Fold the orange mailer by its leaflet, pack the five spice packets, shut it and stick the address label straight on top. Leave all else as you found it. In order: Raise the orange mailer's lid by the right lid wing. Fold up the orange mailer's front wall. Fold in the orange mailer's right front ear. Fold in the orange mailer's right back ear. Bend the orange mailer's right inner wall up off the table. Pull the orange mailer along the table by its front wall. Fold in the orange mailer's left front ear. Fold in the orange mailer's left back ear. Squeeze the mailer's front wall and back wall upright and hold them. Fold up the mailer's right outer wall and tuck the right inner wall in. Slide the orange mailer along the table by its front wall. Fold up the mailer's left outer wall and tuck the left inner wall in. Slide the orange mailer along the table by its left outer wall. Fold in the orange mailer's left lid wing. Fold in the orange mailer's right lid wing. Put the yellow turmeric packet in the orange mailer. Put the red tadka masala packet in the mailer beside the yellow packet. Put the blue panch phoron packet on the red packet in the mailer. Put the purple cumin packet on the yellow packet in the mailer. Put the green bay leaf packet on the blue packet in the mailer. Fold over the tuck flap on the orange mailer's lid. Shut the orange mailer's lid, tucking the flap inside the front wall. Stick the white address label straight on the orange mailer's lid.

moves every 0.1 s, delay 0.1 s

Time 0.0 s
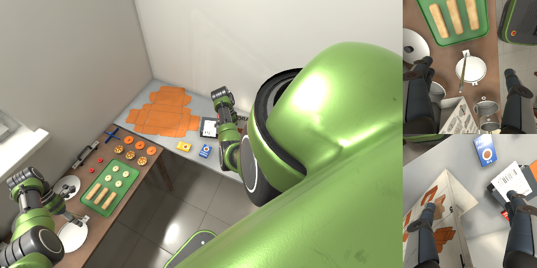C556 R537715398500600500430500571126t500425646i512574647m488574647e531642325 L364715296500600500570500429126t500575645i512426647m488426647e408625252 E456557

R500499499 L501499498
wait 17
R497499497501500501500t500501500i500499500m500499500 L503499500t500499500i500501500m500501500
R483502492504503504500t500509500i500491500m500491500 L515497511503500502500t500491500i500509500m500509500
R465506486508508507500t500512500i500488500m500488500 L530497522506499504500t500488500i500512500m500512500
R446513483510518509500t500511500i500489500m500489500 L542499524514494503500t500489500i500511500m500511500
R434517483510528510500t500510499i500490499m500490499 L548501518521487501500t500489500i500511500m500511500
R425517483507536512500t500511500i500489500m500489500 L549502507528481497500t500489500i500511500m500511500
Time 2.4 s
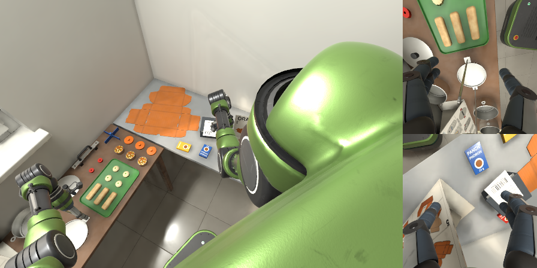C556 R525718394494599508439489579106t500438646i512561647m488561647e529646318 L373715303497600508573508432107t500563646i512439647m488439647e419636245 E456557

R421513481504540513500t500511500i500489500m500489500 L549500499533477493500t500489500i500511500m500511500
R419506479501542513500t500512500i500488500m500488500 L549496492535475490500t500496500i500503500m500503500
R419500476498543513500t500511497i500489496m500489496 L551492489536474489500t500484500i500512500m500512500
R419494475495543513500t500511492i500489491m500489491 L552489487537474488500t500498500i500501500m500501500
R419489474493543513500t500513486i500487485m500487485 L553489487537474488500t500485499i500512500m500512500
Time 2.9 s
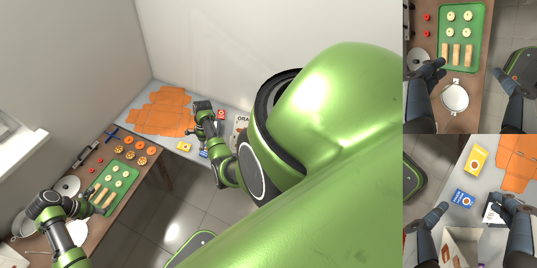C556 R493722387486597519493479598071t500455644i512543645m488543645e524648312 L394714305496587550591524466077t500547646i512453647m488453647e442652218 E456557

R420487473492543512500t500512487i500488488m500488488 L551490488537474488500t500505500i500498500m500498500
R420485472491543511500t500511491i500489492m500489492 L549492490536474488500
R420485472490543510500t500499500i500501500m500501500 L542494491532477489500t500508500
R420485472489544510500t500506497i500496498m500496498 L534496492526480491500
R420486473489544509500t500505499i500496499m500496499 L521498494517487494500
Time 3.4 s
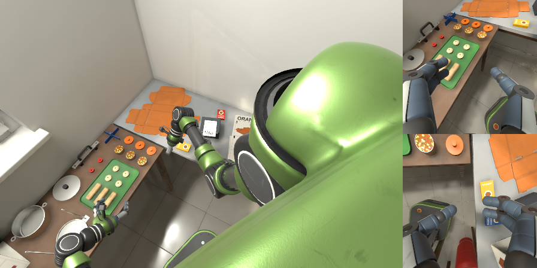C556 R463718379484597519547490588042t500469631i512529631m488529631e520649308 L411710303486559580599516506079t500549646i512453647m488453647e461653198 E456557

R421487474489543508500t500502498i500498499m500498499 L511500496
R429489477491539507500t500502499i500499499m500499499
R440492480493532506500t500510495i500493497m500493497 L501501499502499499500
R461495487496521504500t500502500i500498500m500498500 L501500499
R479496493498511503500t500505498i500496499m500496499
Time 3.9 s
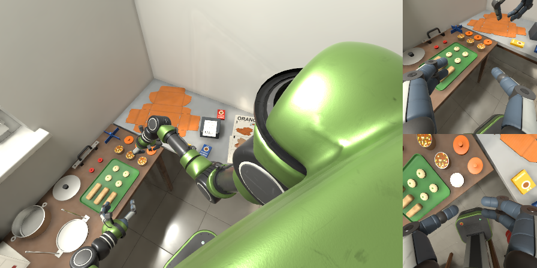C556 R432713368485598514589507546029t500477627i512524629m488524629e513648305 L417710302479547586598509519081t500550646i512452647m488452647e468652192 E456557

Rt500496503i500502502m500502502
L501499499
Rt500497502
hold
hold
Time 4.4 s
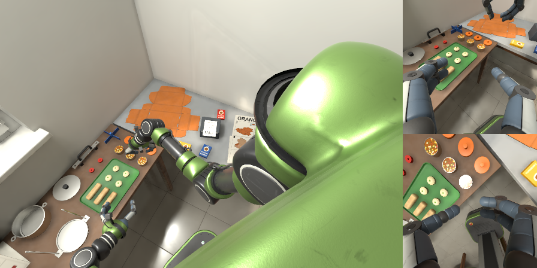C556 R428713367484598514591509540033t500475630i512524631m488524631e512648304 L417710301479547586598508519081t500550646i512452647m488452647e467652191 E456557

hold
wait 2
L501499499 B502500499
B506499495
B513497489
B521496484
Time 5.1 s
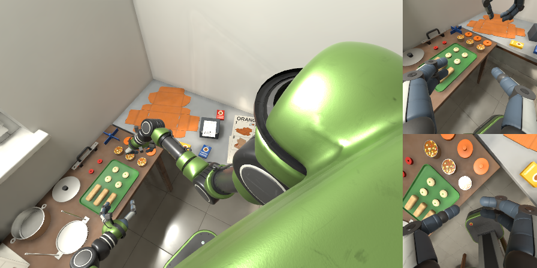C556 R428712368484598514591509540033t500475630i512524631m488524631e511648306 L416709302479547586598508519081t500550646i512452647m488452647e467652193 E456557

B528495479
B534494474
B539492469
B544491465
B548490462
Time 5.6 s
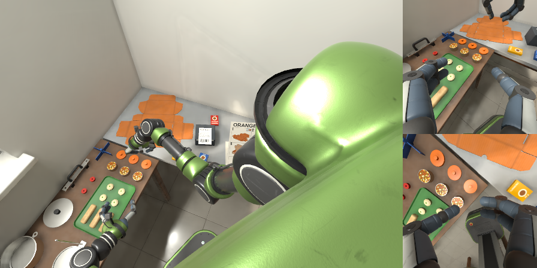C556 R428713367484598514591509540033t500475630i512524631m488524631e513648303 L417710302479547586598508519081t500550646i512452647m488452647e470652190 E456557

B551489459
B554488456
B556488455
B558488454
B558488454
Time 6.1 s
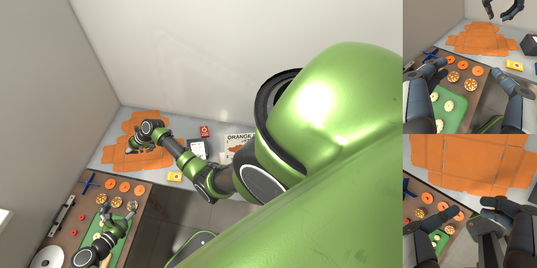C556 R428713367484598514591509540033t500475630i512524631m488524631e513648302 L417710302479547586598508519081t500550646i512452647m488452647e470652188 E456557

L501499499 B557488455
B555488456
B553488458
R502499499 B549489461
B545491464
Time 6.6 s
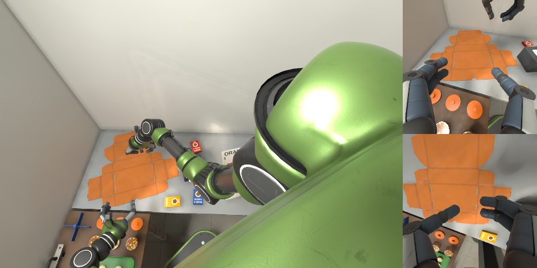C556 R429713367484598514591509540033t500475630i512524631m488524631e513648304 L417710301479547586598508519081t500550646i512452647m488452647e468652191 E456557

B541492467
B535493472
B529494477
B523496482
B517497487
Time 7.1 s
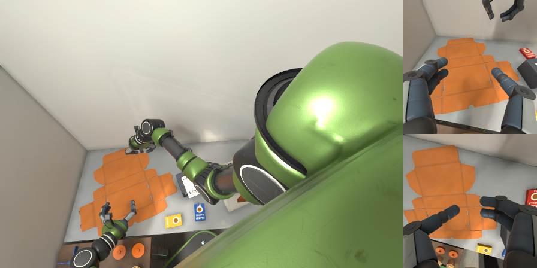C556 R429713366484598514591509540033t500475630i512524631m488524631e513648303 L417709301479547586598508519081t500550646i512452647m488452647e469652190 E456557

B509498492
hold
hold
hold
hold
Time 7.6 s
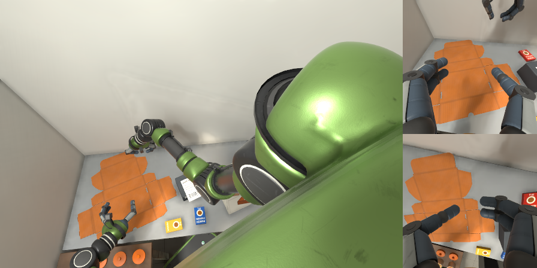C556 R428713367484598514591509540033t500475630i512524631m488524631e512648304 L417709301479547586598508519081t500550646i512452647m488452647e468652191 E456557

hold
hold
E514502
E541505
E575509
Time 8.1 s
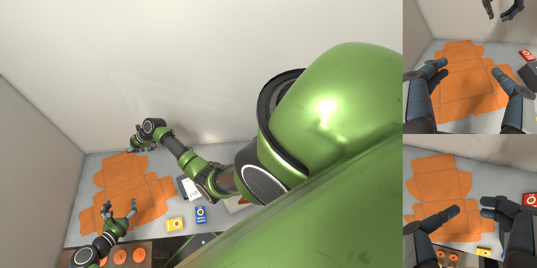C557 R436713371485598515593509535033t500475630i512524631m488524631e516648303 L421709306484547587599508513081t500550646i512452647m488452647e465652193 E459557

E604512
E620514
E619514
E601512
E567508
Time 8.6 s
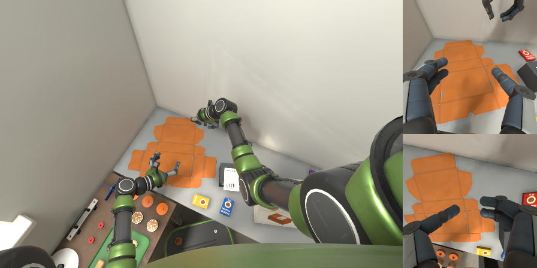C561 R523712387496598521597509477033t500475630i512524631m488524631e553647286 L475708341535547581589508456081t500550646i512452647m488452647e449651223 E493561

hold
hold
hold
hold
hold
hold
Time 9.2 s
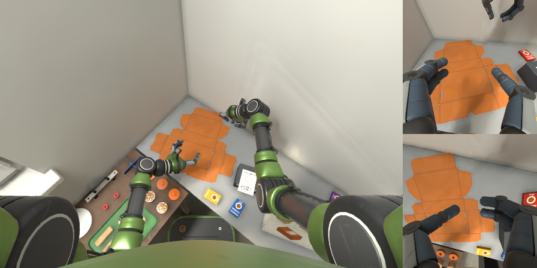C561 R541711383498598521593509465033t500475630i512524631m488524631e558647280 L487708344545547576584508446081t500550646i512452647m488452647e447651230 E500562

hold
R500501499 L500502499
R500506499e500507501 L500507498e500507500
R500514499e500515501 L500514499e500515500
R500522499e500523500 L500521499e500523500
R500529499e500526501 L500528499e500527502
R500533499e500527501 L500533499e500528503
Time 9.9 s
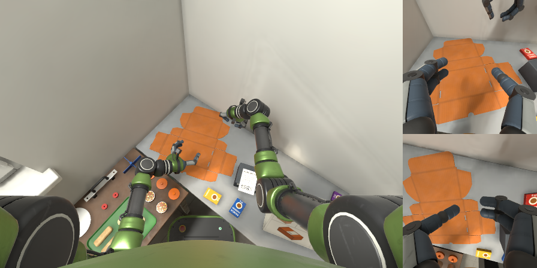C561 R541712383498598521593509465033t500475630i512524631m488524631e558648280 L487708344545547576584508446081t500550646i512452647m488452647e447652230 E500562

R500532499e500527501 L500532499e500528503
R500529499e500527501 L500529499e500528502
R500527499e500527501 L500528499e500528501
R500526499e500527501 L500527499e500528501
R500526499e500527501 L500527499e500528501
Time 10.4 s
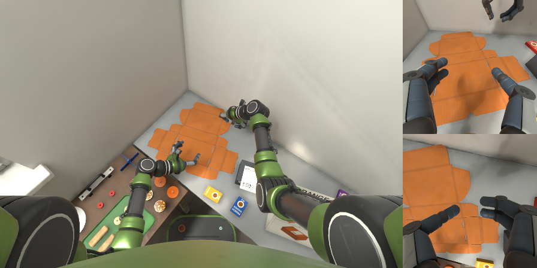C561 R541713383498598521593509465033t500475630i512524631m488524631e558647280 L487710344545547576584508446081t500550646i512452647m488452647e447651231 E500562

R500526499e500527500 L500526499e500528501
R500526499e500527500 L500526499e500528500
R500526499e500528500 L500526499e500528500
R500526499e500528500 L500527499e500528500
R500527499e500528501 L500527499e500528501
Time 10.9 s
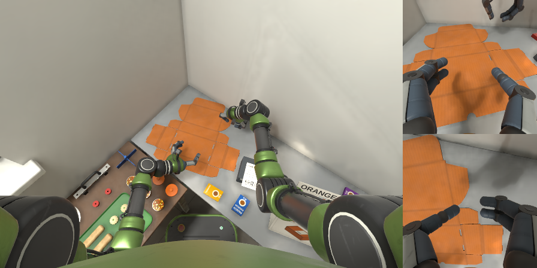C561 R542713383498598521593509465033t500475630i512524631m488524631e558648280 L487710344545547576584508446081t500550646i512452647m488452647e447652231 E500562

R500525499e500528500 L500525499e500528500
R500520499e500528500 L500520499e500527498
R500513499e500520500 L500513499e500519499
hold
hold
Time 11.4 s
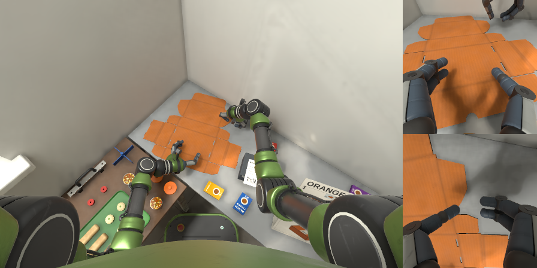C561 R542711383498598521593509465033t500475630i512524631m488524631e558647280 L488708344545547576584508446081t500550646i512452647m488452647e447651230 E500562

R500500499
hold
hold
R499503507501500500500 L499505507
R499505515502500499500 L498510515
R499508521503501499500 L498514521
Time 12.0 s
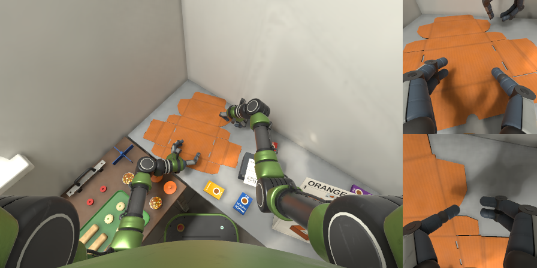C561 R541712386499598522593509465033t500475630i512524631m488524631e558646282 L487709346545547576584508446081t500550646i512452647m488452647e447651233 E500562

R499509524503501499500 L498515522
R499509524503501499500 L499515515
R499507523503501499500 L499513508
R499505515 L500511502
R499502508 L500510499m500499500
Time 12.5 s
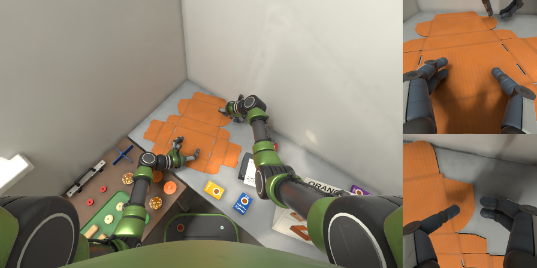C561 R541715394500597525593509464033t500475630i512524631m488524631e558643289 L487714352545546576584509446081t500550646i512452647m488452647e448652239 E500562

L500510498
Lm500498500
hold
hold
Lt500501500
Lm500497501
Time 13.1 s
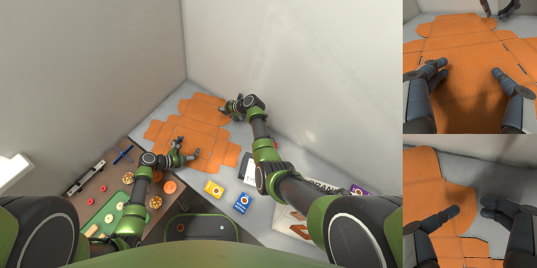C561 R541716396500597526593509464033t500475630i512524631m488524631e557642293 L487714353545545577584509446081t500550646i512452647m488452646e447652241 E500562

R500501500501500503500 L500511498
R500504500504500509500 L500515498
R500506500505500511500 L500517498m500496501
R500508501504500509500
R500507502
Lt500501500m500496501
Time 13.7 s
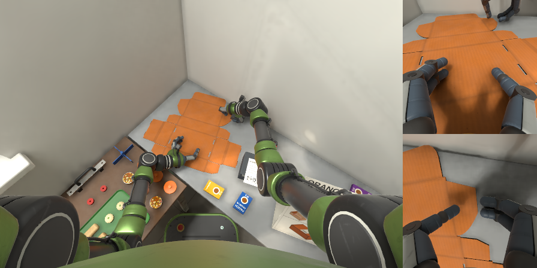C561 R540718397491595530591520465033t500475630i512525631m488524631e559642293 L486715354545544578584509446081t500550645i512452647m488452646e447652243 E500562

Lm500495501
hold
hold
R495503502
R492503503
R491503504 Lm500494501
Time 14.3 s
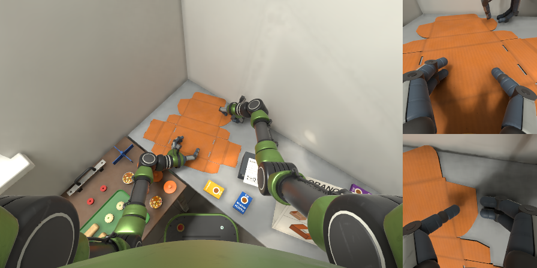C561 R540718397490595531591521465033t500475630i512525631m488524630e559642293 L486715354545544578584509446081t500550645i512452647m488452646e447652242 E500562

R492503504
R494503503 Lm500494502
R495503502
R496502502500500502500m500498502 Lt500502501
R497502502501500504500 Lm500494501
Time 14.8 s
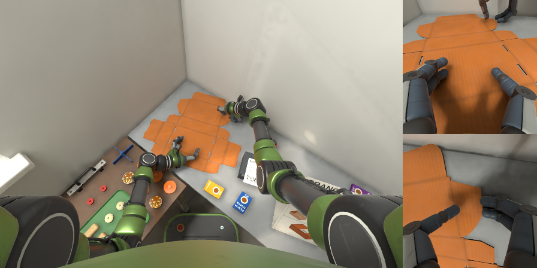C561 R538718398490595530591521465034t500475630i512525631m488527630e558642294 L486715354545544578584510447080t500549645i512452647m488452647e447652242 E500562

R498501502502500505500m500496501
R498500501502500506500 Lt500503500m500493500
R498498502503500510500m500494500
R498497502505500514500
R497495502507500517500m500492499 Lt500503500
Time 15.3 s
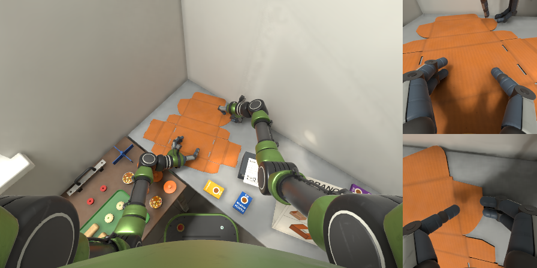C561 R538716398480592533589532466035t500475630i512525631m488529632e560642293 L486715354545544578584509446080t500549646i512452647m488452647e447652242 E500562

R497493502507500518500m500491498 Lt500504500
R495491503506500516500m500490497
R493490503504500511500m500488496
R489490504501500503500m500486495 Lm500493501
R486491504497500495500m500485495 Lt500505500
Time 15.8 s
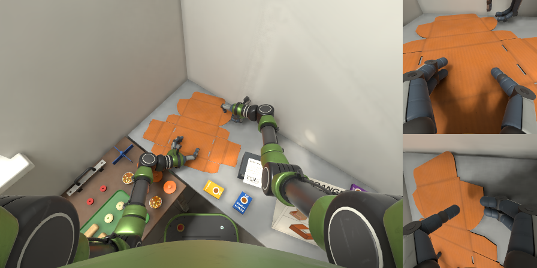C561 R537712398464585540582549469036t500475630i512525631m488531633e562643292 L486715354544544578584509447080t500548646i512452647m488451646e447652242 E500562

R483492505494500487500m500484494
R485493506493501482500m500495498 Lt500506500
R488493506495501486500m500505502 Lt500506500
R489493505
R492496504m500506502 Lt500506499
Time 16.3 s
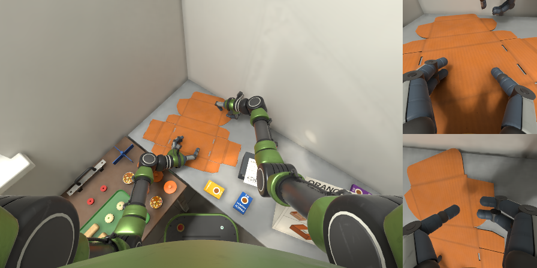C561 R532709400479592534589532466031t500475630i512525631m488521630e558643292 L487714354544544578584509447081t500549646i512452647m488451647e447652242 E500562

Lm500493500
hold
hold
Lt500507500
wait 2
Lt500508500
R500502502
hold
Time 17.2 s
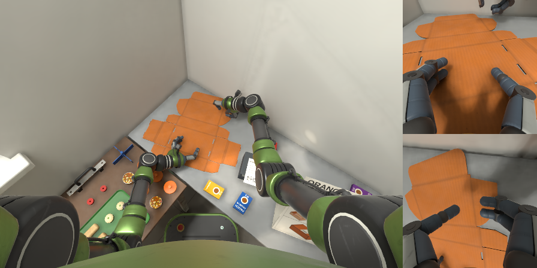C561 R531709400480592534589532466033t500475630i512525631m488524631e558642292 L486715354544544578584509447081t500549646i512452647m488451646e447652242 E500562

Lm500493501
hold
Lt500508499
hold
Lt500509499
R503500500499500498500
R510497498499500497500
R516500497497499492500
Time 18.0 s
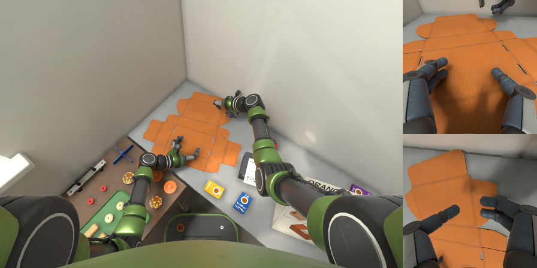C561 R532708400482592533589530466033t500475630i512525631m488524631e558642292 L486715354544544578584509447081t500550645i512452647m488452646e447652242 E500562

R519508497495499487500 Lm500492501
R518517498494499484500
R514524498494499485500
R510522499495499489500
R505515499
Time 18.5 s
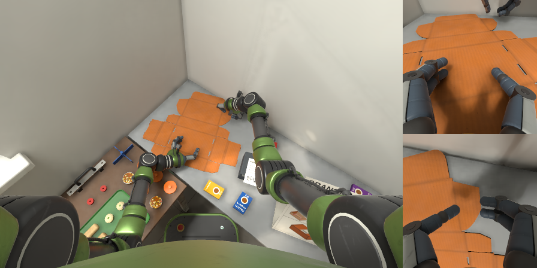C561 R539714398498596527593511466033t500475630i512525631m488524631e557641294 L486715354544544578584509447081t500550645i512452647m488452647e447652242 E500562

Lt500509499
hold
R500502501 Lm500491500
hold
R500502501500500501500 Lt500510499
R500504501502500506500
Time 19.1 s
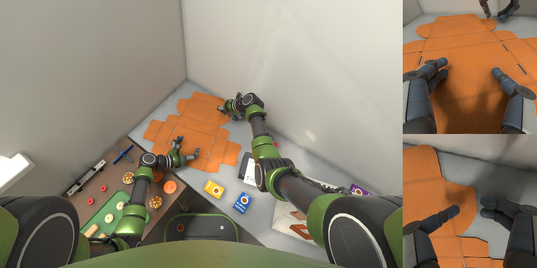C561 R540716398500597526594509466033t500475630i512525631m488524631e557641295 L486715354544544578584509447081t500549645i512452647m488451646e447652242 E500562

R501506501504500511500
R501508501504500511500
R500508502
R499507502
hold
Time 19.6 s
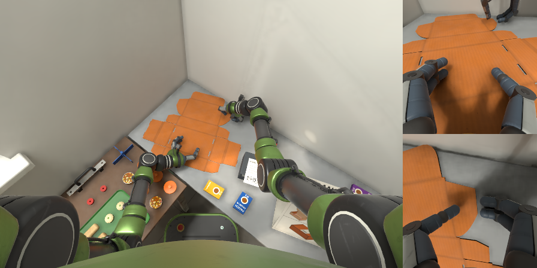C561 R539718398489595530592521467033t500475630i512525631m488524630e559641295 L486715354544544578584509447081t500550645i512452647m488451646e447652242 E500562

hold
Rm500501501 Lm500490501
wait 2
R495503502m500501502 Lt500511499
R492503503 Lm500490500
R490503503m500501502
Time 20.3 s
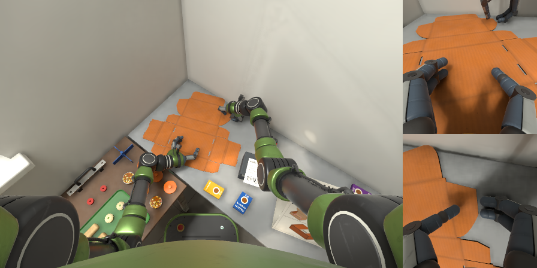C561 R539718399489595530592521467033t500475630i512525631m488524630e559641296 L486715354544544578584510447081t500550645i512452647m488451647e447652242 E500562

R491504503m500501502
hold
R495504501
R496504501501501502500
R497503501502501504500m500496502
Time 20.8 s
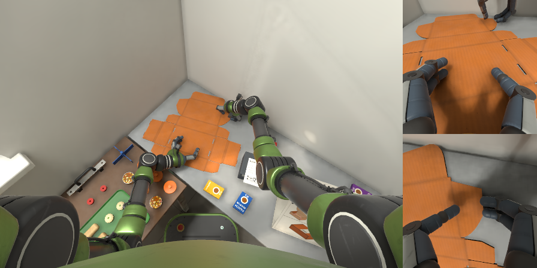C561 R537717400489595530592521467035t500475630i512525631m488529631e558640296 L486715354544544578584510447081t500549645i512452647m488451647e447652242 E500562

R498502501502500506500m500495501
R498501500502500506500m500493501 Lt500512500
Rm500492500 Lm500490499
R497502501501500504500m500492499 Lt500512499
R497501501502500507500m500491499
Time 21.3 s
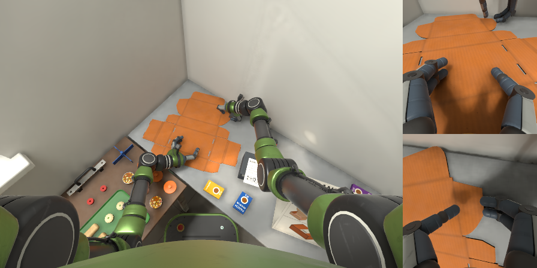C561 R537717399484593532591526467035t500475630i512525631m488529632e559641295 L486714354545544578584509447081t500549646i512452647m488451647e447652242 E500562

R497499501504500511500m500490498
R497500501504500510500 Lt500513499
R496500501503500508500m500488497
R495499501503500510500m500487496 Lt500513498
R495497502504500513500
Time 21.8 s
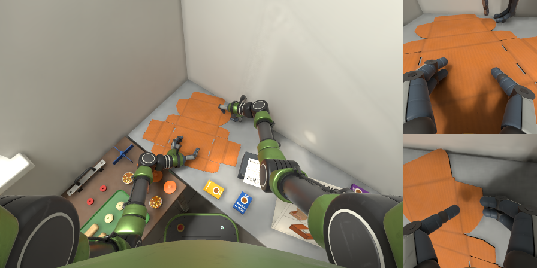C561 R537716399473589536587538469035t500475630i512525631m488530633e561641294 L486715354545544578584509446081t500549646i512452647m488451646e447652243 E500562

R495497501504500512500m500485495
R495497501m500484494 Lt500514498m500491501
R493496501502501506500
R491494502502501506500m500483493
Rm500483493
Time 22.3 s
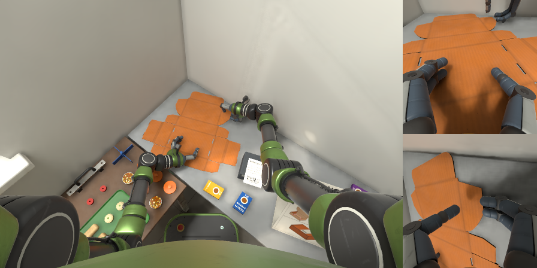C561 R536713399463584539582550471032t500475630i512525631m488522630e562641294 L486715354544544578584509447082t500549646i512452647m488449647e447652242 E500562

R494497502500501502500m500494498 Lm500494500
R495497502498500496500m500507503 Lt500514498
R494495503497500492500m500510504
R494496503497500492500 Lm500494500
R496497502498500494500
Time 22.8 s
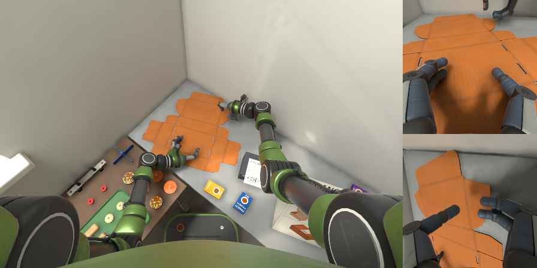C561 R533711400467586538584545470032t500475630i512525631m488522630e561642293 L486715354544544578584509447083t500550645i512452647m488450646e447652242 E500562

R495498502496500491500m500502501
R492497503495500487500
R493497503495500488500 Lt500513499m500495501
R495497503497500492500
R495497503
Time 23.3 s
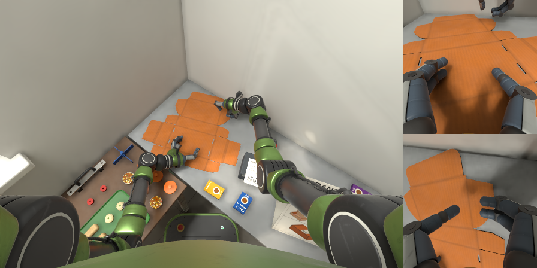C561 R532710401479592533589532468033t500475630i512525631m488524631e558641294 L486715354544544578584509447083t500551646i512452647m488450646e448652242 E500562

R494496503 Lm500496501
R494497503
hold
hold
Lt500512499
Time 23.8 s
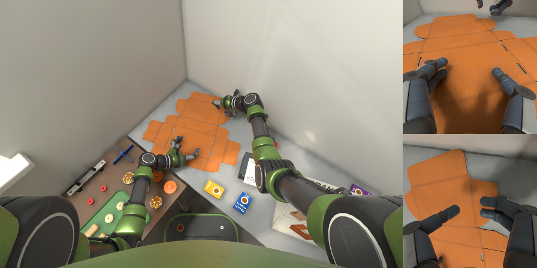C561 R530709401480592533589531468033t500475630i512525631m488524631e558641294 L486715354544544578584509447083t500551646i512452647m488450647e448652242 E500562

Lt500512498m500497501
hold
Lt500501500i500502500m500501501
Lt500493500i500506500m500506500
R504499500500500499500 Lt500490500i500507500m500509500
R511496498499500497500 Lt500492500i500504500m500509500
R517499496497499493500 Lt500496501i500499500m500508501
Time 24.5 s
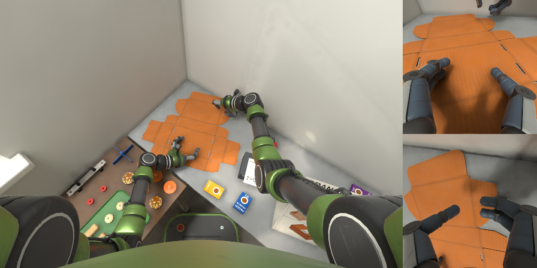C561 R530709401480592533590530468033t500475630i512525631m488524631e557641294 L486715354545544578584509447079t500548645i512457647m488447646e447652242 E500562

R519508496495499487500 Lt500498501i500497500m500508501
R517518497494498484500 Lt500499500i500496500m500507501
R514524498495499485500
R510522499496499489500 Lt500500501i500498500m500506501
Lt500500501
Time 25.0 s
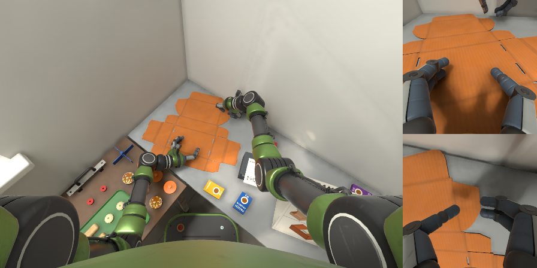C561 R538714399497596527594512468033t500475630i512525631m488524631e557640296 L487715354545544578584509447081t500548645i512454647m488447646e447652242 E500562

Li500498499m500505501
Li500498500
Lt500501500
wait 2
R500504501502500506500 Lm500504501
R500506501504500511500
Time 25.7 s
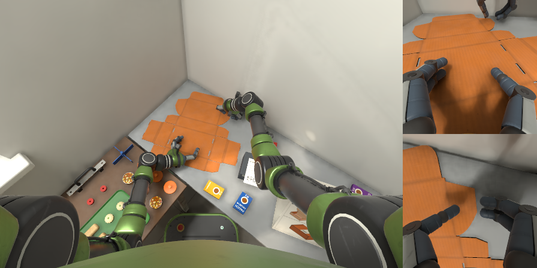C561 R538716399499597526594509468033t500475630i512525631m488524631e557640297 L486715354545544578584509446082t500549645i512452647m488448645e447652242 E500562

R500509500504500511500
R499508501
R499506501
R499504501
hold
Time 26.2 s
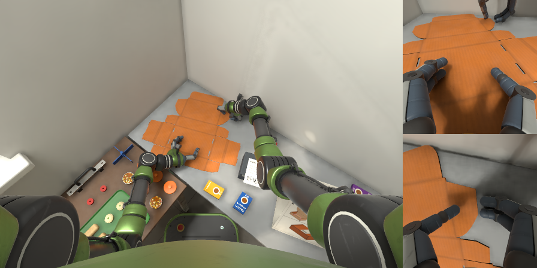C561 R538718399489595530593521469032t500475630i512525631m488524630e559640296 L486715354545544578584509446082t500548645i512452647m488448645e447652242 E500562

Rm500501501
Rm500502501
hold
Rm500502502
hold
R497503501
R493503502m500503503
R490503503
R490504503
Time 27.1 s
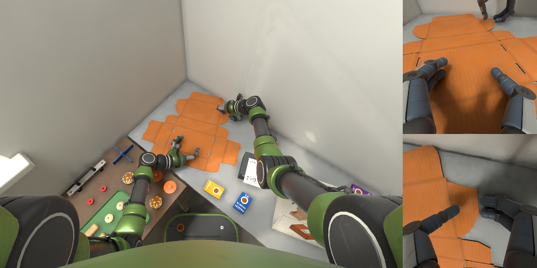C561 R537718400489595530593521469033t500475630i512525631m488525630e558640297 L486715354545544578584509446082t500548645i512452647m488447645e447652243 E500562

R492504503
Rm500500502
R496504501500500502500m500498502
R497504501501500503500m500496502
R497503501502500505500
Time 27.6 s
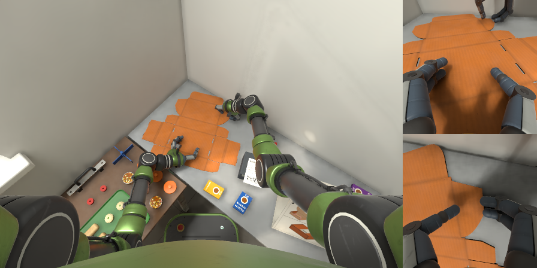C561 R535717401489595530593521469035t500475630i512525631m488529631e558639298 L486715354545544578584509446082t500548645i512452647m488447645e447652243 E500562

R497502501502500506500m500494501
R497501501502500506500m500493501
Rm500492500
R497502501502500505500m500491499
R497500501503500510500m500490499
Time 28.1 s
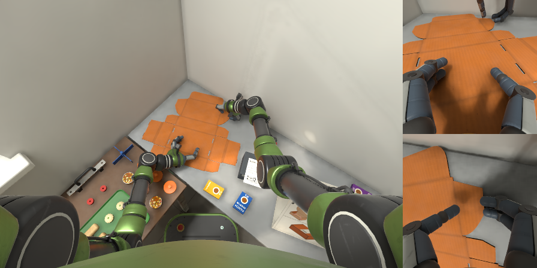C561 R535717400483593532591527469035t500475630i512525631m488530632e559640297 L486715354545544578584509446082t500548645i512452647m488447645e447652243 E500562

R497499501504500511500m500489498
R496500501503500509500m500488498
R496500501503500508500m500487497
R495498501504500512500m500486496
R495496501504500513500m500485496
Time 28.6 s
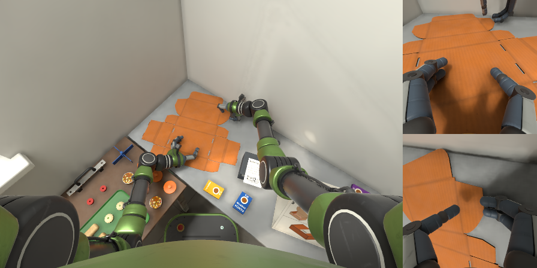C561 R535716400473590535588538471035t500475630i512525631m488530633e560640296 L486715354545544578584509447082t500548645i512452647m488447645e447652243 E500562

Rm500484495
R494497501502500507500m500484494
R492495502501500506500m500483494
R491495502501501505500m500483493
hold
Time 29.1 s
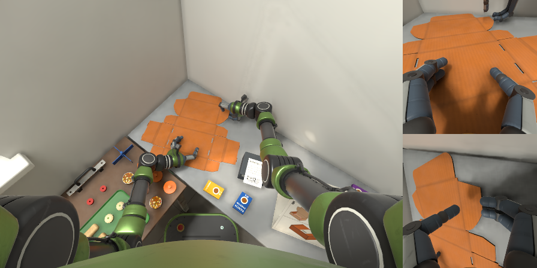C561 R534713401462584539582550473029t500475630i512525631m488517628e562640297 L486715354544544578584508447081t500547645i512452647m488446645e447652242 E500562

R495497501500501499500m500504501
R494496502498500494500m500510504
R494495502497500492500m500511504
R495497502
R495498502497500493500
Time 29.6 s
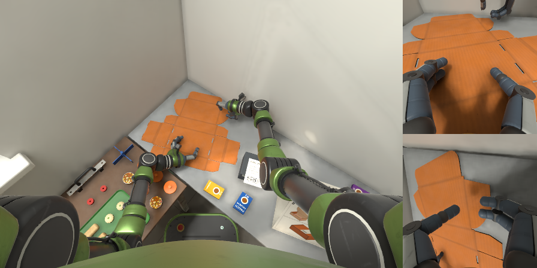C561 R532711401467587537585545471032t500475630i512525631m488523630e560641295 L486715354544544578584508447081t500547645i512452647m488446645e447652242 E500562

R493498503496500488500
R492497504495500486500
hold
R495497502
R494496503
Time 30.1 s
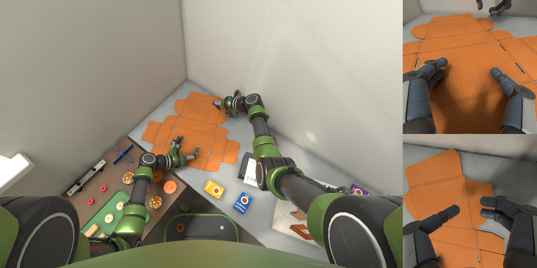C561 R530710402479592533590532469033t500475630i512525631m488524630e558640296 L486715354544544578585508447081t500547645i512452647m488446645e448652242 E500562

R493496503
hold
hold
hold
hold
R507498499499500498500
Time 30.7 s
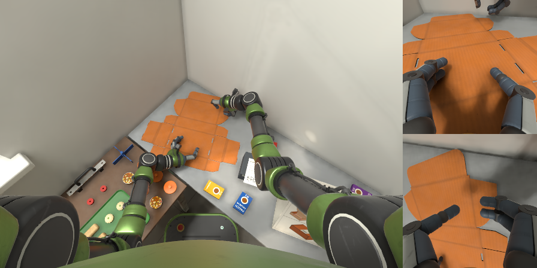C561 R528709402479592533590531469033t500475630i512525631m488524630e557640296 L486715354544544578585508447081t500547645i512452647m488446645e447652242 E500562

R514497497498499495500
R519503497496499489500
R519512497495498484500
R515520498495498484500
R511523499496498487500
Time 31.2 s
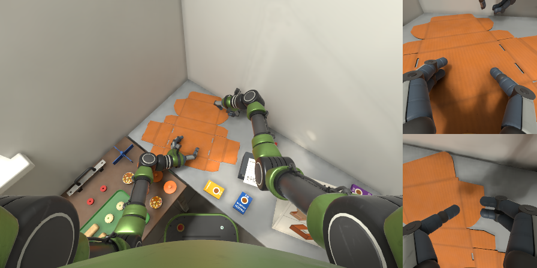C561 R535712401492596528594517470033t500475630i512525631m488524630e557640297 L486715354544544578585508447081t500547645i512452647m488446645e447652242 E500562

R507518500497499492500
hold
R501505500499500498500
hold
hold
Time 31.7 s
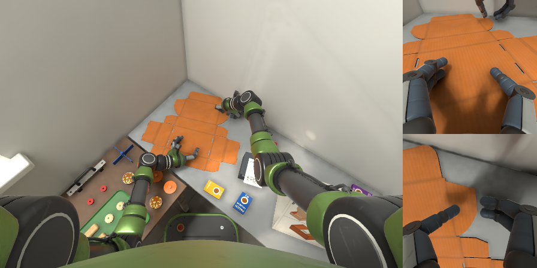C561 R537716400499597526595509471033t500475630i512525631m488524630e556639299 L486715354544544578585508447081t500547645i512452647m488446645e447652242 E500562

hold
R500503501502500506500
R501506500504500512500
R501508500503500512500
R500508501
R499506502501500503500
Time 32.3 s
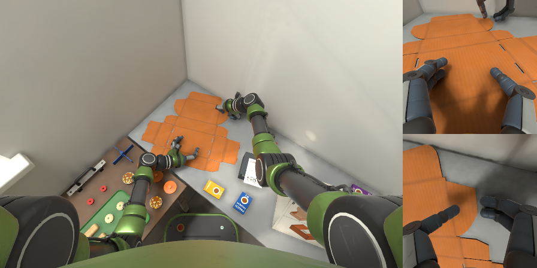C561 R537717400489595529594519471033t500475630i512525631m488524630e558639299 L486715354544544578585508447081t500547645i512452647m488446645e447652242 E500562

hold
hold
hold
R495503502m500501502
R491503503
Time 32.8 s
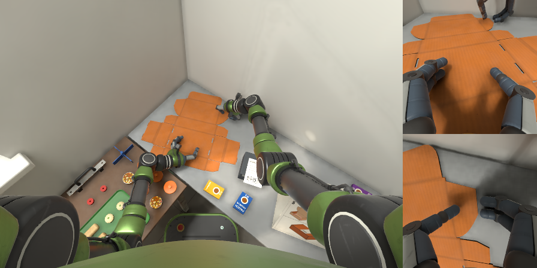C561 R537718401488595529593521471033t500475630i512525631m488524629e559638299 L486715354544544578585508447081t500547645i512452647m488446645e447652242 E500562

R489503503
R490503503m500501502
hold
R494504502m500498502
R496504501501500502500
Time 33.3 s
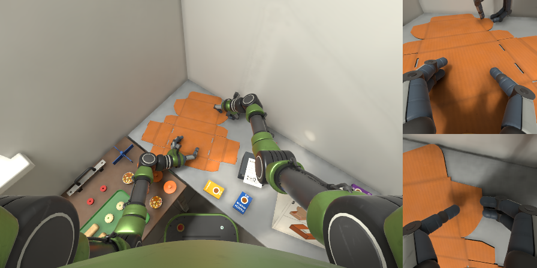C561 R534718402488595529594520471035t500475630i512525631m488528631e557638301 L486715354544544578585508447081t500546645i512452647m488446645e447652243 E500562

R496503501501500504500m500495502
R497502501502500506500m500494501
R497501501502500506500m500492501
R497502501502500505500m500491500
R497502501501500504500m500490500
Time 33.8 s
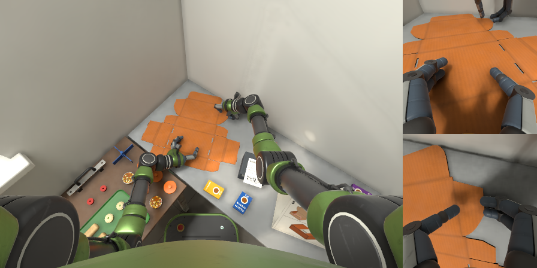C561 R533717402483594531592526472036t500475630i512525631m488530632e558638300 L486715354544544578585508447081t500546645i512452647m488446645e447652243 E500562

R497501501502501508500m500489499
R496500501503501512500m500488498
R496500501503500511500m500487497
R495500501503500508500m500486497
R495499501503500510500m500485496
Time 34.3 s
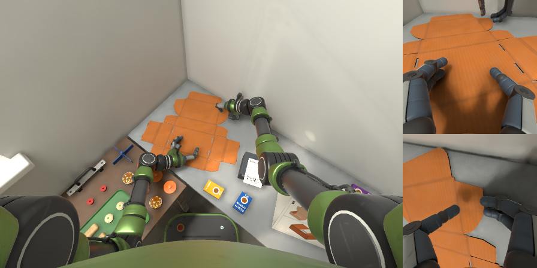C561 R533716402475591533589535472036t500475630i512525631m488530633e559638299 L486715354544544578585508447081t500546645i512452647m488445645e447652242 E500562

R495497501504500513500m500484495
R495497501504500512500m500483495
R494497501503500509500m500482494
R493496501502501506500m500482493
R492494502501501506500m500483493
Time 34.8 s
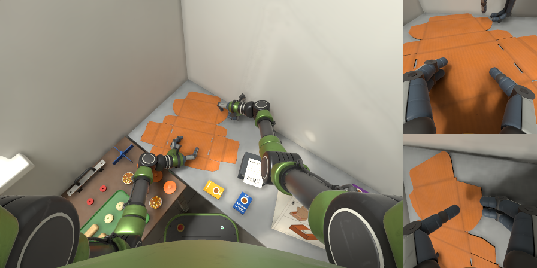C561 R533714402463585538584548475034t500475630i512525631m488526631e562638299 L486715354544544578585508447080t500545645i512452647m488445645e447652242 E500562

R492496501m500485494
R492497501500500502500
R492497502499500497500m500499500
R493495503497500492500m500509504
R494496502m500511504
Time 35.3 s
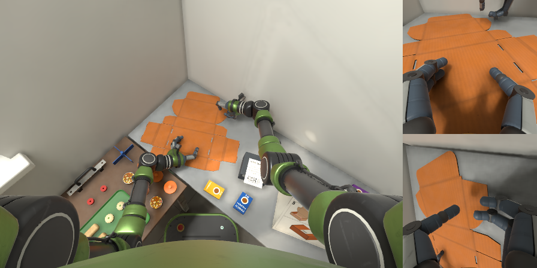C561 R531712402463585537584548474029t500475630i512525631m488516628e561639298 L486715354544544578585508447080t500546645i512452647m488445645e448652242 E500562

R496498502498500494500m500508503
R494498501497500491500
R493497503496500486500
R493497503496500487500m500501500
Rm500501500
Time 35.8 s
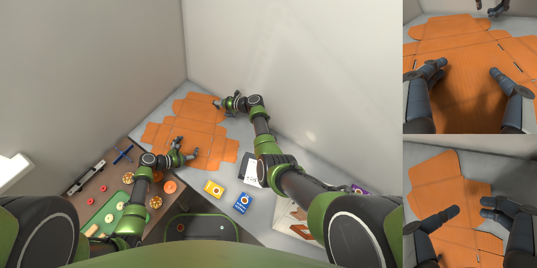C561 R528711403476591533590534472033t500475630i512525631m488524631e558639298 L486715354544544578585508447080t500546645i512452647m488445645e448652242 E500562

R495498502
R494497503
R494497503
hold
hold
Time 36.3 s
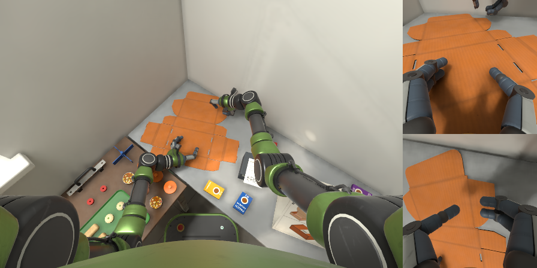C561 R527710403478592532591531472033t500475630i512525631m488524631e557639298 L486715354544544578585508447080t500546645i512452647m488445645e448652242 E500562

hold
hold
R506503497496510499500 L501507498499501501500
R512505493491520499500 L500499501500500500500
R517507490488528498500 L503491511500499500500
R518507489488530498500 L507485524
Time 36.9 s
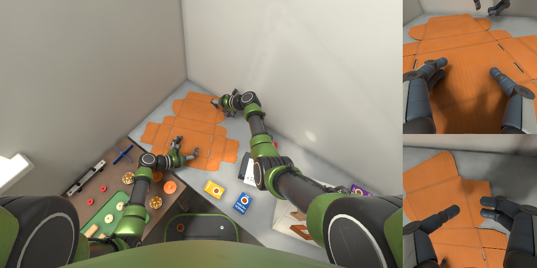C561 R530711401485595528585527455033t500475630i512525631m488524631e556641294 L486714354543544578585508448081t500548646i512452647m488448646e448652240 E500562

R515511490490524499500 L512484543500498500500t500502500i500499500m500503501
R510514493494516499500 L515489555499497501500
R505512496497509499500 L514495554499497501500
L510497537
hold
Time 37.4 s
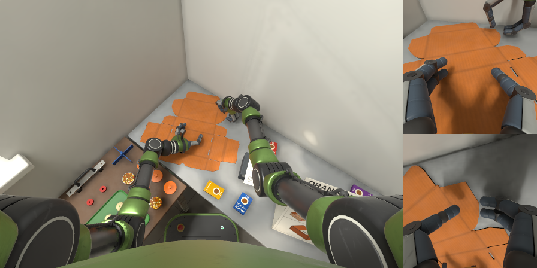C561 R534715398492597522572521434033t500475630i512525631m488524631e556642290 L491710372541545579587509451082t500550646i512451647m488451647e448652256 E500562

hold
hold
hold
R500500499
R500499500 L503500511
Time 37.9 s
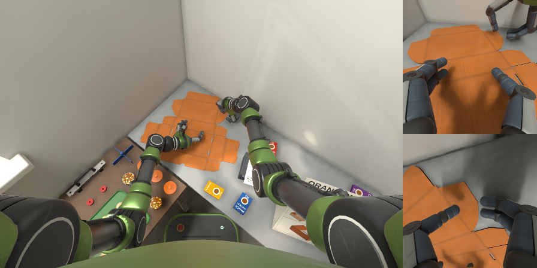C561 R534716398492597522572521434033t500475630i512525631m488524631e556642291 L491710374540545579587509451082t500550646i512451647m488451647e448652257 E500562

R501499499 L512501545499498501500
R501499498 L519502573498496501500
L519506571
L513511550
L507513525
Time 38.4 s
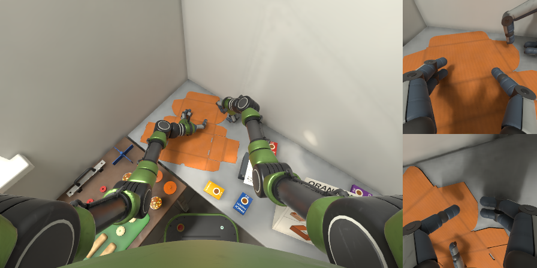C561 R534716397492597522572520434033t500475630i512525631m488524631e556642290 L497712395538547580588508454082t500550646i512451647m488451647e451646281 E500562

L502512509
L500511501
L500512498
L500515498
L499517498t500501500
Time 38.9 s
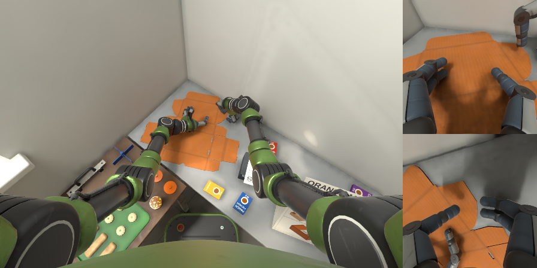C561 R534715398492597522572521434033t500475630i512525631m488524631e556642291 L498715399537545581588509454082t500549645i512451647m488450646e452643290 E500562

L499517498
Lm500501501
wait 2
Lt500501501
hold
Lm500501502
R500501503 Lt500502501
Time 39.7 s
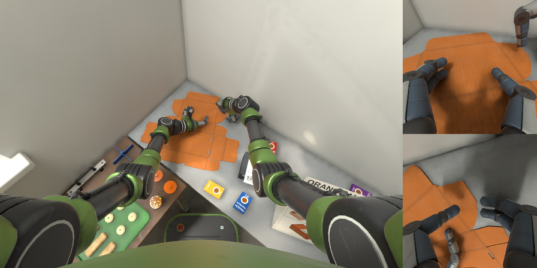C561 R534715399492597522572521434033t500475630i512525631m488524631e556642293 L497715400538545581588509454082t500550646i512451647m488451646e452643291 E500562

hold
hold
R500502502 Lt500502500
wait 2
R500506502
R500509502
R500511503
R499511503
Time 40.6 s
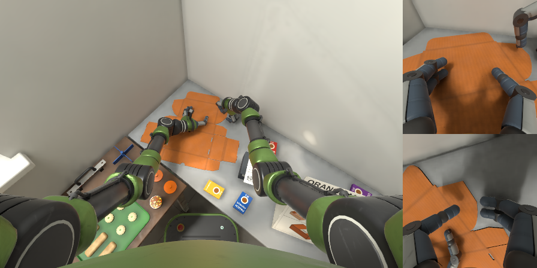C561 R534716399492597522572521434033t500475630i512525631m488524631e556642293 L497714400537545581588509454082t500550645i512451647m488451646e452643291 E500562

hold
hold
R497503504 Lm500500502
R495503506
R494502507
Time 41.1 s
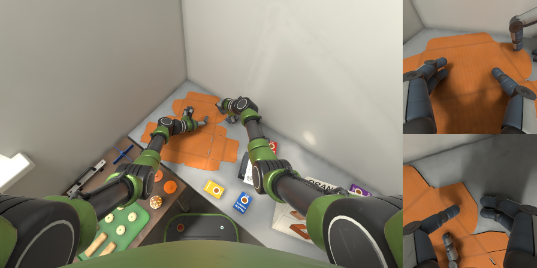C561 R534718400492597522572521434033t500475630i512525631m488524630e555641295 L497714400537545581588509454082t500550645i512451647m488451647e452643291 E500562

R494502507
hold
R497503504500500501500
R498502503501500502500
R499501503502500503500m500497500 Lm500500501
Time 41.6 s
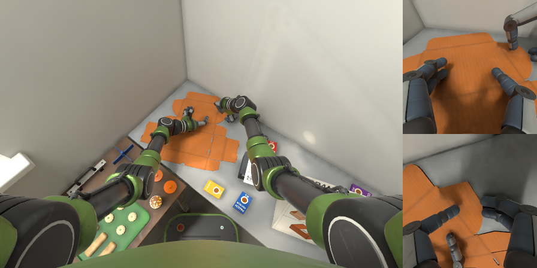C561 R532718401492597522572521434034t500475630i512525631m488527631e555640297 L497714400537545581589509455082t500550645i512451647m488451647e452643291 E500562

R499500503503500504500m500496500
R499499502504499504500
Rm500495500
R499500503502500502500m500494499
R499501503m500493499
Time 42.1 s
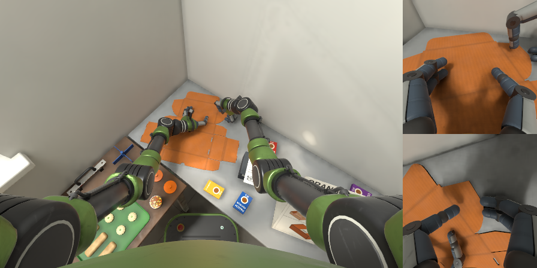C561 R532717401488596525572526436035t500475630i512525631m488528632e555641295 L497714400537545581589509454082t500550645i512451647m488451647e452643291 E500562

Rm500492498 Lt500503500
hold
Rm500491497
R499501503501500502500
R499500503503499504500m500490497
R499499503505499506500m500490496
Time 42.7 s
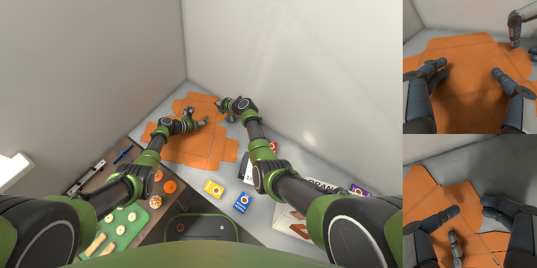C561 R532717401486595527572528436035t500475630i512525631m488528632e556642294 L497714400537545581589509455082t500550645i512451647m488451647e452643291 E500562

R498498503506499507500m500489496
R498498503506499507500 Lm500500501
R497497503506499508500m500488496
R497496504507498508500m500488495
R496496504507498509500m500487495
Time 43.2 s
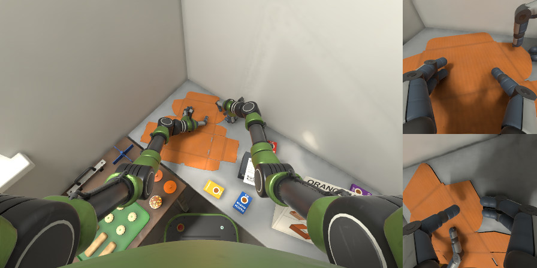C561 R532716401477592533570539440034t500475630i512525631m488528632e557643291 L497714400537545581589509454082t500549645i512451647m488451647e452643291 E500562

R496497504506499507500 Lt500504501m500501501
R496498504504500505500m500486495
hold
Rm500486495 Lt500505500
Rm500486495 Lm500502501
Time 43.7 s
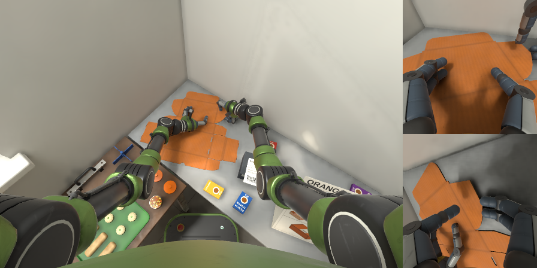C561 R531715401470588538568547444034t500475630i512525631m488527630e558643290 L497714400537545581588509454081t500549646i512451647m488450646e452643291 E500562

Rm500485496 Lt500506500
Rm500485496
Lm500502501
R494500504501499502500
R493498504m500485496 Lt500506500m500503501
R493497505502498503500 Lt500507499
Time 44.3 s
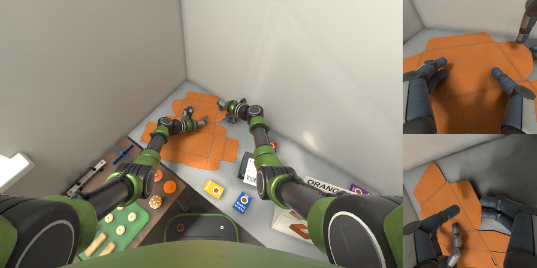C561 R532715401470587539568548445034t500475630i512525631m488526630e558644290 L497714401537545581589509454081t500549646i512451647m488450646e452643291 E500562

R492496505502498503500
R491497505500497501500m500484496
R490497505498497498500
R488497505496496496500
R487498505495496494500 Lt500508500
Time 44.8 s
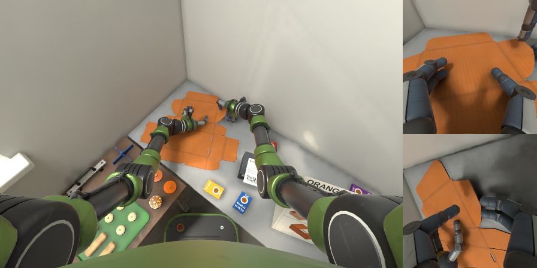C561 R530713401468587537570548448033t500475630i512525631m488524628e558643292 L497715401537545582589509455081t500549645i512451647m488450646e452642292 E500562

R485498505493495490500m500487499
R484499506491494486500m500490502 Lm500504502
R483499506492493488500m500495504
R485500505495493493500m500500506 Lt500509500
R490501505498495497500m500505508 Lt500508499m500504501
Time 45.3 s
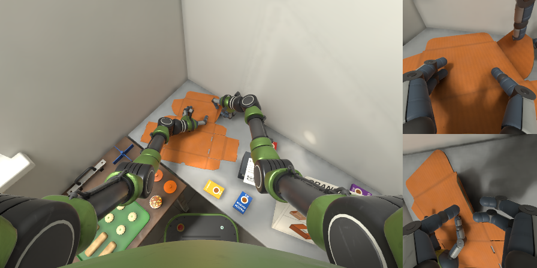C561 R526710402478594526580533450026t500475630i512525631m488510622e556640297 L497714401537544582589509455082t500550646i512451647m488451647e453642292 E500562

R495503504m500509510
Rm500512511
Rm500516512 Lm500502501
Rm500519513
Rm500521513
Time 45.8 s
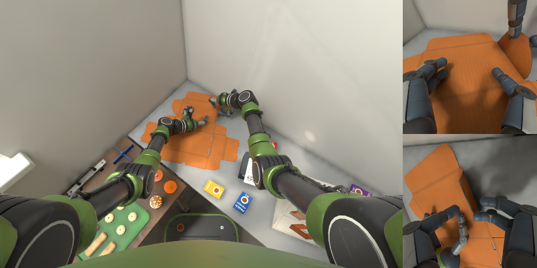C561 R524708402478594525582531453028t500475630i512525631m488514625e555640298 L497715401536544582589509455082t500550645i512451647m488451647e453642292 E500562

Rm500521513
Rm500520512
Rm500517511
hold
Ri500494497m500505506
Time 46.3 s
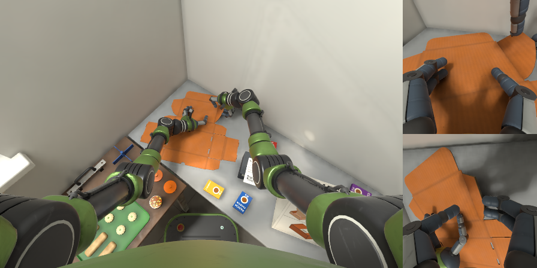C561 R525709402479595525583530453041t500475630i512529631m488536636e555639298 L497715401536544582589509455082t500549645i512451647m488450647e452643292 E500562

Ri500493500m500490496 Lt500509500
Ri500493501m500487493
Ri500493502m500489493
Ri500495502m500493495
Ri500498501m500495497 Lm500503501
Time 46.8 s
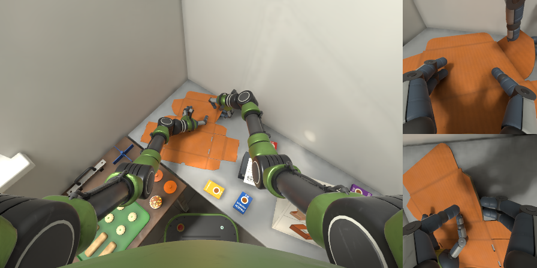C561 R524710402479595525583531453033t500475630i512523630m488527632e555639298 L497714401537544582589509455082t500551646i512451647m488452646e453643291 E500562

Ri500502500
Rm500496499 Lm500502501
Rm500496499
R501500501
R502497500
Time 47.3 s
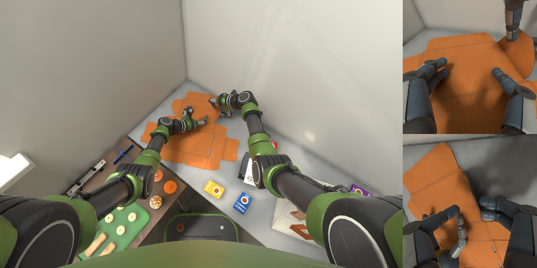C561 R524710402479594525582531453033t500475630i512524630m488524630e556639297 L497714401537544582589509455082t500551646i512451647m488452646e453643291 E500562

R503494499
R504492498 Lt500507499m500501501
R508492498500498499500
R515492498502493497500
R521495500504489496500m500499500 L501513496498501501500
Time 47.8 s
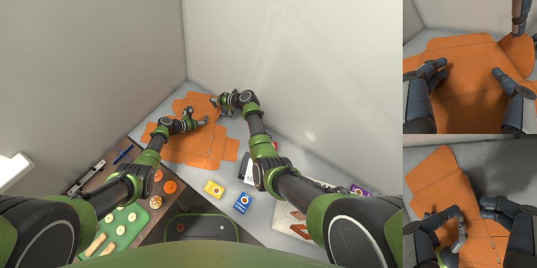C561 R526707401479594525583531454032t500475630i512524630m488522630e556641295 L497714401537544582589509455082t500550645i512451647m488451646e453643291 E500562

R523503501505486495500m500502501 L501505497499500500500
R520512502506485494500 L499496494500500500500
R515518502506485494500 L496489484t500507500m500501502
R509517501505487495500 L492484468
R503511500 L487484449499500500500t500498500m500501500
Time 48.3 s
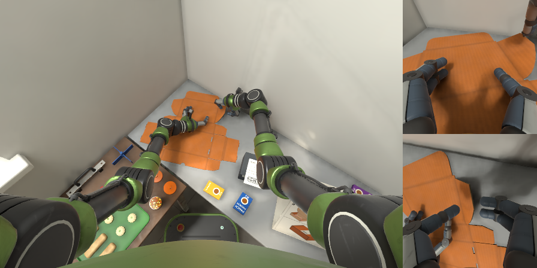C561 R533709400481594528592528471032t500475630i512524630m488524630e559640295 L497714397536545582589509455088t500556645i512451647m488452647e452644284 E500562

L483490434t500494500m500499499
R499503498 L481495428499500500500
L481498426499500500500t500496500
L481500427
L483503432499500500500
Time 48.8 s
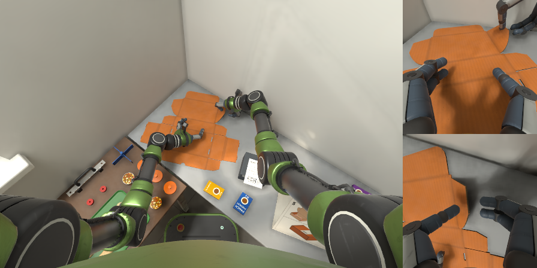C561 R534713400481594529594526478033t500475630i512524630m488524630e559638298 L490710371536546581589509455083t500551645i512451647m488451647e448652250 E500562

L487508444
L491512460
L495514477
L497515490
L499514496
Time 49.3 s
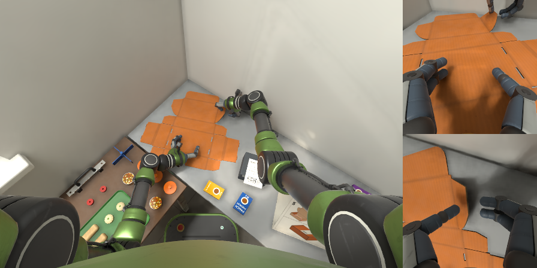C561 R534713401481594529594526478033t500475630i512524630m488524630e559638299 L486714353536547580589508455083t500551645i512451647m488451647e447652237 E500562

L500513498
L500516498
L500518498t500500501
Lt500500501
L499518498497500501500
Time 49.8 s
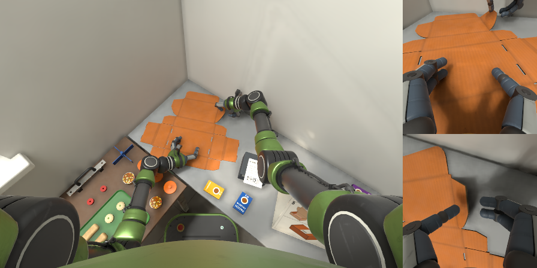C561 R534713401481594529594526478033t500475630i512524630m488524630e559638300 L485715354536545582589509455082t500550645i512451647m488451646e447652239 E500562

hold
Lm500501501
hold
R499501502
R495504502
R491507503
R487508504
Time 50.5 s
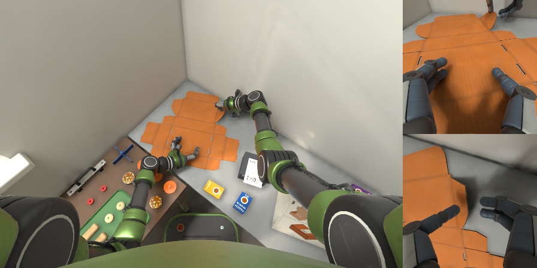C561 R533713402481594529594526478033t500475630i512524630m488524630e559637301 L485715354537544582589509455082t500550645i512451647m488451646e447652239 E500562

R486507505 Lm500501502
R484504505
R482502506 Lt500500501
R485503505
R492506503 Lm500501501
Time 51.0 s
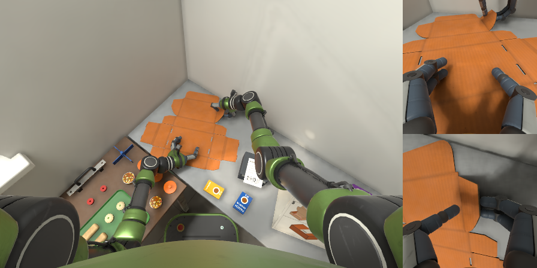C561 R527715403481594529594526478033t500475630i512524630m488524630e556635304 L485715354537544582589509455082t500550646i512451647m488451647e447652239 E500562

R494504502 L500518499
R494499502
R494497503
hold
hold
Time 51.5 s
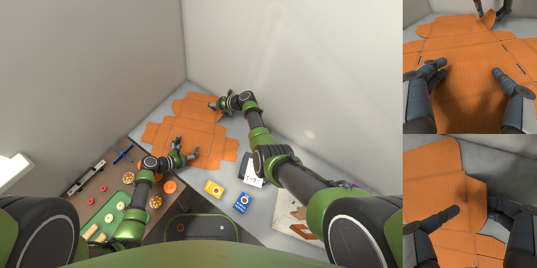C561 R525715404481594529594526478033t500475630i512525630m488524630e555635304 L485715354537544582589509455082t500550646i512451647m488451647e447652239 E500562

hold
Ri500499500
Lm500502501
Rt500505500i500500501m500495500
Ri500500501
Rt500505500i500500499m500495500
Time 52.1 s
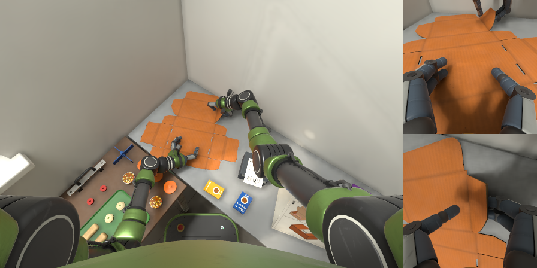C561 R525715404481594529594526478032t500475630i512525631m488523631e555635304 L485715354537544582589509455082t500550646i512451647m488451647e447652239 E500562

Rt500505500i500500499m500501500
Rt500505500
Rt500505500 Lt500501500
Rt500505500
Rt500505500
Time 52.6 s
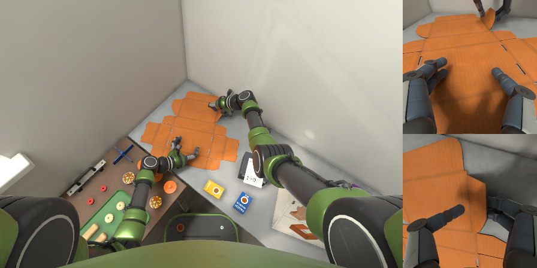C561 R525715404481594529594526478023t500484630i512525630m488523631e555635304 L485715354537544582589509455082t500550646i512451647m488451647e447652239 E500562

Rt500505500
Rt500505500 Lt500499500
Rt500505500 Lt500499500
Rt500505500 Lt500499500
Rt500502498i500498500m500497499
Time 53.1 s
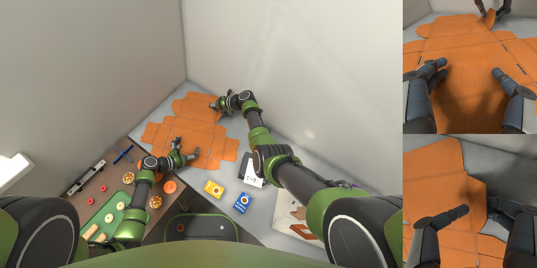C561 R525715404481594529594526478015t500492630i512526630m488523631e555635304 L485715354536544582589509455082t500550645i512451647m488451646e447652239 E500562

Rt500505495i500494498m500493497 Lt500500501
Rt500509491i500490496m500490495
Rt500510492i500490496m500489495
Rt500508495i500491497m500490496
Rt500505499i500493499m500492498
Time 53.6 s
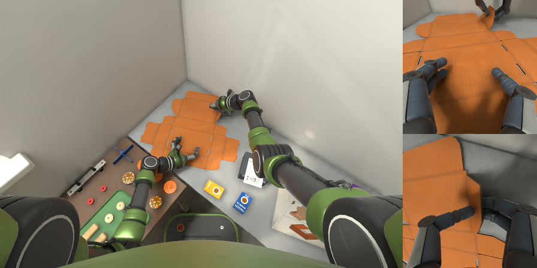C561 R525715404481594529594526478000t500500622i512517627m488515628e555635304 L485715354537544582589509455082t500550645i512451647m488451646e447652239 E500562

Rt500506499
Rt500507497m500492497
Rt500508496i500492497m500491496
Rt500508495m500490495 Lm500503501
Ri500491496
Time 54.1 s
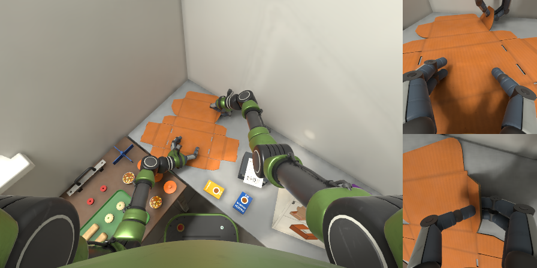C561 R525715404481594529594526478000t500501625i512517629m488515629e555635304 L485715354537544582589509455082t500550645i512451647m488451646e447652239 E500562

Rm500489495
hold
R504501500501499500500t500506497i500494497m500492497
R508499498503499500500t500505498i500495498m500493497
R509494497507499501500t500504498
R507487495511498502500i500495497m500494497
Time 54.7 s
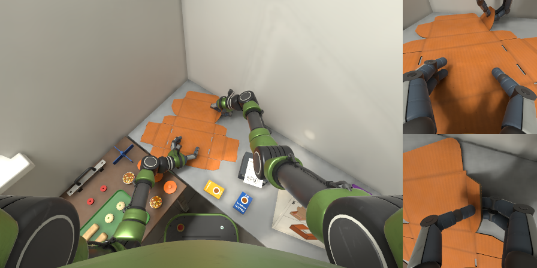C561 R526714403480593532594527480000t500500626i512517631m488515631e556637302 L485715354537544582589509455083t500551645i512451647m488451646e447652239 E500562

R504480492516497503500
R503473489520495504500i500495497
R502469484523492505500t500504497i500496497m500495496
R501467480526490505500
R499467476528487504500t500505497i500497498
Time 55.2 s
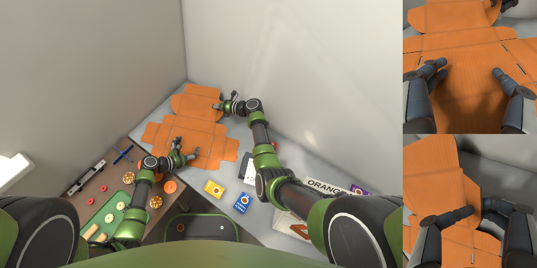C561 R526703398471579553593536496000t500499627i512516630m488515631e558646285 L485715354537544582589509455083t500551645i512451647m488451646e447652239 E500562

R498469472529486503500 Lt500499501
R497471468529484501500t500506496m500495497 Lm500502502
R496474465529483498500i500498499
R495478461528483495500 Lt500499500
R494482459528482492500t500506496
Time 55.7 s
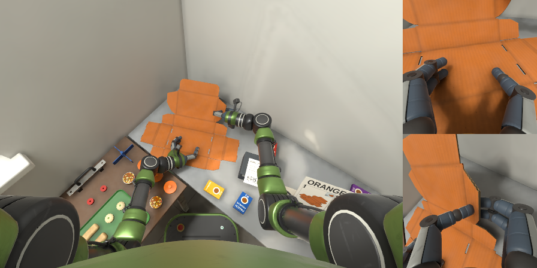C561 R525692387458556571591533527000t500499627i512516629m488515631e559650270 L485714354537544582589509455082t500550646i512451647m488451647e447652239 E500562

R493488457527482489500
R492493456526482486500 Lm500502501
R492498457525483483500
R492502458523484480500 Lt500499501
R493507460522485478500t500506496i500499500m500493496 Lm500502501
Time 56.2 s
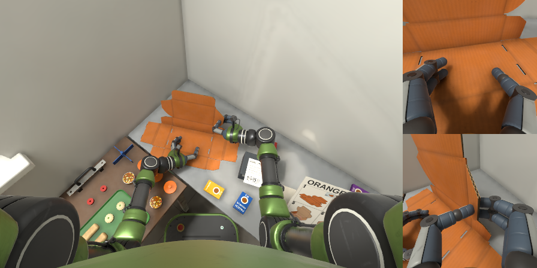C561 R521688370448537577583501555000t500500627i512516629m488515631e558652255 L485715354536544582589509455082t500550645i512451647m488451647e447652239 E500562

R494510463521485476500
R494514466521486475500
R494516469521487474500 Lt500499500
R494518471521490476500 Lm500502500
R495519475520493478500
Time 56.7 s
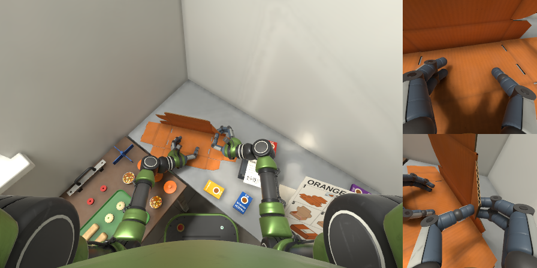C561 R518692355445530578563453563000t500500627i512517630m488514631e557652239 L485715354537544582589509455082t500550645i512451647m488451647e447652239 E500562

R495518479518496482500
R496516484516498487500
R497512489512499492500t500506495i500496500
R498508493508500495500 Lt500499501m500503501
R499505497
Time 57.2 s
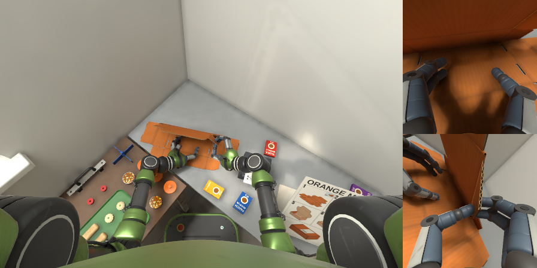C561 R517697349446523581551432553000t500500627i512519630m488514631e558650231 L485715355537544582589509455082t500550645i512451647m488450646e447652240 E500562

R499503499501500499500
R501494509491501506500
R504483520479502515500
R507476533471506525500 Lm500504502
R508474542467511532500t500507494m500495497 Lt500500501
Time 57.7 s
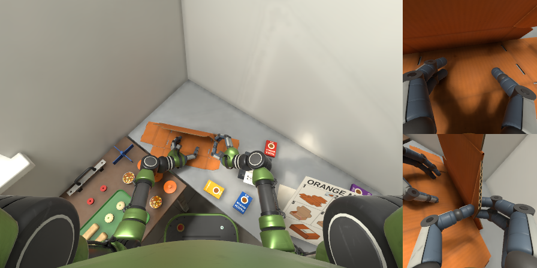C561 R518694353446528579560447560000t500500627i512518631m488514631e558651236 L485715355537544582589509455082t500550646i512451647m488451646e447652240 E500562

R509478549467515535500
R510484553468518535500
R511491554470519531500
R510498552471518526500
R509503546474516519500 Lt500499500
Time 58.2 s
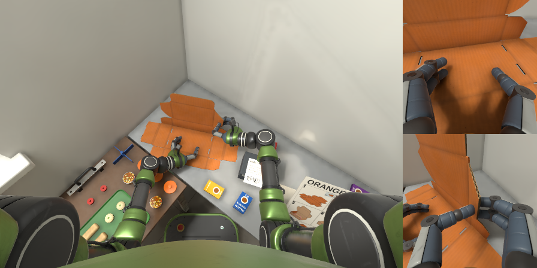C561 R522687373449539577585507552000t500501626i512516631m488515630e558652255 L485715355537544582589509455082t500550646i512451647m488451647e447652239 E500562

R507506538478514514500
R504506526485510508500
R502504515492506504500
Lm500503500
hold
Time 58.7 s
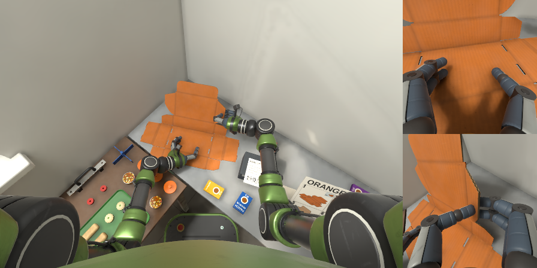C561 R524689382454549574589527538000t500501626i512516631m488516630e559651264 L485715354537544582589509455082t500550645i512451647m488451647e447652239 E500562

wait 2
Rt500504497i500499499m500496499 Lm500504501
Rt500501500i500499500m500499500
Rt500499500i500501500m500501500
Rt500497500i500503500m500502500
Rt500496500i500504500m500503500
Rt500490501i500506500m500506500
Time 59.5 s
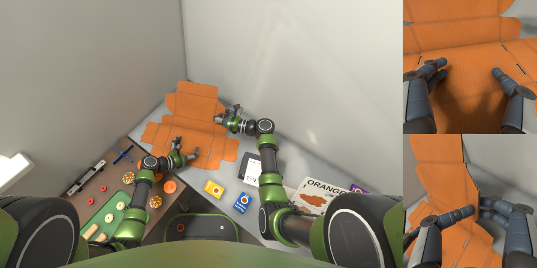C561 R524689383454549574589527537002t500499626i512518631m488518631e559651264 L485715355537544582589509455082t500550645i512451647m488451646e447652239 E500562

Rt500479502i500512499m500514500
Rt500480502i500509499m500512500 Lm500504502
Rt500485502i500504499m500507500
Ri500497500m500499500
Rm500495500
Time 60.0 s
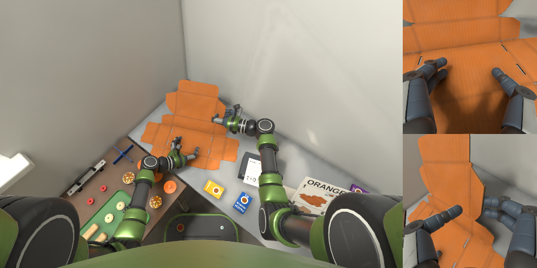C561 R524689383454549574589527537035t500478629i512529631m488530631e559651264 L485715355537544582589509455082t500550645i512451647m488451647e447652239 E500562

R501502501m500495500
R507500498 Lt500500501m500504501
R520497490
R523498480499498496500m500499500 L499512500495500501500
R510504465498493485500 L499498502492499502500
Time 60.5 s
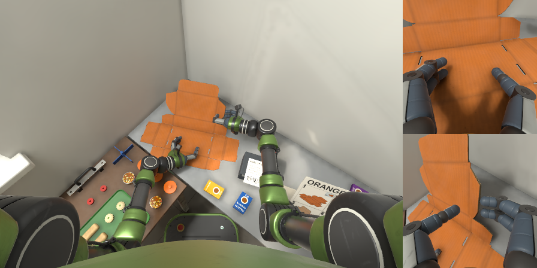C561 R526688381454549574589527537033t500475629i512525631m488525631e559652263 L485715354537544582589509455082t500550646i512451647m488451647e447652239 E500562

R490512454497488474500 L498488506485497504500t500499500m500504501
R470519448497483465500 L495486514474494507500
R457523446497481460500 L492486521465491509500m500502500
R450525448497479458500 L490491524459488512500m500498499
R447527450496479458500 L490495524457487513500t500501500m500497499
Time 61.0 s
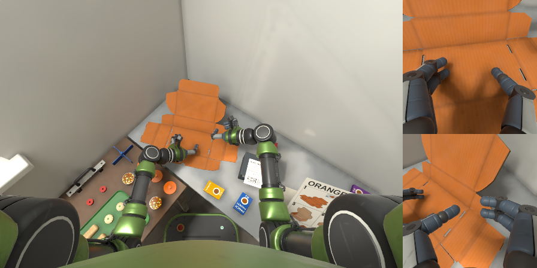C561 R520695360465568564584493554033t500475629i512525631m488525631e558652247 L484712357528569566591503459080t500549646i512451647m488455648e447652246 E500562

R445528454496479458500 L490498526456487514500m500497499
R444529455496479458500 L490499525457487513500
R443529454496478458500 L491499522461489512500
R446526455496479459500 L492499517469491509500
R452523458497481464500 L495498509481494506500
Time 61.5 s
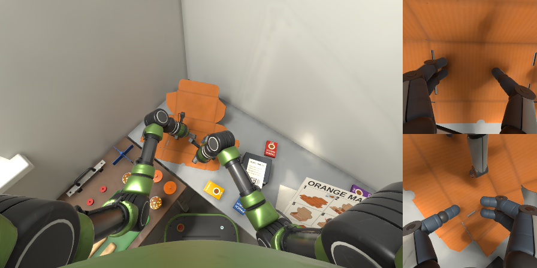C561 R498707341494584553547456576033t500475629i512525631m488525631e555652252 L479712366506598519597499474082t500550646i512451647m488452647e451647277 E500562

R463517466498486472500 L498498503491497503500
R477510478498491483500
hold
R497502496 L501500500
hold
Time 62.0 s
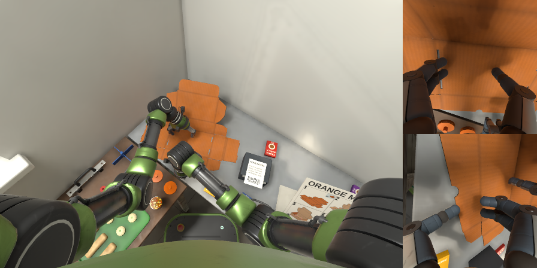C561 R487713331512585552519447582033t500475629i512525631m488525631e548651258 L479712368502600507597500478082t500550646i512451647m488451646e452646282 E500562

R500500500500500500500
hold
R500500499
hold
hold
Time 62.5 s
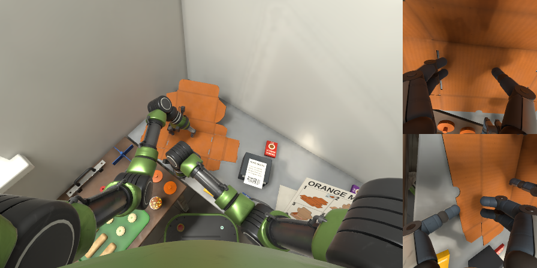C561 R487713331512585552519447583033t500475629i512525631m488525631e547651258 L479712368502600507597500478082t500550646i512451647m488451646e451646282 E500562

hold
R501500497 L501500499
hold
hold
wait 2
R500504498 L500505498
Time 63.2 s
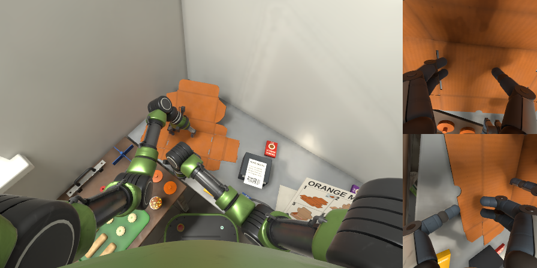C561 R487713330512585552519447583033t500475629i512525631m488525631e548651258 L479712368502600507597500478082t500550646i512451647m488451646e451646282 E500562

R500508498 L500511497
R500509499 L500515497
R501508500 L500515498
R501506501 L500515498
L500518498m500500501
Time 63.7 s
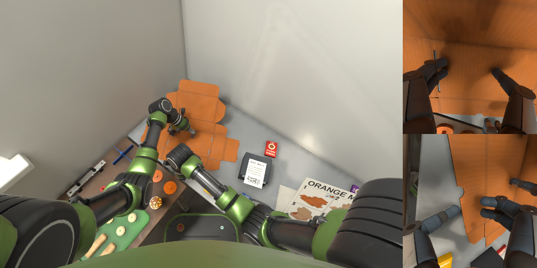C561 R487716330512585552519447582033t500475629i512525631m488525631e547651259 L479715368501600507597500478082t500550646i512451647m488451646e451645284 E500562

hold
L499518498m500500502
Rt500499500
hold
Lm500501503
hold
R501500505t500498501 Li500501499
R502500511
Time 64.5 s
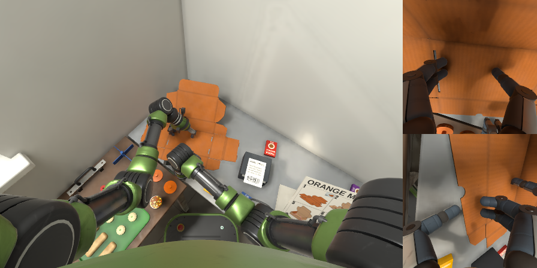C561 R487716331512585552519447582033t500475629i512525631m488525631e547651260 L479715369501600507597501478082t500550645i512451647m488451645e451645285 E500562

R503501514 Li500500499
R502501512 Li500499500m500500503
R501501508
Lm500500504
R501500505502500500500t500500501
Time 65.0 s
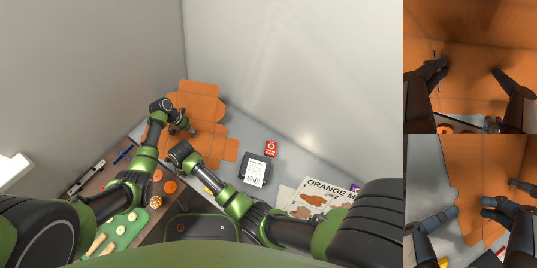C561 R488716335512585551519447583035t500473629i512525631m488525631e546651262 L479715369501600507597501478082t500550645i512451646m488451646e452645286 E500562

R500497505504500499500t500501501
R500496504506500498500
R500496504507500498500 L499519498
R500496504507500498500t500504500 Lm500500502
R500497504507500499500t500505499
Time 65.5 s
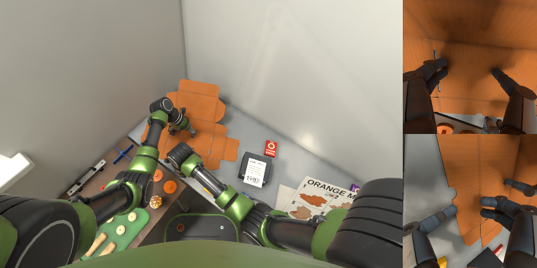C561 R488714335514581557518441579038t500470631i512525631m488525631e547651260 L479715369500600507598502478082t500550645i512451646m488451647e452645286 E500562

R500496504508500499500t500506499
R500496505508500498500t500508498
R500495505509500498500t500508497
R500495506510500498500t500509497 Lt500501501
R500496506509500499500t500510497 Lm500500501
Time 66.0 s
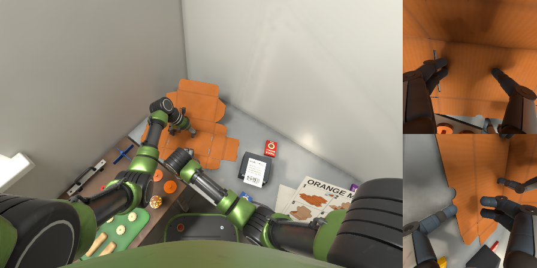C561 R488713334515574565516433573037t500471631i512525631m488525631e549652258 L479715370500600507598502478082t500550645i512451646m488451647e452645286 E500562

R500497506506500499500t500510497
Rt500510497
Rt500511497
Rt500510497
Rt500510497
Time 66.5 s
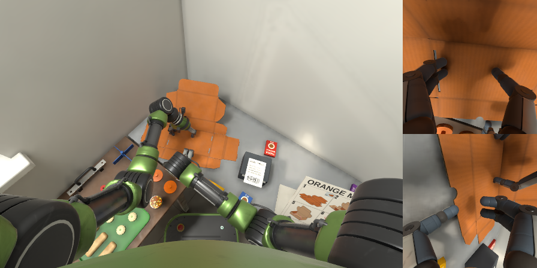C561 R488712334516571568516430570034t500473630i512525631m488525631e550652257 L479715370501600507598501479082t500550646i512451646m488451646e452645286 E500562

hold
Rt500509497
hold
hold
hold
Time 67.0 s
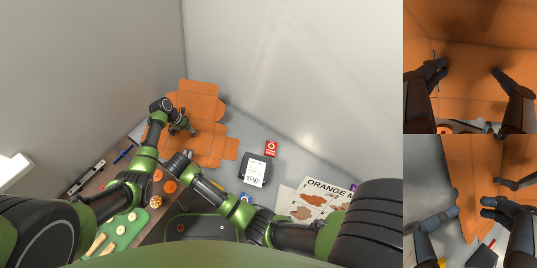C561 R488712334516571568516430570033t500475629i512525631m488525631e550652257 L479715370501600508598501479082t500550646i512451646m488451646e452645286 E500562

R499498508504500500500t500508498
R500496508506500499500
R500495509508500499500t500508499
R500495509508501499500 Lm500500502
R500495510506501499500
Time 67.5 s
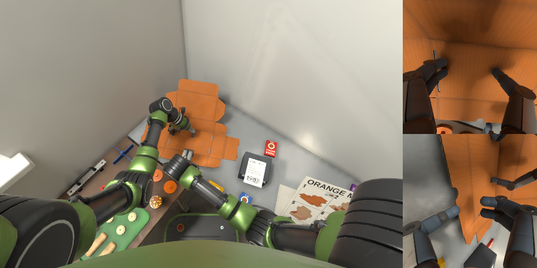C561 R488711334517567572515426565033t500475629i512525631m488525631e551652256 L479715370501600508598501479082t500550646i512451646m488451646e452645286 E500562

R500494511
R500494512t500507499 Lt500502500
R500494513
R501494515t500505500
R501493516t500504501
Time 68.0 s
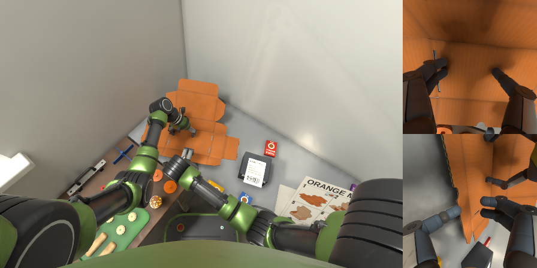C561 R488708336517566574514424564030t500478628i512525631m488525631e550652256 L479715370501600508598501479082t500550645i512451646m488451646e451645286 E500562

R501492517t500502502
R501493517t500500503
R501496514t500497504 Lt500502501
Rt500495504
Rt500493505
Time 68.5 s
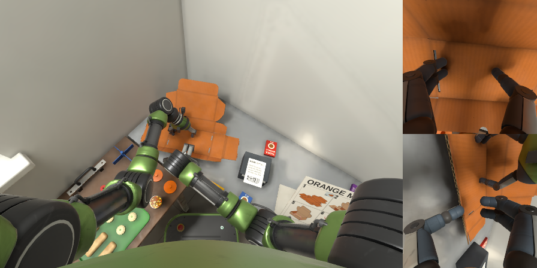C561 R489705339517565574514424564026t500482627i512525631m488525631e550652257 L479715370501600508598501479082t500550645i512451646m488451646e451645286 E500562

Rt500492505
Rt500491505 Lm500500503
Rt500490505
Rt500490506
Rt500490506 Lm500500502
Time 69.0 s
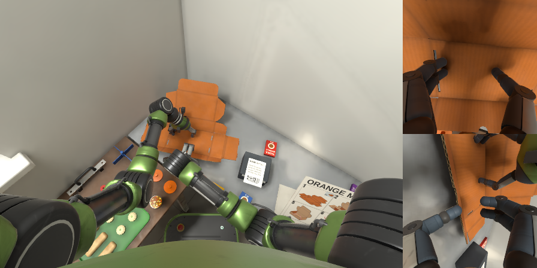C561 R489704339517565574514424564031t500477628i512525631m488525631e550652257 L479715370500600508598501479082t500550646i512451646m488451647e451645286 E500562

hold
Rt500491505
hold
hold
Rt500496505
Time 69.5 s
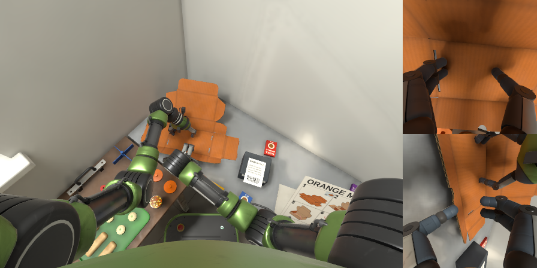C561 R489704338517566573514425564037t500471630i512525631m488525631e550652257 L479715371500600508598501479082t500550646i512451646m488451647e451645286 E500562

Rt500498504
Rt500499504 Lt500503500
Rt500500504 Lm500500501
R501504512500500500500t500501503
R503503515494500502500t500501503
R504501518490499503500t500501503
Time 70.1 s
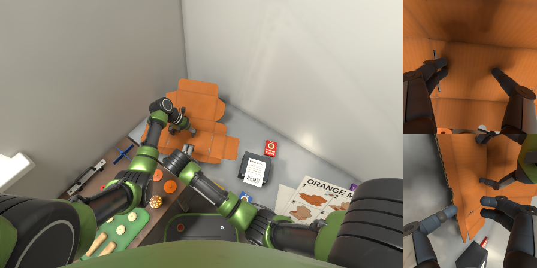C561 R489704338517567573514425565036t500471631i512525631m488525631e550652257 L479715371500600508598501479082t500550646i512451646m488451647e451645286 E500562

R504500520489499503500t500501503 Lt500502500
R504500520490500502500t500501502
R504501520491500502500
R504502519491501502500t500500502
R504503518490500502500
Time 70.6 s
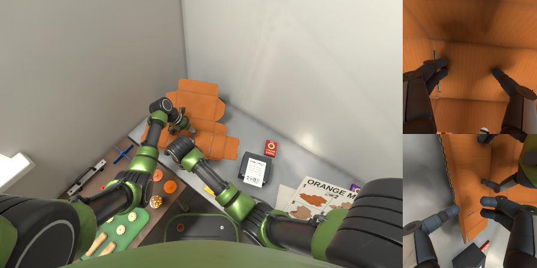C561 R490702342513579560516439577032t500475630i512525631m488525631e546651263 L479715370500600508598501479082t500550645i512451646m488451646e452645286 E500562

R503502515491500502500
R502499510494500501500t500497503
R502497502t500496503
R503496491t500496502
R505498481t500498500
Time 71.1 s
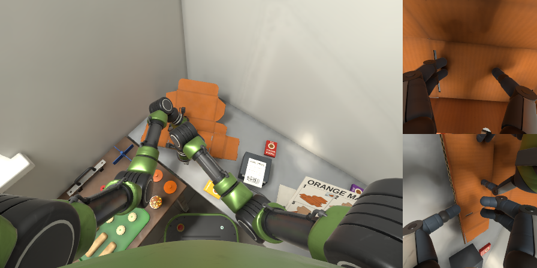C561 R491701344511585552518447583034t500474632i512525631m488525631e544650265 L479715370500600507598501479083t500550645i512451646m488451646e452645285 E500562

R507504471t500500498
R509514468t500501498 Lt500501501m500499503
R511524469498500500500t500501498
R513530475497500501500
R514535483
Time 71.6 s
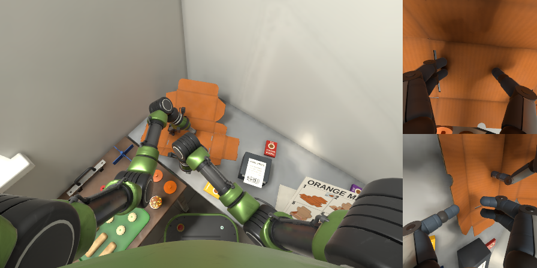C561 R493704334511585552517447583034t500474630i512525631m488525631e550652258 L479715370500600507598501479082t500550645i512451646m488451646e452645285 E500562

R513534491497500501500
R508524497
hold
hold
hold
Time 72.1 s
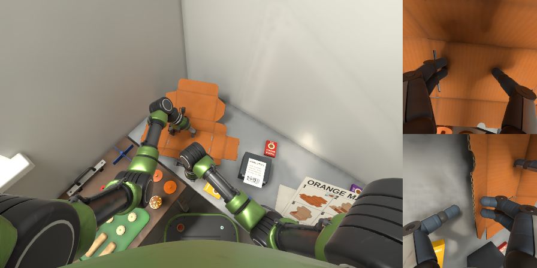C561 R498715329510587549518450585034t500474629i512525631m488525631e553652254 L479715370500600507598501479082t500550645i512451646m488451647e451645285 E500562

hold
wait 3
R499501503
hold
hold
hold
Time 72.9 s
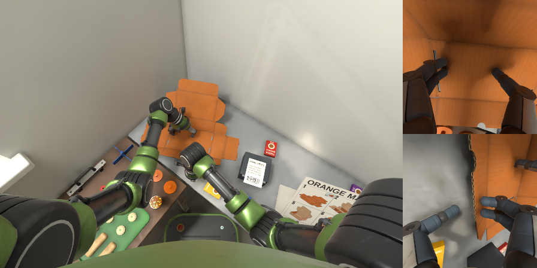C561 R498715330510587549518450585034t500474629i512525631m488525631e553652255 L479715370500600507598501479082t500550645i512451646m488451647e451645285 E500562

R501500503
R503501510
R507500519 Lt500502501
R510495523498500500500 Lm500499502
R512489524496500501500
R511484522495500501500
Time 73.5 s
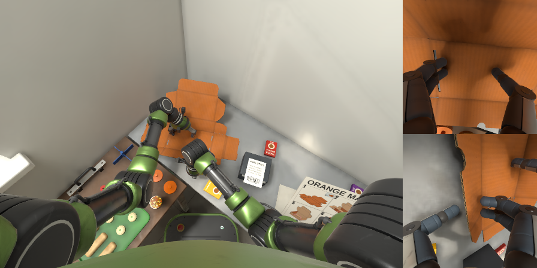C561 R499715334510587548518450585034t500474629i512525631m488525631e552652257 L479715370500600507598501479082t500550646i512451646m488451647e451645285 E500562

R508482521494500501500
R506483523494500501500t500501500
R506486525494500501500
R505490526
R505494526t500504499 Lt500502500
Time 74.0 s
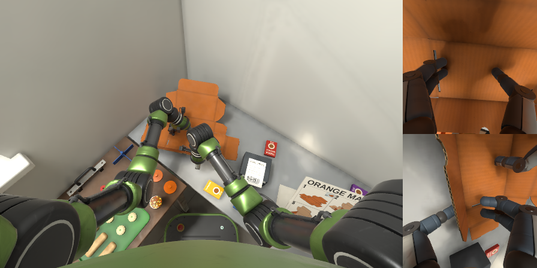C561 R503708343508591541519458589036t500472630i512525631m488525631e548651265 L479715370501600507598501479082t500550646i512451646m488451647e452645285 E500562

R505498527
R505502526t500505499 Lm500499501
R505506525t500506498
R505508522
R504508518t500506498 Lm500499502
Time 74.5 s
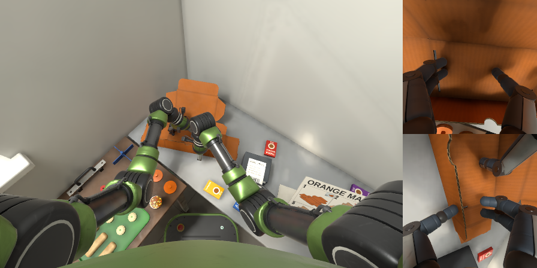C561 R505707351508591540519460590035t500472630i512525631m488525631e546649271 L479715370501600507598501479082t500550645i512451646m488451646e452645285 E500562

R503507514
hold
R500503505t500504499
R499499499
R498496493
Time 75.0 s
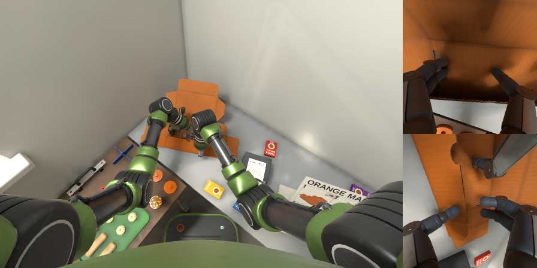C561 R506709355508592539519460590032t500475629i512525631m488525631e545648274 L479715370501600508598501479083t500550645i512451646m488451646e452645285 E500562

R496494485
R495495478t500501500 Lt500501501m500499503
R490505465498500500500t500500501
R487515455496500501500t500498501
R489515462t500498501
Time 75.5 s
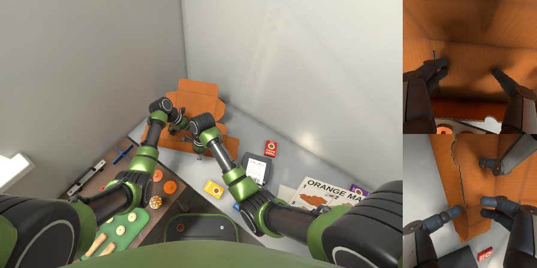C561 R503708347508592539519460590030t500478629i512525631m488525631e547650267 L479715370501600507598501479082t500550646i512451646m488451646e451645285 E500562

Rt500497501
hold
hold
hold
hold
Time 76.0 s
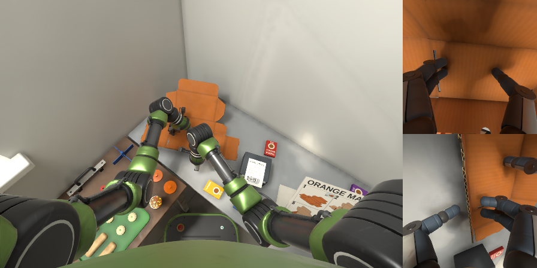C561 R501711339507593537519462591033t500475630i512525631m488525631e549651263 L479715370500600507598501479082t500550646i512451646m488451647e451645285 E500562

Rt500505500i500495500m500495500 Lt500502500
hold
Rt500505500i500495500m500495500
R499501501t500505500i500495500m500495500
Rt500505500i500495500m500495500
Rt500505500i500495500m500495500
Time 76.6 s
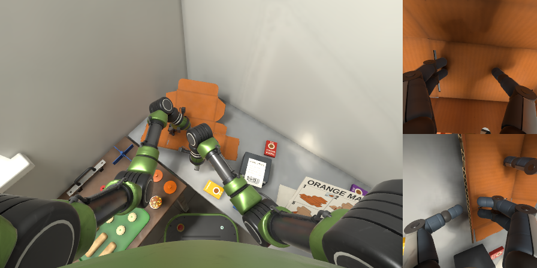C561 R501711339507593537519462591020t500481630i512518631m488518631e549651263 L479715370500600507598501479082t500550645i512451646m488451647e451645285 E500562

Rt500505500i500495500m500495500
R500501501t500505500i500495500m500495500
Rt500505500i500495500m500495500
Rt500505500i500495500m500495500 Lm500499502
Rt500505500i500495500m500495500
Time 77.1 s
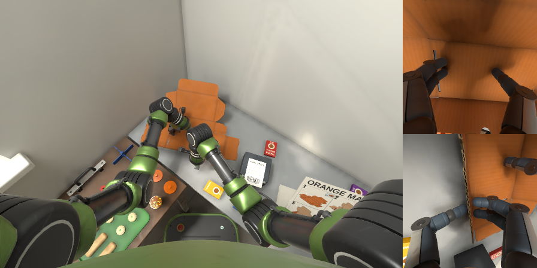C561 R501711339507593537519462591007t500488630i512512631m488512631e549651263 L479715370500600507598501479082t500550645i512451646m488451647e452645285 E500562

Rt500505500i500495500m500495500
Rt500501499i500499499m500499499
Rt500505496i500496497m500496497
Rt500510492i500493495m500493495 Lt500502501
Rt500513490i500490494m500490494
Rt500512491
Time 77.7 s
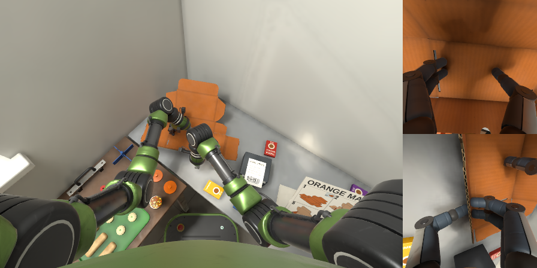C561 R501711339507593537519462591000t500493629i512508630m488508630e549651263 L479715369500600507598501479082t500550645i512451646m488451647e451645285 E500562

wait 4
R499499500
hold
hold
L500508497500501499500
L500499499500500500500
L500495500
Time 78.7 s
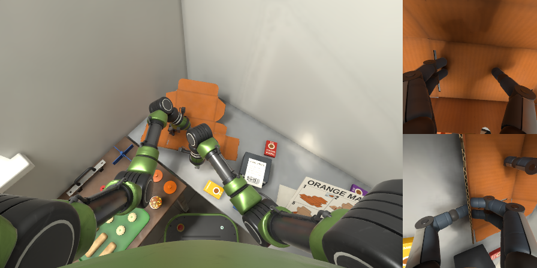C561 R501711338508593537519462591000t500493628i512508630m488508630e549651263 L479714369500600507598501479082t500550646i512451646m488451647e451645284 E500562

L499493500500500499500t500502500m500499501
L498493499500499498500m500499500
R502500498 L499495498t500499499m500501498
R504500499500499500500 L501498498500498499500
R505500500500498500500 L502499498500498500500
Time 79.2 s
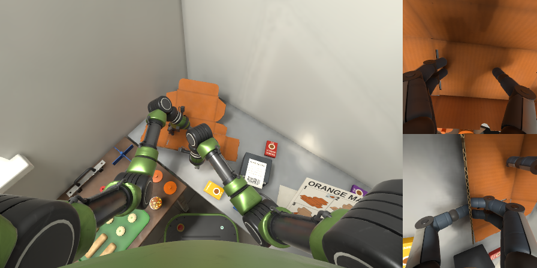C561 R502710338507593537519463591000t500493628i512508630m488508630e549651262 L479712368501600506598500480083t500551646i512451646m488451647e451646283 E500562

R507500500500496500500 L503500498500497500500t500499500
R509501500500496500500 L504500497501496500500
R510501499500495500500 L505500496501495500500
R512500499500495500500t500511493 L506499494500495500500
R513500498500494500500 L507499494500494500500
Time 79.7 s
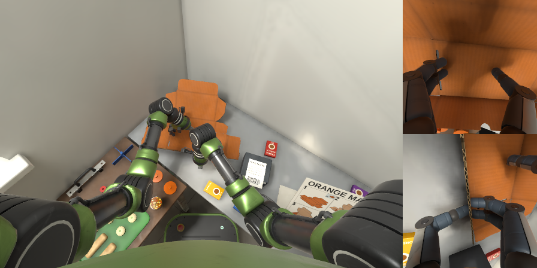C561 R504711338505593537514463592000t500493628i512508630m488508630e550651260 L480713367501600507599500485082t500550645i512451646m488451646e452646281 E500562

R514500498500494500500 L508500493500494500500
R514500498500494499500 L508500493500494500500
R514500498500495499500 L509500493500495500500
R514500498500495500500 L509500493500495500500
R513500498500495500500 L509500493500495500500
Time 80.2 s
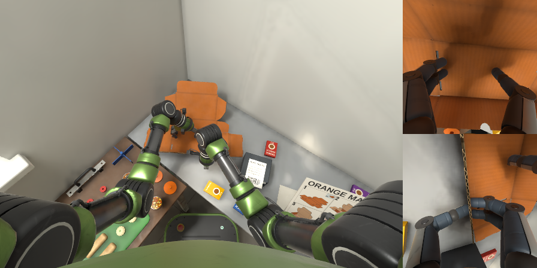C561 R510711337502593537506463593000t500493628i512508630m488508630e553652258 L483712365500600507600500494082t500550645i512451646m488451646e452647277 E500562

R512500498500496500500 L507500493500495500500
R510500498500496500500 L506499494501496500500
R508500498 L505500495
R506500498500498500500 L504500496500498500500
L502504497
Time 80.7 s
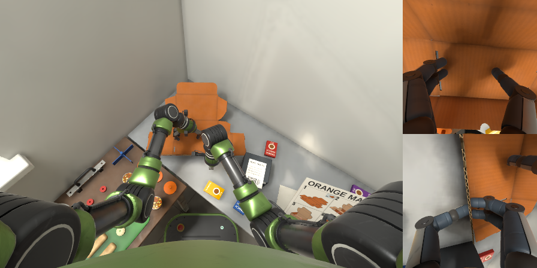C561 R514711337500593537501463593000t500493628i512508630m488508630e554652256 L486713363500600507600500499082t500550645i512451646m488451646e453648274 E500562

L501508498
L500512499
L500514499
Rt500510494i500490494m500490494 L500515499
L499518499m500501501
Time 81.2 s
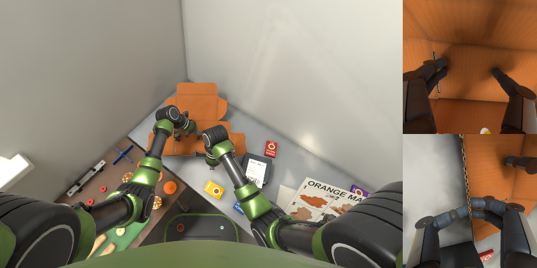C561 R515711337500593537501463593000t500493628i512508630m488508630e554652256 L486715363500600507600500500082t500549645i512451646m488450645e453648276 E500562

L499518499
Lm500502502
Lt500502501m500503503
Li500500501
hold
Lm500504503
Rt500506497i500495497m500495497 Lm500504503
Rt500500499i500499500m500499500 Lt500503501
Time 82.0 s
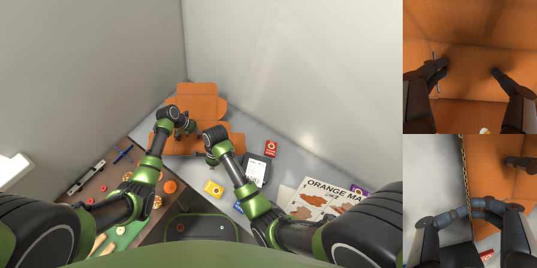C561 R515711338500593538501462593000t500493629i512508630m488508630e554652257 L486715364500600506600500500082t500549645i512451647m488450646e453648277 E500562

Rt500498500i500501500m500501500 Lm500504503
Rt500497500i500503500m500503500 Lm500505504
Rt500497499i500504499m500504499
Rt500492500i500508500m500508500 Lt500503501
Rt500485500i500514500m500514500 Lm500505503
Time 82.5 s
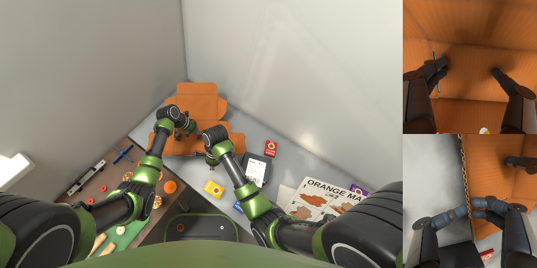C561 R514711338500593538501462593008t500488629i512512630m488512630e554652258 L486715364499600506600501500082t500549646i512451647m488450647e453648278 E500562

Lt500504501
hold
Rt500497500
Lt500504500m500505502
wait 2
Lt500504500m500505502
hold
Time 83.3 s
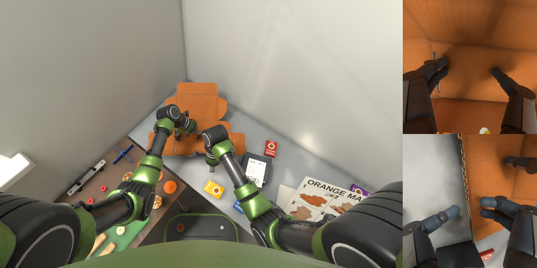C561 R515710338500593537501463593032t500475629i512524630m488524630e554652258 L486715364499600506600501500082t500550646i512451647m488451647e453648278 E500562

hold
Lm500505501
Lt500504500
R503498500500502500500
R509492496500506501500
R521493496498514502500 Lm500506502
R536501501496524503500
R549510506493532504500
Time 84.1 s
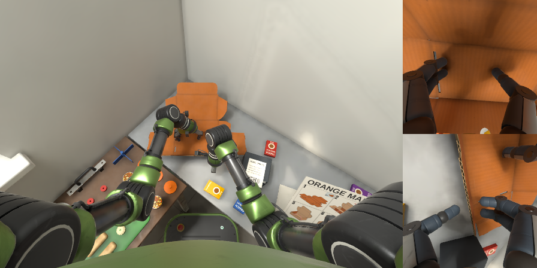C561 R519708337502593537510463592032t500475629i512524630m488524630e555652256 L486715364499600506600501500083t500550645i512451647m488451646e453648278 E500562

R557515509490538505500 Lm500506503
R552517508489536505500
R539518508490530504500
R524516506492520502500 Lt500504501
R512511504495511501500
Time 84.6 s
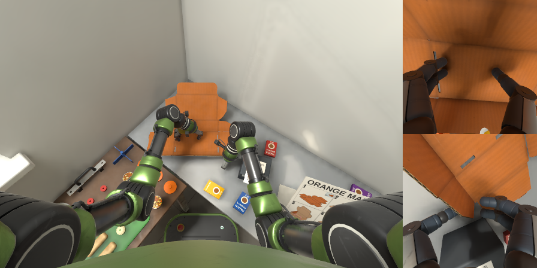C561 R538714339510597521553477581032t500475629i512524630m488524630e556652257 L486715364499600506600501500082t500550645i512451647m488451646e453648278 E500562

R507505507496508502500
R506500512496512506500
R507498518494516509500
R506498521493518511500
R503499522492518511500
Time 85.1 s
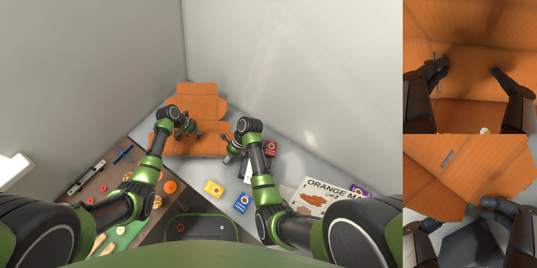C561 R541715343505599512570488570033t500475629i512524630m488524630e557651264 L486715364499600506600501500082t500550646i512451647m488451646e453648278 E500562

R500500521492518510500
R497501520492518509500
R494502520493517509500
R492501518495517508500
R489500515496516507500 Lm500507503
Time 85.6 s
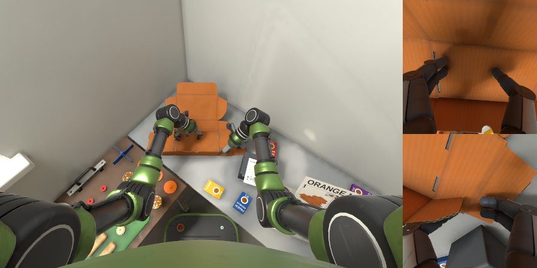C561 R540716350494600502585504553032t500475629i512524630m488524630e558650272 L486715364499600506600501500082t500550646i512451647m488450646e453648278 E500562

R486499513497517506500 Lt500505500
R481498513497518505500t500498501
R475498511497520504500t500496501
R470499508497523503500 Lt500509500m500512501
R465500504498521501500t500492502 Lt500511500m500516501
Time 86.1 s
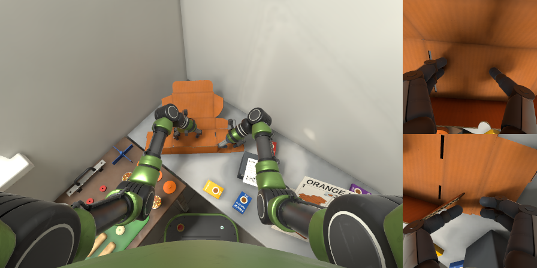C561 R534715352483599501594516531027t500480628i512524630m488524630e557650273 L485714366501600508600499500082t500545645i512451647m488442647e451648278 E500562

R462500498t500491502 Lt500513500m500519500
R463500493498508496500t500490502 Lt500513500m500523501
R466502488498503494500t500489503 Lt500513500m500526501
R471504486498501491500t500487503 Lm500527500
R476506485498500487500t500486503 Lm500528500
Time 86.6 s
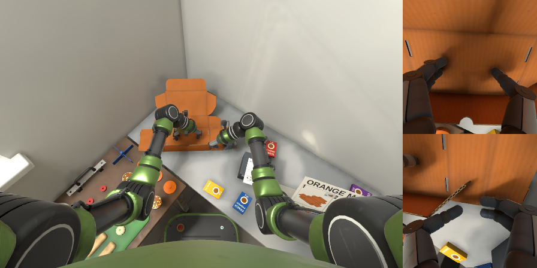C561 R522715349483598502596517521033t500474630i512524630m488524630e556651267 L485715365500600508600500499087t500551645i512451647m488443646e452648278 E500562

R485505489499500487500t500492502 Lm500528500
Rt500498500i500499500m500499500 Li500499500m500527500
R502499501500500496500t500509497i500496499m500496499 Lt500505500m500527500
R510495511t500516493i500492497m500493497 Lt500504500i500497499m500527500
R516491516t500518492i500490496m500490496 Lt500503500i500496499m500526500
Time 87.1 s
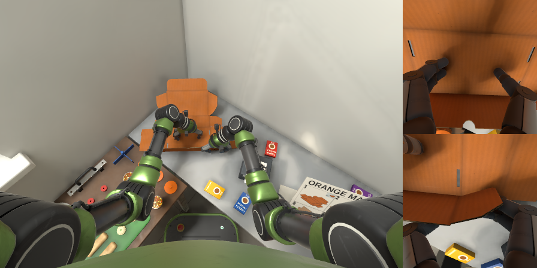C561 R520715347494600501598505521030t500474628i512521630m488521629e556651266 L486715365500600507600501499086t500554645i512453647m488449645e453648277 E500562

R521487517t500512495i500494498m500494498 Lm500527500
R526486522t500504500i500500501m500499500 Lt500502500i500499500
R531489534t500497503i500504502m500504502 Lt500501501i500501501
R529494536t500494504i500505502m500505502 Lt500500501m500527501
R520497530t500492505i500506502m500507503 Lt500499501m500527501
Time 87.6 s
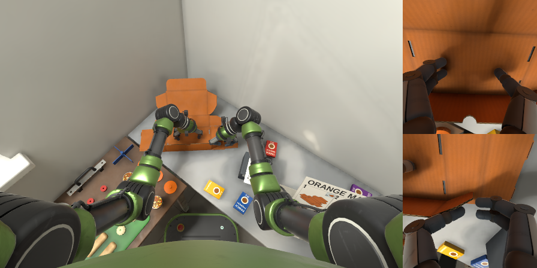C561 R529711354494600501598505521018t500482626i512518629m488518628e556650271 L486715366500600508600500500086t500554645i512450646m488452646e453648278 E500562

Rt500491505i500506502m500506502 L502520493499501500500t500499501
R504502511499501499500t500491504 Lt500498501m500521501
Rt500492503 Lm500520501
Rt500493503i500501500 Lt500497501m500519501
R499503505 Lt500497501m500518501
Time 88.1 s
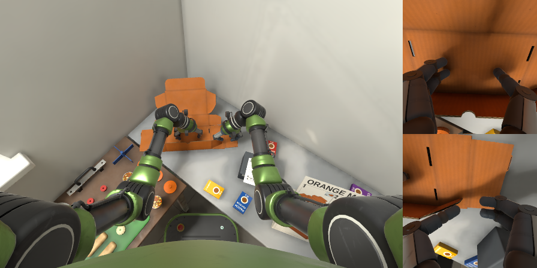C561 R533710359494600500597506522032t500475629i512524631m488524631e557648278 L486714366500600508600500501083t500553645i512451647m488455647e453648278 E500562

R500501497500501500500 Lt500497501
R502499487t500494503 Lt500496501m500517500
R503496481500500500500
R503492478 Lm500516501
R503487477t500499501 Lt500495501m500516501
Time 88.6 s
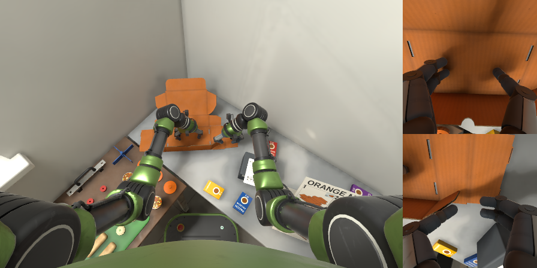C561 R534709353494600501597506523037t500470631i512524631m488524631e557650271 L486715365499600508600501500083t500552646i512451647m488454646e453648277 E500562

R502481480t500501500 Lm500515502
R499475484t500503499 Lm500514502
R497472489t500504498 Lt500494501
R497479494t500504498 L499519493t500494500m500513501
R498488497 Lt500494500m500513501
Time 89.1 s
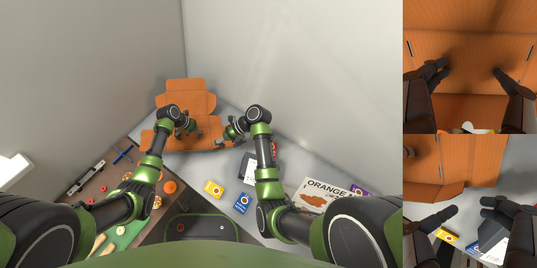C561 R534699347494600501597506522034t500473630i512524631m488524631e557651265 L486715365499600508600501500082t500552646i512451647m488454647e453648277 E500562

R499496499 Lt500493500m500512501
Lm500512502
Lm500511502
Lt500493501
R499507501503493498500 L499513494t500493501m500511502
R499518503509479494500 L500503497500500500500
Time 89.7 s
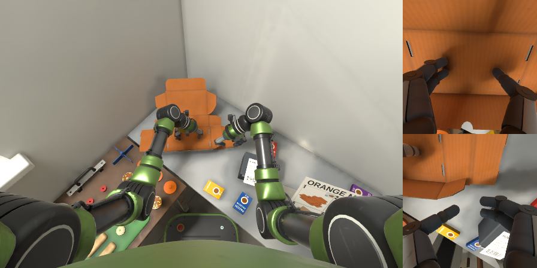C561 R533698347494600501597506523033t500474629i512524631m488524631e557651265 L486715365499600508600501500082t500551645i512451647m488453646e453648277 E500562

R499528504515467490500 L497496496502500500500t500493501m500510502
R499533504518459487500 L491491490506498500500t500493501
R497534505517461487500 L484490482511497501500m500507501
R495531508514468490500 L477491475515496501500t500502500m500496500
R495525509509479493500 L475497472515497502500t500505500m500491499
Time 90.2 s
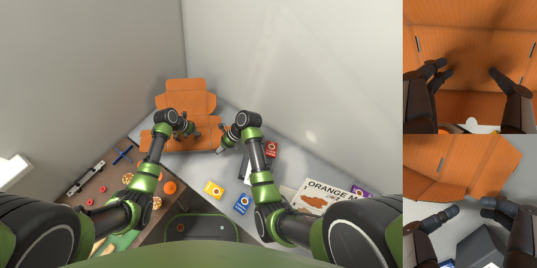C561 R533710348503598520577485562033t500474629i512524631m488524631e556651262 L483712361497599514600503502071t500544646i512451647m488462648e452650269 E500562

R496515507505488497500 L477504473512497501500t500506499m500490498
L484509480508498501500
L491512488
L496512494
L498513497
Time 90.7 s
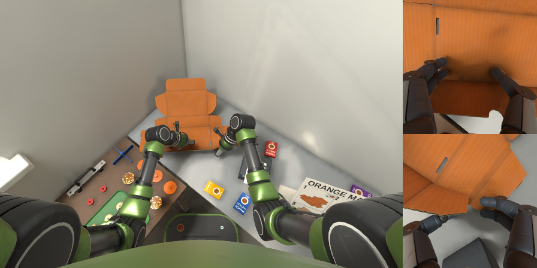C561 R532715351504596527566478572033t500474629i512524631m488524631e555651264 L476714353495596528600503506082t500550645i512451647m488452646e448652252 E500562

L499515497
R500501500 L499518498
L499519498t500500501
Lm500500502
hold
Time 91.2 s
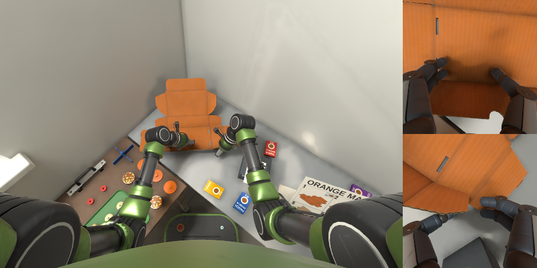C561 R532715352504596527566478571033t500474629i512524631m488524631e555651265 L476715355496596529600503506082t500549645i512451647m488450645e448652253 E500562

L498519497m500501503
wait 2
Lt500501502m500501503
hold
R500501502 Lm500501503
hold
Lt500502501
hold
R499501502
Lt500502500
Lm500501502
R500501502500501500500
R500500506502503504500
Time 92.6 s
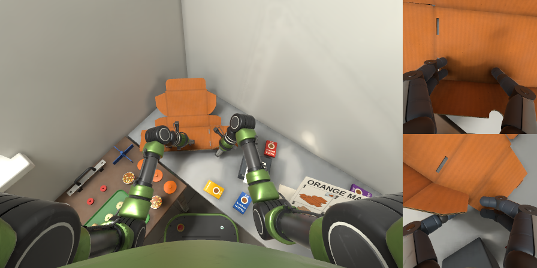C561 R532715352504596527566478571033t500474629i512524631m488524631e555651266 L476714355495596529600503506082t500550646i512451647m488451647e448652253 E500562

R500500510504505509500
R499500513506506513500
R499500514507506516500
R498501514507505517500 Lt500502501
R497502514506504517500
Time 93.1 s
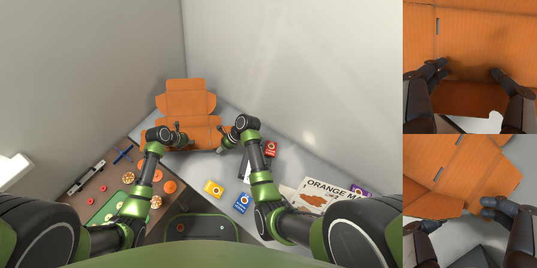C561 R531715356492594533574484565033t500474629i512524631m488524631e557651264 L476714355495596529600504506082t500550645i512451647m488451647e448652254 E500562

R496503514501504513500
R494503514497504508500
R493502513493505504500
R492501511491506502500
R491500509490507501500 Lt500503500
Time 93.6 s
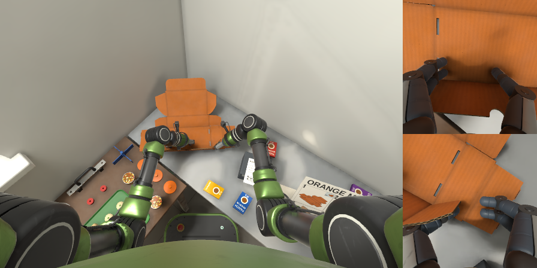C561 R529715361480592533579495561033t500474629i512524631m488524631e557650270 L476714355495596529600503506082t500550646i512451647m488451647e448652254 E500562

R490500508489507500500
R489500507487509500500
R488500507485510499500
R486501505483513498500
R486502504483514498500t500499500
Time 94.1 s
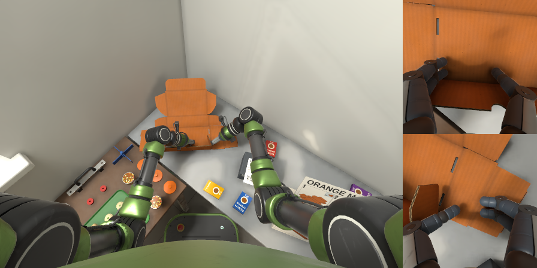C561 R526715363482597519586506551032t500475629i512524631m488524631e555648278 L476714355495596529600504506082t500550645i512451647m488451647e448652254 E500562

R489502502487512498500
Lt500503501
hold
hold
hold
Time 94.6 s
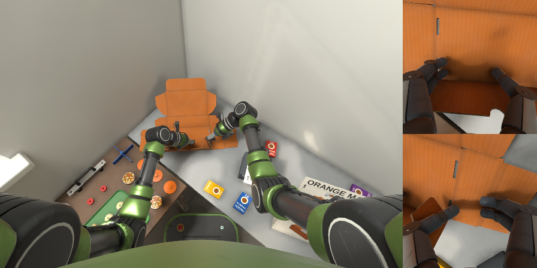C561 R523715363486599508591510540033t500474629i512524631m488524631e555647282 L476714355495596529600504506082t500550645i512451647m488451647e448652253 E500562

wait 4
R500502501
hold
Rt500501500 Lt500504501
hold
hold
R491501499494508500500
R483501497489515499500 Lm500500501
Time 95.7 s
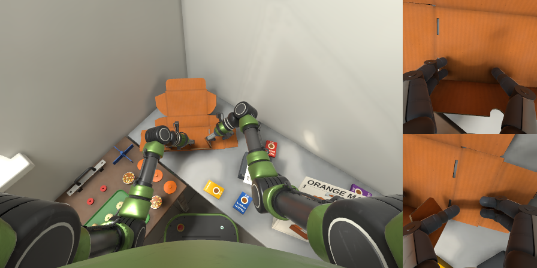C561 R523715363486599507591510539033t500475629i512524631m488524631e555647282 L476714355495596529600503506082t500550646i512451647m488451647e448652253 E500562

R475500494488515498500
R472500489490510496500
R474500485496504495500
R477501483500500495500 Lt500504500m500500502
R483503483502498495500
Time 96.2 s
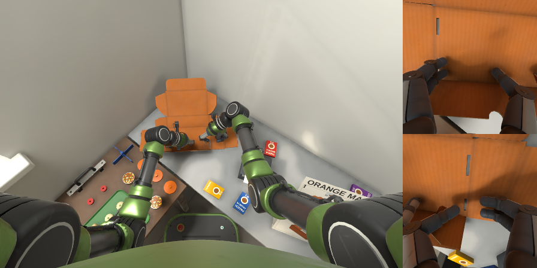C561 R515715359490599497596511524032t500475629i512524631m488524631e552646282 L476714355496596529600503506082t500550646i512451647m488451646e448652253 E500562

R487504486502498495500t500499501
R492503491 Lt500503500
R496503496 Lm500499502
R501499507t500498500
R508494516 Lm500498503
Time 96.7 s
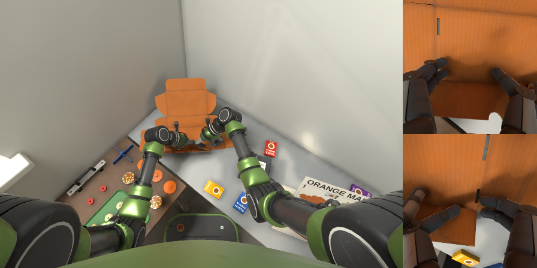C561 R510716354494600499596506526032t500476630i512524631m488524631e551648277 L476714355496596529600503506082t500551646i512451647m488452646e448652254 E500562

R515488520t500498500
R520486520500500499500t500498500
R526489529t500499500
R528492539t500501500
R522496534 Lm500498502
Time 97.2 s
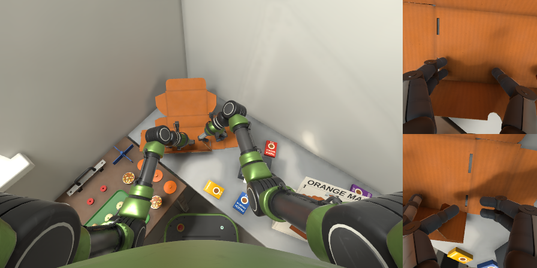C561 R518711362495600500596505526034t500473630i512524631m488524631e552645285 L476714355495596528600504506082t500550645i512451647m488451647e448652254 E500562

Lt500503501
R505500509
Lt500503501
hold
hold
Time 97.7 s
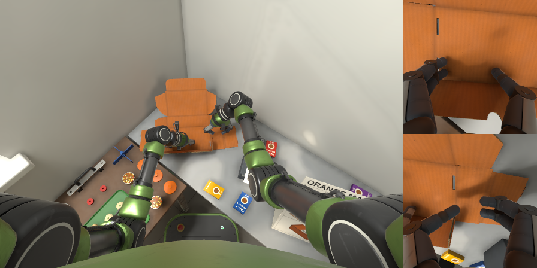C561 R522711369495600499596505526032t500475630i512524631m488524631e552643290 L476714355495596529600504506082t500550646i512451647m488451647e448652253 E500562

hold
hold
R505504511505489501500
R512506520510477503500
R520507529514468505500
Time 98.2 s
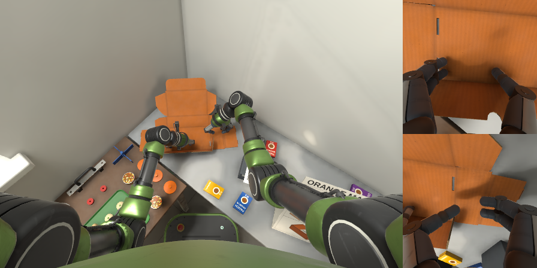C561 R524711371494600504593504536032t500475630i512524631m488524631e553642292 L476714355495596529600503506082t500550646i512451647m488451647e448652253 E500562

R523507532516464506500
R523507533516462505500
R519507533516461505500
R508508531516462504500
R496509527514465504500
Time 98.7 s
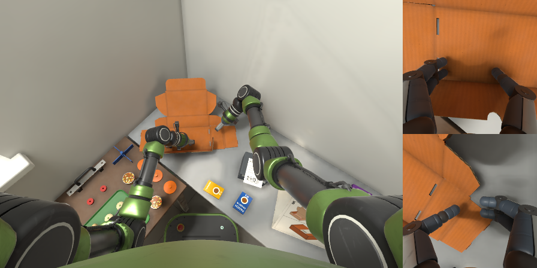C561 R531714385480596519562497578032t500475630i512524631m488524631e556634306 L476714355495596528600503506082t500550646i512451647m488451647e448652253 E500562

R482509516510475502500
R474508505 Lt500504500
R478506499
R488503498501497501500 Lm500498501
R497499494502494504500
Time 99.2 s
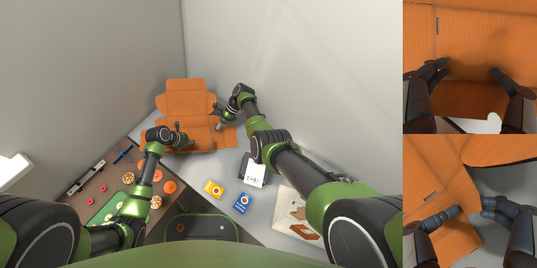C561 R524717388474594523544491589032t500475630i512524631m488524631e553628313 L476714355495596528600504506082t500550645i512451647m488451647e448652253 E500562

R503495489503490507500
R503492482502494508500
R499489478498503507500 Lm500498502
R492488474491515502500 Lt500504501
R485488473484526498500
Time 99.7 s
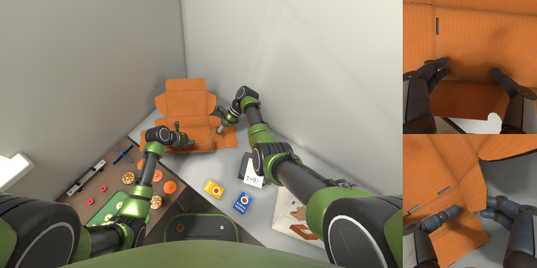C561 R524714382465591522541493591033t500475630i512525631m488524631e555634305 L476714355495596528600503506082t500550645i512451647m488451646e448652253 E500562

R476488473477533498500i500499499
R469489476474538502500
R463492481475542506500i500498499
R459496488477546508500
R456501496481550506500
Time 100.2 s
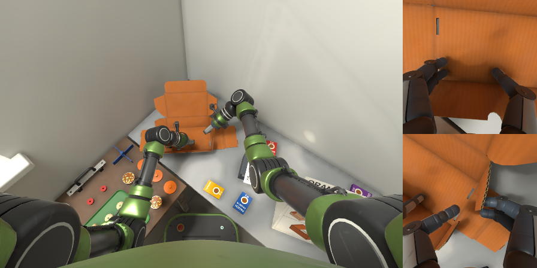C561 R514709372472596509579518559033t500475630i512525630m488524631e553641295 L476714355495596529600503506082t500550645i512451647m488451646e448652253 E500562

R457505506484552502500i500498500
R460509514486551496500 Lm500498503
R466511520487547493500i500498500
R473511521491533493500
R481510519
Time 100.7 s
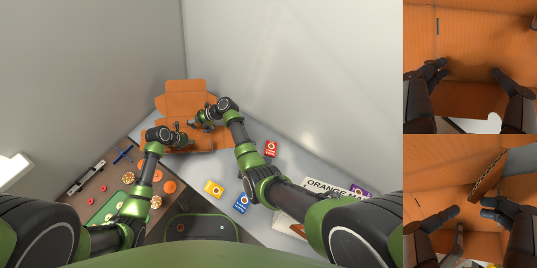C561 R498711375479598505597521490032t500475630i512524630m488524631e548643289 L476714355495596529600504506082t500550646i512451647m488451647e448652254 E500562

R489508513
R496504506
R505499496
R512493488
R519489486
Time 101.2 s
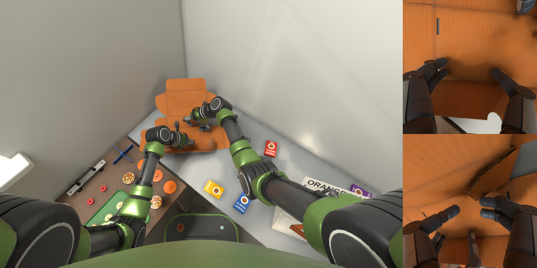C561 R497712377482598505596518480032t500475630i512523630m488524631e546643290 L476714355495596528600504506082t500550646i512451647m488451647e448652253 E500562

R523485488 Lm500497501
R530479487i500501500
R537476485499498499500
R547483485499495497500 Lt500505500
R556496488499491496500
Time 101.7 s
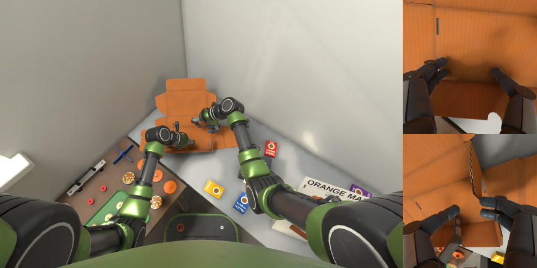C561 R507705371483598505597518481032t500475630i512524630m488524631e551646282 L476714355495596529600503506082t500550646i512451647m488451646e448652253 E500562

R562509493499488495500
R564517498498487495500
R564520499498486495500
R561521500498486495500
R549524500499489496500
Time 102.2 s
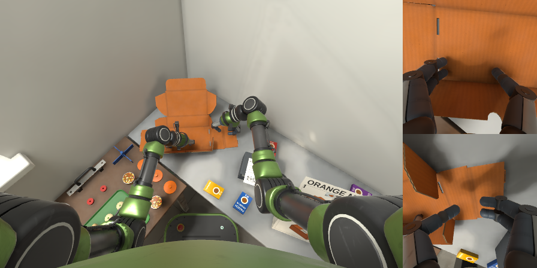C561 R535710368489599501599511499032t500475630i512524630m488524631e558647283 L476714355495596529600503506082t500550645i512451647m488451646e448652253 E500562

R534526500499492497500
R518521500
hold
hold
Lt500505501
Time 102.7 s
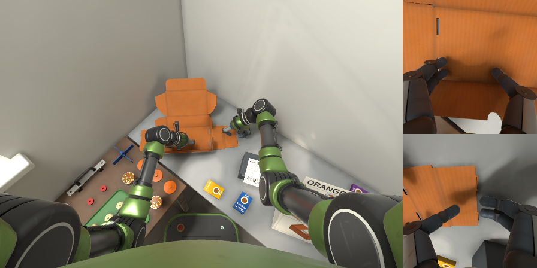C561 R544716368491600500599509506032t500475630i512524630m488524631e560645286 L476714355495596529600503506082t500550645i512451647m488451646e448652253 E500562

R500501501
hold
R500503501499500503500 Lm500497502
R500505501499500510500
R499507502499500512500
R499508502500500510500
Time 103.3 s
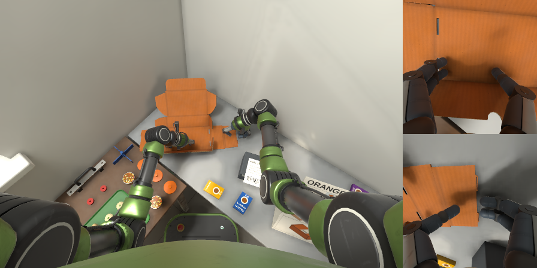C561 R544718368484599499598516506032t500475630i512524630m488524631e562645287 L476714355495596529600503506082t500550646i512451647m488451646e448652253 E500562

R498507502500500505500 Lt500505500
hold
hold
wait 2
R496503500
R493503500
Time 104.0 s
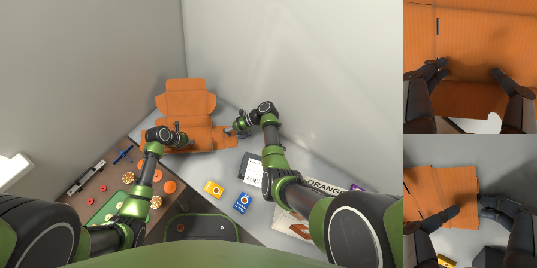C561 R544719368479598499598521506032t500475630i512524630m488524630e562644288 L476714355495596529600503506082t500550646i512451647m488451647e448652253 E500562

R491503500i500501501m500501501
R491502500
R493502500
hold
R496503500499500502500 Lm500496501
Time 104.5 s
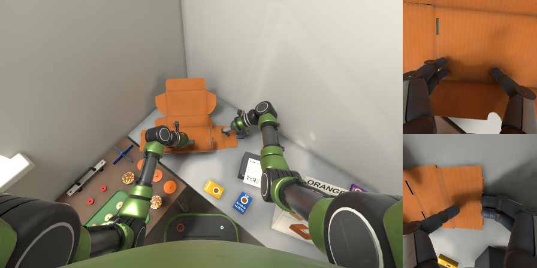C561 R541718368480598499598520506035t500475630i512527631m488527631e561644288 L476714355495596529600503506082t500550646i512451647m488451647e448652254 E500562

R497502500499500504500i500498500m500498500
R497501500499500505500i500497500m500497500 Lt500506500m500497501
R497501500499500505500i500496500
R497500500499500504500m500496500
R497500500499500504500i500495499m500495499 Lm500497502
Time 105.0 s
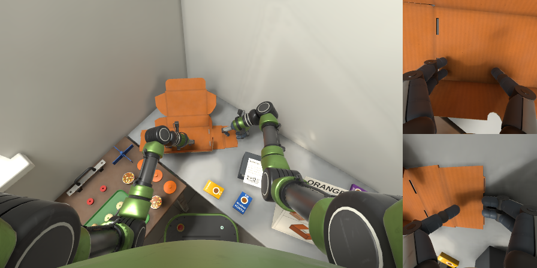C561 R541718368475597499597525506036t500475630i512527631m488527631e562644288 L476714355495596529600503506082t500549645i512451647m488451646e448652253 E500562

R496499500499500505500i500494499
R496498500499500507500i500494498m500494498
R496497500499499509500i500493498m500493498
R495497500499499510500 Lt500507500
R495496500499500510500i500492497m500492497 Lm500498502
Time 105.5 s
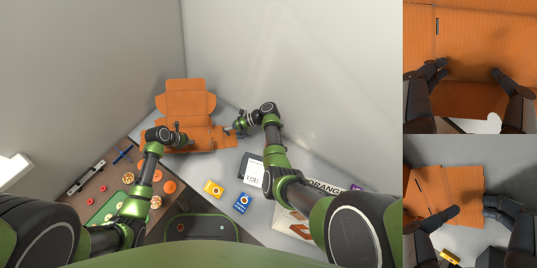C561 R541717368467594498594533506036t500475630i512528632m488528632e563643290 L476714355495596529600503506082t500549645i512451647m488450646e447652253 E500562

R494496500499500511500i500491497m500491497
R493495500499500511500
R492495500499500511500i500490497m500490497
R490493499499499510500i500489497m500489497 Lt500508500
R488492499499499508500i500488496
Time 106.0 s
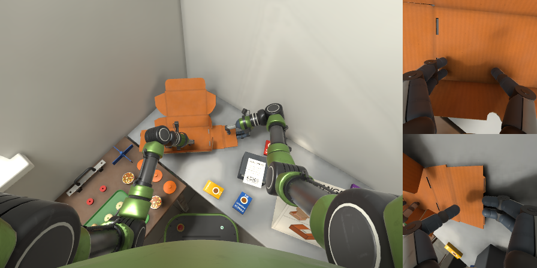C561 R540714368454589498589546505037t500475630i512528632m488528631e565642292 L475714355495596529600503506081t500549645i512451647m488450646e447652253 E500562

R484491499500499501500m500488497 Lm500499502
R480491498500500494500m500488497 Lt500509500
R475492498500500486500i500488498m500488498
R472493497500500483500 Lt500510500m500500502
R476498497500500486500
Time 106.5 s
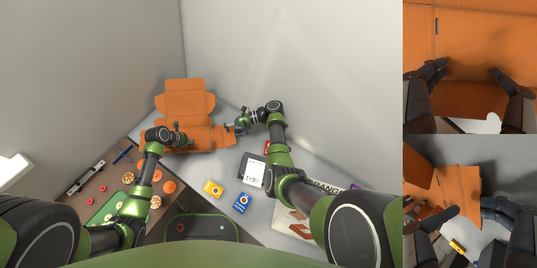C561 R537708369460592498592540505029t500475630i512521626m488521626e561644288 L475714355495596529600503506081t500549645i512451647m488450647e447652254 E500562

R483504498i500497503m500497503
Ri500502504 Lt500509500
Ri500506506m500506506
Ri500509507m500509507
Ri500512508m500511508
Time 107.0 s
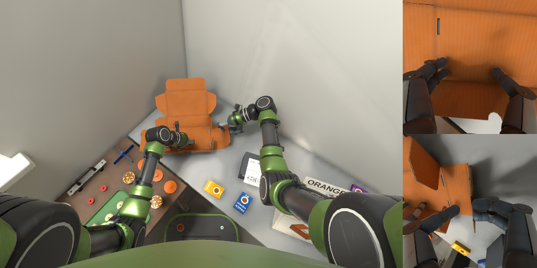C561 R534706368469595499595531506020t500475630i512512624m488512623e561645286 L476714355495596529600504506082t500551646i512451647m488452647e448652254 E500562

Ri500513509m500513509
Ri500515509m500514510 Lt500508500
R496510499i500515510m500515510
Ri500515509m500515510 Lm500498501
Ri500512508m500512509 Lm500498501
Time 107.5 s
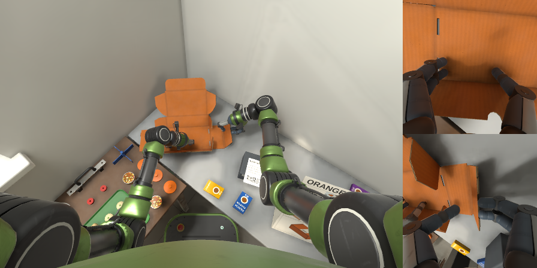C561 R534706369470595499595530506033t500475630i512525629m488525629e560645286 L475714355495596529600504506082t500550646i512451647m488451647e448652254 E500562

Lm500498501
Ri500498503m500498504 Lt500509499
Ri500491500m500491501
Ri500486500m500486501 Lt500510499
Ri500482498m500482499
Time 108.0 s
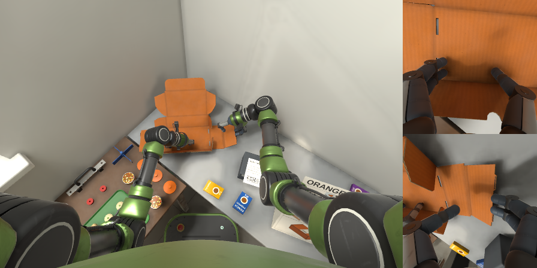C561 R534707368471596499596529505052t500475630i512543637m488544637e560645286 L475714355495596529600503506082t500549645i512451647m488450646e447652253 E500562

Ri500479497m500479498 Lm500499502
Ri500477495m500476496
Ri500475493m500475494 Lm500500502
Ri500475491m500475492 Lt500511500
Ri500478491m500477492
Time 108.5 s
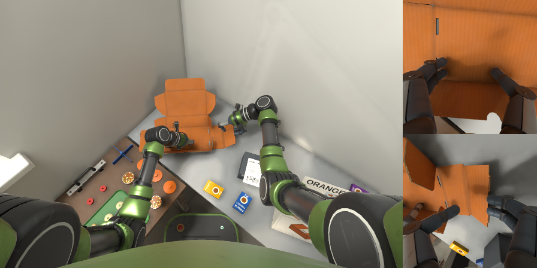C561 R535706369471596499596529505037t500475630i512529632m488529632e560645286 L475714355495596529600504506082t500549645i512451647m488450646e447652254 E500562

Ri500486494m500486495
Ri500496499
Ri500501501m500503505
Ri500505504m500506507
Ri500507505m500508508
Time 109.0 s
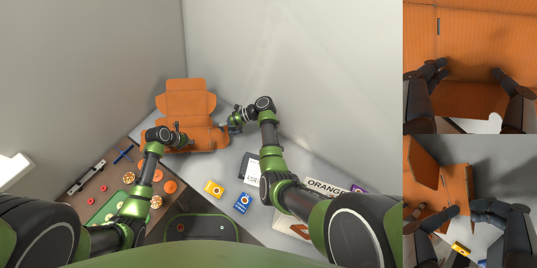C561 R534707368469595498595531506017t500475630i512509621m488508621e561645286 L476714355495596529600503506083t500551646i512451647m488452646e448652254 E500562

Ri500510506m500511509 Lt500508500m500497502
Ri500512506m500514511
Rm500517512
Rm500520512 Lm500497502
Rm500522512
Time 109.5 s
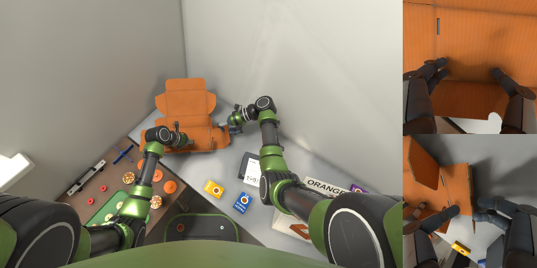C561 R534707368469595498595531506026t500475630i512523630m488513623e561645286 L476714355495596529600503506082t500550646i512451647m488452647e448652254 E500562

Rm500522512 Lt500508499m500497501
Rm500519511
hold
Rm500513511
Ri500494498m500510510 Lm500498502
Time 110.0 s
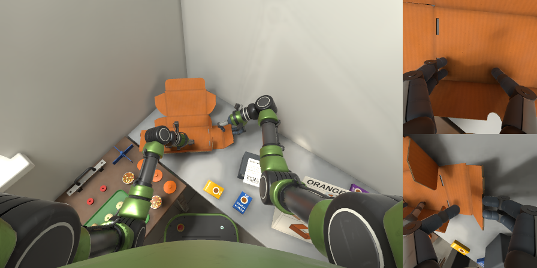C561 R534706368470595498595530506038t500475630i512530632m488530628e560645286 L475714355495596529600503506082t500549645i512451647m488450646e447652254 E500562

Ri500491498m500505509
Ri500488496m500501507 Lt500510500
Ri500485495m500498507 Lm500499502
Ri500483494m500495506
Ri500481493m500493506
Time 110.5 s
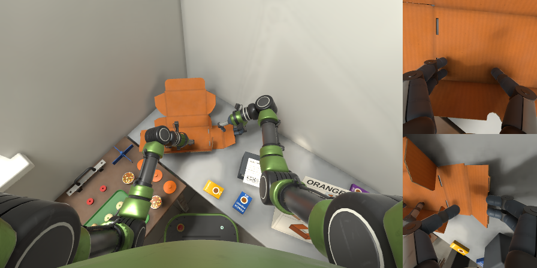C561 R534707368471596498595529505043t500475630i512535634m488536632e560645286 L475714355495596529600504506082t500549645i512451647m488450646e447652254 E500562

Ri500480491m500492505 Lt500511500
Ri500480491m500491505 Lm500499502
Ri500482490m500492505
Lm500499502
hold
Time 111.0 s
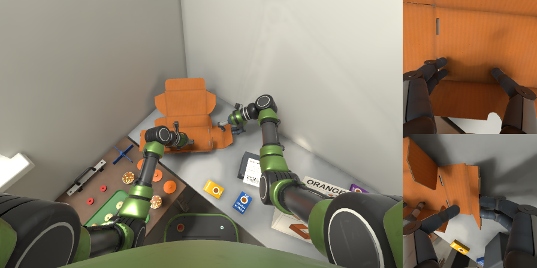C561 R534706368471596498595529506028t500475630i512520629m488520628e560645287 L475714355495596529600504506082t500550645i512451647m488451646e447652254 E500562

Ri500501500m500509510
R496511499500500501500i500509505m500514511
Ri500511506m500518512
Rm500521513
Rm500523513 Lt500509500
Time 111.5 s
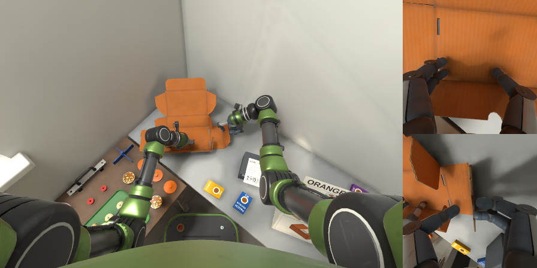C561 R534706368469595498595531506026t500475630i512521629m488514626e561645287 L476714355495596529600504506082t500551646i512451647m488452647e448652254 E500562

Ri500502501m500524512 Lm500497502
Rm500523512
Rm500520511
Lm500497501
Ri500493498m500509508 Lm500498501
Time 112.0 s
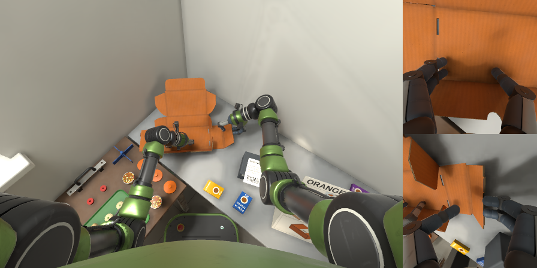C561 R534706368470595498595530506041t500475630i512533633m488533632e560645287 L475714355495596529600503506082t500549646i512451647m488451647e447652254 E500562

Ri500487496m500503507
Ri500483494m500498505 Lt500511499
Ri500484496m500490498
Ri500486499m500489495
Ri500492501m500489494
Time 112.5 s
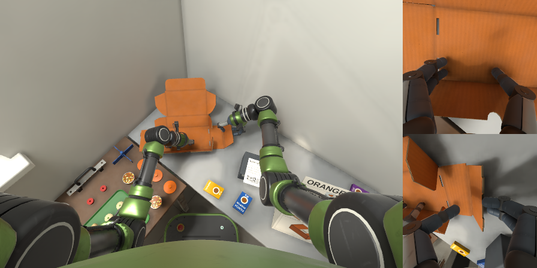C561 R534707368470595499595530506038t500475630i512524627m488536638e560645286 L476714355495596529600503506082t500550646i512451647m488451646e448652254 E500562

Ri500496501m500493495
Ri500499502
Ri500501502
R503499501i500502501 Lm500496502
R510492503i500503501 Lt500508500
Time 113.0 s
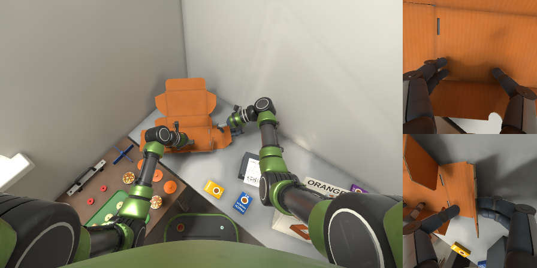C561 R533708367469595498595531506030t500475630i512519630m488525631e561645285 L476714355495596529600503506083t500551645i512451647m488452646e448652253 E500562

R518489504500499500500i500504501
R525496504500499501500i500504501 Lm500496502
R527503504500499500500i500503500 Lm500496502
R522504503500500495500
R512495500501499489500 Lm500496502
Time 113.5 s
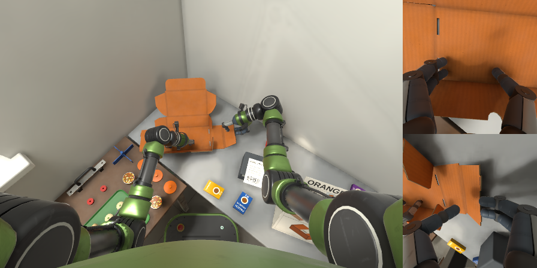C561 R540706368468595498595532506032t500475630i512523631m488525631e563645287 L476714355495596529600503506082t500550646i512451647m488451646e448652253 E500562

R500483493503495483500
R489478485507487481500 Lm500496502
R478483478511477481500 Lt500508499
R470492474515467484500
R465498471516462485500
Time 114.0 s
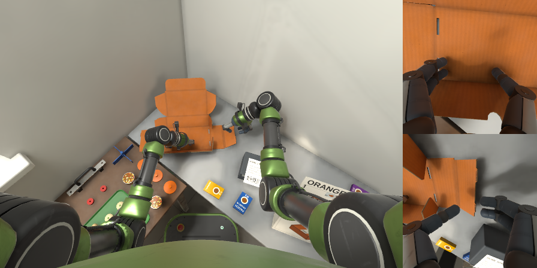C561 R540700363491599505597508524033t500475630i512524631m488525631e558648278 L476714355495596529600503506082t500550645i512451647m488451646e448652253 E500562

R464500469517459486500
R465500467517458486500
R465501467517458486500
R465501467517458486500 Lt500508500
R465502468517459486500
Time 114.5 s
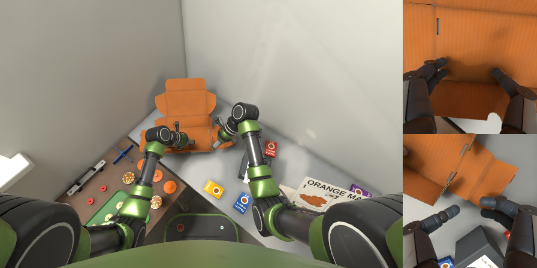C561 R526700351502596528567478571033t500475630i512524631m488525631e555651263 L476714355494596529600504506082t500550645i512451647m488451647e448652253 E500562

R464502470516460486500
R465504475515462486500
R466505481513466486500
R469509488511471488500 Lt500508501
R474517499509476490500
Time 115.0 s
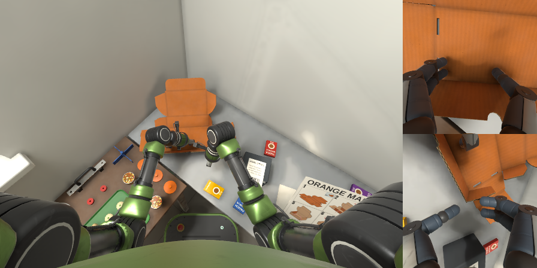C561 R512701340499587549515452586033t500475630i512524631m488525631e556652253 L476714355494596529600504506082t500550645i512451647m488451647e448652254 E500562

R480525508506483492500
R487530516503490496500 Lm500495501
R493529518501495498500
R497520513
hold
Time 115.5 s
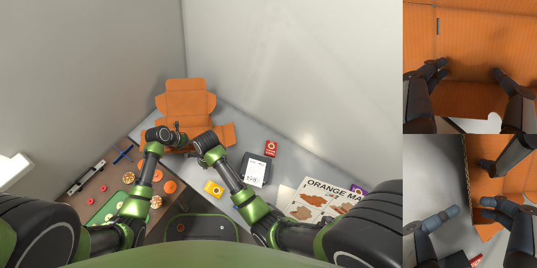C561 R505710343497584554494445584033t500475630i512524631m488525631e553652257 L476714355495596529600503506082t500550646i512451647m488451647e448652253 E500562

R500504504
hold
Lt500508499
Rt500503500i500497500m500497500
R501501503500500500500t500506500i500495500m500495500
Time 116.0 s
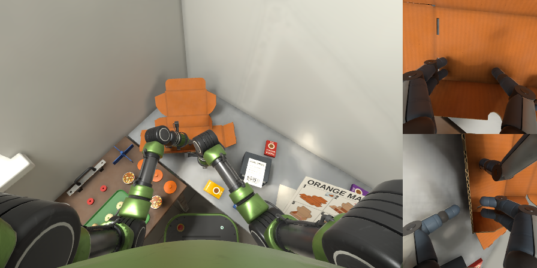C561 R505712345496584555494445584033t500475630i512524631m488525631e553652257 L476714355495596529600503506082t500550646i512451647m488451646e448652253 E500562

R503501504501500500500i500495500m500495500
Rt500506500i500495500m500495500
R502501503t500506500i500495500m500495500
Rt500506500i500495500m500495500
Rt500506500i500495500m500494500 Lt500508500
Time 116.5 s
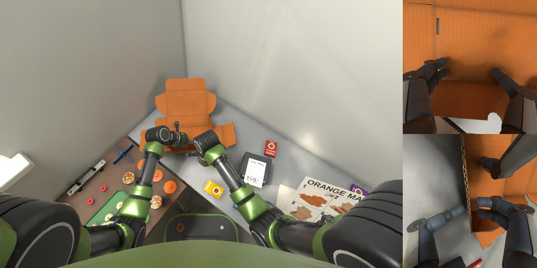C561 R506712345496583555494444583015t500485630i512516631m488517631e553652257 L476714355495596529600503506082t500550645i512451647m488451646e448652253 E500562

Rt500506500i500495500m500495500
Rt500506500i500495500m500494500
Rt500506500i500495500m500494500
Rt500500499i500495500m500494500
Ri500495500m500494500
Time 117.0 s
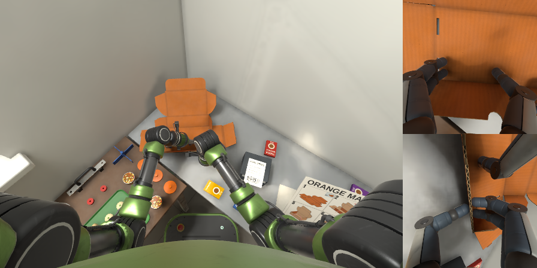C561 R506712345496583555494444583001t500492630i512510631m488509631e553652257 L476714355495596529600503506082t500550645i512451647m488451646e448652253 E500562

Rt500503498i500499499m500498499
Rt500510495i500497497m500497497
Rt500515491i500494495m500494494
Rt500514491i500491495m500491494 Lm500494502
Ri500491495m500490494
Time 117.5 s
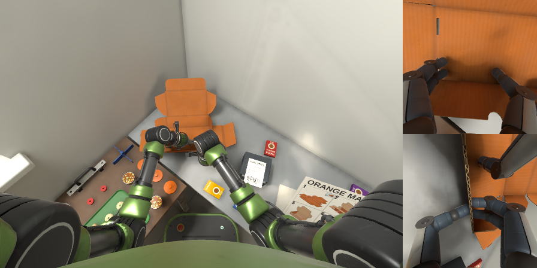C561 R506712345496583555494444583000t500494629i512509630m488508630e553652257 L476714355495596529600503506082t500550645i512451647m488451646e448652253 E500562

Lt500508501
hold
hold
Lt500508500
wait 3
Lt500508499
Lm500494501
R500499501
hold
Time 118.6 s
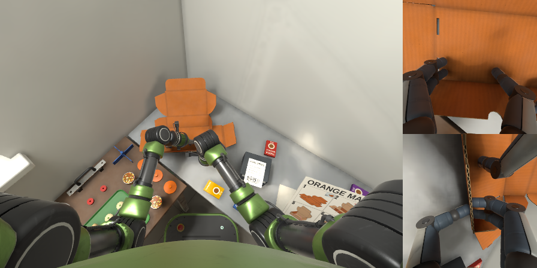C561 R506712345496583555494444583000t500494629i512508630m488508630e553652257 L476714355495596529600504506082t500550646i512451647m488451647e448652253 E500562

hold
L500508498
L500497499500500500500
L501490499
R501500499 L501486498501500499500t500502500
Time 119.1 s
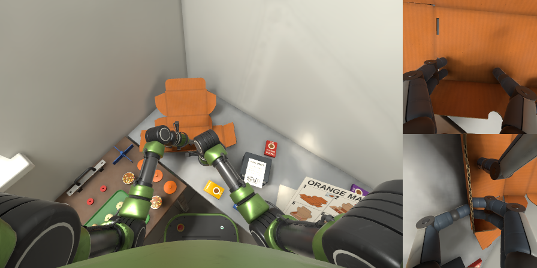C561 R506711345496583555494445583000t500494628i512509630m488508630e553652256 L476714354494596528600504506089t500556645i512451647m488449648e448652252 E500562

R505500494t500511493i500490494 L506486496t500495500m500501499
R511500490500501500500 L511491492501501499500t500493500m500504499
R516500488 L517496490501502500500m500505499
R519500487500502500500 L520499490
R520500487500502500500 L521500489500502500500
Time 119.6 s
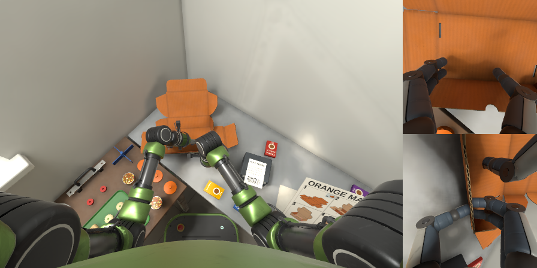C561 R509711343497583555495445583000t500494628i512508630m488508630e555652253 L479710352496596529600503505084t500551645i512451647m488449647e448652250 E500562

R520500486500503500500 L521500488500502500500
R520500486 L520500488500503500500
R520501486500502500500 L520500488
R520500487500502500500 L520500489500502500500
R518501487500502500500 L518500490500502499500
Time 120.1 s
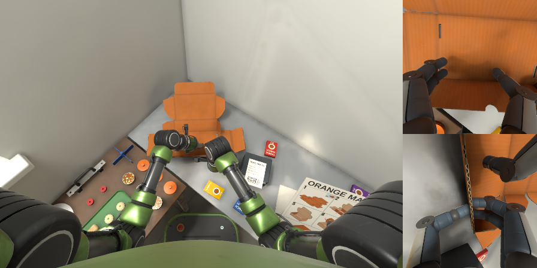C561 R518711337498583555497445583000t500494628i512508630m488508630e560652245 L488710347496596529600504502083t500550645i512451647m488451647e447652248 E500562

R512500491 L513500492
hold
hold
Rm500489493 L501500499
hold
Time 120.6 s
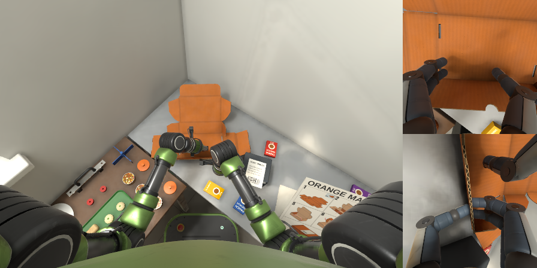C561 R521712334499583555499445583000t500494628i512508630m488508630e561652242 L492710345497596529600503501083t500550645i512451647m488451647e447652247 E500562

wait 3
R501499498
R501499497t500510494
hold
R500500498
hold
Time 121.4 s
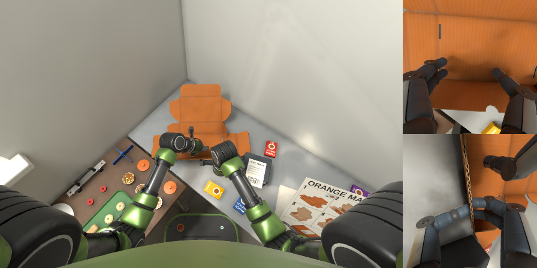C561 R522711334499583555499445583000t500494629i512508630m488508630e562652241 L492710345497596529600503501083t500550645i512451647m488451647e447652247 E500562

hold
R501500501 L501498501
R502500503 L502497503
R503500504 L502496504
R503499504 L503495504
R502499503
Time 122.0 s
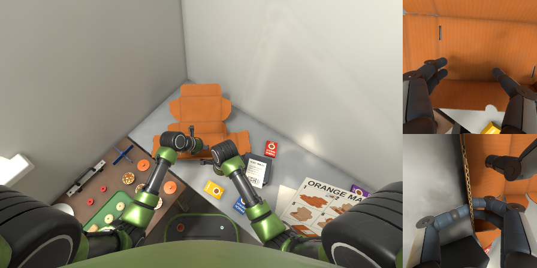C561 R522712335499584555499445583000t500494629i512508630m488508630e561652242 L493709346497596529600503501083t500550645i512451647m488451647e448652249 E500562

hold
L500499500
hold
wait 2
Rt500508496i500493496m500491495 L499490499500501500500t500495500i500504500m500504500
Rt500503499i500497499m500497499 L496480498499503501500t500487490i500511491m500512491
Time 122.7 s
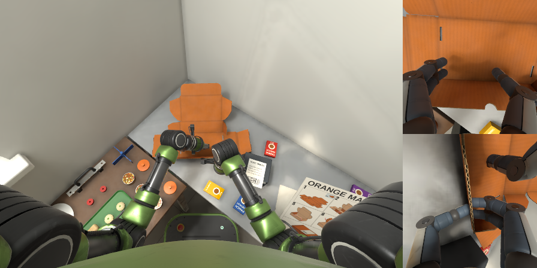C561 R523711335499583555499445583000t500494629i512508630m488508630e561652242 L493709347497596529600503501082t500550645i512451647m488451647e448652249 E500562

Rt500499500i500501500m500501500 L490476495498507501500i500511490m500512490
Rt500498500i500502500m500502500 L483477492496512501500t500487485i500513485m500513485
R500497498t500497499i500503499m500503499 L478481487495515501500t500489491i500511490m500511490
R500494495t500496499i500504499m500504499 L475485484495517501500t500489494i500511494m500511494
R500485490500502501500t500486500i500512500m500512500 L474489481496518502500t500496498i500502499m500502499
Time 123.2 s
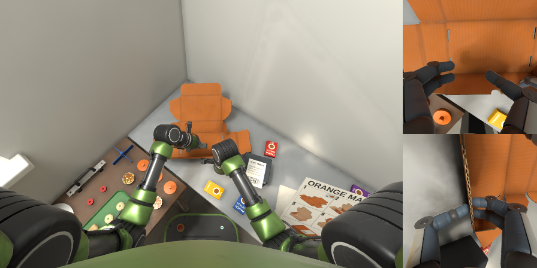C561 R523711335499583555499445583003t500491629i512511630m488511631e561652242 L488700344500597526599503487044t500531630i512470631m488470631e448652249 E500562

R499477486499505502500t500479500i500519500m500519500 L474493479496519503500t500497500i500503500m500503500
R497473489497516508500t500474508i500525510m500524509 L475497478497519503500t500493497i500505498m500505498
R494474495494527513500t500475516i500526516m500524515 L475500478497518504500t500486493i500511495m500511495
R492476501492536518500t500482514i500518513m500517513 L475504479498518504500t500497499i500503499m500503499
R491479505490540519500t500490508 L475508480498518505500t500504503i500498502m500498502
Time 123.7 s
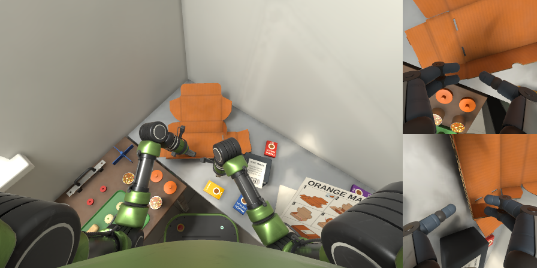C561 R522702332502586552520449584064t500459640i512541642m488540642e562652241 L477698336503598521592506462022t500519625i512479628m488480628e447652246 E500562

R490482507490541520500t500493503i500505503m500506503 L475512483499518506500
R490486509491542519500 L475515485499517506500i500497501
R491491512491542518500i500502501 L476518489499517507500i500499500
R491497515492543518500 L477521493499516507500t500501500
R491504519493543518500 L478523499500515507500
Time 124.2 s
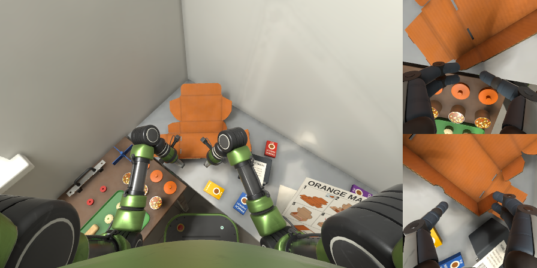C561 R518697335504592539571469564082t500450646i512549647m488549647e560652245 L468703330501598520581511442032t500525630i512476631m488476631e447652243 E500562

R492511521494543517500 L479524504500513507500
R494520522495540515500 L483523506500511506500
R495527521496535513500 L487522507501508505500
R497531515498524509500 L492515505501505503500
R499532508 L496508502
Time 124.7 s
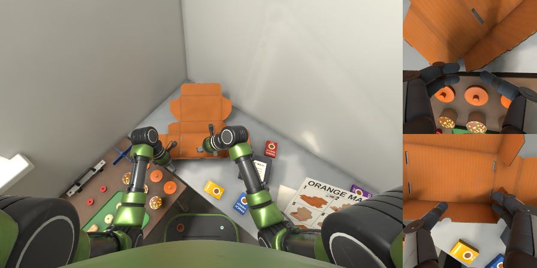C561 R515703344503596527599494511082t500450646i512549647m488549647e558652249 L460714331495598520567518428033t500525630i512476631m488476631e448652247 E500562

R500524502 L499502500500501501500
R500515499501502500500
hold
R500503499
R500504500
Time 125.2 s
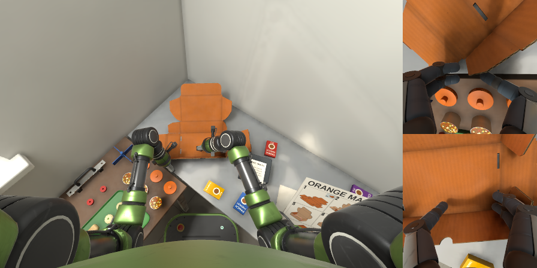C561 R515711345503596527600496503082t500450646i512549647m488549647e558652249 L459715332494598520566519427033t500525630i512476631m488476631e448652247 E500562

R500508499
R500511499
R501513499
R501513499
R501514499
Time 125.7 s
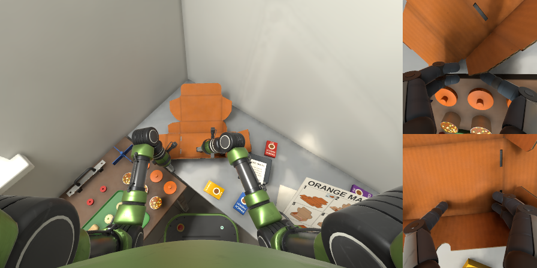C561 R514714346503596528600496503082t500450645i512549647m488549647e558652249 L459715332494598520566519427033t500525630i512476631m488476631e448652247 E500562

R501514499
hold
R502514499m500498501
hold
Rm500497502
L500500501
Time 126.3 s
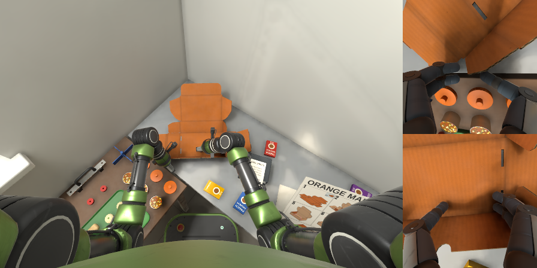C561 R514715347502596528600497503082t500451645i512549647m488550646e558652251 L459715333494598520566519427033t500525630i512476631m488476631e448652248 E500562

hold
Rm500496502
Rt500498501 L500501503
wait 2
Rm500495502
hold
Rt500498501m500495503
hold
R501515499 L501502504
R501518499m500495502 L503506510
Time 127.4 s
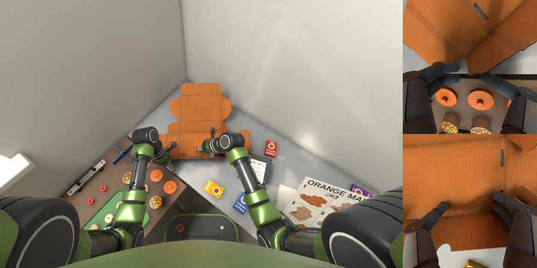C561 R514714347503596528600496503082t500450646i512549647m488550647e558652251 L459715333494598520566519427033t500525630i512476631m488476631e448652249 E500562

R501520499 L504507515500500499500
Rm500494502 L502504516502501498500
L499500515504501497500
L497497514506502495500
L497496514507502493500
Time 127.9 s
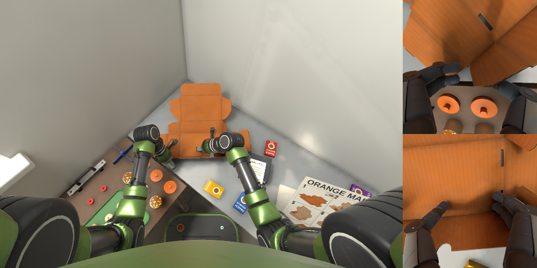C561 R514714347503596528600496503082t500451646i512549647m488550647e558652251 L460716338496597522566519427033t500525630i512476631m488476631e448652253 E500562

Rt500497501m500493502 L498496515508502491500
L499496516509502489500
Rt500496500m500492501 L501497516510503487500
L502498517510504485500
R502520499 L503500516509505483500
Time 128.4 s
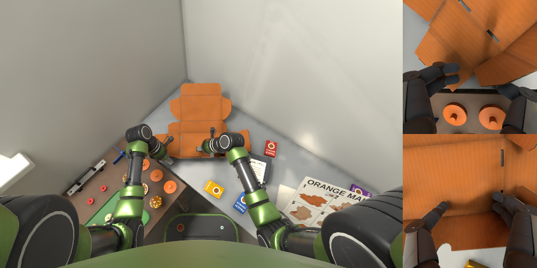C561 R514714347502596528600497503082t500451646i512549647m488550647e558652251 L460715344510594533566519427033t500526630i512476631m488476631e447652253 E500562

Rm500492502 L503500516506505482500
L504501516501505484500
Rm500492502 L505502515497505486500
L507502514494503487500
Rm500491502 L508502512493502487500
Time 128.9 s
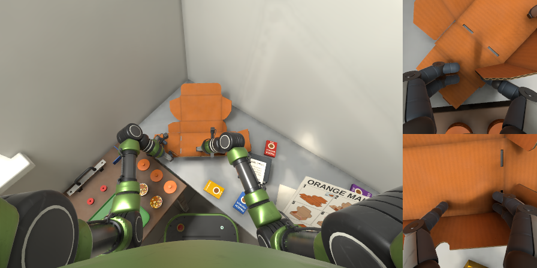C561 R514715347502596528600497503082t500450645i512549647m488550646e558652251 L462714350535586537564508423033t500526630i512476631m488476631e446652260 E500562

L509501511492500488500t500499500
Rt500496501 L509501510492500489500
Rm500491503 L510501510492500491500
L511501509493500493500
Rm500490503 L513501508493500495500
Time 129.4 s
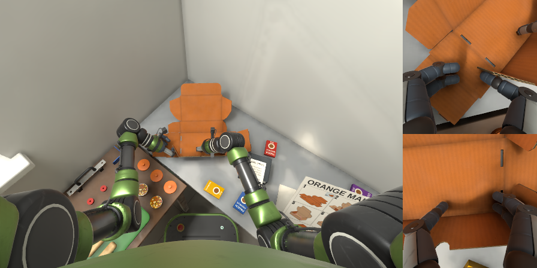C561 R514714347502596528600497503082t500450645i512549647m488550646e558652251 L466714353548583528563490423033t500525630i512476631m488476631e444650270 E500562

L512500506494500497500
L509500504
hold
Rm500490502 L502501502
Lt500501500
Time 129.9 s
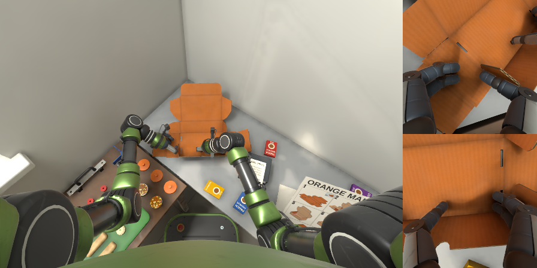C561 R514714347503596528600496503082t500450646i512549647m488550647e558652251 L469714354551583523562483424032t500525630i512476631m488476631e444649273 E500562

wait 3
L500502502
Rm500489502
hold
L500502502
hold
hold
L506502502497500500500
L512502502491499501500
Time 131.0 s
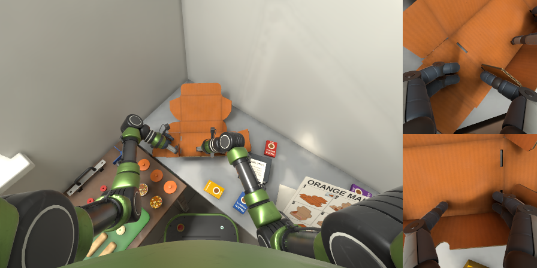C561 R514714347503596528600496503082t500450646i512549647m488549647e558652251 L470714355551583523562482424033t500526630i512476631m488476631e444649274 E500562

L516503500477492506500
L517504497463484513500
L517504490458472518500
Rm500489501 L516503485462463521500
L516502481476460520500
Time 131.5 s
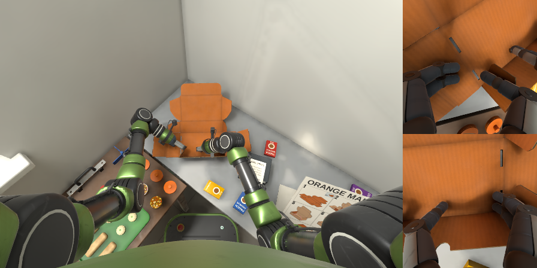C561 R514714347503596528600496503082t500450646i512549647m488549647e558652251 L476716351534594495583467454033t500526630i512476631m488476631e446647280 E500562

L515501479490463518500
Rm500489502 L513501481500474515500
Rt500497501 L510502486503485513500
L506502492503493509500
L502501499
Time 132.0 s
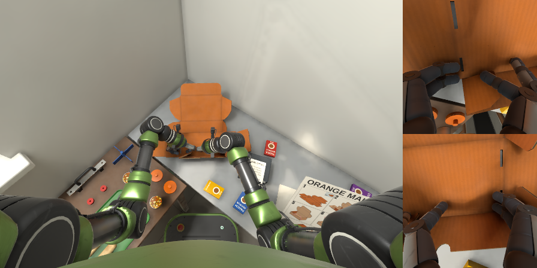C561 R514714347502596528600497503082t500450646i512549647m488549646e557652251 L480716345515599497598485488033t500526629i512476631m488476631e448651264 E500562

L495498507
Rm500489502 L489495515
L482490517
Rt500498500 L477487518
L472489527
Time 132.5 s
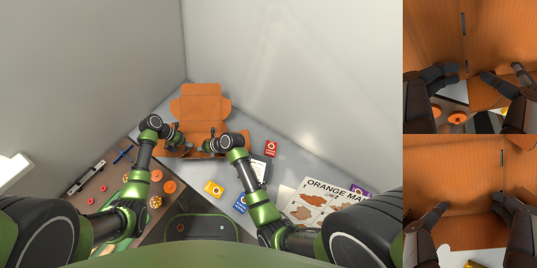C561 R514714347502596528600497503082t500449646i512549647m488549646e557652251 L475713348513599498598486489033t500526629i512476631m488476631e448651266 E500562

L468492538500503500500
L469498540503513501500
L471503536506525502500
L474506531508535503500
Rm500488503 L475506529508541503500
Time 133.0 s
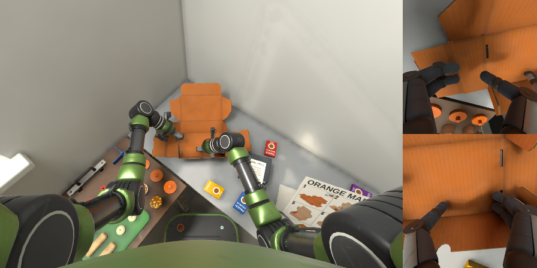C561 R514714347502596528600497503082t500450645i512549647m488549646e558652251 L463712362512599501594489467033t500526629i512476631m488476631e445646283 E500562

L476506528508543503500
L478506528508543503500
Rm500488502 L482505527508543503500
Rt500498501 L487505526507543502500
L496504523506542501500
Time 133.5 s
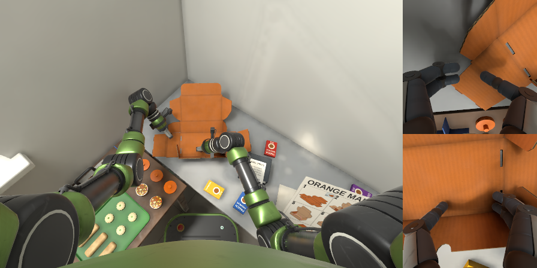C561 R514714347503596528600496503082t500450645i512549647m488549647e558652251 L455714373510599507558499419033t500526629i512476631m488476631e444637301 E500562

L504504519506539498500
L516506511505528492500
L524507504503516487500
L520506500501506489500
L512504500
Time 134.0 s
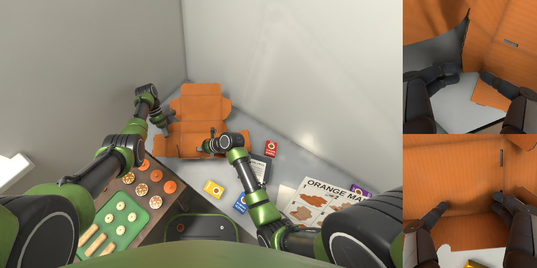C561 R514714347503596528600496503082t500450645i512549647m488549647e558652251 L460716377521597508526502404033t500526629i512476631m488476631e446630310 E500562

L505502500500500497500
Rt500499501
hold
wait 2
Rm500487501
L500501499502497498500
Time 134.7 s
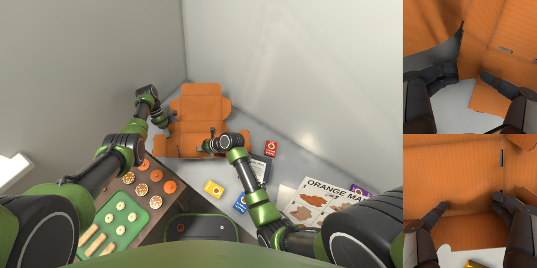C561 R514714347503596528600496503082t500450646i512549647m488549647e558652251 L462717377525596508526501403033t500526629i512476631m488476631e446630310 E500562

L500498493507493494500
L502495486509488491500
L504492479508483490500
L509489476502477493500
L515488474493470499500
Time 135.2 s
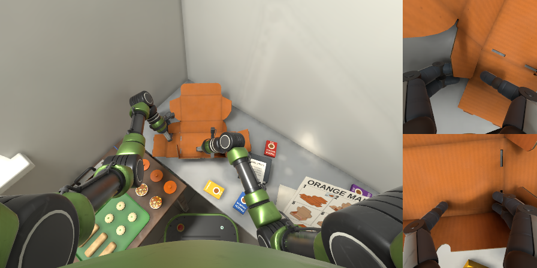C561 R514714347502596528600497503082t500450646i512549647m488549646e558652251 L463714371531593521543506410034t500526629i512475631m488476631e444642292 E500562

L523488474484465501500
L530488476477461498500
L536490481475458493500
L541494488477454490500i500502500
L543499496480450490500
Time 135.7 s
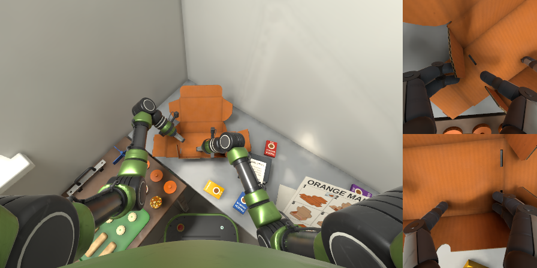C561 R514714347502596528600497503082t500450646i512549647m488549646e557652251 L475709362526596511583484447034t500526629i512474631m488476631e447647281 E500562

L543504505484447494500
L540508514486447499500i500503499
Rm500486502 L535510522487449505500
L528511524489459506500
L521511522493474505500
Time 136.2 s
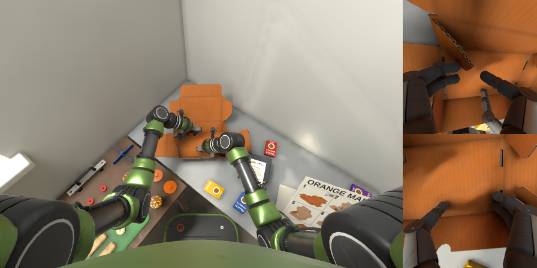C561 R514714347502596528600497503082t500450646i512549647m488549646e558652251 L489711366521598507597479512033t500526629i512476630m488476631e450649275 E500562

L513509517
Rt500500501
L499501502
L492497491i500500501
L485492485i500499500
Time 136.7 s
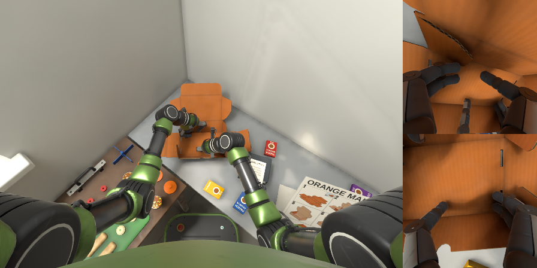C561 R514714347502596528600497503082t500450646i512549647m488549646e557652251 L493713370516598506594483529032t500526629i512477630m488476631e453647279 E500562

L480487485
L480485488497495497500i500499500
L485483489491486492500
Rm500485502 L486484490485477487500
L482485490481470483500
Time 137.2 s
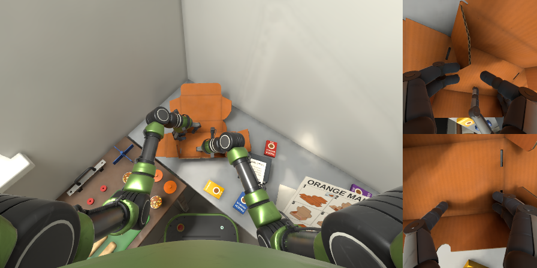C561 R514714347502596528600497503082t500450646i512549647m488550646e558652251 L486707364523597502588479541033t500526629i512476630m488476631e449650270 E500562

L475488491478466480500
L469490493478464479500
L465492495477463478500
L463493495477463478500
L463494495477463478500
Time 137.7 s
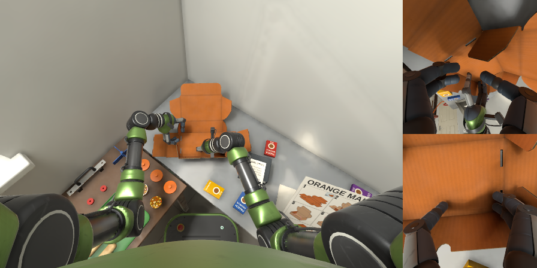C561 R514714347502596528600497503082t500450646i512549647m488549646e558652251 L474702360553585492549477584033t500526629i512476630m488476631e446651264 E500562

L464494493477463478500
L467494494479466480500
L473495493482470482500
L481496496486478487500
L489498498491487492500
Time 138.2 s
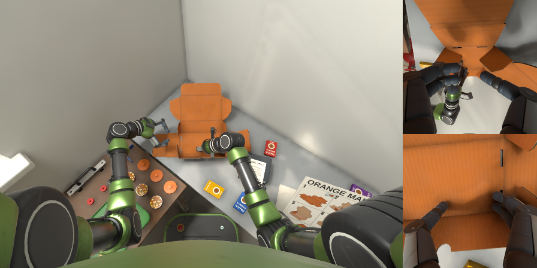C561 R514714347502596528600497503082t500450646i512549647m488550646e558652251 L462699356576565501502496600033t500526629i512476630m488476631e445652257 E500562

Rt500499500m500484502
Rt500499500 L498501501
Rt500500501
Rt500500501
Li500499500m500499500
Lt500510506i500490506m500490506
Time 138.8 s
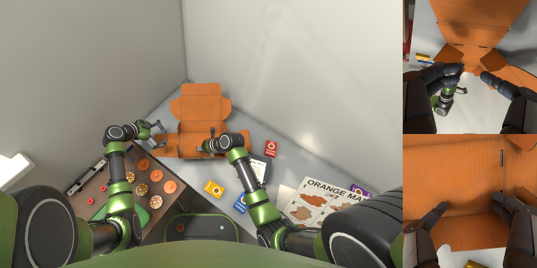C561 R514714347503596528600496503082t500450645i512549647m488549647e558652251 L461698356578563502497500600033t500526629i512476630m488476631e445652257 E500562

Lt500535512i500464512m500464512
Lt500560505i500438505m500438505
Lt500565491i500435492m500435492
Li500458488m500458487
Li500480489m500479488
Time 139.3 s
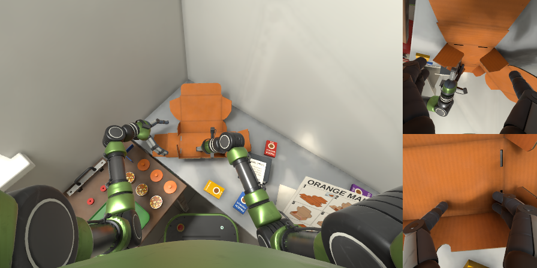C561 R514714347503596528600496503082t500450645i512549647m488549647e558652251 L461698356578563502497500600126t500596632i512406634m488406634e445652257 E500562

Rt500500501 Lt500507495i500492495
hold
R501518499t500505501i500496500m500488501 L501503502
R501508498t500505500m500493500 L506514503
R500498497500500500500m500495500 L512527504498500501500
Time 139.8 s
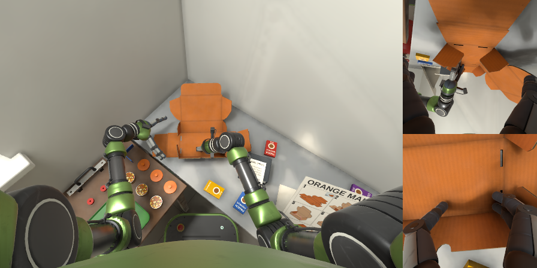C561 R514714347503596528600496503081t500450645i512547647m488550647e558652251 L461698356578563502497500600126t500602627i512397629m488400630e445652256 E500562

R501494497 L517537503497500501500
R500491499499500500500t500501500m500499500 L519539502497500501500
R498491509493500502500t500513499i500489499m500491500 L523536500498500501500
R495495519486500504500t500501500i500499500m500498500 L527531499498500501500
R496500519487500503500m500499500 L531523500
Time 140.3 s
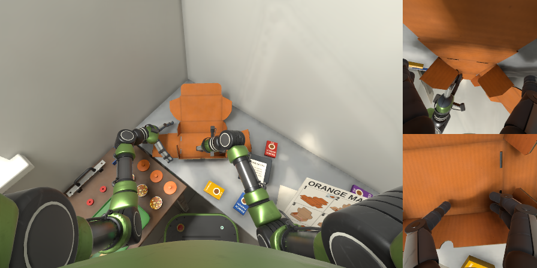C561 R514712346502597524600497503066t500458645i512540646m488543647e558652250 L469712356577564500497504600126t500602627i512398629m488400630e445652258 E500562

R498504513491500502500 L531514501
R500508504 L523506500
R500511500 L514502499
R500514498 L506500498
R500515498 Lm500498498
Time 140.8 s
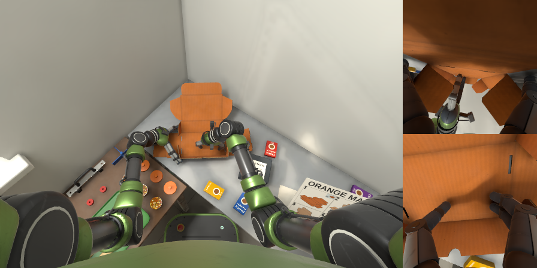C561 R513714351500599514600500503072t500455645i512544647m488545646e554651261 L478717356577564499498505600126t500602627i512398629m488399630e446652258 E500562

R500515498
Lm500497498
Rm500498502
Rm500497503 Lm500497498
Rt500498501 Lm500500499
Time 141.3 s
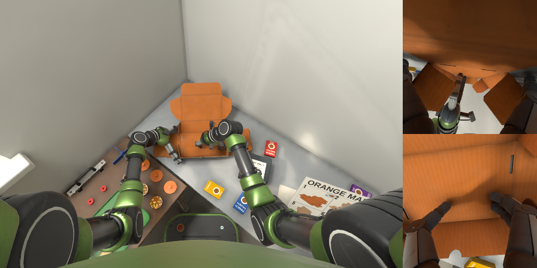C561 R513715352501599514600499503072t500455645i512544647m488546645e554651263 L478717357577564499497505600126t500602627i512398629m488396627e446652260 E500562

Lm500501501
Rm500497503
Rt500498501m500496503
Rm500496504 L500500500
Lm500501501
Rt500498501
Rm500496503
hold
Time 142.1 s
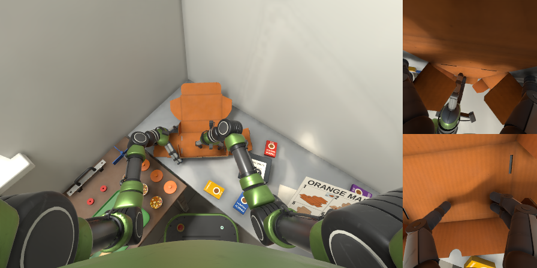C561 R513715352502599513600498503072t500455646i512544647m488545647e554651263 L478717357577564499497505600126t500602627i512398629m488397629e446652260 E500562

Rt500497500
Rm500495502
L503500501500499500500
L507500502500498500500
L508500502
Rt500497500 L507500502
Lm500503502
Rm500494502 Lm500504503
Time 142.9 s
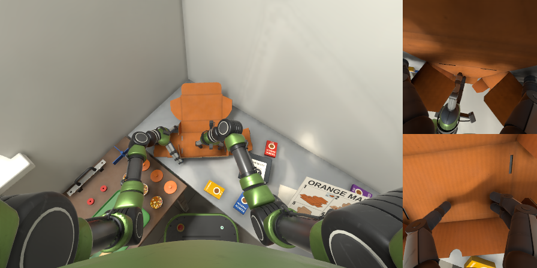C561 R513715352502599513600498503072t500456645i512544647m488546647e555651263 L480717357577564500497504600126t500602627i512398629m488395626e447652259 E500562

Rt500496500 Lt500501499m500504503
Rm500493502 Lm500503502
Rt500495501
hold
Rm500493502 Lt500502499
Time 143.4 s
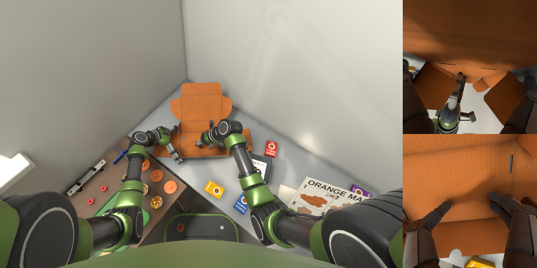C561 R513715352502599513600498503072t500456646i512544647m488546646e555651263 L480717357577563499498504600126t500602627i512398629m488398629e447652260 E500562

Lt500496503i500505503
Rt500495500m500492502 Lt500487509i500514508
Lm500500501
Rt500494500 Lt500489508i500511507
Rm500492502 Lt500496503i500511508m500501501
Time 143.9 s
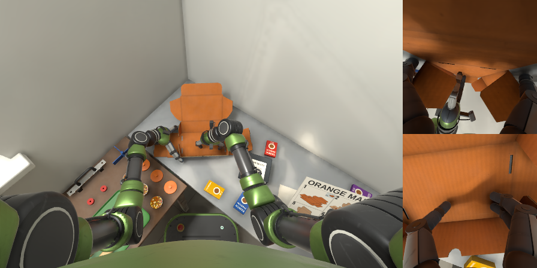C561 R513715352501599513600498503072t500455646i512544647m488545646e555651263 L480717358577563500497504600126t500594633i512411637m488395627e447652260 E500562

R501515498 Lt500503498i500512508m500503502
Rm500492502 Li500514508
Li500517508
Rm500491502 Lt500501499i500517507
Lt500501499
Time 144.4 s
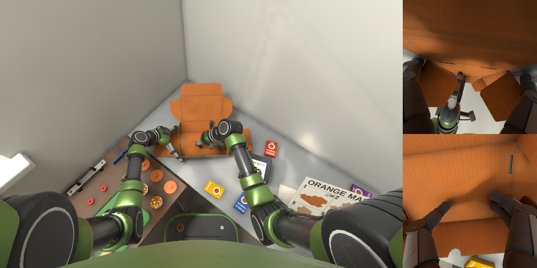C561 R513715352501599514600498503072t500455646i512544647m488545646e555651263 L480716357577563499498505600126t500597631i512415641m488398629e447652260 E500562

Rt500494500
Li500514506
Li500507503
Lt500495504i500506503m500504503
Lt500489507i500511505m500508506
Lt500485510i500517507m500511509
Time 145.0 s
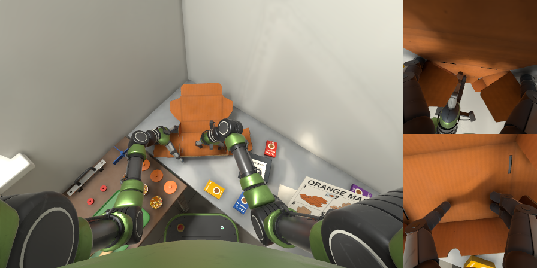C561 R513715352502599514600498503073t500454645i512544647m488545646e554651263 L480716357577563498498505600126t500597631i512416641m488399629e447652260 E500562

Lt500487508i500518507m500511508
L505502500t500487507i500522509m500515510
L505502500501498502500i500522508m500517509
Rm500491502 L505502501502498502500i500522508
L505502501t500493503i500523508m500511506
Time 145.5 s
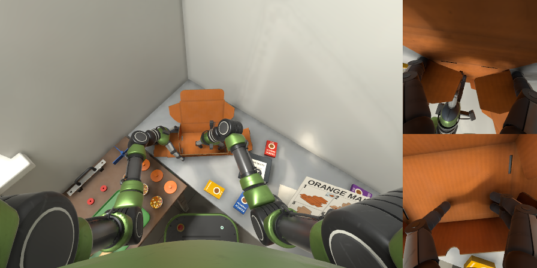C561 R513715352502599514600498503073t500454645i512544647m488545646e555651263 L479716357577563499497505600126t500585638i512421643m488409636e447652260 E500562

L504502500502498501500t500492504i500525508m500505503
L504502500i500526508m500503502
Rm500491502 L504502500503498500500
L504501501t500494503i500526508
L504501501t500494503i500526508m500502501
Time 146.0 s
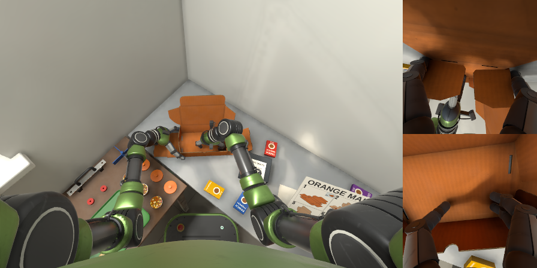C561 R513715352502599514600498503073t500454645i512544647m488545646e554651263 L479715357577564500496504600126t500581640i512423645m488414638e447652259 E500562

L504501501503499501500t500492504i500529507m500505503
Rt500495500 L504501501t500485508i500536505m500512507
L503500501504499501500t500485507
Rm500490502 Lt500485507i500532504
Rt500496501 L503500501t500487505i500529504m500512505
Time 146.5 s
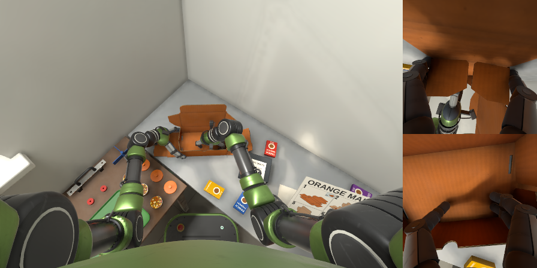C561 R513715352502599514600498503073t500454645i512544647m488545646e554651263 L479715357577564501495503600126t500579643i512428645m488422643e447652257 E500562

L503501501503500500500i500529504m500512505
Rt500497501 Lm500512505
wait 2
Rt500497500
Li500529504m500511504
hold
Li500530504m500512504
hold
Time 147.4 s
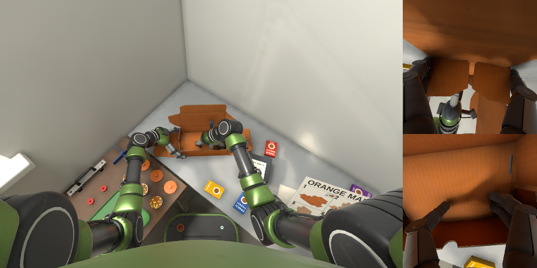C561 R513715352502599514600498503073t500454645i512544647m488545646e554651263 L479715356577564502495503600126t500580642i512429645m488426645e447652257 E500562

Rt500498500
hold
Lt500485506m500512504
R501506498t500507491i500492488m500489490
R501490498t500512485i500488484m500487485
R502473498500498503500t500514485i500489486m500487485
R502454499501499502500t500512491i500490493m500491492 L502501500
R503452497503499501500t500504499i500499499m500499499
R505458498507499501500t500513493i500491496m500491496
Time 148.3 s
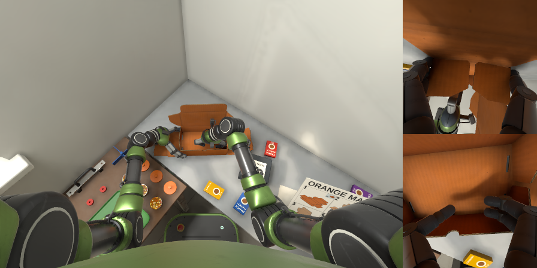C561 R513706350499599514600500504043t500469630i512529631m488529631e555651260 L479714356577564502496503600126t500580642i512430645m488427645e447652255 E500562

R508469504515497501500t500503499i500498499m500498499 L498501499
R511481511524495502500t500511495i500491497m500491497 L492502500502501501500
R513490517533493503500t500498502i500500501m500500501 L487502500
R514495520539492504500t500505499i500496500m500496500 L483502501502502501500
R515496521541492504500t500496503i500502502m500502502 L484502500
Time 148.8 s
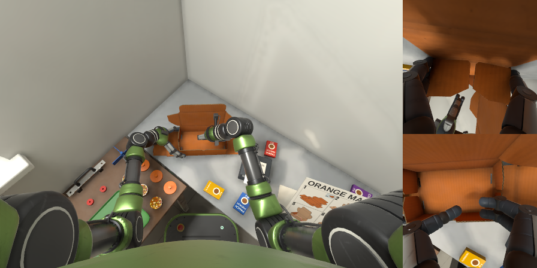C561 R517696355495591541599501511028t500478627i512523629m488523629e558652248 L477714356577564502496502600126t500581642i512431646m488428645e446652256 E500562

R515497521540492504500
R513498517533494503500m500502501
R508499510521497502500
Ri500501500 L499502499
hold
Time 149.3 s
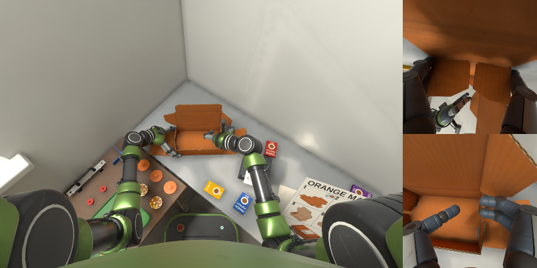C561 R521694363485565574598500520032t500475630i512524631m488524631e559652240 L473714357577564502497502600126t500581642i512431646m488428646e446652257 E500562

R500500500
hold
hold
Re500497501 L499503499e500497502
Re500492501 Le499492504
R500500499e500487502 Le499486506
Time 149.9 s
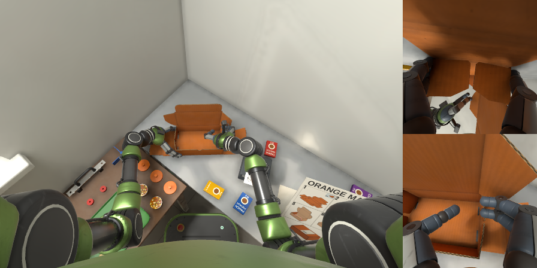C561 R521695363485563576598499520033t500475630i512524631m488524631e559651239 L473715357577564501497502600126t500581642i512431646m488428646e446651258 E500562

Re500483502 L499503499502501501500e499482507
Re500483503 L499502499e499481507
Re500485503 Le499484506
R500500500
hold
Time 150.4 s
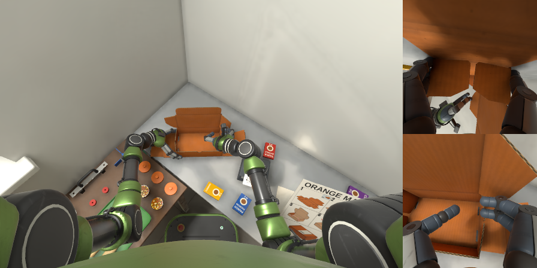C561 R521701363485563577598499520033t500475630i512524631m488524631e559652240 L473721357577564501497502600126t500581642i512431646m488428646e445651260 E500562

hold
R500499499
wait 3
R502500499 L502502499 B500501501
R506500499 L506502500 B500504502
R509499500 L509502500502502501500 B499506503
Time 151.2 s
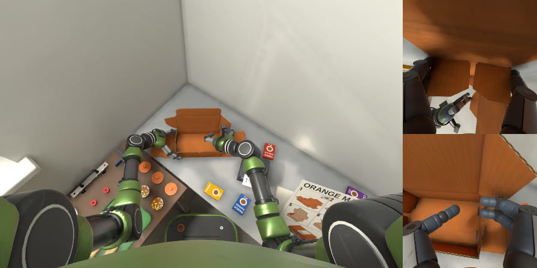C561 R521702363485563576598499520033t500475630i512524631m488524631e558652240 L474722357577564501497502600126t500581642i512431646m488428646e445651260 E500562

R509499500 L508502500 B499506503
R506499499500501499500 L505502499
hold
hold
hold
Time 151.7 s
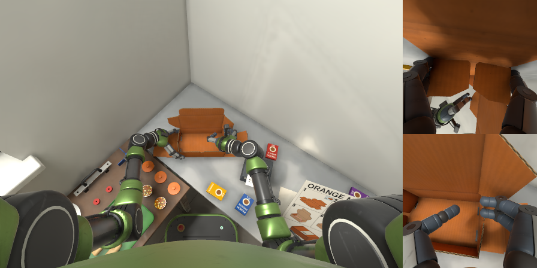C561 R525702363486563577598499519033t500475630i512524631m488524631e560652239 L477722357577564500498502600126t500581642i512431646m488428646e446651261 E500562

hold
hold
L500499499500500500500
hold
hold
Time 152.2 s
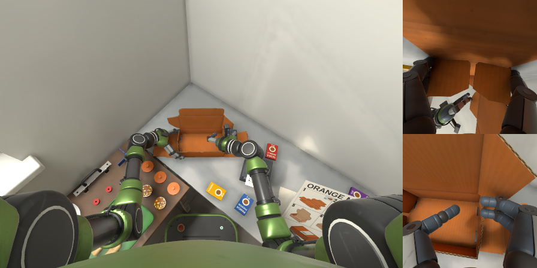C561 R525702363486563576598499519033t500475630i512524631m488524631e559652239 L476722357577564500498503600126t500581642i512431646m488428646e446651261 E500562

Li500529504
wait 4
L500500500
hold
L500499499500500500500
hold
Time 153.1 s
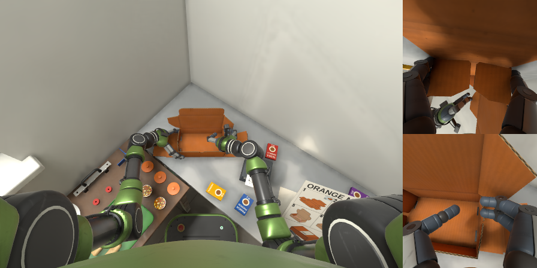C561 R525702363486563576598499519033t500475630i512524631m488524631e559652239 L476722357577564499499503600126t500582642i512432646m488429646e446651261 E500562

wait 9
R503499501 L503500501 B499501501
R507499503500501500500 L507500505500501500500 B496502504
R512499505500502500500 L512499508 B493504507
R515499506 L515499510501502500500i500526503m500508503 B491506509
R517499507500502500500 L517499511501502500500i500528503 B490506509
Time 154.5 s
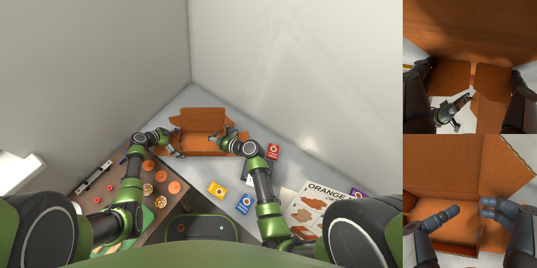C561 R526702364487563576598499518033t500475630i512525631m488524631e558652239 L478722358577564499499503600126t500582642i512432646m488429646e445651262 E500562

R516499507500502500500 L515499511501502500500 B492505508
R513500506500502500500 L513499509500502501500 B495503505
R510500505 L509500507 B498502502
R508500503 L508500504500501501500 B499502502
R509500501500501500500 L509499502 B500503503
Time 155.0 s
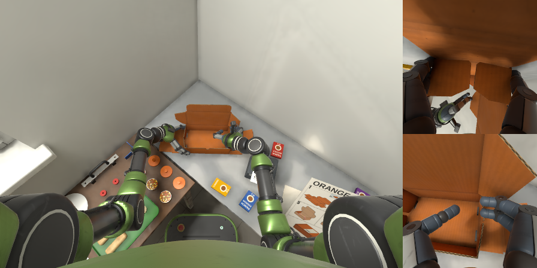C561 R533702367489563577599499515033t500475630i512525631m488524631e558652242 L484722363577564497502503600126t500582642i512432646m488429646e446650269 E500562

R512499499 L512499501501501500500 B499506504
R517499497500502500500 L517499501 B499509506
R521499497 L521499501501502500500 B499512508
R525499498500503499500 L525499501500502500500 B499513509
R528499498 L528500502500503500500 B498514510
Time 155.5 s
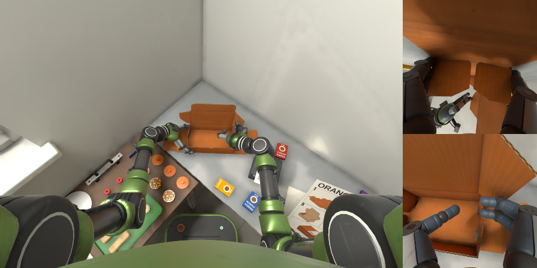C561 R539702367490563577599499514033t500475630i512525631m488524631e556652242 L490722364577564496504502600126t500582642i512432646m488429646e447650270 E500562

R531499498500503500500 L530500502 B498514510
R532499497501503500500 L531499502501503500500i500527503 B498514510
R531499497501503500500 L531499501 B499514510
R529500496500503500500 L529499501501502500500 B499513509
R526500497 L526499501500502500500 B499511508
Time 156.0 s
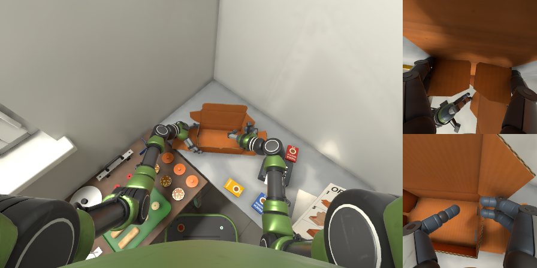C561 R551702366493563578599499510033t500475630i512525631m488524631e556652241 L503722365577564493508502600126t500582642i512432646m488429646e450649274 E500562

R522500497500502500500 L522499501500502500500 B499509507
R518499498 L518499500 B499507505
R512499498 L512499499 B499504503
L507499499
hold
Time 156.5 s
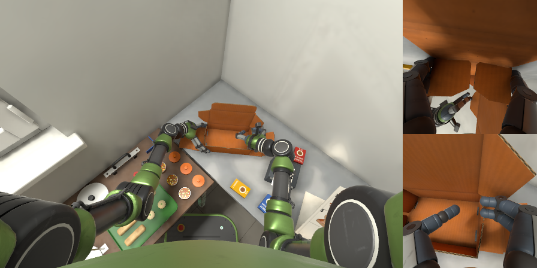C561 R559701365494563578600499508033t500475630i512525631m488524631e556652242 L511722365577563491510503600126t500582642i512432646m488429646e453648276 E500562

hold
hold
hold
hold
hold
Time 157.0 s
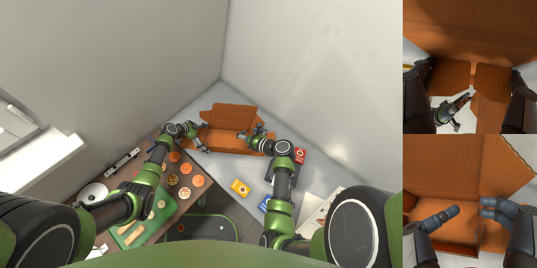C561 R559702365495563578600499508033t500475630i512525631m488524631e556652242 L511722365577563491510503599126t500582642i512432646m488429646e452648276 E500562

hold
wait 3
R502499498500484507500
R505499498500468515500
R508497498501455521500
R510495498500453522500
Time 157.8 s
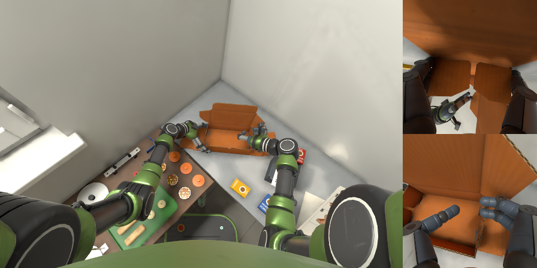C561 R560702365480562576598505521033t500475630i512525631m488524631e558652248 L511721365577563491510502600126t500582642i512432646m488429646e453648276 E500562

R512493499497466514500
R514493502495484503500
R513497512499511492500
R513500522504529485500
R512500528504523480500
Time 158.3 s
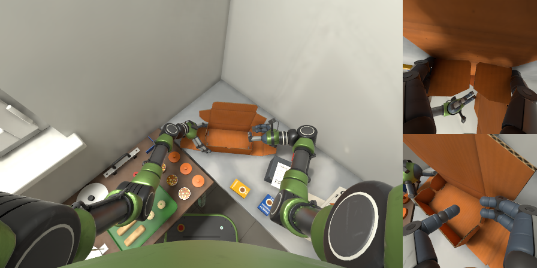C561 R563701367450560563584517551032t500475630i512524630m488524631e566650264 L511722365577564491509503600126t500582641i512432646m488429646e452648275 E500562

R511499529499506478500
R509499524494493479500
R506500515492488481500
R504500506492489485500
R502499499494490489500i500502501
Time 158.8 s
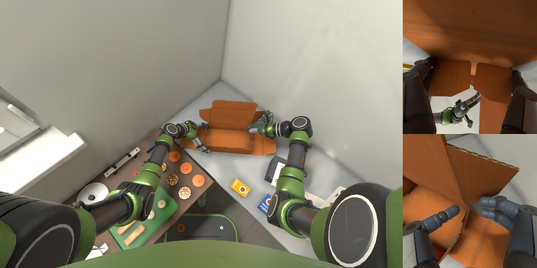C561 R568702376472572563588494547032t500475630i512523630m488524631e567649270 L511722365577563491508503600126t500583641i512433646m488429646e452648275 E500562

R502498489
R502497480497496497500
R503498477498499499500i500502501
R504499479497501500500
R506501484495503501500i500500501
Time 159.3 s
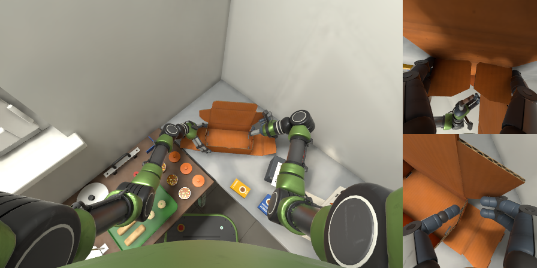C561 R569702372473577558584490553033t500475630i512525631m488524631e566649270 L511722365577563491509503600126t500583641i512433646m488429646e452648275 E500562

R508503489493505502500i500499500
R510505492490507503500
R513507492487510503500i500499499
R520510490482514505500
R527513488476519506500
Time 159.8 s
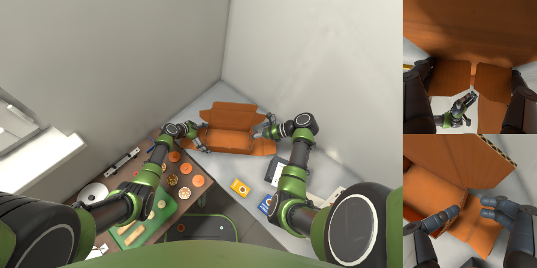C561 R573704367475583549589499546033t500475630i512525631m488524631e567649269 L511722365577563491509503600126t500583641i512433646m488429646e452648275 E500562

R532516486470522508500
R536518484467525509500
R537519484466526509500
R536519484467525509500
R527522487474519507500
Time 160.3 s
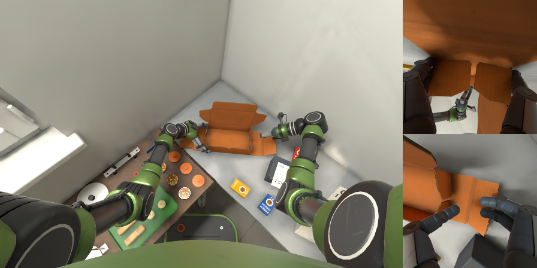C561 R587712361476595519597522510033t500475630i512524630m488524631e576645280 L511722365577564491509503600126t500583641i512433646m488429646e452648275 E500562

R518524491483513504500
R509518494491507502500
hold
hold
hold
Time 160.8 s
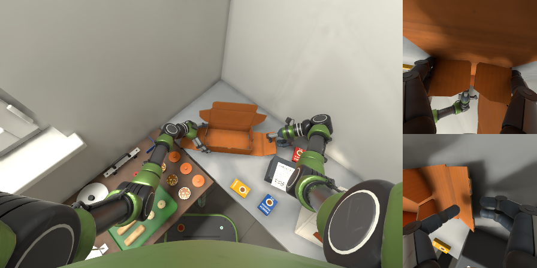C561 R593719357472596503596528491033t500475630i512524630m488524631e581641285 L511722365577564491510503600126t500583641i512433646m488429646e452648275 E500562

hold
hold
hold
R499499500
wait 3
R498505499500500504500
R497509499501500507500
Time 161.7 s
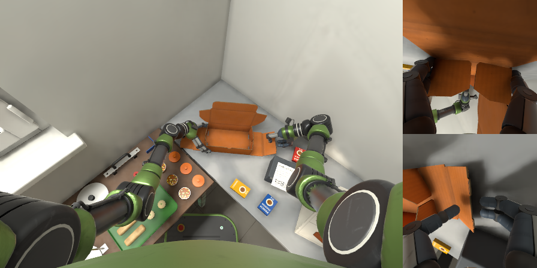C561 R593720358472596503595529491033t500475630i512524630m488524631e582641286 L511722365577563491509503600126t500583641i512433646m488429646e452648275 E500562

R493508499501500509500
R489504498501500509500
R485500498501500509500
R482498497501500509500
R485498497501500509500
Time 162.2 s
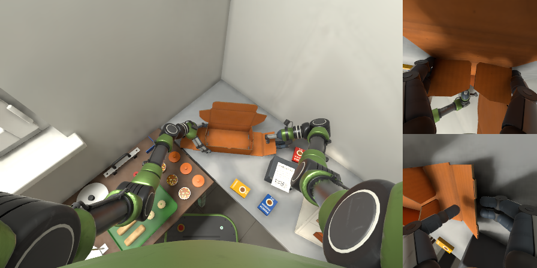C561 R589722357460591504591541491033t500475630i512524630m488524631e585639289 L511722365577564491510503600126t500583641i512433646m488429646e452648275 E500562

R490497497501500508500
R494495497501500507500
R495494498502500506500
R494492498509504503500
R493492498515508501500
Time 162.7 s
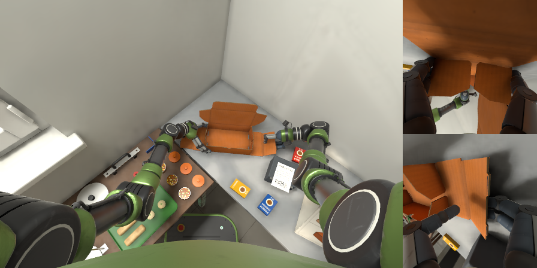C561 R585720357451587507587549492033t500475630i512524631m488524631e585639288 L511722365577564491510503600126t500583641i512433646m488429646e452648275 E500562

R494493498515508499500
hold
R498496499504503500500
R499498500
hold
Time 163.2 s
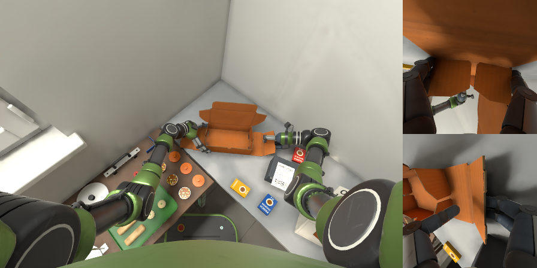C561 R584718357453585522586550491033t500475630i512525631m488524631e580644279 L511721365577563491510502599126t500583641i512433646m488429646e452648276 E500562

hold
R503501498t500505500m500495500
R506502497
R506502498t500505500m500495500
Rt500505500m500501499
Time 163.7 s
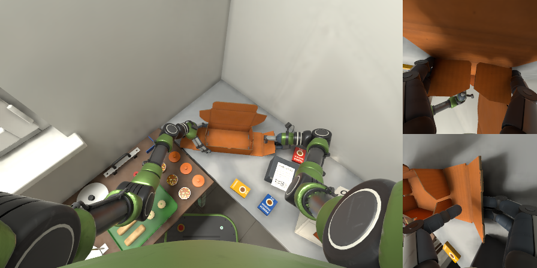C561 R586719357452585522586550491026t500479630i512525631m488521631e581644280 L511721365577563491510502600126t500583641i512433646m488429646e452648276 E500562

Rt500505500
Rt500505500
Rt500505500m500501500
Rt500505500
Rt500505500
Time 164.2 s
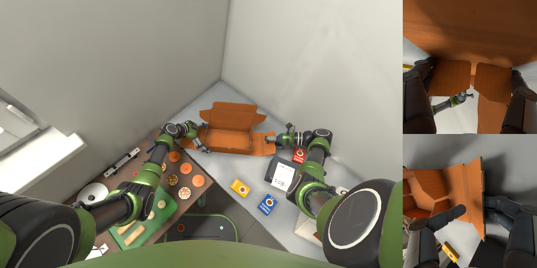C561 R586719357452585522586550491020t500487630i512525631m488523630e581643280 L511722365577564491510503600126t500583641i512433646m488429646e452648275 E500562

Rt500505500
Rt500505500
Rt500505500
Rt500503497i500496499m500496499
Rt500502500i500496500m500496500
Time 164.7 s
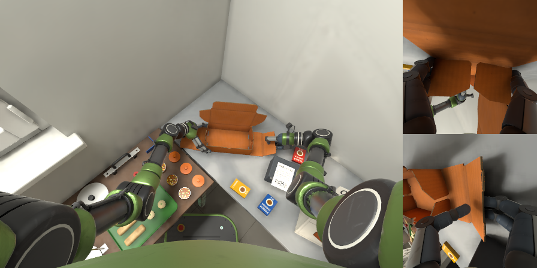C561 R586719357452585522586550491012t500494629i512524630m488522630e581643280 L511722365577564491510503600126t500583641i512433646m488429646e452648275 E500562

Ri500495500m500498500
Ri500496500m500501500
Ri500495500m500502500
Rt500503498i500498499m500497499
Rt500508494i500495497m500492497
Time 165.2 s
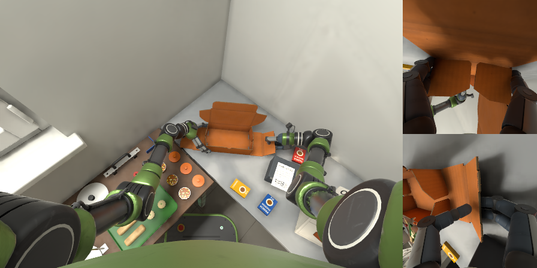C561 R586719357452585522586550491008t500495629i512518630m488521630e581643280 L511722365577564491510503600126t500583641i512433646m488429646e452648275 E500562

Rt500512490i500492495m500488495
Rt500511492i500491496
Ri500492497m500492497
hold
Ri500492497m500492497
Rt500508495
Ri500491497m500492497
hold
R499497499t500507496i500492497
R497494499
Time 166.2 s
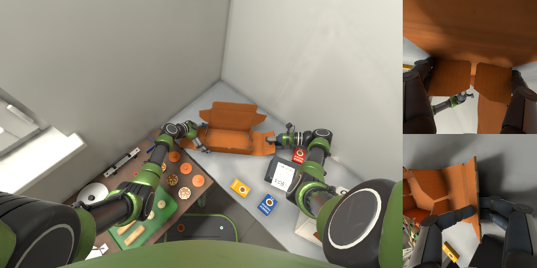C561 R586719357452585522586550491000t500501626i512516629m488515629e581643280 L511722365577563491510502600126t500583641i512433646m488429646e452648275 E500562

R492487500500500498500i500493497m500493497
R487481500500500496500t500507496
R482477501500500492500
R478476501499500488500
R475476501498500484500
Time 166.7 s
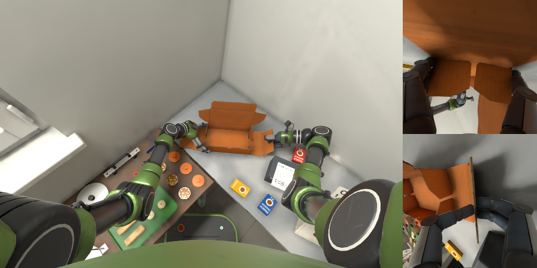C561 R583714357458588522589545491000t500500627i512516629m488516629e575647274 L510721365577563491510502600126t500583641i512433646m488429646e452648275 E500562

R471477502498500481500i500493497
R468479502498500480500t500508493
R466482502498500480500
R464485502498500480500 Lt500482508i500525504m500511504
R464489502499500480500 Li500526503m500506502
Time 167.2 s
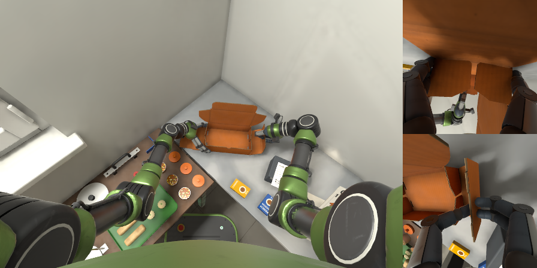C561 R573705358483597519598519491001t500499629i512517630m488518630e565650266 L510722365577563491509503600126t500583641i512433646m488430647e452648276 E500562

R466493502499500482500
R470497501499500485500
R474500501499500488500
R480502501500501491500
R486503500t500510491i500493498
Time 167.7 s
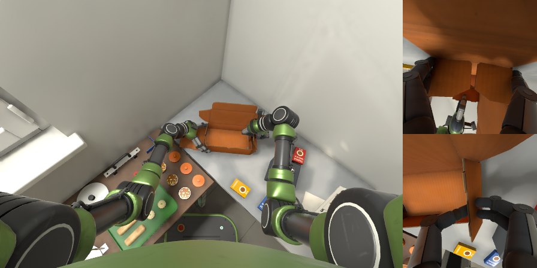C561 R562702360507598517599494491002t500499629i512517629m488519629e560651263 L510722365577564491509503600126t500584641i512433646m488430646e452648276 E500562

hold
R497503499500500500500
hold
hold
hold
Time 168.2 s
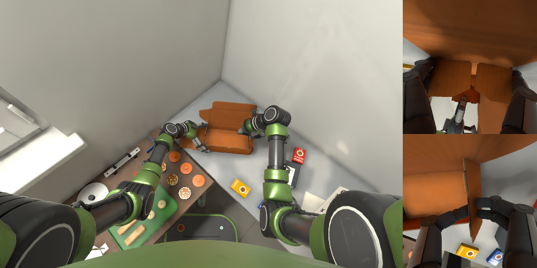C561 R559702360511598517599491491002t500498628i512517629m488518629e560651263 L510722365577564490510503599126t500584641i512433646m488430647e453648276 E500562

R511501497500500506500t500509493i500494499m500492499
R522499496501500511500t500504497i500498499m500497499
R535501495502500517500t500499500i500501500m500501500
R543502494502500521500t500498500i500502500m500502500
R548500494502501523500t500496500i500503500m500504500
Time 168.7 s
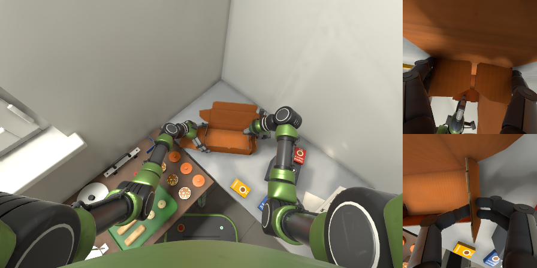C561 R568702359496598518599506491003t500498628i512518629m488519629e563651264 L511722365577564491510503599126t500583641i512433646m488430647e453648276 E500562

R549494495503501522500t500495500i500504500m500505500
R544484495502500520500t500483501i500510501m500511501
R538477496503500517500t500477501i500515505m500514507
R537486499507502514500t500480501i500511502m500510504
R538502503512504512500i500504499m500503499
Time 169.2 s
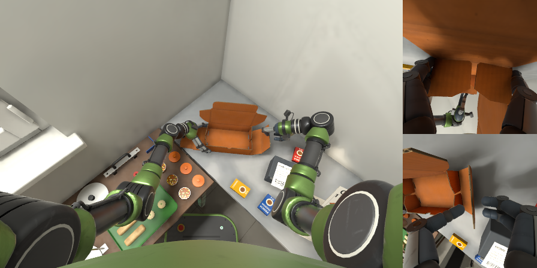C561 R584697357469592522594533491039t500476630i512531633m488532634e572649270 L511722365577564491510503600126t500583641i512433646m488430647e452648275 E500562

R537519508515506511500i500497498m500498497
R532530512517507510500i500496499m500495498
R519536517517508506500
R502535519517509502500
R480520518515508500500
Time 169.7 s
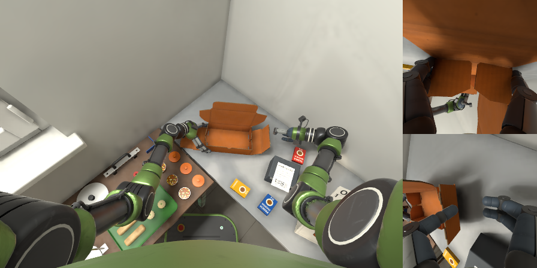C561 R595708364461580545588547492040t500471630i512528631m488528631e579646274 L511722365577564491510503600126t500583641i512433646m488430647e452648275 E500562

R463502516513507499500
R452488513511506498500
R448483511510506498500
R449486509509505497500
R452492507509505496500
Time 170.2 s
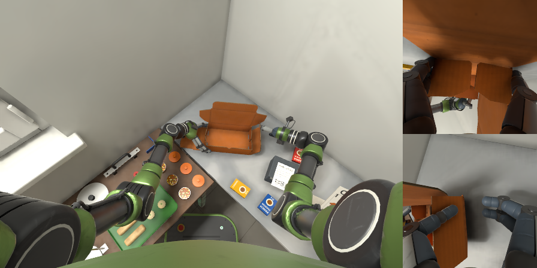C561 R580707370467574559588546491039t500471630i512528631m488528631e570650267 L511722365577564491509503600126t500583641i512433646m488430647e452648276 E500562

R459500506508504493500
R465507505508504491500t500499500
R473512504508503489500
R480517503508503487500
R487519502508503484500
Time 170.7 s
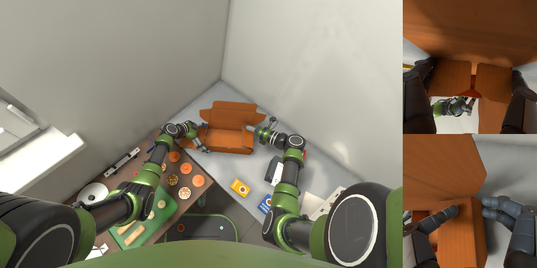C561 R565709373480569569593536491039t500472629i512528631m488528631e561652256 L511722365577564491509503600126t500583641i512433646m488430647e452648276 E500562

R493520502507503482500t500498501
R499519501506502481500
R503516500505501482500
R504510500504501487500
R503505499502501492500
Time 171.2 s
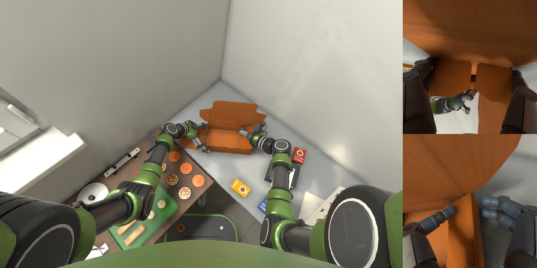C561 R564715374498566576599514491041t500470630i512528631m488528631e559652252 L511722365577563491509503600126t500584641i512433646m488430647e453648276 E500562

hold
R501501499
Rt500501500
hold
Rt500501500i500491500m500491500 Lt500491504i500513502m500503501
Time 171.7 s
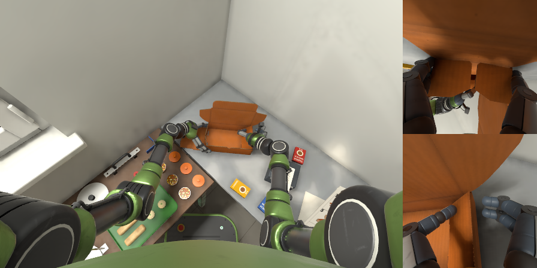C561 R565716374501565576599510490041t500470630i512528631m488528631e559652252 L511722365577564491509503600126t500584641i512433646m488430647e453648276 E500562

R500502499500500498500t500500499i500488500m500488500 Lt500501500i500500501m500500501
R500503500500500497500t500500499i500488500m500487500 Lt500502499i500498500m500499500
R500504499500500497500t500501500i500494500m500494500 Lt500502498i500497500m500498500
R500503500500500497500t500505499i500501499m500501498 Lt500502498i500497500m500497500
R499503499500500496500t500506499 Lt500506495i500489497m500489494
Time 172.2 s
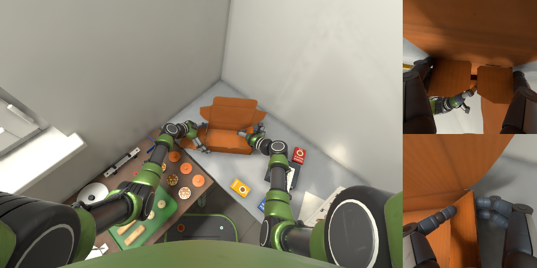C561 R565717374503565576599508490029t500470629i512516631m488516631e559652252 L511722365577564491509503600126t500587638i512430646m488426646e453648276 E500562

R499503500500500496500t500508498i500499498m500499498 Lt500513490i500480490m500482488
R500504499501500496500i500497499m500496499 Lt500512490m500482487
R500504499501500496500i500496499 Lt500504497i500489493m500490493
R500504499500499496500t500505499i500496499m500496499 L502500501501500500500t500496503i500496497m500499499
R500503499500500497500t500505499i500496499m500496499 L503501502502500500500t500494504m500502502
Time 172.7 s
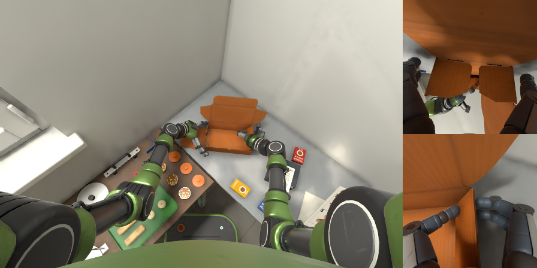C561 R565719374506564576600502490022t500477628i512516629m488516629e559652252 L511722365577564491510502600126t500597631i512410637m488408635e453648276 E500562

Rt500506498i500496498m500495499 L503501503502500501500t500494504m500502502
Rt500506498i500495498m500495499 L502500502502500501500
Rt500506498m500495499
Rt500507498i500494499m500495499 L501500500
Rt500508497i500494498m500494498
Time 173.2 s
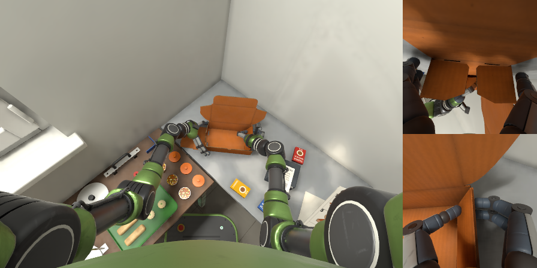C561 R565719374508564576600500490018t500479628i512514629m488514629e559652252 L512722366576564493510500600126t500591635i512410636m488410636e453648277 E500562

Ri500493498
Rt500509496i500493497m500493498
hold
Rt500510495i500492497m500492498
hold
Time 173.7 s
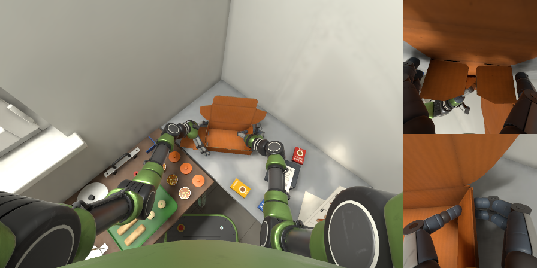C561 R565719374508564576600500490017t500480628i512513629m488513629e559652252 L512722366576565493510500600126t500591635i512410636m488410636e453648277 E500562

Rt500511494i500491496m500491497
hold
hold
Rt500513493i500491496m500491496 L499499498
L499498498
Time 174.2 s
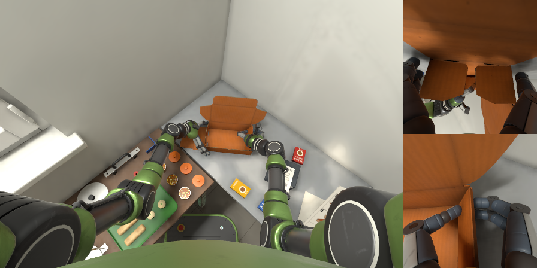C561 R565719374508564576599500490016t500480628i512513629m488513629e559652252 L512722366576565493509500600126t500591635i512410636m488410636e453648277 E500562

Ri500490495m500490496
Rt500514492
hold
Rt500514491i500489494m500489495
hold
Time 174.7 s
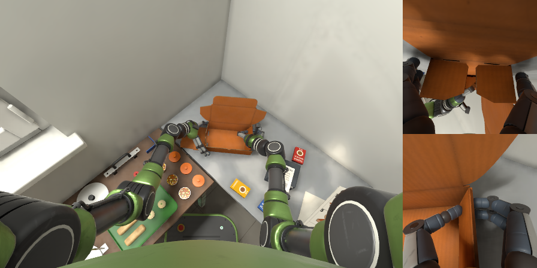C561 R565719374508564576599500490015t500481628i512513629m488513629e559652252 L512722366576565493509500600126t500591635i512410636m488410636e453648276 E500562

Rt500515491i500488494
R499497499
R499495499t500516490m500488495
Rt500517489i500487493m500487494
hold
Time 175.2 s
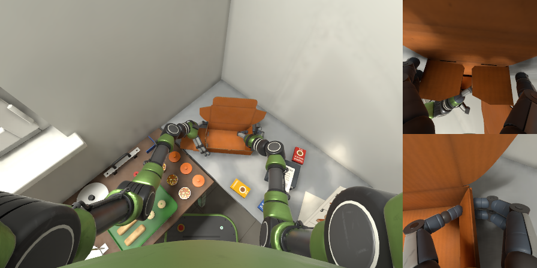C561 R565718374508564576600500490014t500481627i512512629m488512630e558652251 L512722366576565493509500600126t500591635i512410636m488410636e453648276 E500562

Rt500518489i500486493m500486493
hold
hold
hold
R499496499
R499494499
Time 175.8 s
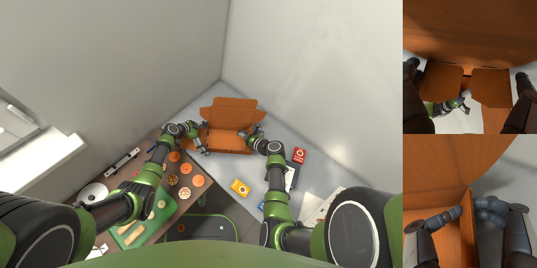C561 R565718374508564576600500490013t500482627i512512629m488512630e558652251 L512722366576565493510500600126t500591635i512410636m488410636e453648276 E500562

hold
hold
Ri500486492
Lm500501500
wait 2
R500507499
R500515499
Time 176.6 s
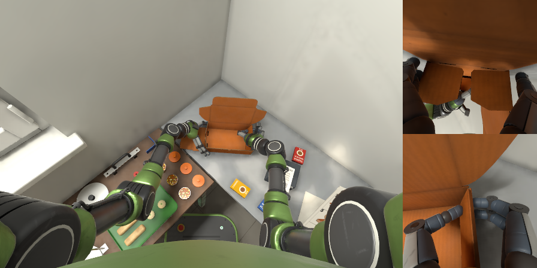C561 R565717374508564576600500490013t500482627i512512629m488512630e558652250 L512722366576565493510500600126t500591635i512410636m488410636e453648276 E500562

R500518499
R500517499t500514491i500488493m500489494
R499518498t500513493i500489495m500490496
R499518498t500514492i500489495m500489496 L500500500
R499518497t500515491i500488495m500488494
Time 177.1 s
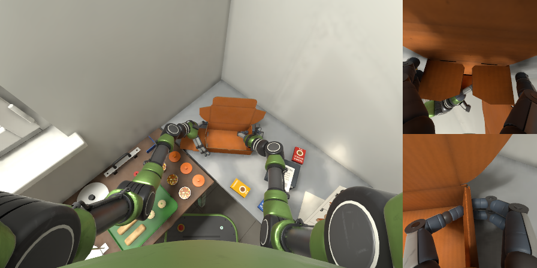C561 R566721375508564577599500490009t500484625i512510627m488510628e559652254 L512722366576564493510500600126t500591635i512410636m488410636e453648277 E500562

R498519497
Rt500513492i500487494m500486493
hold
hold
hold
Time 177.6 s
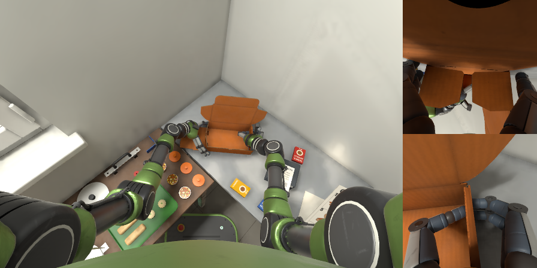C561 R566722376509566575599499488003t500489624i512509627m488509628e560652256 L512722367576564493509500600126t500591635i512410636m488410636e453648278 E500562

R497518497
R497519497
hold
hold
hold
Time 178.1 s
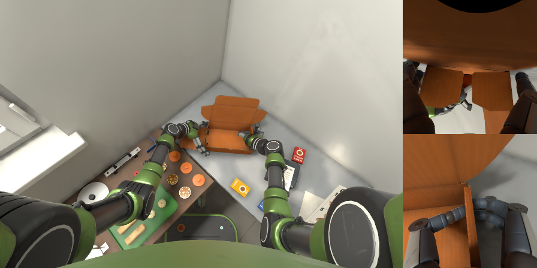C561 R566722376509566575599499488003t500489624i512509627m488509628e560652256 L512722367576564493509500600126t500591635i512410636m488410636e454648278 E500562

hold
hold
Lt500492506i500508506m500507505
Lt500488508i500512508m500510508
Lt500488508i500512508m500510507
Lt500488506i500513506m500499499
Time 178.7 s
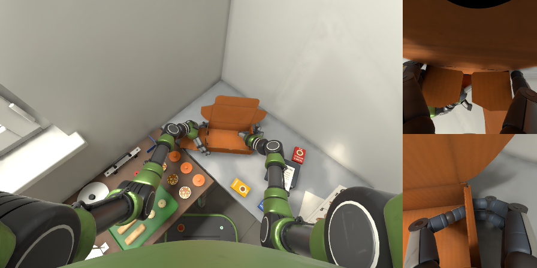C561 R566722376509566575599499488003t500489624i512509627m488509628e560652256 L512721367576564493510500600126t500582641i512419643m488414640e454648278 E500562

Lt500499500i500501500m500504502
Lt500494503i500504502m500509505
Lt500488505i500510504m500516507
Lt500481507i500515506m500519508
hold
Li500515505m500514506
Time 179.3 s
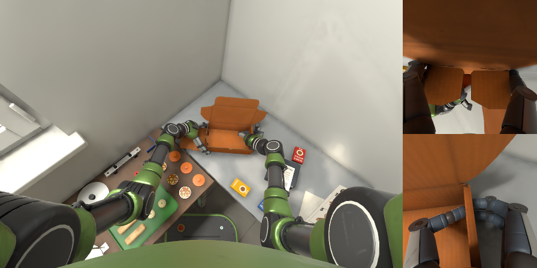C561 R566722376509566575599499488003t500489624i512509627m488509628e560652256 L512721367576564493509500600126t500577644i512421644m488420642e454648278 E500562

Li500515505
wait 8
Li500516505
hold
hold
R497520497
R497522497
hold
hold
hold
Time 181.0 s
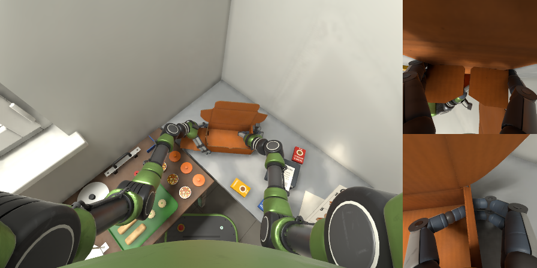C561 R567722377509566574599499488003t500489624i512509627m488509628e560652257 L512721367576564493509500600126t500576644i512422644m488420643e454648278 E500562

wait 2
R497515497
R497509497
R497504497 Lt500487505i500517506m500511505
R497501497
R497500497
R497499497
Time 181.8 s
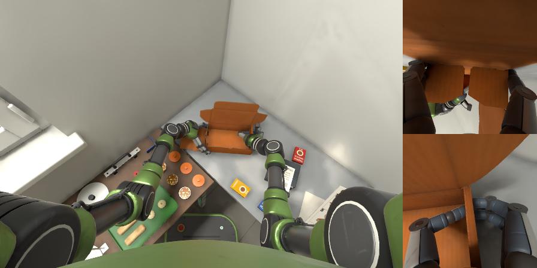C561 R566721375509566575599499489003t500489625i512510628m488510629e559652254 L511722366576564492510500600126t500576644i512422644m488419642e453648276 E500562

hold
hold
hold
Rt500509494i500489495m500489494
Rt500503498i500496498m500496498
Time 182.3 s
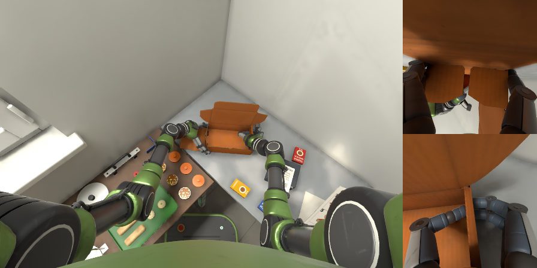C561 R566721375509565575599500489004t500489625i512510629m488510629e559652253 L511721366576564493510500600126t500576644i512422644m488419642e453648276 E500562

Rt500499500i500501500m500501500
Rt500498500i500502500m500502500
hold
hold
hold
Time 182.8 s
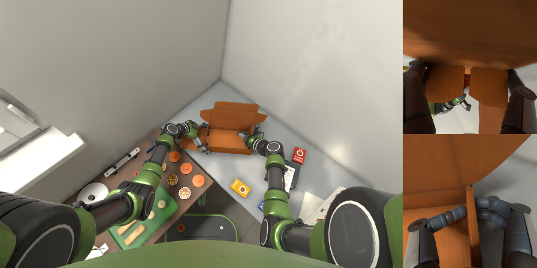C561 R565721374508565576599500490010t500487625i512514630m488513630e559652253 L512722366576564492510500599126t500577644i512422644m488420643e453648276 E500562

hold
Rt500500499i500498499m500498499
R499499498i500498498
R499497498 Lt500488504i500518506
R499495498i500497498m500497498
R499493498
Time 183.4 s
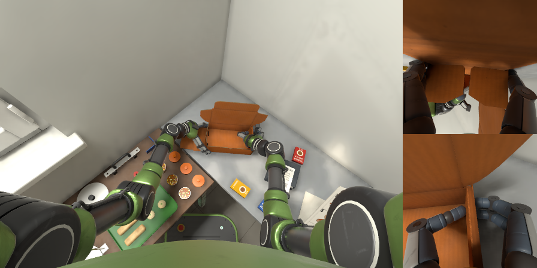C561 R565721374508565576599500490011t500486625i512514629m488514630e559652252 L512722366576564492510500599126t500577644i512423644m488420643e453648276 E500562

Rm500496498
Ri500496498
hold
Ri500496498m500495498
Ri500496498
Rt500502499m500495497
Rt500502500i500495498m500494497 Lt500494502i500509503m500505502
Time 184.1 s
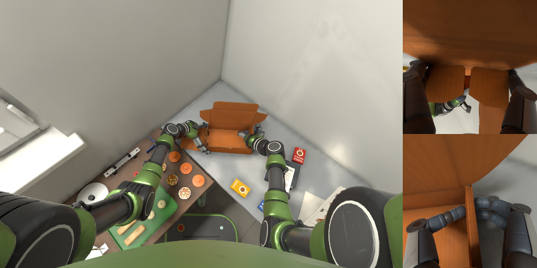C561 R565719374508564576599500490010t500486625i512513629m488513630e559652252 L512722366576564492510500599126t500577644i512423644m488420643e453648276 E500562

Rt500509496i500490495m500489494 Lt500500501i500500501m500500501
Rt500514491i500486492m500485491 Lt500501500i500498499m500499499
Lt500502500i500498499m500498499
Rt500512493i500486493m500484492 Lt500503499i500497498m500498498
Lt500510493i500492494m500493495
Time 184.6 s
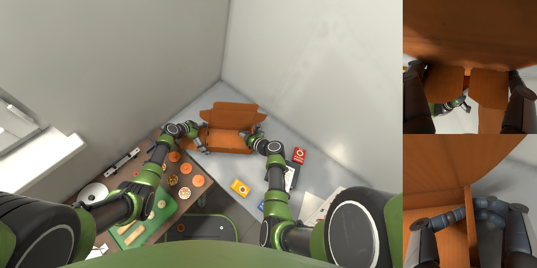C561 R565719374508564576599500490003t500490624i512511628m488511629e559652252 L512722366576564493510500600126t500580643i512420643m488417641e453648276 E500562

Lt500513490i500486490m500488491
R499499499500499500500t500511494i500488494m500487492 Lt500509493i500485489m500488491
Rt500508496i500491495m500490494 Lt500504497i500493495
Rt500506498i500493496m500492495 Li500501501m500499499
Rm500491494 Lt500499501i500504503m500501501
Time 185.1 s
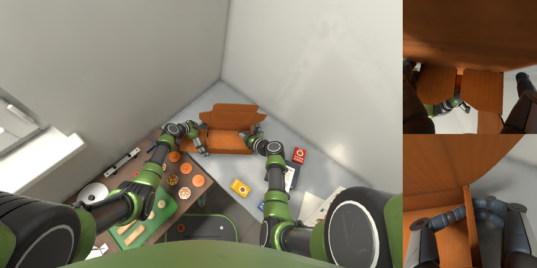C561 R565719374507564576600500491003t500489625i512509629m488510630e559652252 L512722366576564493510500600126t500592634i512407634m488406633e453648276 E500562

Rt500508496 Lm500504503
Rt500509495i500491495m500489493
hold
Rt500508496i500492496m500490494
hold
Rt500507497i500493496m500491495
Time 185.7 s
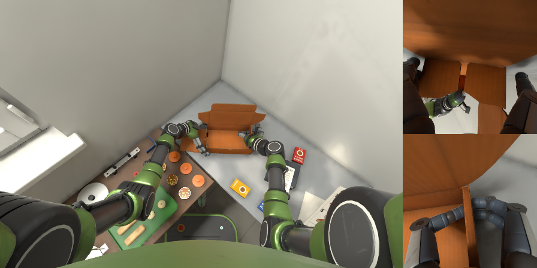C561 R565719374507564576600500491004t500489626i512509630m488510631e559652252 L512722366576565493510500600126t500591635i512410637m488409636e453648276 E500562

hold
hold
Rt500506497
hold
Ri500494497
Rt500504499i500495498m500493496
Rt500503499i500496498m500494496
Rt500504498i500495497m500493496
Rt500505498
Rt500503499i500497498m500494497
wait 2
R500503499
R500507499
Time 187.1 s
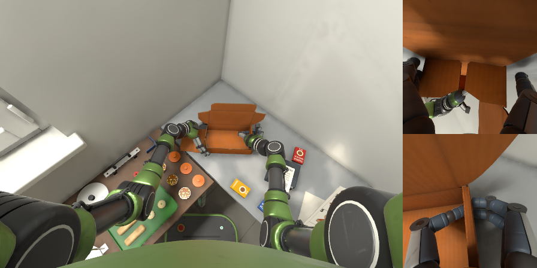C561 R565719374507564576600500491005t500488627i512510630m488511631e559652252 L512722366576565493510500600126t500591635i512410637m488410636e453648276 E500562

R500510499
R500511499
R499512498
R499514498t500504498i500495497
R499516498t500505498i500494497m500493496
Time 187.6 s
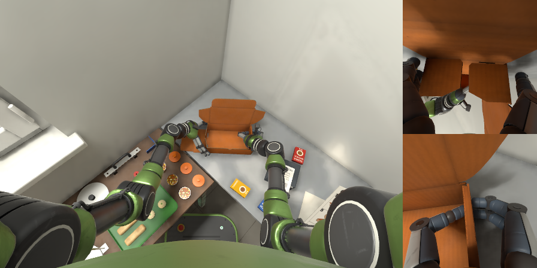C561 R565721375507565576600500491004t500489626i512510630m488510631e559652254 L512722366576564493510500600126t500591635i512410637m488410636e453648277 E500562

R499517498t500506498m500492496
Rt500506498i500493497
Rt500507497m500491496
hold
hold
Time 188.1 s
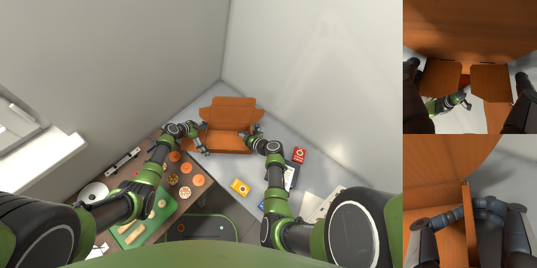C561 R566722376508566575599499490004t500489626i512510629m488510630e560652256 L512722367576564493509500600126t500591635i512410637m488410636e454648278 E500562

R499516498
R499518498
hold
hold
hold
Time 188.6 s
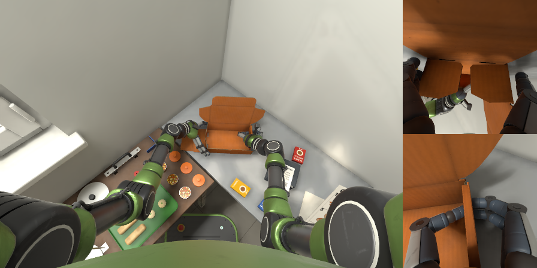C561 R566722376508566574599499490004t500489626i512510629m488510630e560652256 L512722367576564493509500600126t500591635i512410637m488410636e454648278 E500562

hold
hold
Lt500491506i500509506m500510506
Lt500487508i500513508m500514508
Lt500488508i500512508m500513508
Lt500489506i500512506m500498499
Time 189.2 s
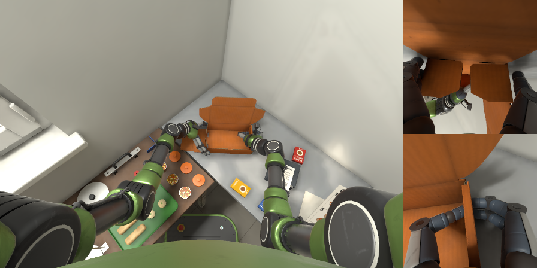C561 R566722376508567574599499490004t500489626i512510629m488510630e560652256 L512722367576564493510500600126t500582641i512419642m488416640e454648278 E500562

Lt500499500i500501500m500501500
Lt500494502i500505502m500507503
Lt500489504i500511504m500515507
Lt500486505i500515505m500516507
Lt500485505i500518506m500517507
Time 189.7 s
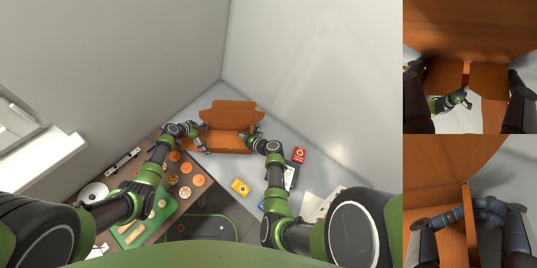C561 R566723376508566574599499490004t500489626i512510629m488510630e560652256 L512721367576564493510500600126t500576644i512421643m488419642e454648278 E500562

Lt500483506i500520508m500518508
Li500520507
hold
Lt500484505m500518507
hold
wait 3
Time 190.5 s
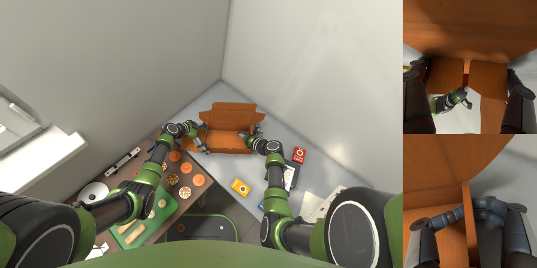C561 R566723376508566574599499490004t500489626i512510629m488510630e560652256 L512721367576564492510500599126t500574645i512422644m488419643e454648278 E500562

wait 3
R499507499504496501500t500504498i500496498m500495498
R499499499504494501500t500501500i500499500m500499500
R499496499504494501500t500498500i500501500m500501500 Lt500485505i500521507m500519507
R500494500t500497500i500502500m500502500
R499492499t500496499i500503499m500503499
R499489498501498501500t500492501i500508499m500509499
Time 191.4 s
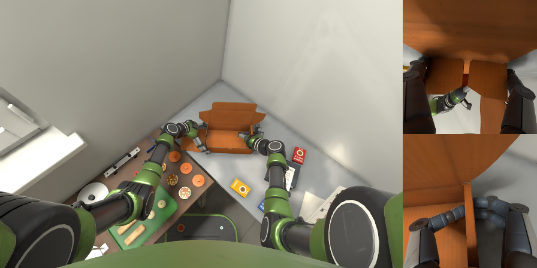C561 R565721375504565576600500495010t500487626i512513631m488513631e559652254 L511721366576564492510500599126t500575645i512422645m488420643e453648276 E500562

R499480492496499502500t500483502i500518499m500518498
R500471488489499505500t500476514i500527508m500526508
R501462481482499510500t500477517i500522514m500521514
R503460476476498513500t500488512i500512512 L501502498
R502468473477500510500t500494505i500504507m500505506 L506502497500500500500
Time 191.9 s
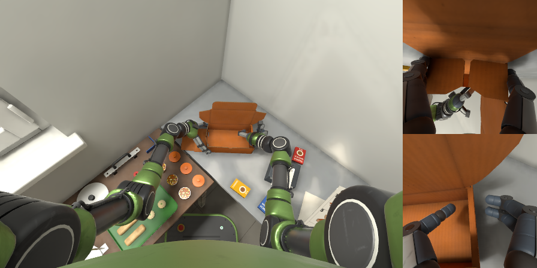C561 R565713371499572569600505496058t500463638i512538638m488538638e559652252 L512721366576564492510500600126t500576645i512423645m488421643e453648276 E500562

R501478474479501504500 L511502495500501500500
R498487474482502500500 L516502493501502500500
R497490475483502498500 L518502492501503500500
R497491475484502497500 L519502492501503500500i500519506m500516506
R497491476484502496500 L519502492500503500500
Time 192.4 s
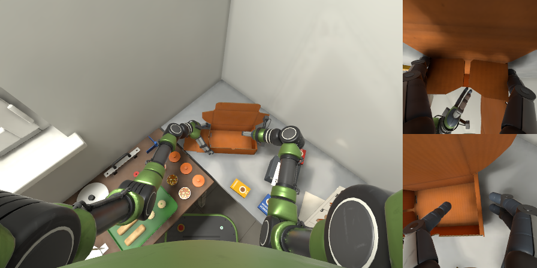C561 R565704359495589544599510492069t500457643i512542645m488543644e559652251 L517721365576564491512500599126t500576644i512423645m488421643e454647277 E500562

R496491476484503496500 L519502492500503500500
R496492477484503496500 L519502492501503500500
R496492477485502497500 L519502492501503500500
R497493479486502497500 L520502492501503500500
R498495485490501498500 L519502492500503500500
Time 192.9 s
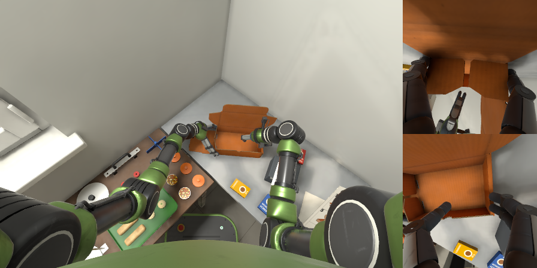C561 R563701350501597524599502487069t500457643i512542645m488543644e558652251 L524721363576564487516500599126t500576644i512423645m488421643e457647278 E500562

L518502492
L513502494500502500500
hold
hold
hold
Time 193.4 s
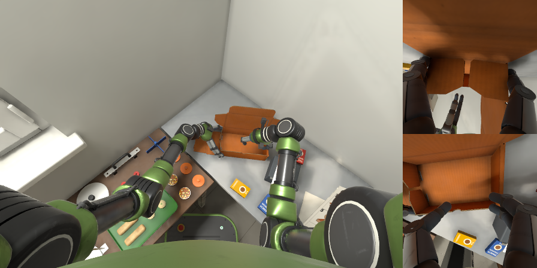C561 R563700347502598518599500487069t500457643i512542645m488543644e558652251 L529721361575564485519500598126t500576644i512423645m488421643e458646279 E500562

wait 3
R500500499 L501502497
hold
hold
R498512504499500500500
R496524508498499500500
R496535511497499500500
R496538510
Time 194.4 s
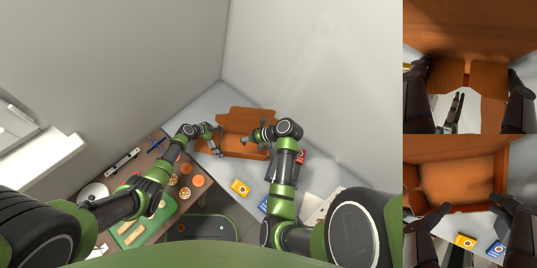C561 R562704348502599516599500487069t500457643i512542645m488543644e559652254 L529721361575564485519500598126t500576644i512423645m488421643e459646279 E500562

R497536506
R498532502499500500500
R499526500
R500522500
R500519499
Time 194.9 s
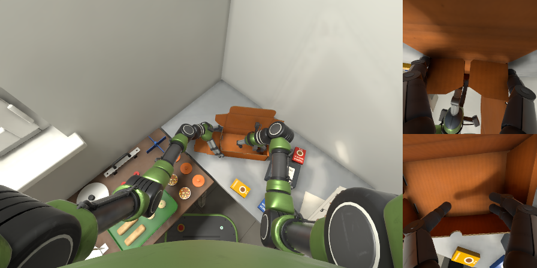C561 R561718350502599514599500488069t500457643i512542645m488543644e560652257 L529721361575564485519500598126t500576644i512423645m488421643e459646279 E500562

R500517499
R500517499
R500517499
R500516499
R500516499m500499503
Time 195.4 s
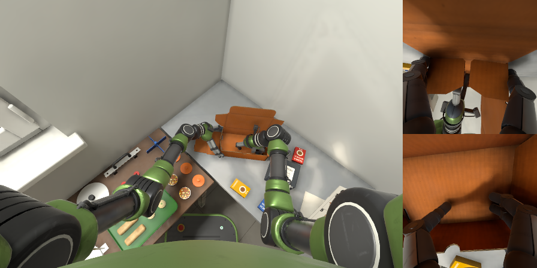C561 R562723351502599514599499487069t500457643i512542645m488543642e560652259 L530721362575564485519500598126t500577644i512424645m488422644e459646281 E500562

Rt500499501 Lm500513505
Rm500498504
L501502498501500501500
hold
Rt500499502
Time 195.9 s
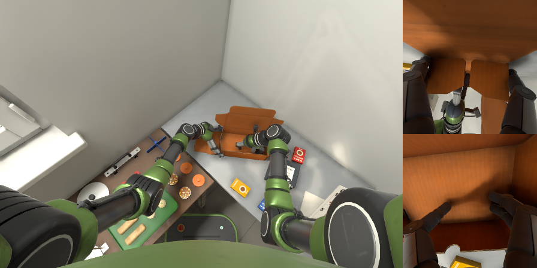C561 R562723352503599513599499487069t500457642i512542645m488543642e560652260 L530721362575564485519500598126t500577644i512424646m488422644e459646281 E500562

Rm500497505
Rt500498502 L501501501500500500500
hold
hold
hold
L501501501500500500500
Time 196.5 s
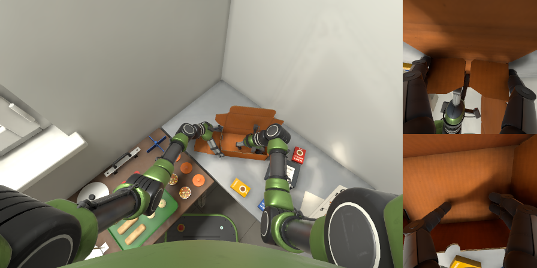C561 R562722352503599513599498487068t500457643i512542645m488543644e560652260 L530721362575564485519501598126t500577644i512424646m488422644e459646282 E500562

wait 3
Lt500487504i500513504m500509503
Rt500498501 Lt500496501i500504501m500503501
Lt500501500i500499500m500499500
Lt500502500i500498499m500498499
Lt500503499i500497498m500497498
Lt500504498i500496497m500496497
Lt500510493i500491494m500489492
Lm500492495
Lt500505496m500497498
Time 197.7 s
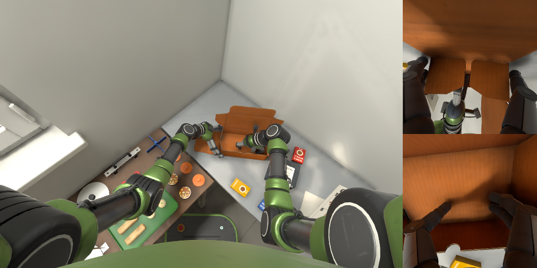C561 R562722352503599513599498487068t500457643i512542645m488543644e560652260 L530721362575564485519501598126t500584640i512418642m488415640e459646282 E500562

Lt500500499m500501501
Lt500499501
Lt500499501
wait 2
Rt500497501 L497500501500499500500
L483496500501496500500
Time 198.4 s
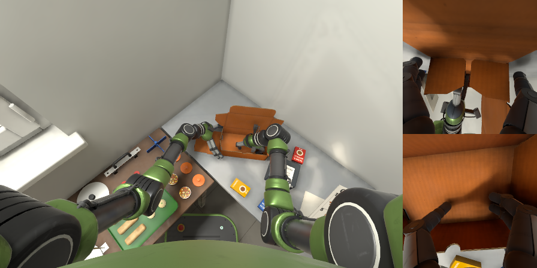C561 R562722352503599513599498487068t500457643i512542645m488543644e560652260 L530721362575564485519501598126t500588637i512413639m488413638e459646281 E500562

Rt500497500 L467490500501495500500
L454478502500500500500
L448467505500507501500
L447464508501516504500
L452468509501521507500
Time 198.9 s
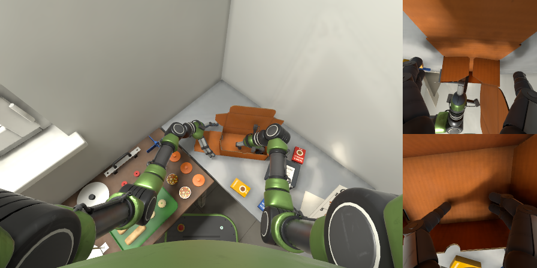C561 R562722352504599513599498487069t500456643i512542645m488542644e560652260 L515713363575565485520499598126t500588637i512413639m488413638e453649275 E500562

L466479508501518506500
Rt500498501
L493497502500505502500
hold
hold
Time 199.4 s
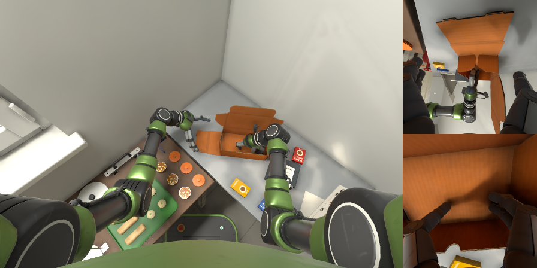C561 R562722352504599513599498487069t500456643i512542645m488542644e560652260 L504706364567569474537500593126t500588637i512413639m488413638e451647279 E500562

hold
Lt500499501i500501501m500501501
Lt500496503i500504503m500505503
Lt500491506i500509506m500509506
Lt500489507i500512507m500511507
Rt500498502 Lt500490506m500510506
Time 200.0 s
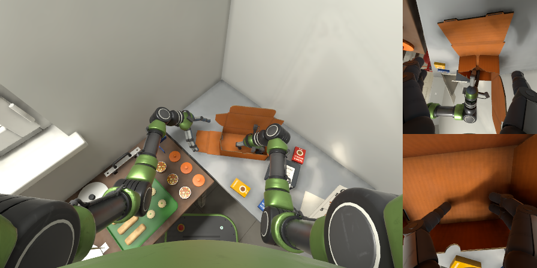C561 R562722352504599513599498487069t500457643i512542645m488542644e560652260 L504706364567569473537500593126t500585640i512416641m488416641e451647280 E500562

Lt500494503i500506503
hold
Rm500498503 L501501502
Rt500497501 Lt500499500i500502500m500501500
L501502502502503501500t500491500i500510500m500509500
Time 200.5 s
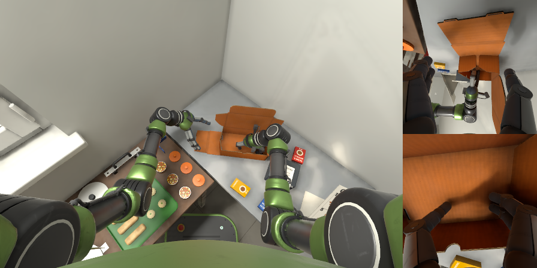C561 R562722352503599513599498487068t500457644i512542645m488543644e560652260 L504706364567569473537500593126t500575646i512426646m488426647e451647280 E500562

L500503502505508503500t500488500i500513500m500512500
L500505502508513504500t500489500i500512500m500511500
Rt500497500 L499505503510516505500t500490500i500512500m500511500
L499506503510517505500t500489500i500512500m500511500
L499506503511517505500t500490500i500512500m500511500
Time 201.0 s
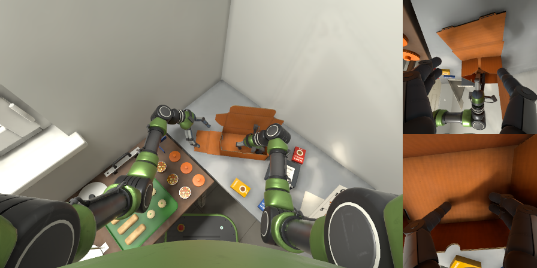C561 R562722352504599513599498487069t500457643i512542645m488542644e560652260 L503708364558576471552493585096t500558646i512445647m488444647e452646283 E500562

L499506503511517505500t500490500i500512499m500511500
L499506502511517505500t500490498i500512493m500511496
L499506502511517505500t500490494i500512488m500511492
L499506502511517505500t500489489i500512486m500513486
L499506502510517505500t500487485i500511490m500512487
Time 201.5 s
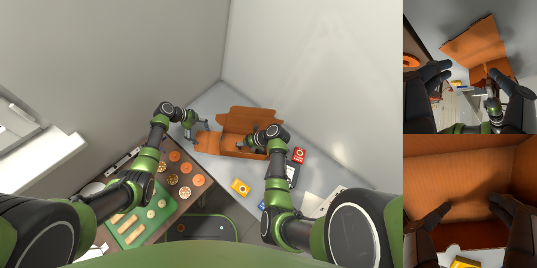C561 R562722352504599513599498487069t500457643i512542645m488542644e560652260 L502710364546584471572485568060t500541641i512465636m488463639e453645286 E500562

L499506502510517505500t500488489i500510495m500511492
L499506502510517505500t500489494i500503499m500508497
Rm500499503 L499506502511517505500t500497498i500504500m500504499
L499506502511517505500t500496499m500503499
Rm500499502 L499506502511517505500t500497499i500504499m500503499
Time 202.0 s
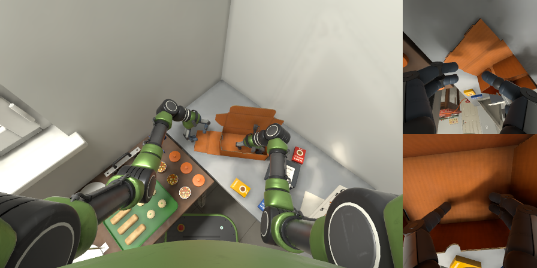C561 R562722352504599513599498487069t500457643i512542645m488542644e560652260 L501712365534590474585482549038t500529630i512474631m488474631e454644289 E500562

Rt500497501 L498506502511517505500t500499500i500501500m500501500
L498506502511517505500t500495498i500504498m500504499
L499506501511517505500t500499500i500499500m500500501
L499506501511517506500i500499500m500499500
L499506501510517505500
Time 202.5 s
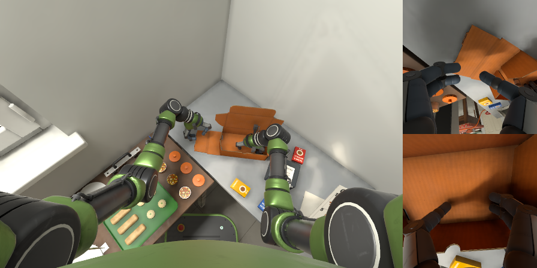C561 R562722352503599513599498487069t500457643i512542645m488543644e560652260 L500714365522596483596482524031t500525629i512477630m488477631e455643289 E500562

L498506501510517505500m500499500
L498506501510517505500
Rm500498503 L498507501511517505500
L499509501510515505500
L499512502508513504500
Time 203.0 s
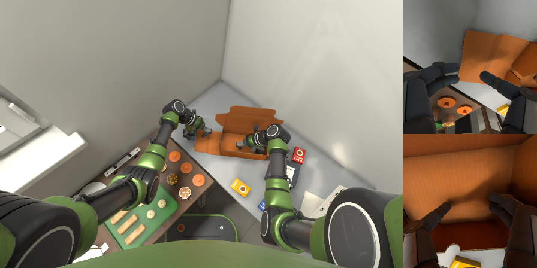C561 R562722352503599513599499487069t500457643i512542645m488543644e560652260 L498717365511599495599489496033t500525629i512475630m488475631e457644288 E500562

Rm500498504 L500516502506509503500
L500520501
L500519501
Rt500497501
hold
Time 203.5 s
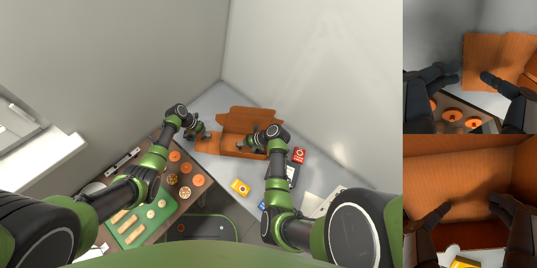C561 R562722352504599513599498487069t500456643i512542645m488542644e560652260 L498723366508600499599492487033t500525629i512475630m488475631e457643289 E500562

Rm500499503
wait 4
L501502502
L502503503
hold
hold
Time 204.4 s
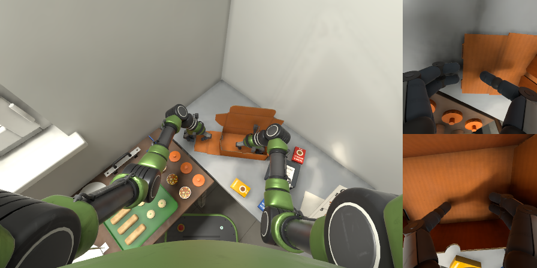C561 R562722352504599513599498487069t500457643i512542645m488542644e560652260 L498724366508600499599492487033t500525629i512475630m488475631e457643290 E500562

hold
hold
R500518499 L500503501498500493500
R500519499501499502500 L499505501497500488500
L499507501498499488500
L501508502
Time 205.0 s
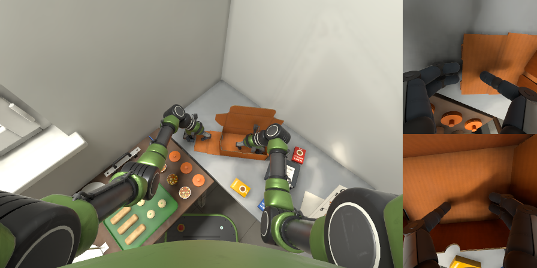C561 R562722352503599513599498487069t500456643i512542645m488542644e560652260 L498725366518598497598482488033t500525629i512475630m488475631e456642292 E500562

hold
Rm500500503
hold
hold
Rm500500504 L504504500
L508504500i500499501
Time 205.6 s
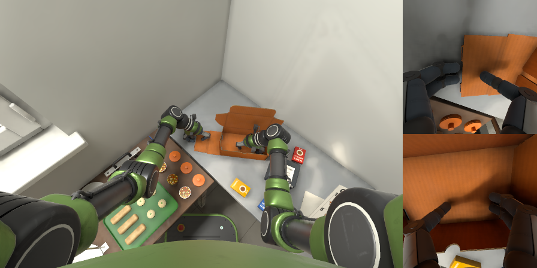C561 R562722352503599514599498487069t500456643i512542645m488542644e561652260 L498726367520598498597480488032t500525629i512476630m488476630e456642292 E500562

L509504499
L509504499i500499502m500499502
hold
Li500500502
Rt500497501 L504505500499500498500i500501501
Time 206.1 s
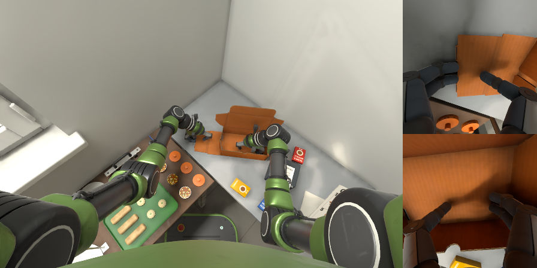C561 R562722352504599514599498487069t500457643i512542645m488543644e561652261 L501726366520598498597480488034t500525629i512474631m488474631e457642292 E500562

L504504500499500496500
L504503500498501495500i500502501m500502501
L504503500498501495500
L504502500499500496500i500503500m500503500
R500519499 L504502500499500496500i500504500m500504500
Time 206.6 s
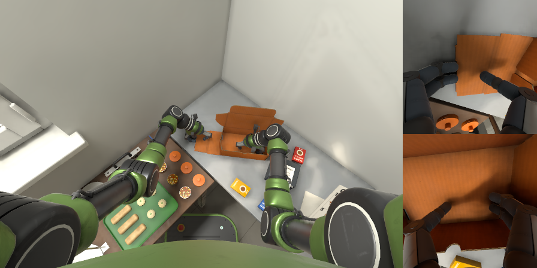C561 R562722352504599514599498487068t500457643i512542645m488543644e561652260 L501725366525597497596475488035t500525629i512473631m488473631e456641293 E500562

L504501500499500494500
Rt500496501 L504500500498500492500i500505499m500505499
L505499500498500491500i500506499m500506499
Rm500499503 L505498500498500490500
L506497499498501490500i500507498m500507498
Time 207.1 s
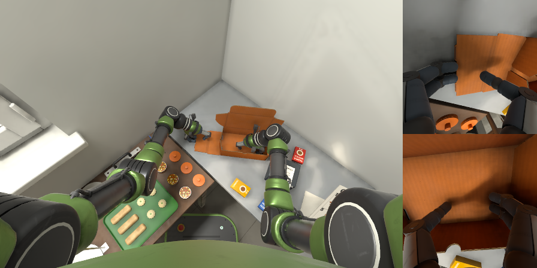C561 R563722352504599513599498487068t500457643i512542645m488543644e561652260 L501724366534594496593466489036t500525629i512472632m488472632e455641294 E500562

L506497499498501489500i500508498m500508498
Rt500495501 L507496499498500489500i500509497m500509497
Rm500498503 L507495499498500489500i500510497m500510497
L510493499498500490500i500511496m500511496
L513491498i500512496m500512496
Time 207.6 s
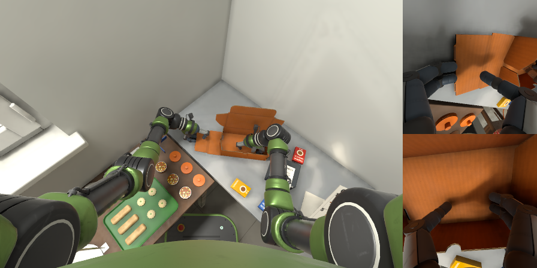C561 R563722352504599513599498487068t500458643i512542645m488543644e561652260 L502722366546589494588454490037t500525629i512471632m488471632e454640296 E500562

Rt500494501 L516491498500500499500i500513496m500513496
Rm500496503 L520491497500501507500i500513496m500513496
Rt500492501 L524491496501501514500m500513497
Rm500494503 L527491495502501517500i500512498
Rt500491501 L524496496502500514500m500511499
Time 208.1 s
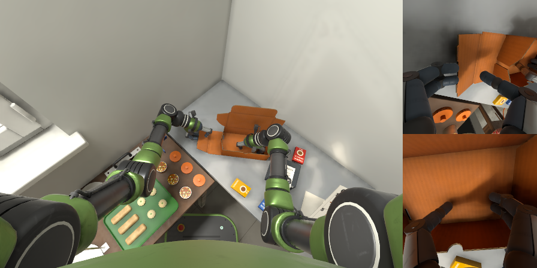C561 R563722353504599514599498487067t500459643i512542645m488545644e562652261 L506716366537593496592463489031t500525629i512478627m488478627e456642291 E500562

Rt500490501m500493503 Lm500508501
Li500502504m500504502
Rt500491500m500494502 Li500497506m500499504
Li500493508m500495506
Li500490509m500492507
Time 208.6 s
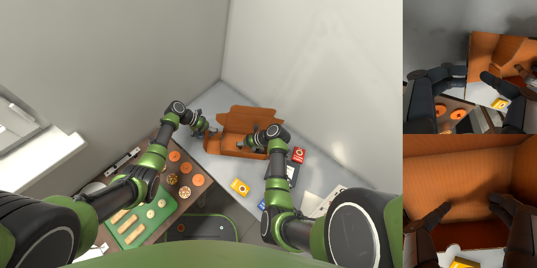C561 R563722353504599514599498487069t500456643i512542645m488543644e561652261 L508714366531595497594469488020t500525629i512488623m488488623e457643289 E500562

L499506499i500487510m500490508
L491499501i500485510m500488508
Rm500494503 L483499502i500486509m500487509
L476505503498501498500i500487506m500488507
L476513504i500495501m500496501
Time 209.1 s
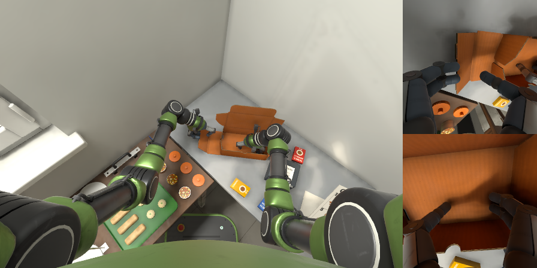C561 R562722352504599514599498487069t500456643i512542645m488543644e560652260 L503713365531595496594469488036t500525629i512472634m488473634e455644288 E500562

L483521502499500497500i500502498m500501498
L492525500499500496500i500505497m500504497
L498525499499500493500
L503519499499500492500
L508512498499500493500i500501499m500501499
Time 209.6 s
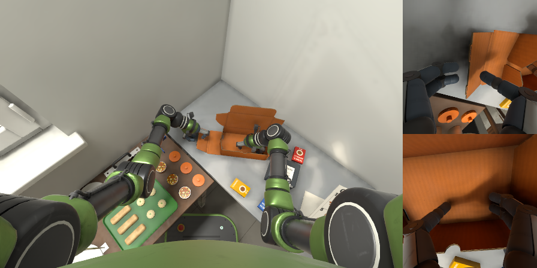C561 R563722352504599514599498487069t500456643i512542645m488543644e560652260 L499721365537593495592463488034t500525629i512475631m488475631e453642292 E500562

L513506497499500494500
Rt500493502m500494504 L516502496499500495500
L516501496499500495500
L513500497499500496500
L509499498499500496500
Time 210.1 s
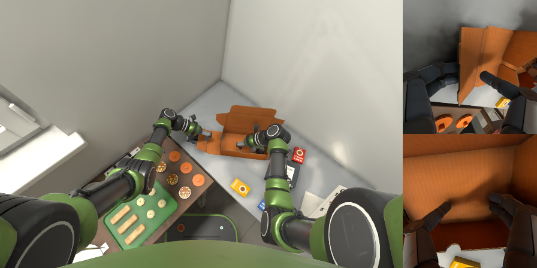C561 R562722352504599514599498487069t500457644i512542645m488543644e560652260 L505723364545589494588455489033t500525629i512475631m488476631e454641294 E500562

L507495499500500495500
L506493499504497495500
Rt500492500 L506492499512493495500
L505493499515491496500
hold
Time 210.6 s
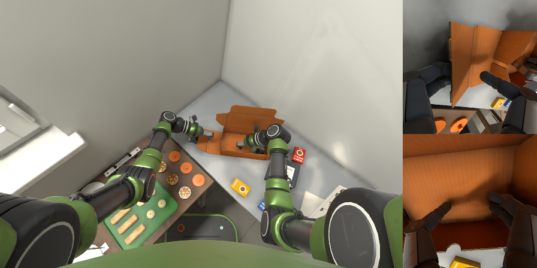C561 R563722352504599514599498487069t500457644i512542645m488543644e560652260 L508720363550586505586450489033t500525629i512475631m488476631e453645285 E500562

Rm500493503 L502497501506496499500
hold
Li500501500
hold
L500502502t500496500m500504500
Rm500493502 L497503502i500500499m500505500
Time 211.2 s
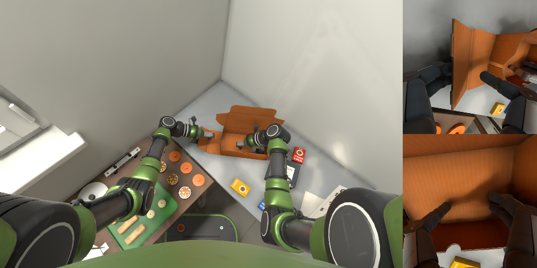C561 R563722352504599514599498487069t500457643i512542645m488543644e560652260 L508719363551585511586450489032t500525629i512475631m488476631e453647281 E500562

L495505503t500495500i500500499m500505500
L495504503t500495500i500499500m500499500
Lm500498500
L499502502t500496501
Lt500496500
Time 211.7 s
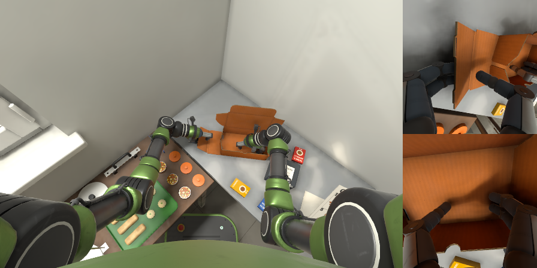C561 R563722352504599514599498487069t500456643i512542645m488543644e560652260 L506720363551585511586450489025t500518629i512475630m488478631e452647281 E500562

Lt500495500
Lt500495500
Lt500495500
Lt500495500
Lt500495500
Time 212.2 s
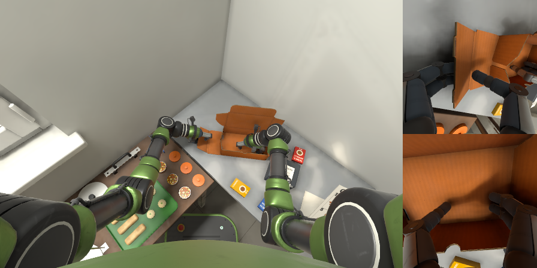C561 R563722352504599514599498487069t500456643i512542645m488543644e560652260 L506720364551585511586450489018t500511629i512475630m488477631e452647281 E500562

Lt500495500
Rm500493503 Lt500499499i500502500m500502499
Lt500495496i500507498m500507498
Lt500498500i500505500m500505500
Lt500499501i500505500m500499500
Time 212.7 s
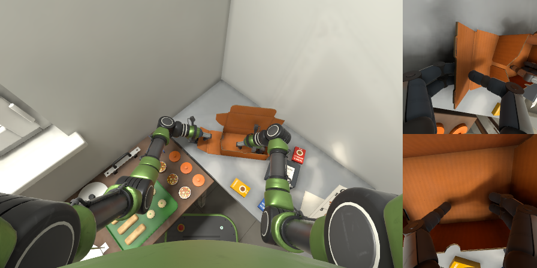C561 R563722352504599514599498487069t500456643i512542645m488543644e560652260 L506720364551585511586450489009t500505627i512478630m488480630e452647281 E500562

Li500504501m500497501
Li500504500
Lt500497498i500502499m500504499
Lt500492494i500505497m500509497
Lt500488490i500509495m500512494
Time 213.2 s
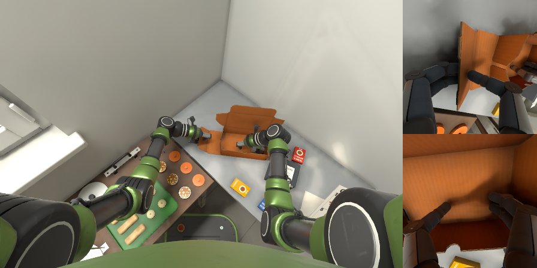C561 R563722352504599514599498487069t500456643i512542645m488543644e560652260 L506720364551585511586450489005t500504628i512482630m488481630e452647281 E500562

Lt500490492m500510495
Rt500493501 Lt500491495i500509497m500508497
hold
hold
Lt500491494i500510495m500509496
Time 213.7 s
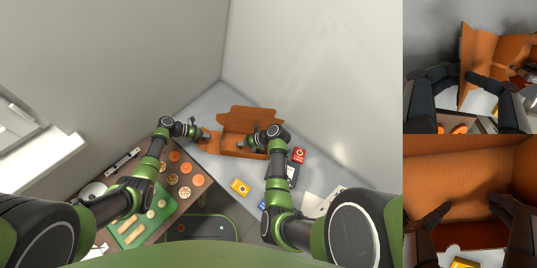C561 R563722352504599514599498487069t500456643i512542645m488543644e560652260 L506720364551585511586450490000t500500626i512484630m488485629e452647282 E500562

L500501501500501500500
hold
hold
L501499502t500492495i500509496m500508497
L504495501
L508488501500500502500i500508496
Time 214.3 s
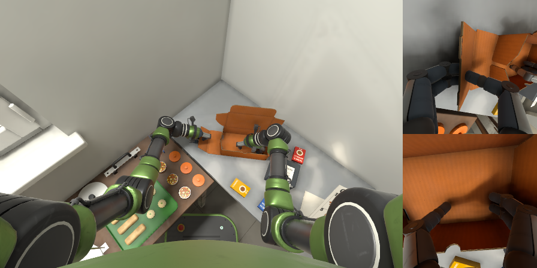C561 R563722352504599514599498487069t500456643i512542645m488543644e560652260 L507719363551585511586450489000t500499626i512485630m488486630e452647281 E500562

L513482500500500505500
L518479499501500509500
L522478499502500513500t500493495m500507496
L525478498502500516500i500507497
Rm500492503 L529479498502500519500
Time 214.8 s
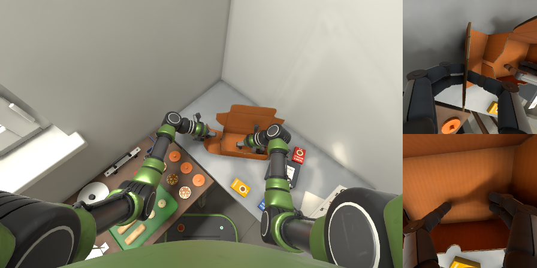C561 R563722352504599514599498487069t500457643i512542645m488543644e561652260 L513711363539591512592462488000t500500628i512484629m488484630e455648277 E500562

L532481498503500520500m500509496
L535484497503500521500
L536488497503500521500
L536492497503499520500
Rm500491503 L534496497502499518500t500490492m500510497
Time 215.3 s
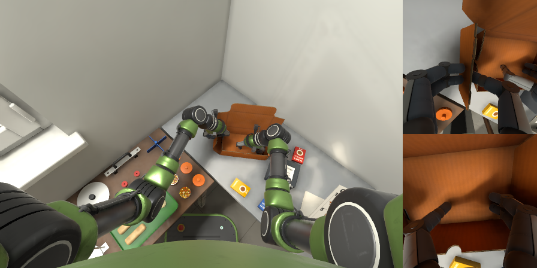C561 R563722353504599514599498487069t500457643i512542645m488543644e561652260 L523704362513598515598489486002t500502629i512484629m488483629e461647278 E500562

L530500498502499515500
L525503498501500512500
L518505499501500508500
hold
L505506501
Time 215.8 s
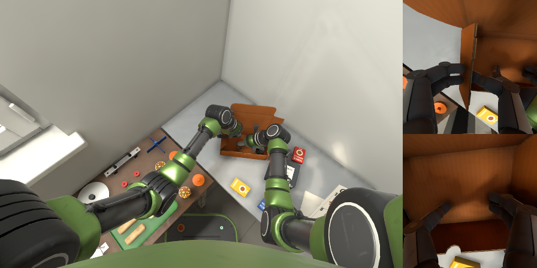C561 R562722353504599514599498487069t500456643i512542645m488542644e560652261 L533702360494598518599508487001t500502629i512484629m488483629e470644282 E500562

hold
Lt500489491i500507498
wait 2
L490503503499500495500t500494496i500504499m500505499
L478501505498500490500t500501500i500501500m500501500
L465503506497499483500t500502500i500499500m500499500
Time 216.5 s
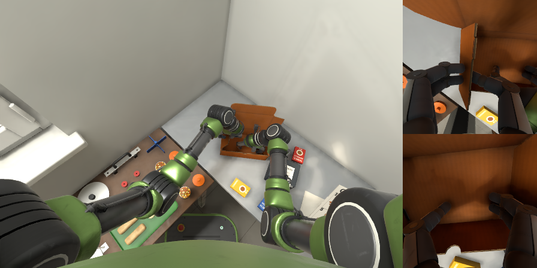C561 R563722353504599514599498487069t500456643i512542645m488542644e560652261 L533702360494598518599508487001t500502629i512484629m488483629e470644282 E500562

L457504507497499479500t500503500i500497500m500497500
L453501508497499477500t500504500i500495500m500495500
L452496509497500478500t500512500i500492500m500491500
L457486508497500480500t500523500i500484505m500484506
Rt500494500 L462480508498500482500t500521501i500487504m500488504
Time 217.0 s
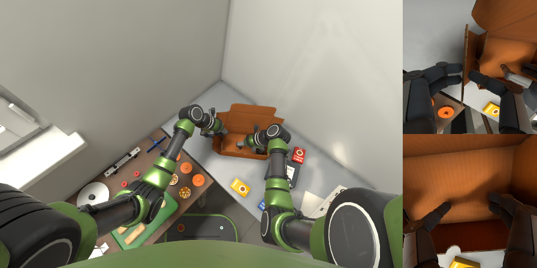C561 R563722352504599514599498487069t500456643i512542645m488542644e560652260 L516702362523596514597478488017t500511629i512478630m488476630e456648276 E500562

Rm500492502 L464489511503498484500i500493500m500494500
L464504515508496485500t500506500i500500497m500502497
L466522519512494486500i500504498m500505498
Rt500494501 L472533522514492487500m500504499
Rm500492503 L486539523515492490500
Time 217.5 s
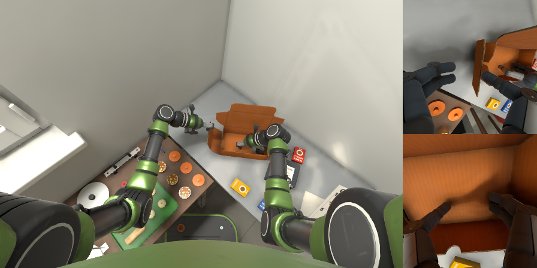C561 R563722352504599514599498487069t500456643i512542645m488543644e560652260 L502701367544587523590458488041t500529629i512470631m488471631e450650272 E500562

L503538522516491494500
L523522516515492497500
L538504510513493498500
L549491504511494499500
L553486501509495499500
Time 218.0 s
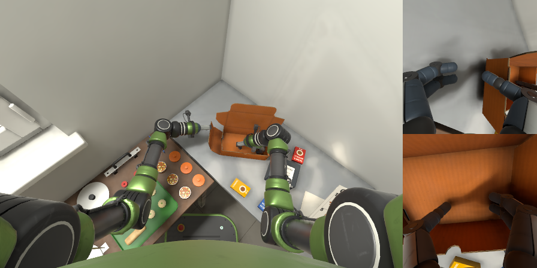C561 R563722352504599514599498487069t500456643i512542645m488543644e560652260 L507710374547576545587453489040t500529629i512472631m488472631e452650270 E500562

L552489499509495501500
L548494498509496503500
L541502498509496505500
Rt500494502 L535508499509496507500
L527514501510496509500t500501501
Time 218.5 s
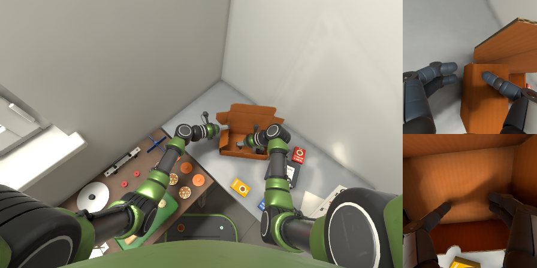C561 R563722352504599514599498487069t500456643i512542645m488543644e560652260 L525706374542571556589457489040t500528629i512472631m488472631e455650269 E500562

L520519502511497511500
L513522502511497514500
L508522502511498516500
L502520503510498517500
L497517504509499516500
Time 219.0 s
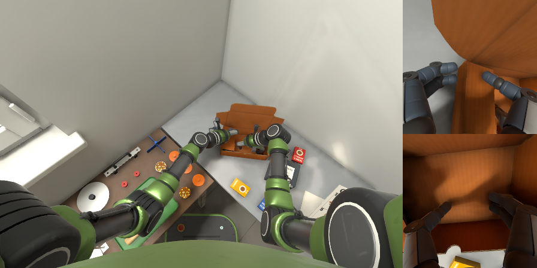C561 R562722353503599514599499487069t500457644i512542645m488543644e560652260 L532712375528568568596474488040t500529630i512472631m488472631e459649270 E500562

Rm500491503 L496512504506499512500
Rt500494500
hold
Rt500494500
hold
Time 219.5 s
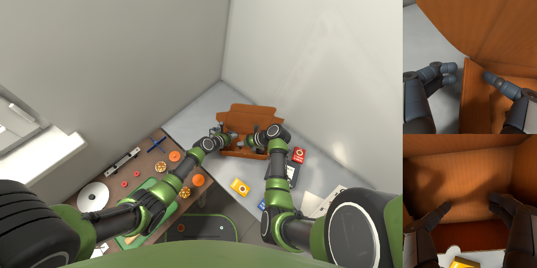C561 R562722353504599514599498487069t500456643i512542645m488542644e560652260 L531716375517565574599489487041t500530630i512472631m488472631e461649270 E500562

hold
L500504502500500501500i500509500m500508500
L499505502500500502500i500512500m500512500
L499506502500500503500i500512500m500512500
L499506502500500504500i500511500m500512500
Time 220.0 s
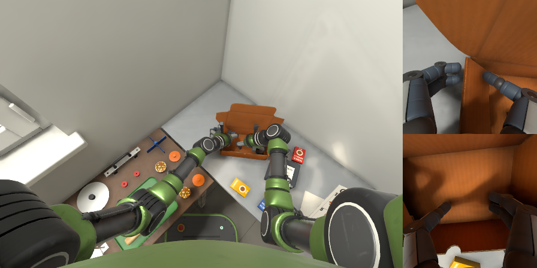C561 R562722353504599514599498487069t500456643i512542645m488542644e560652260 L531717375516565574599491487033t500530630i512480631m488480631e461649270 E500562

L499506502501500504500t500494497i500501498m500500498
L499506502501500504500t500485493i500504496m500503496
Rm500492502 L500506502501500504500t500478488i500508493m500508493
Rt500495501 L499505503501500504500t500480488i500510494m500510494
L498505502501500504500t500484492i500512495m500512495
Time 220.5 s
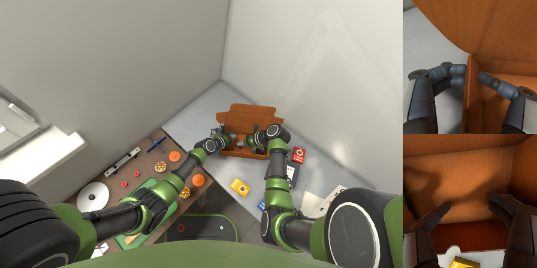C561 R562722352504599514599498487069t500456643i512542645m488542644e560652260 L531719376512565575599497487015t500519625i512488627m488487627e462649271 E500562

L498505502
L498505502500500502500
L499505502t500485492i500512495m500512495
Lt500484492
hold
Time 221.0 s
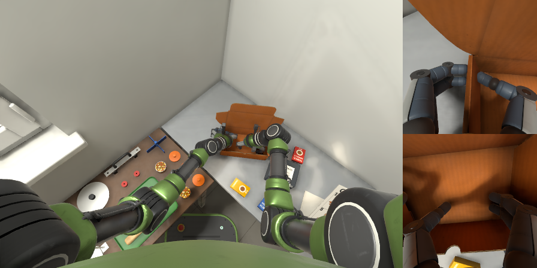C561 R562722353504599514599498487069t500456643i512542645m488542644e560652261 L530719376509564576599500488012t500518625i512489627m488489627e463649272 E500562

Rm500492503
Rt500496501
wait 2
L499503502
L499501502
L499500502
hold
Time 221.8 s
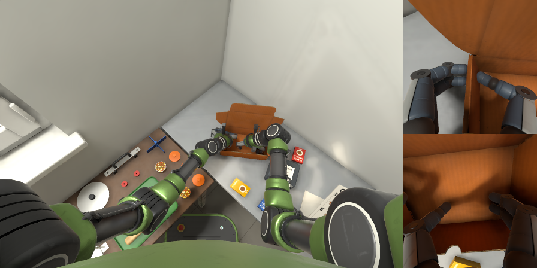C561 R562722353504599514599498487069t500456643i512542645m488543644e560652261 L530719376509564576599500488012t500518626i512489628m488489628e462649271 E500562

Lt500483491i500513493m500512494
hold
hold
hold
L500498503
L499496503
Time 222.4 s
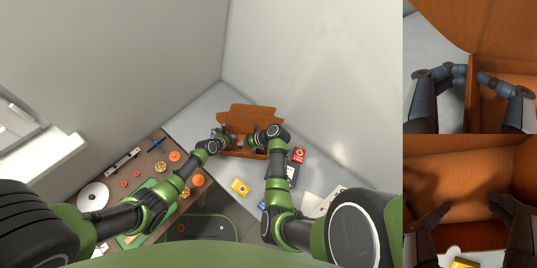C561 R562722353504599514599498487069t500456643i512542645m488543644e560652260 L530718375509564576599501488012t500518627i512490628m488489628e462649271 E500562

hold
hold
L500496503
hold
Lt500482489i500514491m500514492
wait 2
L500505503
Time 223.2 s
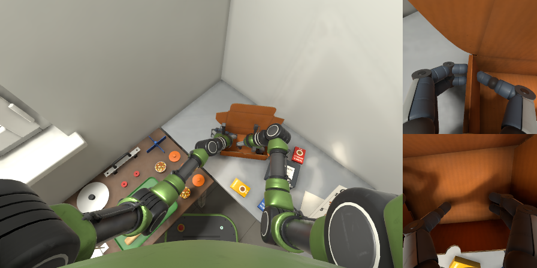C561 R562722352503599514599498487069t500456643i512542645m488543644e560652260 L530718375509565576599501488011t500518627i512490629m488490629e462649270 E500562

L500513503
L500518503
L499521502
Rm500491503 L500522502i500513494m500512494
L500521501
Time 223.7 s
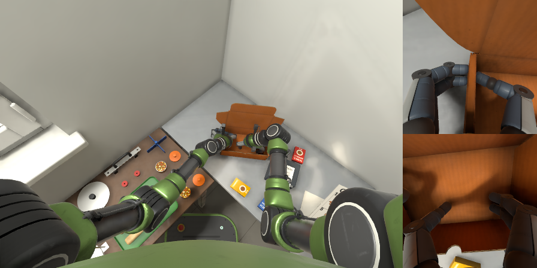C561 R563723353504599514599498487068t500457643i512542645m488543644e561652261 L531721377509564577599500488004t500512624i512491627m488491627e464648273 E500562

L500521500
L500521500
L500521500
Rm500490503 L500519499t500489494
Rm500490502
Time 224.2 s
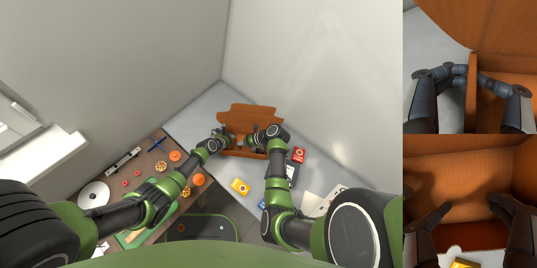C561 R563723355504599515599498487069t500457643i512542645m488543645e561652263 L531722378509564576599501487005t500511623i512489628m488490628e465647277 E500562

Rt500494500
Rm500489502
hold
Rm500489502
R502504504499500500500 L502504504499500500500
hold
R502504504500500501500m500489501
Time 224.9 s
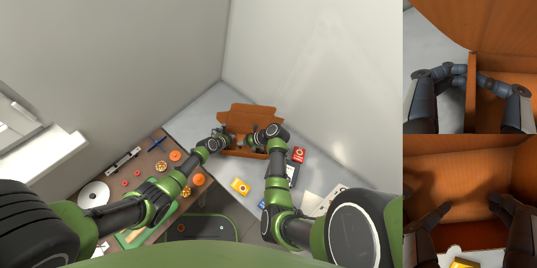C561 R563722354506599514599496487070t500454643i512542645m488540646e561652262 L531722378508567574599502487004t500511623i512490628m488490628e465647276 E500562

Rm500492500
Rt500499501
R499507500m500496500 L501504497503501499500
R499512500t500501501m500497500 L500505494504500499500
R499516500t500502500m500498499 L499504492505500498500
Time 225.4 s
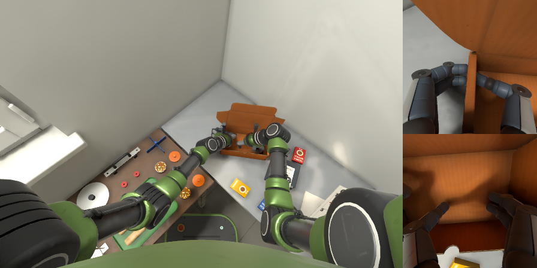C561 R563722353505599514599497487070t500453644i512542645m488538645e560652260 L531722377510565575599501487004t500511623i512490629m488490629e464647274 E500562

Rm500498500 L499503492
Rt500502500m500499500 L499503492t500488493i500515491m500515492
R500515499t500502501
Rt500503501m500499502
Rm500499502
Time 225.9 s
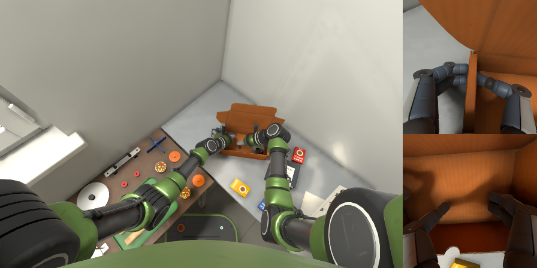C561 R563723353503599514599498488070t500455643i512542645m488540643e561652261 L531721377510564576599500487004t500512624i512491630m488491630e464648273 E500562

Rt500503501
Rt500504501m500500502
Rm500500503
hold
Rt500504502m500501503 L500501501500500500500
Rt500505502
Rm500501503
Rm500501503
L501501501500500500500
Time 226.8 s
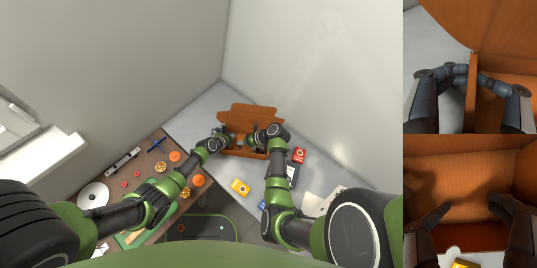C561 R562722354503599515599498488069t500456644i512542645m488541644e561652261 L531721377509565575599500488004t500512624i512491629m488491630e464648274 E500562

Rm500502503
hold
Rt500505501
Rt500505500m500503502
L501501501500500500500t500486491i500514492
hold
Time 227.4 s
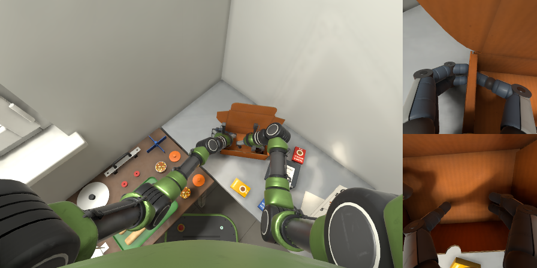C561 R562722354504599514599498488069t500456644i512542645m488541644e561652261 L531721377509565575599501488004t500512624i512491629m488491630e465648274 E500562

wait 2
Lt500492495i500509495m500509495
Rm500503503 Lt500499499i500502499m500502499
Lt500501500i500499500m500499500
Lt500502500i500497500m500497500
Rt500505501 Lt500502500
Rm500504502
hold
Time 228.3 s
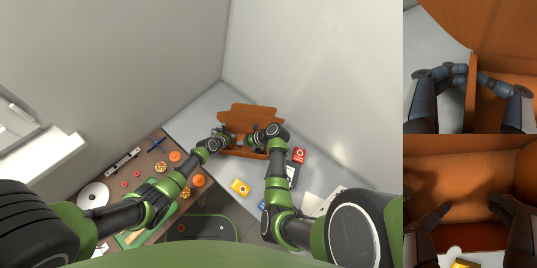C561 R562722354504599514599498488068t500456643i512542645m488542644e561652261 L531721377509566575599500488009t500515625i512489630m488488630e465648274 E500562

hold
L501501500501500500500
Rm500504502 L502501495503501499500
L502500492504501499500
L502499493i500499500m500499500
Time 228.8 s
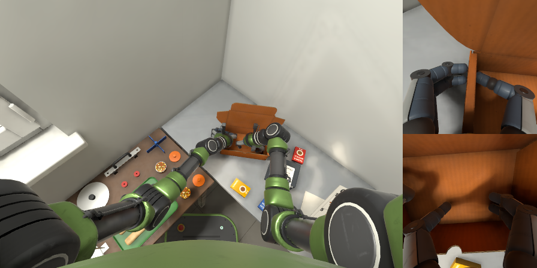C561 R562722353504599514599498488068t500457643i512542645m488542644e561652261 L531721376510564576599500487010t500515625i512488630m488488630e464648272 E500562

L502498495t500498500
Lt500497500
Rm500505502
L501500501
L501500501
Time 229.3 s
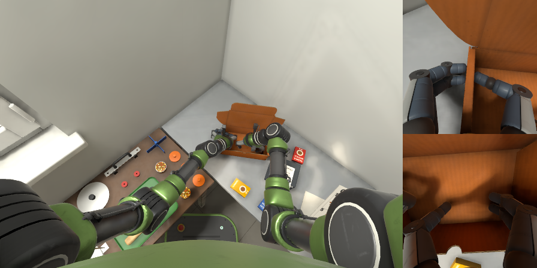C561 R562722353504599514599498488068t500457643i512542645m488542644e561652261 L531720375510563577599500487009t500513625i512487630m488487630e463649271 E500562

hold
Lt500505504i500502500m500502500
L501499504499501500500t500500501i500504498m500504498
L501498508498502501500t500492496i500510495m500509495
L502498508t500483488i500514491m500514491
Rt500504500 L502499506499502501500t500485490m500513493
Lt500486491i500513493m500513493
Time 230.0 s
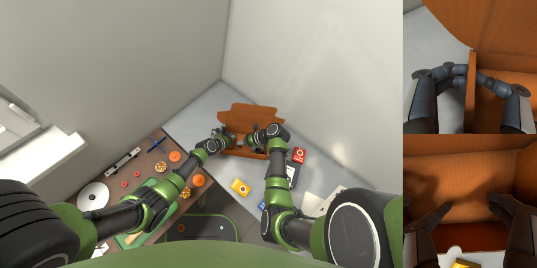C561 R562722354504599514599498487068t500457643i512542645m488542644e561652261 L531720376511564576599500485004t500511625i512490628m488490628e464648272 E500562

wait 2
Rt500504501
hold
Lt500487492i500512494m500512494
hold
Rm500505503 Lm500511494
Lt500488493i500511494
Lm500510494
L501500504t500489494m500510495
L501504504i500510495
L501507504m500509495
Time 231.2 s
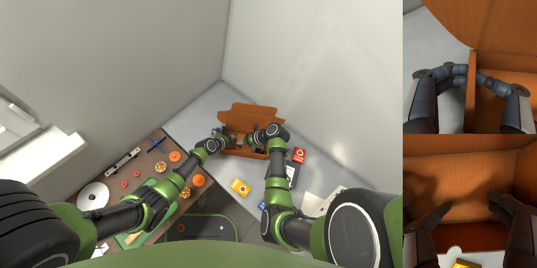C561 R562722354504599514599498486068t500457643i512542645m488542644e561652261 L531720376512564576599500484004t500511626i512490629m488490629e464648272 E500562

L501511503t500490494
Rm500506502 L501514503
L501516503
Rt500503501 L500517503t500488493i500512494m500511495
L500518502t500487492i500513493m500513494
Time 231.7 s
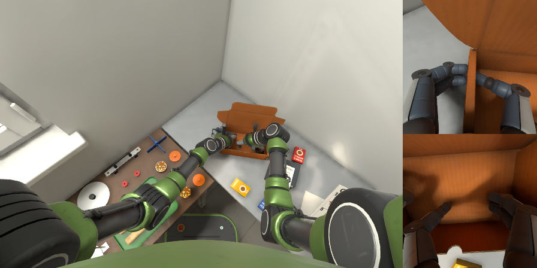C561 R563722355505599515599497486068t500457643i512542645m488542644e561652262 L532721378512563577599500484004t500510624i512489628m488489628e465648275 E500562

L500518502
Lt500487493i500514493
L499517501
hold
hold
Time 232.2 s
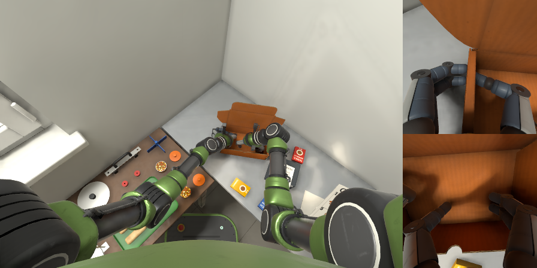C561 R563722355504599516599498486068t500457643i512542645m488542644e561652263 L532721378512564576599500485004t500510623i512489628m488489628e466647276 E500562

L502503504
Rt500502501
L502504504500500500500
hold
L501502502500500500500
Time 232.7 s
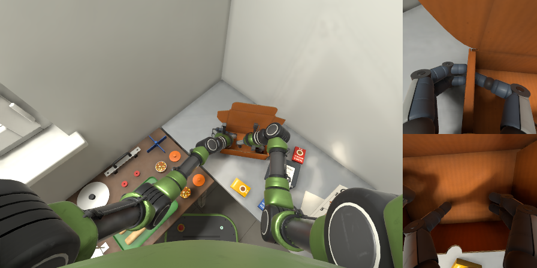C561 R563722354504599515599498486068t500457644i512542645m488542644e561652261 L532721377511564576599500485004t500510623i512489629m488489629e465648274 E500562

hold
hold
hold
Rt500502500 L501501502500500500500
hold
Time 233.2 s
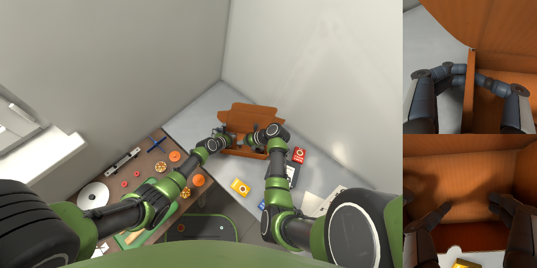C561 R562722354504599515599498486068t500457644i512542645m488542644e561652261 L532721377511565576599500485004t500509624i512489629m488489629e465648274 E500562

hold
L501502502m500515492
hold
Rm500507502 Lt500491496i500512494m500512494
Lt500493498i500510495m500510495
Rt500502501 Lt500495499i500508496m500508496
Lt500496499i500507496m500507496
Lt500497499i500506497m500506497
Lt500498500i500505498m500505498
Lt500499500
Li500504498m500504498
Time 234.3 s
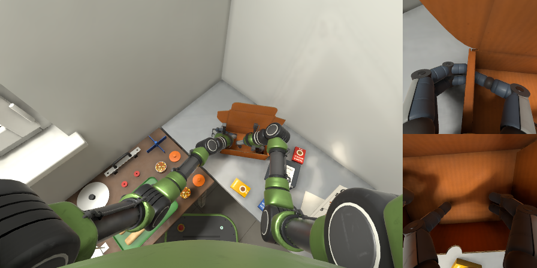C561 R563722354504599515599498486068t500457643i512542645m488542644e561652261 L532721377511564576599500485005t500511625i512489630m488489630e465648273 E500562

Lt500498500
Rt500501501
Lt500497499
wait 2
L501519502500501500500
L500533502
L498534501t500496499m500505499
L497532499i500507497m500507497
R502503503499500500500 L503503504500499499500t500496498i500508497m500507497
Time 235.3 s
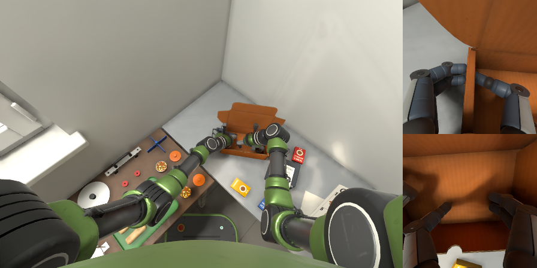C561 R563723355505599516599498486068t500457643i512542645m488542644e561652263 L533722379512565575599501483005t500510625i512488629m488488630e467647278 E500562

L502503503500499498500
Rm500507501
Rt500500501 Lt500496499
hold
Rt500499500m500503500 Li500506498
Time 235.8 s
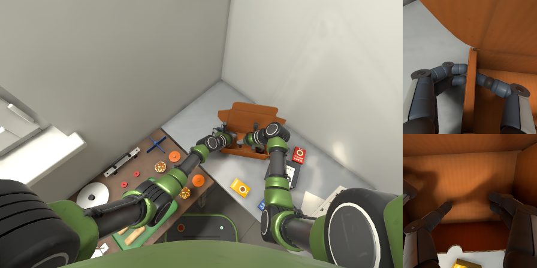C561 R562722354505599515599497486069t500458644i512542645m488546645e560652260 L532722377512566574599499484005t500511625i512489629m488489629e465647275 E500562

R501505500m500502500 Lt500497499i500504498m500504498
R501509500t500498500 L499504499504502500500t500499500i500501500m500501500
R501512499m500501500 L498503499505503500500t500501500i500499500m500499500
R500512499t500498500m500500501 L498501499t500503500i500498500m500498500
Rm500499500 L498499499t500504500i500497500m500497500
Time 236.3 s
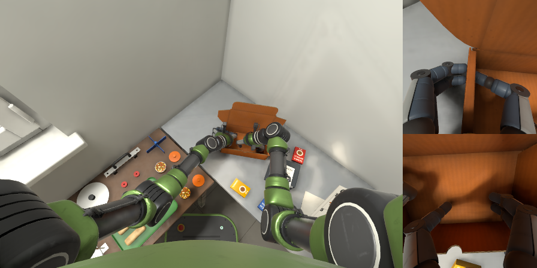C561 R562722355504599515599498487069t500457643i512542645m488546644e560652261 L533722378513565575598500483007t500512626i512488630m488488630e465647276 E500562

R500512499 L498497499t500504500i500496500m500496500
Rm500498501 L498492497501501499500
Rt500498501 L498482492495501498500t500503501i500496500m500496500
Rm500497502 L496470487488501496500t500503502
Rm500496502 L493462481479502494500t500503503i500498501
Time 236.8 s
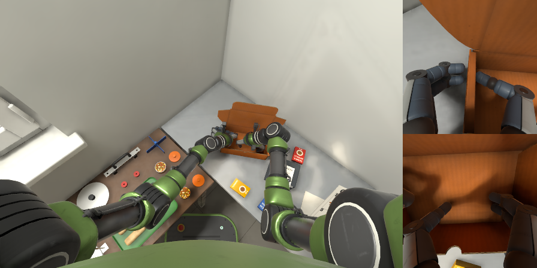C561 R562722354504599515599498487070t500457643i512542645m488546643e560652261 L532718376515566573598498481017t500517626i512483630m488483630e462648271 E500562

Rm500495502 L490462480475502493500i500498501m500499501
Rt500497502m500494502 L491474485481501495500t500502502m500499501
L495487492
Rm500493502
L500499500
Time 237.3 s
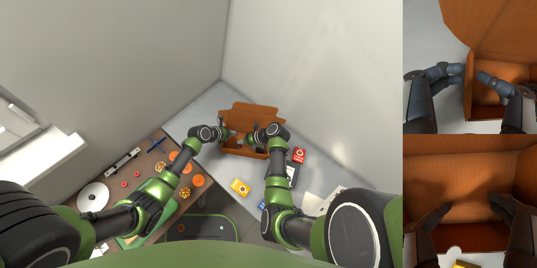C561 R563722355504599515599498487070t500457643i512542645m488546644e561652261 L530707370522580555597487481022t500520630i512481631m488481631e459650269 E500562

Rm500492501
L500501501499500500500t500502500i500499500m500498500
Rm500492501 L501506496491501506500i500498500
Rm500491501 L503514490480501514500t500502500
L503522489477501517500
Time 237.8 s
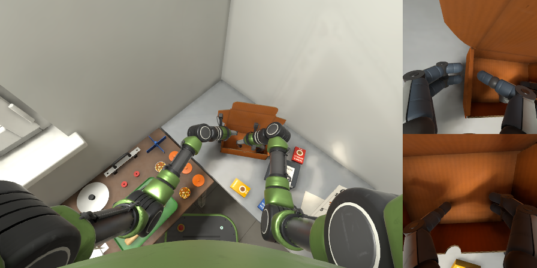C561 R563722355504599515599498487070t500457644i512542645m488545644e560652261 L530707369521582553597487482024t500521630i512480631m488480631e459649269 E500562

Rm500490501 L501529491482501514500
L499525495
Rm500489501 L499516498495500504500
Rt500498501
Rt500498501m500489501
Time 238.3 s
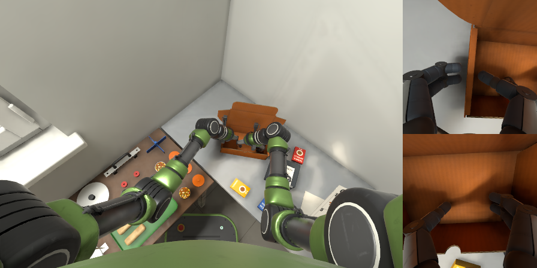C561 R563722354504599515599498487070t500456644i512542645m488545644e560652261 L530717365507594533598499482026t500522630i512479631m488479631e465646278 E500562

Rt500498500m500488500 L500501501500500500500
hold
R499511499 Lt500495500i500505500m500505500
R499506500m500488501
R500501500500500501500m500487501 Lt500495500i500505500m500505500
R500497500 Lt500495500i500505500m500505500
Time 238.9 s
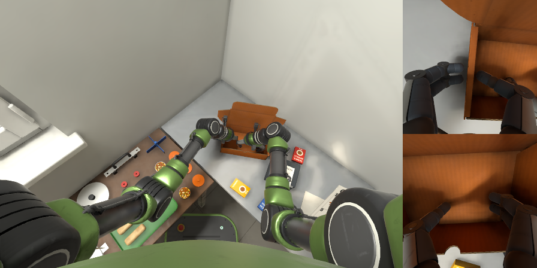C561 R563722354505599514599497487070t500455643i512542645m488542645e560652261 L530717365506594533598500482017t500518630i512483631m488484631e465646278 E500562

R500494499501501501500t500500501m500489500 Lt500495500i500505500m500505500
R503491495500503502500t500502500 Lt500495500i500505500m500505500
R505490493500505503500m500502500 Lt500495500i500505500m500505500
R505492494m500508500 Lt500497500i500505500m500503500
R503496496m500510500 Lt500497498i500502499m500502499
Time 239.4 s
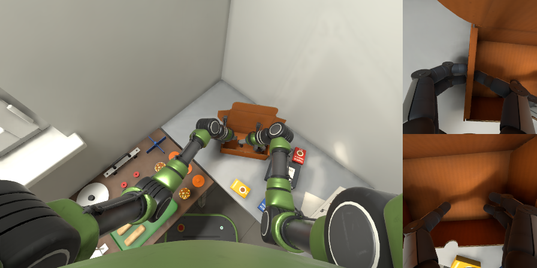C561 R564719352502599514599500483065t500456643i512542645m488535645e560652258 L530717364506594533598500482007t500513631i512489632m488489632e465646277 E500562

Lt500494495i500504497m500504497
Lt500490493i500506495m500507495
hold
Li500507496m500507496
Li500507497
L499499498
L498498497
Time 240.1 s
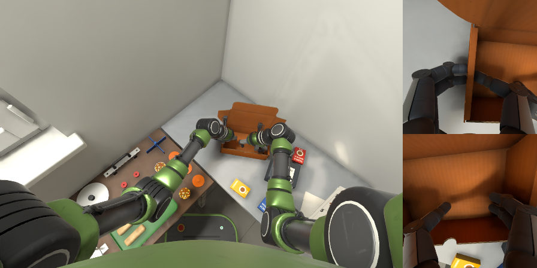C561 R564719352502599514598501482069t500456643i512542645m488542645e560652258 L530717364506594533598500482005t500511629i512489630m488490630e465646277 E500562

hold
hold
hold
R499499498 L498499498
R495497494 L495499493
R490496489 L491499488
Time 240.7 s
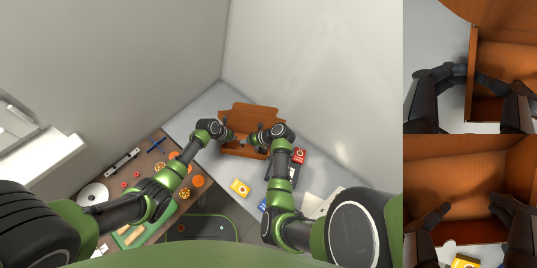C561 R564719352502599514598501482069t500456643i512542645m488542645e560652257 L529717364506594533598500482005t500511629i512489630m488490630e464646276 E500562

R486496484 L487499483500499500500
R485497481500499499500 L485499481
R485498480 L484500479
R484499480 L484499479500499500500
R485500480500499500500 L484499479
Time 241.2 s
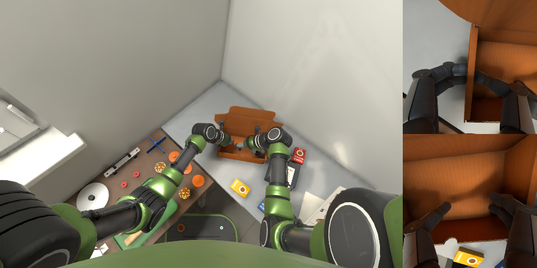C561 R559718346503599514599500483069t500456643i512542645m488542645e558652250 L524717357506594533599500483005t500511629i512489630m488490630e459649268 E500562

R485500481 L485499479500499500500
R485500481 L485500480
R487499483500499500500 L486500482500499500500
R491499488 L490500487
R495500493
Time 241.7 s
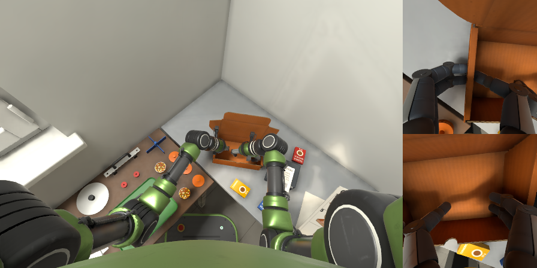C561 R554718338503599514599500484069t500456643i512542645m488542645e557652243 L518717350505594533599500484005t500511629i512489630m488490630e454651260 E500562

hold
R499500499
hold
hold
hold
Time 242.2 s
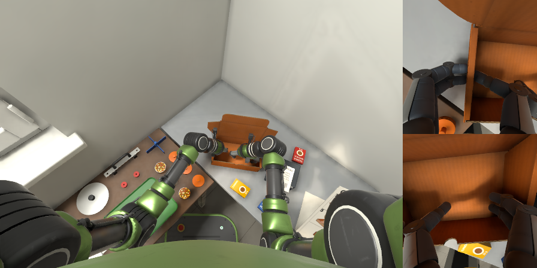C561 R553718337503599514599500484069t500456643i512542645m488542645e557652242 L518717349505594533599500484005t500511629i512490630m488490630e454651259 E500562

hold
R499499499
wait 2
R499503499 Lt500496498i500504499m500504499
R498506498 Lt500501500i500501500m500501500
R498509498500501500500 Lt500502500i500499500m500499500
R499509499 L500498499t500502500i500497500m500497500
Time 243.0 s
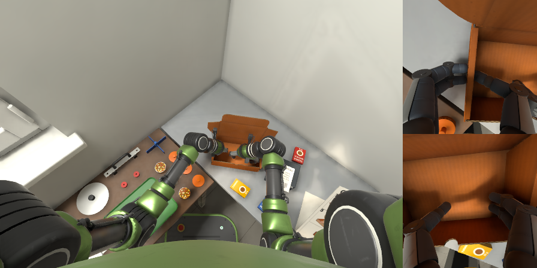C561 R552720337503599514599500484069t500456643i512542645m488542645e557652242 L518717349505594533599500484007t500513629i512489631m488489631e454651259 E500562

R499510499 L500493499t500503499i500496499m500496499
R500510500 L499487499500500499500t500506500i500493500m500493500
R500511499 L498480498500500497500t500506500
R500512499 L497475498499501494500
L495474499498501490500
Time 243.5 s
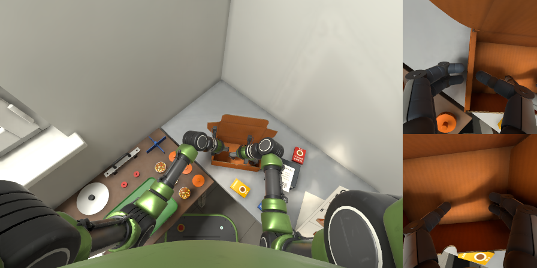C561 R553723338503599514599499483069t500456643i512542645m488542643e557652243 L517711349508594533599497484021t500520629i512482631m488482631e453652258 E500562

L495477501498500488500m500499500
L495484502498500491500
Rm500500502 L498492502499500495500
L499497501
Rm500500503 L500499500500500499500
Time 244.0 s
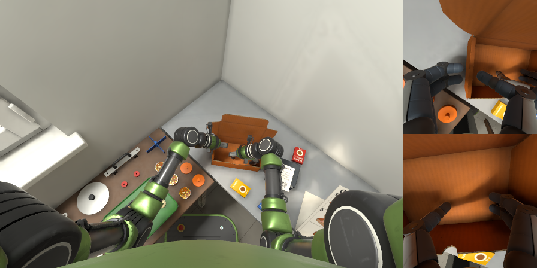C561 R553723338503599514599499483069t500457643i512542645m488543643e557652244 L516705349519593531598486484022t500520629i512481631m488481631e452652257 E500562

hold
hold
L501500501
Rm500500504
Rt500500501
L502501502
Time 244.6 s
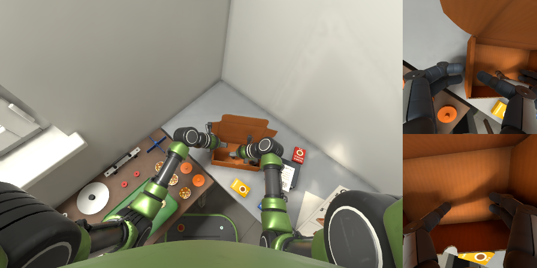C561 R553722338504599513599498483069t500456643i512542645m488542644e557652244 L516705349519593531598485484022t500520629i512481631m488481631e452652257 E500562

hold
L502501502
hold
hold
hold
L487497514497500489500t500495500i500505500m500505500
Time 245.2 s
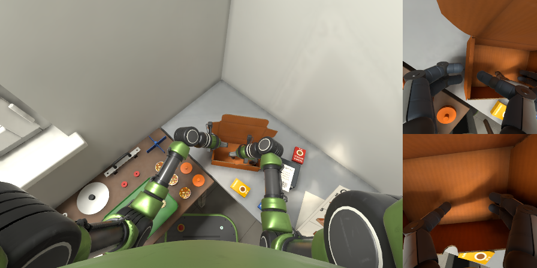C561 R553722338504599513599498483069t500457643i512542645m488542644e557652244 L517705349519593531598485484022t500520629i512481631m488481631e452652257 E500562

L474494527495501478500
L464491538494501469500t500495500i500505500m500505500
L463489542494501466500t500495500i500505500m500505500
L469488543494500467500t500499499i500501499m500501499
Rm500501502 L478489543494500470500t500496498i500503498m500504498
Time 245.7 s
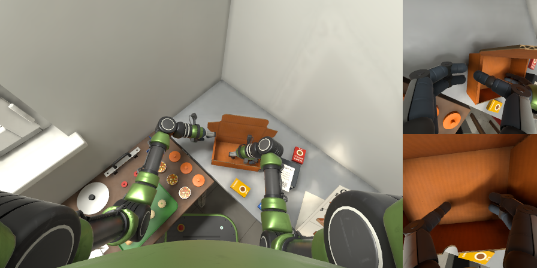C561 R553722338504599513599498483068t500457644i512542645m488542644e558652244 L506702362553581524585449485009t500514629i512488631m488487631e450650268 E500562

L491490541494499475500t500499500i500501500m500501500
L502492538495499479500t500496498i500504499m500504499
L514495526497499485500t500494497i500505498m500505498
L524498513498500491500t500500501i500501500m500501500
L532500501i500499501m500499501
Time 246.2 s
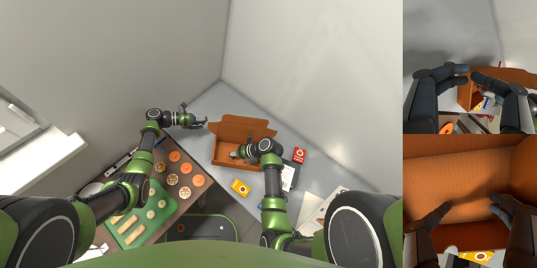C561 R553722338504599513599498483068t500457643i512542645m488543644e558652244 L506699375573565520568427489000t500509626i512492629m488492629e449645284 E500562

L536500494
L528501494
L515501494i500499501
Rt500499500 L502500491
L493500484
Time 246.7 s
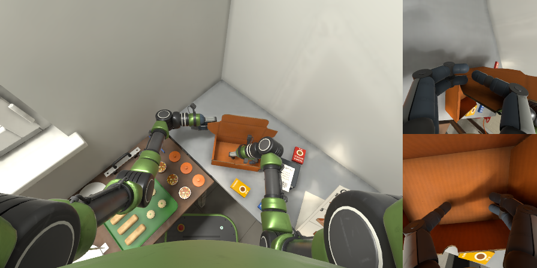C561 R553722338504599513599498483068t500457643i512542645m488542644e557652244 L516699373575564519566426490005t500512629i512490630m488490630e452645284 E500562

L492500477
L495500472
Rm500501503 L502500470
L509500470
L516500474
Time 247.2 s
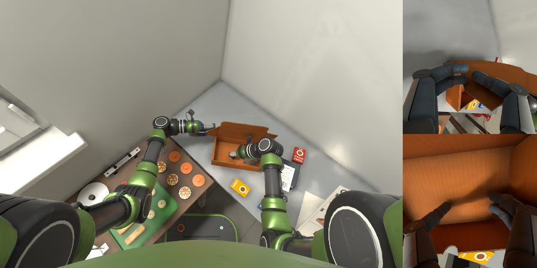C561 R553722338504599513599498483069t500457643i512542645m488542644e558652244 L515699362574564519566426490006t500511629i512490631m488488631e451649272 E500562

L521500478
Rm500501503 L524499483t500501501
L524500488
L524500494
L522501498t500501501
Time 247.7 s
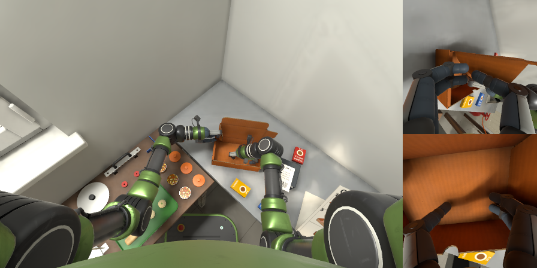C561 R553722338505599513599498483068t500457643i512542645m488542644e558652244 L523698356575564519566425490005t500511629i512490631m488489630e452650267 E500562

L520501501
L518501504t500502501
L515501505
L511500506
L507500504t500502501
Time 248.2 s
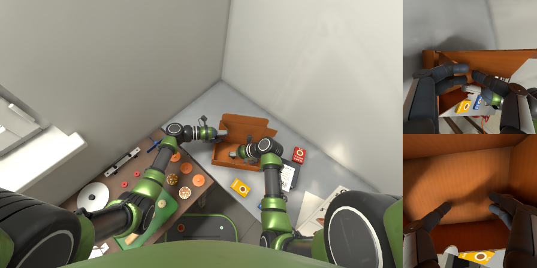C561 R553722338505599513599498483069t500457643i512542645m488542644e558652244 L529699357575564519566426489005t500512630i512489630m488489630e453650269 E500562

Rt500499501 L503500502t500500499
L493501498t500499499
L483501495
L474501497
R500512498m500502502 L468500501
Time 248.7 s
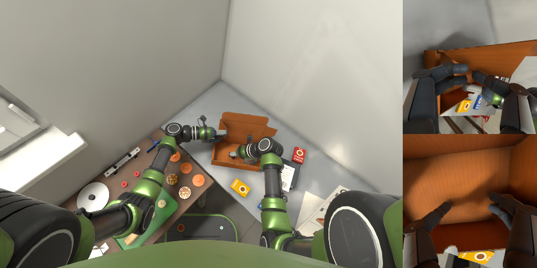C561 R553722338504599513599498483069t500456644i512542645m488542644e557652244 L525699356575564519566426490005t500512629i512489631m488489630e452650268 E500562

L461494501t500500501
L456490498
L466491496
Rt500499500
L493498499
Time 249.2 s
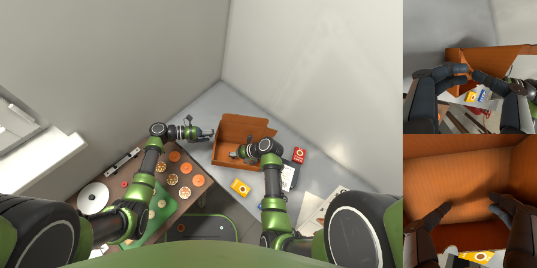C561 R553722338504599513599498483068t500457643i512542645m488543644e558652244 L511696356575564519566426489005t500512630i512489631m488489630e450651264 E500562

hold
hold
hold
hold
R501487497t500503495i500496494m500496496 L497499491500500503500t500504499i500496500m500496500
R501463496502499501500t500512486i500488486m500488487 L496499482500500507500t500512499i500488500m500488500
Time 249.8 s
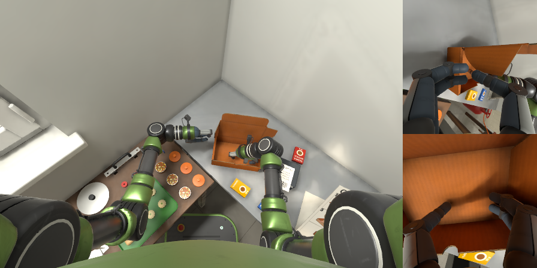C561 R553722338504599513599498483067t500457642i512541644m488542644e557652243 L510695355574564519567426489007t500512630i512489631m488489630e449651263 E500562

R503442495503499501500t500512487i500489487 L508502478499501516500t500520500i500480500m500480500
R507434492505499502500t500511492i500490492m500490491 L524505478499502525500t500525510i500475510m500475510
R520441496505500508500t500510497i500491497m500491497 L537507480499503531500
R534450505506501516500t500511499i500488499m500490499 L543509483499503534500
R545457514506501520500t500513499i500488499m500487499 L545510486499503535500
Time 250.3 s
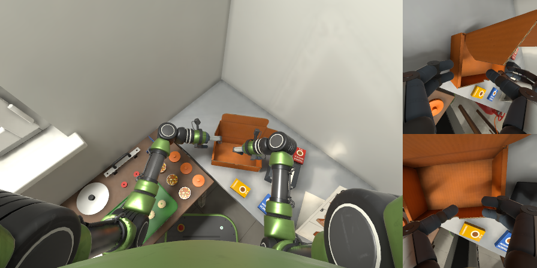C561 R556701336499598518599504484035t500474630i512525631m488526631e556652239 L517698347553583516585448489060t500539638i512462640m488463639e450652257 E500562

R549460519506501522500t500513500i500488500m500487500 L546511487500503535500t500501501
R550463523506501522500t500502499i500499500m500498499 L545512486500503535500
R549466525506501522500t500506497i500495498m500496498 L541514485500503533500
R547471527506501521500t500501500i500499500m500499500 L529523488500501523500
R543478528505501520500t500505498i500496499m500495499 L516532493
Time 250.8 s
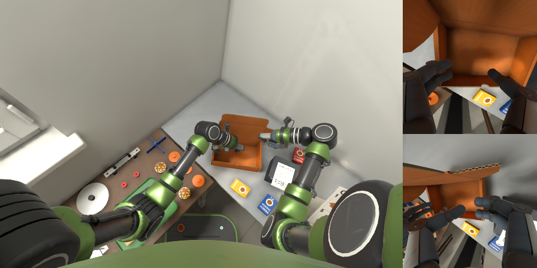C561 R576685346466590527591539484010t500487628i512514630m488514630e563652257 L535705341506599513599496485063t500541640i512461641m488461640e461649267 E500562

R537487529505502518500t500507497i500495498m500494498 L505538497500500505500
R531495528505502517500t500499500i500500501m500500501 L500537499
R525505526506502515500t500501500i500498500m500499500 L498529499
R520513523506502515500t500498503i500500502m500500502 L498519499
R513522519506502514500t500502500i500499499m500498499 L499510499
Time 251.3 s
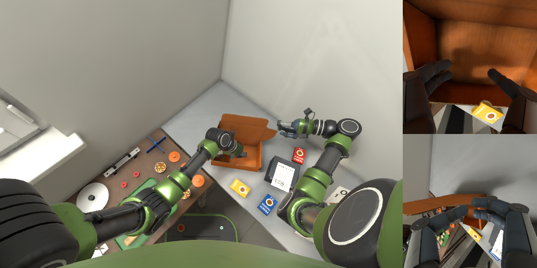C561 R588684358446577534578561486005t500489628i512511630m488511630e576648270 L536718340501599513599501485063t500541640i512461641m488461640e464648269 E500562

R508528515506502512500t500505498i500496498m500496498
R501535509505502511500t500499501i500500501m500500501
R497538505505502510500m500501501
R495529502
Ri500501500 L499500499
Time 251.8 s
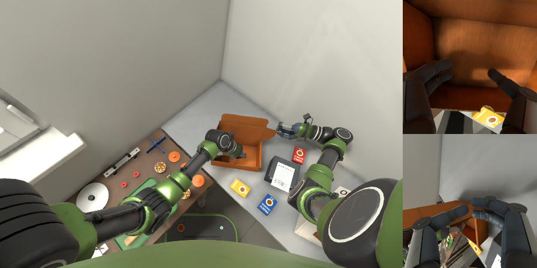C561 R589697363435564540567574489004t500489629i512510631m488510630e583644277 L536719340502599513599500485063t500541640i512461641m488461640e464648269 E500562

L499504499
L499507498
L499510499
L499512499
L499513499
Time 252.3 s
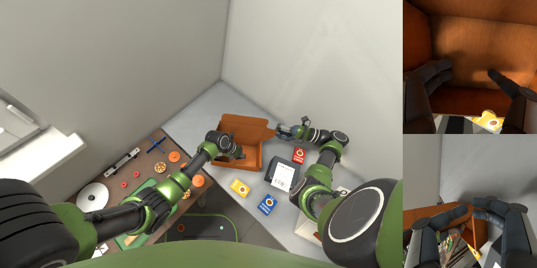C561 R589698363435564541566574490005t500488629i512511630m488511630e583644278 L536723340502599513599500485063t500541640i512461641m488461640e465648270 E500562

L499512499
L499511499m500500501
Lm500500502
hold
Lm500501503
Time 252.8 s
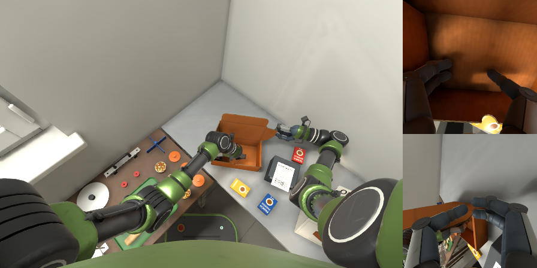C561 R589698363435564541566574490005t500488629i512511630m488511630e584644279 L537723341502599513599500485063t500540639i512461641m488459639e466648271 E500562

hold
Lt500502501m500502504
Lt500502502
Lm500502504
R500500501 Lt500502502m500502504
Lt500503501m500502504
R500500502 Lt500503501
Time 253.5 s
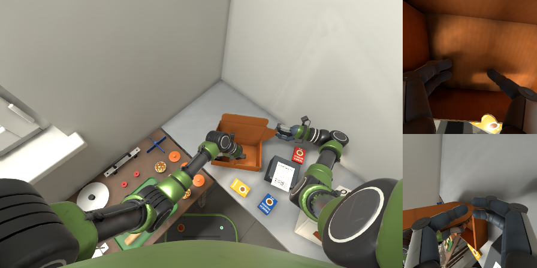C561 R589698364435564541566574490005t500488629i512511630m488511630e584644279 L537723341501599513599501485063t500540640i512461641m488459640e466648272 E500562

Lm500502504
hold
Lt500503501
hold
R497501500
R492501499 Lm500502503
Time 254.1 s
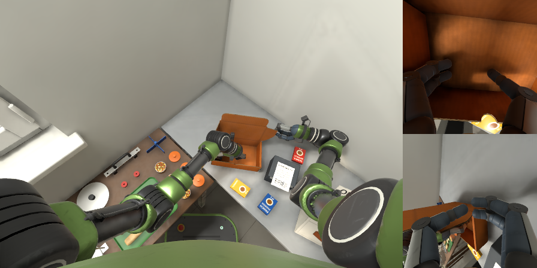C561 R589698364435564541566574490005t500488629i512511630m488511630e584643279 L537723341501599513599501485063t500540640i512461641m488460641e466648272 E500562

R487501499 Lt500504501
R484501499
R483501499501500501500
R482502499
R486501500
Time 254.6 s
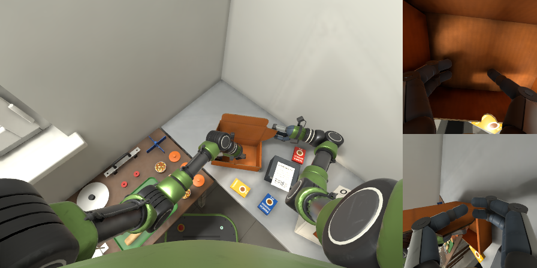C561 R584698363435564541566574490005t500488629i512511630m488511630e581645277 L537723341501599513599501485063t500540640i512461641m488460641e466648272 E500562

R490501500 L498512499
R497501495
R502500487 Lt500504500
R502500478
R498499473
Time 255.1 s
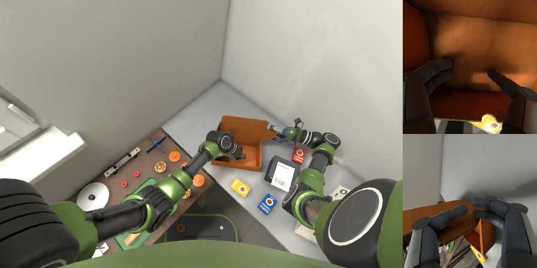C561 R582699360435563542566575490005t500488629i512511630m488511630e578647273 L536723341501599513599501485063t500541640i512461641m488460641e466648272 E500562

R492499473
R485499474 Lt500504501
R479499479 Lm500501503
R475499484500500500500
R473499490
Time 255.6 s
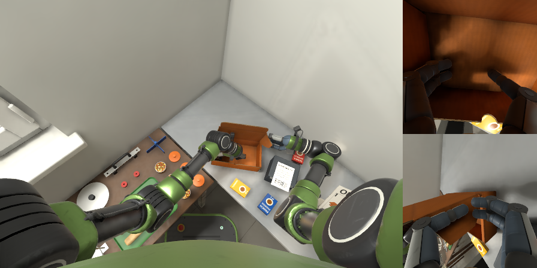C561 R576698350435563542566575490005t500489629i512511630m488511630e570650264 L536723341500599513599502485063t500541639i512461641m488460640e466648271 E500562

R474500494
R475501499
R478501503t500499501
R480500507
R483500509t500498501
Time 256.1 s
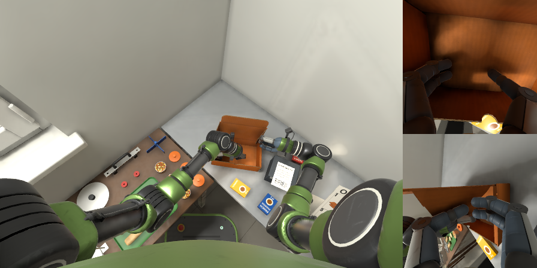C561 R568698349435563542566575490004t500489629i512511630m488511630e566651260 L537723341501599513599501485063t500541640i512461641m488461640e466648272 E500562

R486501510
R489501511t500497501 Lm500500503
R492501509t500498501
Rt500500501
R502500499t500501500
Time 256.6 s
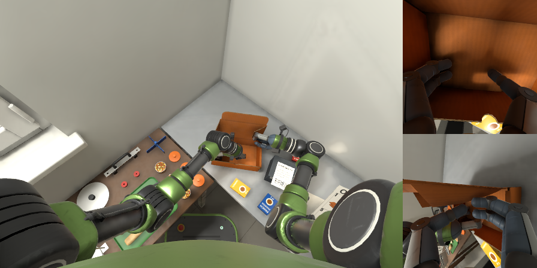C561 R563698353435563542566575490007t500487630i512511630m488511630e565652260 L536723341501599513599501485063t500541640i512461641m488461640e466648272 E500562

R512500491i500499501
R521500487
R529500489i500500501
R532498491498500493500 Lt500504501
R534493489496500480500
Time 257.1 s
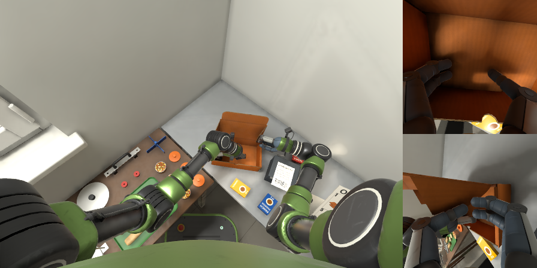C561 R571698349436564542567574490006t500488630i512510631m488511630e566651260 L537723341501599513599501485063t500541640i512461641m488461640e466648272 E500562

R528491489496500475500
R518493492497500481500
R508497496498501490500 Lm500499503
hold
Lt500503501m500499503
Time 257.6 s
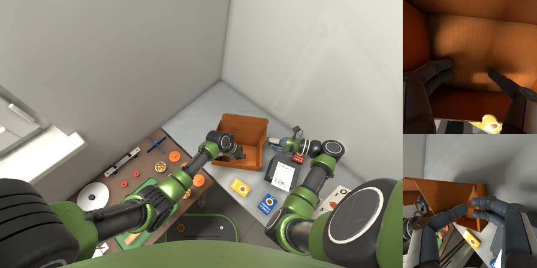C561 R579696346452578539582556487006t500488630i512510631m488511630e564652257 L537723341501599513599501485064t500541640i512461641m488461640e466648272 E500562

Lm500499503
R503500501499500499500 L498507498m500499504
R520501502494502492500 L499485498501500499500m500499504
R540502503489504485500 L501461497502501499500t500503501
R557503502485507478500 L502443494507504499500t500499500m500498501
R566503499483509475500 L502438489512509500500t500498499m500500498
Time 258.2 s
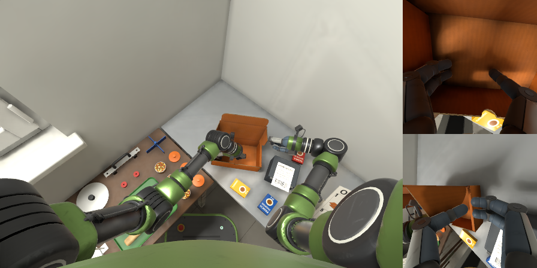C561 R586697346461585534586547481006t500488630i512510631m488511630e567651259 L537716340501599514599501485067t500544641i512461641m488459644e464649268 E500562

R570504496483510474500 L500455483520520502500t500497499m500501497
R571506495485511474500 L500472481528530505500
R566508495487510477500 L501486481533537507500
R558508495489509481500 L501492481536540508500
R540505496493506487500 L501495482536541508500
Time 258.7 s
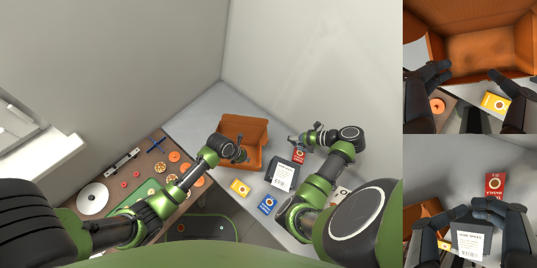C561 R613700345493598519592513463006t500488630i512510631m488511630e573649265 L537702336505591540590513459063t500541640i512461641m488460641e458651259 E500562

L501497482536541508500
R507500498 L500498483535542509500
L500499484535543510500
L500500485534543510500
L501501485534543511500
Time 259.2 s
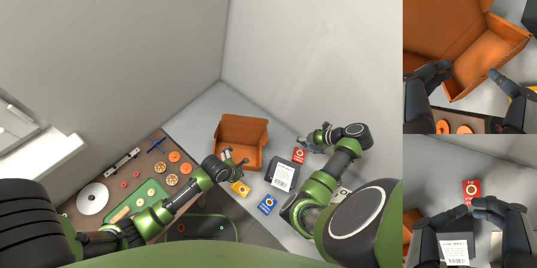C561 R623701344505599513591501458006t500488630i512510631m488511630e576648268 L538700330529564571552551432063t500541640i512461641m488460641e446652247 E500562

L501502486533543511500
L501502486533544512500
L500502487533544513500
L500502488532544513500
L501503488532544514500
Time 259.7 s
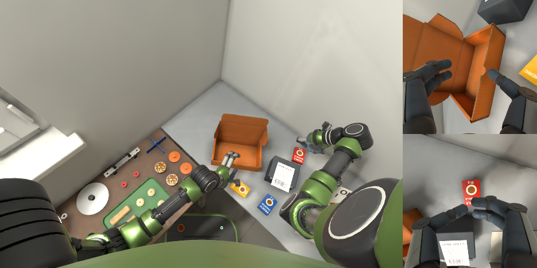C561 R623701344505599513591501458006t500488630i512510631m488511630e576648268 L540700324568537563497588452063t500541640i512461641m488460641e438652240 E500562

L501503489531544514500
L502503490531544515500
L502502490530544516500
L502502490530544517500
L502502490530544518500
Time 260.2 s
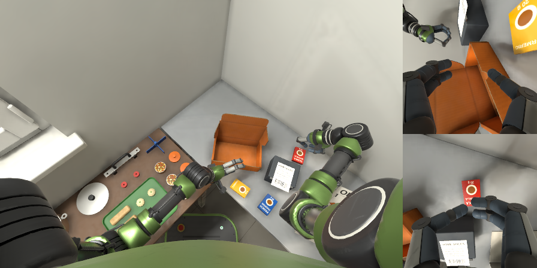C561 R623701344505599513591501458006t500488630i512510631m488511630e576648268 L542701320589533532465594500063t500541640i512461641m488460641e440652240 E500562

L503501490529544518500
L503501490529544519500
L503501489529544520500
L504500489529544520500
L505500489528544521500
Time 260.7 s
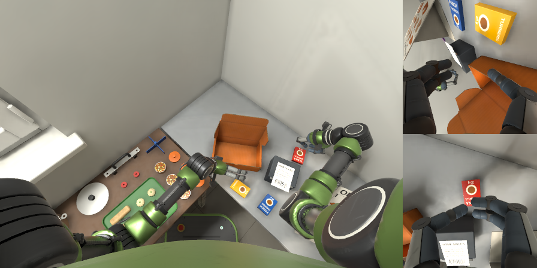C561 R623701344505599513591501458006t500488630i512510631m488511630e576648267 L543703314583554489464567565063t500541640i512461641m488460641e445652246 E500562

L505499489528543521500
L505500488528543522500
L505499488527542523500
L506499488527542524500
L506499487527542524500
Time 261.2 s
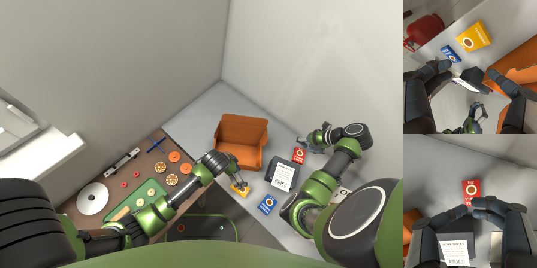C561 R623701344505599513591501458006t500488630i512510631m488511630e576648267 L545703310549583475500529596063t500541640i512461641m488460641e452652252 E500562

L506499486527542525500
L506500485526541525500
L506499486525538524500
L504500487522533521500
L503499491515522515500
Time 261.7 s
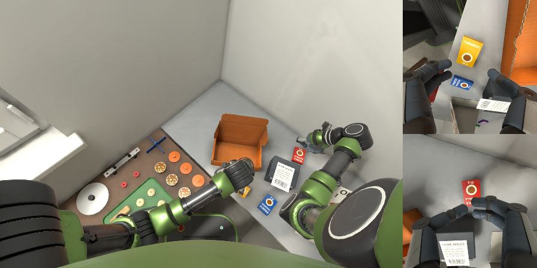C561 R623701344505599513591501458006t500488630i512510631m488511630e576649267 L546704305506600493550503587063t500541640i512461641m488460641e458651253 E500562

L501499495508512508500
hold
hold
hold
hold
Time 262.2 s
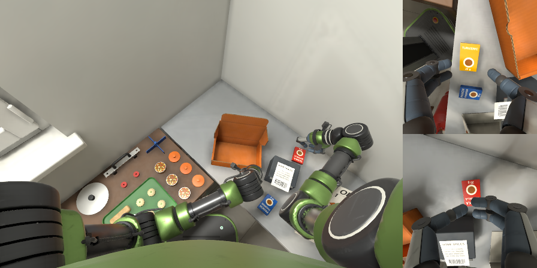C561 R623701344505599513591501458006t500488630i512510631m488511630e576649267 L547704303496600503562500578063t500541640i512461641m488460641e459651253 E500562

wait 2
R499499498 L498499498
L497499498
R499498498
L498499498
hold
R499499499
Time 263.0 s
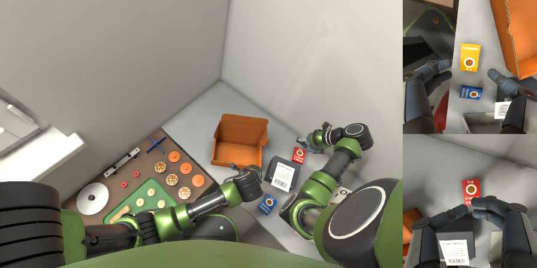C561 R623701344505599513591501458006t500488630i512510631m488511630e576649267 L546704303496600503562500579063t500541640i512461641m488460641e459651253 E500562

hold
Rm500500501
Rt500492507i500508507m500508508
Rt500470517i500529517m500529517
Rt500449517i500547517m500547517
Rt500447508i500553508m500552508
Rm500536500
Rt500484497i500519497m500519497
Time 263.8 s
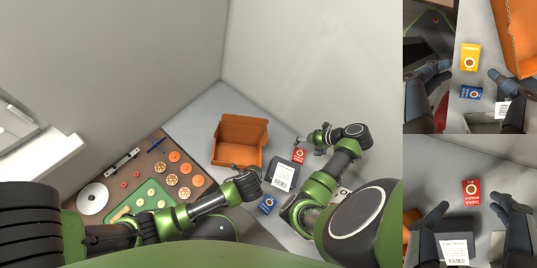C561 R623701344505599513591501458095t500442649i512554650m488554650e576649267 L546704303496600503562500579063t500541640i512461641m488460641e458651253 E500562

Rt500494498i500508498
Rm500503499
Li500499500
Lt500506503i500494503m500494503
Lt500517507i500483507m500485506
Lt500524507i500475507m500475506
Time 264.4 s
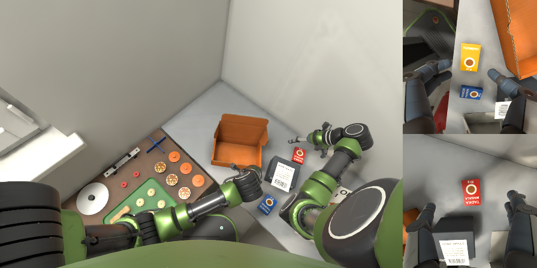C561 R623701344505599513591501458126t500425645i512574647m488573647e576649267 L546704303496600503562500579066t500542640i512459641m488459642e458651253 E500562

Lt500526503i500477503m500477503
Lt500516500i500486500
Lt500510499i500490499m500489499
Lt500504499m500494499
hold
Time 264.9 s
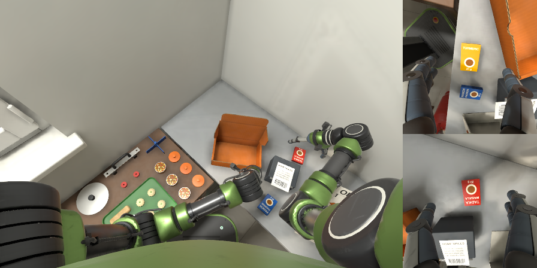C561 R623701344505599513591501458126t500425645i512574647m488574647e576649267 L546704303496600503562500579126t500574646i512428647m488428647e458651253 E500562

R499500499t500505500i500495500m500495500 L499500499t500496500i500505500m500505500
R499503499t500512500i500488500m500488500 L499503499t500489500i500512500m500512500
R500506499t500512500i500489500 L499506499t500489500m500512500
R500508499t500511500i500490499m500490499 L499508499t500490499i500510499m500511499
R500509499t500511499i500490499m500490499 L499508499t500490499i500510499m500511499
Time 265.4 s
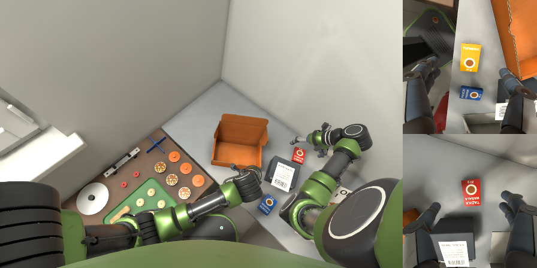C561 R623703344505599513591501458106t500438646i512562647m488561647e576649267 L546705303496600503562500579106t500563646i512439647m488440647e458651253 E500562

R500509499500500499500t500511500i500489500m500489500 L499508499t500489500i500511500m500511500
R500509499t500512500i500488500m500488500 L499508499t500488500i500512500m500513500
R499510499t500506500i500495500m500496500 L500508498t500488500i500512500m500506500
R499510499t500505500i500496500m500497500 L500508498t500496500i500505500m500505500
R499510499t500503500i500496500m500497500 L500508498t500495500i500504500m500504500
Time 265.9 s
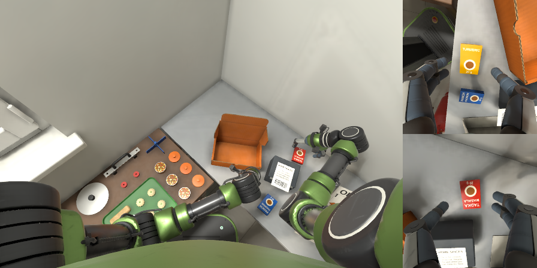C561 R623707344506599513591500458080t500452645i512549647m488549647e576649267 L547709303496600503562500578076t500547646i512455647m488454646e459651253 E500562

R500510499500501500500t500504500i500495500m500495500 L499508499i500502500m500504500
R500509499i500495500 L499508499t500492500i500506500m500507500
R500509499t500505500 L499508499t500497500i500503500m500503500
R500509499t500511499i500492500m500493500 L499508499t500501500i500501500m500499500
R500509499t500500501i500499500m500499500 L500509499i500498500
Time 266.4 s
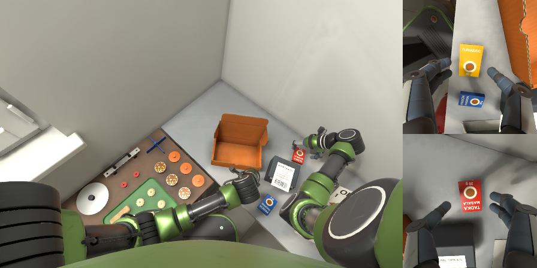C561 R623712343506599513590500457067t500459645i512542647m488543647e576648268 L546712303496600503562500579066t500542646i512459647m488459646e459651253 E500562

R500509499t500497500 L500509499t500502500m500498500
R499509499m500502500 L500508498
R499506499500500499500
hold
hold
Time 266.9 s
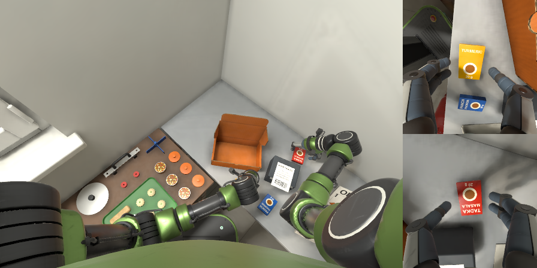C561 R624715343506599513590500457069t500456645i512542647m488543647e576648268 L547715302496600503562500579070t500544646i512457647m488457646e459651253 E500562

hold
R499500499 L499501500
R500506500 L499507500
R500513500 L499514500
R500517500500499500500 L499517499
R499516500 L499517499
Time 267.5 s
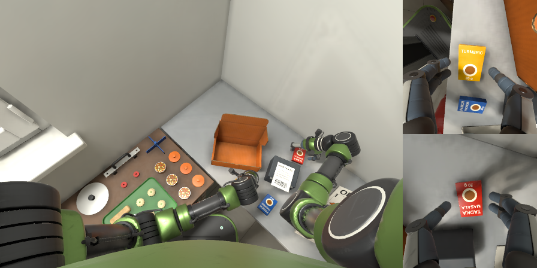C561 R624718344506599512590499457070t500456645i512543647m488543647e577648268 L547718303496600503562500579070t500544646i512457647m488457646e459651253 E500562

R499512500 L499513499
R499508499 L499510499
R499505499
hold
hold
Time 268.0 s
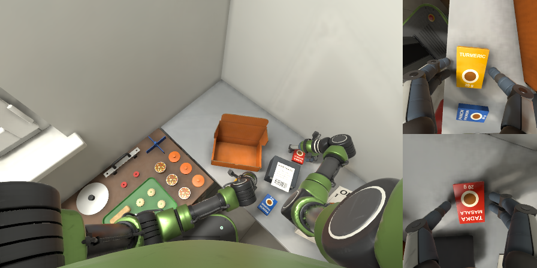C561 R624722344506599512591499458070t500456645i512543647m488543647e577648269 L547723303496600503562500578070t500544646i512457647m488457646e460651254 E500562

hold
Rt500504500i500496500m500496500 Lt500496500i500504500m500505501
Rt500512500i500488500m500488500 Lt500488500i500512500m500512501
Rt500512500i500488500 Li500512500
Rt500512500i500488500m500488500 Lt500488500i500512500m500512500
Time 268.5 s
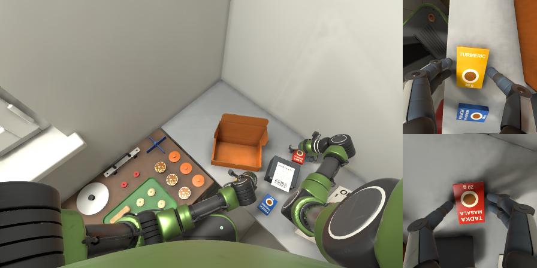C561 R624722344507599512591499458053t500465645i512534647m488537647e577648269 L547722303496600502562501578055t500535646i512466647m488461647e460651254 E500562

Rt500505500i500495500m500488500 Lt500495500i500506500m500512500
Ri500497500m500499500 Lt500500499i500500499m500512500
Rt500508498i500493498m500496499 Lt500496499i500504499m500500499
Rt500514496i500489497m500493498 Lt500490497i500508498m500503499
Rt500514496i500488497m500491498 Lt500484496i500512498m500507498
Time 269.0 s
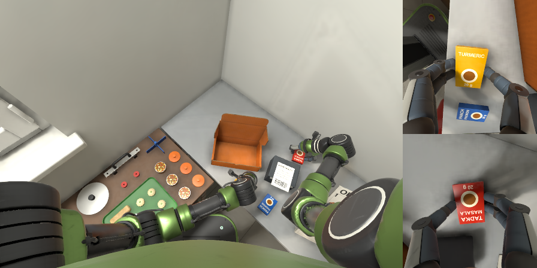C561 R624722344507599512591499458047t500468645i512532647m488533646e578648269 L547723303496600502562501578049t500532645i512467646m488466646e460651254 E500562

Rt500514496i500486497m500489498 Li500513498m500509499
Rt500513497
Li500514497
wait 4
R495483500500499501500 L498489502497494496500
R489467500500498501500 L496478504492486491500
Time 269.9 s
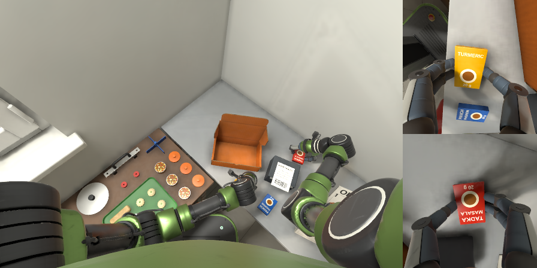C561 R623722344506599512591499458046t500469645i512532647m488533646e577648269 L547722303496600502561501579047t500530645i512467646m488466646e460651254 E500562

R481454500500496501500 L495474508485474484500
R471452497499494501500 L492477511479465479500
R463456492499492501500 L491482514475458475500
R458461488499491501500 L492484515473455473500
R455468482500490501500 L492486515472453474500
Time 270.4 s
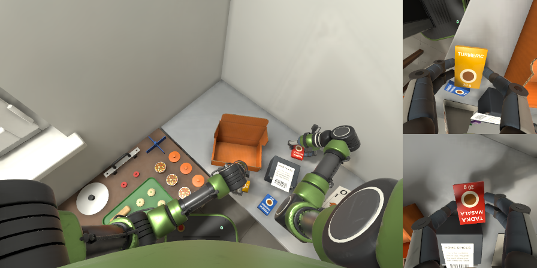C561 R614706343504599512594500465046t500469645i512532647m488533646e572650265 L545714306525595482526512596047t500530645i512467646m488467646e455652253 E500562

R452474478500490501500 L492486515472453474500
R451480473500490500500 L492487514472452475500
R451485471501491500500 L492487514472452476500
R454490471501491499500 L492488514472451477500
R460493474501492499500 L493488514472451477500
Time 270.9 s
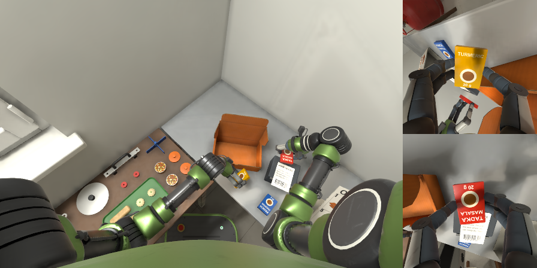C561 R593696332503599513598500479046t500469645i512532647m488533646e560652251 L543708313573566483469554579047t500530645i512467646m488467646e447652248 E500562

R473496482 L494489513471451478500
L494490513471451478500
R495499496 L495490513471450479500
L495490513470450480500
L496490513470450481500
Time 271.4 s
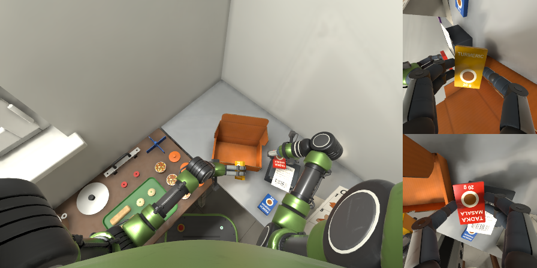C561 R587695328503599514599499484046t500469645i512532647m488533646e556652246 L542703319589541521455587520047t500530645i512467646m488467646e441652242 E500562

L495490513469451482500
L496490513469451482500
L497491513468451483500
L497493513467450484500
L498493513467450485500
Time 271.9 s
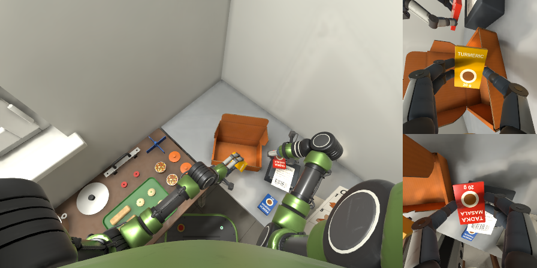C561 R587695328503599514599499484046t500469645i512532647m488533646e556652246 L540699326569539561487589457047t500530645i512467646m488467646e441652242 E500562

L498494513466451486500
L498495513466451486500
L498496514465452487500
L497498513464452488500
L497499514463452488500
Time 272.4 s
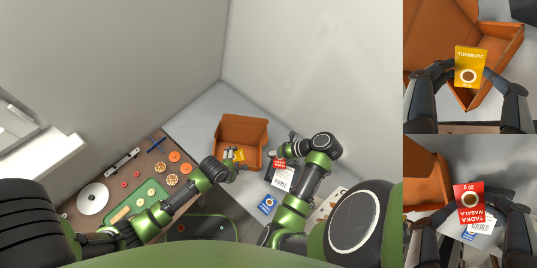C561 R587695328503599514599499484046t500469645i512532647m488533646e556652246 L539698332534560572538562431047t500530645i512467646m488467646e446652247 E500562

L497501514463453489500
L497503514462453490500
L496505514461454490500
L495508514460454491500
L495514514461457491500
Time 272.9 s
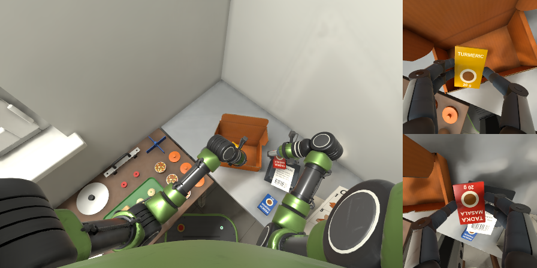C561 R587695328503599514599499484046t500469645i512532647m488533646e556652246 L537701338504592539589515457047t500530645i512467646m488467646e459651261 E500562

L495531514470468494500
L495547514481480496500
L495552510490490498500
L496546506
L497530503
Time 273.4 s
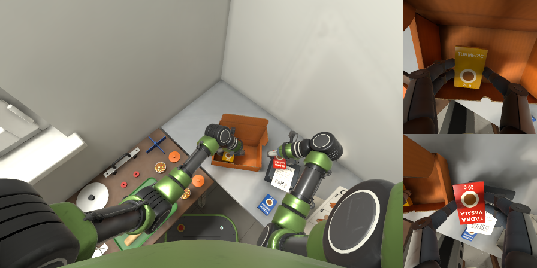C561 R587695328503599514599499484046t500469645i512532647m488533646e556652245 L535715342501599512599501483047t500530645i512467646m488467646e464648270 E500562

hold
hold
L499501499
hold
hold
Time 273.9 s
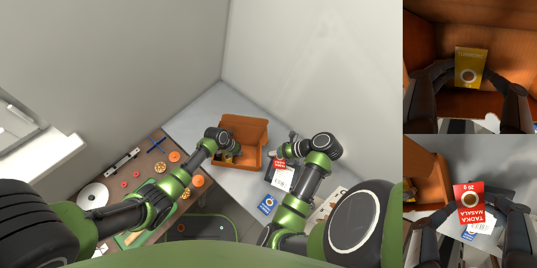C561 R587695328503599514599499484046t500469645i512532647m488533646e556652246 L535721343502599511599500484047t500530645i512467646m488467646e465647272 E500562

Lt500494499i500507499m500505499
Lt500501500i500501500m500501500
Lt500501500i500498500m500498500
Lt500502500i500497500m500497500
Lt500503500i500496500m500496500
Lt500509500i500493500m500493500
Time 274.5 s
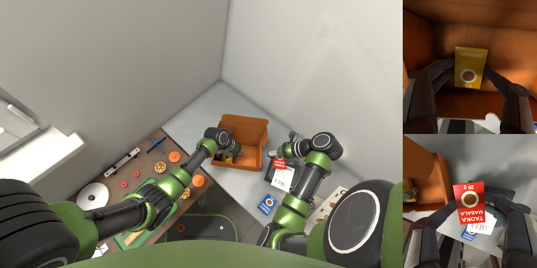C561 R587695328503599514599499484046t500469645i512532647m488533646e556652246 L535721343502599511599500484052t500533645i512465647m488464646e465647272 E500562

Li500495500m500495500
hold
Lt500503501
hold
hold
hold
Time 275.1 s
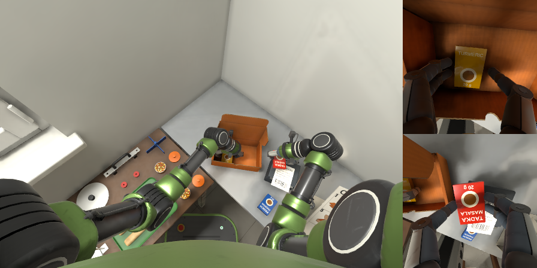C561 R587695328503599514599499484046t500469645i512532647m488533646e556652246 L535721343502599511599500484066t500542646i512460647m488459646e465647272 E500562

L498490498
L496473497
L494460496
L492457495500499500500
R488502502 L489462493
R469508509 L485469490
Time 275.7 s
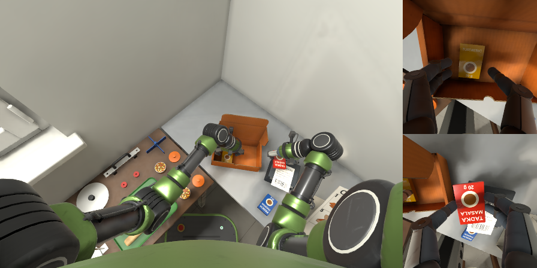C561 R587695328503599514599499484046t500469645i512532647m488533646e556652246 L533710342502599512599500484066t500542646i512460647m488459646e462649268 E500562

R450514516 L478474486
R438518520 L469477481501500500500
R437517520 L458477475
R445514519 L446475469
R457514516 L442474466501500500500
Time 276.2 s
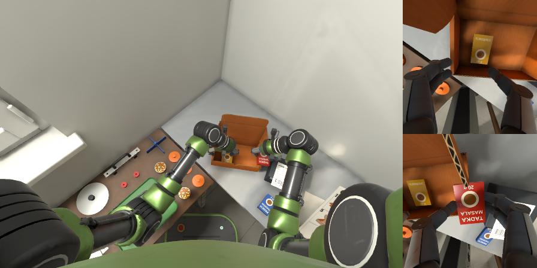C561 R567701335504599513599499484046t500469645i512532647m488533646e556652242 L522699335502599513599500484066t500542646i512460647m488459646e453652257 E500562

R469516512 L445476468
R479525508 L458481475
R485534506 L475488485
R490541504
R493542503
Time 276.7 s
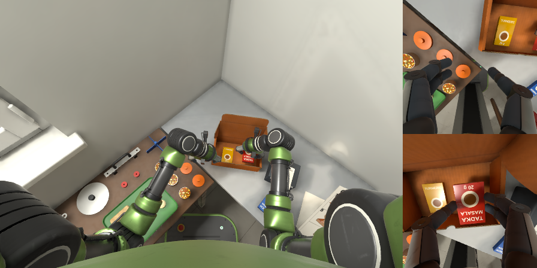C561 R556711340503599514599499484046t500469645i512532647m488533646e557652245 L505691325503599514599499484066t500542646i512460647m488459646e446652245 E500562

R496534501
hold
hold
R499502499
hold
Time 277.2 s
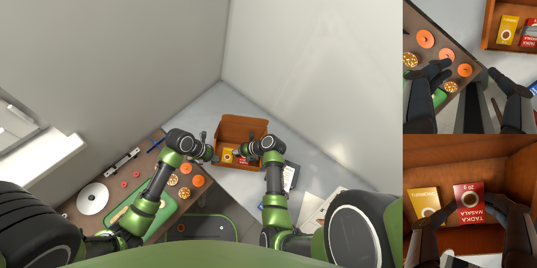C561 R555722340503599514599499484046t500469645i512532647m488533646e557652245 L504691325502599513599500484066t500542646i512460647m488459646e446652245 E500562

hold
Rt500509498i500489497m500492499
Rt500503500i500496500m500497500
Rt500499500i500501500m500501500
Rt500498500i500502500m500502500
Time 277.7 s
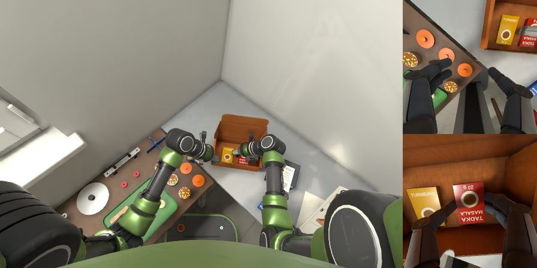C561 R554722340503599514599499484048t500468645i512533647m488533646e557652245 L504691325502599513599500484066t500542646i512460647m488459646e446652245 E500562

Rt500498500i500504500m500504500
Rt500497500i500504500m500505500
Rt500490500i500507500m500511501
Rt500491500m500512501
Rt500494500m500512501
Rm500509500
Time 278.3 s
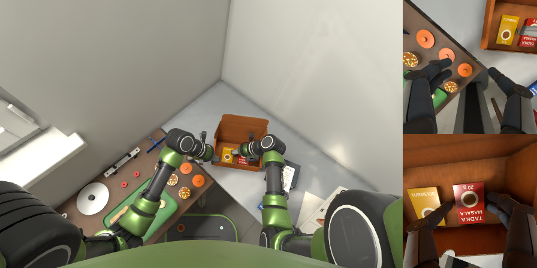C561 R554722340503599514599499484066t500458645i512540647m488541646e557652245 L504691325502599513599500484066t500542646i512460647m488459646e446652245 E500562

Rm500507500
hold
R501497499
R503480498m500502500
R505461495500498500500m500500501
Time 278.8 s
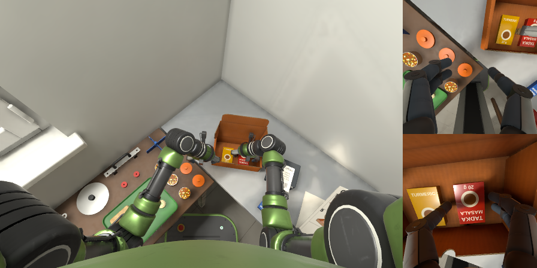C561 R555720340503599514599499484070t500457645i512541647m488548647e557652245 L504691325502599513599500484066t500542646i512460647m488459646e446652245 E500562

R507450488503490498500m500498500
R507451480505480496500m500497500
R505464470508467492500m500496500
R504478464510457488500m500495500
R503491459510450485500
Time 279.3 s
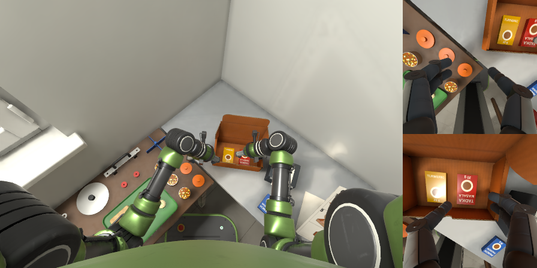C561 R557704332505597523599492514068t500457645i512541647m488544647e556652237 L504691325502599513599500484066t500542646i512460647m488459646e446652245 E500562

R503500458509447483500
R504506457506446482500
R506510457504446481500
R509513457501446481500
R511516457498446480500
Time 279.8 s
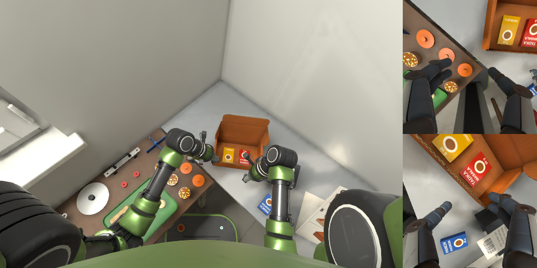C561 R560706316506593537558467575067t500457645i512541647m488542647e554649223 L504691325502599513599500484066t500542646i512460647m488459646e446652245 E500562

R513517457495446480500
R515517458492447481500
R517515459488447483500
R519513460484447485500
R522510462480448488500
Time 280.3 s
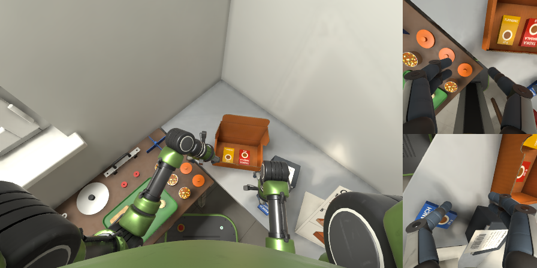C561 R566712299503595530482471594067t500457645i512541647m488542647e555645214 L504691325502599513599500484066t500542646i512460647m488459646e446652245 E500562

R523506464478450491500
R522503469478456494500
R520500474479464497500
R514499483485476499500
hold
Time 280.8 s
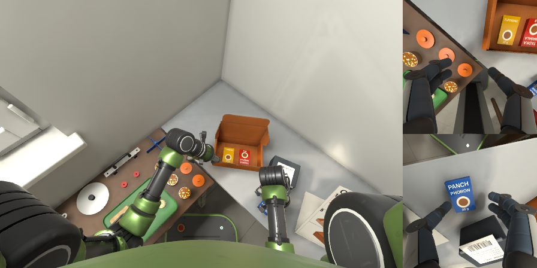C561 R575714287500600503430498572067t500457645i512541647m488542647e555645213 L504691325502599513599500484066t500542646i512460647m488459646e446652245 E500562

hold
R500500499
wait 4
R500500500
hold
R500500500
R500500500
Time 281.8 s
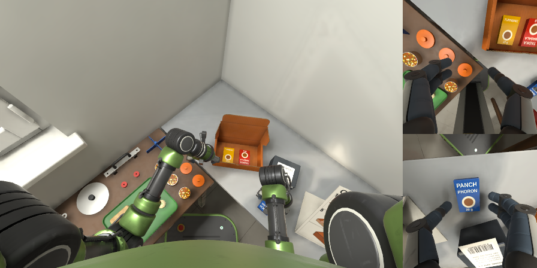C561 R575714286500600500427500569067t500457645i512541647m488542647e555645213 L504691325502599513599500484066t500542646i512460647m488459646e446652245 E500562

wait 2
R501509499t500498500i500502500m500501500
R502517499
R502522499t500499500
R502521499
R501516499
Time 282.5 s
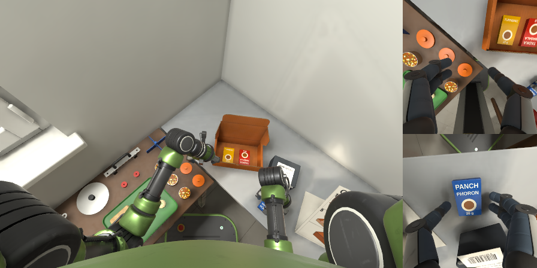C561 R576720286500600499427500569070t500456645i512543647m488543647e554646215 L504691325502599513599500484066t500542646i512460647m488459646e446652245 E500562

R500511499
R500506499
hold
hold
hold
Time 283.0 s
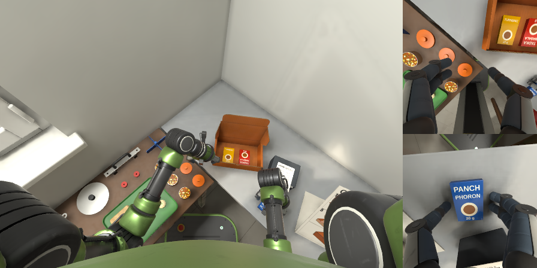C561 R576723286500600500427500569070t500456645i512543646m488543647e554646215 L504691325502599513599500484066t500542646i512460647m488459646e446652245 E500562

Rt500505500i500496500m500496500
Rt500512500i500488500m500488500
Rt500512500
Rt500512500i500488500m500488500
Rt500510500i500489500m500489500
Rt500504499i500497499m500497499
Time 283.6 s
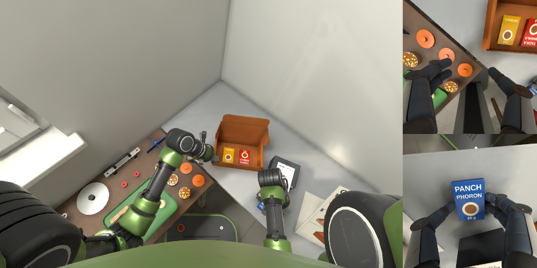C561 R576723286500600500427500569050t500467645i512533646m488534647e554646215 L504691325502599513599500484066t500542646i512460647m488459646e446652245 E500562

Rt500509498i500494499m500494499
Rt500514496i500490498m500490498
hold
Rt500514497i500488498m500488498
hold
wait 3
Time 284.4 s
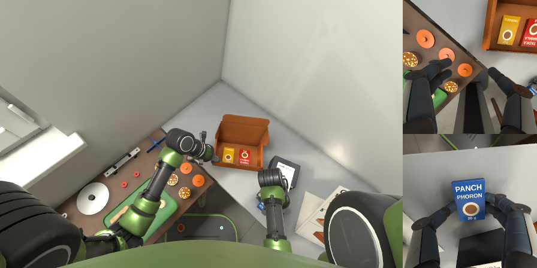C561 R576723286500600500427500569047t500469645i512533646m488533646e554646215 L504691325502599513599500484066t500542646i512460647m488459646e446652245 E500562

R497492501503507499500
R493484505507515499500
R486483512513529500500
R480488518518541502500
R476491524519549505500
R474491528518553508500
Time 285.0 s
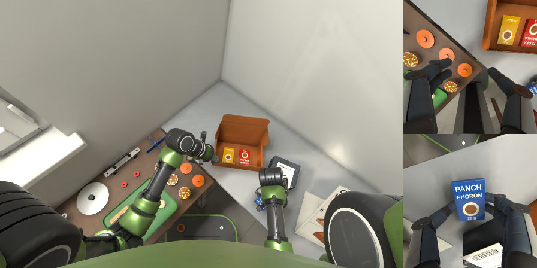C561 R572718291502599515454487588046t500469645i512532646m488533646e555645213 L504691325502599513599500484066t500542646i512460647m488459646e446652245 E500562

R474487532516555512500
R475484534513556514500
R477480537509556516500
R478478539506556518500
R481476542503556519500
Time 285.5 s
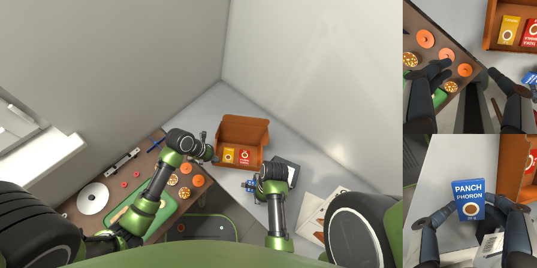C561 R562714303506595531523469592046t500469645i512532646m488532646e555646217 L504691325502599513599500484066t500542646i512460647m488459646e446652245 E500562

R484475544500556519500
R488476546497556518500
R492479548495555517500
R496485545493551515500
R498491541493545513500
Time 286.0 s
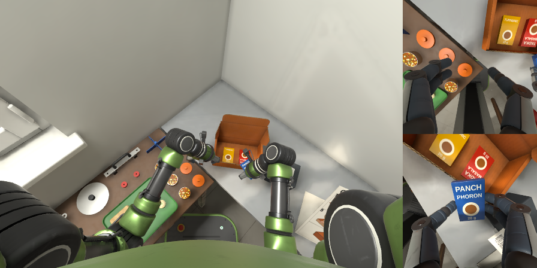C561 R556705321507596526587482546046t500469645i512532646m488532646e555650229 L504691325502599513599500484066t500542646i512460647m488459646e446652245 E500562

R500496535493538511500
R501500530494532508500
R502505524494525506500
R501511520495519504500
R499520516497512503500
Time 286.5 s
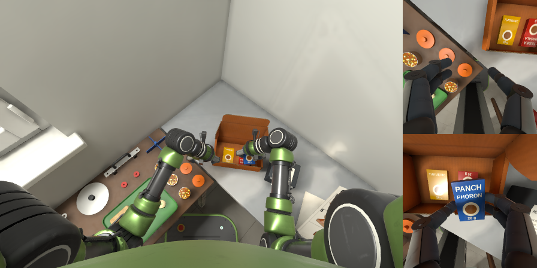C561 R556704336503599512600498492046t500469645i512532646m488532646e557652244 L504691325502599513599500484066t500542646i512460647m488459646e446652245 E500562

R498529513
R498534509
R498534505
R499524502
R499513501
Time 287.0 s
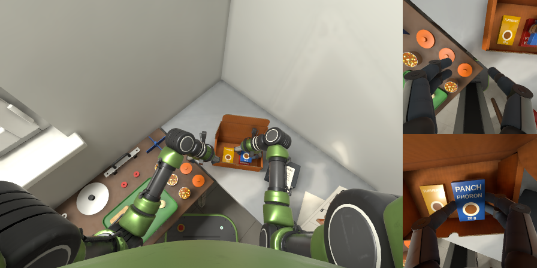C561 R556716341502600509599500485046t500469645i512532646m488532646e558652248 L504691325502599513599500484066t500542646i512460647m488459646e446652245 E500562

hold
hold
hold
Rt500510498i500491498m500491498 L498497499511510504500
Rt500503500i500497500m500497500 L497495500522519508500
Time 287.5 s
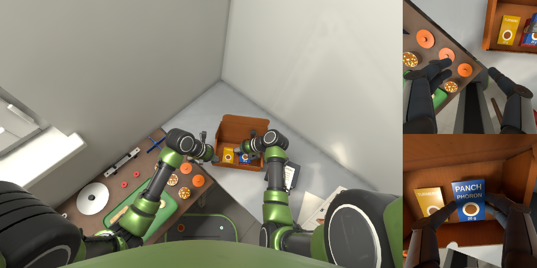C561 R556718341502600510599500485046t500469645i512532646m488533646e558652248 L504691325502599514599500484066t500542646i512460647m488459646e445652244 E500562

Rt500499500i500501500m500501500 L497492500530527511500
R500495498t500498500i500502500m500502500 L496492500532531512500
R504478497t500497500i500503500m500503500 L496491500533533514500
R506458493501498499500t500496500i500504500m500504500 L495491500532534515500
R502447476504491497500t500491500i500508500m500508500 L495491501531534516500
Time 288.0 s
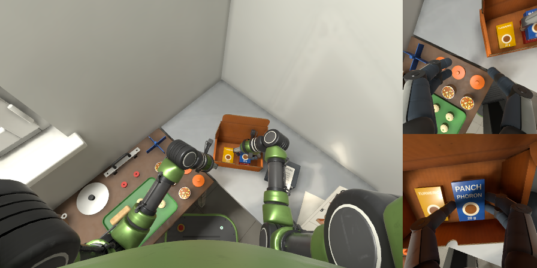C561 R556714341502599510599500485052t500466645i512535647m488535646e557652247 L503688326500585552584529453066t500542646i512460647m488459646e438651235 E500562

R494445456508482494500i500506500m500506500 L495491501530535517500
R485449438511473491500 L495491502529535518500
R480452427513468490500 L495491501528536519500
R478454422514465489500 L494492502527536521500
R477455421514464489500 L494492503526536522500
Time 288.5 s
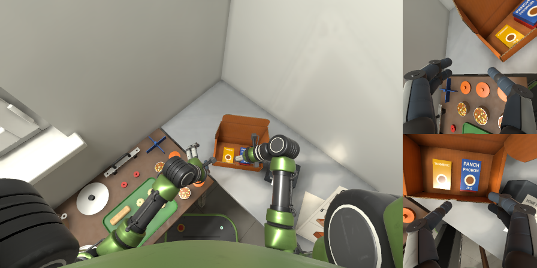C561 R553694321506597525599490514067t500457645i512541647m488541646e554648222 L501684328516559579544568441066t500542646i512460647m488459646e430648227 E500562

R477455421514464489500 L495491504525536523500
R479459426513466490500 L495491504524536524500
R485472447509475493500 L495491504522536525500
R492485471505485496500 L495492504520534525500
R497494489 L496494503514524519500
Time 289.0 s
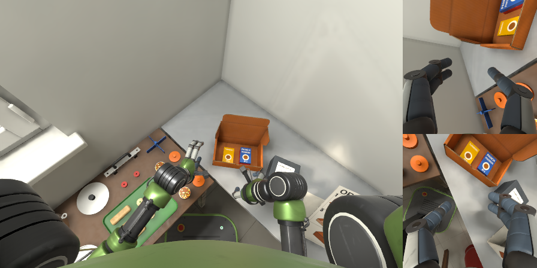C561 R545678294504590544581472551067t500457645i512541647m488541646e560634193 L499680330542540581490591460066t500542646i512460647m488459646e429646221 E500562

hold
L499499501503505505500
hold
hold
hold
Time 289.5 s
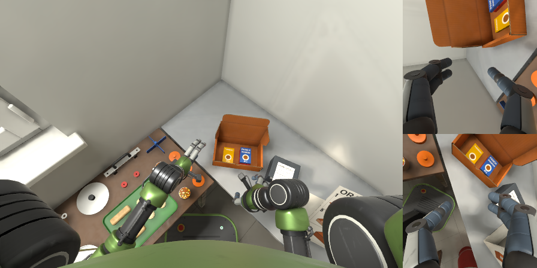C561 R544677293503589545579471554067t500457645i512541647m488541646e561633192 L499679331549539578472592472066t500542646i512460647m488459646e429646220 E500562

L500500500
hold
L501500502
hold
hold
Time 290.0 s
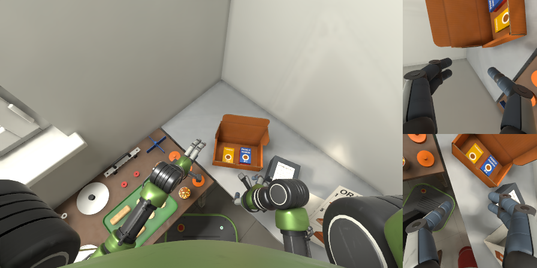C561 R544677293503589545579471554067t500457645i512541647m488541646e560633192 L499679331549539578472592472066t500542646i512460647m488459646e429646220 E500562

hold
R500500500
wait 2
L498497502502511511500
L497493504503522522500
L495489506505532532500
L495487507505536537500
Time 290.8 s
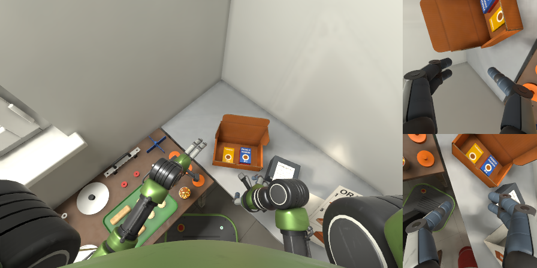C561 R544677293503589545579471554067t500457645i512541647m488541646e561633192 L498677332555547569451585482066t500542646i512460647m488459646e432648223 E500562

L495486508506539540500
L495486508506539541500
L495486507506540542500
L496486507506539542500
L496486507506539542500
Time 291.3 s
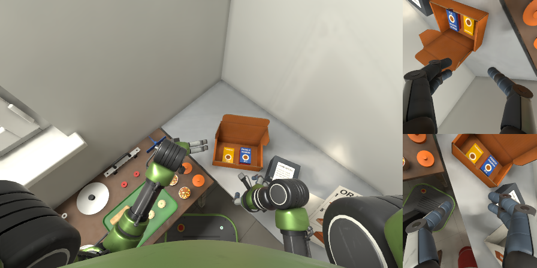C561 R544677293503589545579471554067t500457645i512541647m488541646e560633192 L497673334554571545416549522066t500542646i512460647m488459646e438651233 E500562

L497486506506540542500
L497486506506540542500
L497487506506539541500
L497488505505536538500
L497490504505532533500
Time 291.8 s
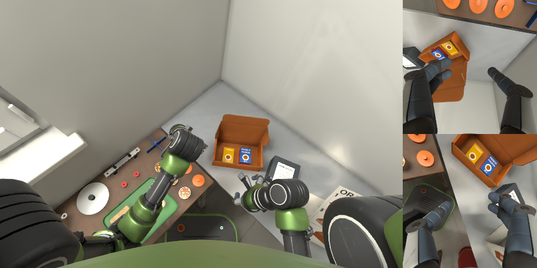C561 R544677293503589545579471554067t500457645i512541647m488541646e560633192 L494668336522593528433493574066t500542646i512460647m488459646e445652246 E500562

L498492503503522523500
L499496501
hold
hold
hold
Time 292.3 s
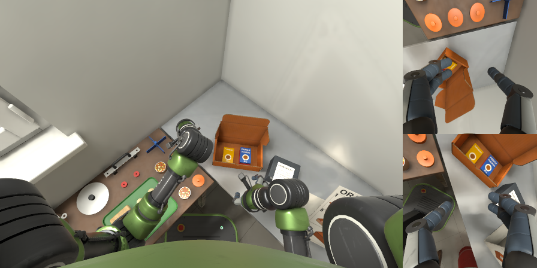C561 R544677293503589545579471554067t500457645i512541647m488541646e560633192 L494666337508596528451480585066t500542646i512460647m488459646e447652248 E500562

hold
R500498500 L500498500
R500493500e500492500 L500492500e499492499
R500484500e500483500 L500484500e499483499
R500475499e500475499 L499475499e499475499
R499469499e500473500 L499469499e500473500
R499467499e500473500 L499467499e501472501
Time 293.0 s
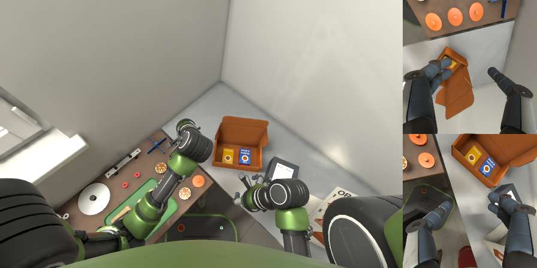C561 R544677293503589545579471554067t500457645i512541647m488541646e560632192 L494665337508596528451480585066t500542646i512460647m488459646e447651248 E500562

R499468500e500473501 L500467500e501472501
R500470500e500472500 L500470500e500472500
R500471500e500472500 L500471500e500472500
R500472499e500472499 L500473499e499472499
R500472499e500472500 L500472499e499472499
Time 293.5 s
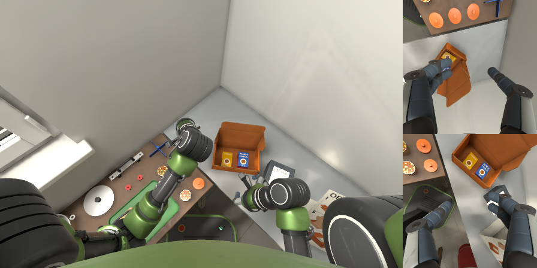C561 R544676293503589545579471554067t500457645i512541647m488541646e560632192 L494664337508596528451480585066t500542646i512460647m488459646e447651248 E500562

R500473499e500472499 L500473499e499472499
R500477500e500471499 L499477500e498472498
R500484500e500477499 L499484500e497478497
hold
hold
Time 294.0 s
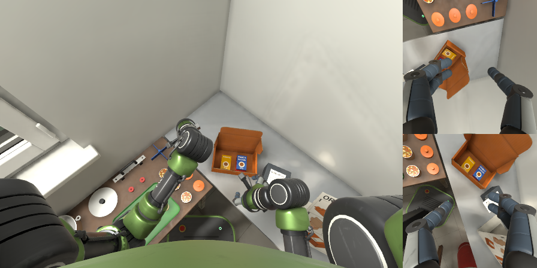C561 R544677293503589545579471554067t500457645i512541647m488541646e560633192 L494666337508596528451480585066t500542646i512460647m488459646e447652248 E500562

R499499499
hold
hold
hold
B500500499
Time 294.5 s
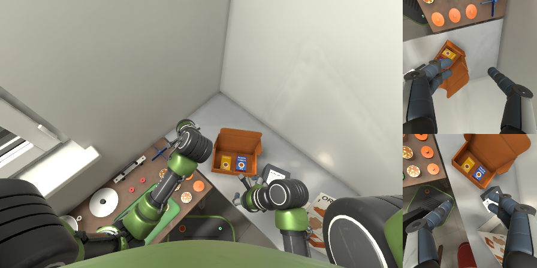C561 R544678293503589545579471554067t500457645i512541647m488541646e560633192 L494666337508596528451480585066t500542646i512460647m488459646e447652248 E500562

B500497492
B501492479
B501488464
B501484451
B501479441
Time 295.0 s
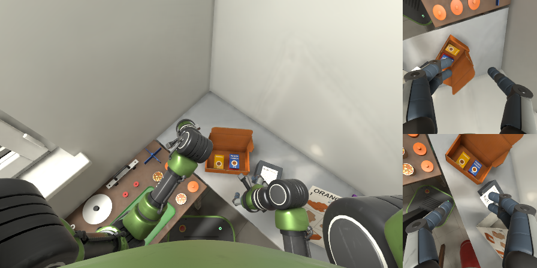C561 R545678292503589545579470554067t500457645i512541647m488541646e562633192 L494666337508596528451480585066t500542646i512460647m488459646e448652247 E500562

B502477434
B502476429
B501475428
B501476430
B501478435
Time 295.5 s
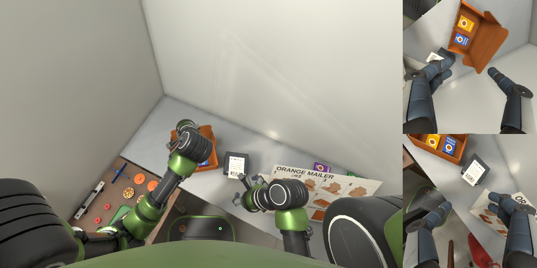C561 R544678292503589545579471554067t500457645i512541647m488541646e560633191 L494666337508596528451480585066t500542646i512460647m488459646e446652247 E500562

B501481443
B501484454
B501489467
B501493480
L497500499 B501498491
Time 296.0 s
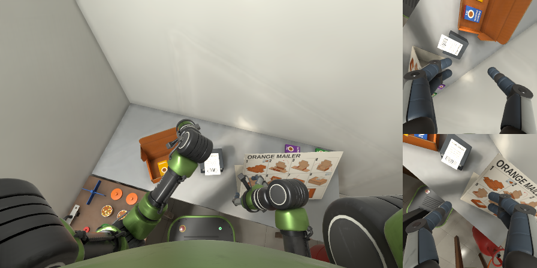C561 R544678293503589545579471554067t500457645i512541647m488541646e560633192 L493666337508596528451479585066t500542646i512460647m488459646e446652248 E500562

B503499492
B507499483
B511497470
B515496459
L503501503500500500500 B519495450
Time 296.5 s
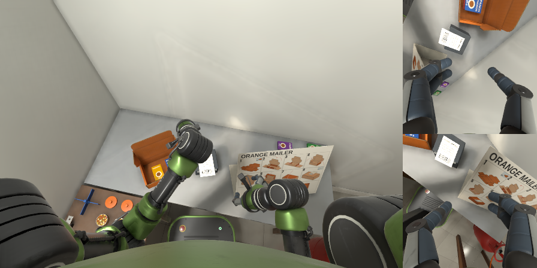C561 R545677293503589545579470554067t500457645i512541647m488541646e561633193 L494666337508596528451480585066t500542646i512460647m488459646e447652248 E500562

L502500502 B522494442
B524493436
B525493430
B527492425
B528491423
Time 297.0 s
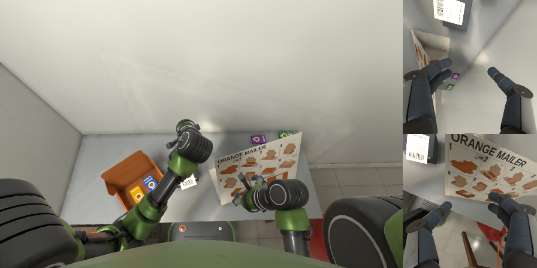C561 R544678293503589545579471554067t500457645i512541647m488541646e561633192 L494666337508596528451480585066t500542646i512460647m488459646e447652248 E500562

L501500500 B528491423
B527492424
B527492426
B526493430
B523493436
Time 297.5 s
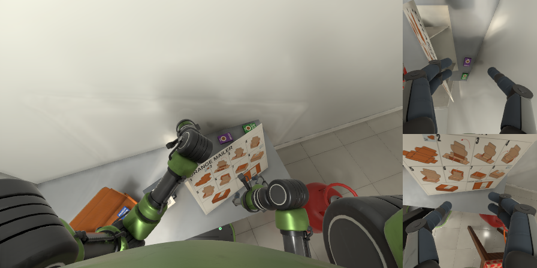C561 R544678292503589545579471554067t500457645i512541647m488541646e560633191 L494666337508596528451480585066t500542646i512460647m488459646e447652247 E500562

B520494444
B517495452
B514497461
B511498472
B507498483
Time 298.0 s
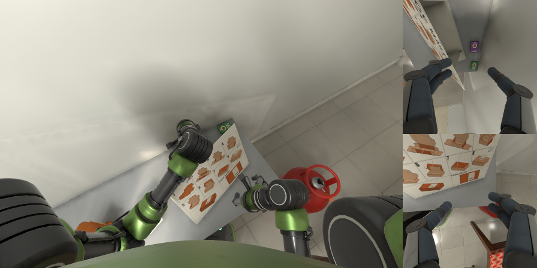C561 R544678292503589545579471554067t500457645i512541647m488541646e560633191 L494666337508596528451480585066t500542646i512460647m488459646e446652247 E500562

hold
hold
hold
hold
hold
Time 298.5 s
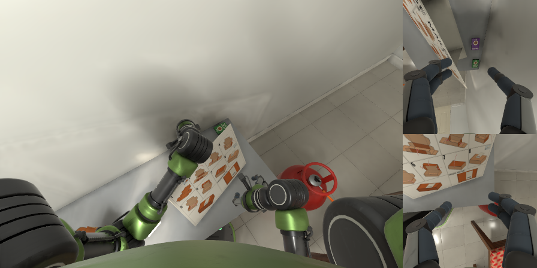C561 R544678293503589545579471554067t500457645i512541647m488541646e561633192 L494666337508596528451479585066t500542646i512460647m488459646e447652248 E500562

hold
hold
hold
hold
hold
hold
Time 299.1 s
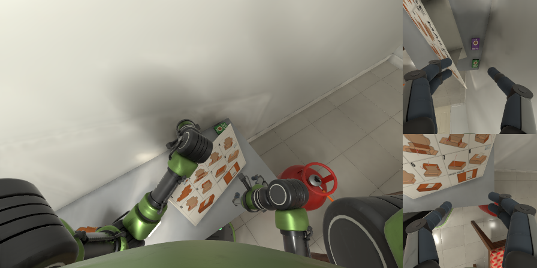C561 R544678292503589545579471554067t500457645i512541647m488541646e560633192 L494666337508596528451480585066t500542646i512460647m488459646e447652247 E500562

hold
hold
L501500499 B501499502
L501500498500501500500 B502498505
L503500497500502500500 B502497507
L504500496500503500500 B503496509
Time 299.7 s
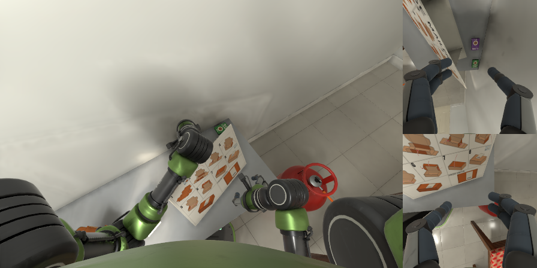C561 R544678293503589545579471554067t500457645i512541647m488541646e561633192 L494666337508596528451479585066t500542646i512460647m488459646e447652247 E500562

L505500495500503500500 B504495511
L505500494500503500500 B505494514
L506500494500504500500 B506494516
L506500493500504500500 B507493517
L507500492500505500500 B507492518
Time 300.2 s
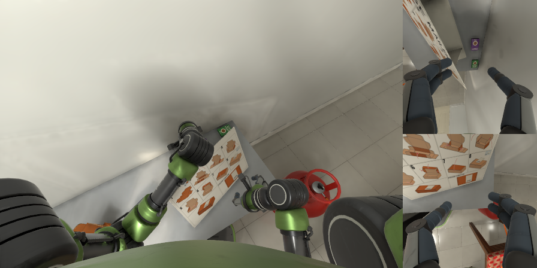C561 R544678293503589545579471554067t500457645i512541647m488541646e561633193 L496666335509596528455479587066t500542646i512460647m488459646e446652247 E500562

L508499491500505500500 B508492520
L509499490500506500500 B508492521
L508499490500506500500 B508491522
L508500489500506500500 B508490523
L508500489500506500500 B509490523
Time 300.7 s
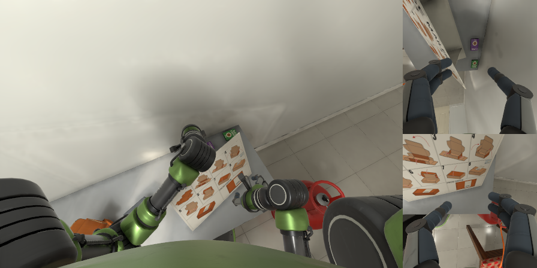C561 R544678293503589545579471554067t500457645i512541647m488541646e562633193 L500666331511596527462479590066t500542646i512460647m488459646e444652245 E500562

L508500488500506500500 B509490523
L508500489500506500500 B509491523
L507500489500506499500 B509491523
L507500488500506499500 B508491522
L506500488500506500500 B508491521
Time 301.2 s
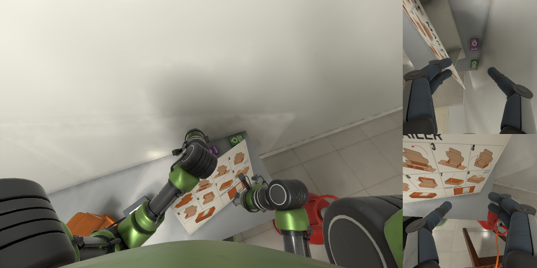C561 R544678293503589545579471554067t500457645i512541647m488541646e560633192 L503666327513596526469479593066t500542646i512460647m488459646e442652244 E500562

L506500488500506500500 B508492520
L506500489500506500500 B507492519
L505500491499505500500 B506493518
L504499491499504500500 B506493516
L503499492500504500500 B505494514
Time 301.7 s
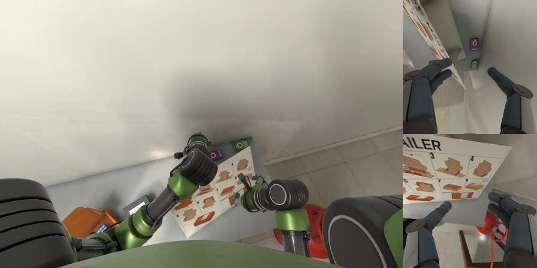C561 R544678293503589545579471554067t500457645i512541647m488541646e561633192 L505666322516596525477479595066t500542646i512460647m488459646e440652242 E500562

L503500493500504500500 B504495512
L503500494 B504496510
L502500495500502500500 B503497507
L501500496 B502498505
L500500497500501500500
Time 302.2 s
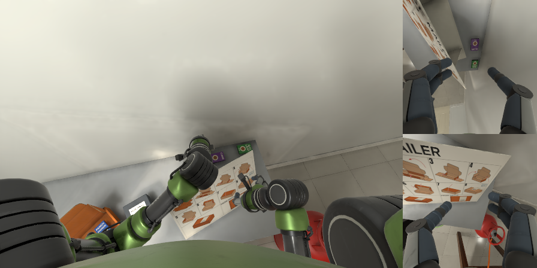C561 R544678292503589545579471554067t500457645i512541647m488541646e560633192 L507666320516596524481479596066t500542646i512460647m488459646e439652242 E500562

hold
hold
hold
hold
hold
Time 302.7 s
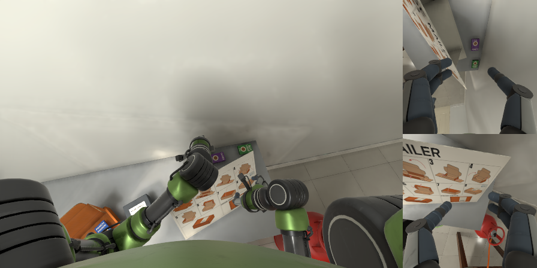C561 R544678293503589545579471554067t500457645i512541647m488541646e561633192 L507666320517596524482479596066t500542646i512460647m488459646e438652242 E500562

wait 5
R503496517499504503500t500493500i500508500m500507500 L499505505496494488500t500507500i500492500m500492500
R506492534499507506500t500485500i500516500m500515500 L499510511492488475500t500516500i500484500m500484500
R510490549498510508500i500514500m500514500 L498515517489482466500i500485500
R511492555498511508500t500491500 L498516519487479462500
R513497557497511508500 L498517519485476462500
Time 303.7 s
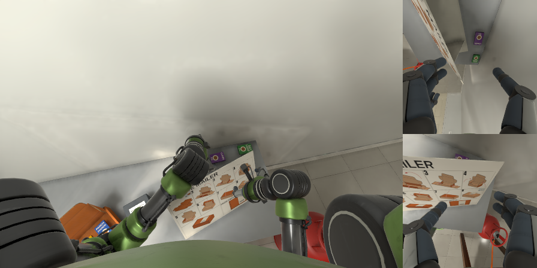C561 R546676303501590543585477548093t500444645i512555647m488554647e554642207 L507669323538590519466495594094t500556646i512446647m488445647e437651237 E500562

R514502557496511507500 L499517518484475462500
R515508556496510507500 L500517516484474464500
R514513554496509506500 L500517516483473465500
R513518552497509506500 L499518515482472466500
R513522551497508505500 L499518515481471467500
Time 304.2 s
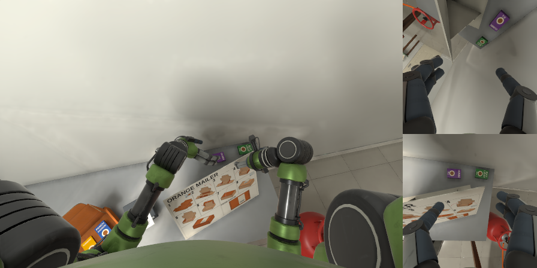C561 R551678326497592538593488536097t500442645i512556647m488556647e555651232 L508676330573565522444539573098t500558646i512444647m488444646e438650230 E500562

R512527549497507505500 L500518514481470468500
R512531546498506504500 L501518513480470469500
R512535543498506503500 L501519512479469470500
R513538539499506503500 L501519512478469471500
R513542535499505503500 L502518511478468473500
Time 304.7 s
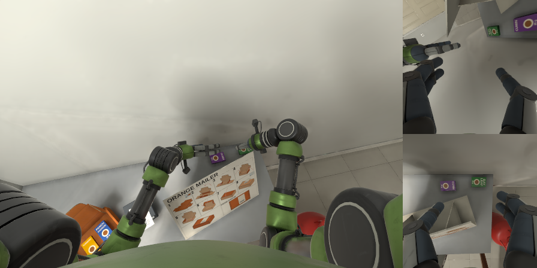C561 R556689343495594535596495528097t500442645i512556647m488556647e557652246 L509682336583540539446576536098t500558646i512444647m488444646e439650228 E500562

R513545532500504503500 L503518511477468474500
R513547528501504502500 L504518510477467475500
R514549524502503502500 L504518510477466476500
R515551519502503501500 L504518509476466477500
R515553515503502501500 L505518508476466477500
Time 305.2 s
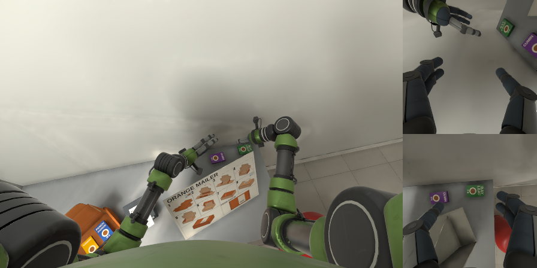C561 R562710358493594534598499522097t500442645i512556647m488556647e561652260 L510690342569527567477596485098t500558646i512444647m488444646e438650230 E500562

R513554511503502501500 L506518508476465478500
R510554508 L507519507475465479500
R505550505 L507518507475465479500
R502544503 L508518506475465480500
R500529501 L508519506475464481500
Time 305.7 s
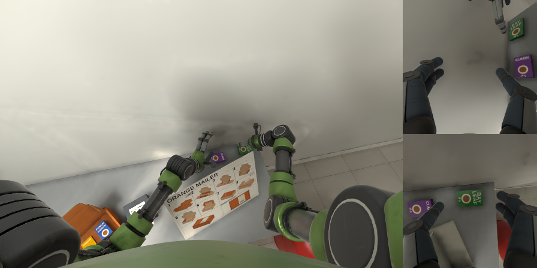C561 R566730362492593537598500520097t500442645i512556647m488556647e563650267 L512697346543535583518587454098t500558646i512444647m488444646e439651235 E500562

R500515499 L509518506475464481500
L509519505475463481500
L510519504475463482500
L511520503475464482500
L512520503475464482500
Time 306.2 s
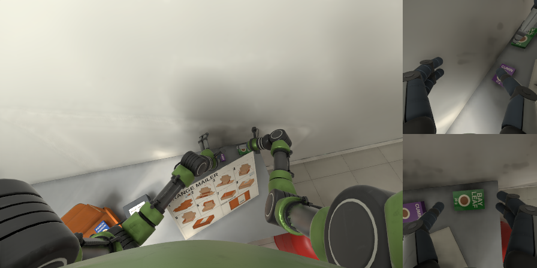C561 R566737363493593537598500520097t500442645i512556647m488556647e564649270 L515707349509559580568555452098t500558646i512444647m488444646e446652246 E500562

L512520502475463482500
L513520502475463482500
L513521501475463482500
L514522500475463482500
L515523499476463482500
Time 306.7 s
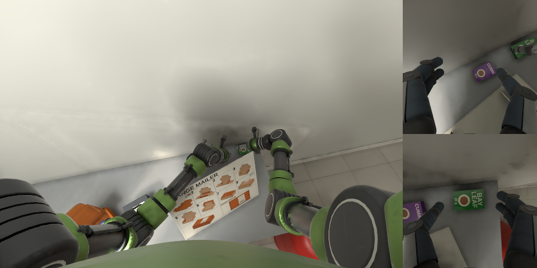C561 R566737363493593537598500520097t500442645i512556647m488556647e564649270 L519715349492581558594524478098t500558646i512444647m488444646e453652255 E500562

L515525499477464483500
L512530499480469485500
L509536499485477489500
L505540500491486493500
L502539501
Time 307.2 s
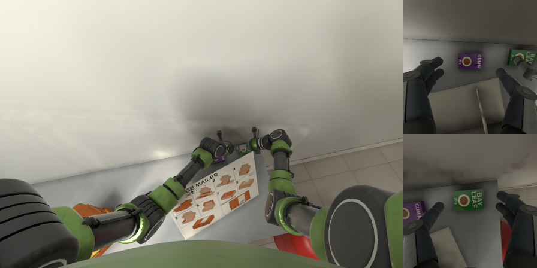C561 R566737362493593537598500520097t500442645i512556647m488556647e564649270 L525729349493597525597502522098t500558646i512444647m488443646e462649266 E500562

L499528501
hold
hold
hold
hold
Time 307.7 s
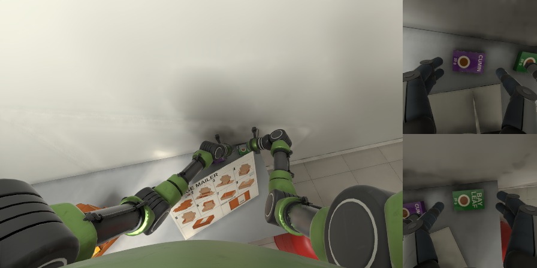C561 R566737362493593537598500520097t500442645i512556647m488556647e564650270 L525738349494597522597500526098t500558646i512444647m488443646e464648269 E500562

hold
hold
hold
L500499498
hold
hold
hold
L499499499
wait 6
R496509499500501497500 L498508499499500501500
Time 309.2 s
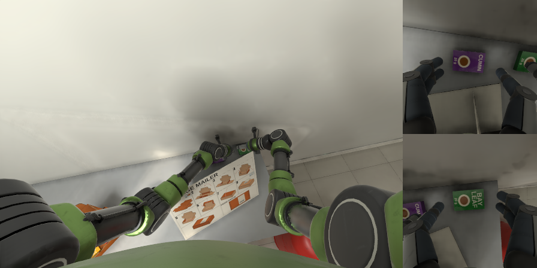C561 R566737362493593537598500520097t500442645i512556647m488556647e564649270 L526738349494597522597500526098t500558646i512444647m488443646e464648269 E500562

R494518499499501495500 L496517499498501502500
R494524499499501495500 L496524499
R496524499 L498524500
R498522498 L499522499
R499518499 L499518499
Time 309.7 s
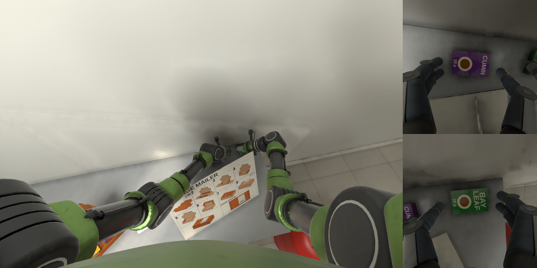C561 R565746362497593536598495519097t500442645i512556647m488556647e564649274 L525746349492598521597502525098t500558646i512444647m488443646e467646274 E500562

R499514499 L499514498500500500500
R499510498 L499510499
hold
hold
R499500499
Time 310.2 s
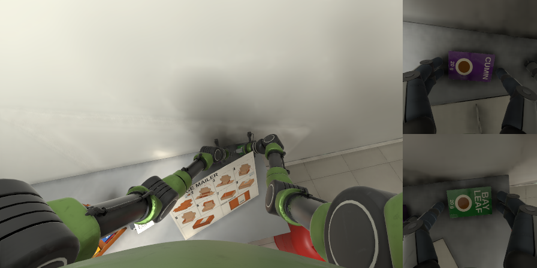C561 R564750362497593536598495519097t500442645i512556647m488556647e565648277 L525750349492598521597502525098t500558646i512444647m488443646e469645277 E500562

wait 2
Rt500504500i500496500m500496500 Lt500497500i500504500m500505500
Rt500512500i500489500m500488500 Lt500489500i500512500m500512500
Rt500512500i500488500m500488500 Lm500513500
Rt500513500i500488500m500488500 Lt500489500i500512500m500513500
Rt500503500i500498500m500498500 Lt500489500i500505500m500506501
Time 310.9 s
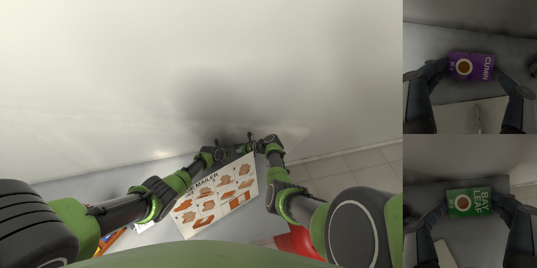C561 R564750362497593536598496519078t500451645i512546647m488546646e565647277 L525750349492598520597502525080t500550646i512454647m488453646e470645277 E500562

Rt500508500i500496500m500494500 Lt500501500i500499500m500506501
Rt500514500i500491500m500490500 Lt500497500i500503500m500504500
Rt500517499i500489499m500488499 Lt500491500i500509500m500509500
Rt500518498i500487499m500485499 Lt500484499i500514499m500513499
Lt500483498
Lt500483498i500514499m500514499
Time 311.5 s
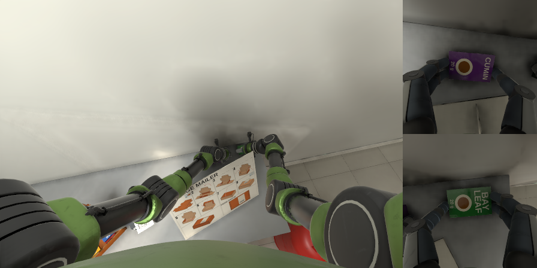C561 R564750362498593536598495519073t500455645i512544647m488545646e565648277 L525750349492598520597503525075t500547645i512455647m488455646e470645277 E500562

Rm500484499
Li500515499m500514499
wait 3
R500486498 L500487497
R500471497 L501472496
R500455495 L501456495
R500446494i500493500m500482499 L498448494
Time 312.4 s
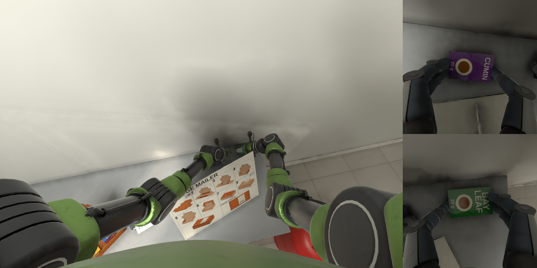C561 R564745361497593536598495519071t500456645i512540646m488546647e563649270 L525745348492598520597503525074t500546645i512455647m488456646e466647271 E500562

R498442492498500501500 L491445493500498500500
R494441491496501502500 L484446492500497500500
R490442490494502503500 L479448491500495500500
R485444489493502503500 L476449490500495500500
R480446486493502503500 L475449490500495500500
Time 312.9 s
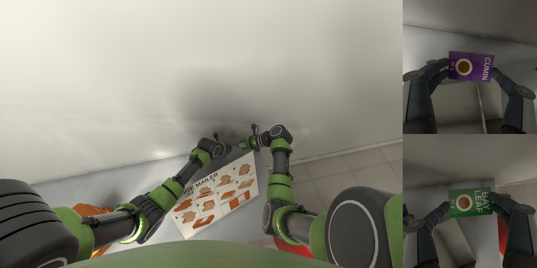C561 R563722359496595532598498518071t500456645i512540647m488546647e561651262 L521724346492598520596502528074t500546645i512455647m488456646e457651260 E500562

R476447485494503502500 L474448489500495500500
R473449482495504501500 L474448489501495500500
R471450481496504501500 L473448489501494500500
R469452479497504501500 L474449489500494500500
R468454479497504500500 L474449489500494500500
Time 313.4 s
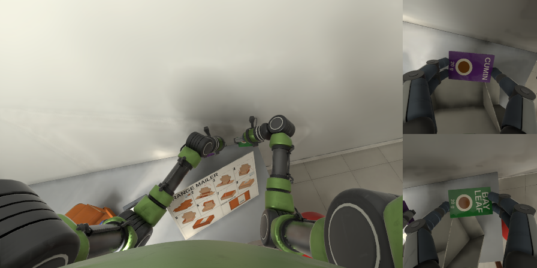C561 R554703353495597526599501513071t500456645i512540647m488546647e559652256 L512705342491597521594501534074t500546645i512455647m488456646e451652253 E500562

R468455478498504500500 L474449490500495500500
R468455477498505499500 L474450489500495500500
R468455475499505499500 L475451490500495500500
R468455475499505499500 L478456490500495500500
R470457476499505500500 L484469493
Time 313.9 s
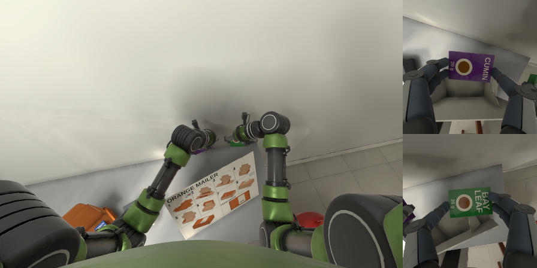C561 R540683343498597523600500506071t500456645i512540647m488546647e558652248 L500683338491598520591500542074t500546645i512455647m488456646e447652247 E500562

R474461479499505500500
R482472485
hold
hold
hold
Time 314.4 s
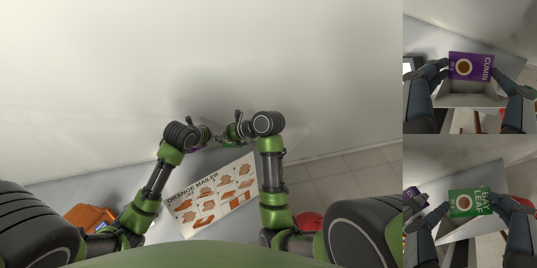C561 R532671337500597522600500501071t500456645i512540647m488546647e558652247 L497677337490598520590500544074t500546645i512455647m488456646e447652247 E500562

hold
L500499498
hold
hold
R500499498
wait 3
L500499499
hold
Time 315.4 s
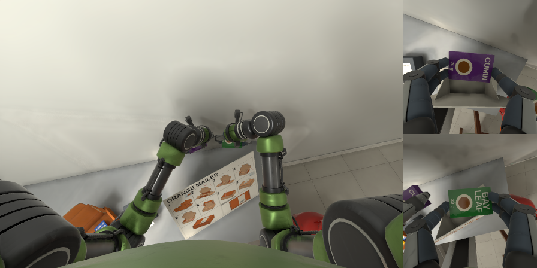C561 R532671337500598522600500501071t500456645i512540647m488546647e558652247 L497677336490598520590500544074t500546645i512455647m488456646e447652247 E500562

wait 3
B500500501
B495503509
B484510524
R498498497501500500500 B472516541
R495497494 B464521554
B460523561
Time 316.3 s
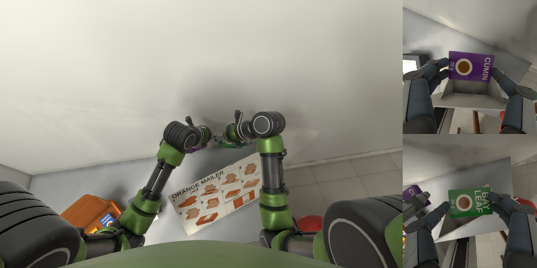C562 R531671335499598522600501501071t500456645i512540647m488546647e554652242 L496677335489598519590501544074t500546645i512455647m488456646e443652240 E500562

B460523561
B464521554
B473516542
B484509525
B494504511
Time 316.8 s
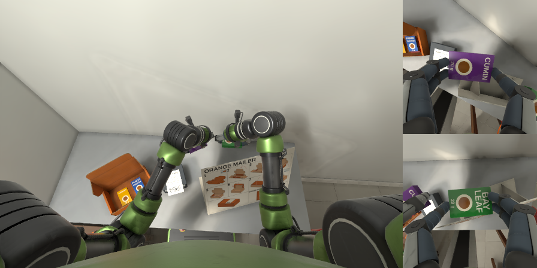C561 R533670338500597523600500501071t500456645i512540647m488546647e560652248 L498677337491597520590500544074t500546645i512455647m488456646e449652249 E500562

B499504511
B498510523
B494517537
B491522549
B489526559
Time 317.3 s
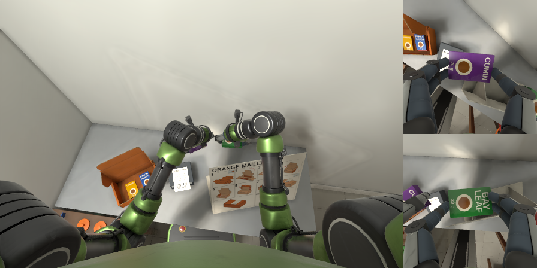C562 R531671336499597522600501501071t500456645i512540647m488546647e554652245 L496677336489598519590501544074t500546645i512455647m488456646e442652243 E500562

B487530566
B486532571
B486531572
B487530571
B488528567
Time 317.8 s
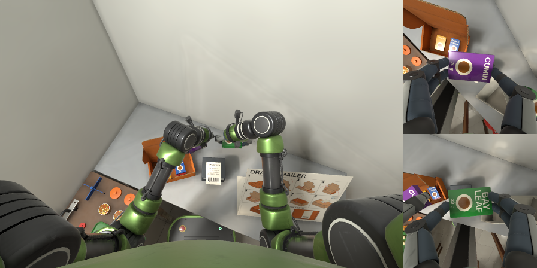C561 R533671337500597523600500501071t500456645i512540647m488546647e556652247 L498677336490598520590500544074t500546645i512455647m488456646e445652245 E500562

B489526560
B491522550
B493517539
B496511526
B498505512
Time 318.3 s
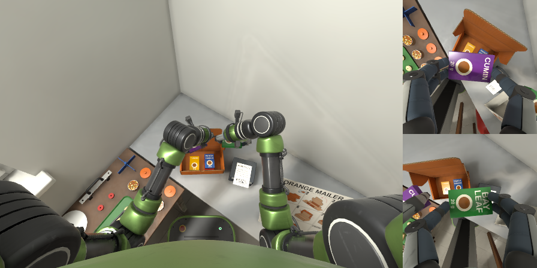C561 R533671337500597523600500501071t500456645i512540647m488546647e560652247 L498677336490598520590500544074t500546645i512455647m488456646e448652247 E500562

hold
hold
hold
hold
hold
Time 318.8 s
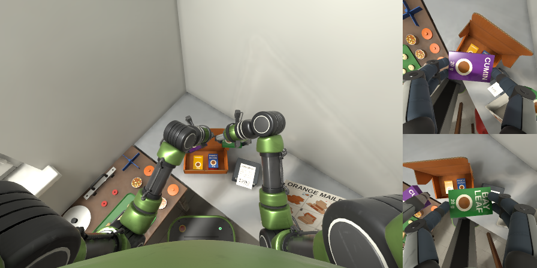C561 R532671337499597523600500501071t500456645i512540647m488546647e557652246 L497677336490598520590501544074t500546645i512455647m488456646e446652247 E500562

hold
hold
hold
hold
R500501499 L500501499
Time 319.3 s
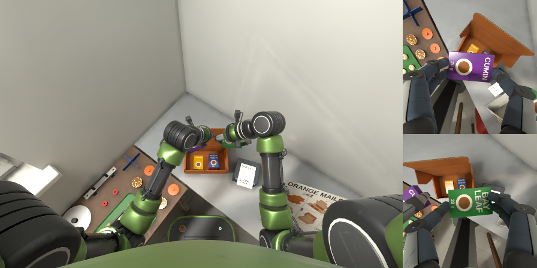C561 R532671337500597523600500501071t500456645i512540647m488546647e558652246 L497677336490598520590500544074t500546645i512455647m488456646e447652247 E500562

R500507499e500507500 L500507499e500507500
R499515498e500516500 L499515498e500516500
R500523498e500524500 L499523498e500524500
R500525499e500527501 L500525499e500527501
R500522499e500525501 L500523499e501525501
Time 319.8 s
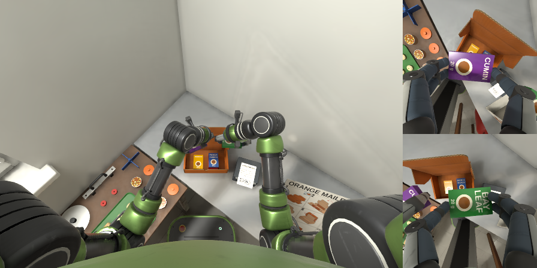C561 R532671337500597523600500501071t500456645i512540647m488546647e558652246 L497677336490598520590500544074t500546645i512455647m488456646e447652247 E500562

R500515499e500517501 L500515499e501517501
R500507499 L500507499
hold
hold
hold
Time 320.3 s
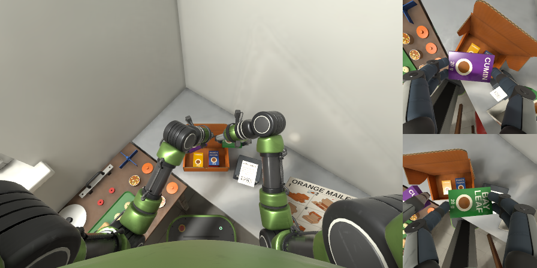C561 R532671337500597523600500501071t500456645i512540647m488546647e558652246 L497677336490598520590500544074t500546645i512455647m488456646e447652247 E500562

hold
hold
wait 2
R506514497501500500500t500515499m500482497 L500518503500496500500
R513530494502500499500 L501537507500491501500
R519544492503500499500 L501553510499488501500
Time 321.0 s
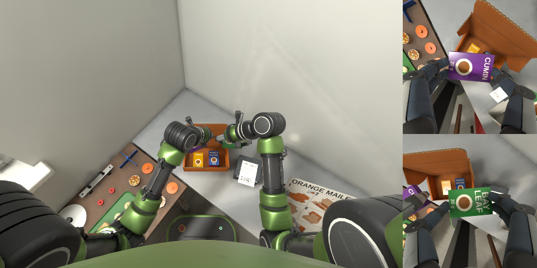C561 R534675336500597523600500501071t500456645i512540647m488546646e558652244 L497682337489598519588501547074t500546645i512455647m488456646e447652247 E500562

R522549491503500498500 L502559512499486501500
R523551491504501498500 L502562513499486501500
R523552491504501498500 L502563513500486501500
R523553491 L501563513500486501500
R522552491503500498500 L501564512500487501500
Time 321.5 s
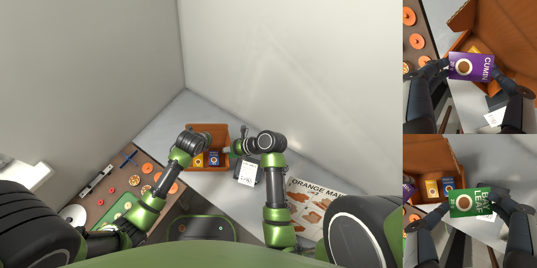C561 R543695334502596528600498500071t500456645i512540647m488546646e557651233 L498707343484598514577504564074t500546645i512455647m488456646e448652250 E500562

R520547491503500498500 L501564511500491501500
R517539492503500499500 L500562509
R511526494 L500555505
L499544501
L499528500501500499500
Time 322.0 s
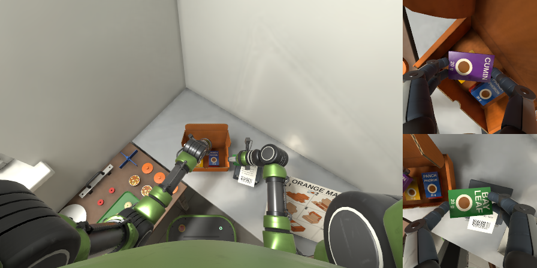C561 R549710331503595531600497500071t500456645i512540647m488546646e555650229 L498731347481597512572505569074t500546645i512455647m488456646e452652256 E500562

hold
hold
R500499499 L500501499
hold
hold
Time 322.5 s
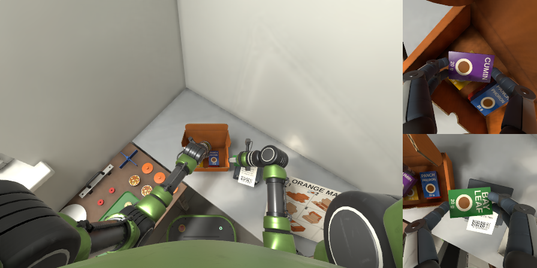C561 R550710331503595531600497500071t500456645i512540647m488546646e555650229 L498734347482598513572504570074t500546645i512455647m488456646e453652257 E500562

Lt500492500i500507499m500507499
Lt500501500i500500501m500500501
Lt500501500i500498500m500498500
Lt500502500i500497500m500497500
Lt500503500i500497500m500497500
Lt500506500i500495500m500494500
Lt500504500m500495500
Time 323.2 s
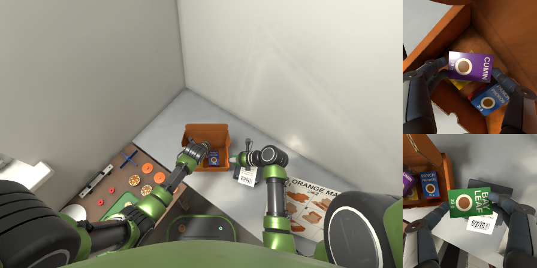C561 R550710331503595531600497500071t500456645i512540647m488546646e555650229 L498735347482598513572504569081t500550645i512452647m488452647e453652257 E500562

Lm500497500
hold
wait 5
R491502502501500499500 L499489499500499498500
R474505507503500498500 L498470499500497495500
R455509512505500497500 L495450499501494488500
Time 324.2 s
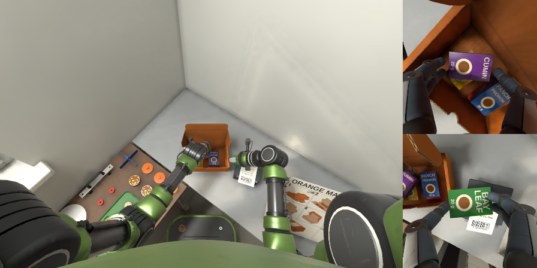C561 R549710331503595531600497500071t500456645i512540647m488546646e556650229 L498734347483598513572504570088t500553645i512448647m488448647e453652257 E500562

R440512516507500497500 L490434498501491478500
R433516518508500497500 L485425496501488470500
R431520519508499497500 L481420495501486465500
R440528516506499498500 L479420496500485463500
R457536511 L478422499499484461500
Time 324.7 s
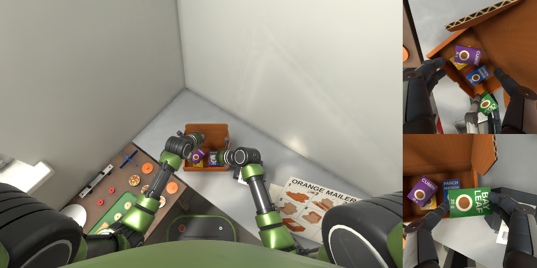C561 R525717339509592539600491500071t500456645i512540647m488546646e562651237 L494706346516598514557479579088t500553645i512448647m488448647e445652241 E500562

R475538506 L478428507498483460500
R489532502 L478437517497482460500
R496522500 L480450528495483463500
R499514499 L483466536494485468500
R500508499 L487480533495489477500
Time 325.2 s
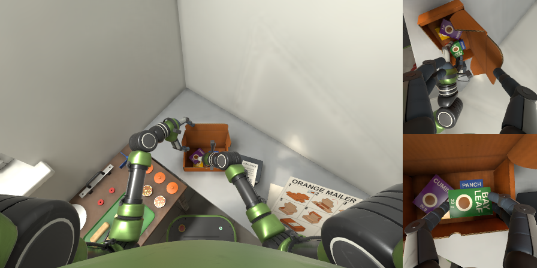C561 R516730341509591541600490500071t500456645i512540647m488546646e561652243 L487680352560577520520462590088t500553645i512448647m488448647e447652240 E500562

R500504499 L492490522497493487500
hold
hold
hold
hold
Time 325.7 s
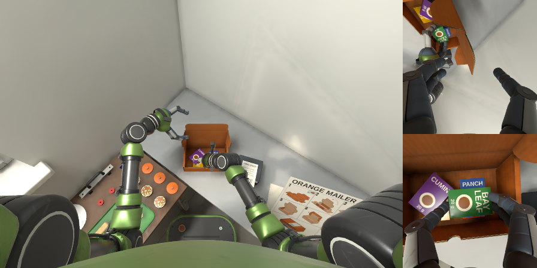C561 R516731341508591541600491500071t500456645i512540647m488546646e561652242 L484676359570568522507463593088t500553645i512448647m488448647e448652244 E500562

R500500500
hold
R500500500
R500500500 L501500499
hold
hold
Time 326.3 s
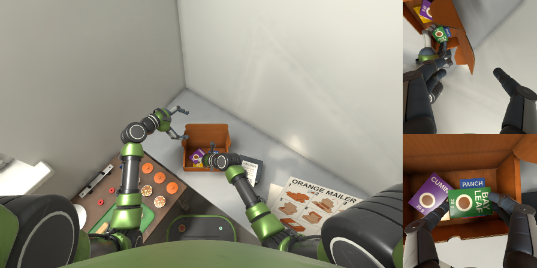C561 R516731341508591541600491500071t500456645i512540647m488546646e560652243 L484676359570568522507463593088t500553645i512448647m488448647e448652244 E500562

hold
R500501500 L505504501t500495500i500503499m500504500
R500502500 L510509502t500487500i500511499m500512500
R500503500 L513512503t500487500i500511500m500512500
R500504499 L514513504t500487500i500512500m500512500
R501504499 L515514504t500488500i500512500m500512500
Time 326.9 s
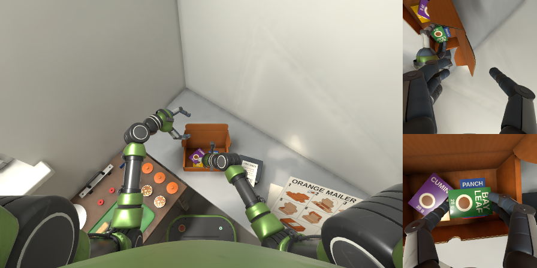C561 R516732342508591542600491500071t500456645i512540647m488546646e560652243 L487679360570568522507463593067t500542645i512458646m488458647e448652245 E500562

R501504499 L515514504t500488500i500512500m500512500
L515514504t500488500i500512500m500512500
L515514504t500490500i500512500m500512500
L515514504t500498500i500502500m500502500
L514513504t500493498i500505499m500506499
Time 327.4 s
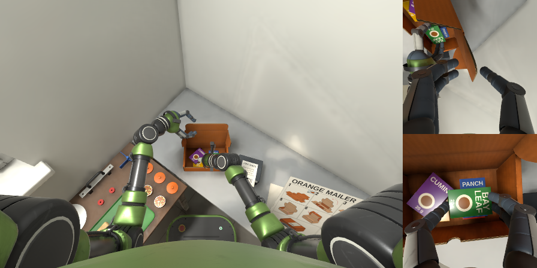C561 R516732342508590542600491500071t500456645i512540646m488546646e560652243 L494685362570568522507463593033t500525645i512475647m488475647e448652248 E500562

L511509502t500499500i500501500m500501500
R500503499 L506505501t500494499i500506499m500506499
Lt500500501i500502500m500502500
Lt500497500i500502500m500503500
Lt500492498i500506499m500507499
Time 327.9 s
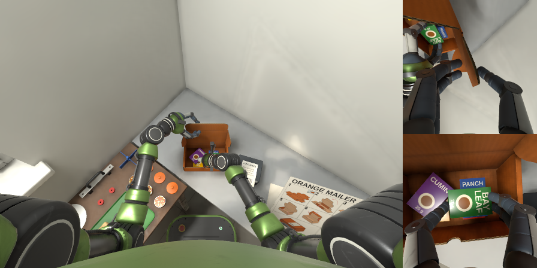C561 R516732342508590542600491500071t500456645i512540646m488546646e560652243 L497688363570568522507463593025t500521645i512478646m488479646e448652249 E500562

Lt500501501i500500501m500500501
R501504499 Lt500497501i500503501m500504501
R501505499 Li500503501m500504501
R501506499 Lt500496500i500505500
Lt500495500i500505500m500506500
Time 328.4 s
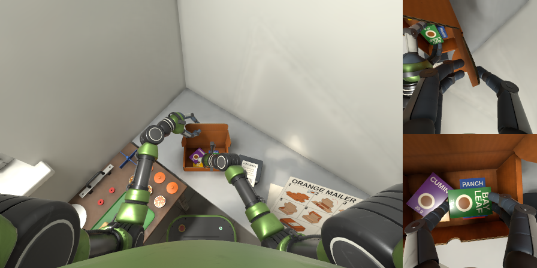C561 R516732342508590542600491500071t500456645i512541646m488546646e560652244 L497688363570568523507463593015t500516645i512483647m488485647e448652249 E500562

R500507499 Lt500495500i500505500m500506500
Lt500495500i500505500m500506499
R501507499499500500500 Lt500495500i500505500m500506499
Lt500499500i500501500m500506500
Lt500495498i500505498m500504499
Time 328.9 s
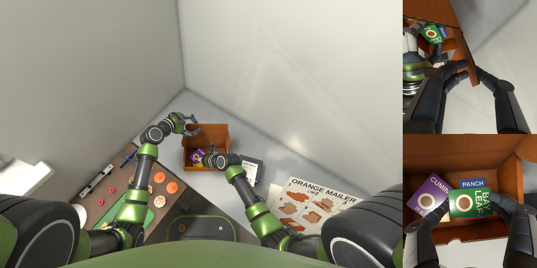C561 R516732343509590543600490500071t500456645i512541646m488547646e560652244 L497688363570568523507463593004t500511646i512487647m488493647e448652249 E500562

Lt500490495i500510496m500506497
Lt500485492i500513494m500509494
Li500513494m500508495
Lt500486493i500514494m500509496
Lt500487494
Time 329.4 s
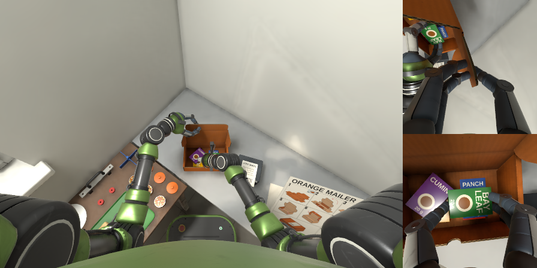C561 R516732343509590543600490500071t500456645i512541646m488547646e560652244 L497688363570568522507463593000t500508644i512489646m488496645e448652249 E500562

L499499500501500500500i500513495m500508497
L499498500504500499500t500489495i500512495m500507497
L499498500507500499500
L499499497511500499500t500490496i500511496m500506497
L499499494515500498500
L499501491520500498500t500491496m500505498
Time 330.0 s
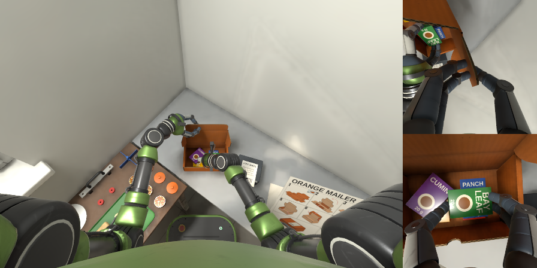C561 R516732342509590543600490500071t500456645i512541646m488547646e560652244 L497688362571565529506454588000t500509645i512488647m488496645e447652245 E500562

L499503489524500498500
L499506488527500498500
L499508488529500498500i500511496m500504499
L500512488531499498500m500502499
L500515490533499497500
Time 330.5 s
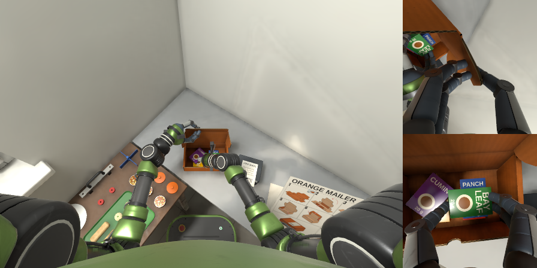C561 R516732343509590543600490500071t500456645i512541646m488547646e560652244 L497689358573548549505425566001t500511645i512489646m488498645e446652237 E500562

L500518492534499497500
L499520495534499497500i500508497m500499500
Rt500515499i500491500m500481498 L499522498533498498500t500487495i500506498m500502499
L499522500530499498500i500504499
L500521501527499498500i500502500
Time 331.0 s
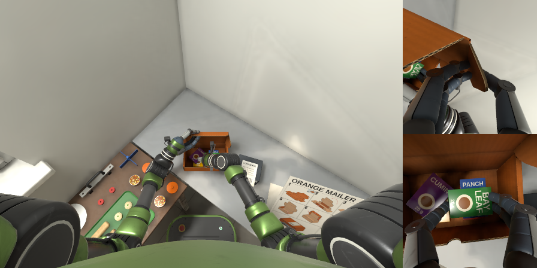C561 R516732343508590543600491500071t500456645i512541646m488547646e560652245 L497694357573518566501403525000t500514646i512494644m488499644e447652246 E500562

L500521502523500499500
L500517502517500499500t500485494i500503499m500499500
L500513502510501500500
Lm500501499
R501506498
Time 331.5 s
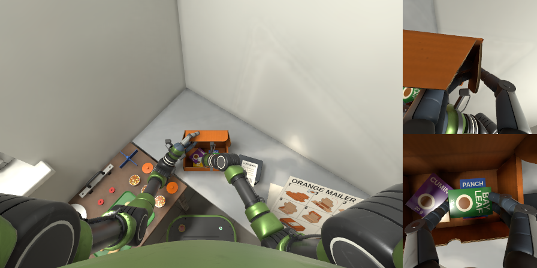C561 R516732343508590543600491500071t500456645i512541646m488547646e560652244 L496698357573500569499400501000t500515647i512497644m488498644e449652261 E500562

hold
hold
hold
hold
L500502497496501501500t500491497m500501500
L500500496493501501500t500499500m500501500
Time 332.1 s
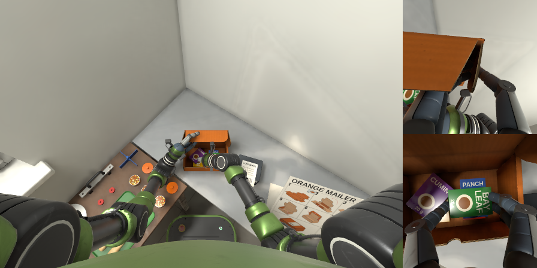C561 R516732343508590543600491500071t500456645i512541646m488547646e560652244 L496698358573501569500400501000t500515647i512497643m488497644e449651262 E500562

L501497496490501501500t500501500i500498500m500499500
L500493495487500501500t500502499i500497500m500497499
L494489490482500501500t500502499i500495500m500495500
L486486484475501502500t500504498i500491501m500489501
L476479479468501502500t500506498i500487502m500486502
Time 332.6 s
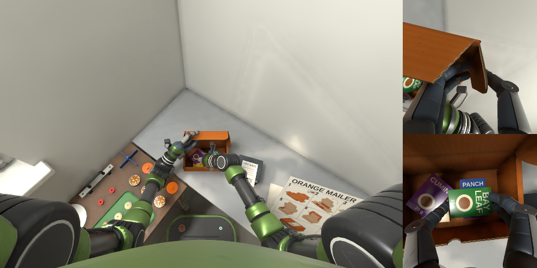C561 R516732342508590543600491500071t500456645i512541646m488547646e560652244 L495696355573513567501402518010t500520647i512494643m488494644e448652250 E500562

L470473477465500502500i500488503m500488502
L475477483473498502500t500502499i500491502m500492501
L484486491t500499500
L493494497t500497500
Lm500499500
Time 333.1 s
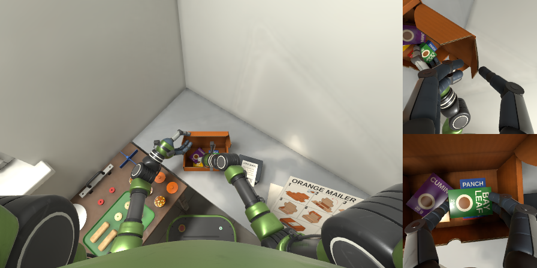C561 R516732343508590543600491500071t500456645i512541646m488547646e560652244 L487689349572538558504414552028t500525645i512480646m488480646e448650228 E500562

Li500499500
hold
hold
R501502498t500508500i500496500m500490500 L497498504499508504500t500509500i500490500m500490500
R501498498t500501500i500499500m500500501 L493496508499516509500t500514500i500485500m500485500
R501498498t500498500i500502500m500501500 L489494514498525514500t500513500
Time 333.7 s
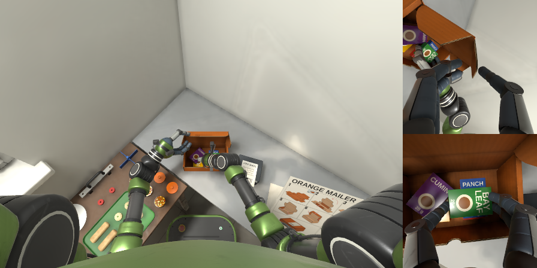C561 R516732342508590542600491500072t500456645i512541646m488548646e560652244 L486688349575541553510415552041t500530645i512472646m488472646e449650230 E500562

Rt500497500i500503500m500502500 L486496516497530518500i500492500m500492500
Rt500496500i500504500m500503499 L484499517496533519500
R500496498t500492500i500511500m500507500 L483502517496533520500
R501482493500501502500m500506500 L486504515497530518500
R503465487499501507500t500496500i500507500m500502500 L489504512498525515500
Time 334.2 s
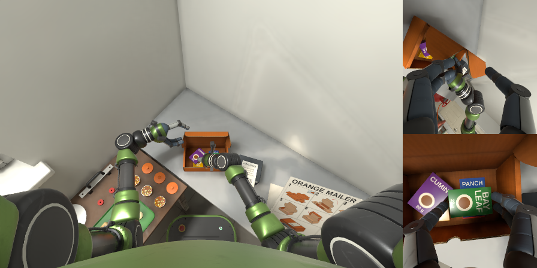C561 R516730341508591541600491500087t500448645i512550646m488554646e561652242 L480688355577561518551424541056t500537645i512465646m488465646e446652254 E500562

R510452482497503518500i500502500m500498500 L494503507499516509500
R517445480494503530500 L497501503499509505500
R525438488490503538500
R530432500486501541500
R534430515482500540500
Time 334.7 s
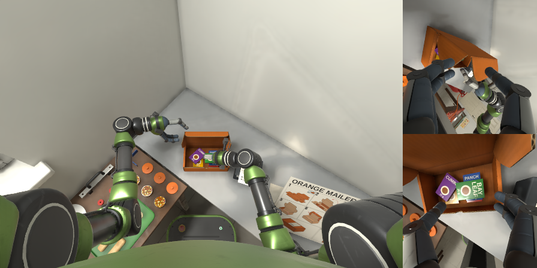C561 R522709336474591531596529495089t500447645i512552646m488553646e559651232 L478689357573568506562430534056t500537645i512464646m488465646e444651264 E500562

R536433526478499538500
R536445537474499536500
R534460543472500533500
R529481546473501527500
R523498543478502520500
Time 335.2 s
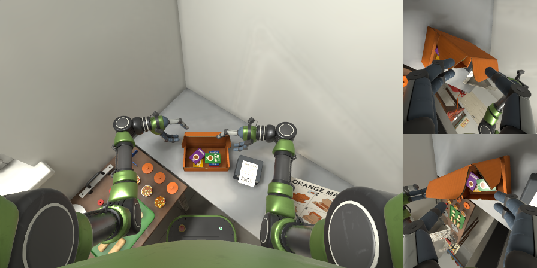C561 R533689347435576505574564479089t500447645i512552646m488553646e559652254 L479690357573568505562430534056t500537645i512464646m488465646e444651264 E500562

R514505530486502512500
R507504516493502506500
hold
hold
hold
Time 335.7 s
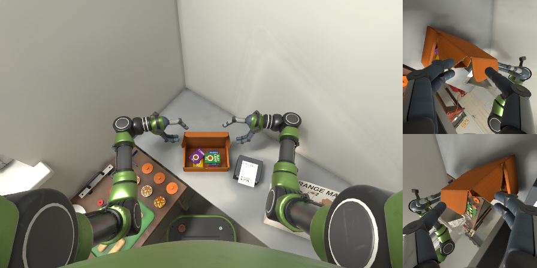C561 R537690357425565495563570466089t500447645i512552646m488553646e565649272 L478689356573568505562430534056t500537645i512464646m488465646e444651263 E500562

R500499499500500500500
R500500499
Re501494503 L500501500e500494502
Re501488504 Le499489503
R500500499e502482505 L500500499e499483504
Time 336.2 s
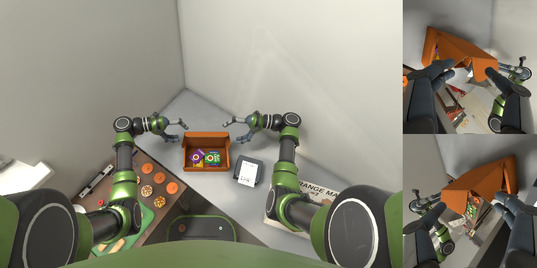C561 R537691357425565495563570466089t500447645i512552646m488553646e565649273 L478691356573568505562430534056t500537645i512464646m488465646e444651264 E500562

Re502479506 Le499480505
R500500499e502478507 L500499499e499479505
R500499499e502481506 L500499499e499482505
Re501487504 Le499488503
hold
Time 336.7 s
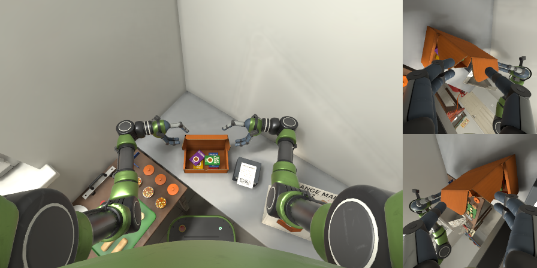C561 R538698357424565495563570466089t500447645i512552646m488553646e566648275 L479698356573568505562430534056t500537645i512464646m488465646e444651265 E500562

hold
hold
hold
R498500498500499499500t500510500i500490500m500491500 L502501497501501501500
R496502497t500514500i500487500m500487500 L505503496
R494504497t500513500i500487500m500488500 L507505496
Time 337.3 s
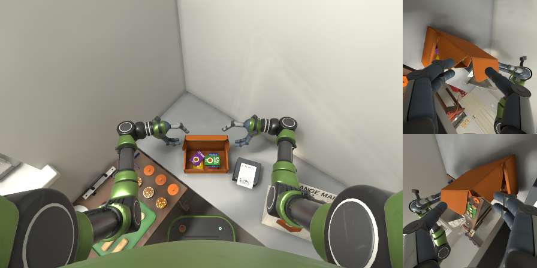C561 R537699356425566494564570467074t500454645i512545646m488546646e566648275 L479699356573568505563430533056t500537645i512464646m488465646e444651265 E500562

R493506497t500502500i500499500m500499500 L507506498500501501500
R493507498t500506500i500495500m500496500 L507507499
R492508499t500504500 L507508500
R490510500500500498500m500495500 L509511499500500501500
R488513500500499497500i500499500m500498500 L512513499500500502500
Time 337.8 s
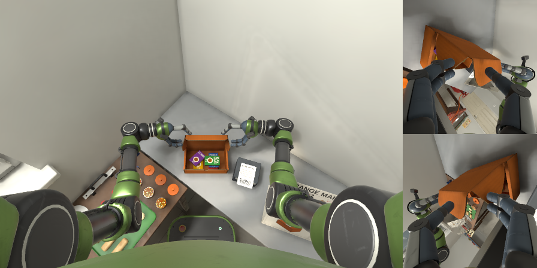C561 R534702356425566494564569467058t500463645i512537646m488539646e565648275 L482702356572569505564431533056t500537645i512464646m488465646e444650266 E500562

R488512500500499496500t500508499i500494500m500494500 L512512499499500504500
R490509499500499495500t500507500i500495500m500495500 L510509499499501505500
R494506496501499497500t500499500i500499500m500498500 L506506497501502503500
R497504492503498500500t500495501 L503503493503503500500
R499504489505496503500t500494501 L500503489506503497500
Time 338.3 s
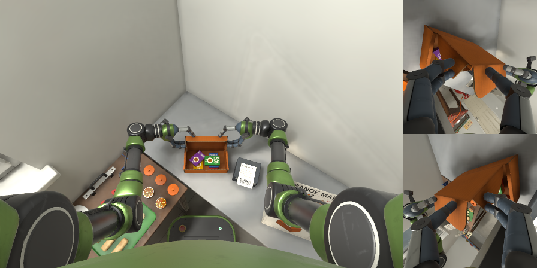C561 R531706356429570493568566468051t500466645i512534646m488535646e564648275 L486706356569572504567434532056t500537645i512464646m488464646e445650266 E500562

R500504486507495504500 L499504486507504496500t500499500
R500504483509494505500 L499505484509505495500
R500505481510494505500t500501500 L499506482510507495500
R500507480511493504500 L500508480511508496500
R500509480511492503500 L500509479511509497500
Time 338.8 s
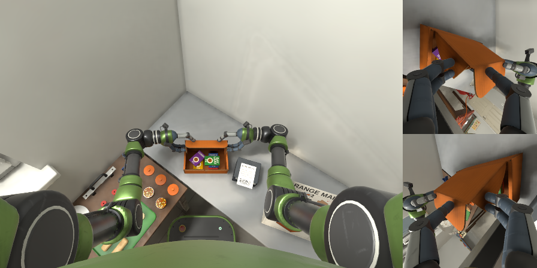C561 R531708349425566496565574483056t500462646i512535646m488536646e564649272 L485708349574567507565426518056t500538645i512464646m488464646e445651263 E500562

R499511480511490502500 L500511479511509498500m500500501
R499512480511490501500 L500512480511510499500
R499513481511489500500 L501514481511511500500
R499514481510489499500t500502499i500501501 L501515482511511501500t500498500
R499515483510489498500 L500516483510511502500m500501499
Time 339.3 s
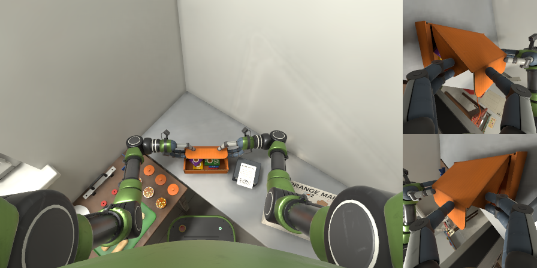C561 R531713342425565496565576504056t500463646i512536646m488536646e564649272 L486713342576565507565424497057t500538645i512464646m488464647e445651262 E500562

R499516484510489498500 L500517484510511502500
R499517485510490498500 L500518485510510503500t500497501
R500517487510491498500t500501500i500499500 L500517487510509503500
R500513490507493498500 L501513491507507502500
Ri500498500 L501508495504504501500i500501501
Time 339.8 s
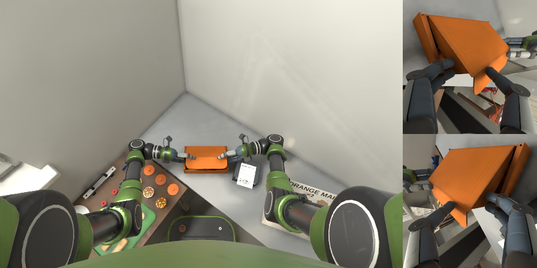C561 R531720336427568495566572522056t500463645i512537647m488536646e564649272 L486720336574566506566428478057t500538646i512464646m488465646e445651264 E500562

L501503498t500497499
Rt500501501 Lt500497499
Ri500498500
hold
Ri500497500
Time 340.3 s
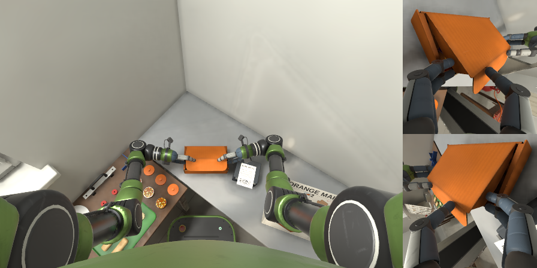C561 R531721336428569494566571524056t500464646i512537647m488536646e564649272 L486721336574567506566429476056t500537646i512464647m488465646e445651264 E500562

hold
L496497498t500499500m500508501
L490490495m500512501
L487486492501501501500i500501499m500512500
L487485492502502502500t500497499i500503499m500499499
Rt500501499 L490486493504504504500t500492499i500507499m500500499
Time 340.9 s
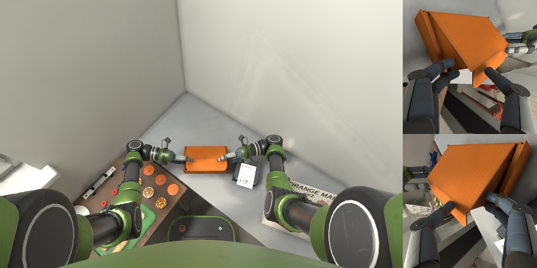C561 R531720336427569494566571524056t500463646i512536647m488536646e564649272 L482717334574567506566430475049t500536645i512465647m488475647e445651260 E500562

R499500499 L494488495506507507500t500491499i500507499m500500499
Ri500497499 L498487496509512512500t500492499i500507499m500503499
L501485495514517518500t500496501i500504501m500504501
Rt500501500 L505484494518522523500t500497501i500504501
L509485493521526526500t500497501i500504501m500503501
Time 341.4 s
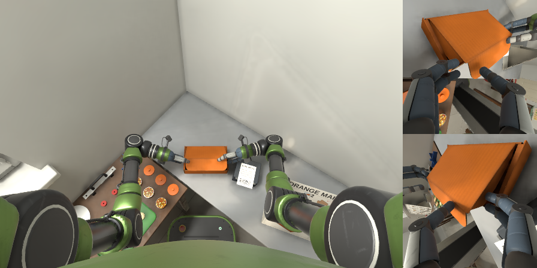C561 R531721336428569494566571524056t500463645i512535646m488536646e564649272 L481712332561579505572448453035t500526645i512473647m488476647e446652255 E500562

L513486493523529528500t500497500i500505500
L517489493523530528500t500496499i500503499m500504499
Ri500498500 L520492494523530528500t500499500i500502500m500501500
L522494495523530528500
L524496495524530528500m500499500
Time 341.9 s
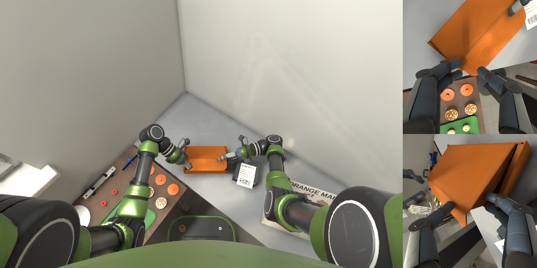C561 R531721336428569494566571524056t500463645i512535646m488536646e564649272 L486709330532594513558491419027t500522645i512478646m488479647e448652251 E500562

L524497495524531528500
L524498495524531528500
Rt500502500 L523498495523530527500
L519504499519525522500
L512515505513516515500
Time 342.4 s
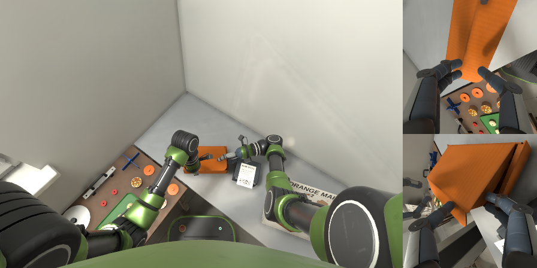C561 R531721336427569494566571524056t500463645i512535646m488536646e564649273 L496709329503592539510539408028t500523645i512478647m488478647e448652249 E500562

L506520508
L502515507503503503500
hold
hold
Rt500501500
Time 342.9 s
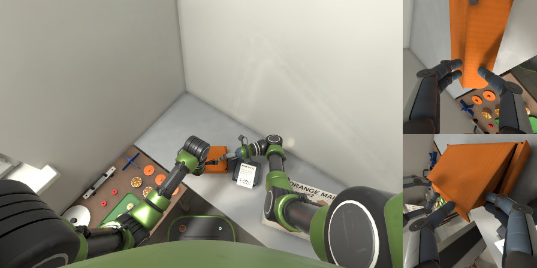C561 R531721336428569494566571524055t500464645i512535646m488536646e564649273 L498714331499590544501544410028t500523645i512478647m488478647e449652251 E500562

Rt500501501i500499501
R501498499501500498500
R509489496501500490500
R517478495500500480500
R515470503500501473500t500500499
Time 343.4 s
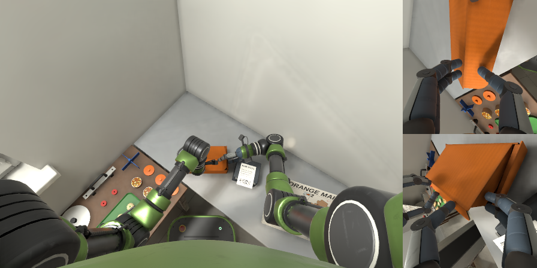C561 R532719335432573495570567525054t500464646i512535647m488536646e563649270 L498714331499590544501544410028t500523645i512478647m488478647e449652251 E500562

R507469515501502471500t500499499i500501499
R491477530501503474500
R477489540502503478500
R466501544502504481500
R460510543503504482500
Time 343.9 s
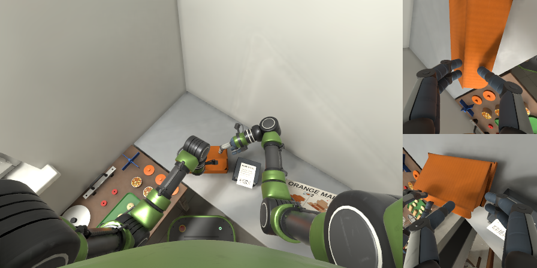C561 R531711347465594497591535523055t500463645i512536646m488536646e559650268 L498714332499590544501544410028t500523645i512478647m488478647e449652251 E500562

R457517539503505483500
R456521537504505484500
R455524534504505484500
R454525533504505485500
R456524531503505486500
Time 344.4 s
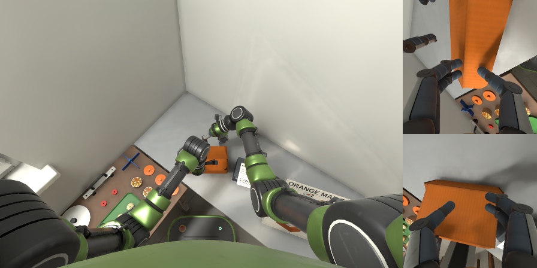C561 R514720363488599502598512517055t500463645i512536646m488536646e552646281 L498714331499590544501544410028t500523645i512478647m488478647e449652251 E500562

R461520527503505487500
R473513518 Lt500501501
hold
hold
R499500500
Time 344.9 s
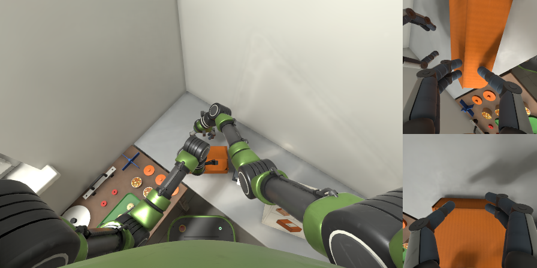C561 R504726370499600505599500513055t500463645i512536646m488536646e545641291 L498714331499590544501544410028t500523646i512478647m488478647e450652251 E500562

Lt500501500
R500500500500500500500
hold
R500499499
R500505498
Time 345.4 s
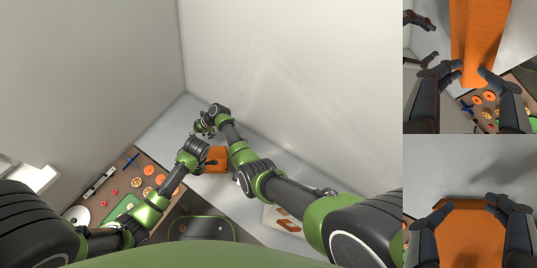C561 R504726370499600505599500513055t500463645i512536646m488536646e545641291 L498714331499590544501544410028t500523646i512478647m488478647e450652251 E500562

R500515497
R500525496
R500530494
R500530491
R500526490
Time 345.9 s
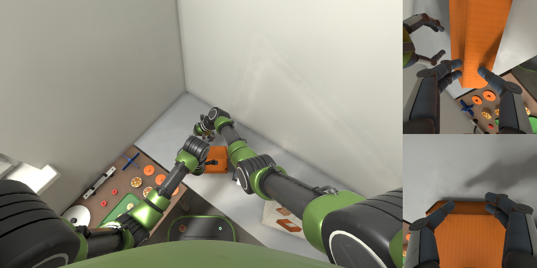C561 R503735369499600505599500513055t500463645i512536646m488536646e544639295 L498714331499590544501544410028t500523646i512478647m488478647e450652251 E500562

R501520489 L499500500t500501500
R501514491 L498500503
R500509492 L497503504
R500504493 L498506503
L499510502501501500500
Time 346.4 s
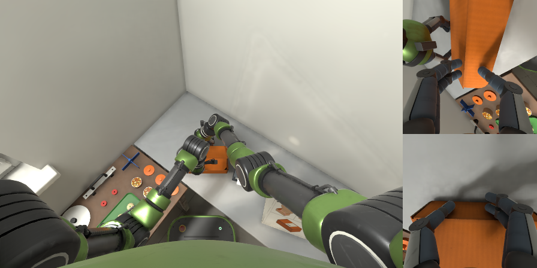C561 R504741366499600505599500513055t500464645i512536646m488536646e543638296 L497714332499590544501544410029t500524646i512478647m488478647e450652251 E500562

R500500496 L500511502502501500500
L500511502506500500500
L500511501511500500500
L500510502513500500500t500499500
L499509503511500500500
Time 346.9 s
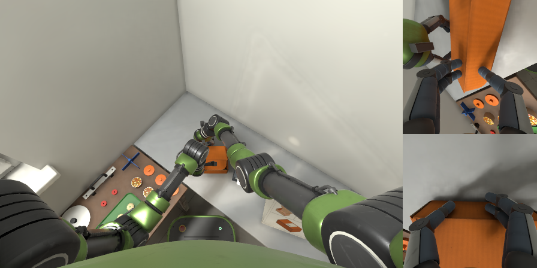C561 R504741365499600505599500513055t500464645i512536646m488536646e543639295 L497719333499586552500552414030t500524646i512478647m488478647e448652249 E500562

L500508506506500500500
Rt500499500 L500508507500500500500t500498500
L500507507
Rt500499501 L500506504500500500500
L500508500505500500500t500498500
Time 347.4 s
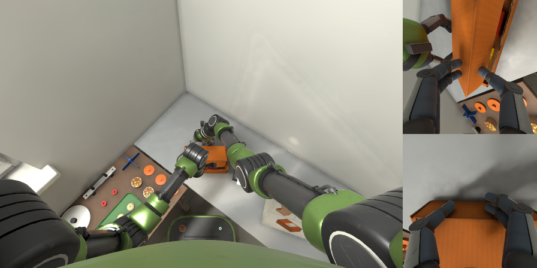C561 R504741365499600505599500513055t500463645i512536646m488536646e543639295 L497722335499584554500554416029t500524645i512478647m488478647e449652249 E500562

L500510496511500500500
Rt500499500 L500513493516500500500t500498500
L500515491518500500500t500498500
L500514492517500499500
Rm500500501 L500513493513501499500
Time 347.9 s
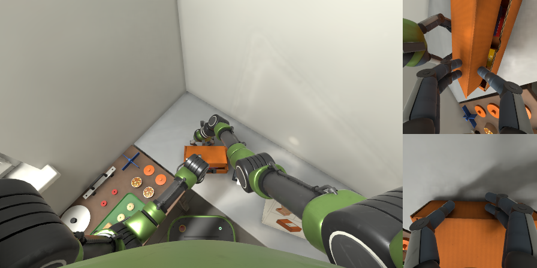C561 R504741365499600505599500513055t500463646i512536646m488536646e543639295 L497726333499573568500568427027t500522645i512478647m488478647e444652244 E500562

L500510495509501499500
L500506497
hold
hold
Rm500500499
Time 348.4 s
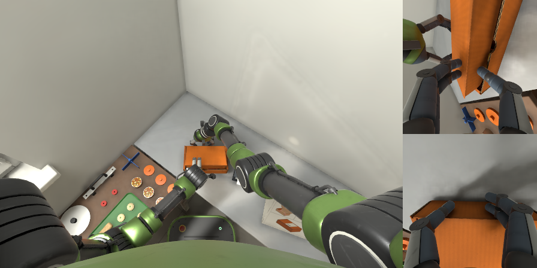C561 R504741365499600505599500513056t500463646i512536646m488536647e543639295 L497729332500568574500574432028t500522645i512477647m488478647e442652241 E500562

Lt500500501i500501500
L500500500499500500500m500501500
L500498498492500501500t500501501
Rt500499499 L500496497483499501500t500501500
L500497496477499500500
L500500496475500500500
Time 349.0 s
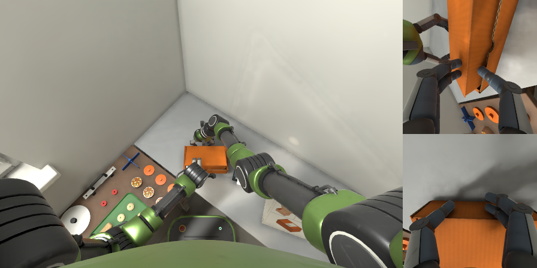C561 R504741365499600505599500513056t500463645i512536646m488536646e543639295 L497729331499575566500566425030t500524646i512477647m488477647e445652244 E500562

L500505495477500500500
Rt500501500 L501509495479500500500i500502499
L500512495482500500500
L500512496485500500500m500502499
Rt500501501 L500512496490500500500
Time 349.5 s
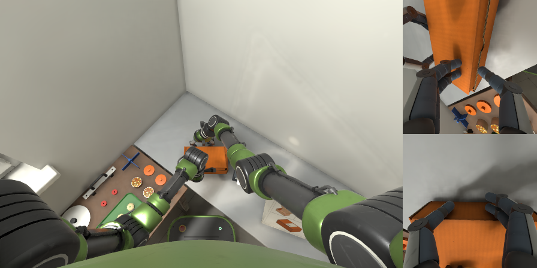C561 R504741365499600505599500513056t500463645i512536646m488536646e543639294 L497732328499591541501541409029t500523646i512477647m488477647e451652253 E500562

L500511497i500502499
L500509497
L500507499m500502500
Li500502500
hold
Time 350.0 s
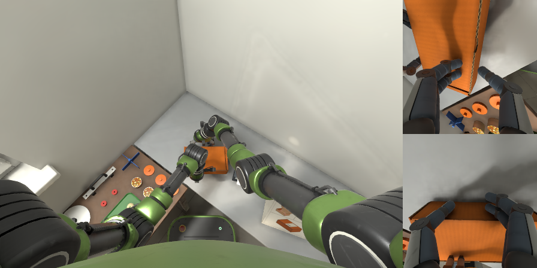C561 R504741365499600505599500513055t500463646i512536646m488536646e543639294 L497735328499594535501535406029t500523646i512478646m488478646e452652255 E500562

Li500501501
Li500500501
Rt500500499
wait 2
R506482505t500508500i500492500m500492500 L498487497499497499500t500502500i500496501m500499500
R514465508501499499500t500501500i500499500m500499500 L495475497498491498500
R533457502505493497500t500507499i500495499m500495499 L492472504496476495500m500498500
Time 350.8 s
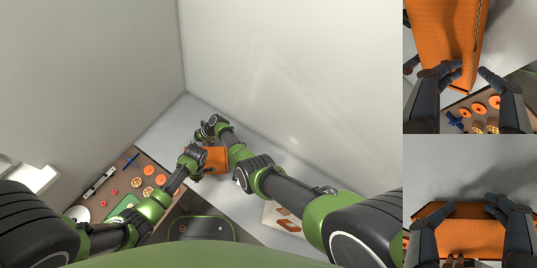C561 R505737366499600505599500513048t500468645i512532646m488532647e545640292 L496733327499594534504534406031t500525646i512477647m488478647e451652254 E500562

R552458490509487494500t500513497i500490498m500490498 L490478512495461492500i500499500m500498500
R563465473513482490500t500504500i500495500m500495500 L488484519493450489500
R565471460516479487500t500502501i500497501m500497501 L488487522493445488500
R558479445519477484500i500501501m500501501 L487488523492443487500
R550485434521477482500t500506499i500495499m500495499 L487489523492443487500
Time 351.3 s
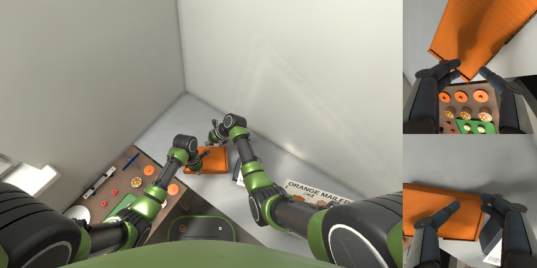C561 R527723357508597525592483534037t500473645i512527646m488527646e554651265 L491726334494597523565521427033t500525646i512476647m488476647e451652255 E500562

R537491424523478480500t500501500i500498500m500497500 L486489523492443487500
R527496418525479478500t500504499i500496499m500496499 L487489522493445488500
R518500414526479475500t500498501i500500501m500500501 L488491519494451489500
R512503414527480474500 L491492516495459491500
R508505427524482475500 L494495510497473494500
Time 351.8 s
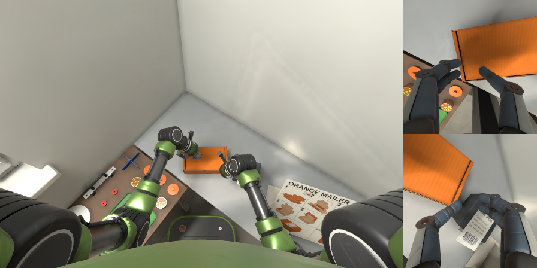C561 R539722326524577559568443546032t500476645i512524646m488524646e568648223 L487722343498600509599503489033t500525646i512476647m488476647e450652257 E500562

R506507442521485478500
R505508454518488481500
R505510459516489482500
R508513464515490482500
R511516469515490481500 L499500500500500500500
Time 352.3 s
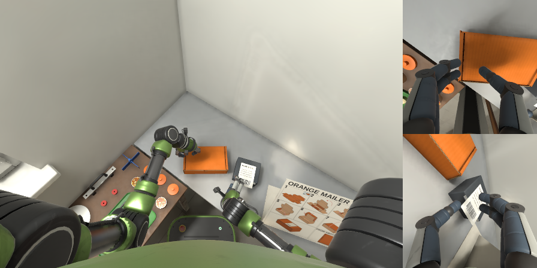C561 R541724307530553579542418539033t500475645i512524647m488524647e589642219 L486721345500600508600500501033t500525646i512476647m488476647e449652257 E500562

R513518472515491480500
R516519477515491480500
R520519486515492480500
R519517494512493483500
R513511498
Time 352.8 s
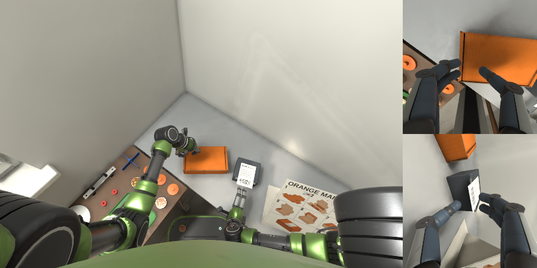C561 R549732298529525592510403523033t500475645i512524647m488524647e598643246 L486721345500600507600500501033t500525646i512476647m488476647e449652257 E500562

hold
hold
hold
R500500499
hold
hold
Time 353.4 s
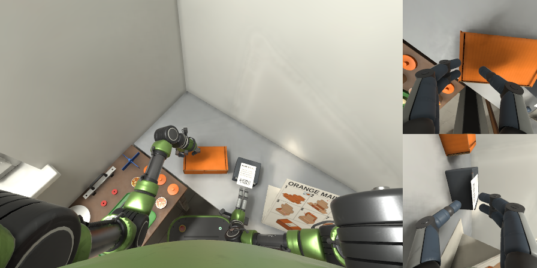C561 R551734298529521593506402520033t500475645i512524647m488524647e596644248 L486721345500600507600500501033t500525646i512476647m488476647e449652257 E500562

hold
R499499498501500500500 L499499499
hold
hold
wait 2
R503500506t500504500i500495500m500495500
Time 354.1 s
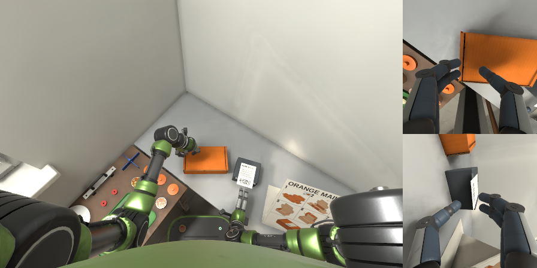C561 R551734298529521594506402520033t500475645i512524647m488524647e596644248 L486721345500600507600500501033t500525646i512476647m488476647e449652257 E500562

R505500514
R507500520t500504500i500495500m500495500
R507500521t500501500i500499500m500499500
R506499519500500500500t500506498i500495498m500495498
R505499515t500502499i500498499m500498499
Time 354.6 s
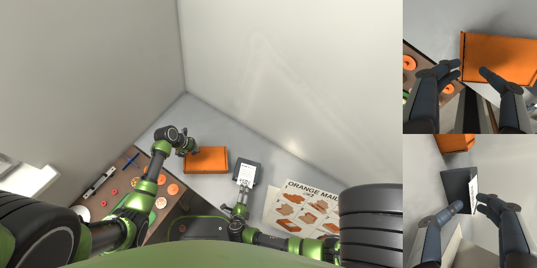C561 R553734305529521593506402520022t500480645i512519646m488519646e594644235 L485721345500600507600500501033t500525646i512476647m488476647e449652257 E500562

Rt500507498i500494498m500494498
R501499504t500511496i500491497m500491497
Rt500513495i500490497m500490497
Rt500497502i500502502m500502502
Rt500490504i500508503m500508503
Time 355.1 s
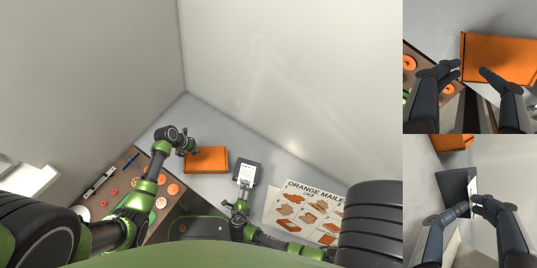C561 R554734308529521593506402520000t500492640i512509643m488509643e592644231 L486721345500600507600500501033t500525646i512476647m488476647e449652257 E500562

Rt500489505m500508503
Rt500500502i500498501m500498501
Ri500496501m500496501
Rt500505500m500495500
Rt500505500i500495500m500495500
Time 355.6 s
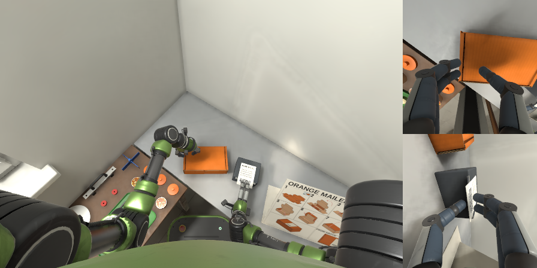C561 R554734308529521593506402520010t500486645i512513647m488513647e592644231 L486721345500600507600500501033t500525646i512476647m488476647e449652257 E500562

Rt500505500i500494500m500494500
Rt500505500i500494500m500495500
Rt500505500i500494500m500494500
Rt500501500i500499500m500499500
Rt500504498i500496498m500496498
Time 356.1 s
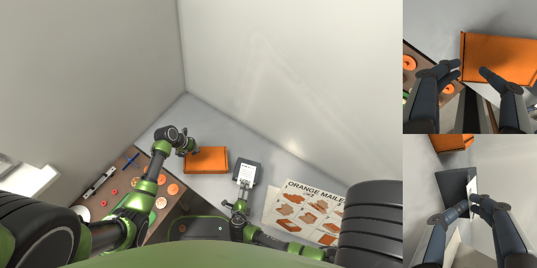C561 R554734308529521593506402520000t500491646i512507647m488507647e592644231 L486721345500600507600500501033t500525646i512476647m488476647e449652257 E500562

Rt500508496i500493497m500494497
Rt500511495i500492496m500492496
Rt500510495i500492496
Ri500491496m500491496
hold
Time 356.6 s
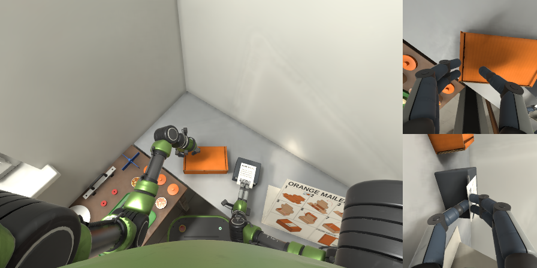C561 R554734308529521593506402520000t500493645i512506647m488506646e592644231 L486721345500600507600500501033t500525646i512476647m488476647e449652257 E500562

Rt500509496
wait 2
R499486498
R499472497
R498465495
R498465493
R498469493
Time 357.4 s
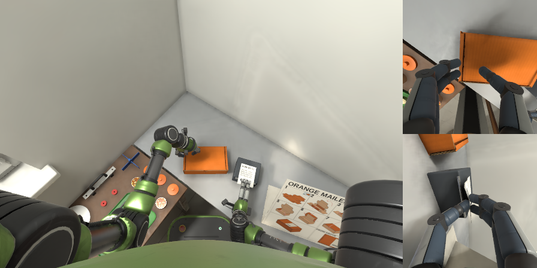C561 R553727307529521593506402520000t500493645i512506646m488506646e596642230 L486721345500600507600500501033t500525646i512476647m488476647e449652257 E500562

R497473495
R493479499501499499500
R488484504501498499500
R484487508501497499500
R480489511501496499500
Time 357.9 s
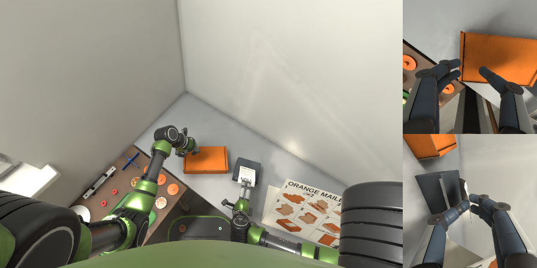C561 R552717306528521594506402520000t500493645i512506646m488506646e602639231 L485721345500600507600500501033t500525646i512476647m488476647e449652257 E500562

R476490514500495499500
R470491518500493500500
R459493524499491500500
R450497530497488500500
R440502536495486501500
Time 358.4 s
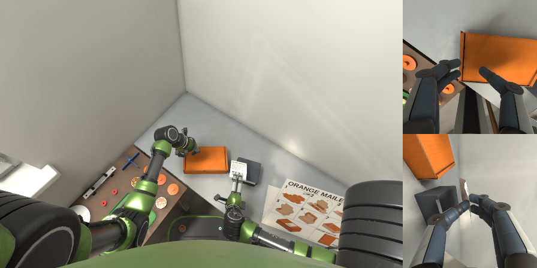C561 R539713314520521596503402521000t500493645i512506646m488506646e594643230 L485721345500600508600500501033t500525646i512476647m488476647e449652257 E500562

R435506539493485501500
R440508537493486502500
R450509531494489502500
R468506519496493501500
R483503509
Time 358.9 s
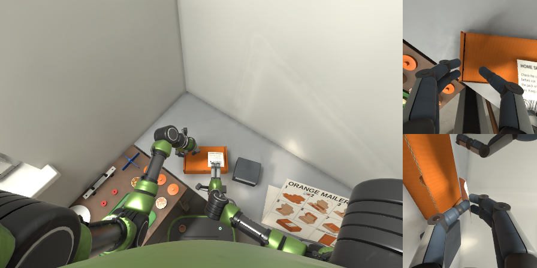C561 R515716328502529596500404529000t500493645i512506646m488506646e578649234 L486721345500600507600500501033t500525646i512476647m488476647e450652257 E500562

L500499498
R499500500499499500500
hold
hold
hold
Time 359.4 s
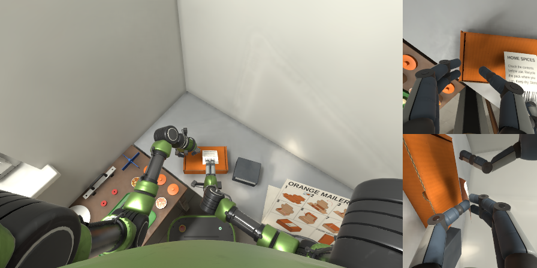C561 R513717330499531595499405531000t500493645i512506646m488506646e577649235 L485721344500600508600500501033t500525646i512476647m488476647e449652257 E500562

hold
R500500504500499500500
R500502509500498500500
R500505513
R500507514 L502500501
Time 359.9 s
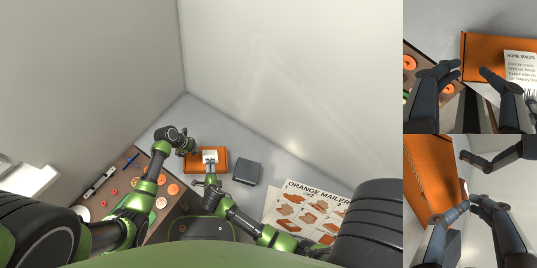C561 R513718332498531595499405531000t500493645i512506646m488506646e575650235 L485721344500600507600500501033t500525646i512476647m488476647e449652257 E500562

R500510511499499500500 L514501509
R500513506 L528502519
R501517500497500500500 L541503528
R501518495495500500500 L549504533
R500517493495500500500 L555507529
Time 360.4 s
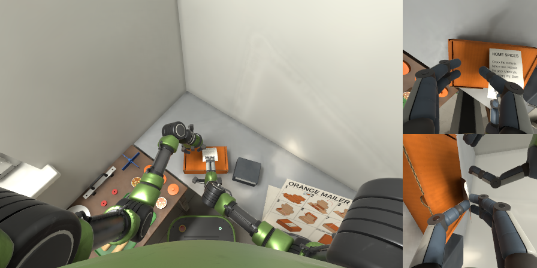C561 R513723335497533594499406533000t500493645i512506646m488506646e572650236 L495722351500600507600500501033t500525646i512476647m488476647e452651263 E500562

R500515493496500500500 L555511521
R499511493 L542518511
R499508495 L525523504
L510519500
R500502498
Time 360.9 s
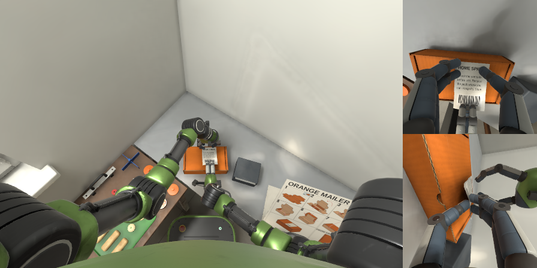C561 R512728332498537593499407537000t500493645i512506646m488506646e571651237 L511730358499600507600501501033t500525646i512476647m488476647e461646279 E500562

L500503499
hold
hold
L501503499
L501509499
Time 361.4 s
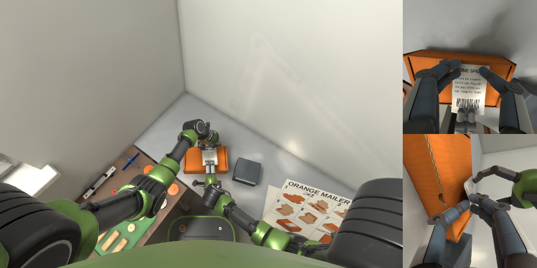C561 R513729332497537593499407537000t500493645i512506646m488506646e571651237 L512731358500600507600500501033t500525646i512476647m488476647e461646279 E500562

L502512499
L501512499
L500512499
hold
L498510499t500503500
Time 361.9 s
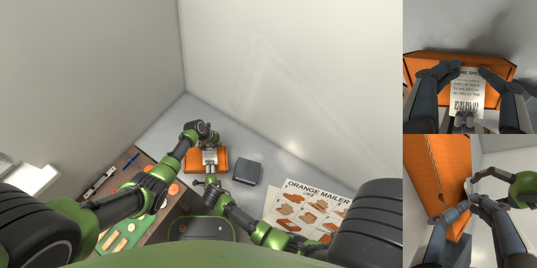C561 R513729333498537593499407537000t500493645i512506646m488506646e571651238 L513733359500600507600500501032t500524645i512475647m488474646e463645282 E500562

L498510499500500500500t500503501
Lt500503501m500502502
L499509499t500502501i500501500m500499502
L499509498500500500500t500497500i500504499m500502501
Lt500493498i500507498m500505499
Lt500491498i500508498m500507499
Li500505499
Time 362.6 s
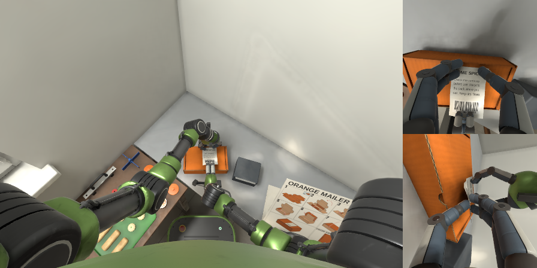C561 R513729333498537593499407537000t500493645i512506646m488506646e571651238 L513733359500600507600500501025t500520643i512482645m488474645e463645282 E500562

Lt500496500i500501500m500506501
Lt500501501i500498500m500505501
Rt500506497i500494497m500494497 Lt500505502i500496501m500503502
R500499499t500502499i500498499m500498499 Li500495501m500502502
R500498499t500499500i500501500m500501500 L499508498t500506502
Rt500498500i500502500m500502500 L500509498t500506502i500497501m500501502
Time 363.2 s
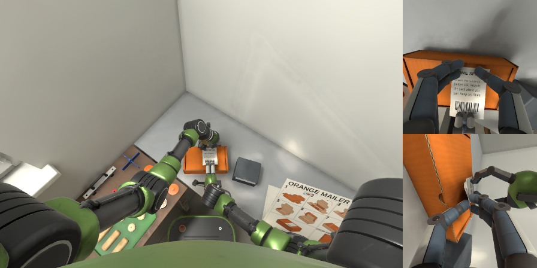C561 R513729333498537593499407537000t500492645i512506647m488506646e571651238 L513733359499600507600501501022t500517643i512480645m488476644e463645282 E500562

R500498499t500497500i500504500m500504500 Lt500507502i500497501
Rt500496500i500505500m500505500 Lm500500502
Rt500493500i500508500m500507500
Rt500493499i500506500m500506500
Rt500494499 Li500497501
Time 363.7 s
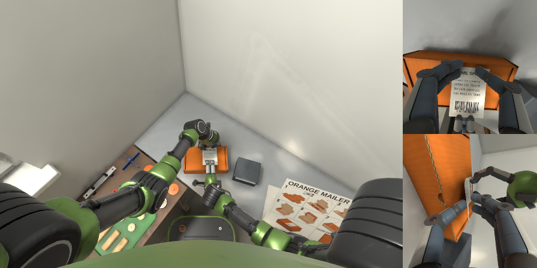C561 R513728333498537593499407537011t500485646i512512646m488512646e571651238 L513733359499600507600501501024t500518643i512479646m488476645e463645283 E500562

hold
R500500500t500499500 Lm500500502
hold
Rt500501500
Rt500502500
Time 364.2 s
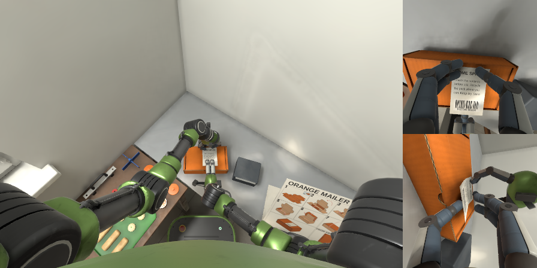C561 R513728333498537593499407537018t500480645i512515647m488515646e571651238 L513733359499600507600501501024t500518643i512479646m488476645e463645283 E500562

Lt500506502
R500500501t500503500
hold
hold
R501500501
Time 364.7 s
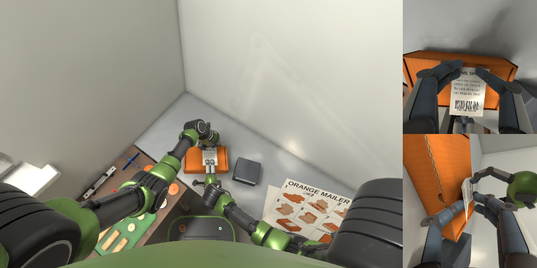C561 R513728333498537593499407537015t500483645i512515647m488515646e571651238 L513733359499600507600501501024t500518643i512479646m488476645e463645283 E500562

hold
hold
hold
R501500501494500500500t500500501
R501500502488500500500
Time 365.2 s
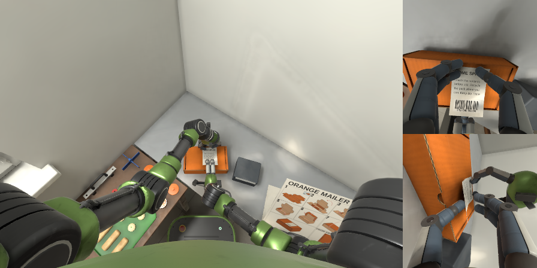C561 R513728333497537593499407537015t500483645i512515647m488515646e571651238 L513733360499600507600500501024t500519643i512479646m488476645e463645283 E500562

R501499502482500500500
R500499502478500500500
R500499501476500500500 L499510498
R500499500476500500500
R500498497478500500500t500500499
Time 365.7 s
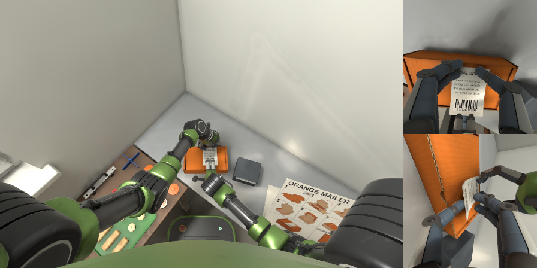C561 R513728333498558582498418558015t500483646i512515647m488515646e568651239 L513733360500600507600500501024t500519643i512479646m488476645e463645283 E500562

R500499494481500500500
R500498488486500500500
R500498483491500500500
R500498483 L499509498
hold
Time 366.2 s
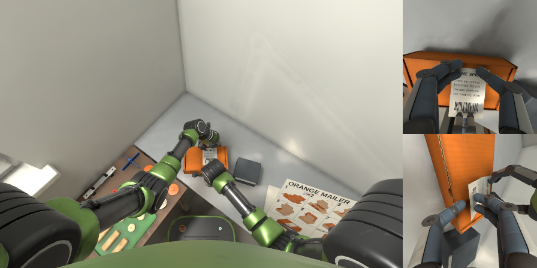C561 R513728329498576565498435576015t500483645i512515647m488515646e565652240 L513733359500600507600500501025t500519643i512479646m488477645e463645282 E500562

hold
L499510497
hold
hold
R509490490 L499500494
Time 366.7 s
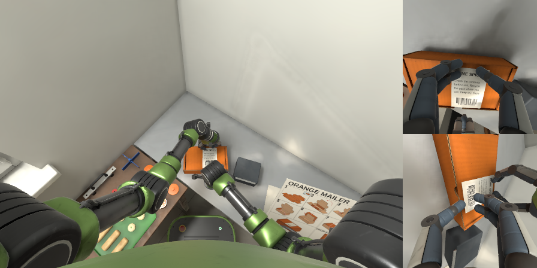C561 R513728328498577564498436577015t500483645i512515647m488515646e565652240 L513733360500600507600500501025t500520643i512479646m488477645e463645283 E500562

R518480481 L499491488
R531474475 L499488473
R539474474 L499489461
R546476475 L499498464t500502500i500499500
R547479477 L499507478
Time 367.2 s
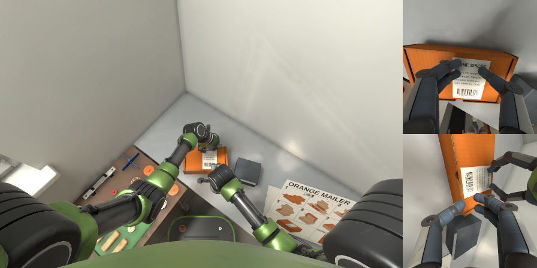C561 R523720320497577564498436577015t500483645i512515647m488515646e572648226 L512730350500600507600500501031t500524645i512477646m488476646e458649270 E500562

R534486485 L499509492i500499500
R519493493
hold
hold
hold
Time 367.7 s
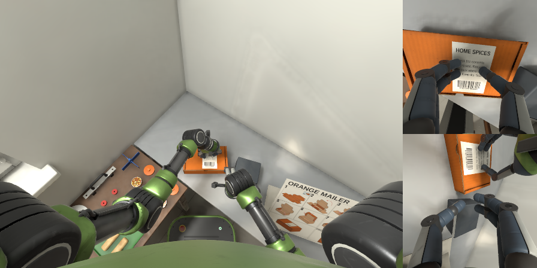C561 R533716316498577564498436577015t500483645i512515647m488515646e574646218 L512733347500600507600500501033t500526645i512476646m488476646e458649270 E500562

L500499498
hold
hold
hold
R513495495 L500504501
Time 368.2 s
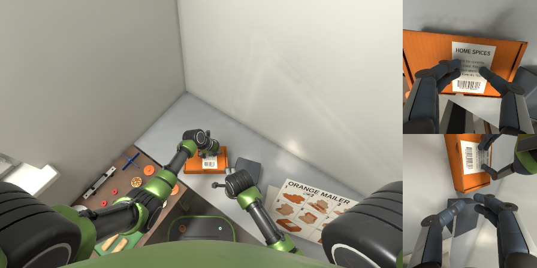C561 R533716316498577564498436577015t500483645i512515647m488515646e574646219 L512732347500600507600500501033t500526645i512476646m488476646e458649270 E500562

R524490490 L500508502
R523490489
L499506500t500500501
L499498498
L499489492
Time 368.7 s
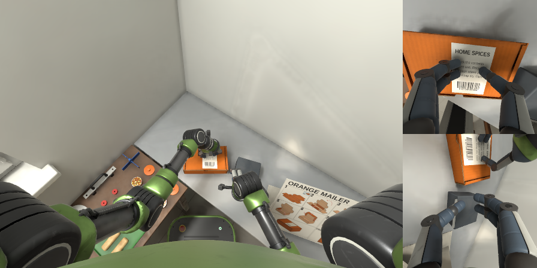C561 R540713314498576564499436576015t500483645i512515647m488515646e572644213 L512733349500600507600500501033t500525645i512476646m488476646e459649272 E500562

L500487475
L500489460
L499499462
L499507475
L499513490
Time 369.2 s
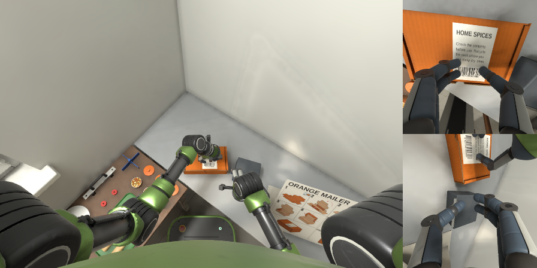C561 R540713313498577564498436577015t500483645i512515647m488515646e573644212 L512730337500600507600500501033t500525646i512476646m488476647e454651260 E500562

L500515498
L500511500
L500506500
hold
R500500500 Lt500502500
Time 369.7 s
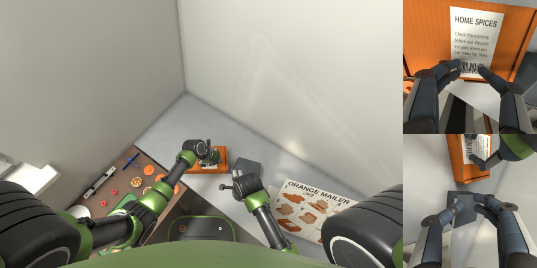C561 R540713314498577564498436576015t500483645i512515647m488515646e572644213 L513733337500600507600500501032t500524645i512476646m488475646e455651261 E500562

hold
hold
L499508499t500502501
L499509499m500500501
hold
L499510500t500503501m500501501
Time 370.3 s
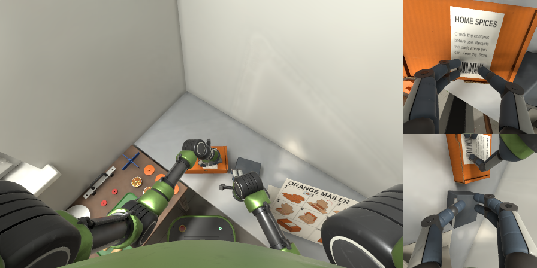C561 R540713314498576564498436576015t500483645i512515647m488515646e573644213 L513733337500600507600500501032t500525645i512476646m488475646e455651262 E500562

Lm500501502
hold
Li500500501
Lt500504502
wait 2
Rt500491500i500509500m500509500 L499489499i500499500m500501502
Rt500483500i500518500m500518500 L496471499
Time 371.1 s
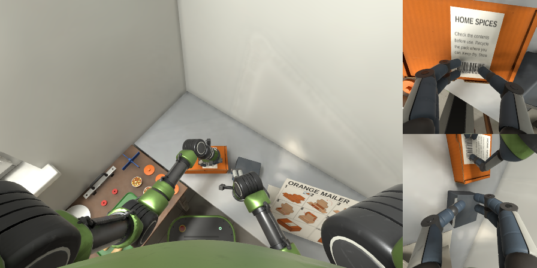C561 R540713314498576564498436576018t500482645i512516647m488516646e573644213 L513733337500600507600500501033t500526646i512476647m488476647e455651262 E500562

Rt500483500i500518500m500518500 L482458496m500500501
L462456491t500499499m500500499
L443464485t500498499
L431471483t500498499m500499499
L426476482i500501500
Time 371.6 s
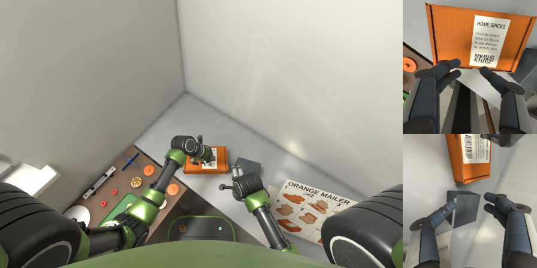C561 R540713313498577564498436577052t500465645i512534647m488534646e572644212 L497718333501600507600499501034t500527646i512475647m488476647e448652249 E500562

L425478483t500499500
L432481484
L442484486
L461489490
hold
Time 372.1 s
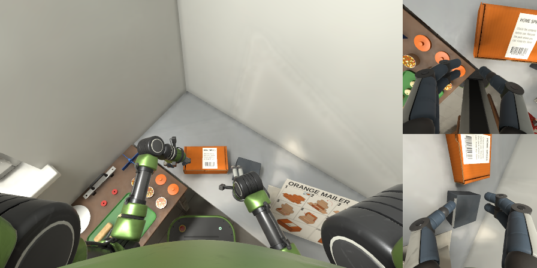C561 R540713314498577564498436577053t500465645i512534647m488534646e572644212 L472711327501600507600499501033t500526646i512476647m488475647e446652237 E500562

hold
hold
hold
hold
hold
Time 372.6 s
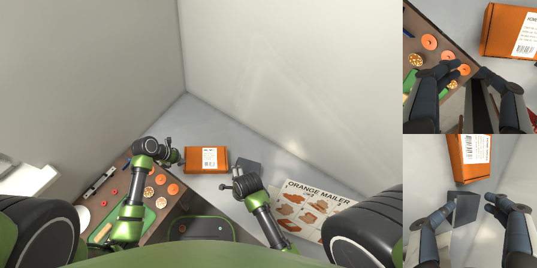C561 R540713313498577564498436577053t500465645i512534647m488534646e572644212 L470710327500600507600500501033t500526646i512476647m488475647e447652236 E500562

hold
hold
hold
hold
hold
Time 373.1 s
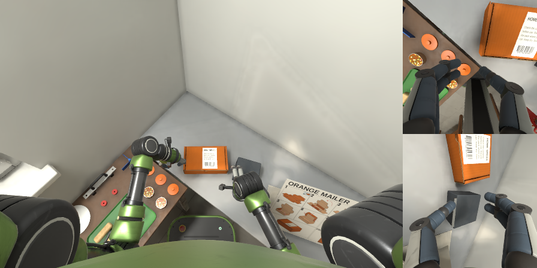C561 R540713314498577564498436577053t500465645i512534647m488534646e572644212 L470710327500600507600500501033t500526646i512476647m488475647e447652237 E500562

done
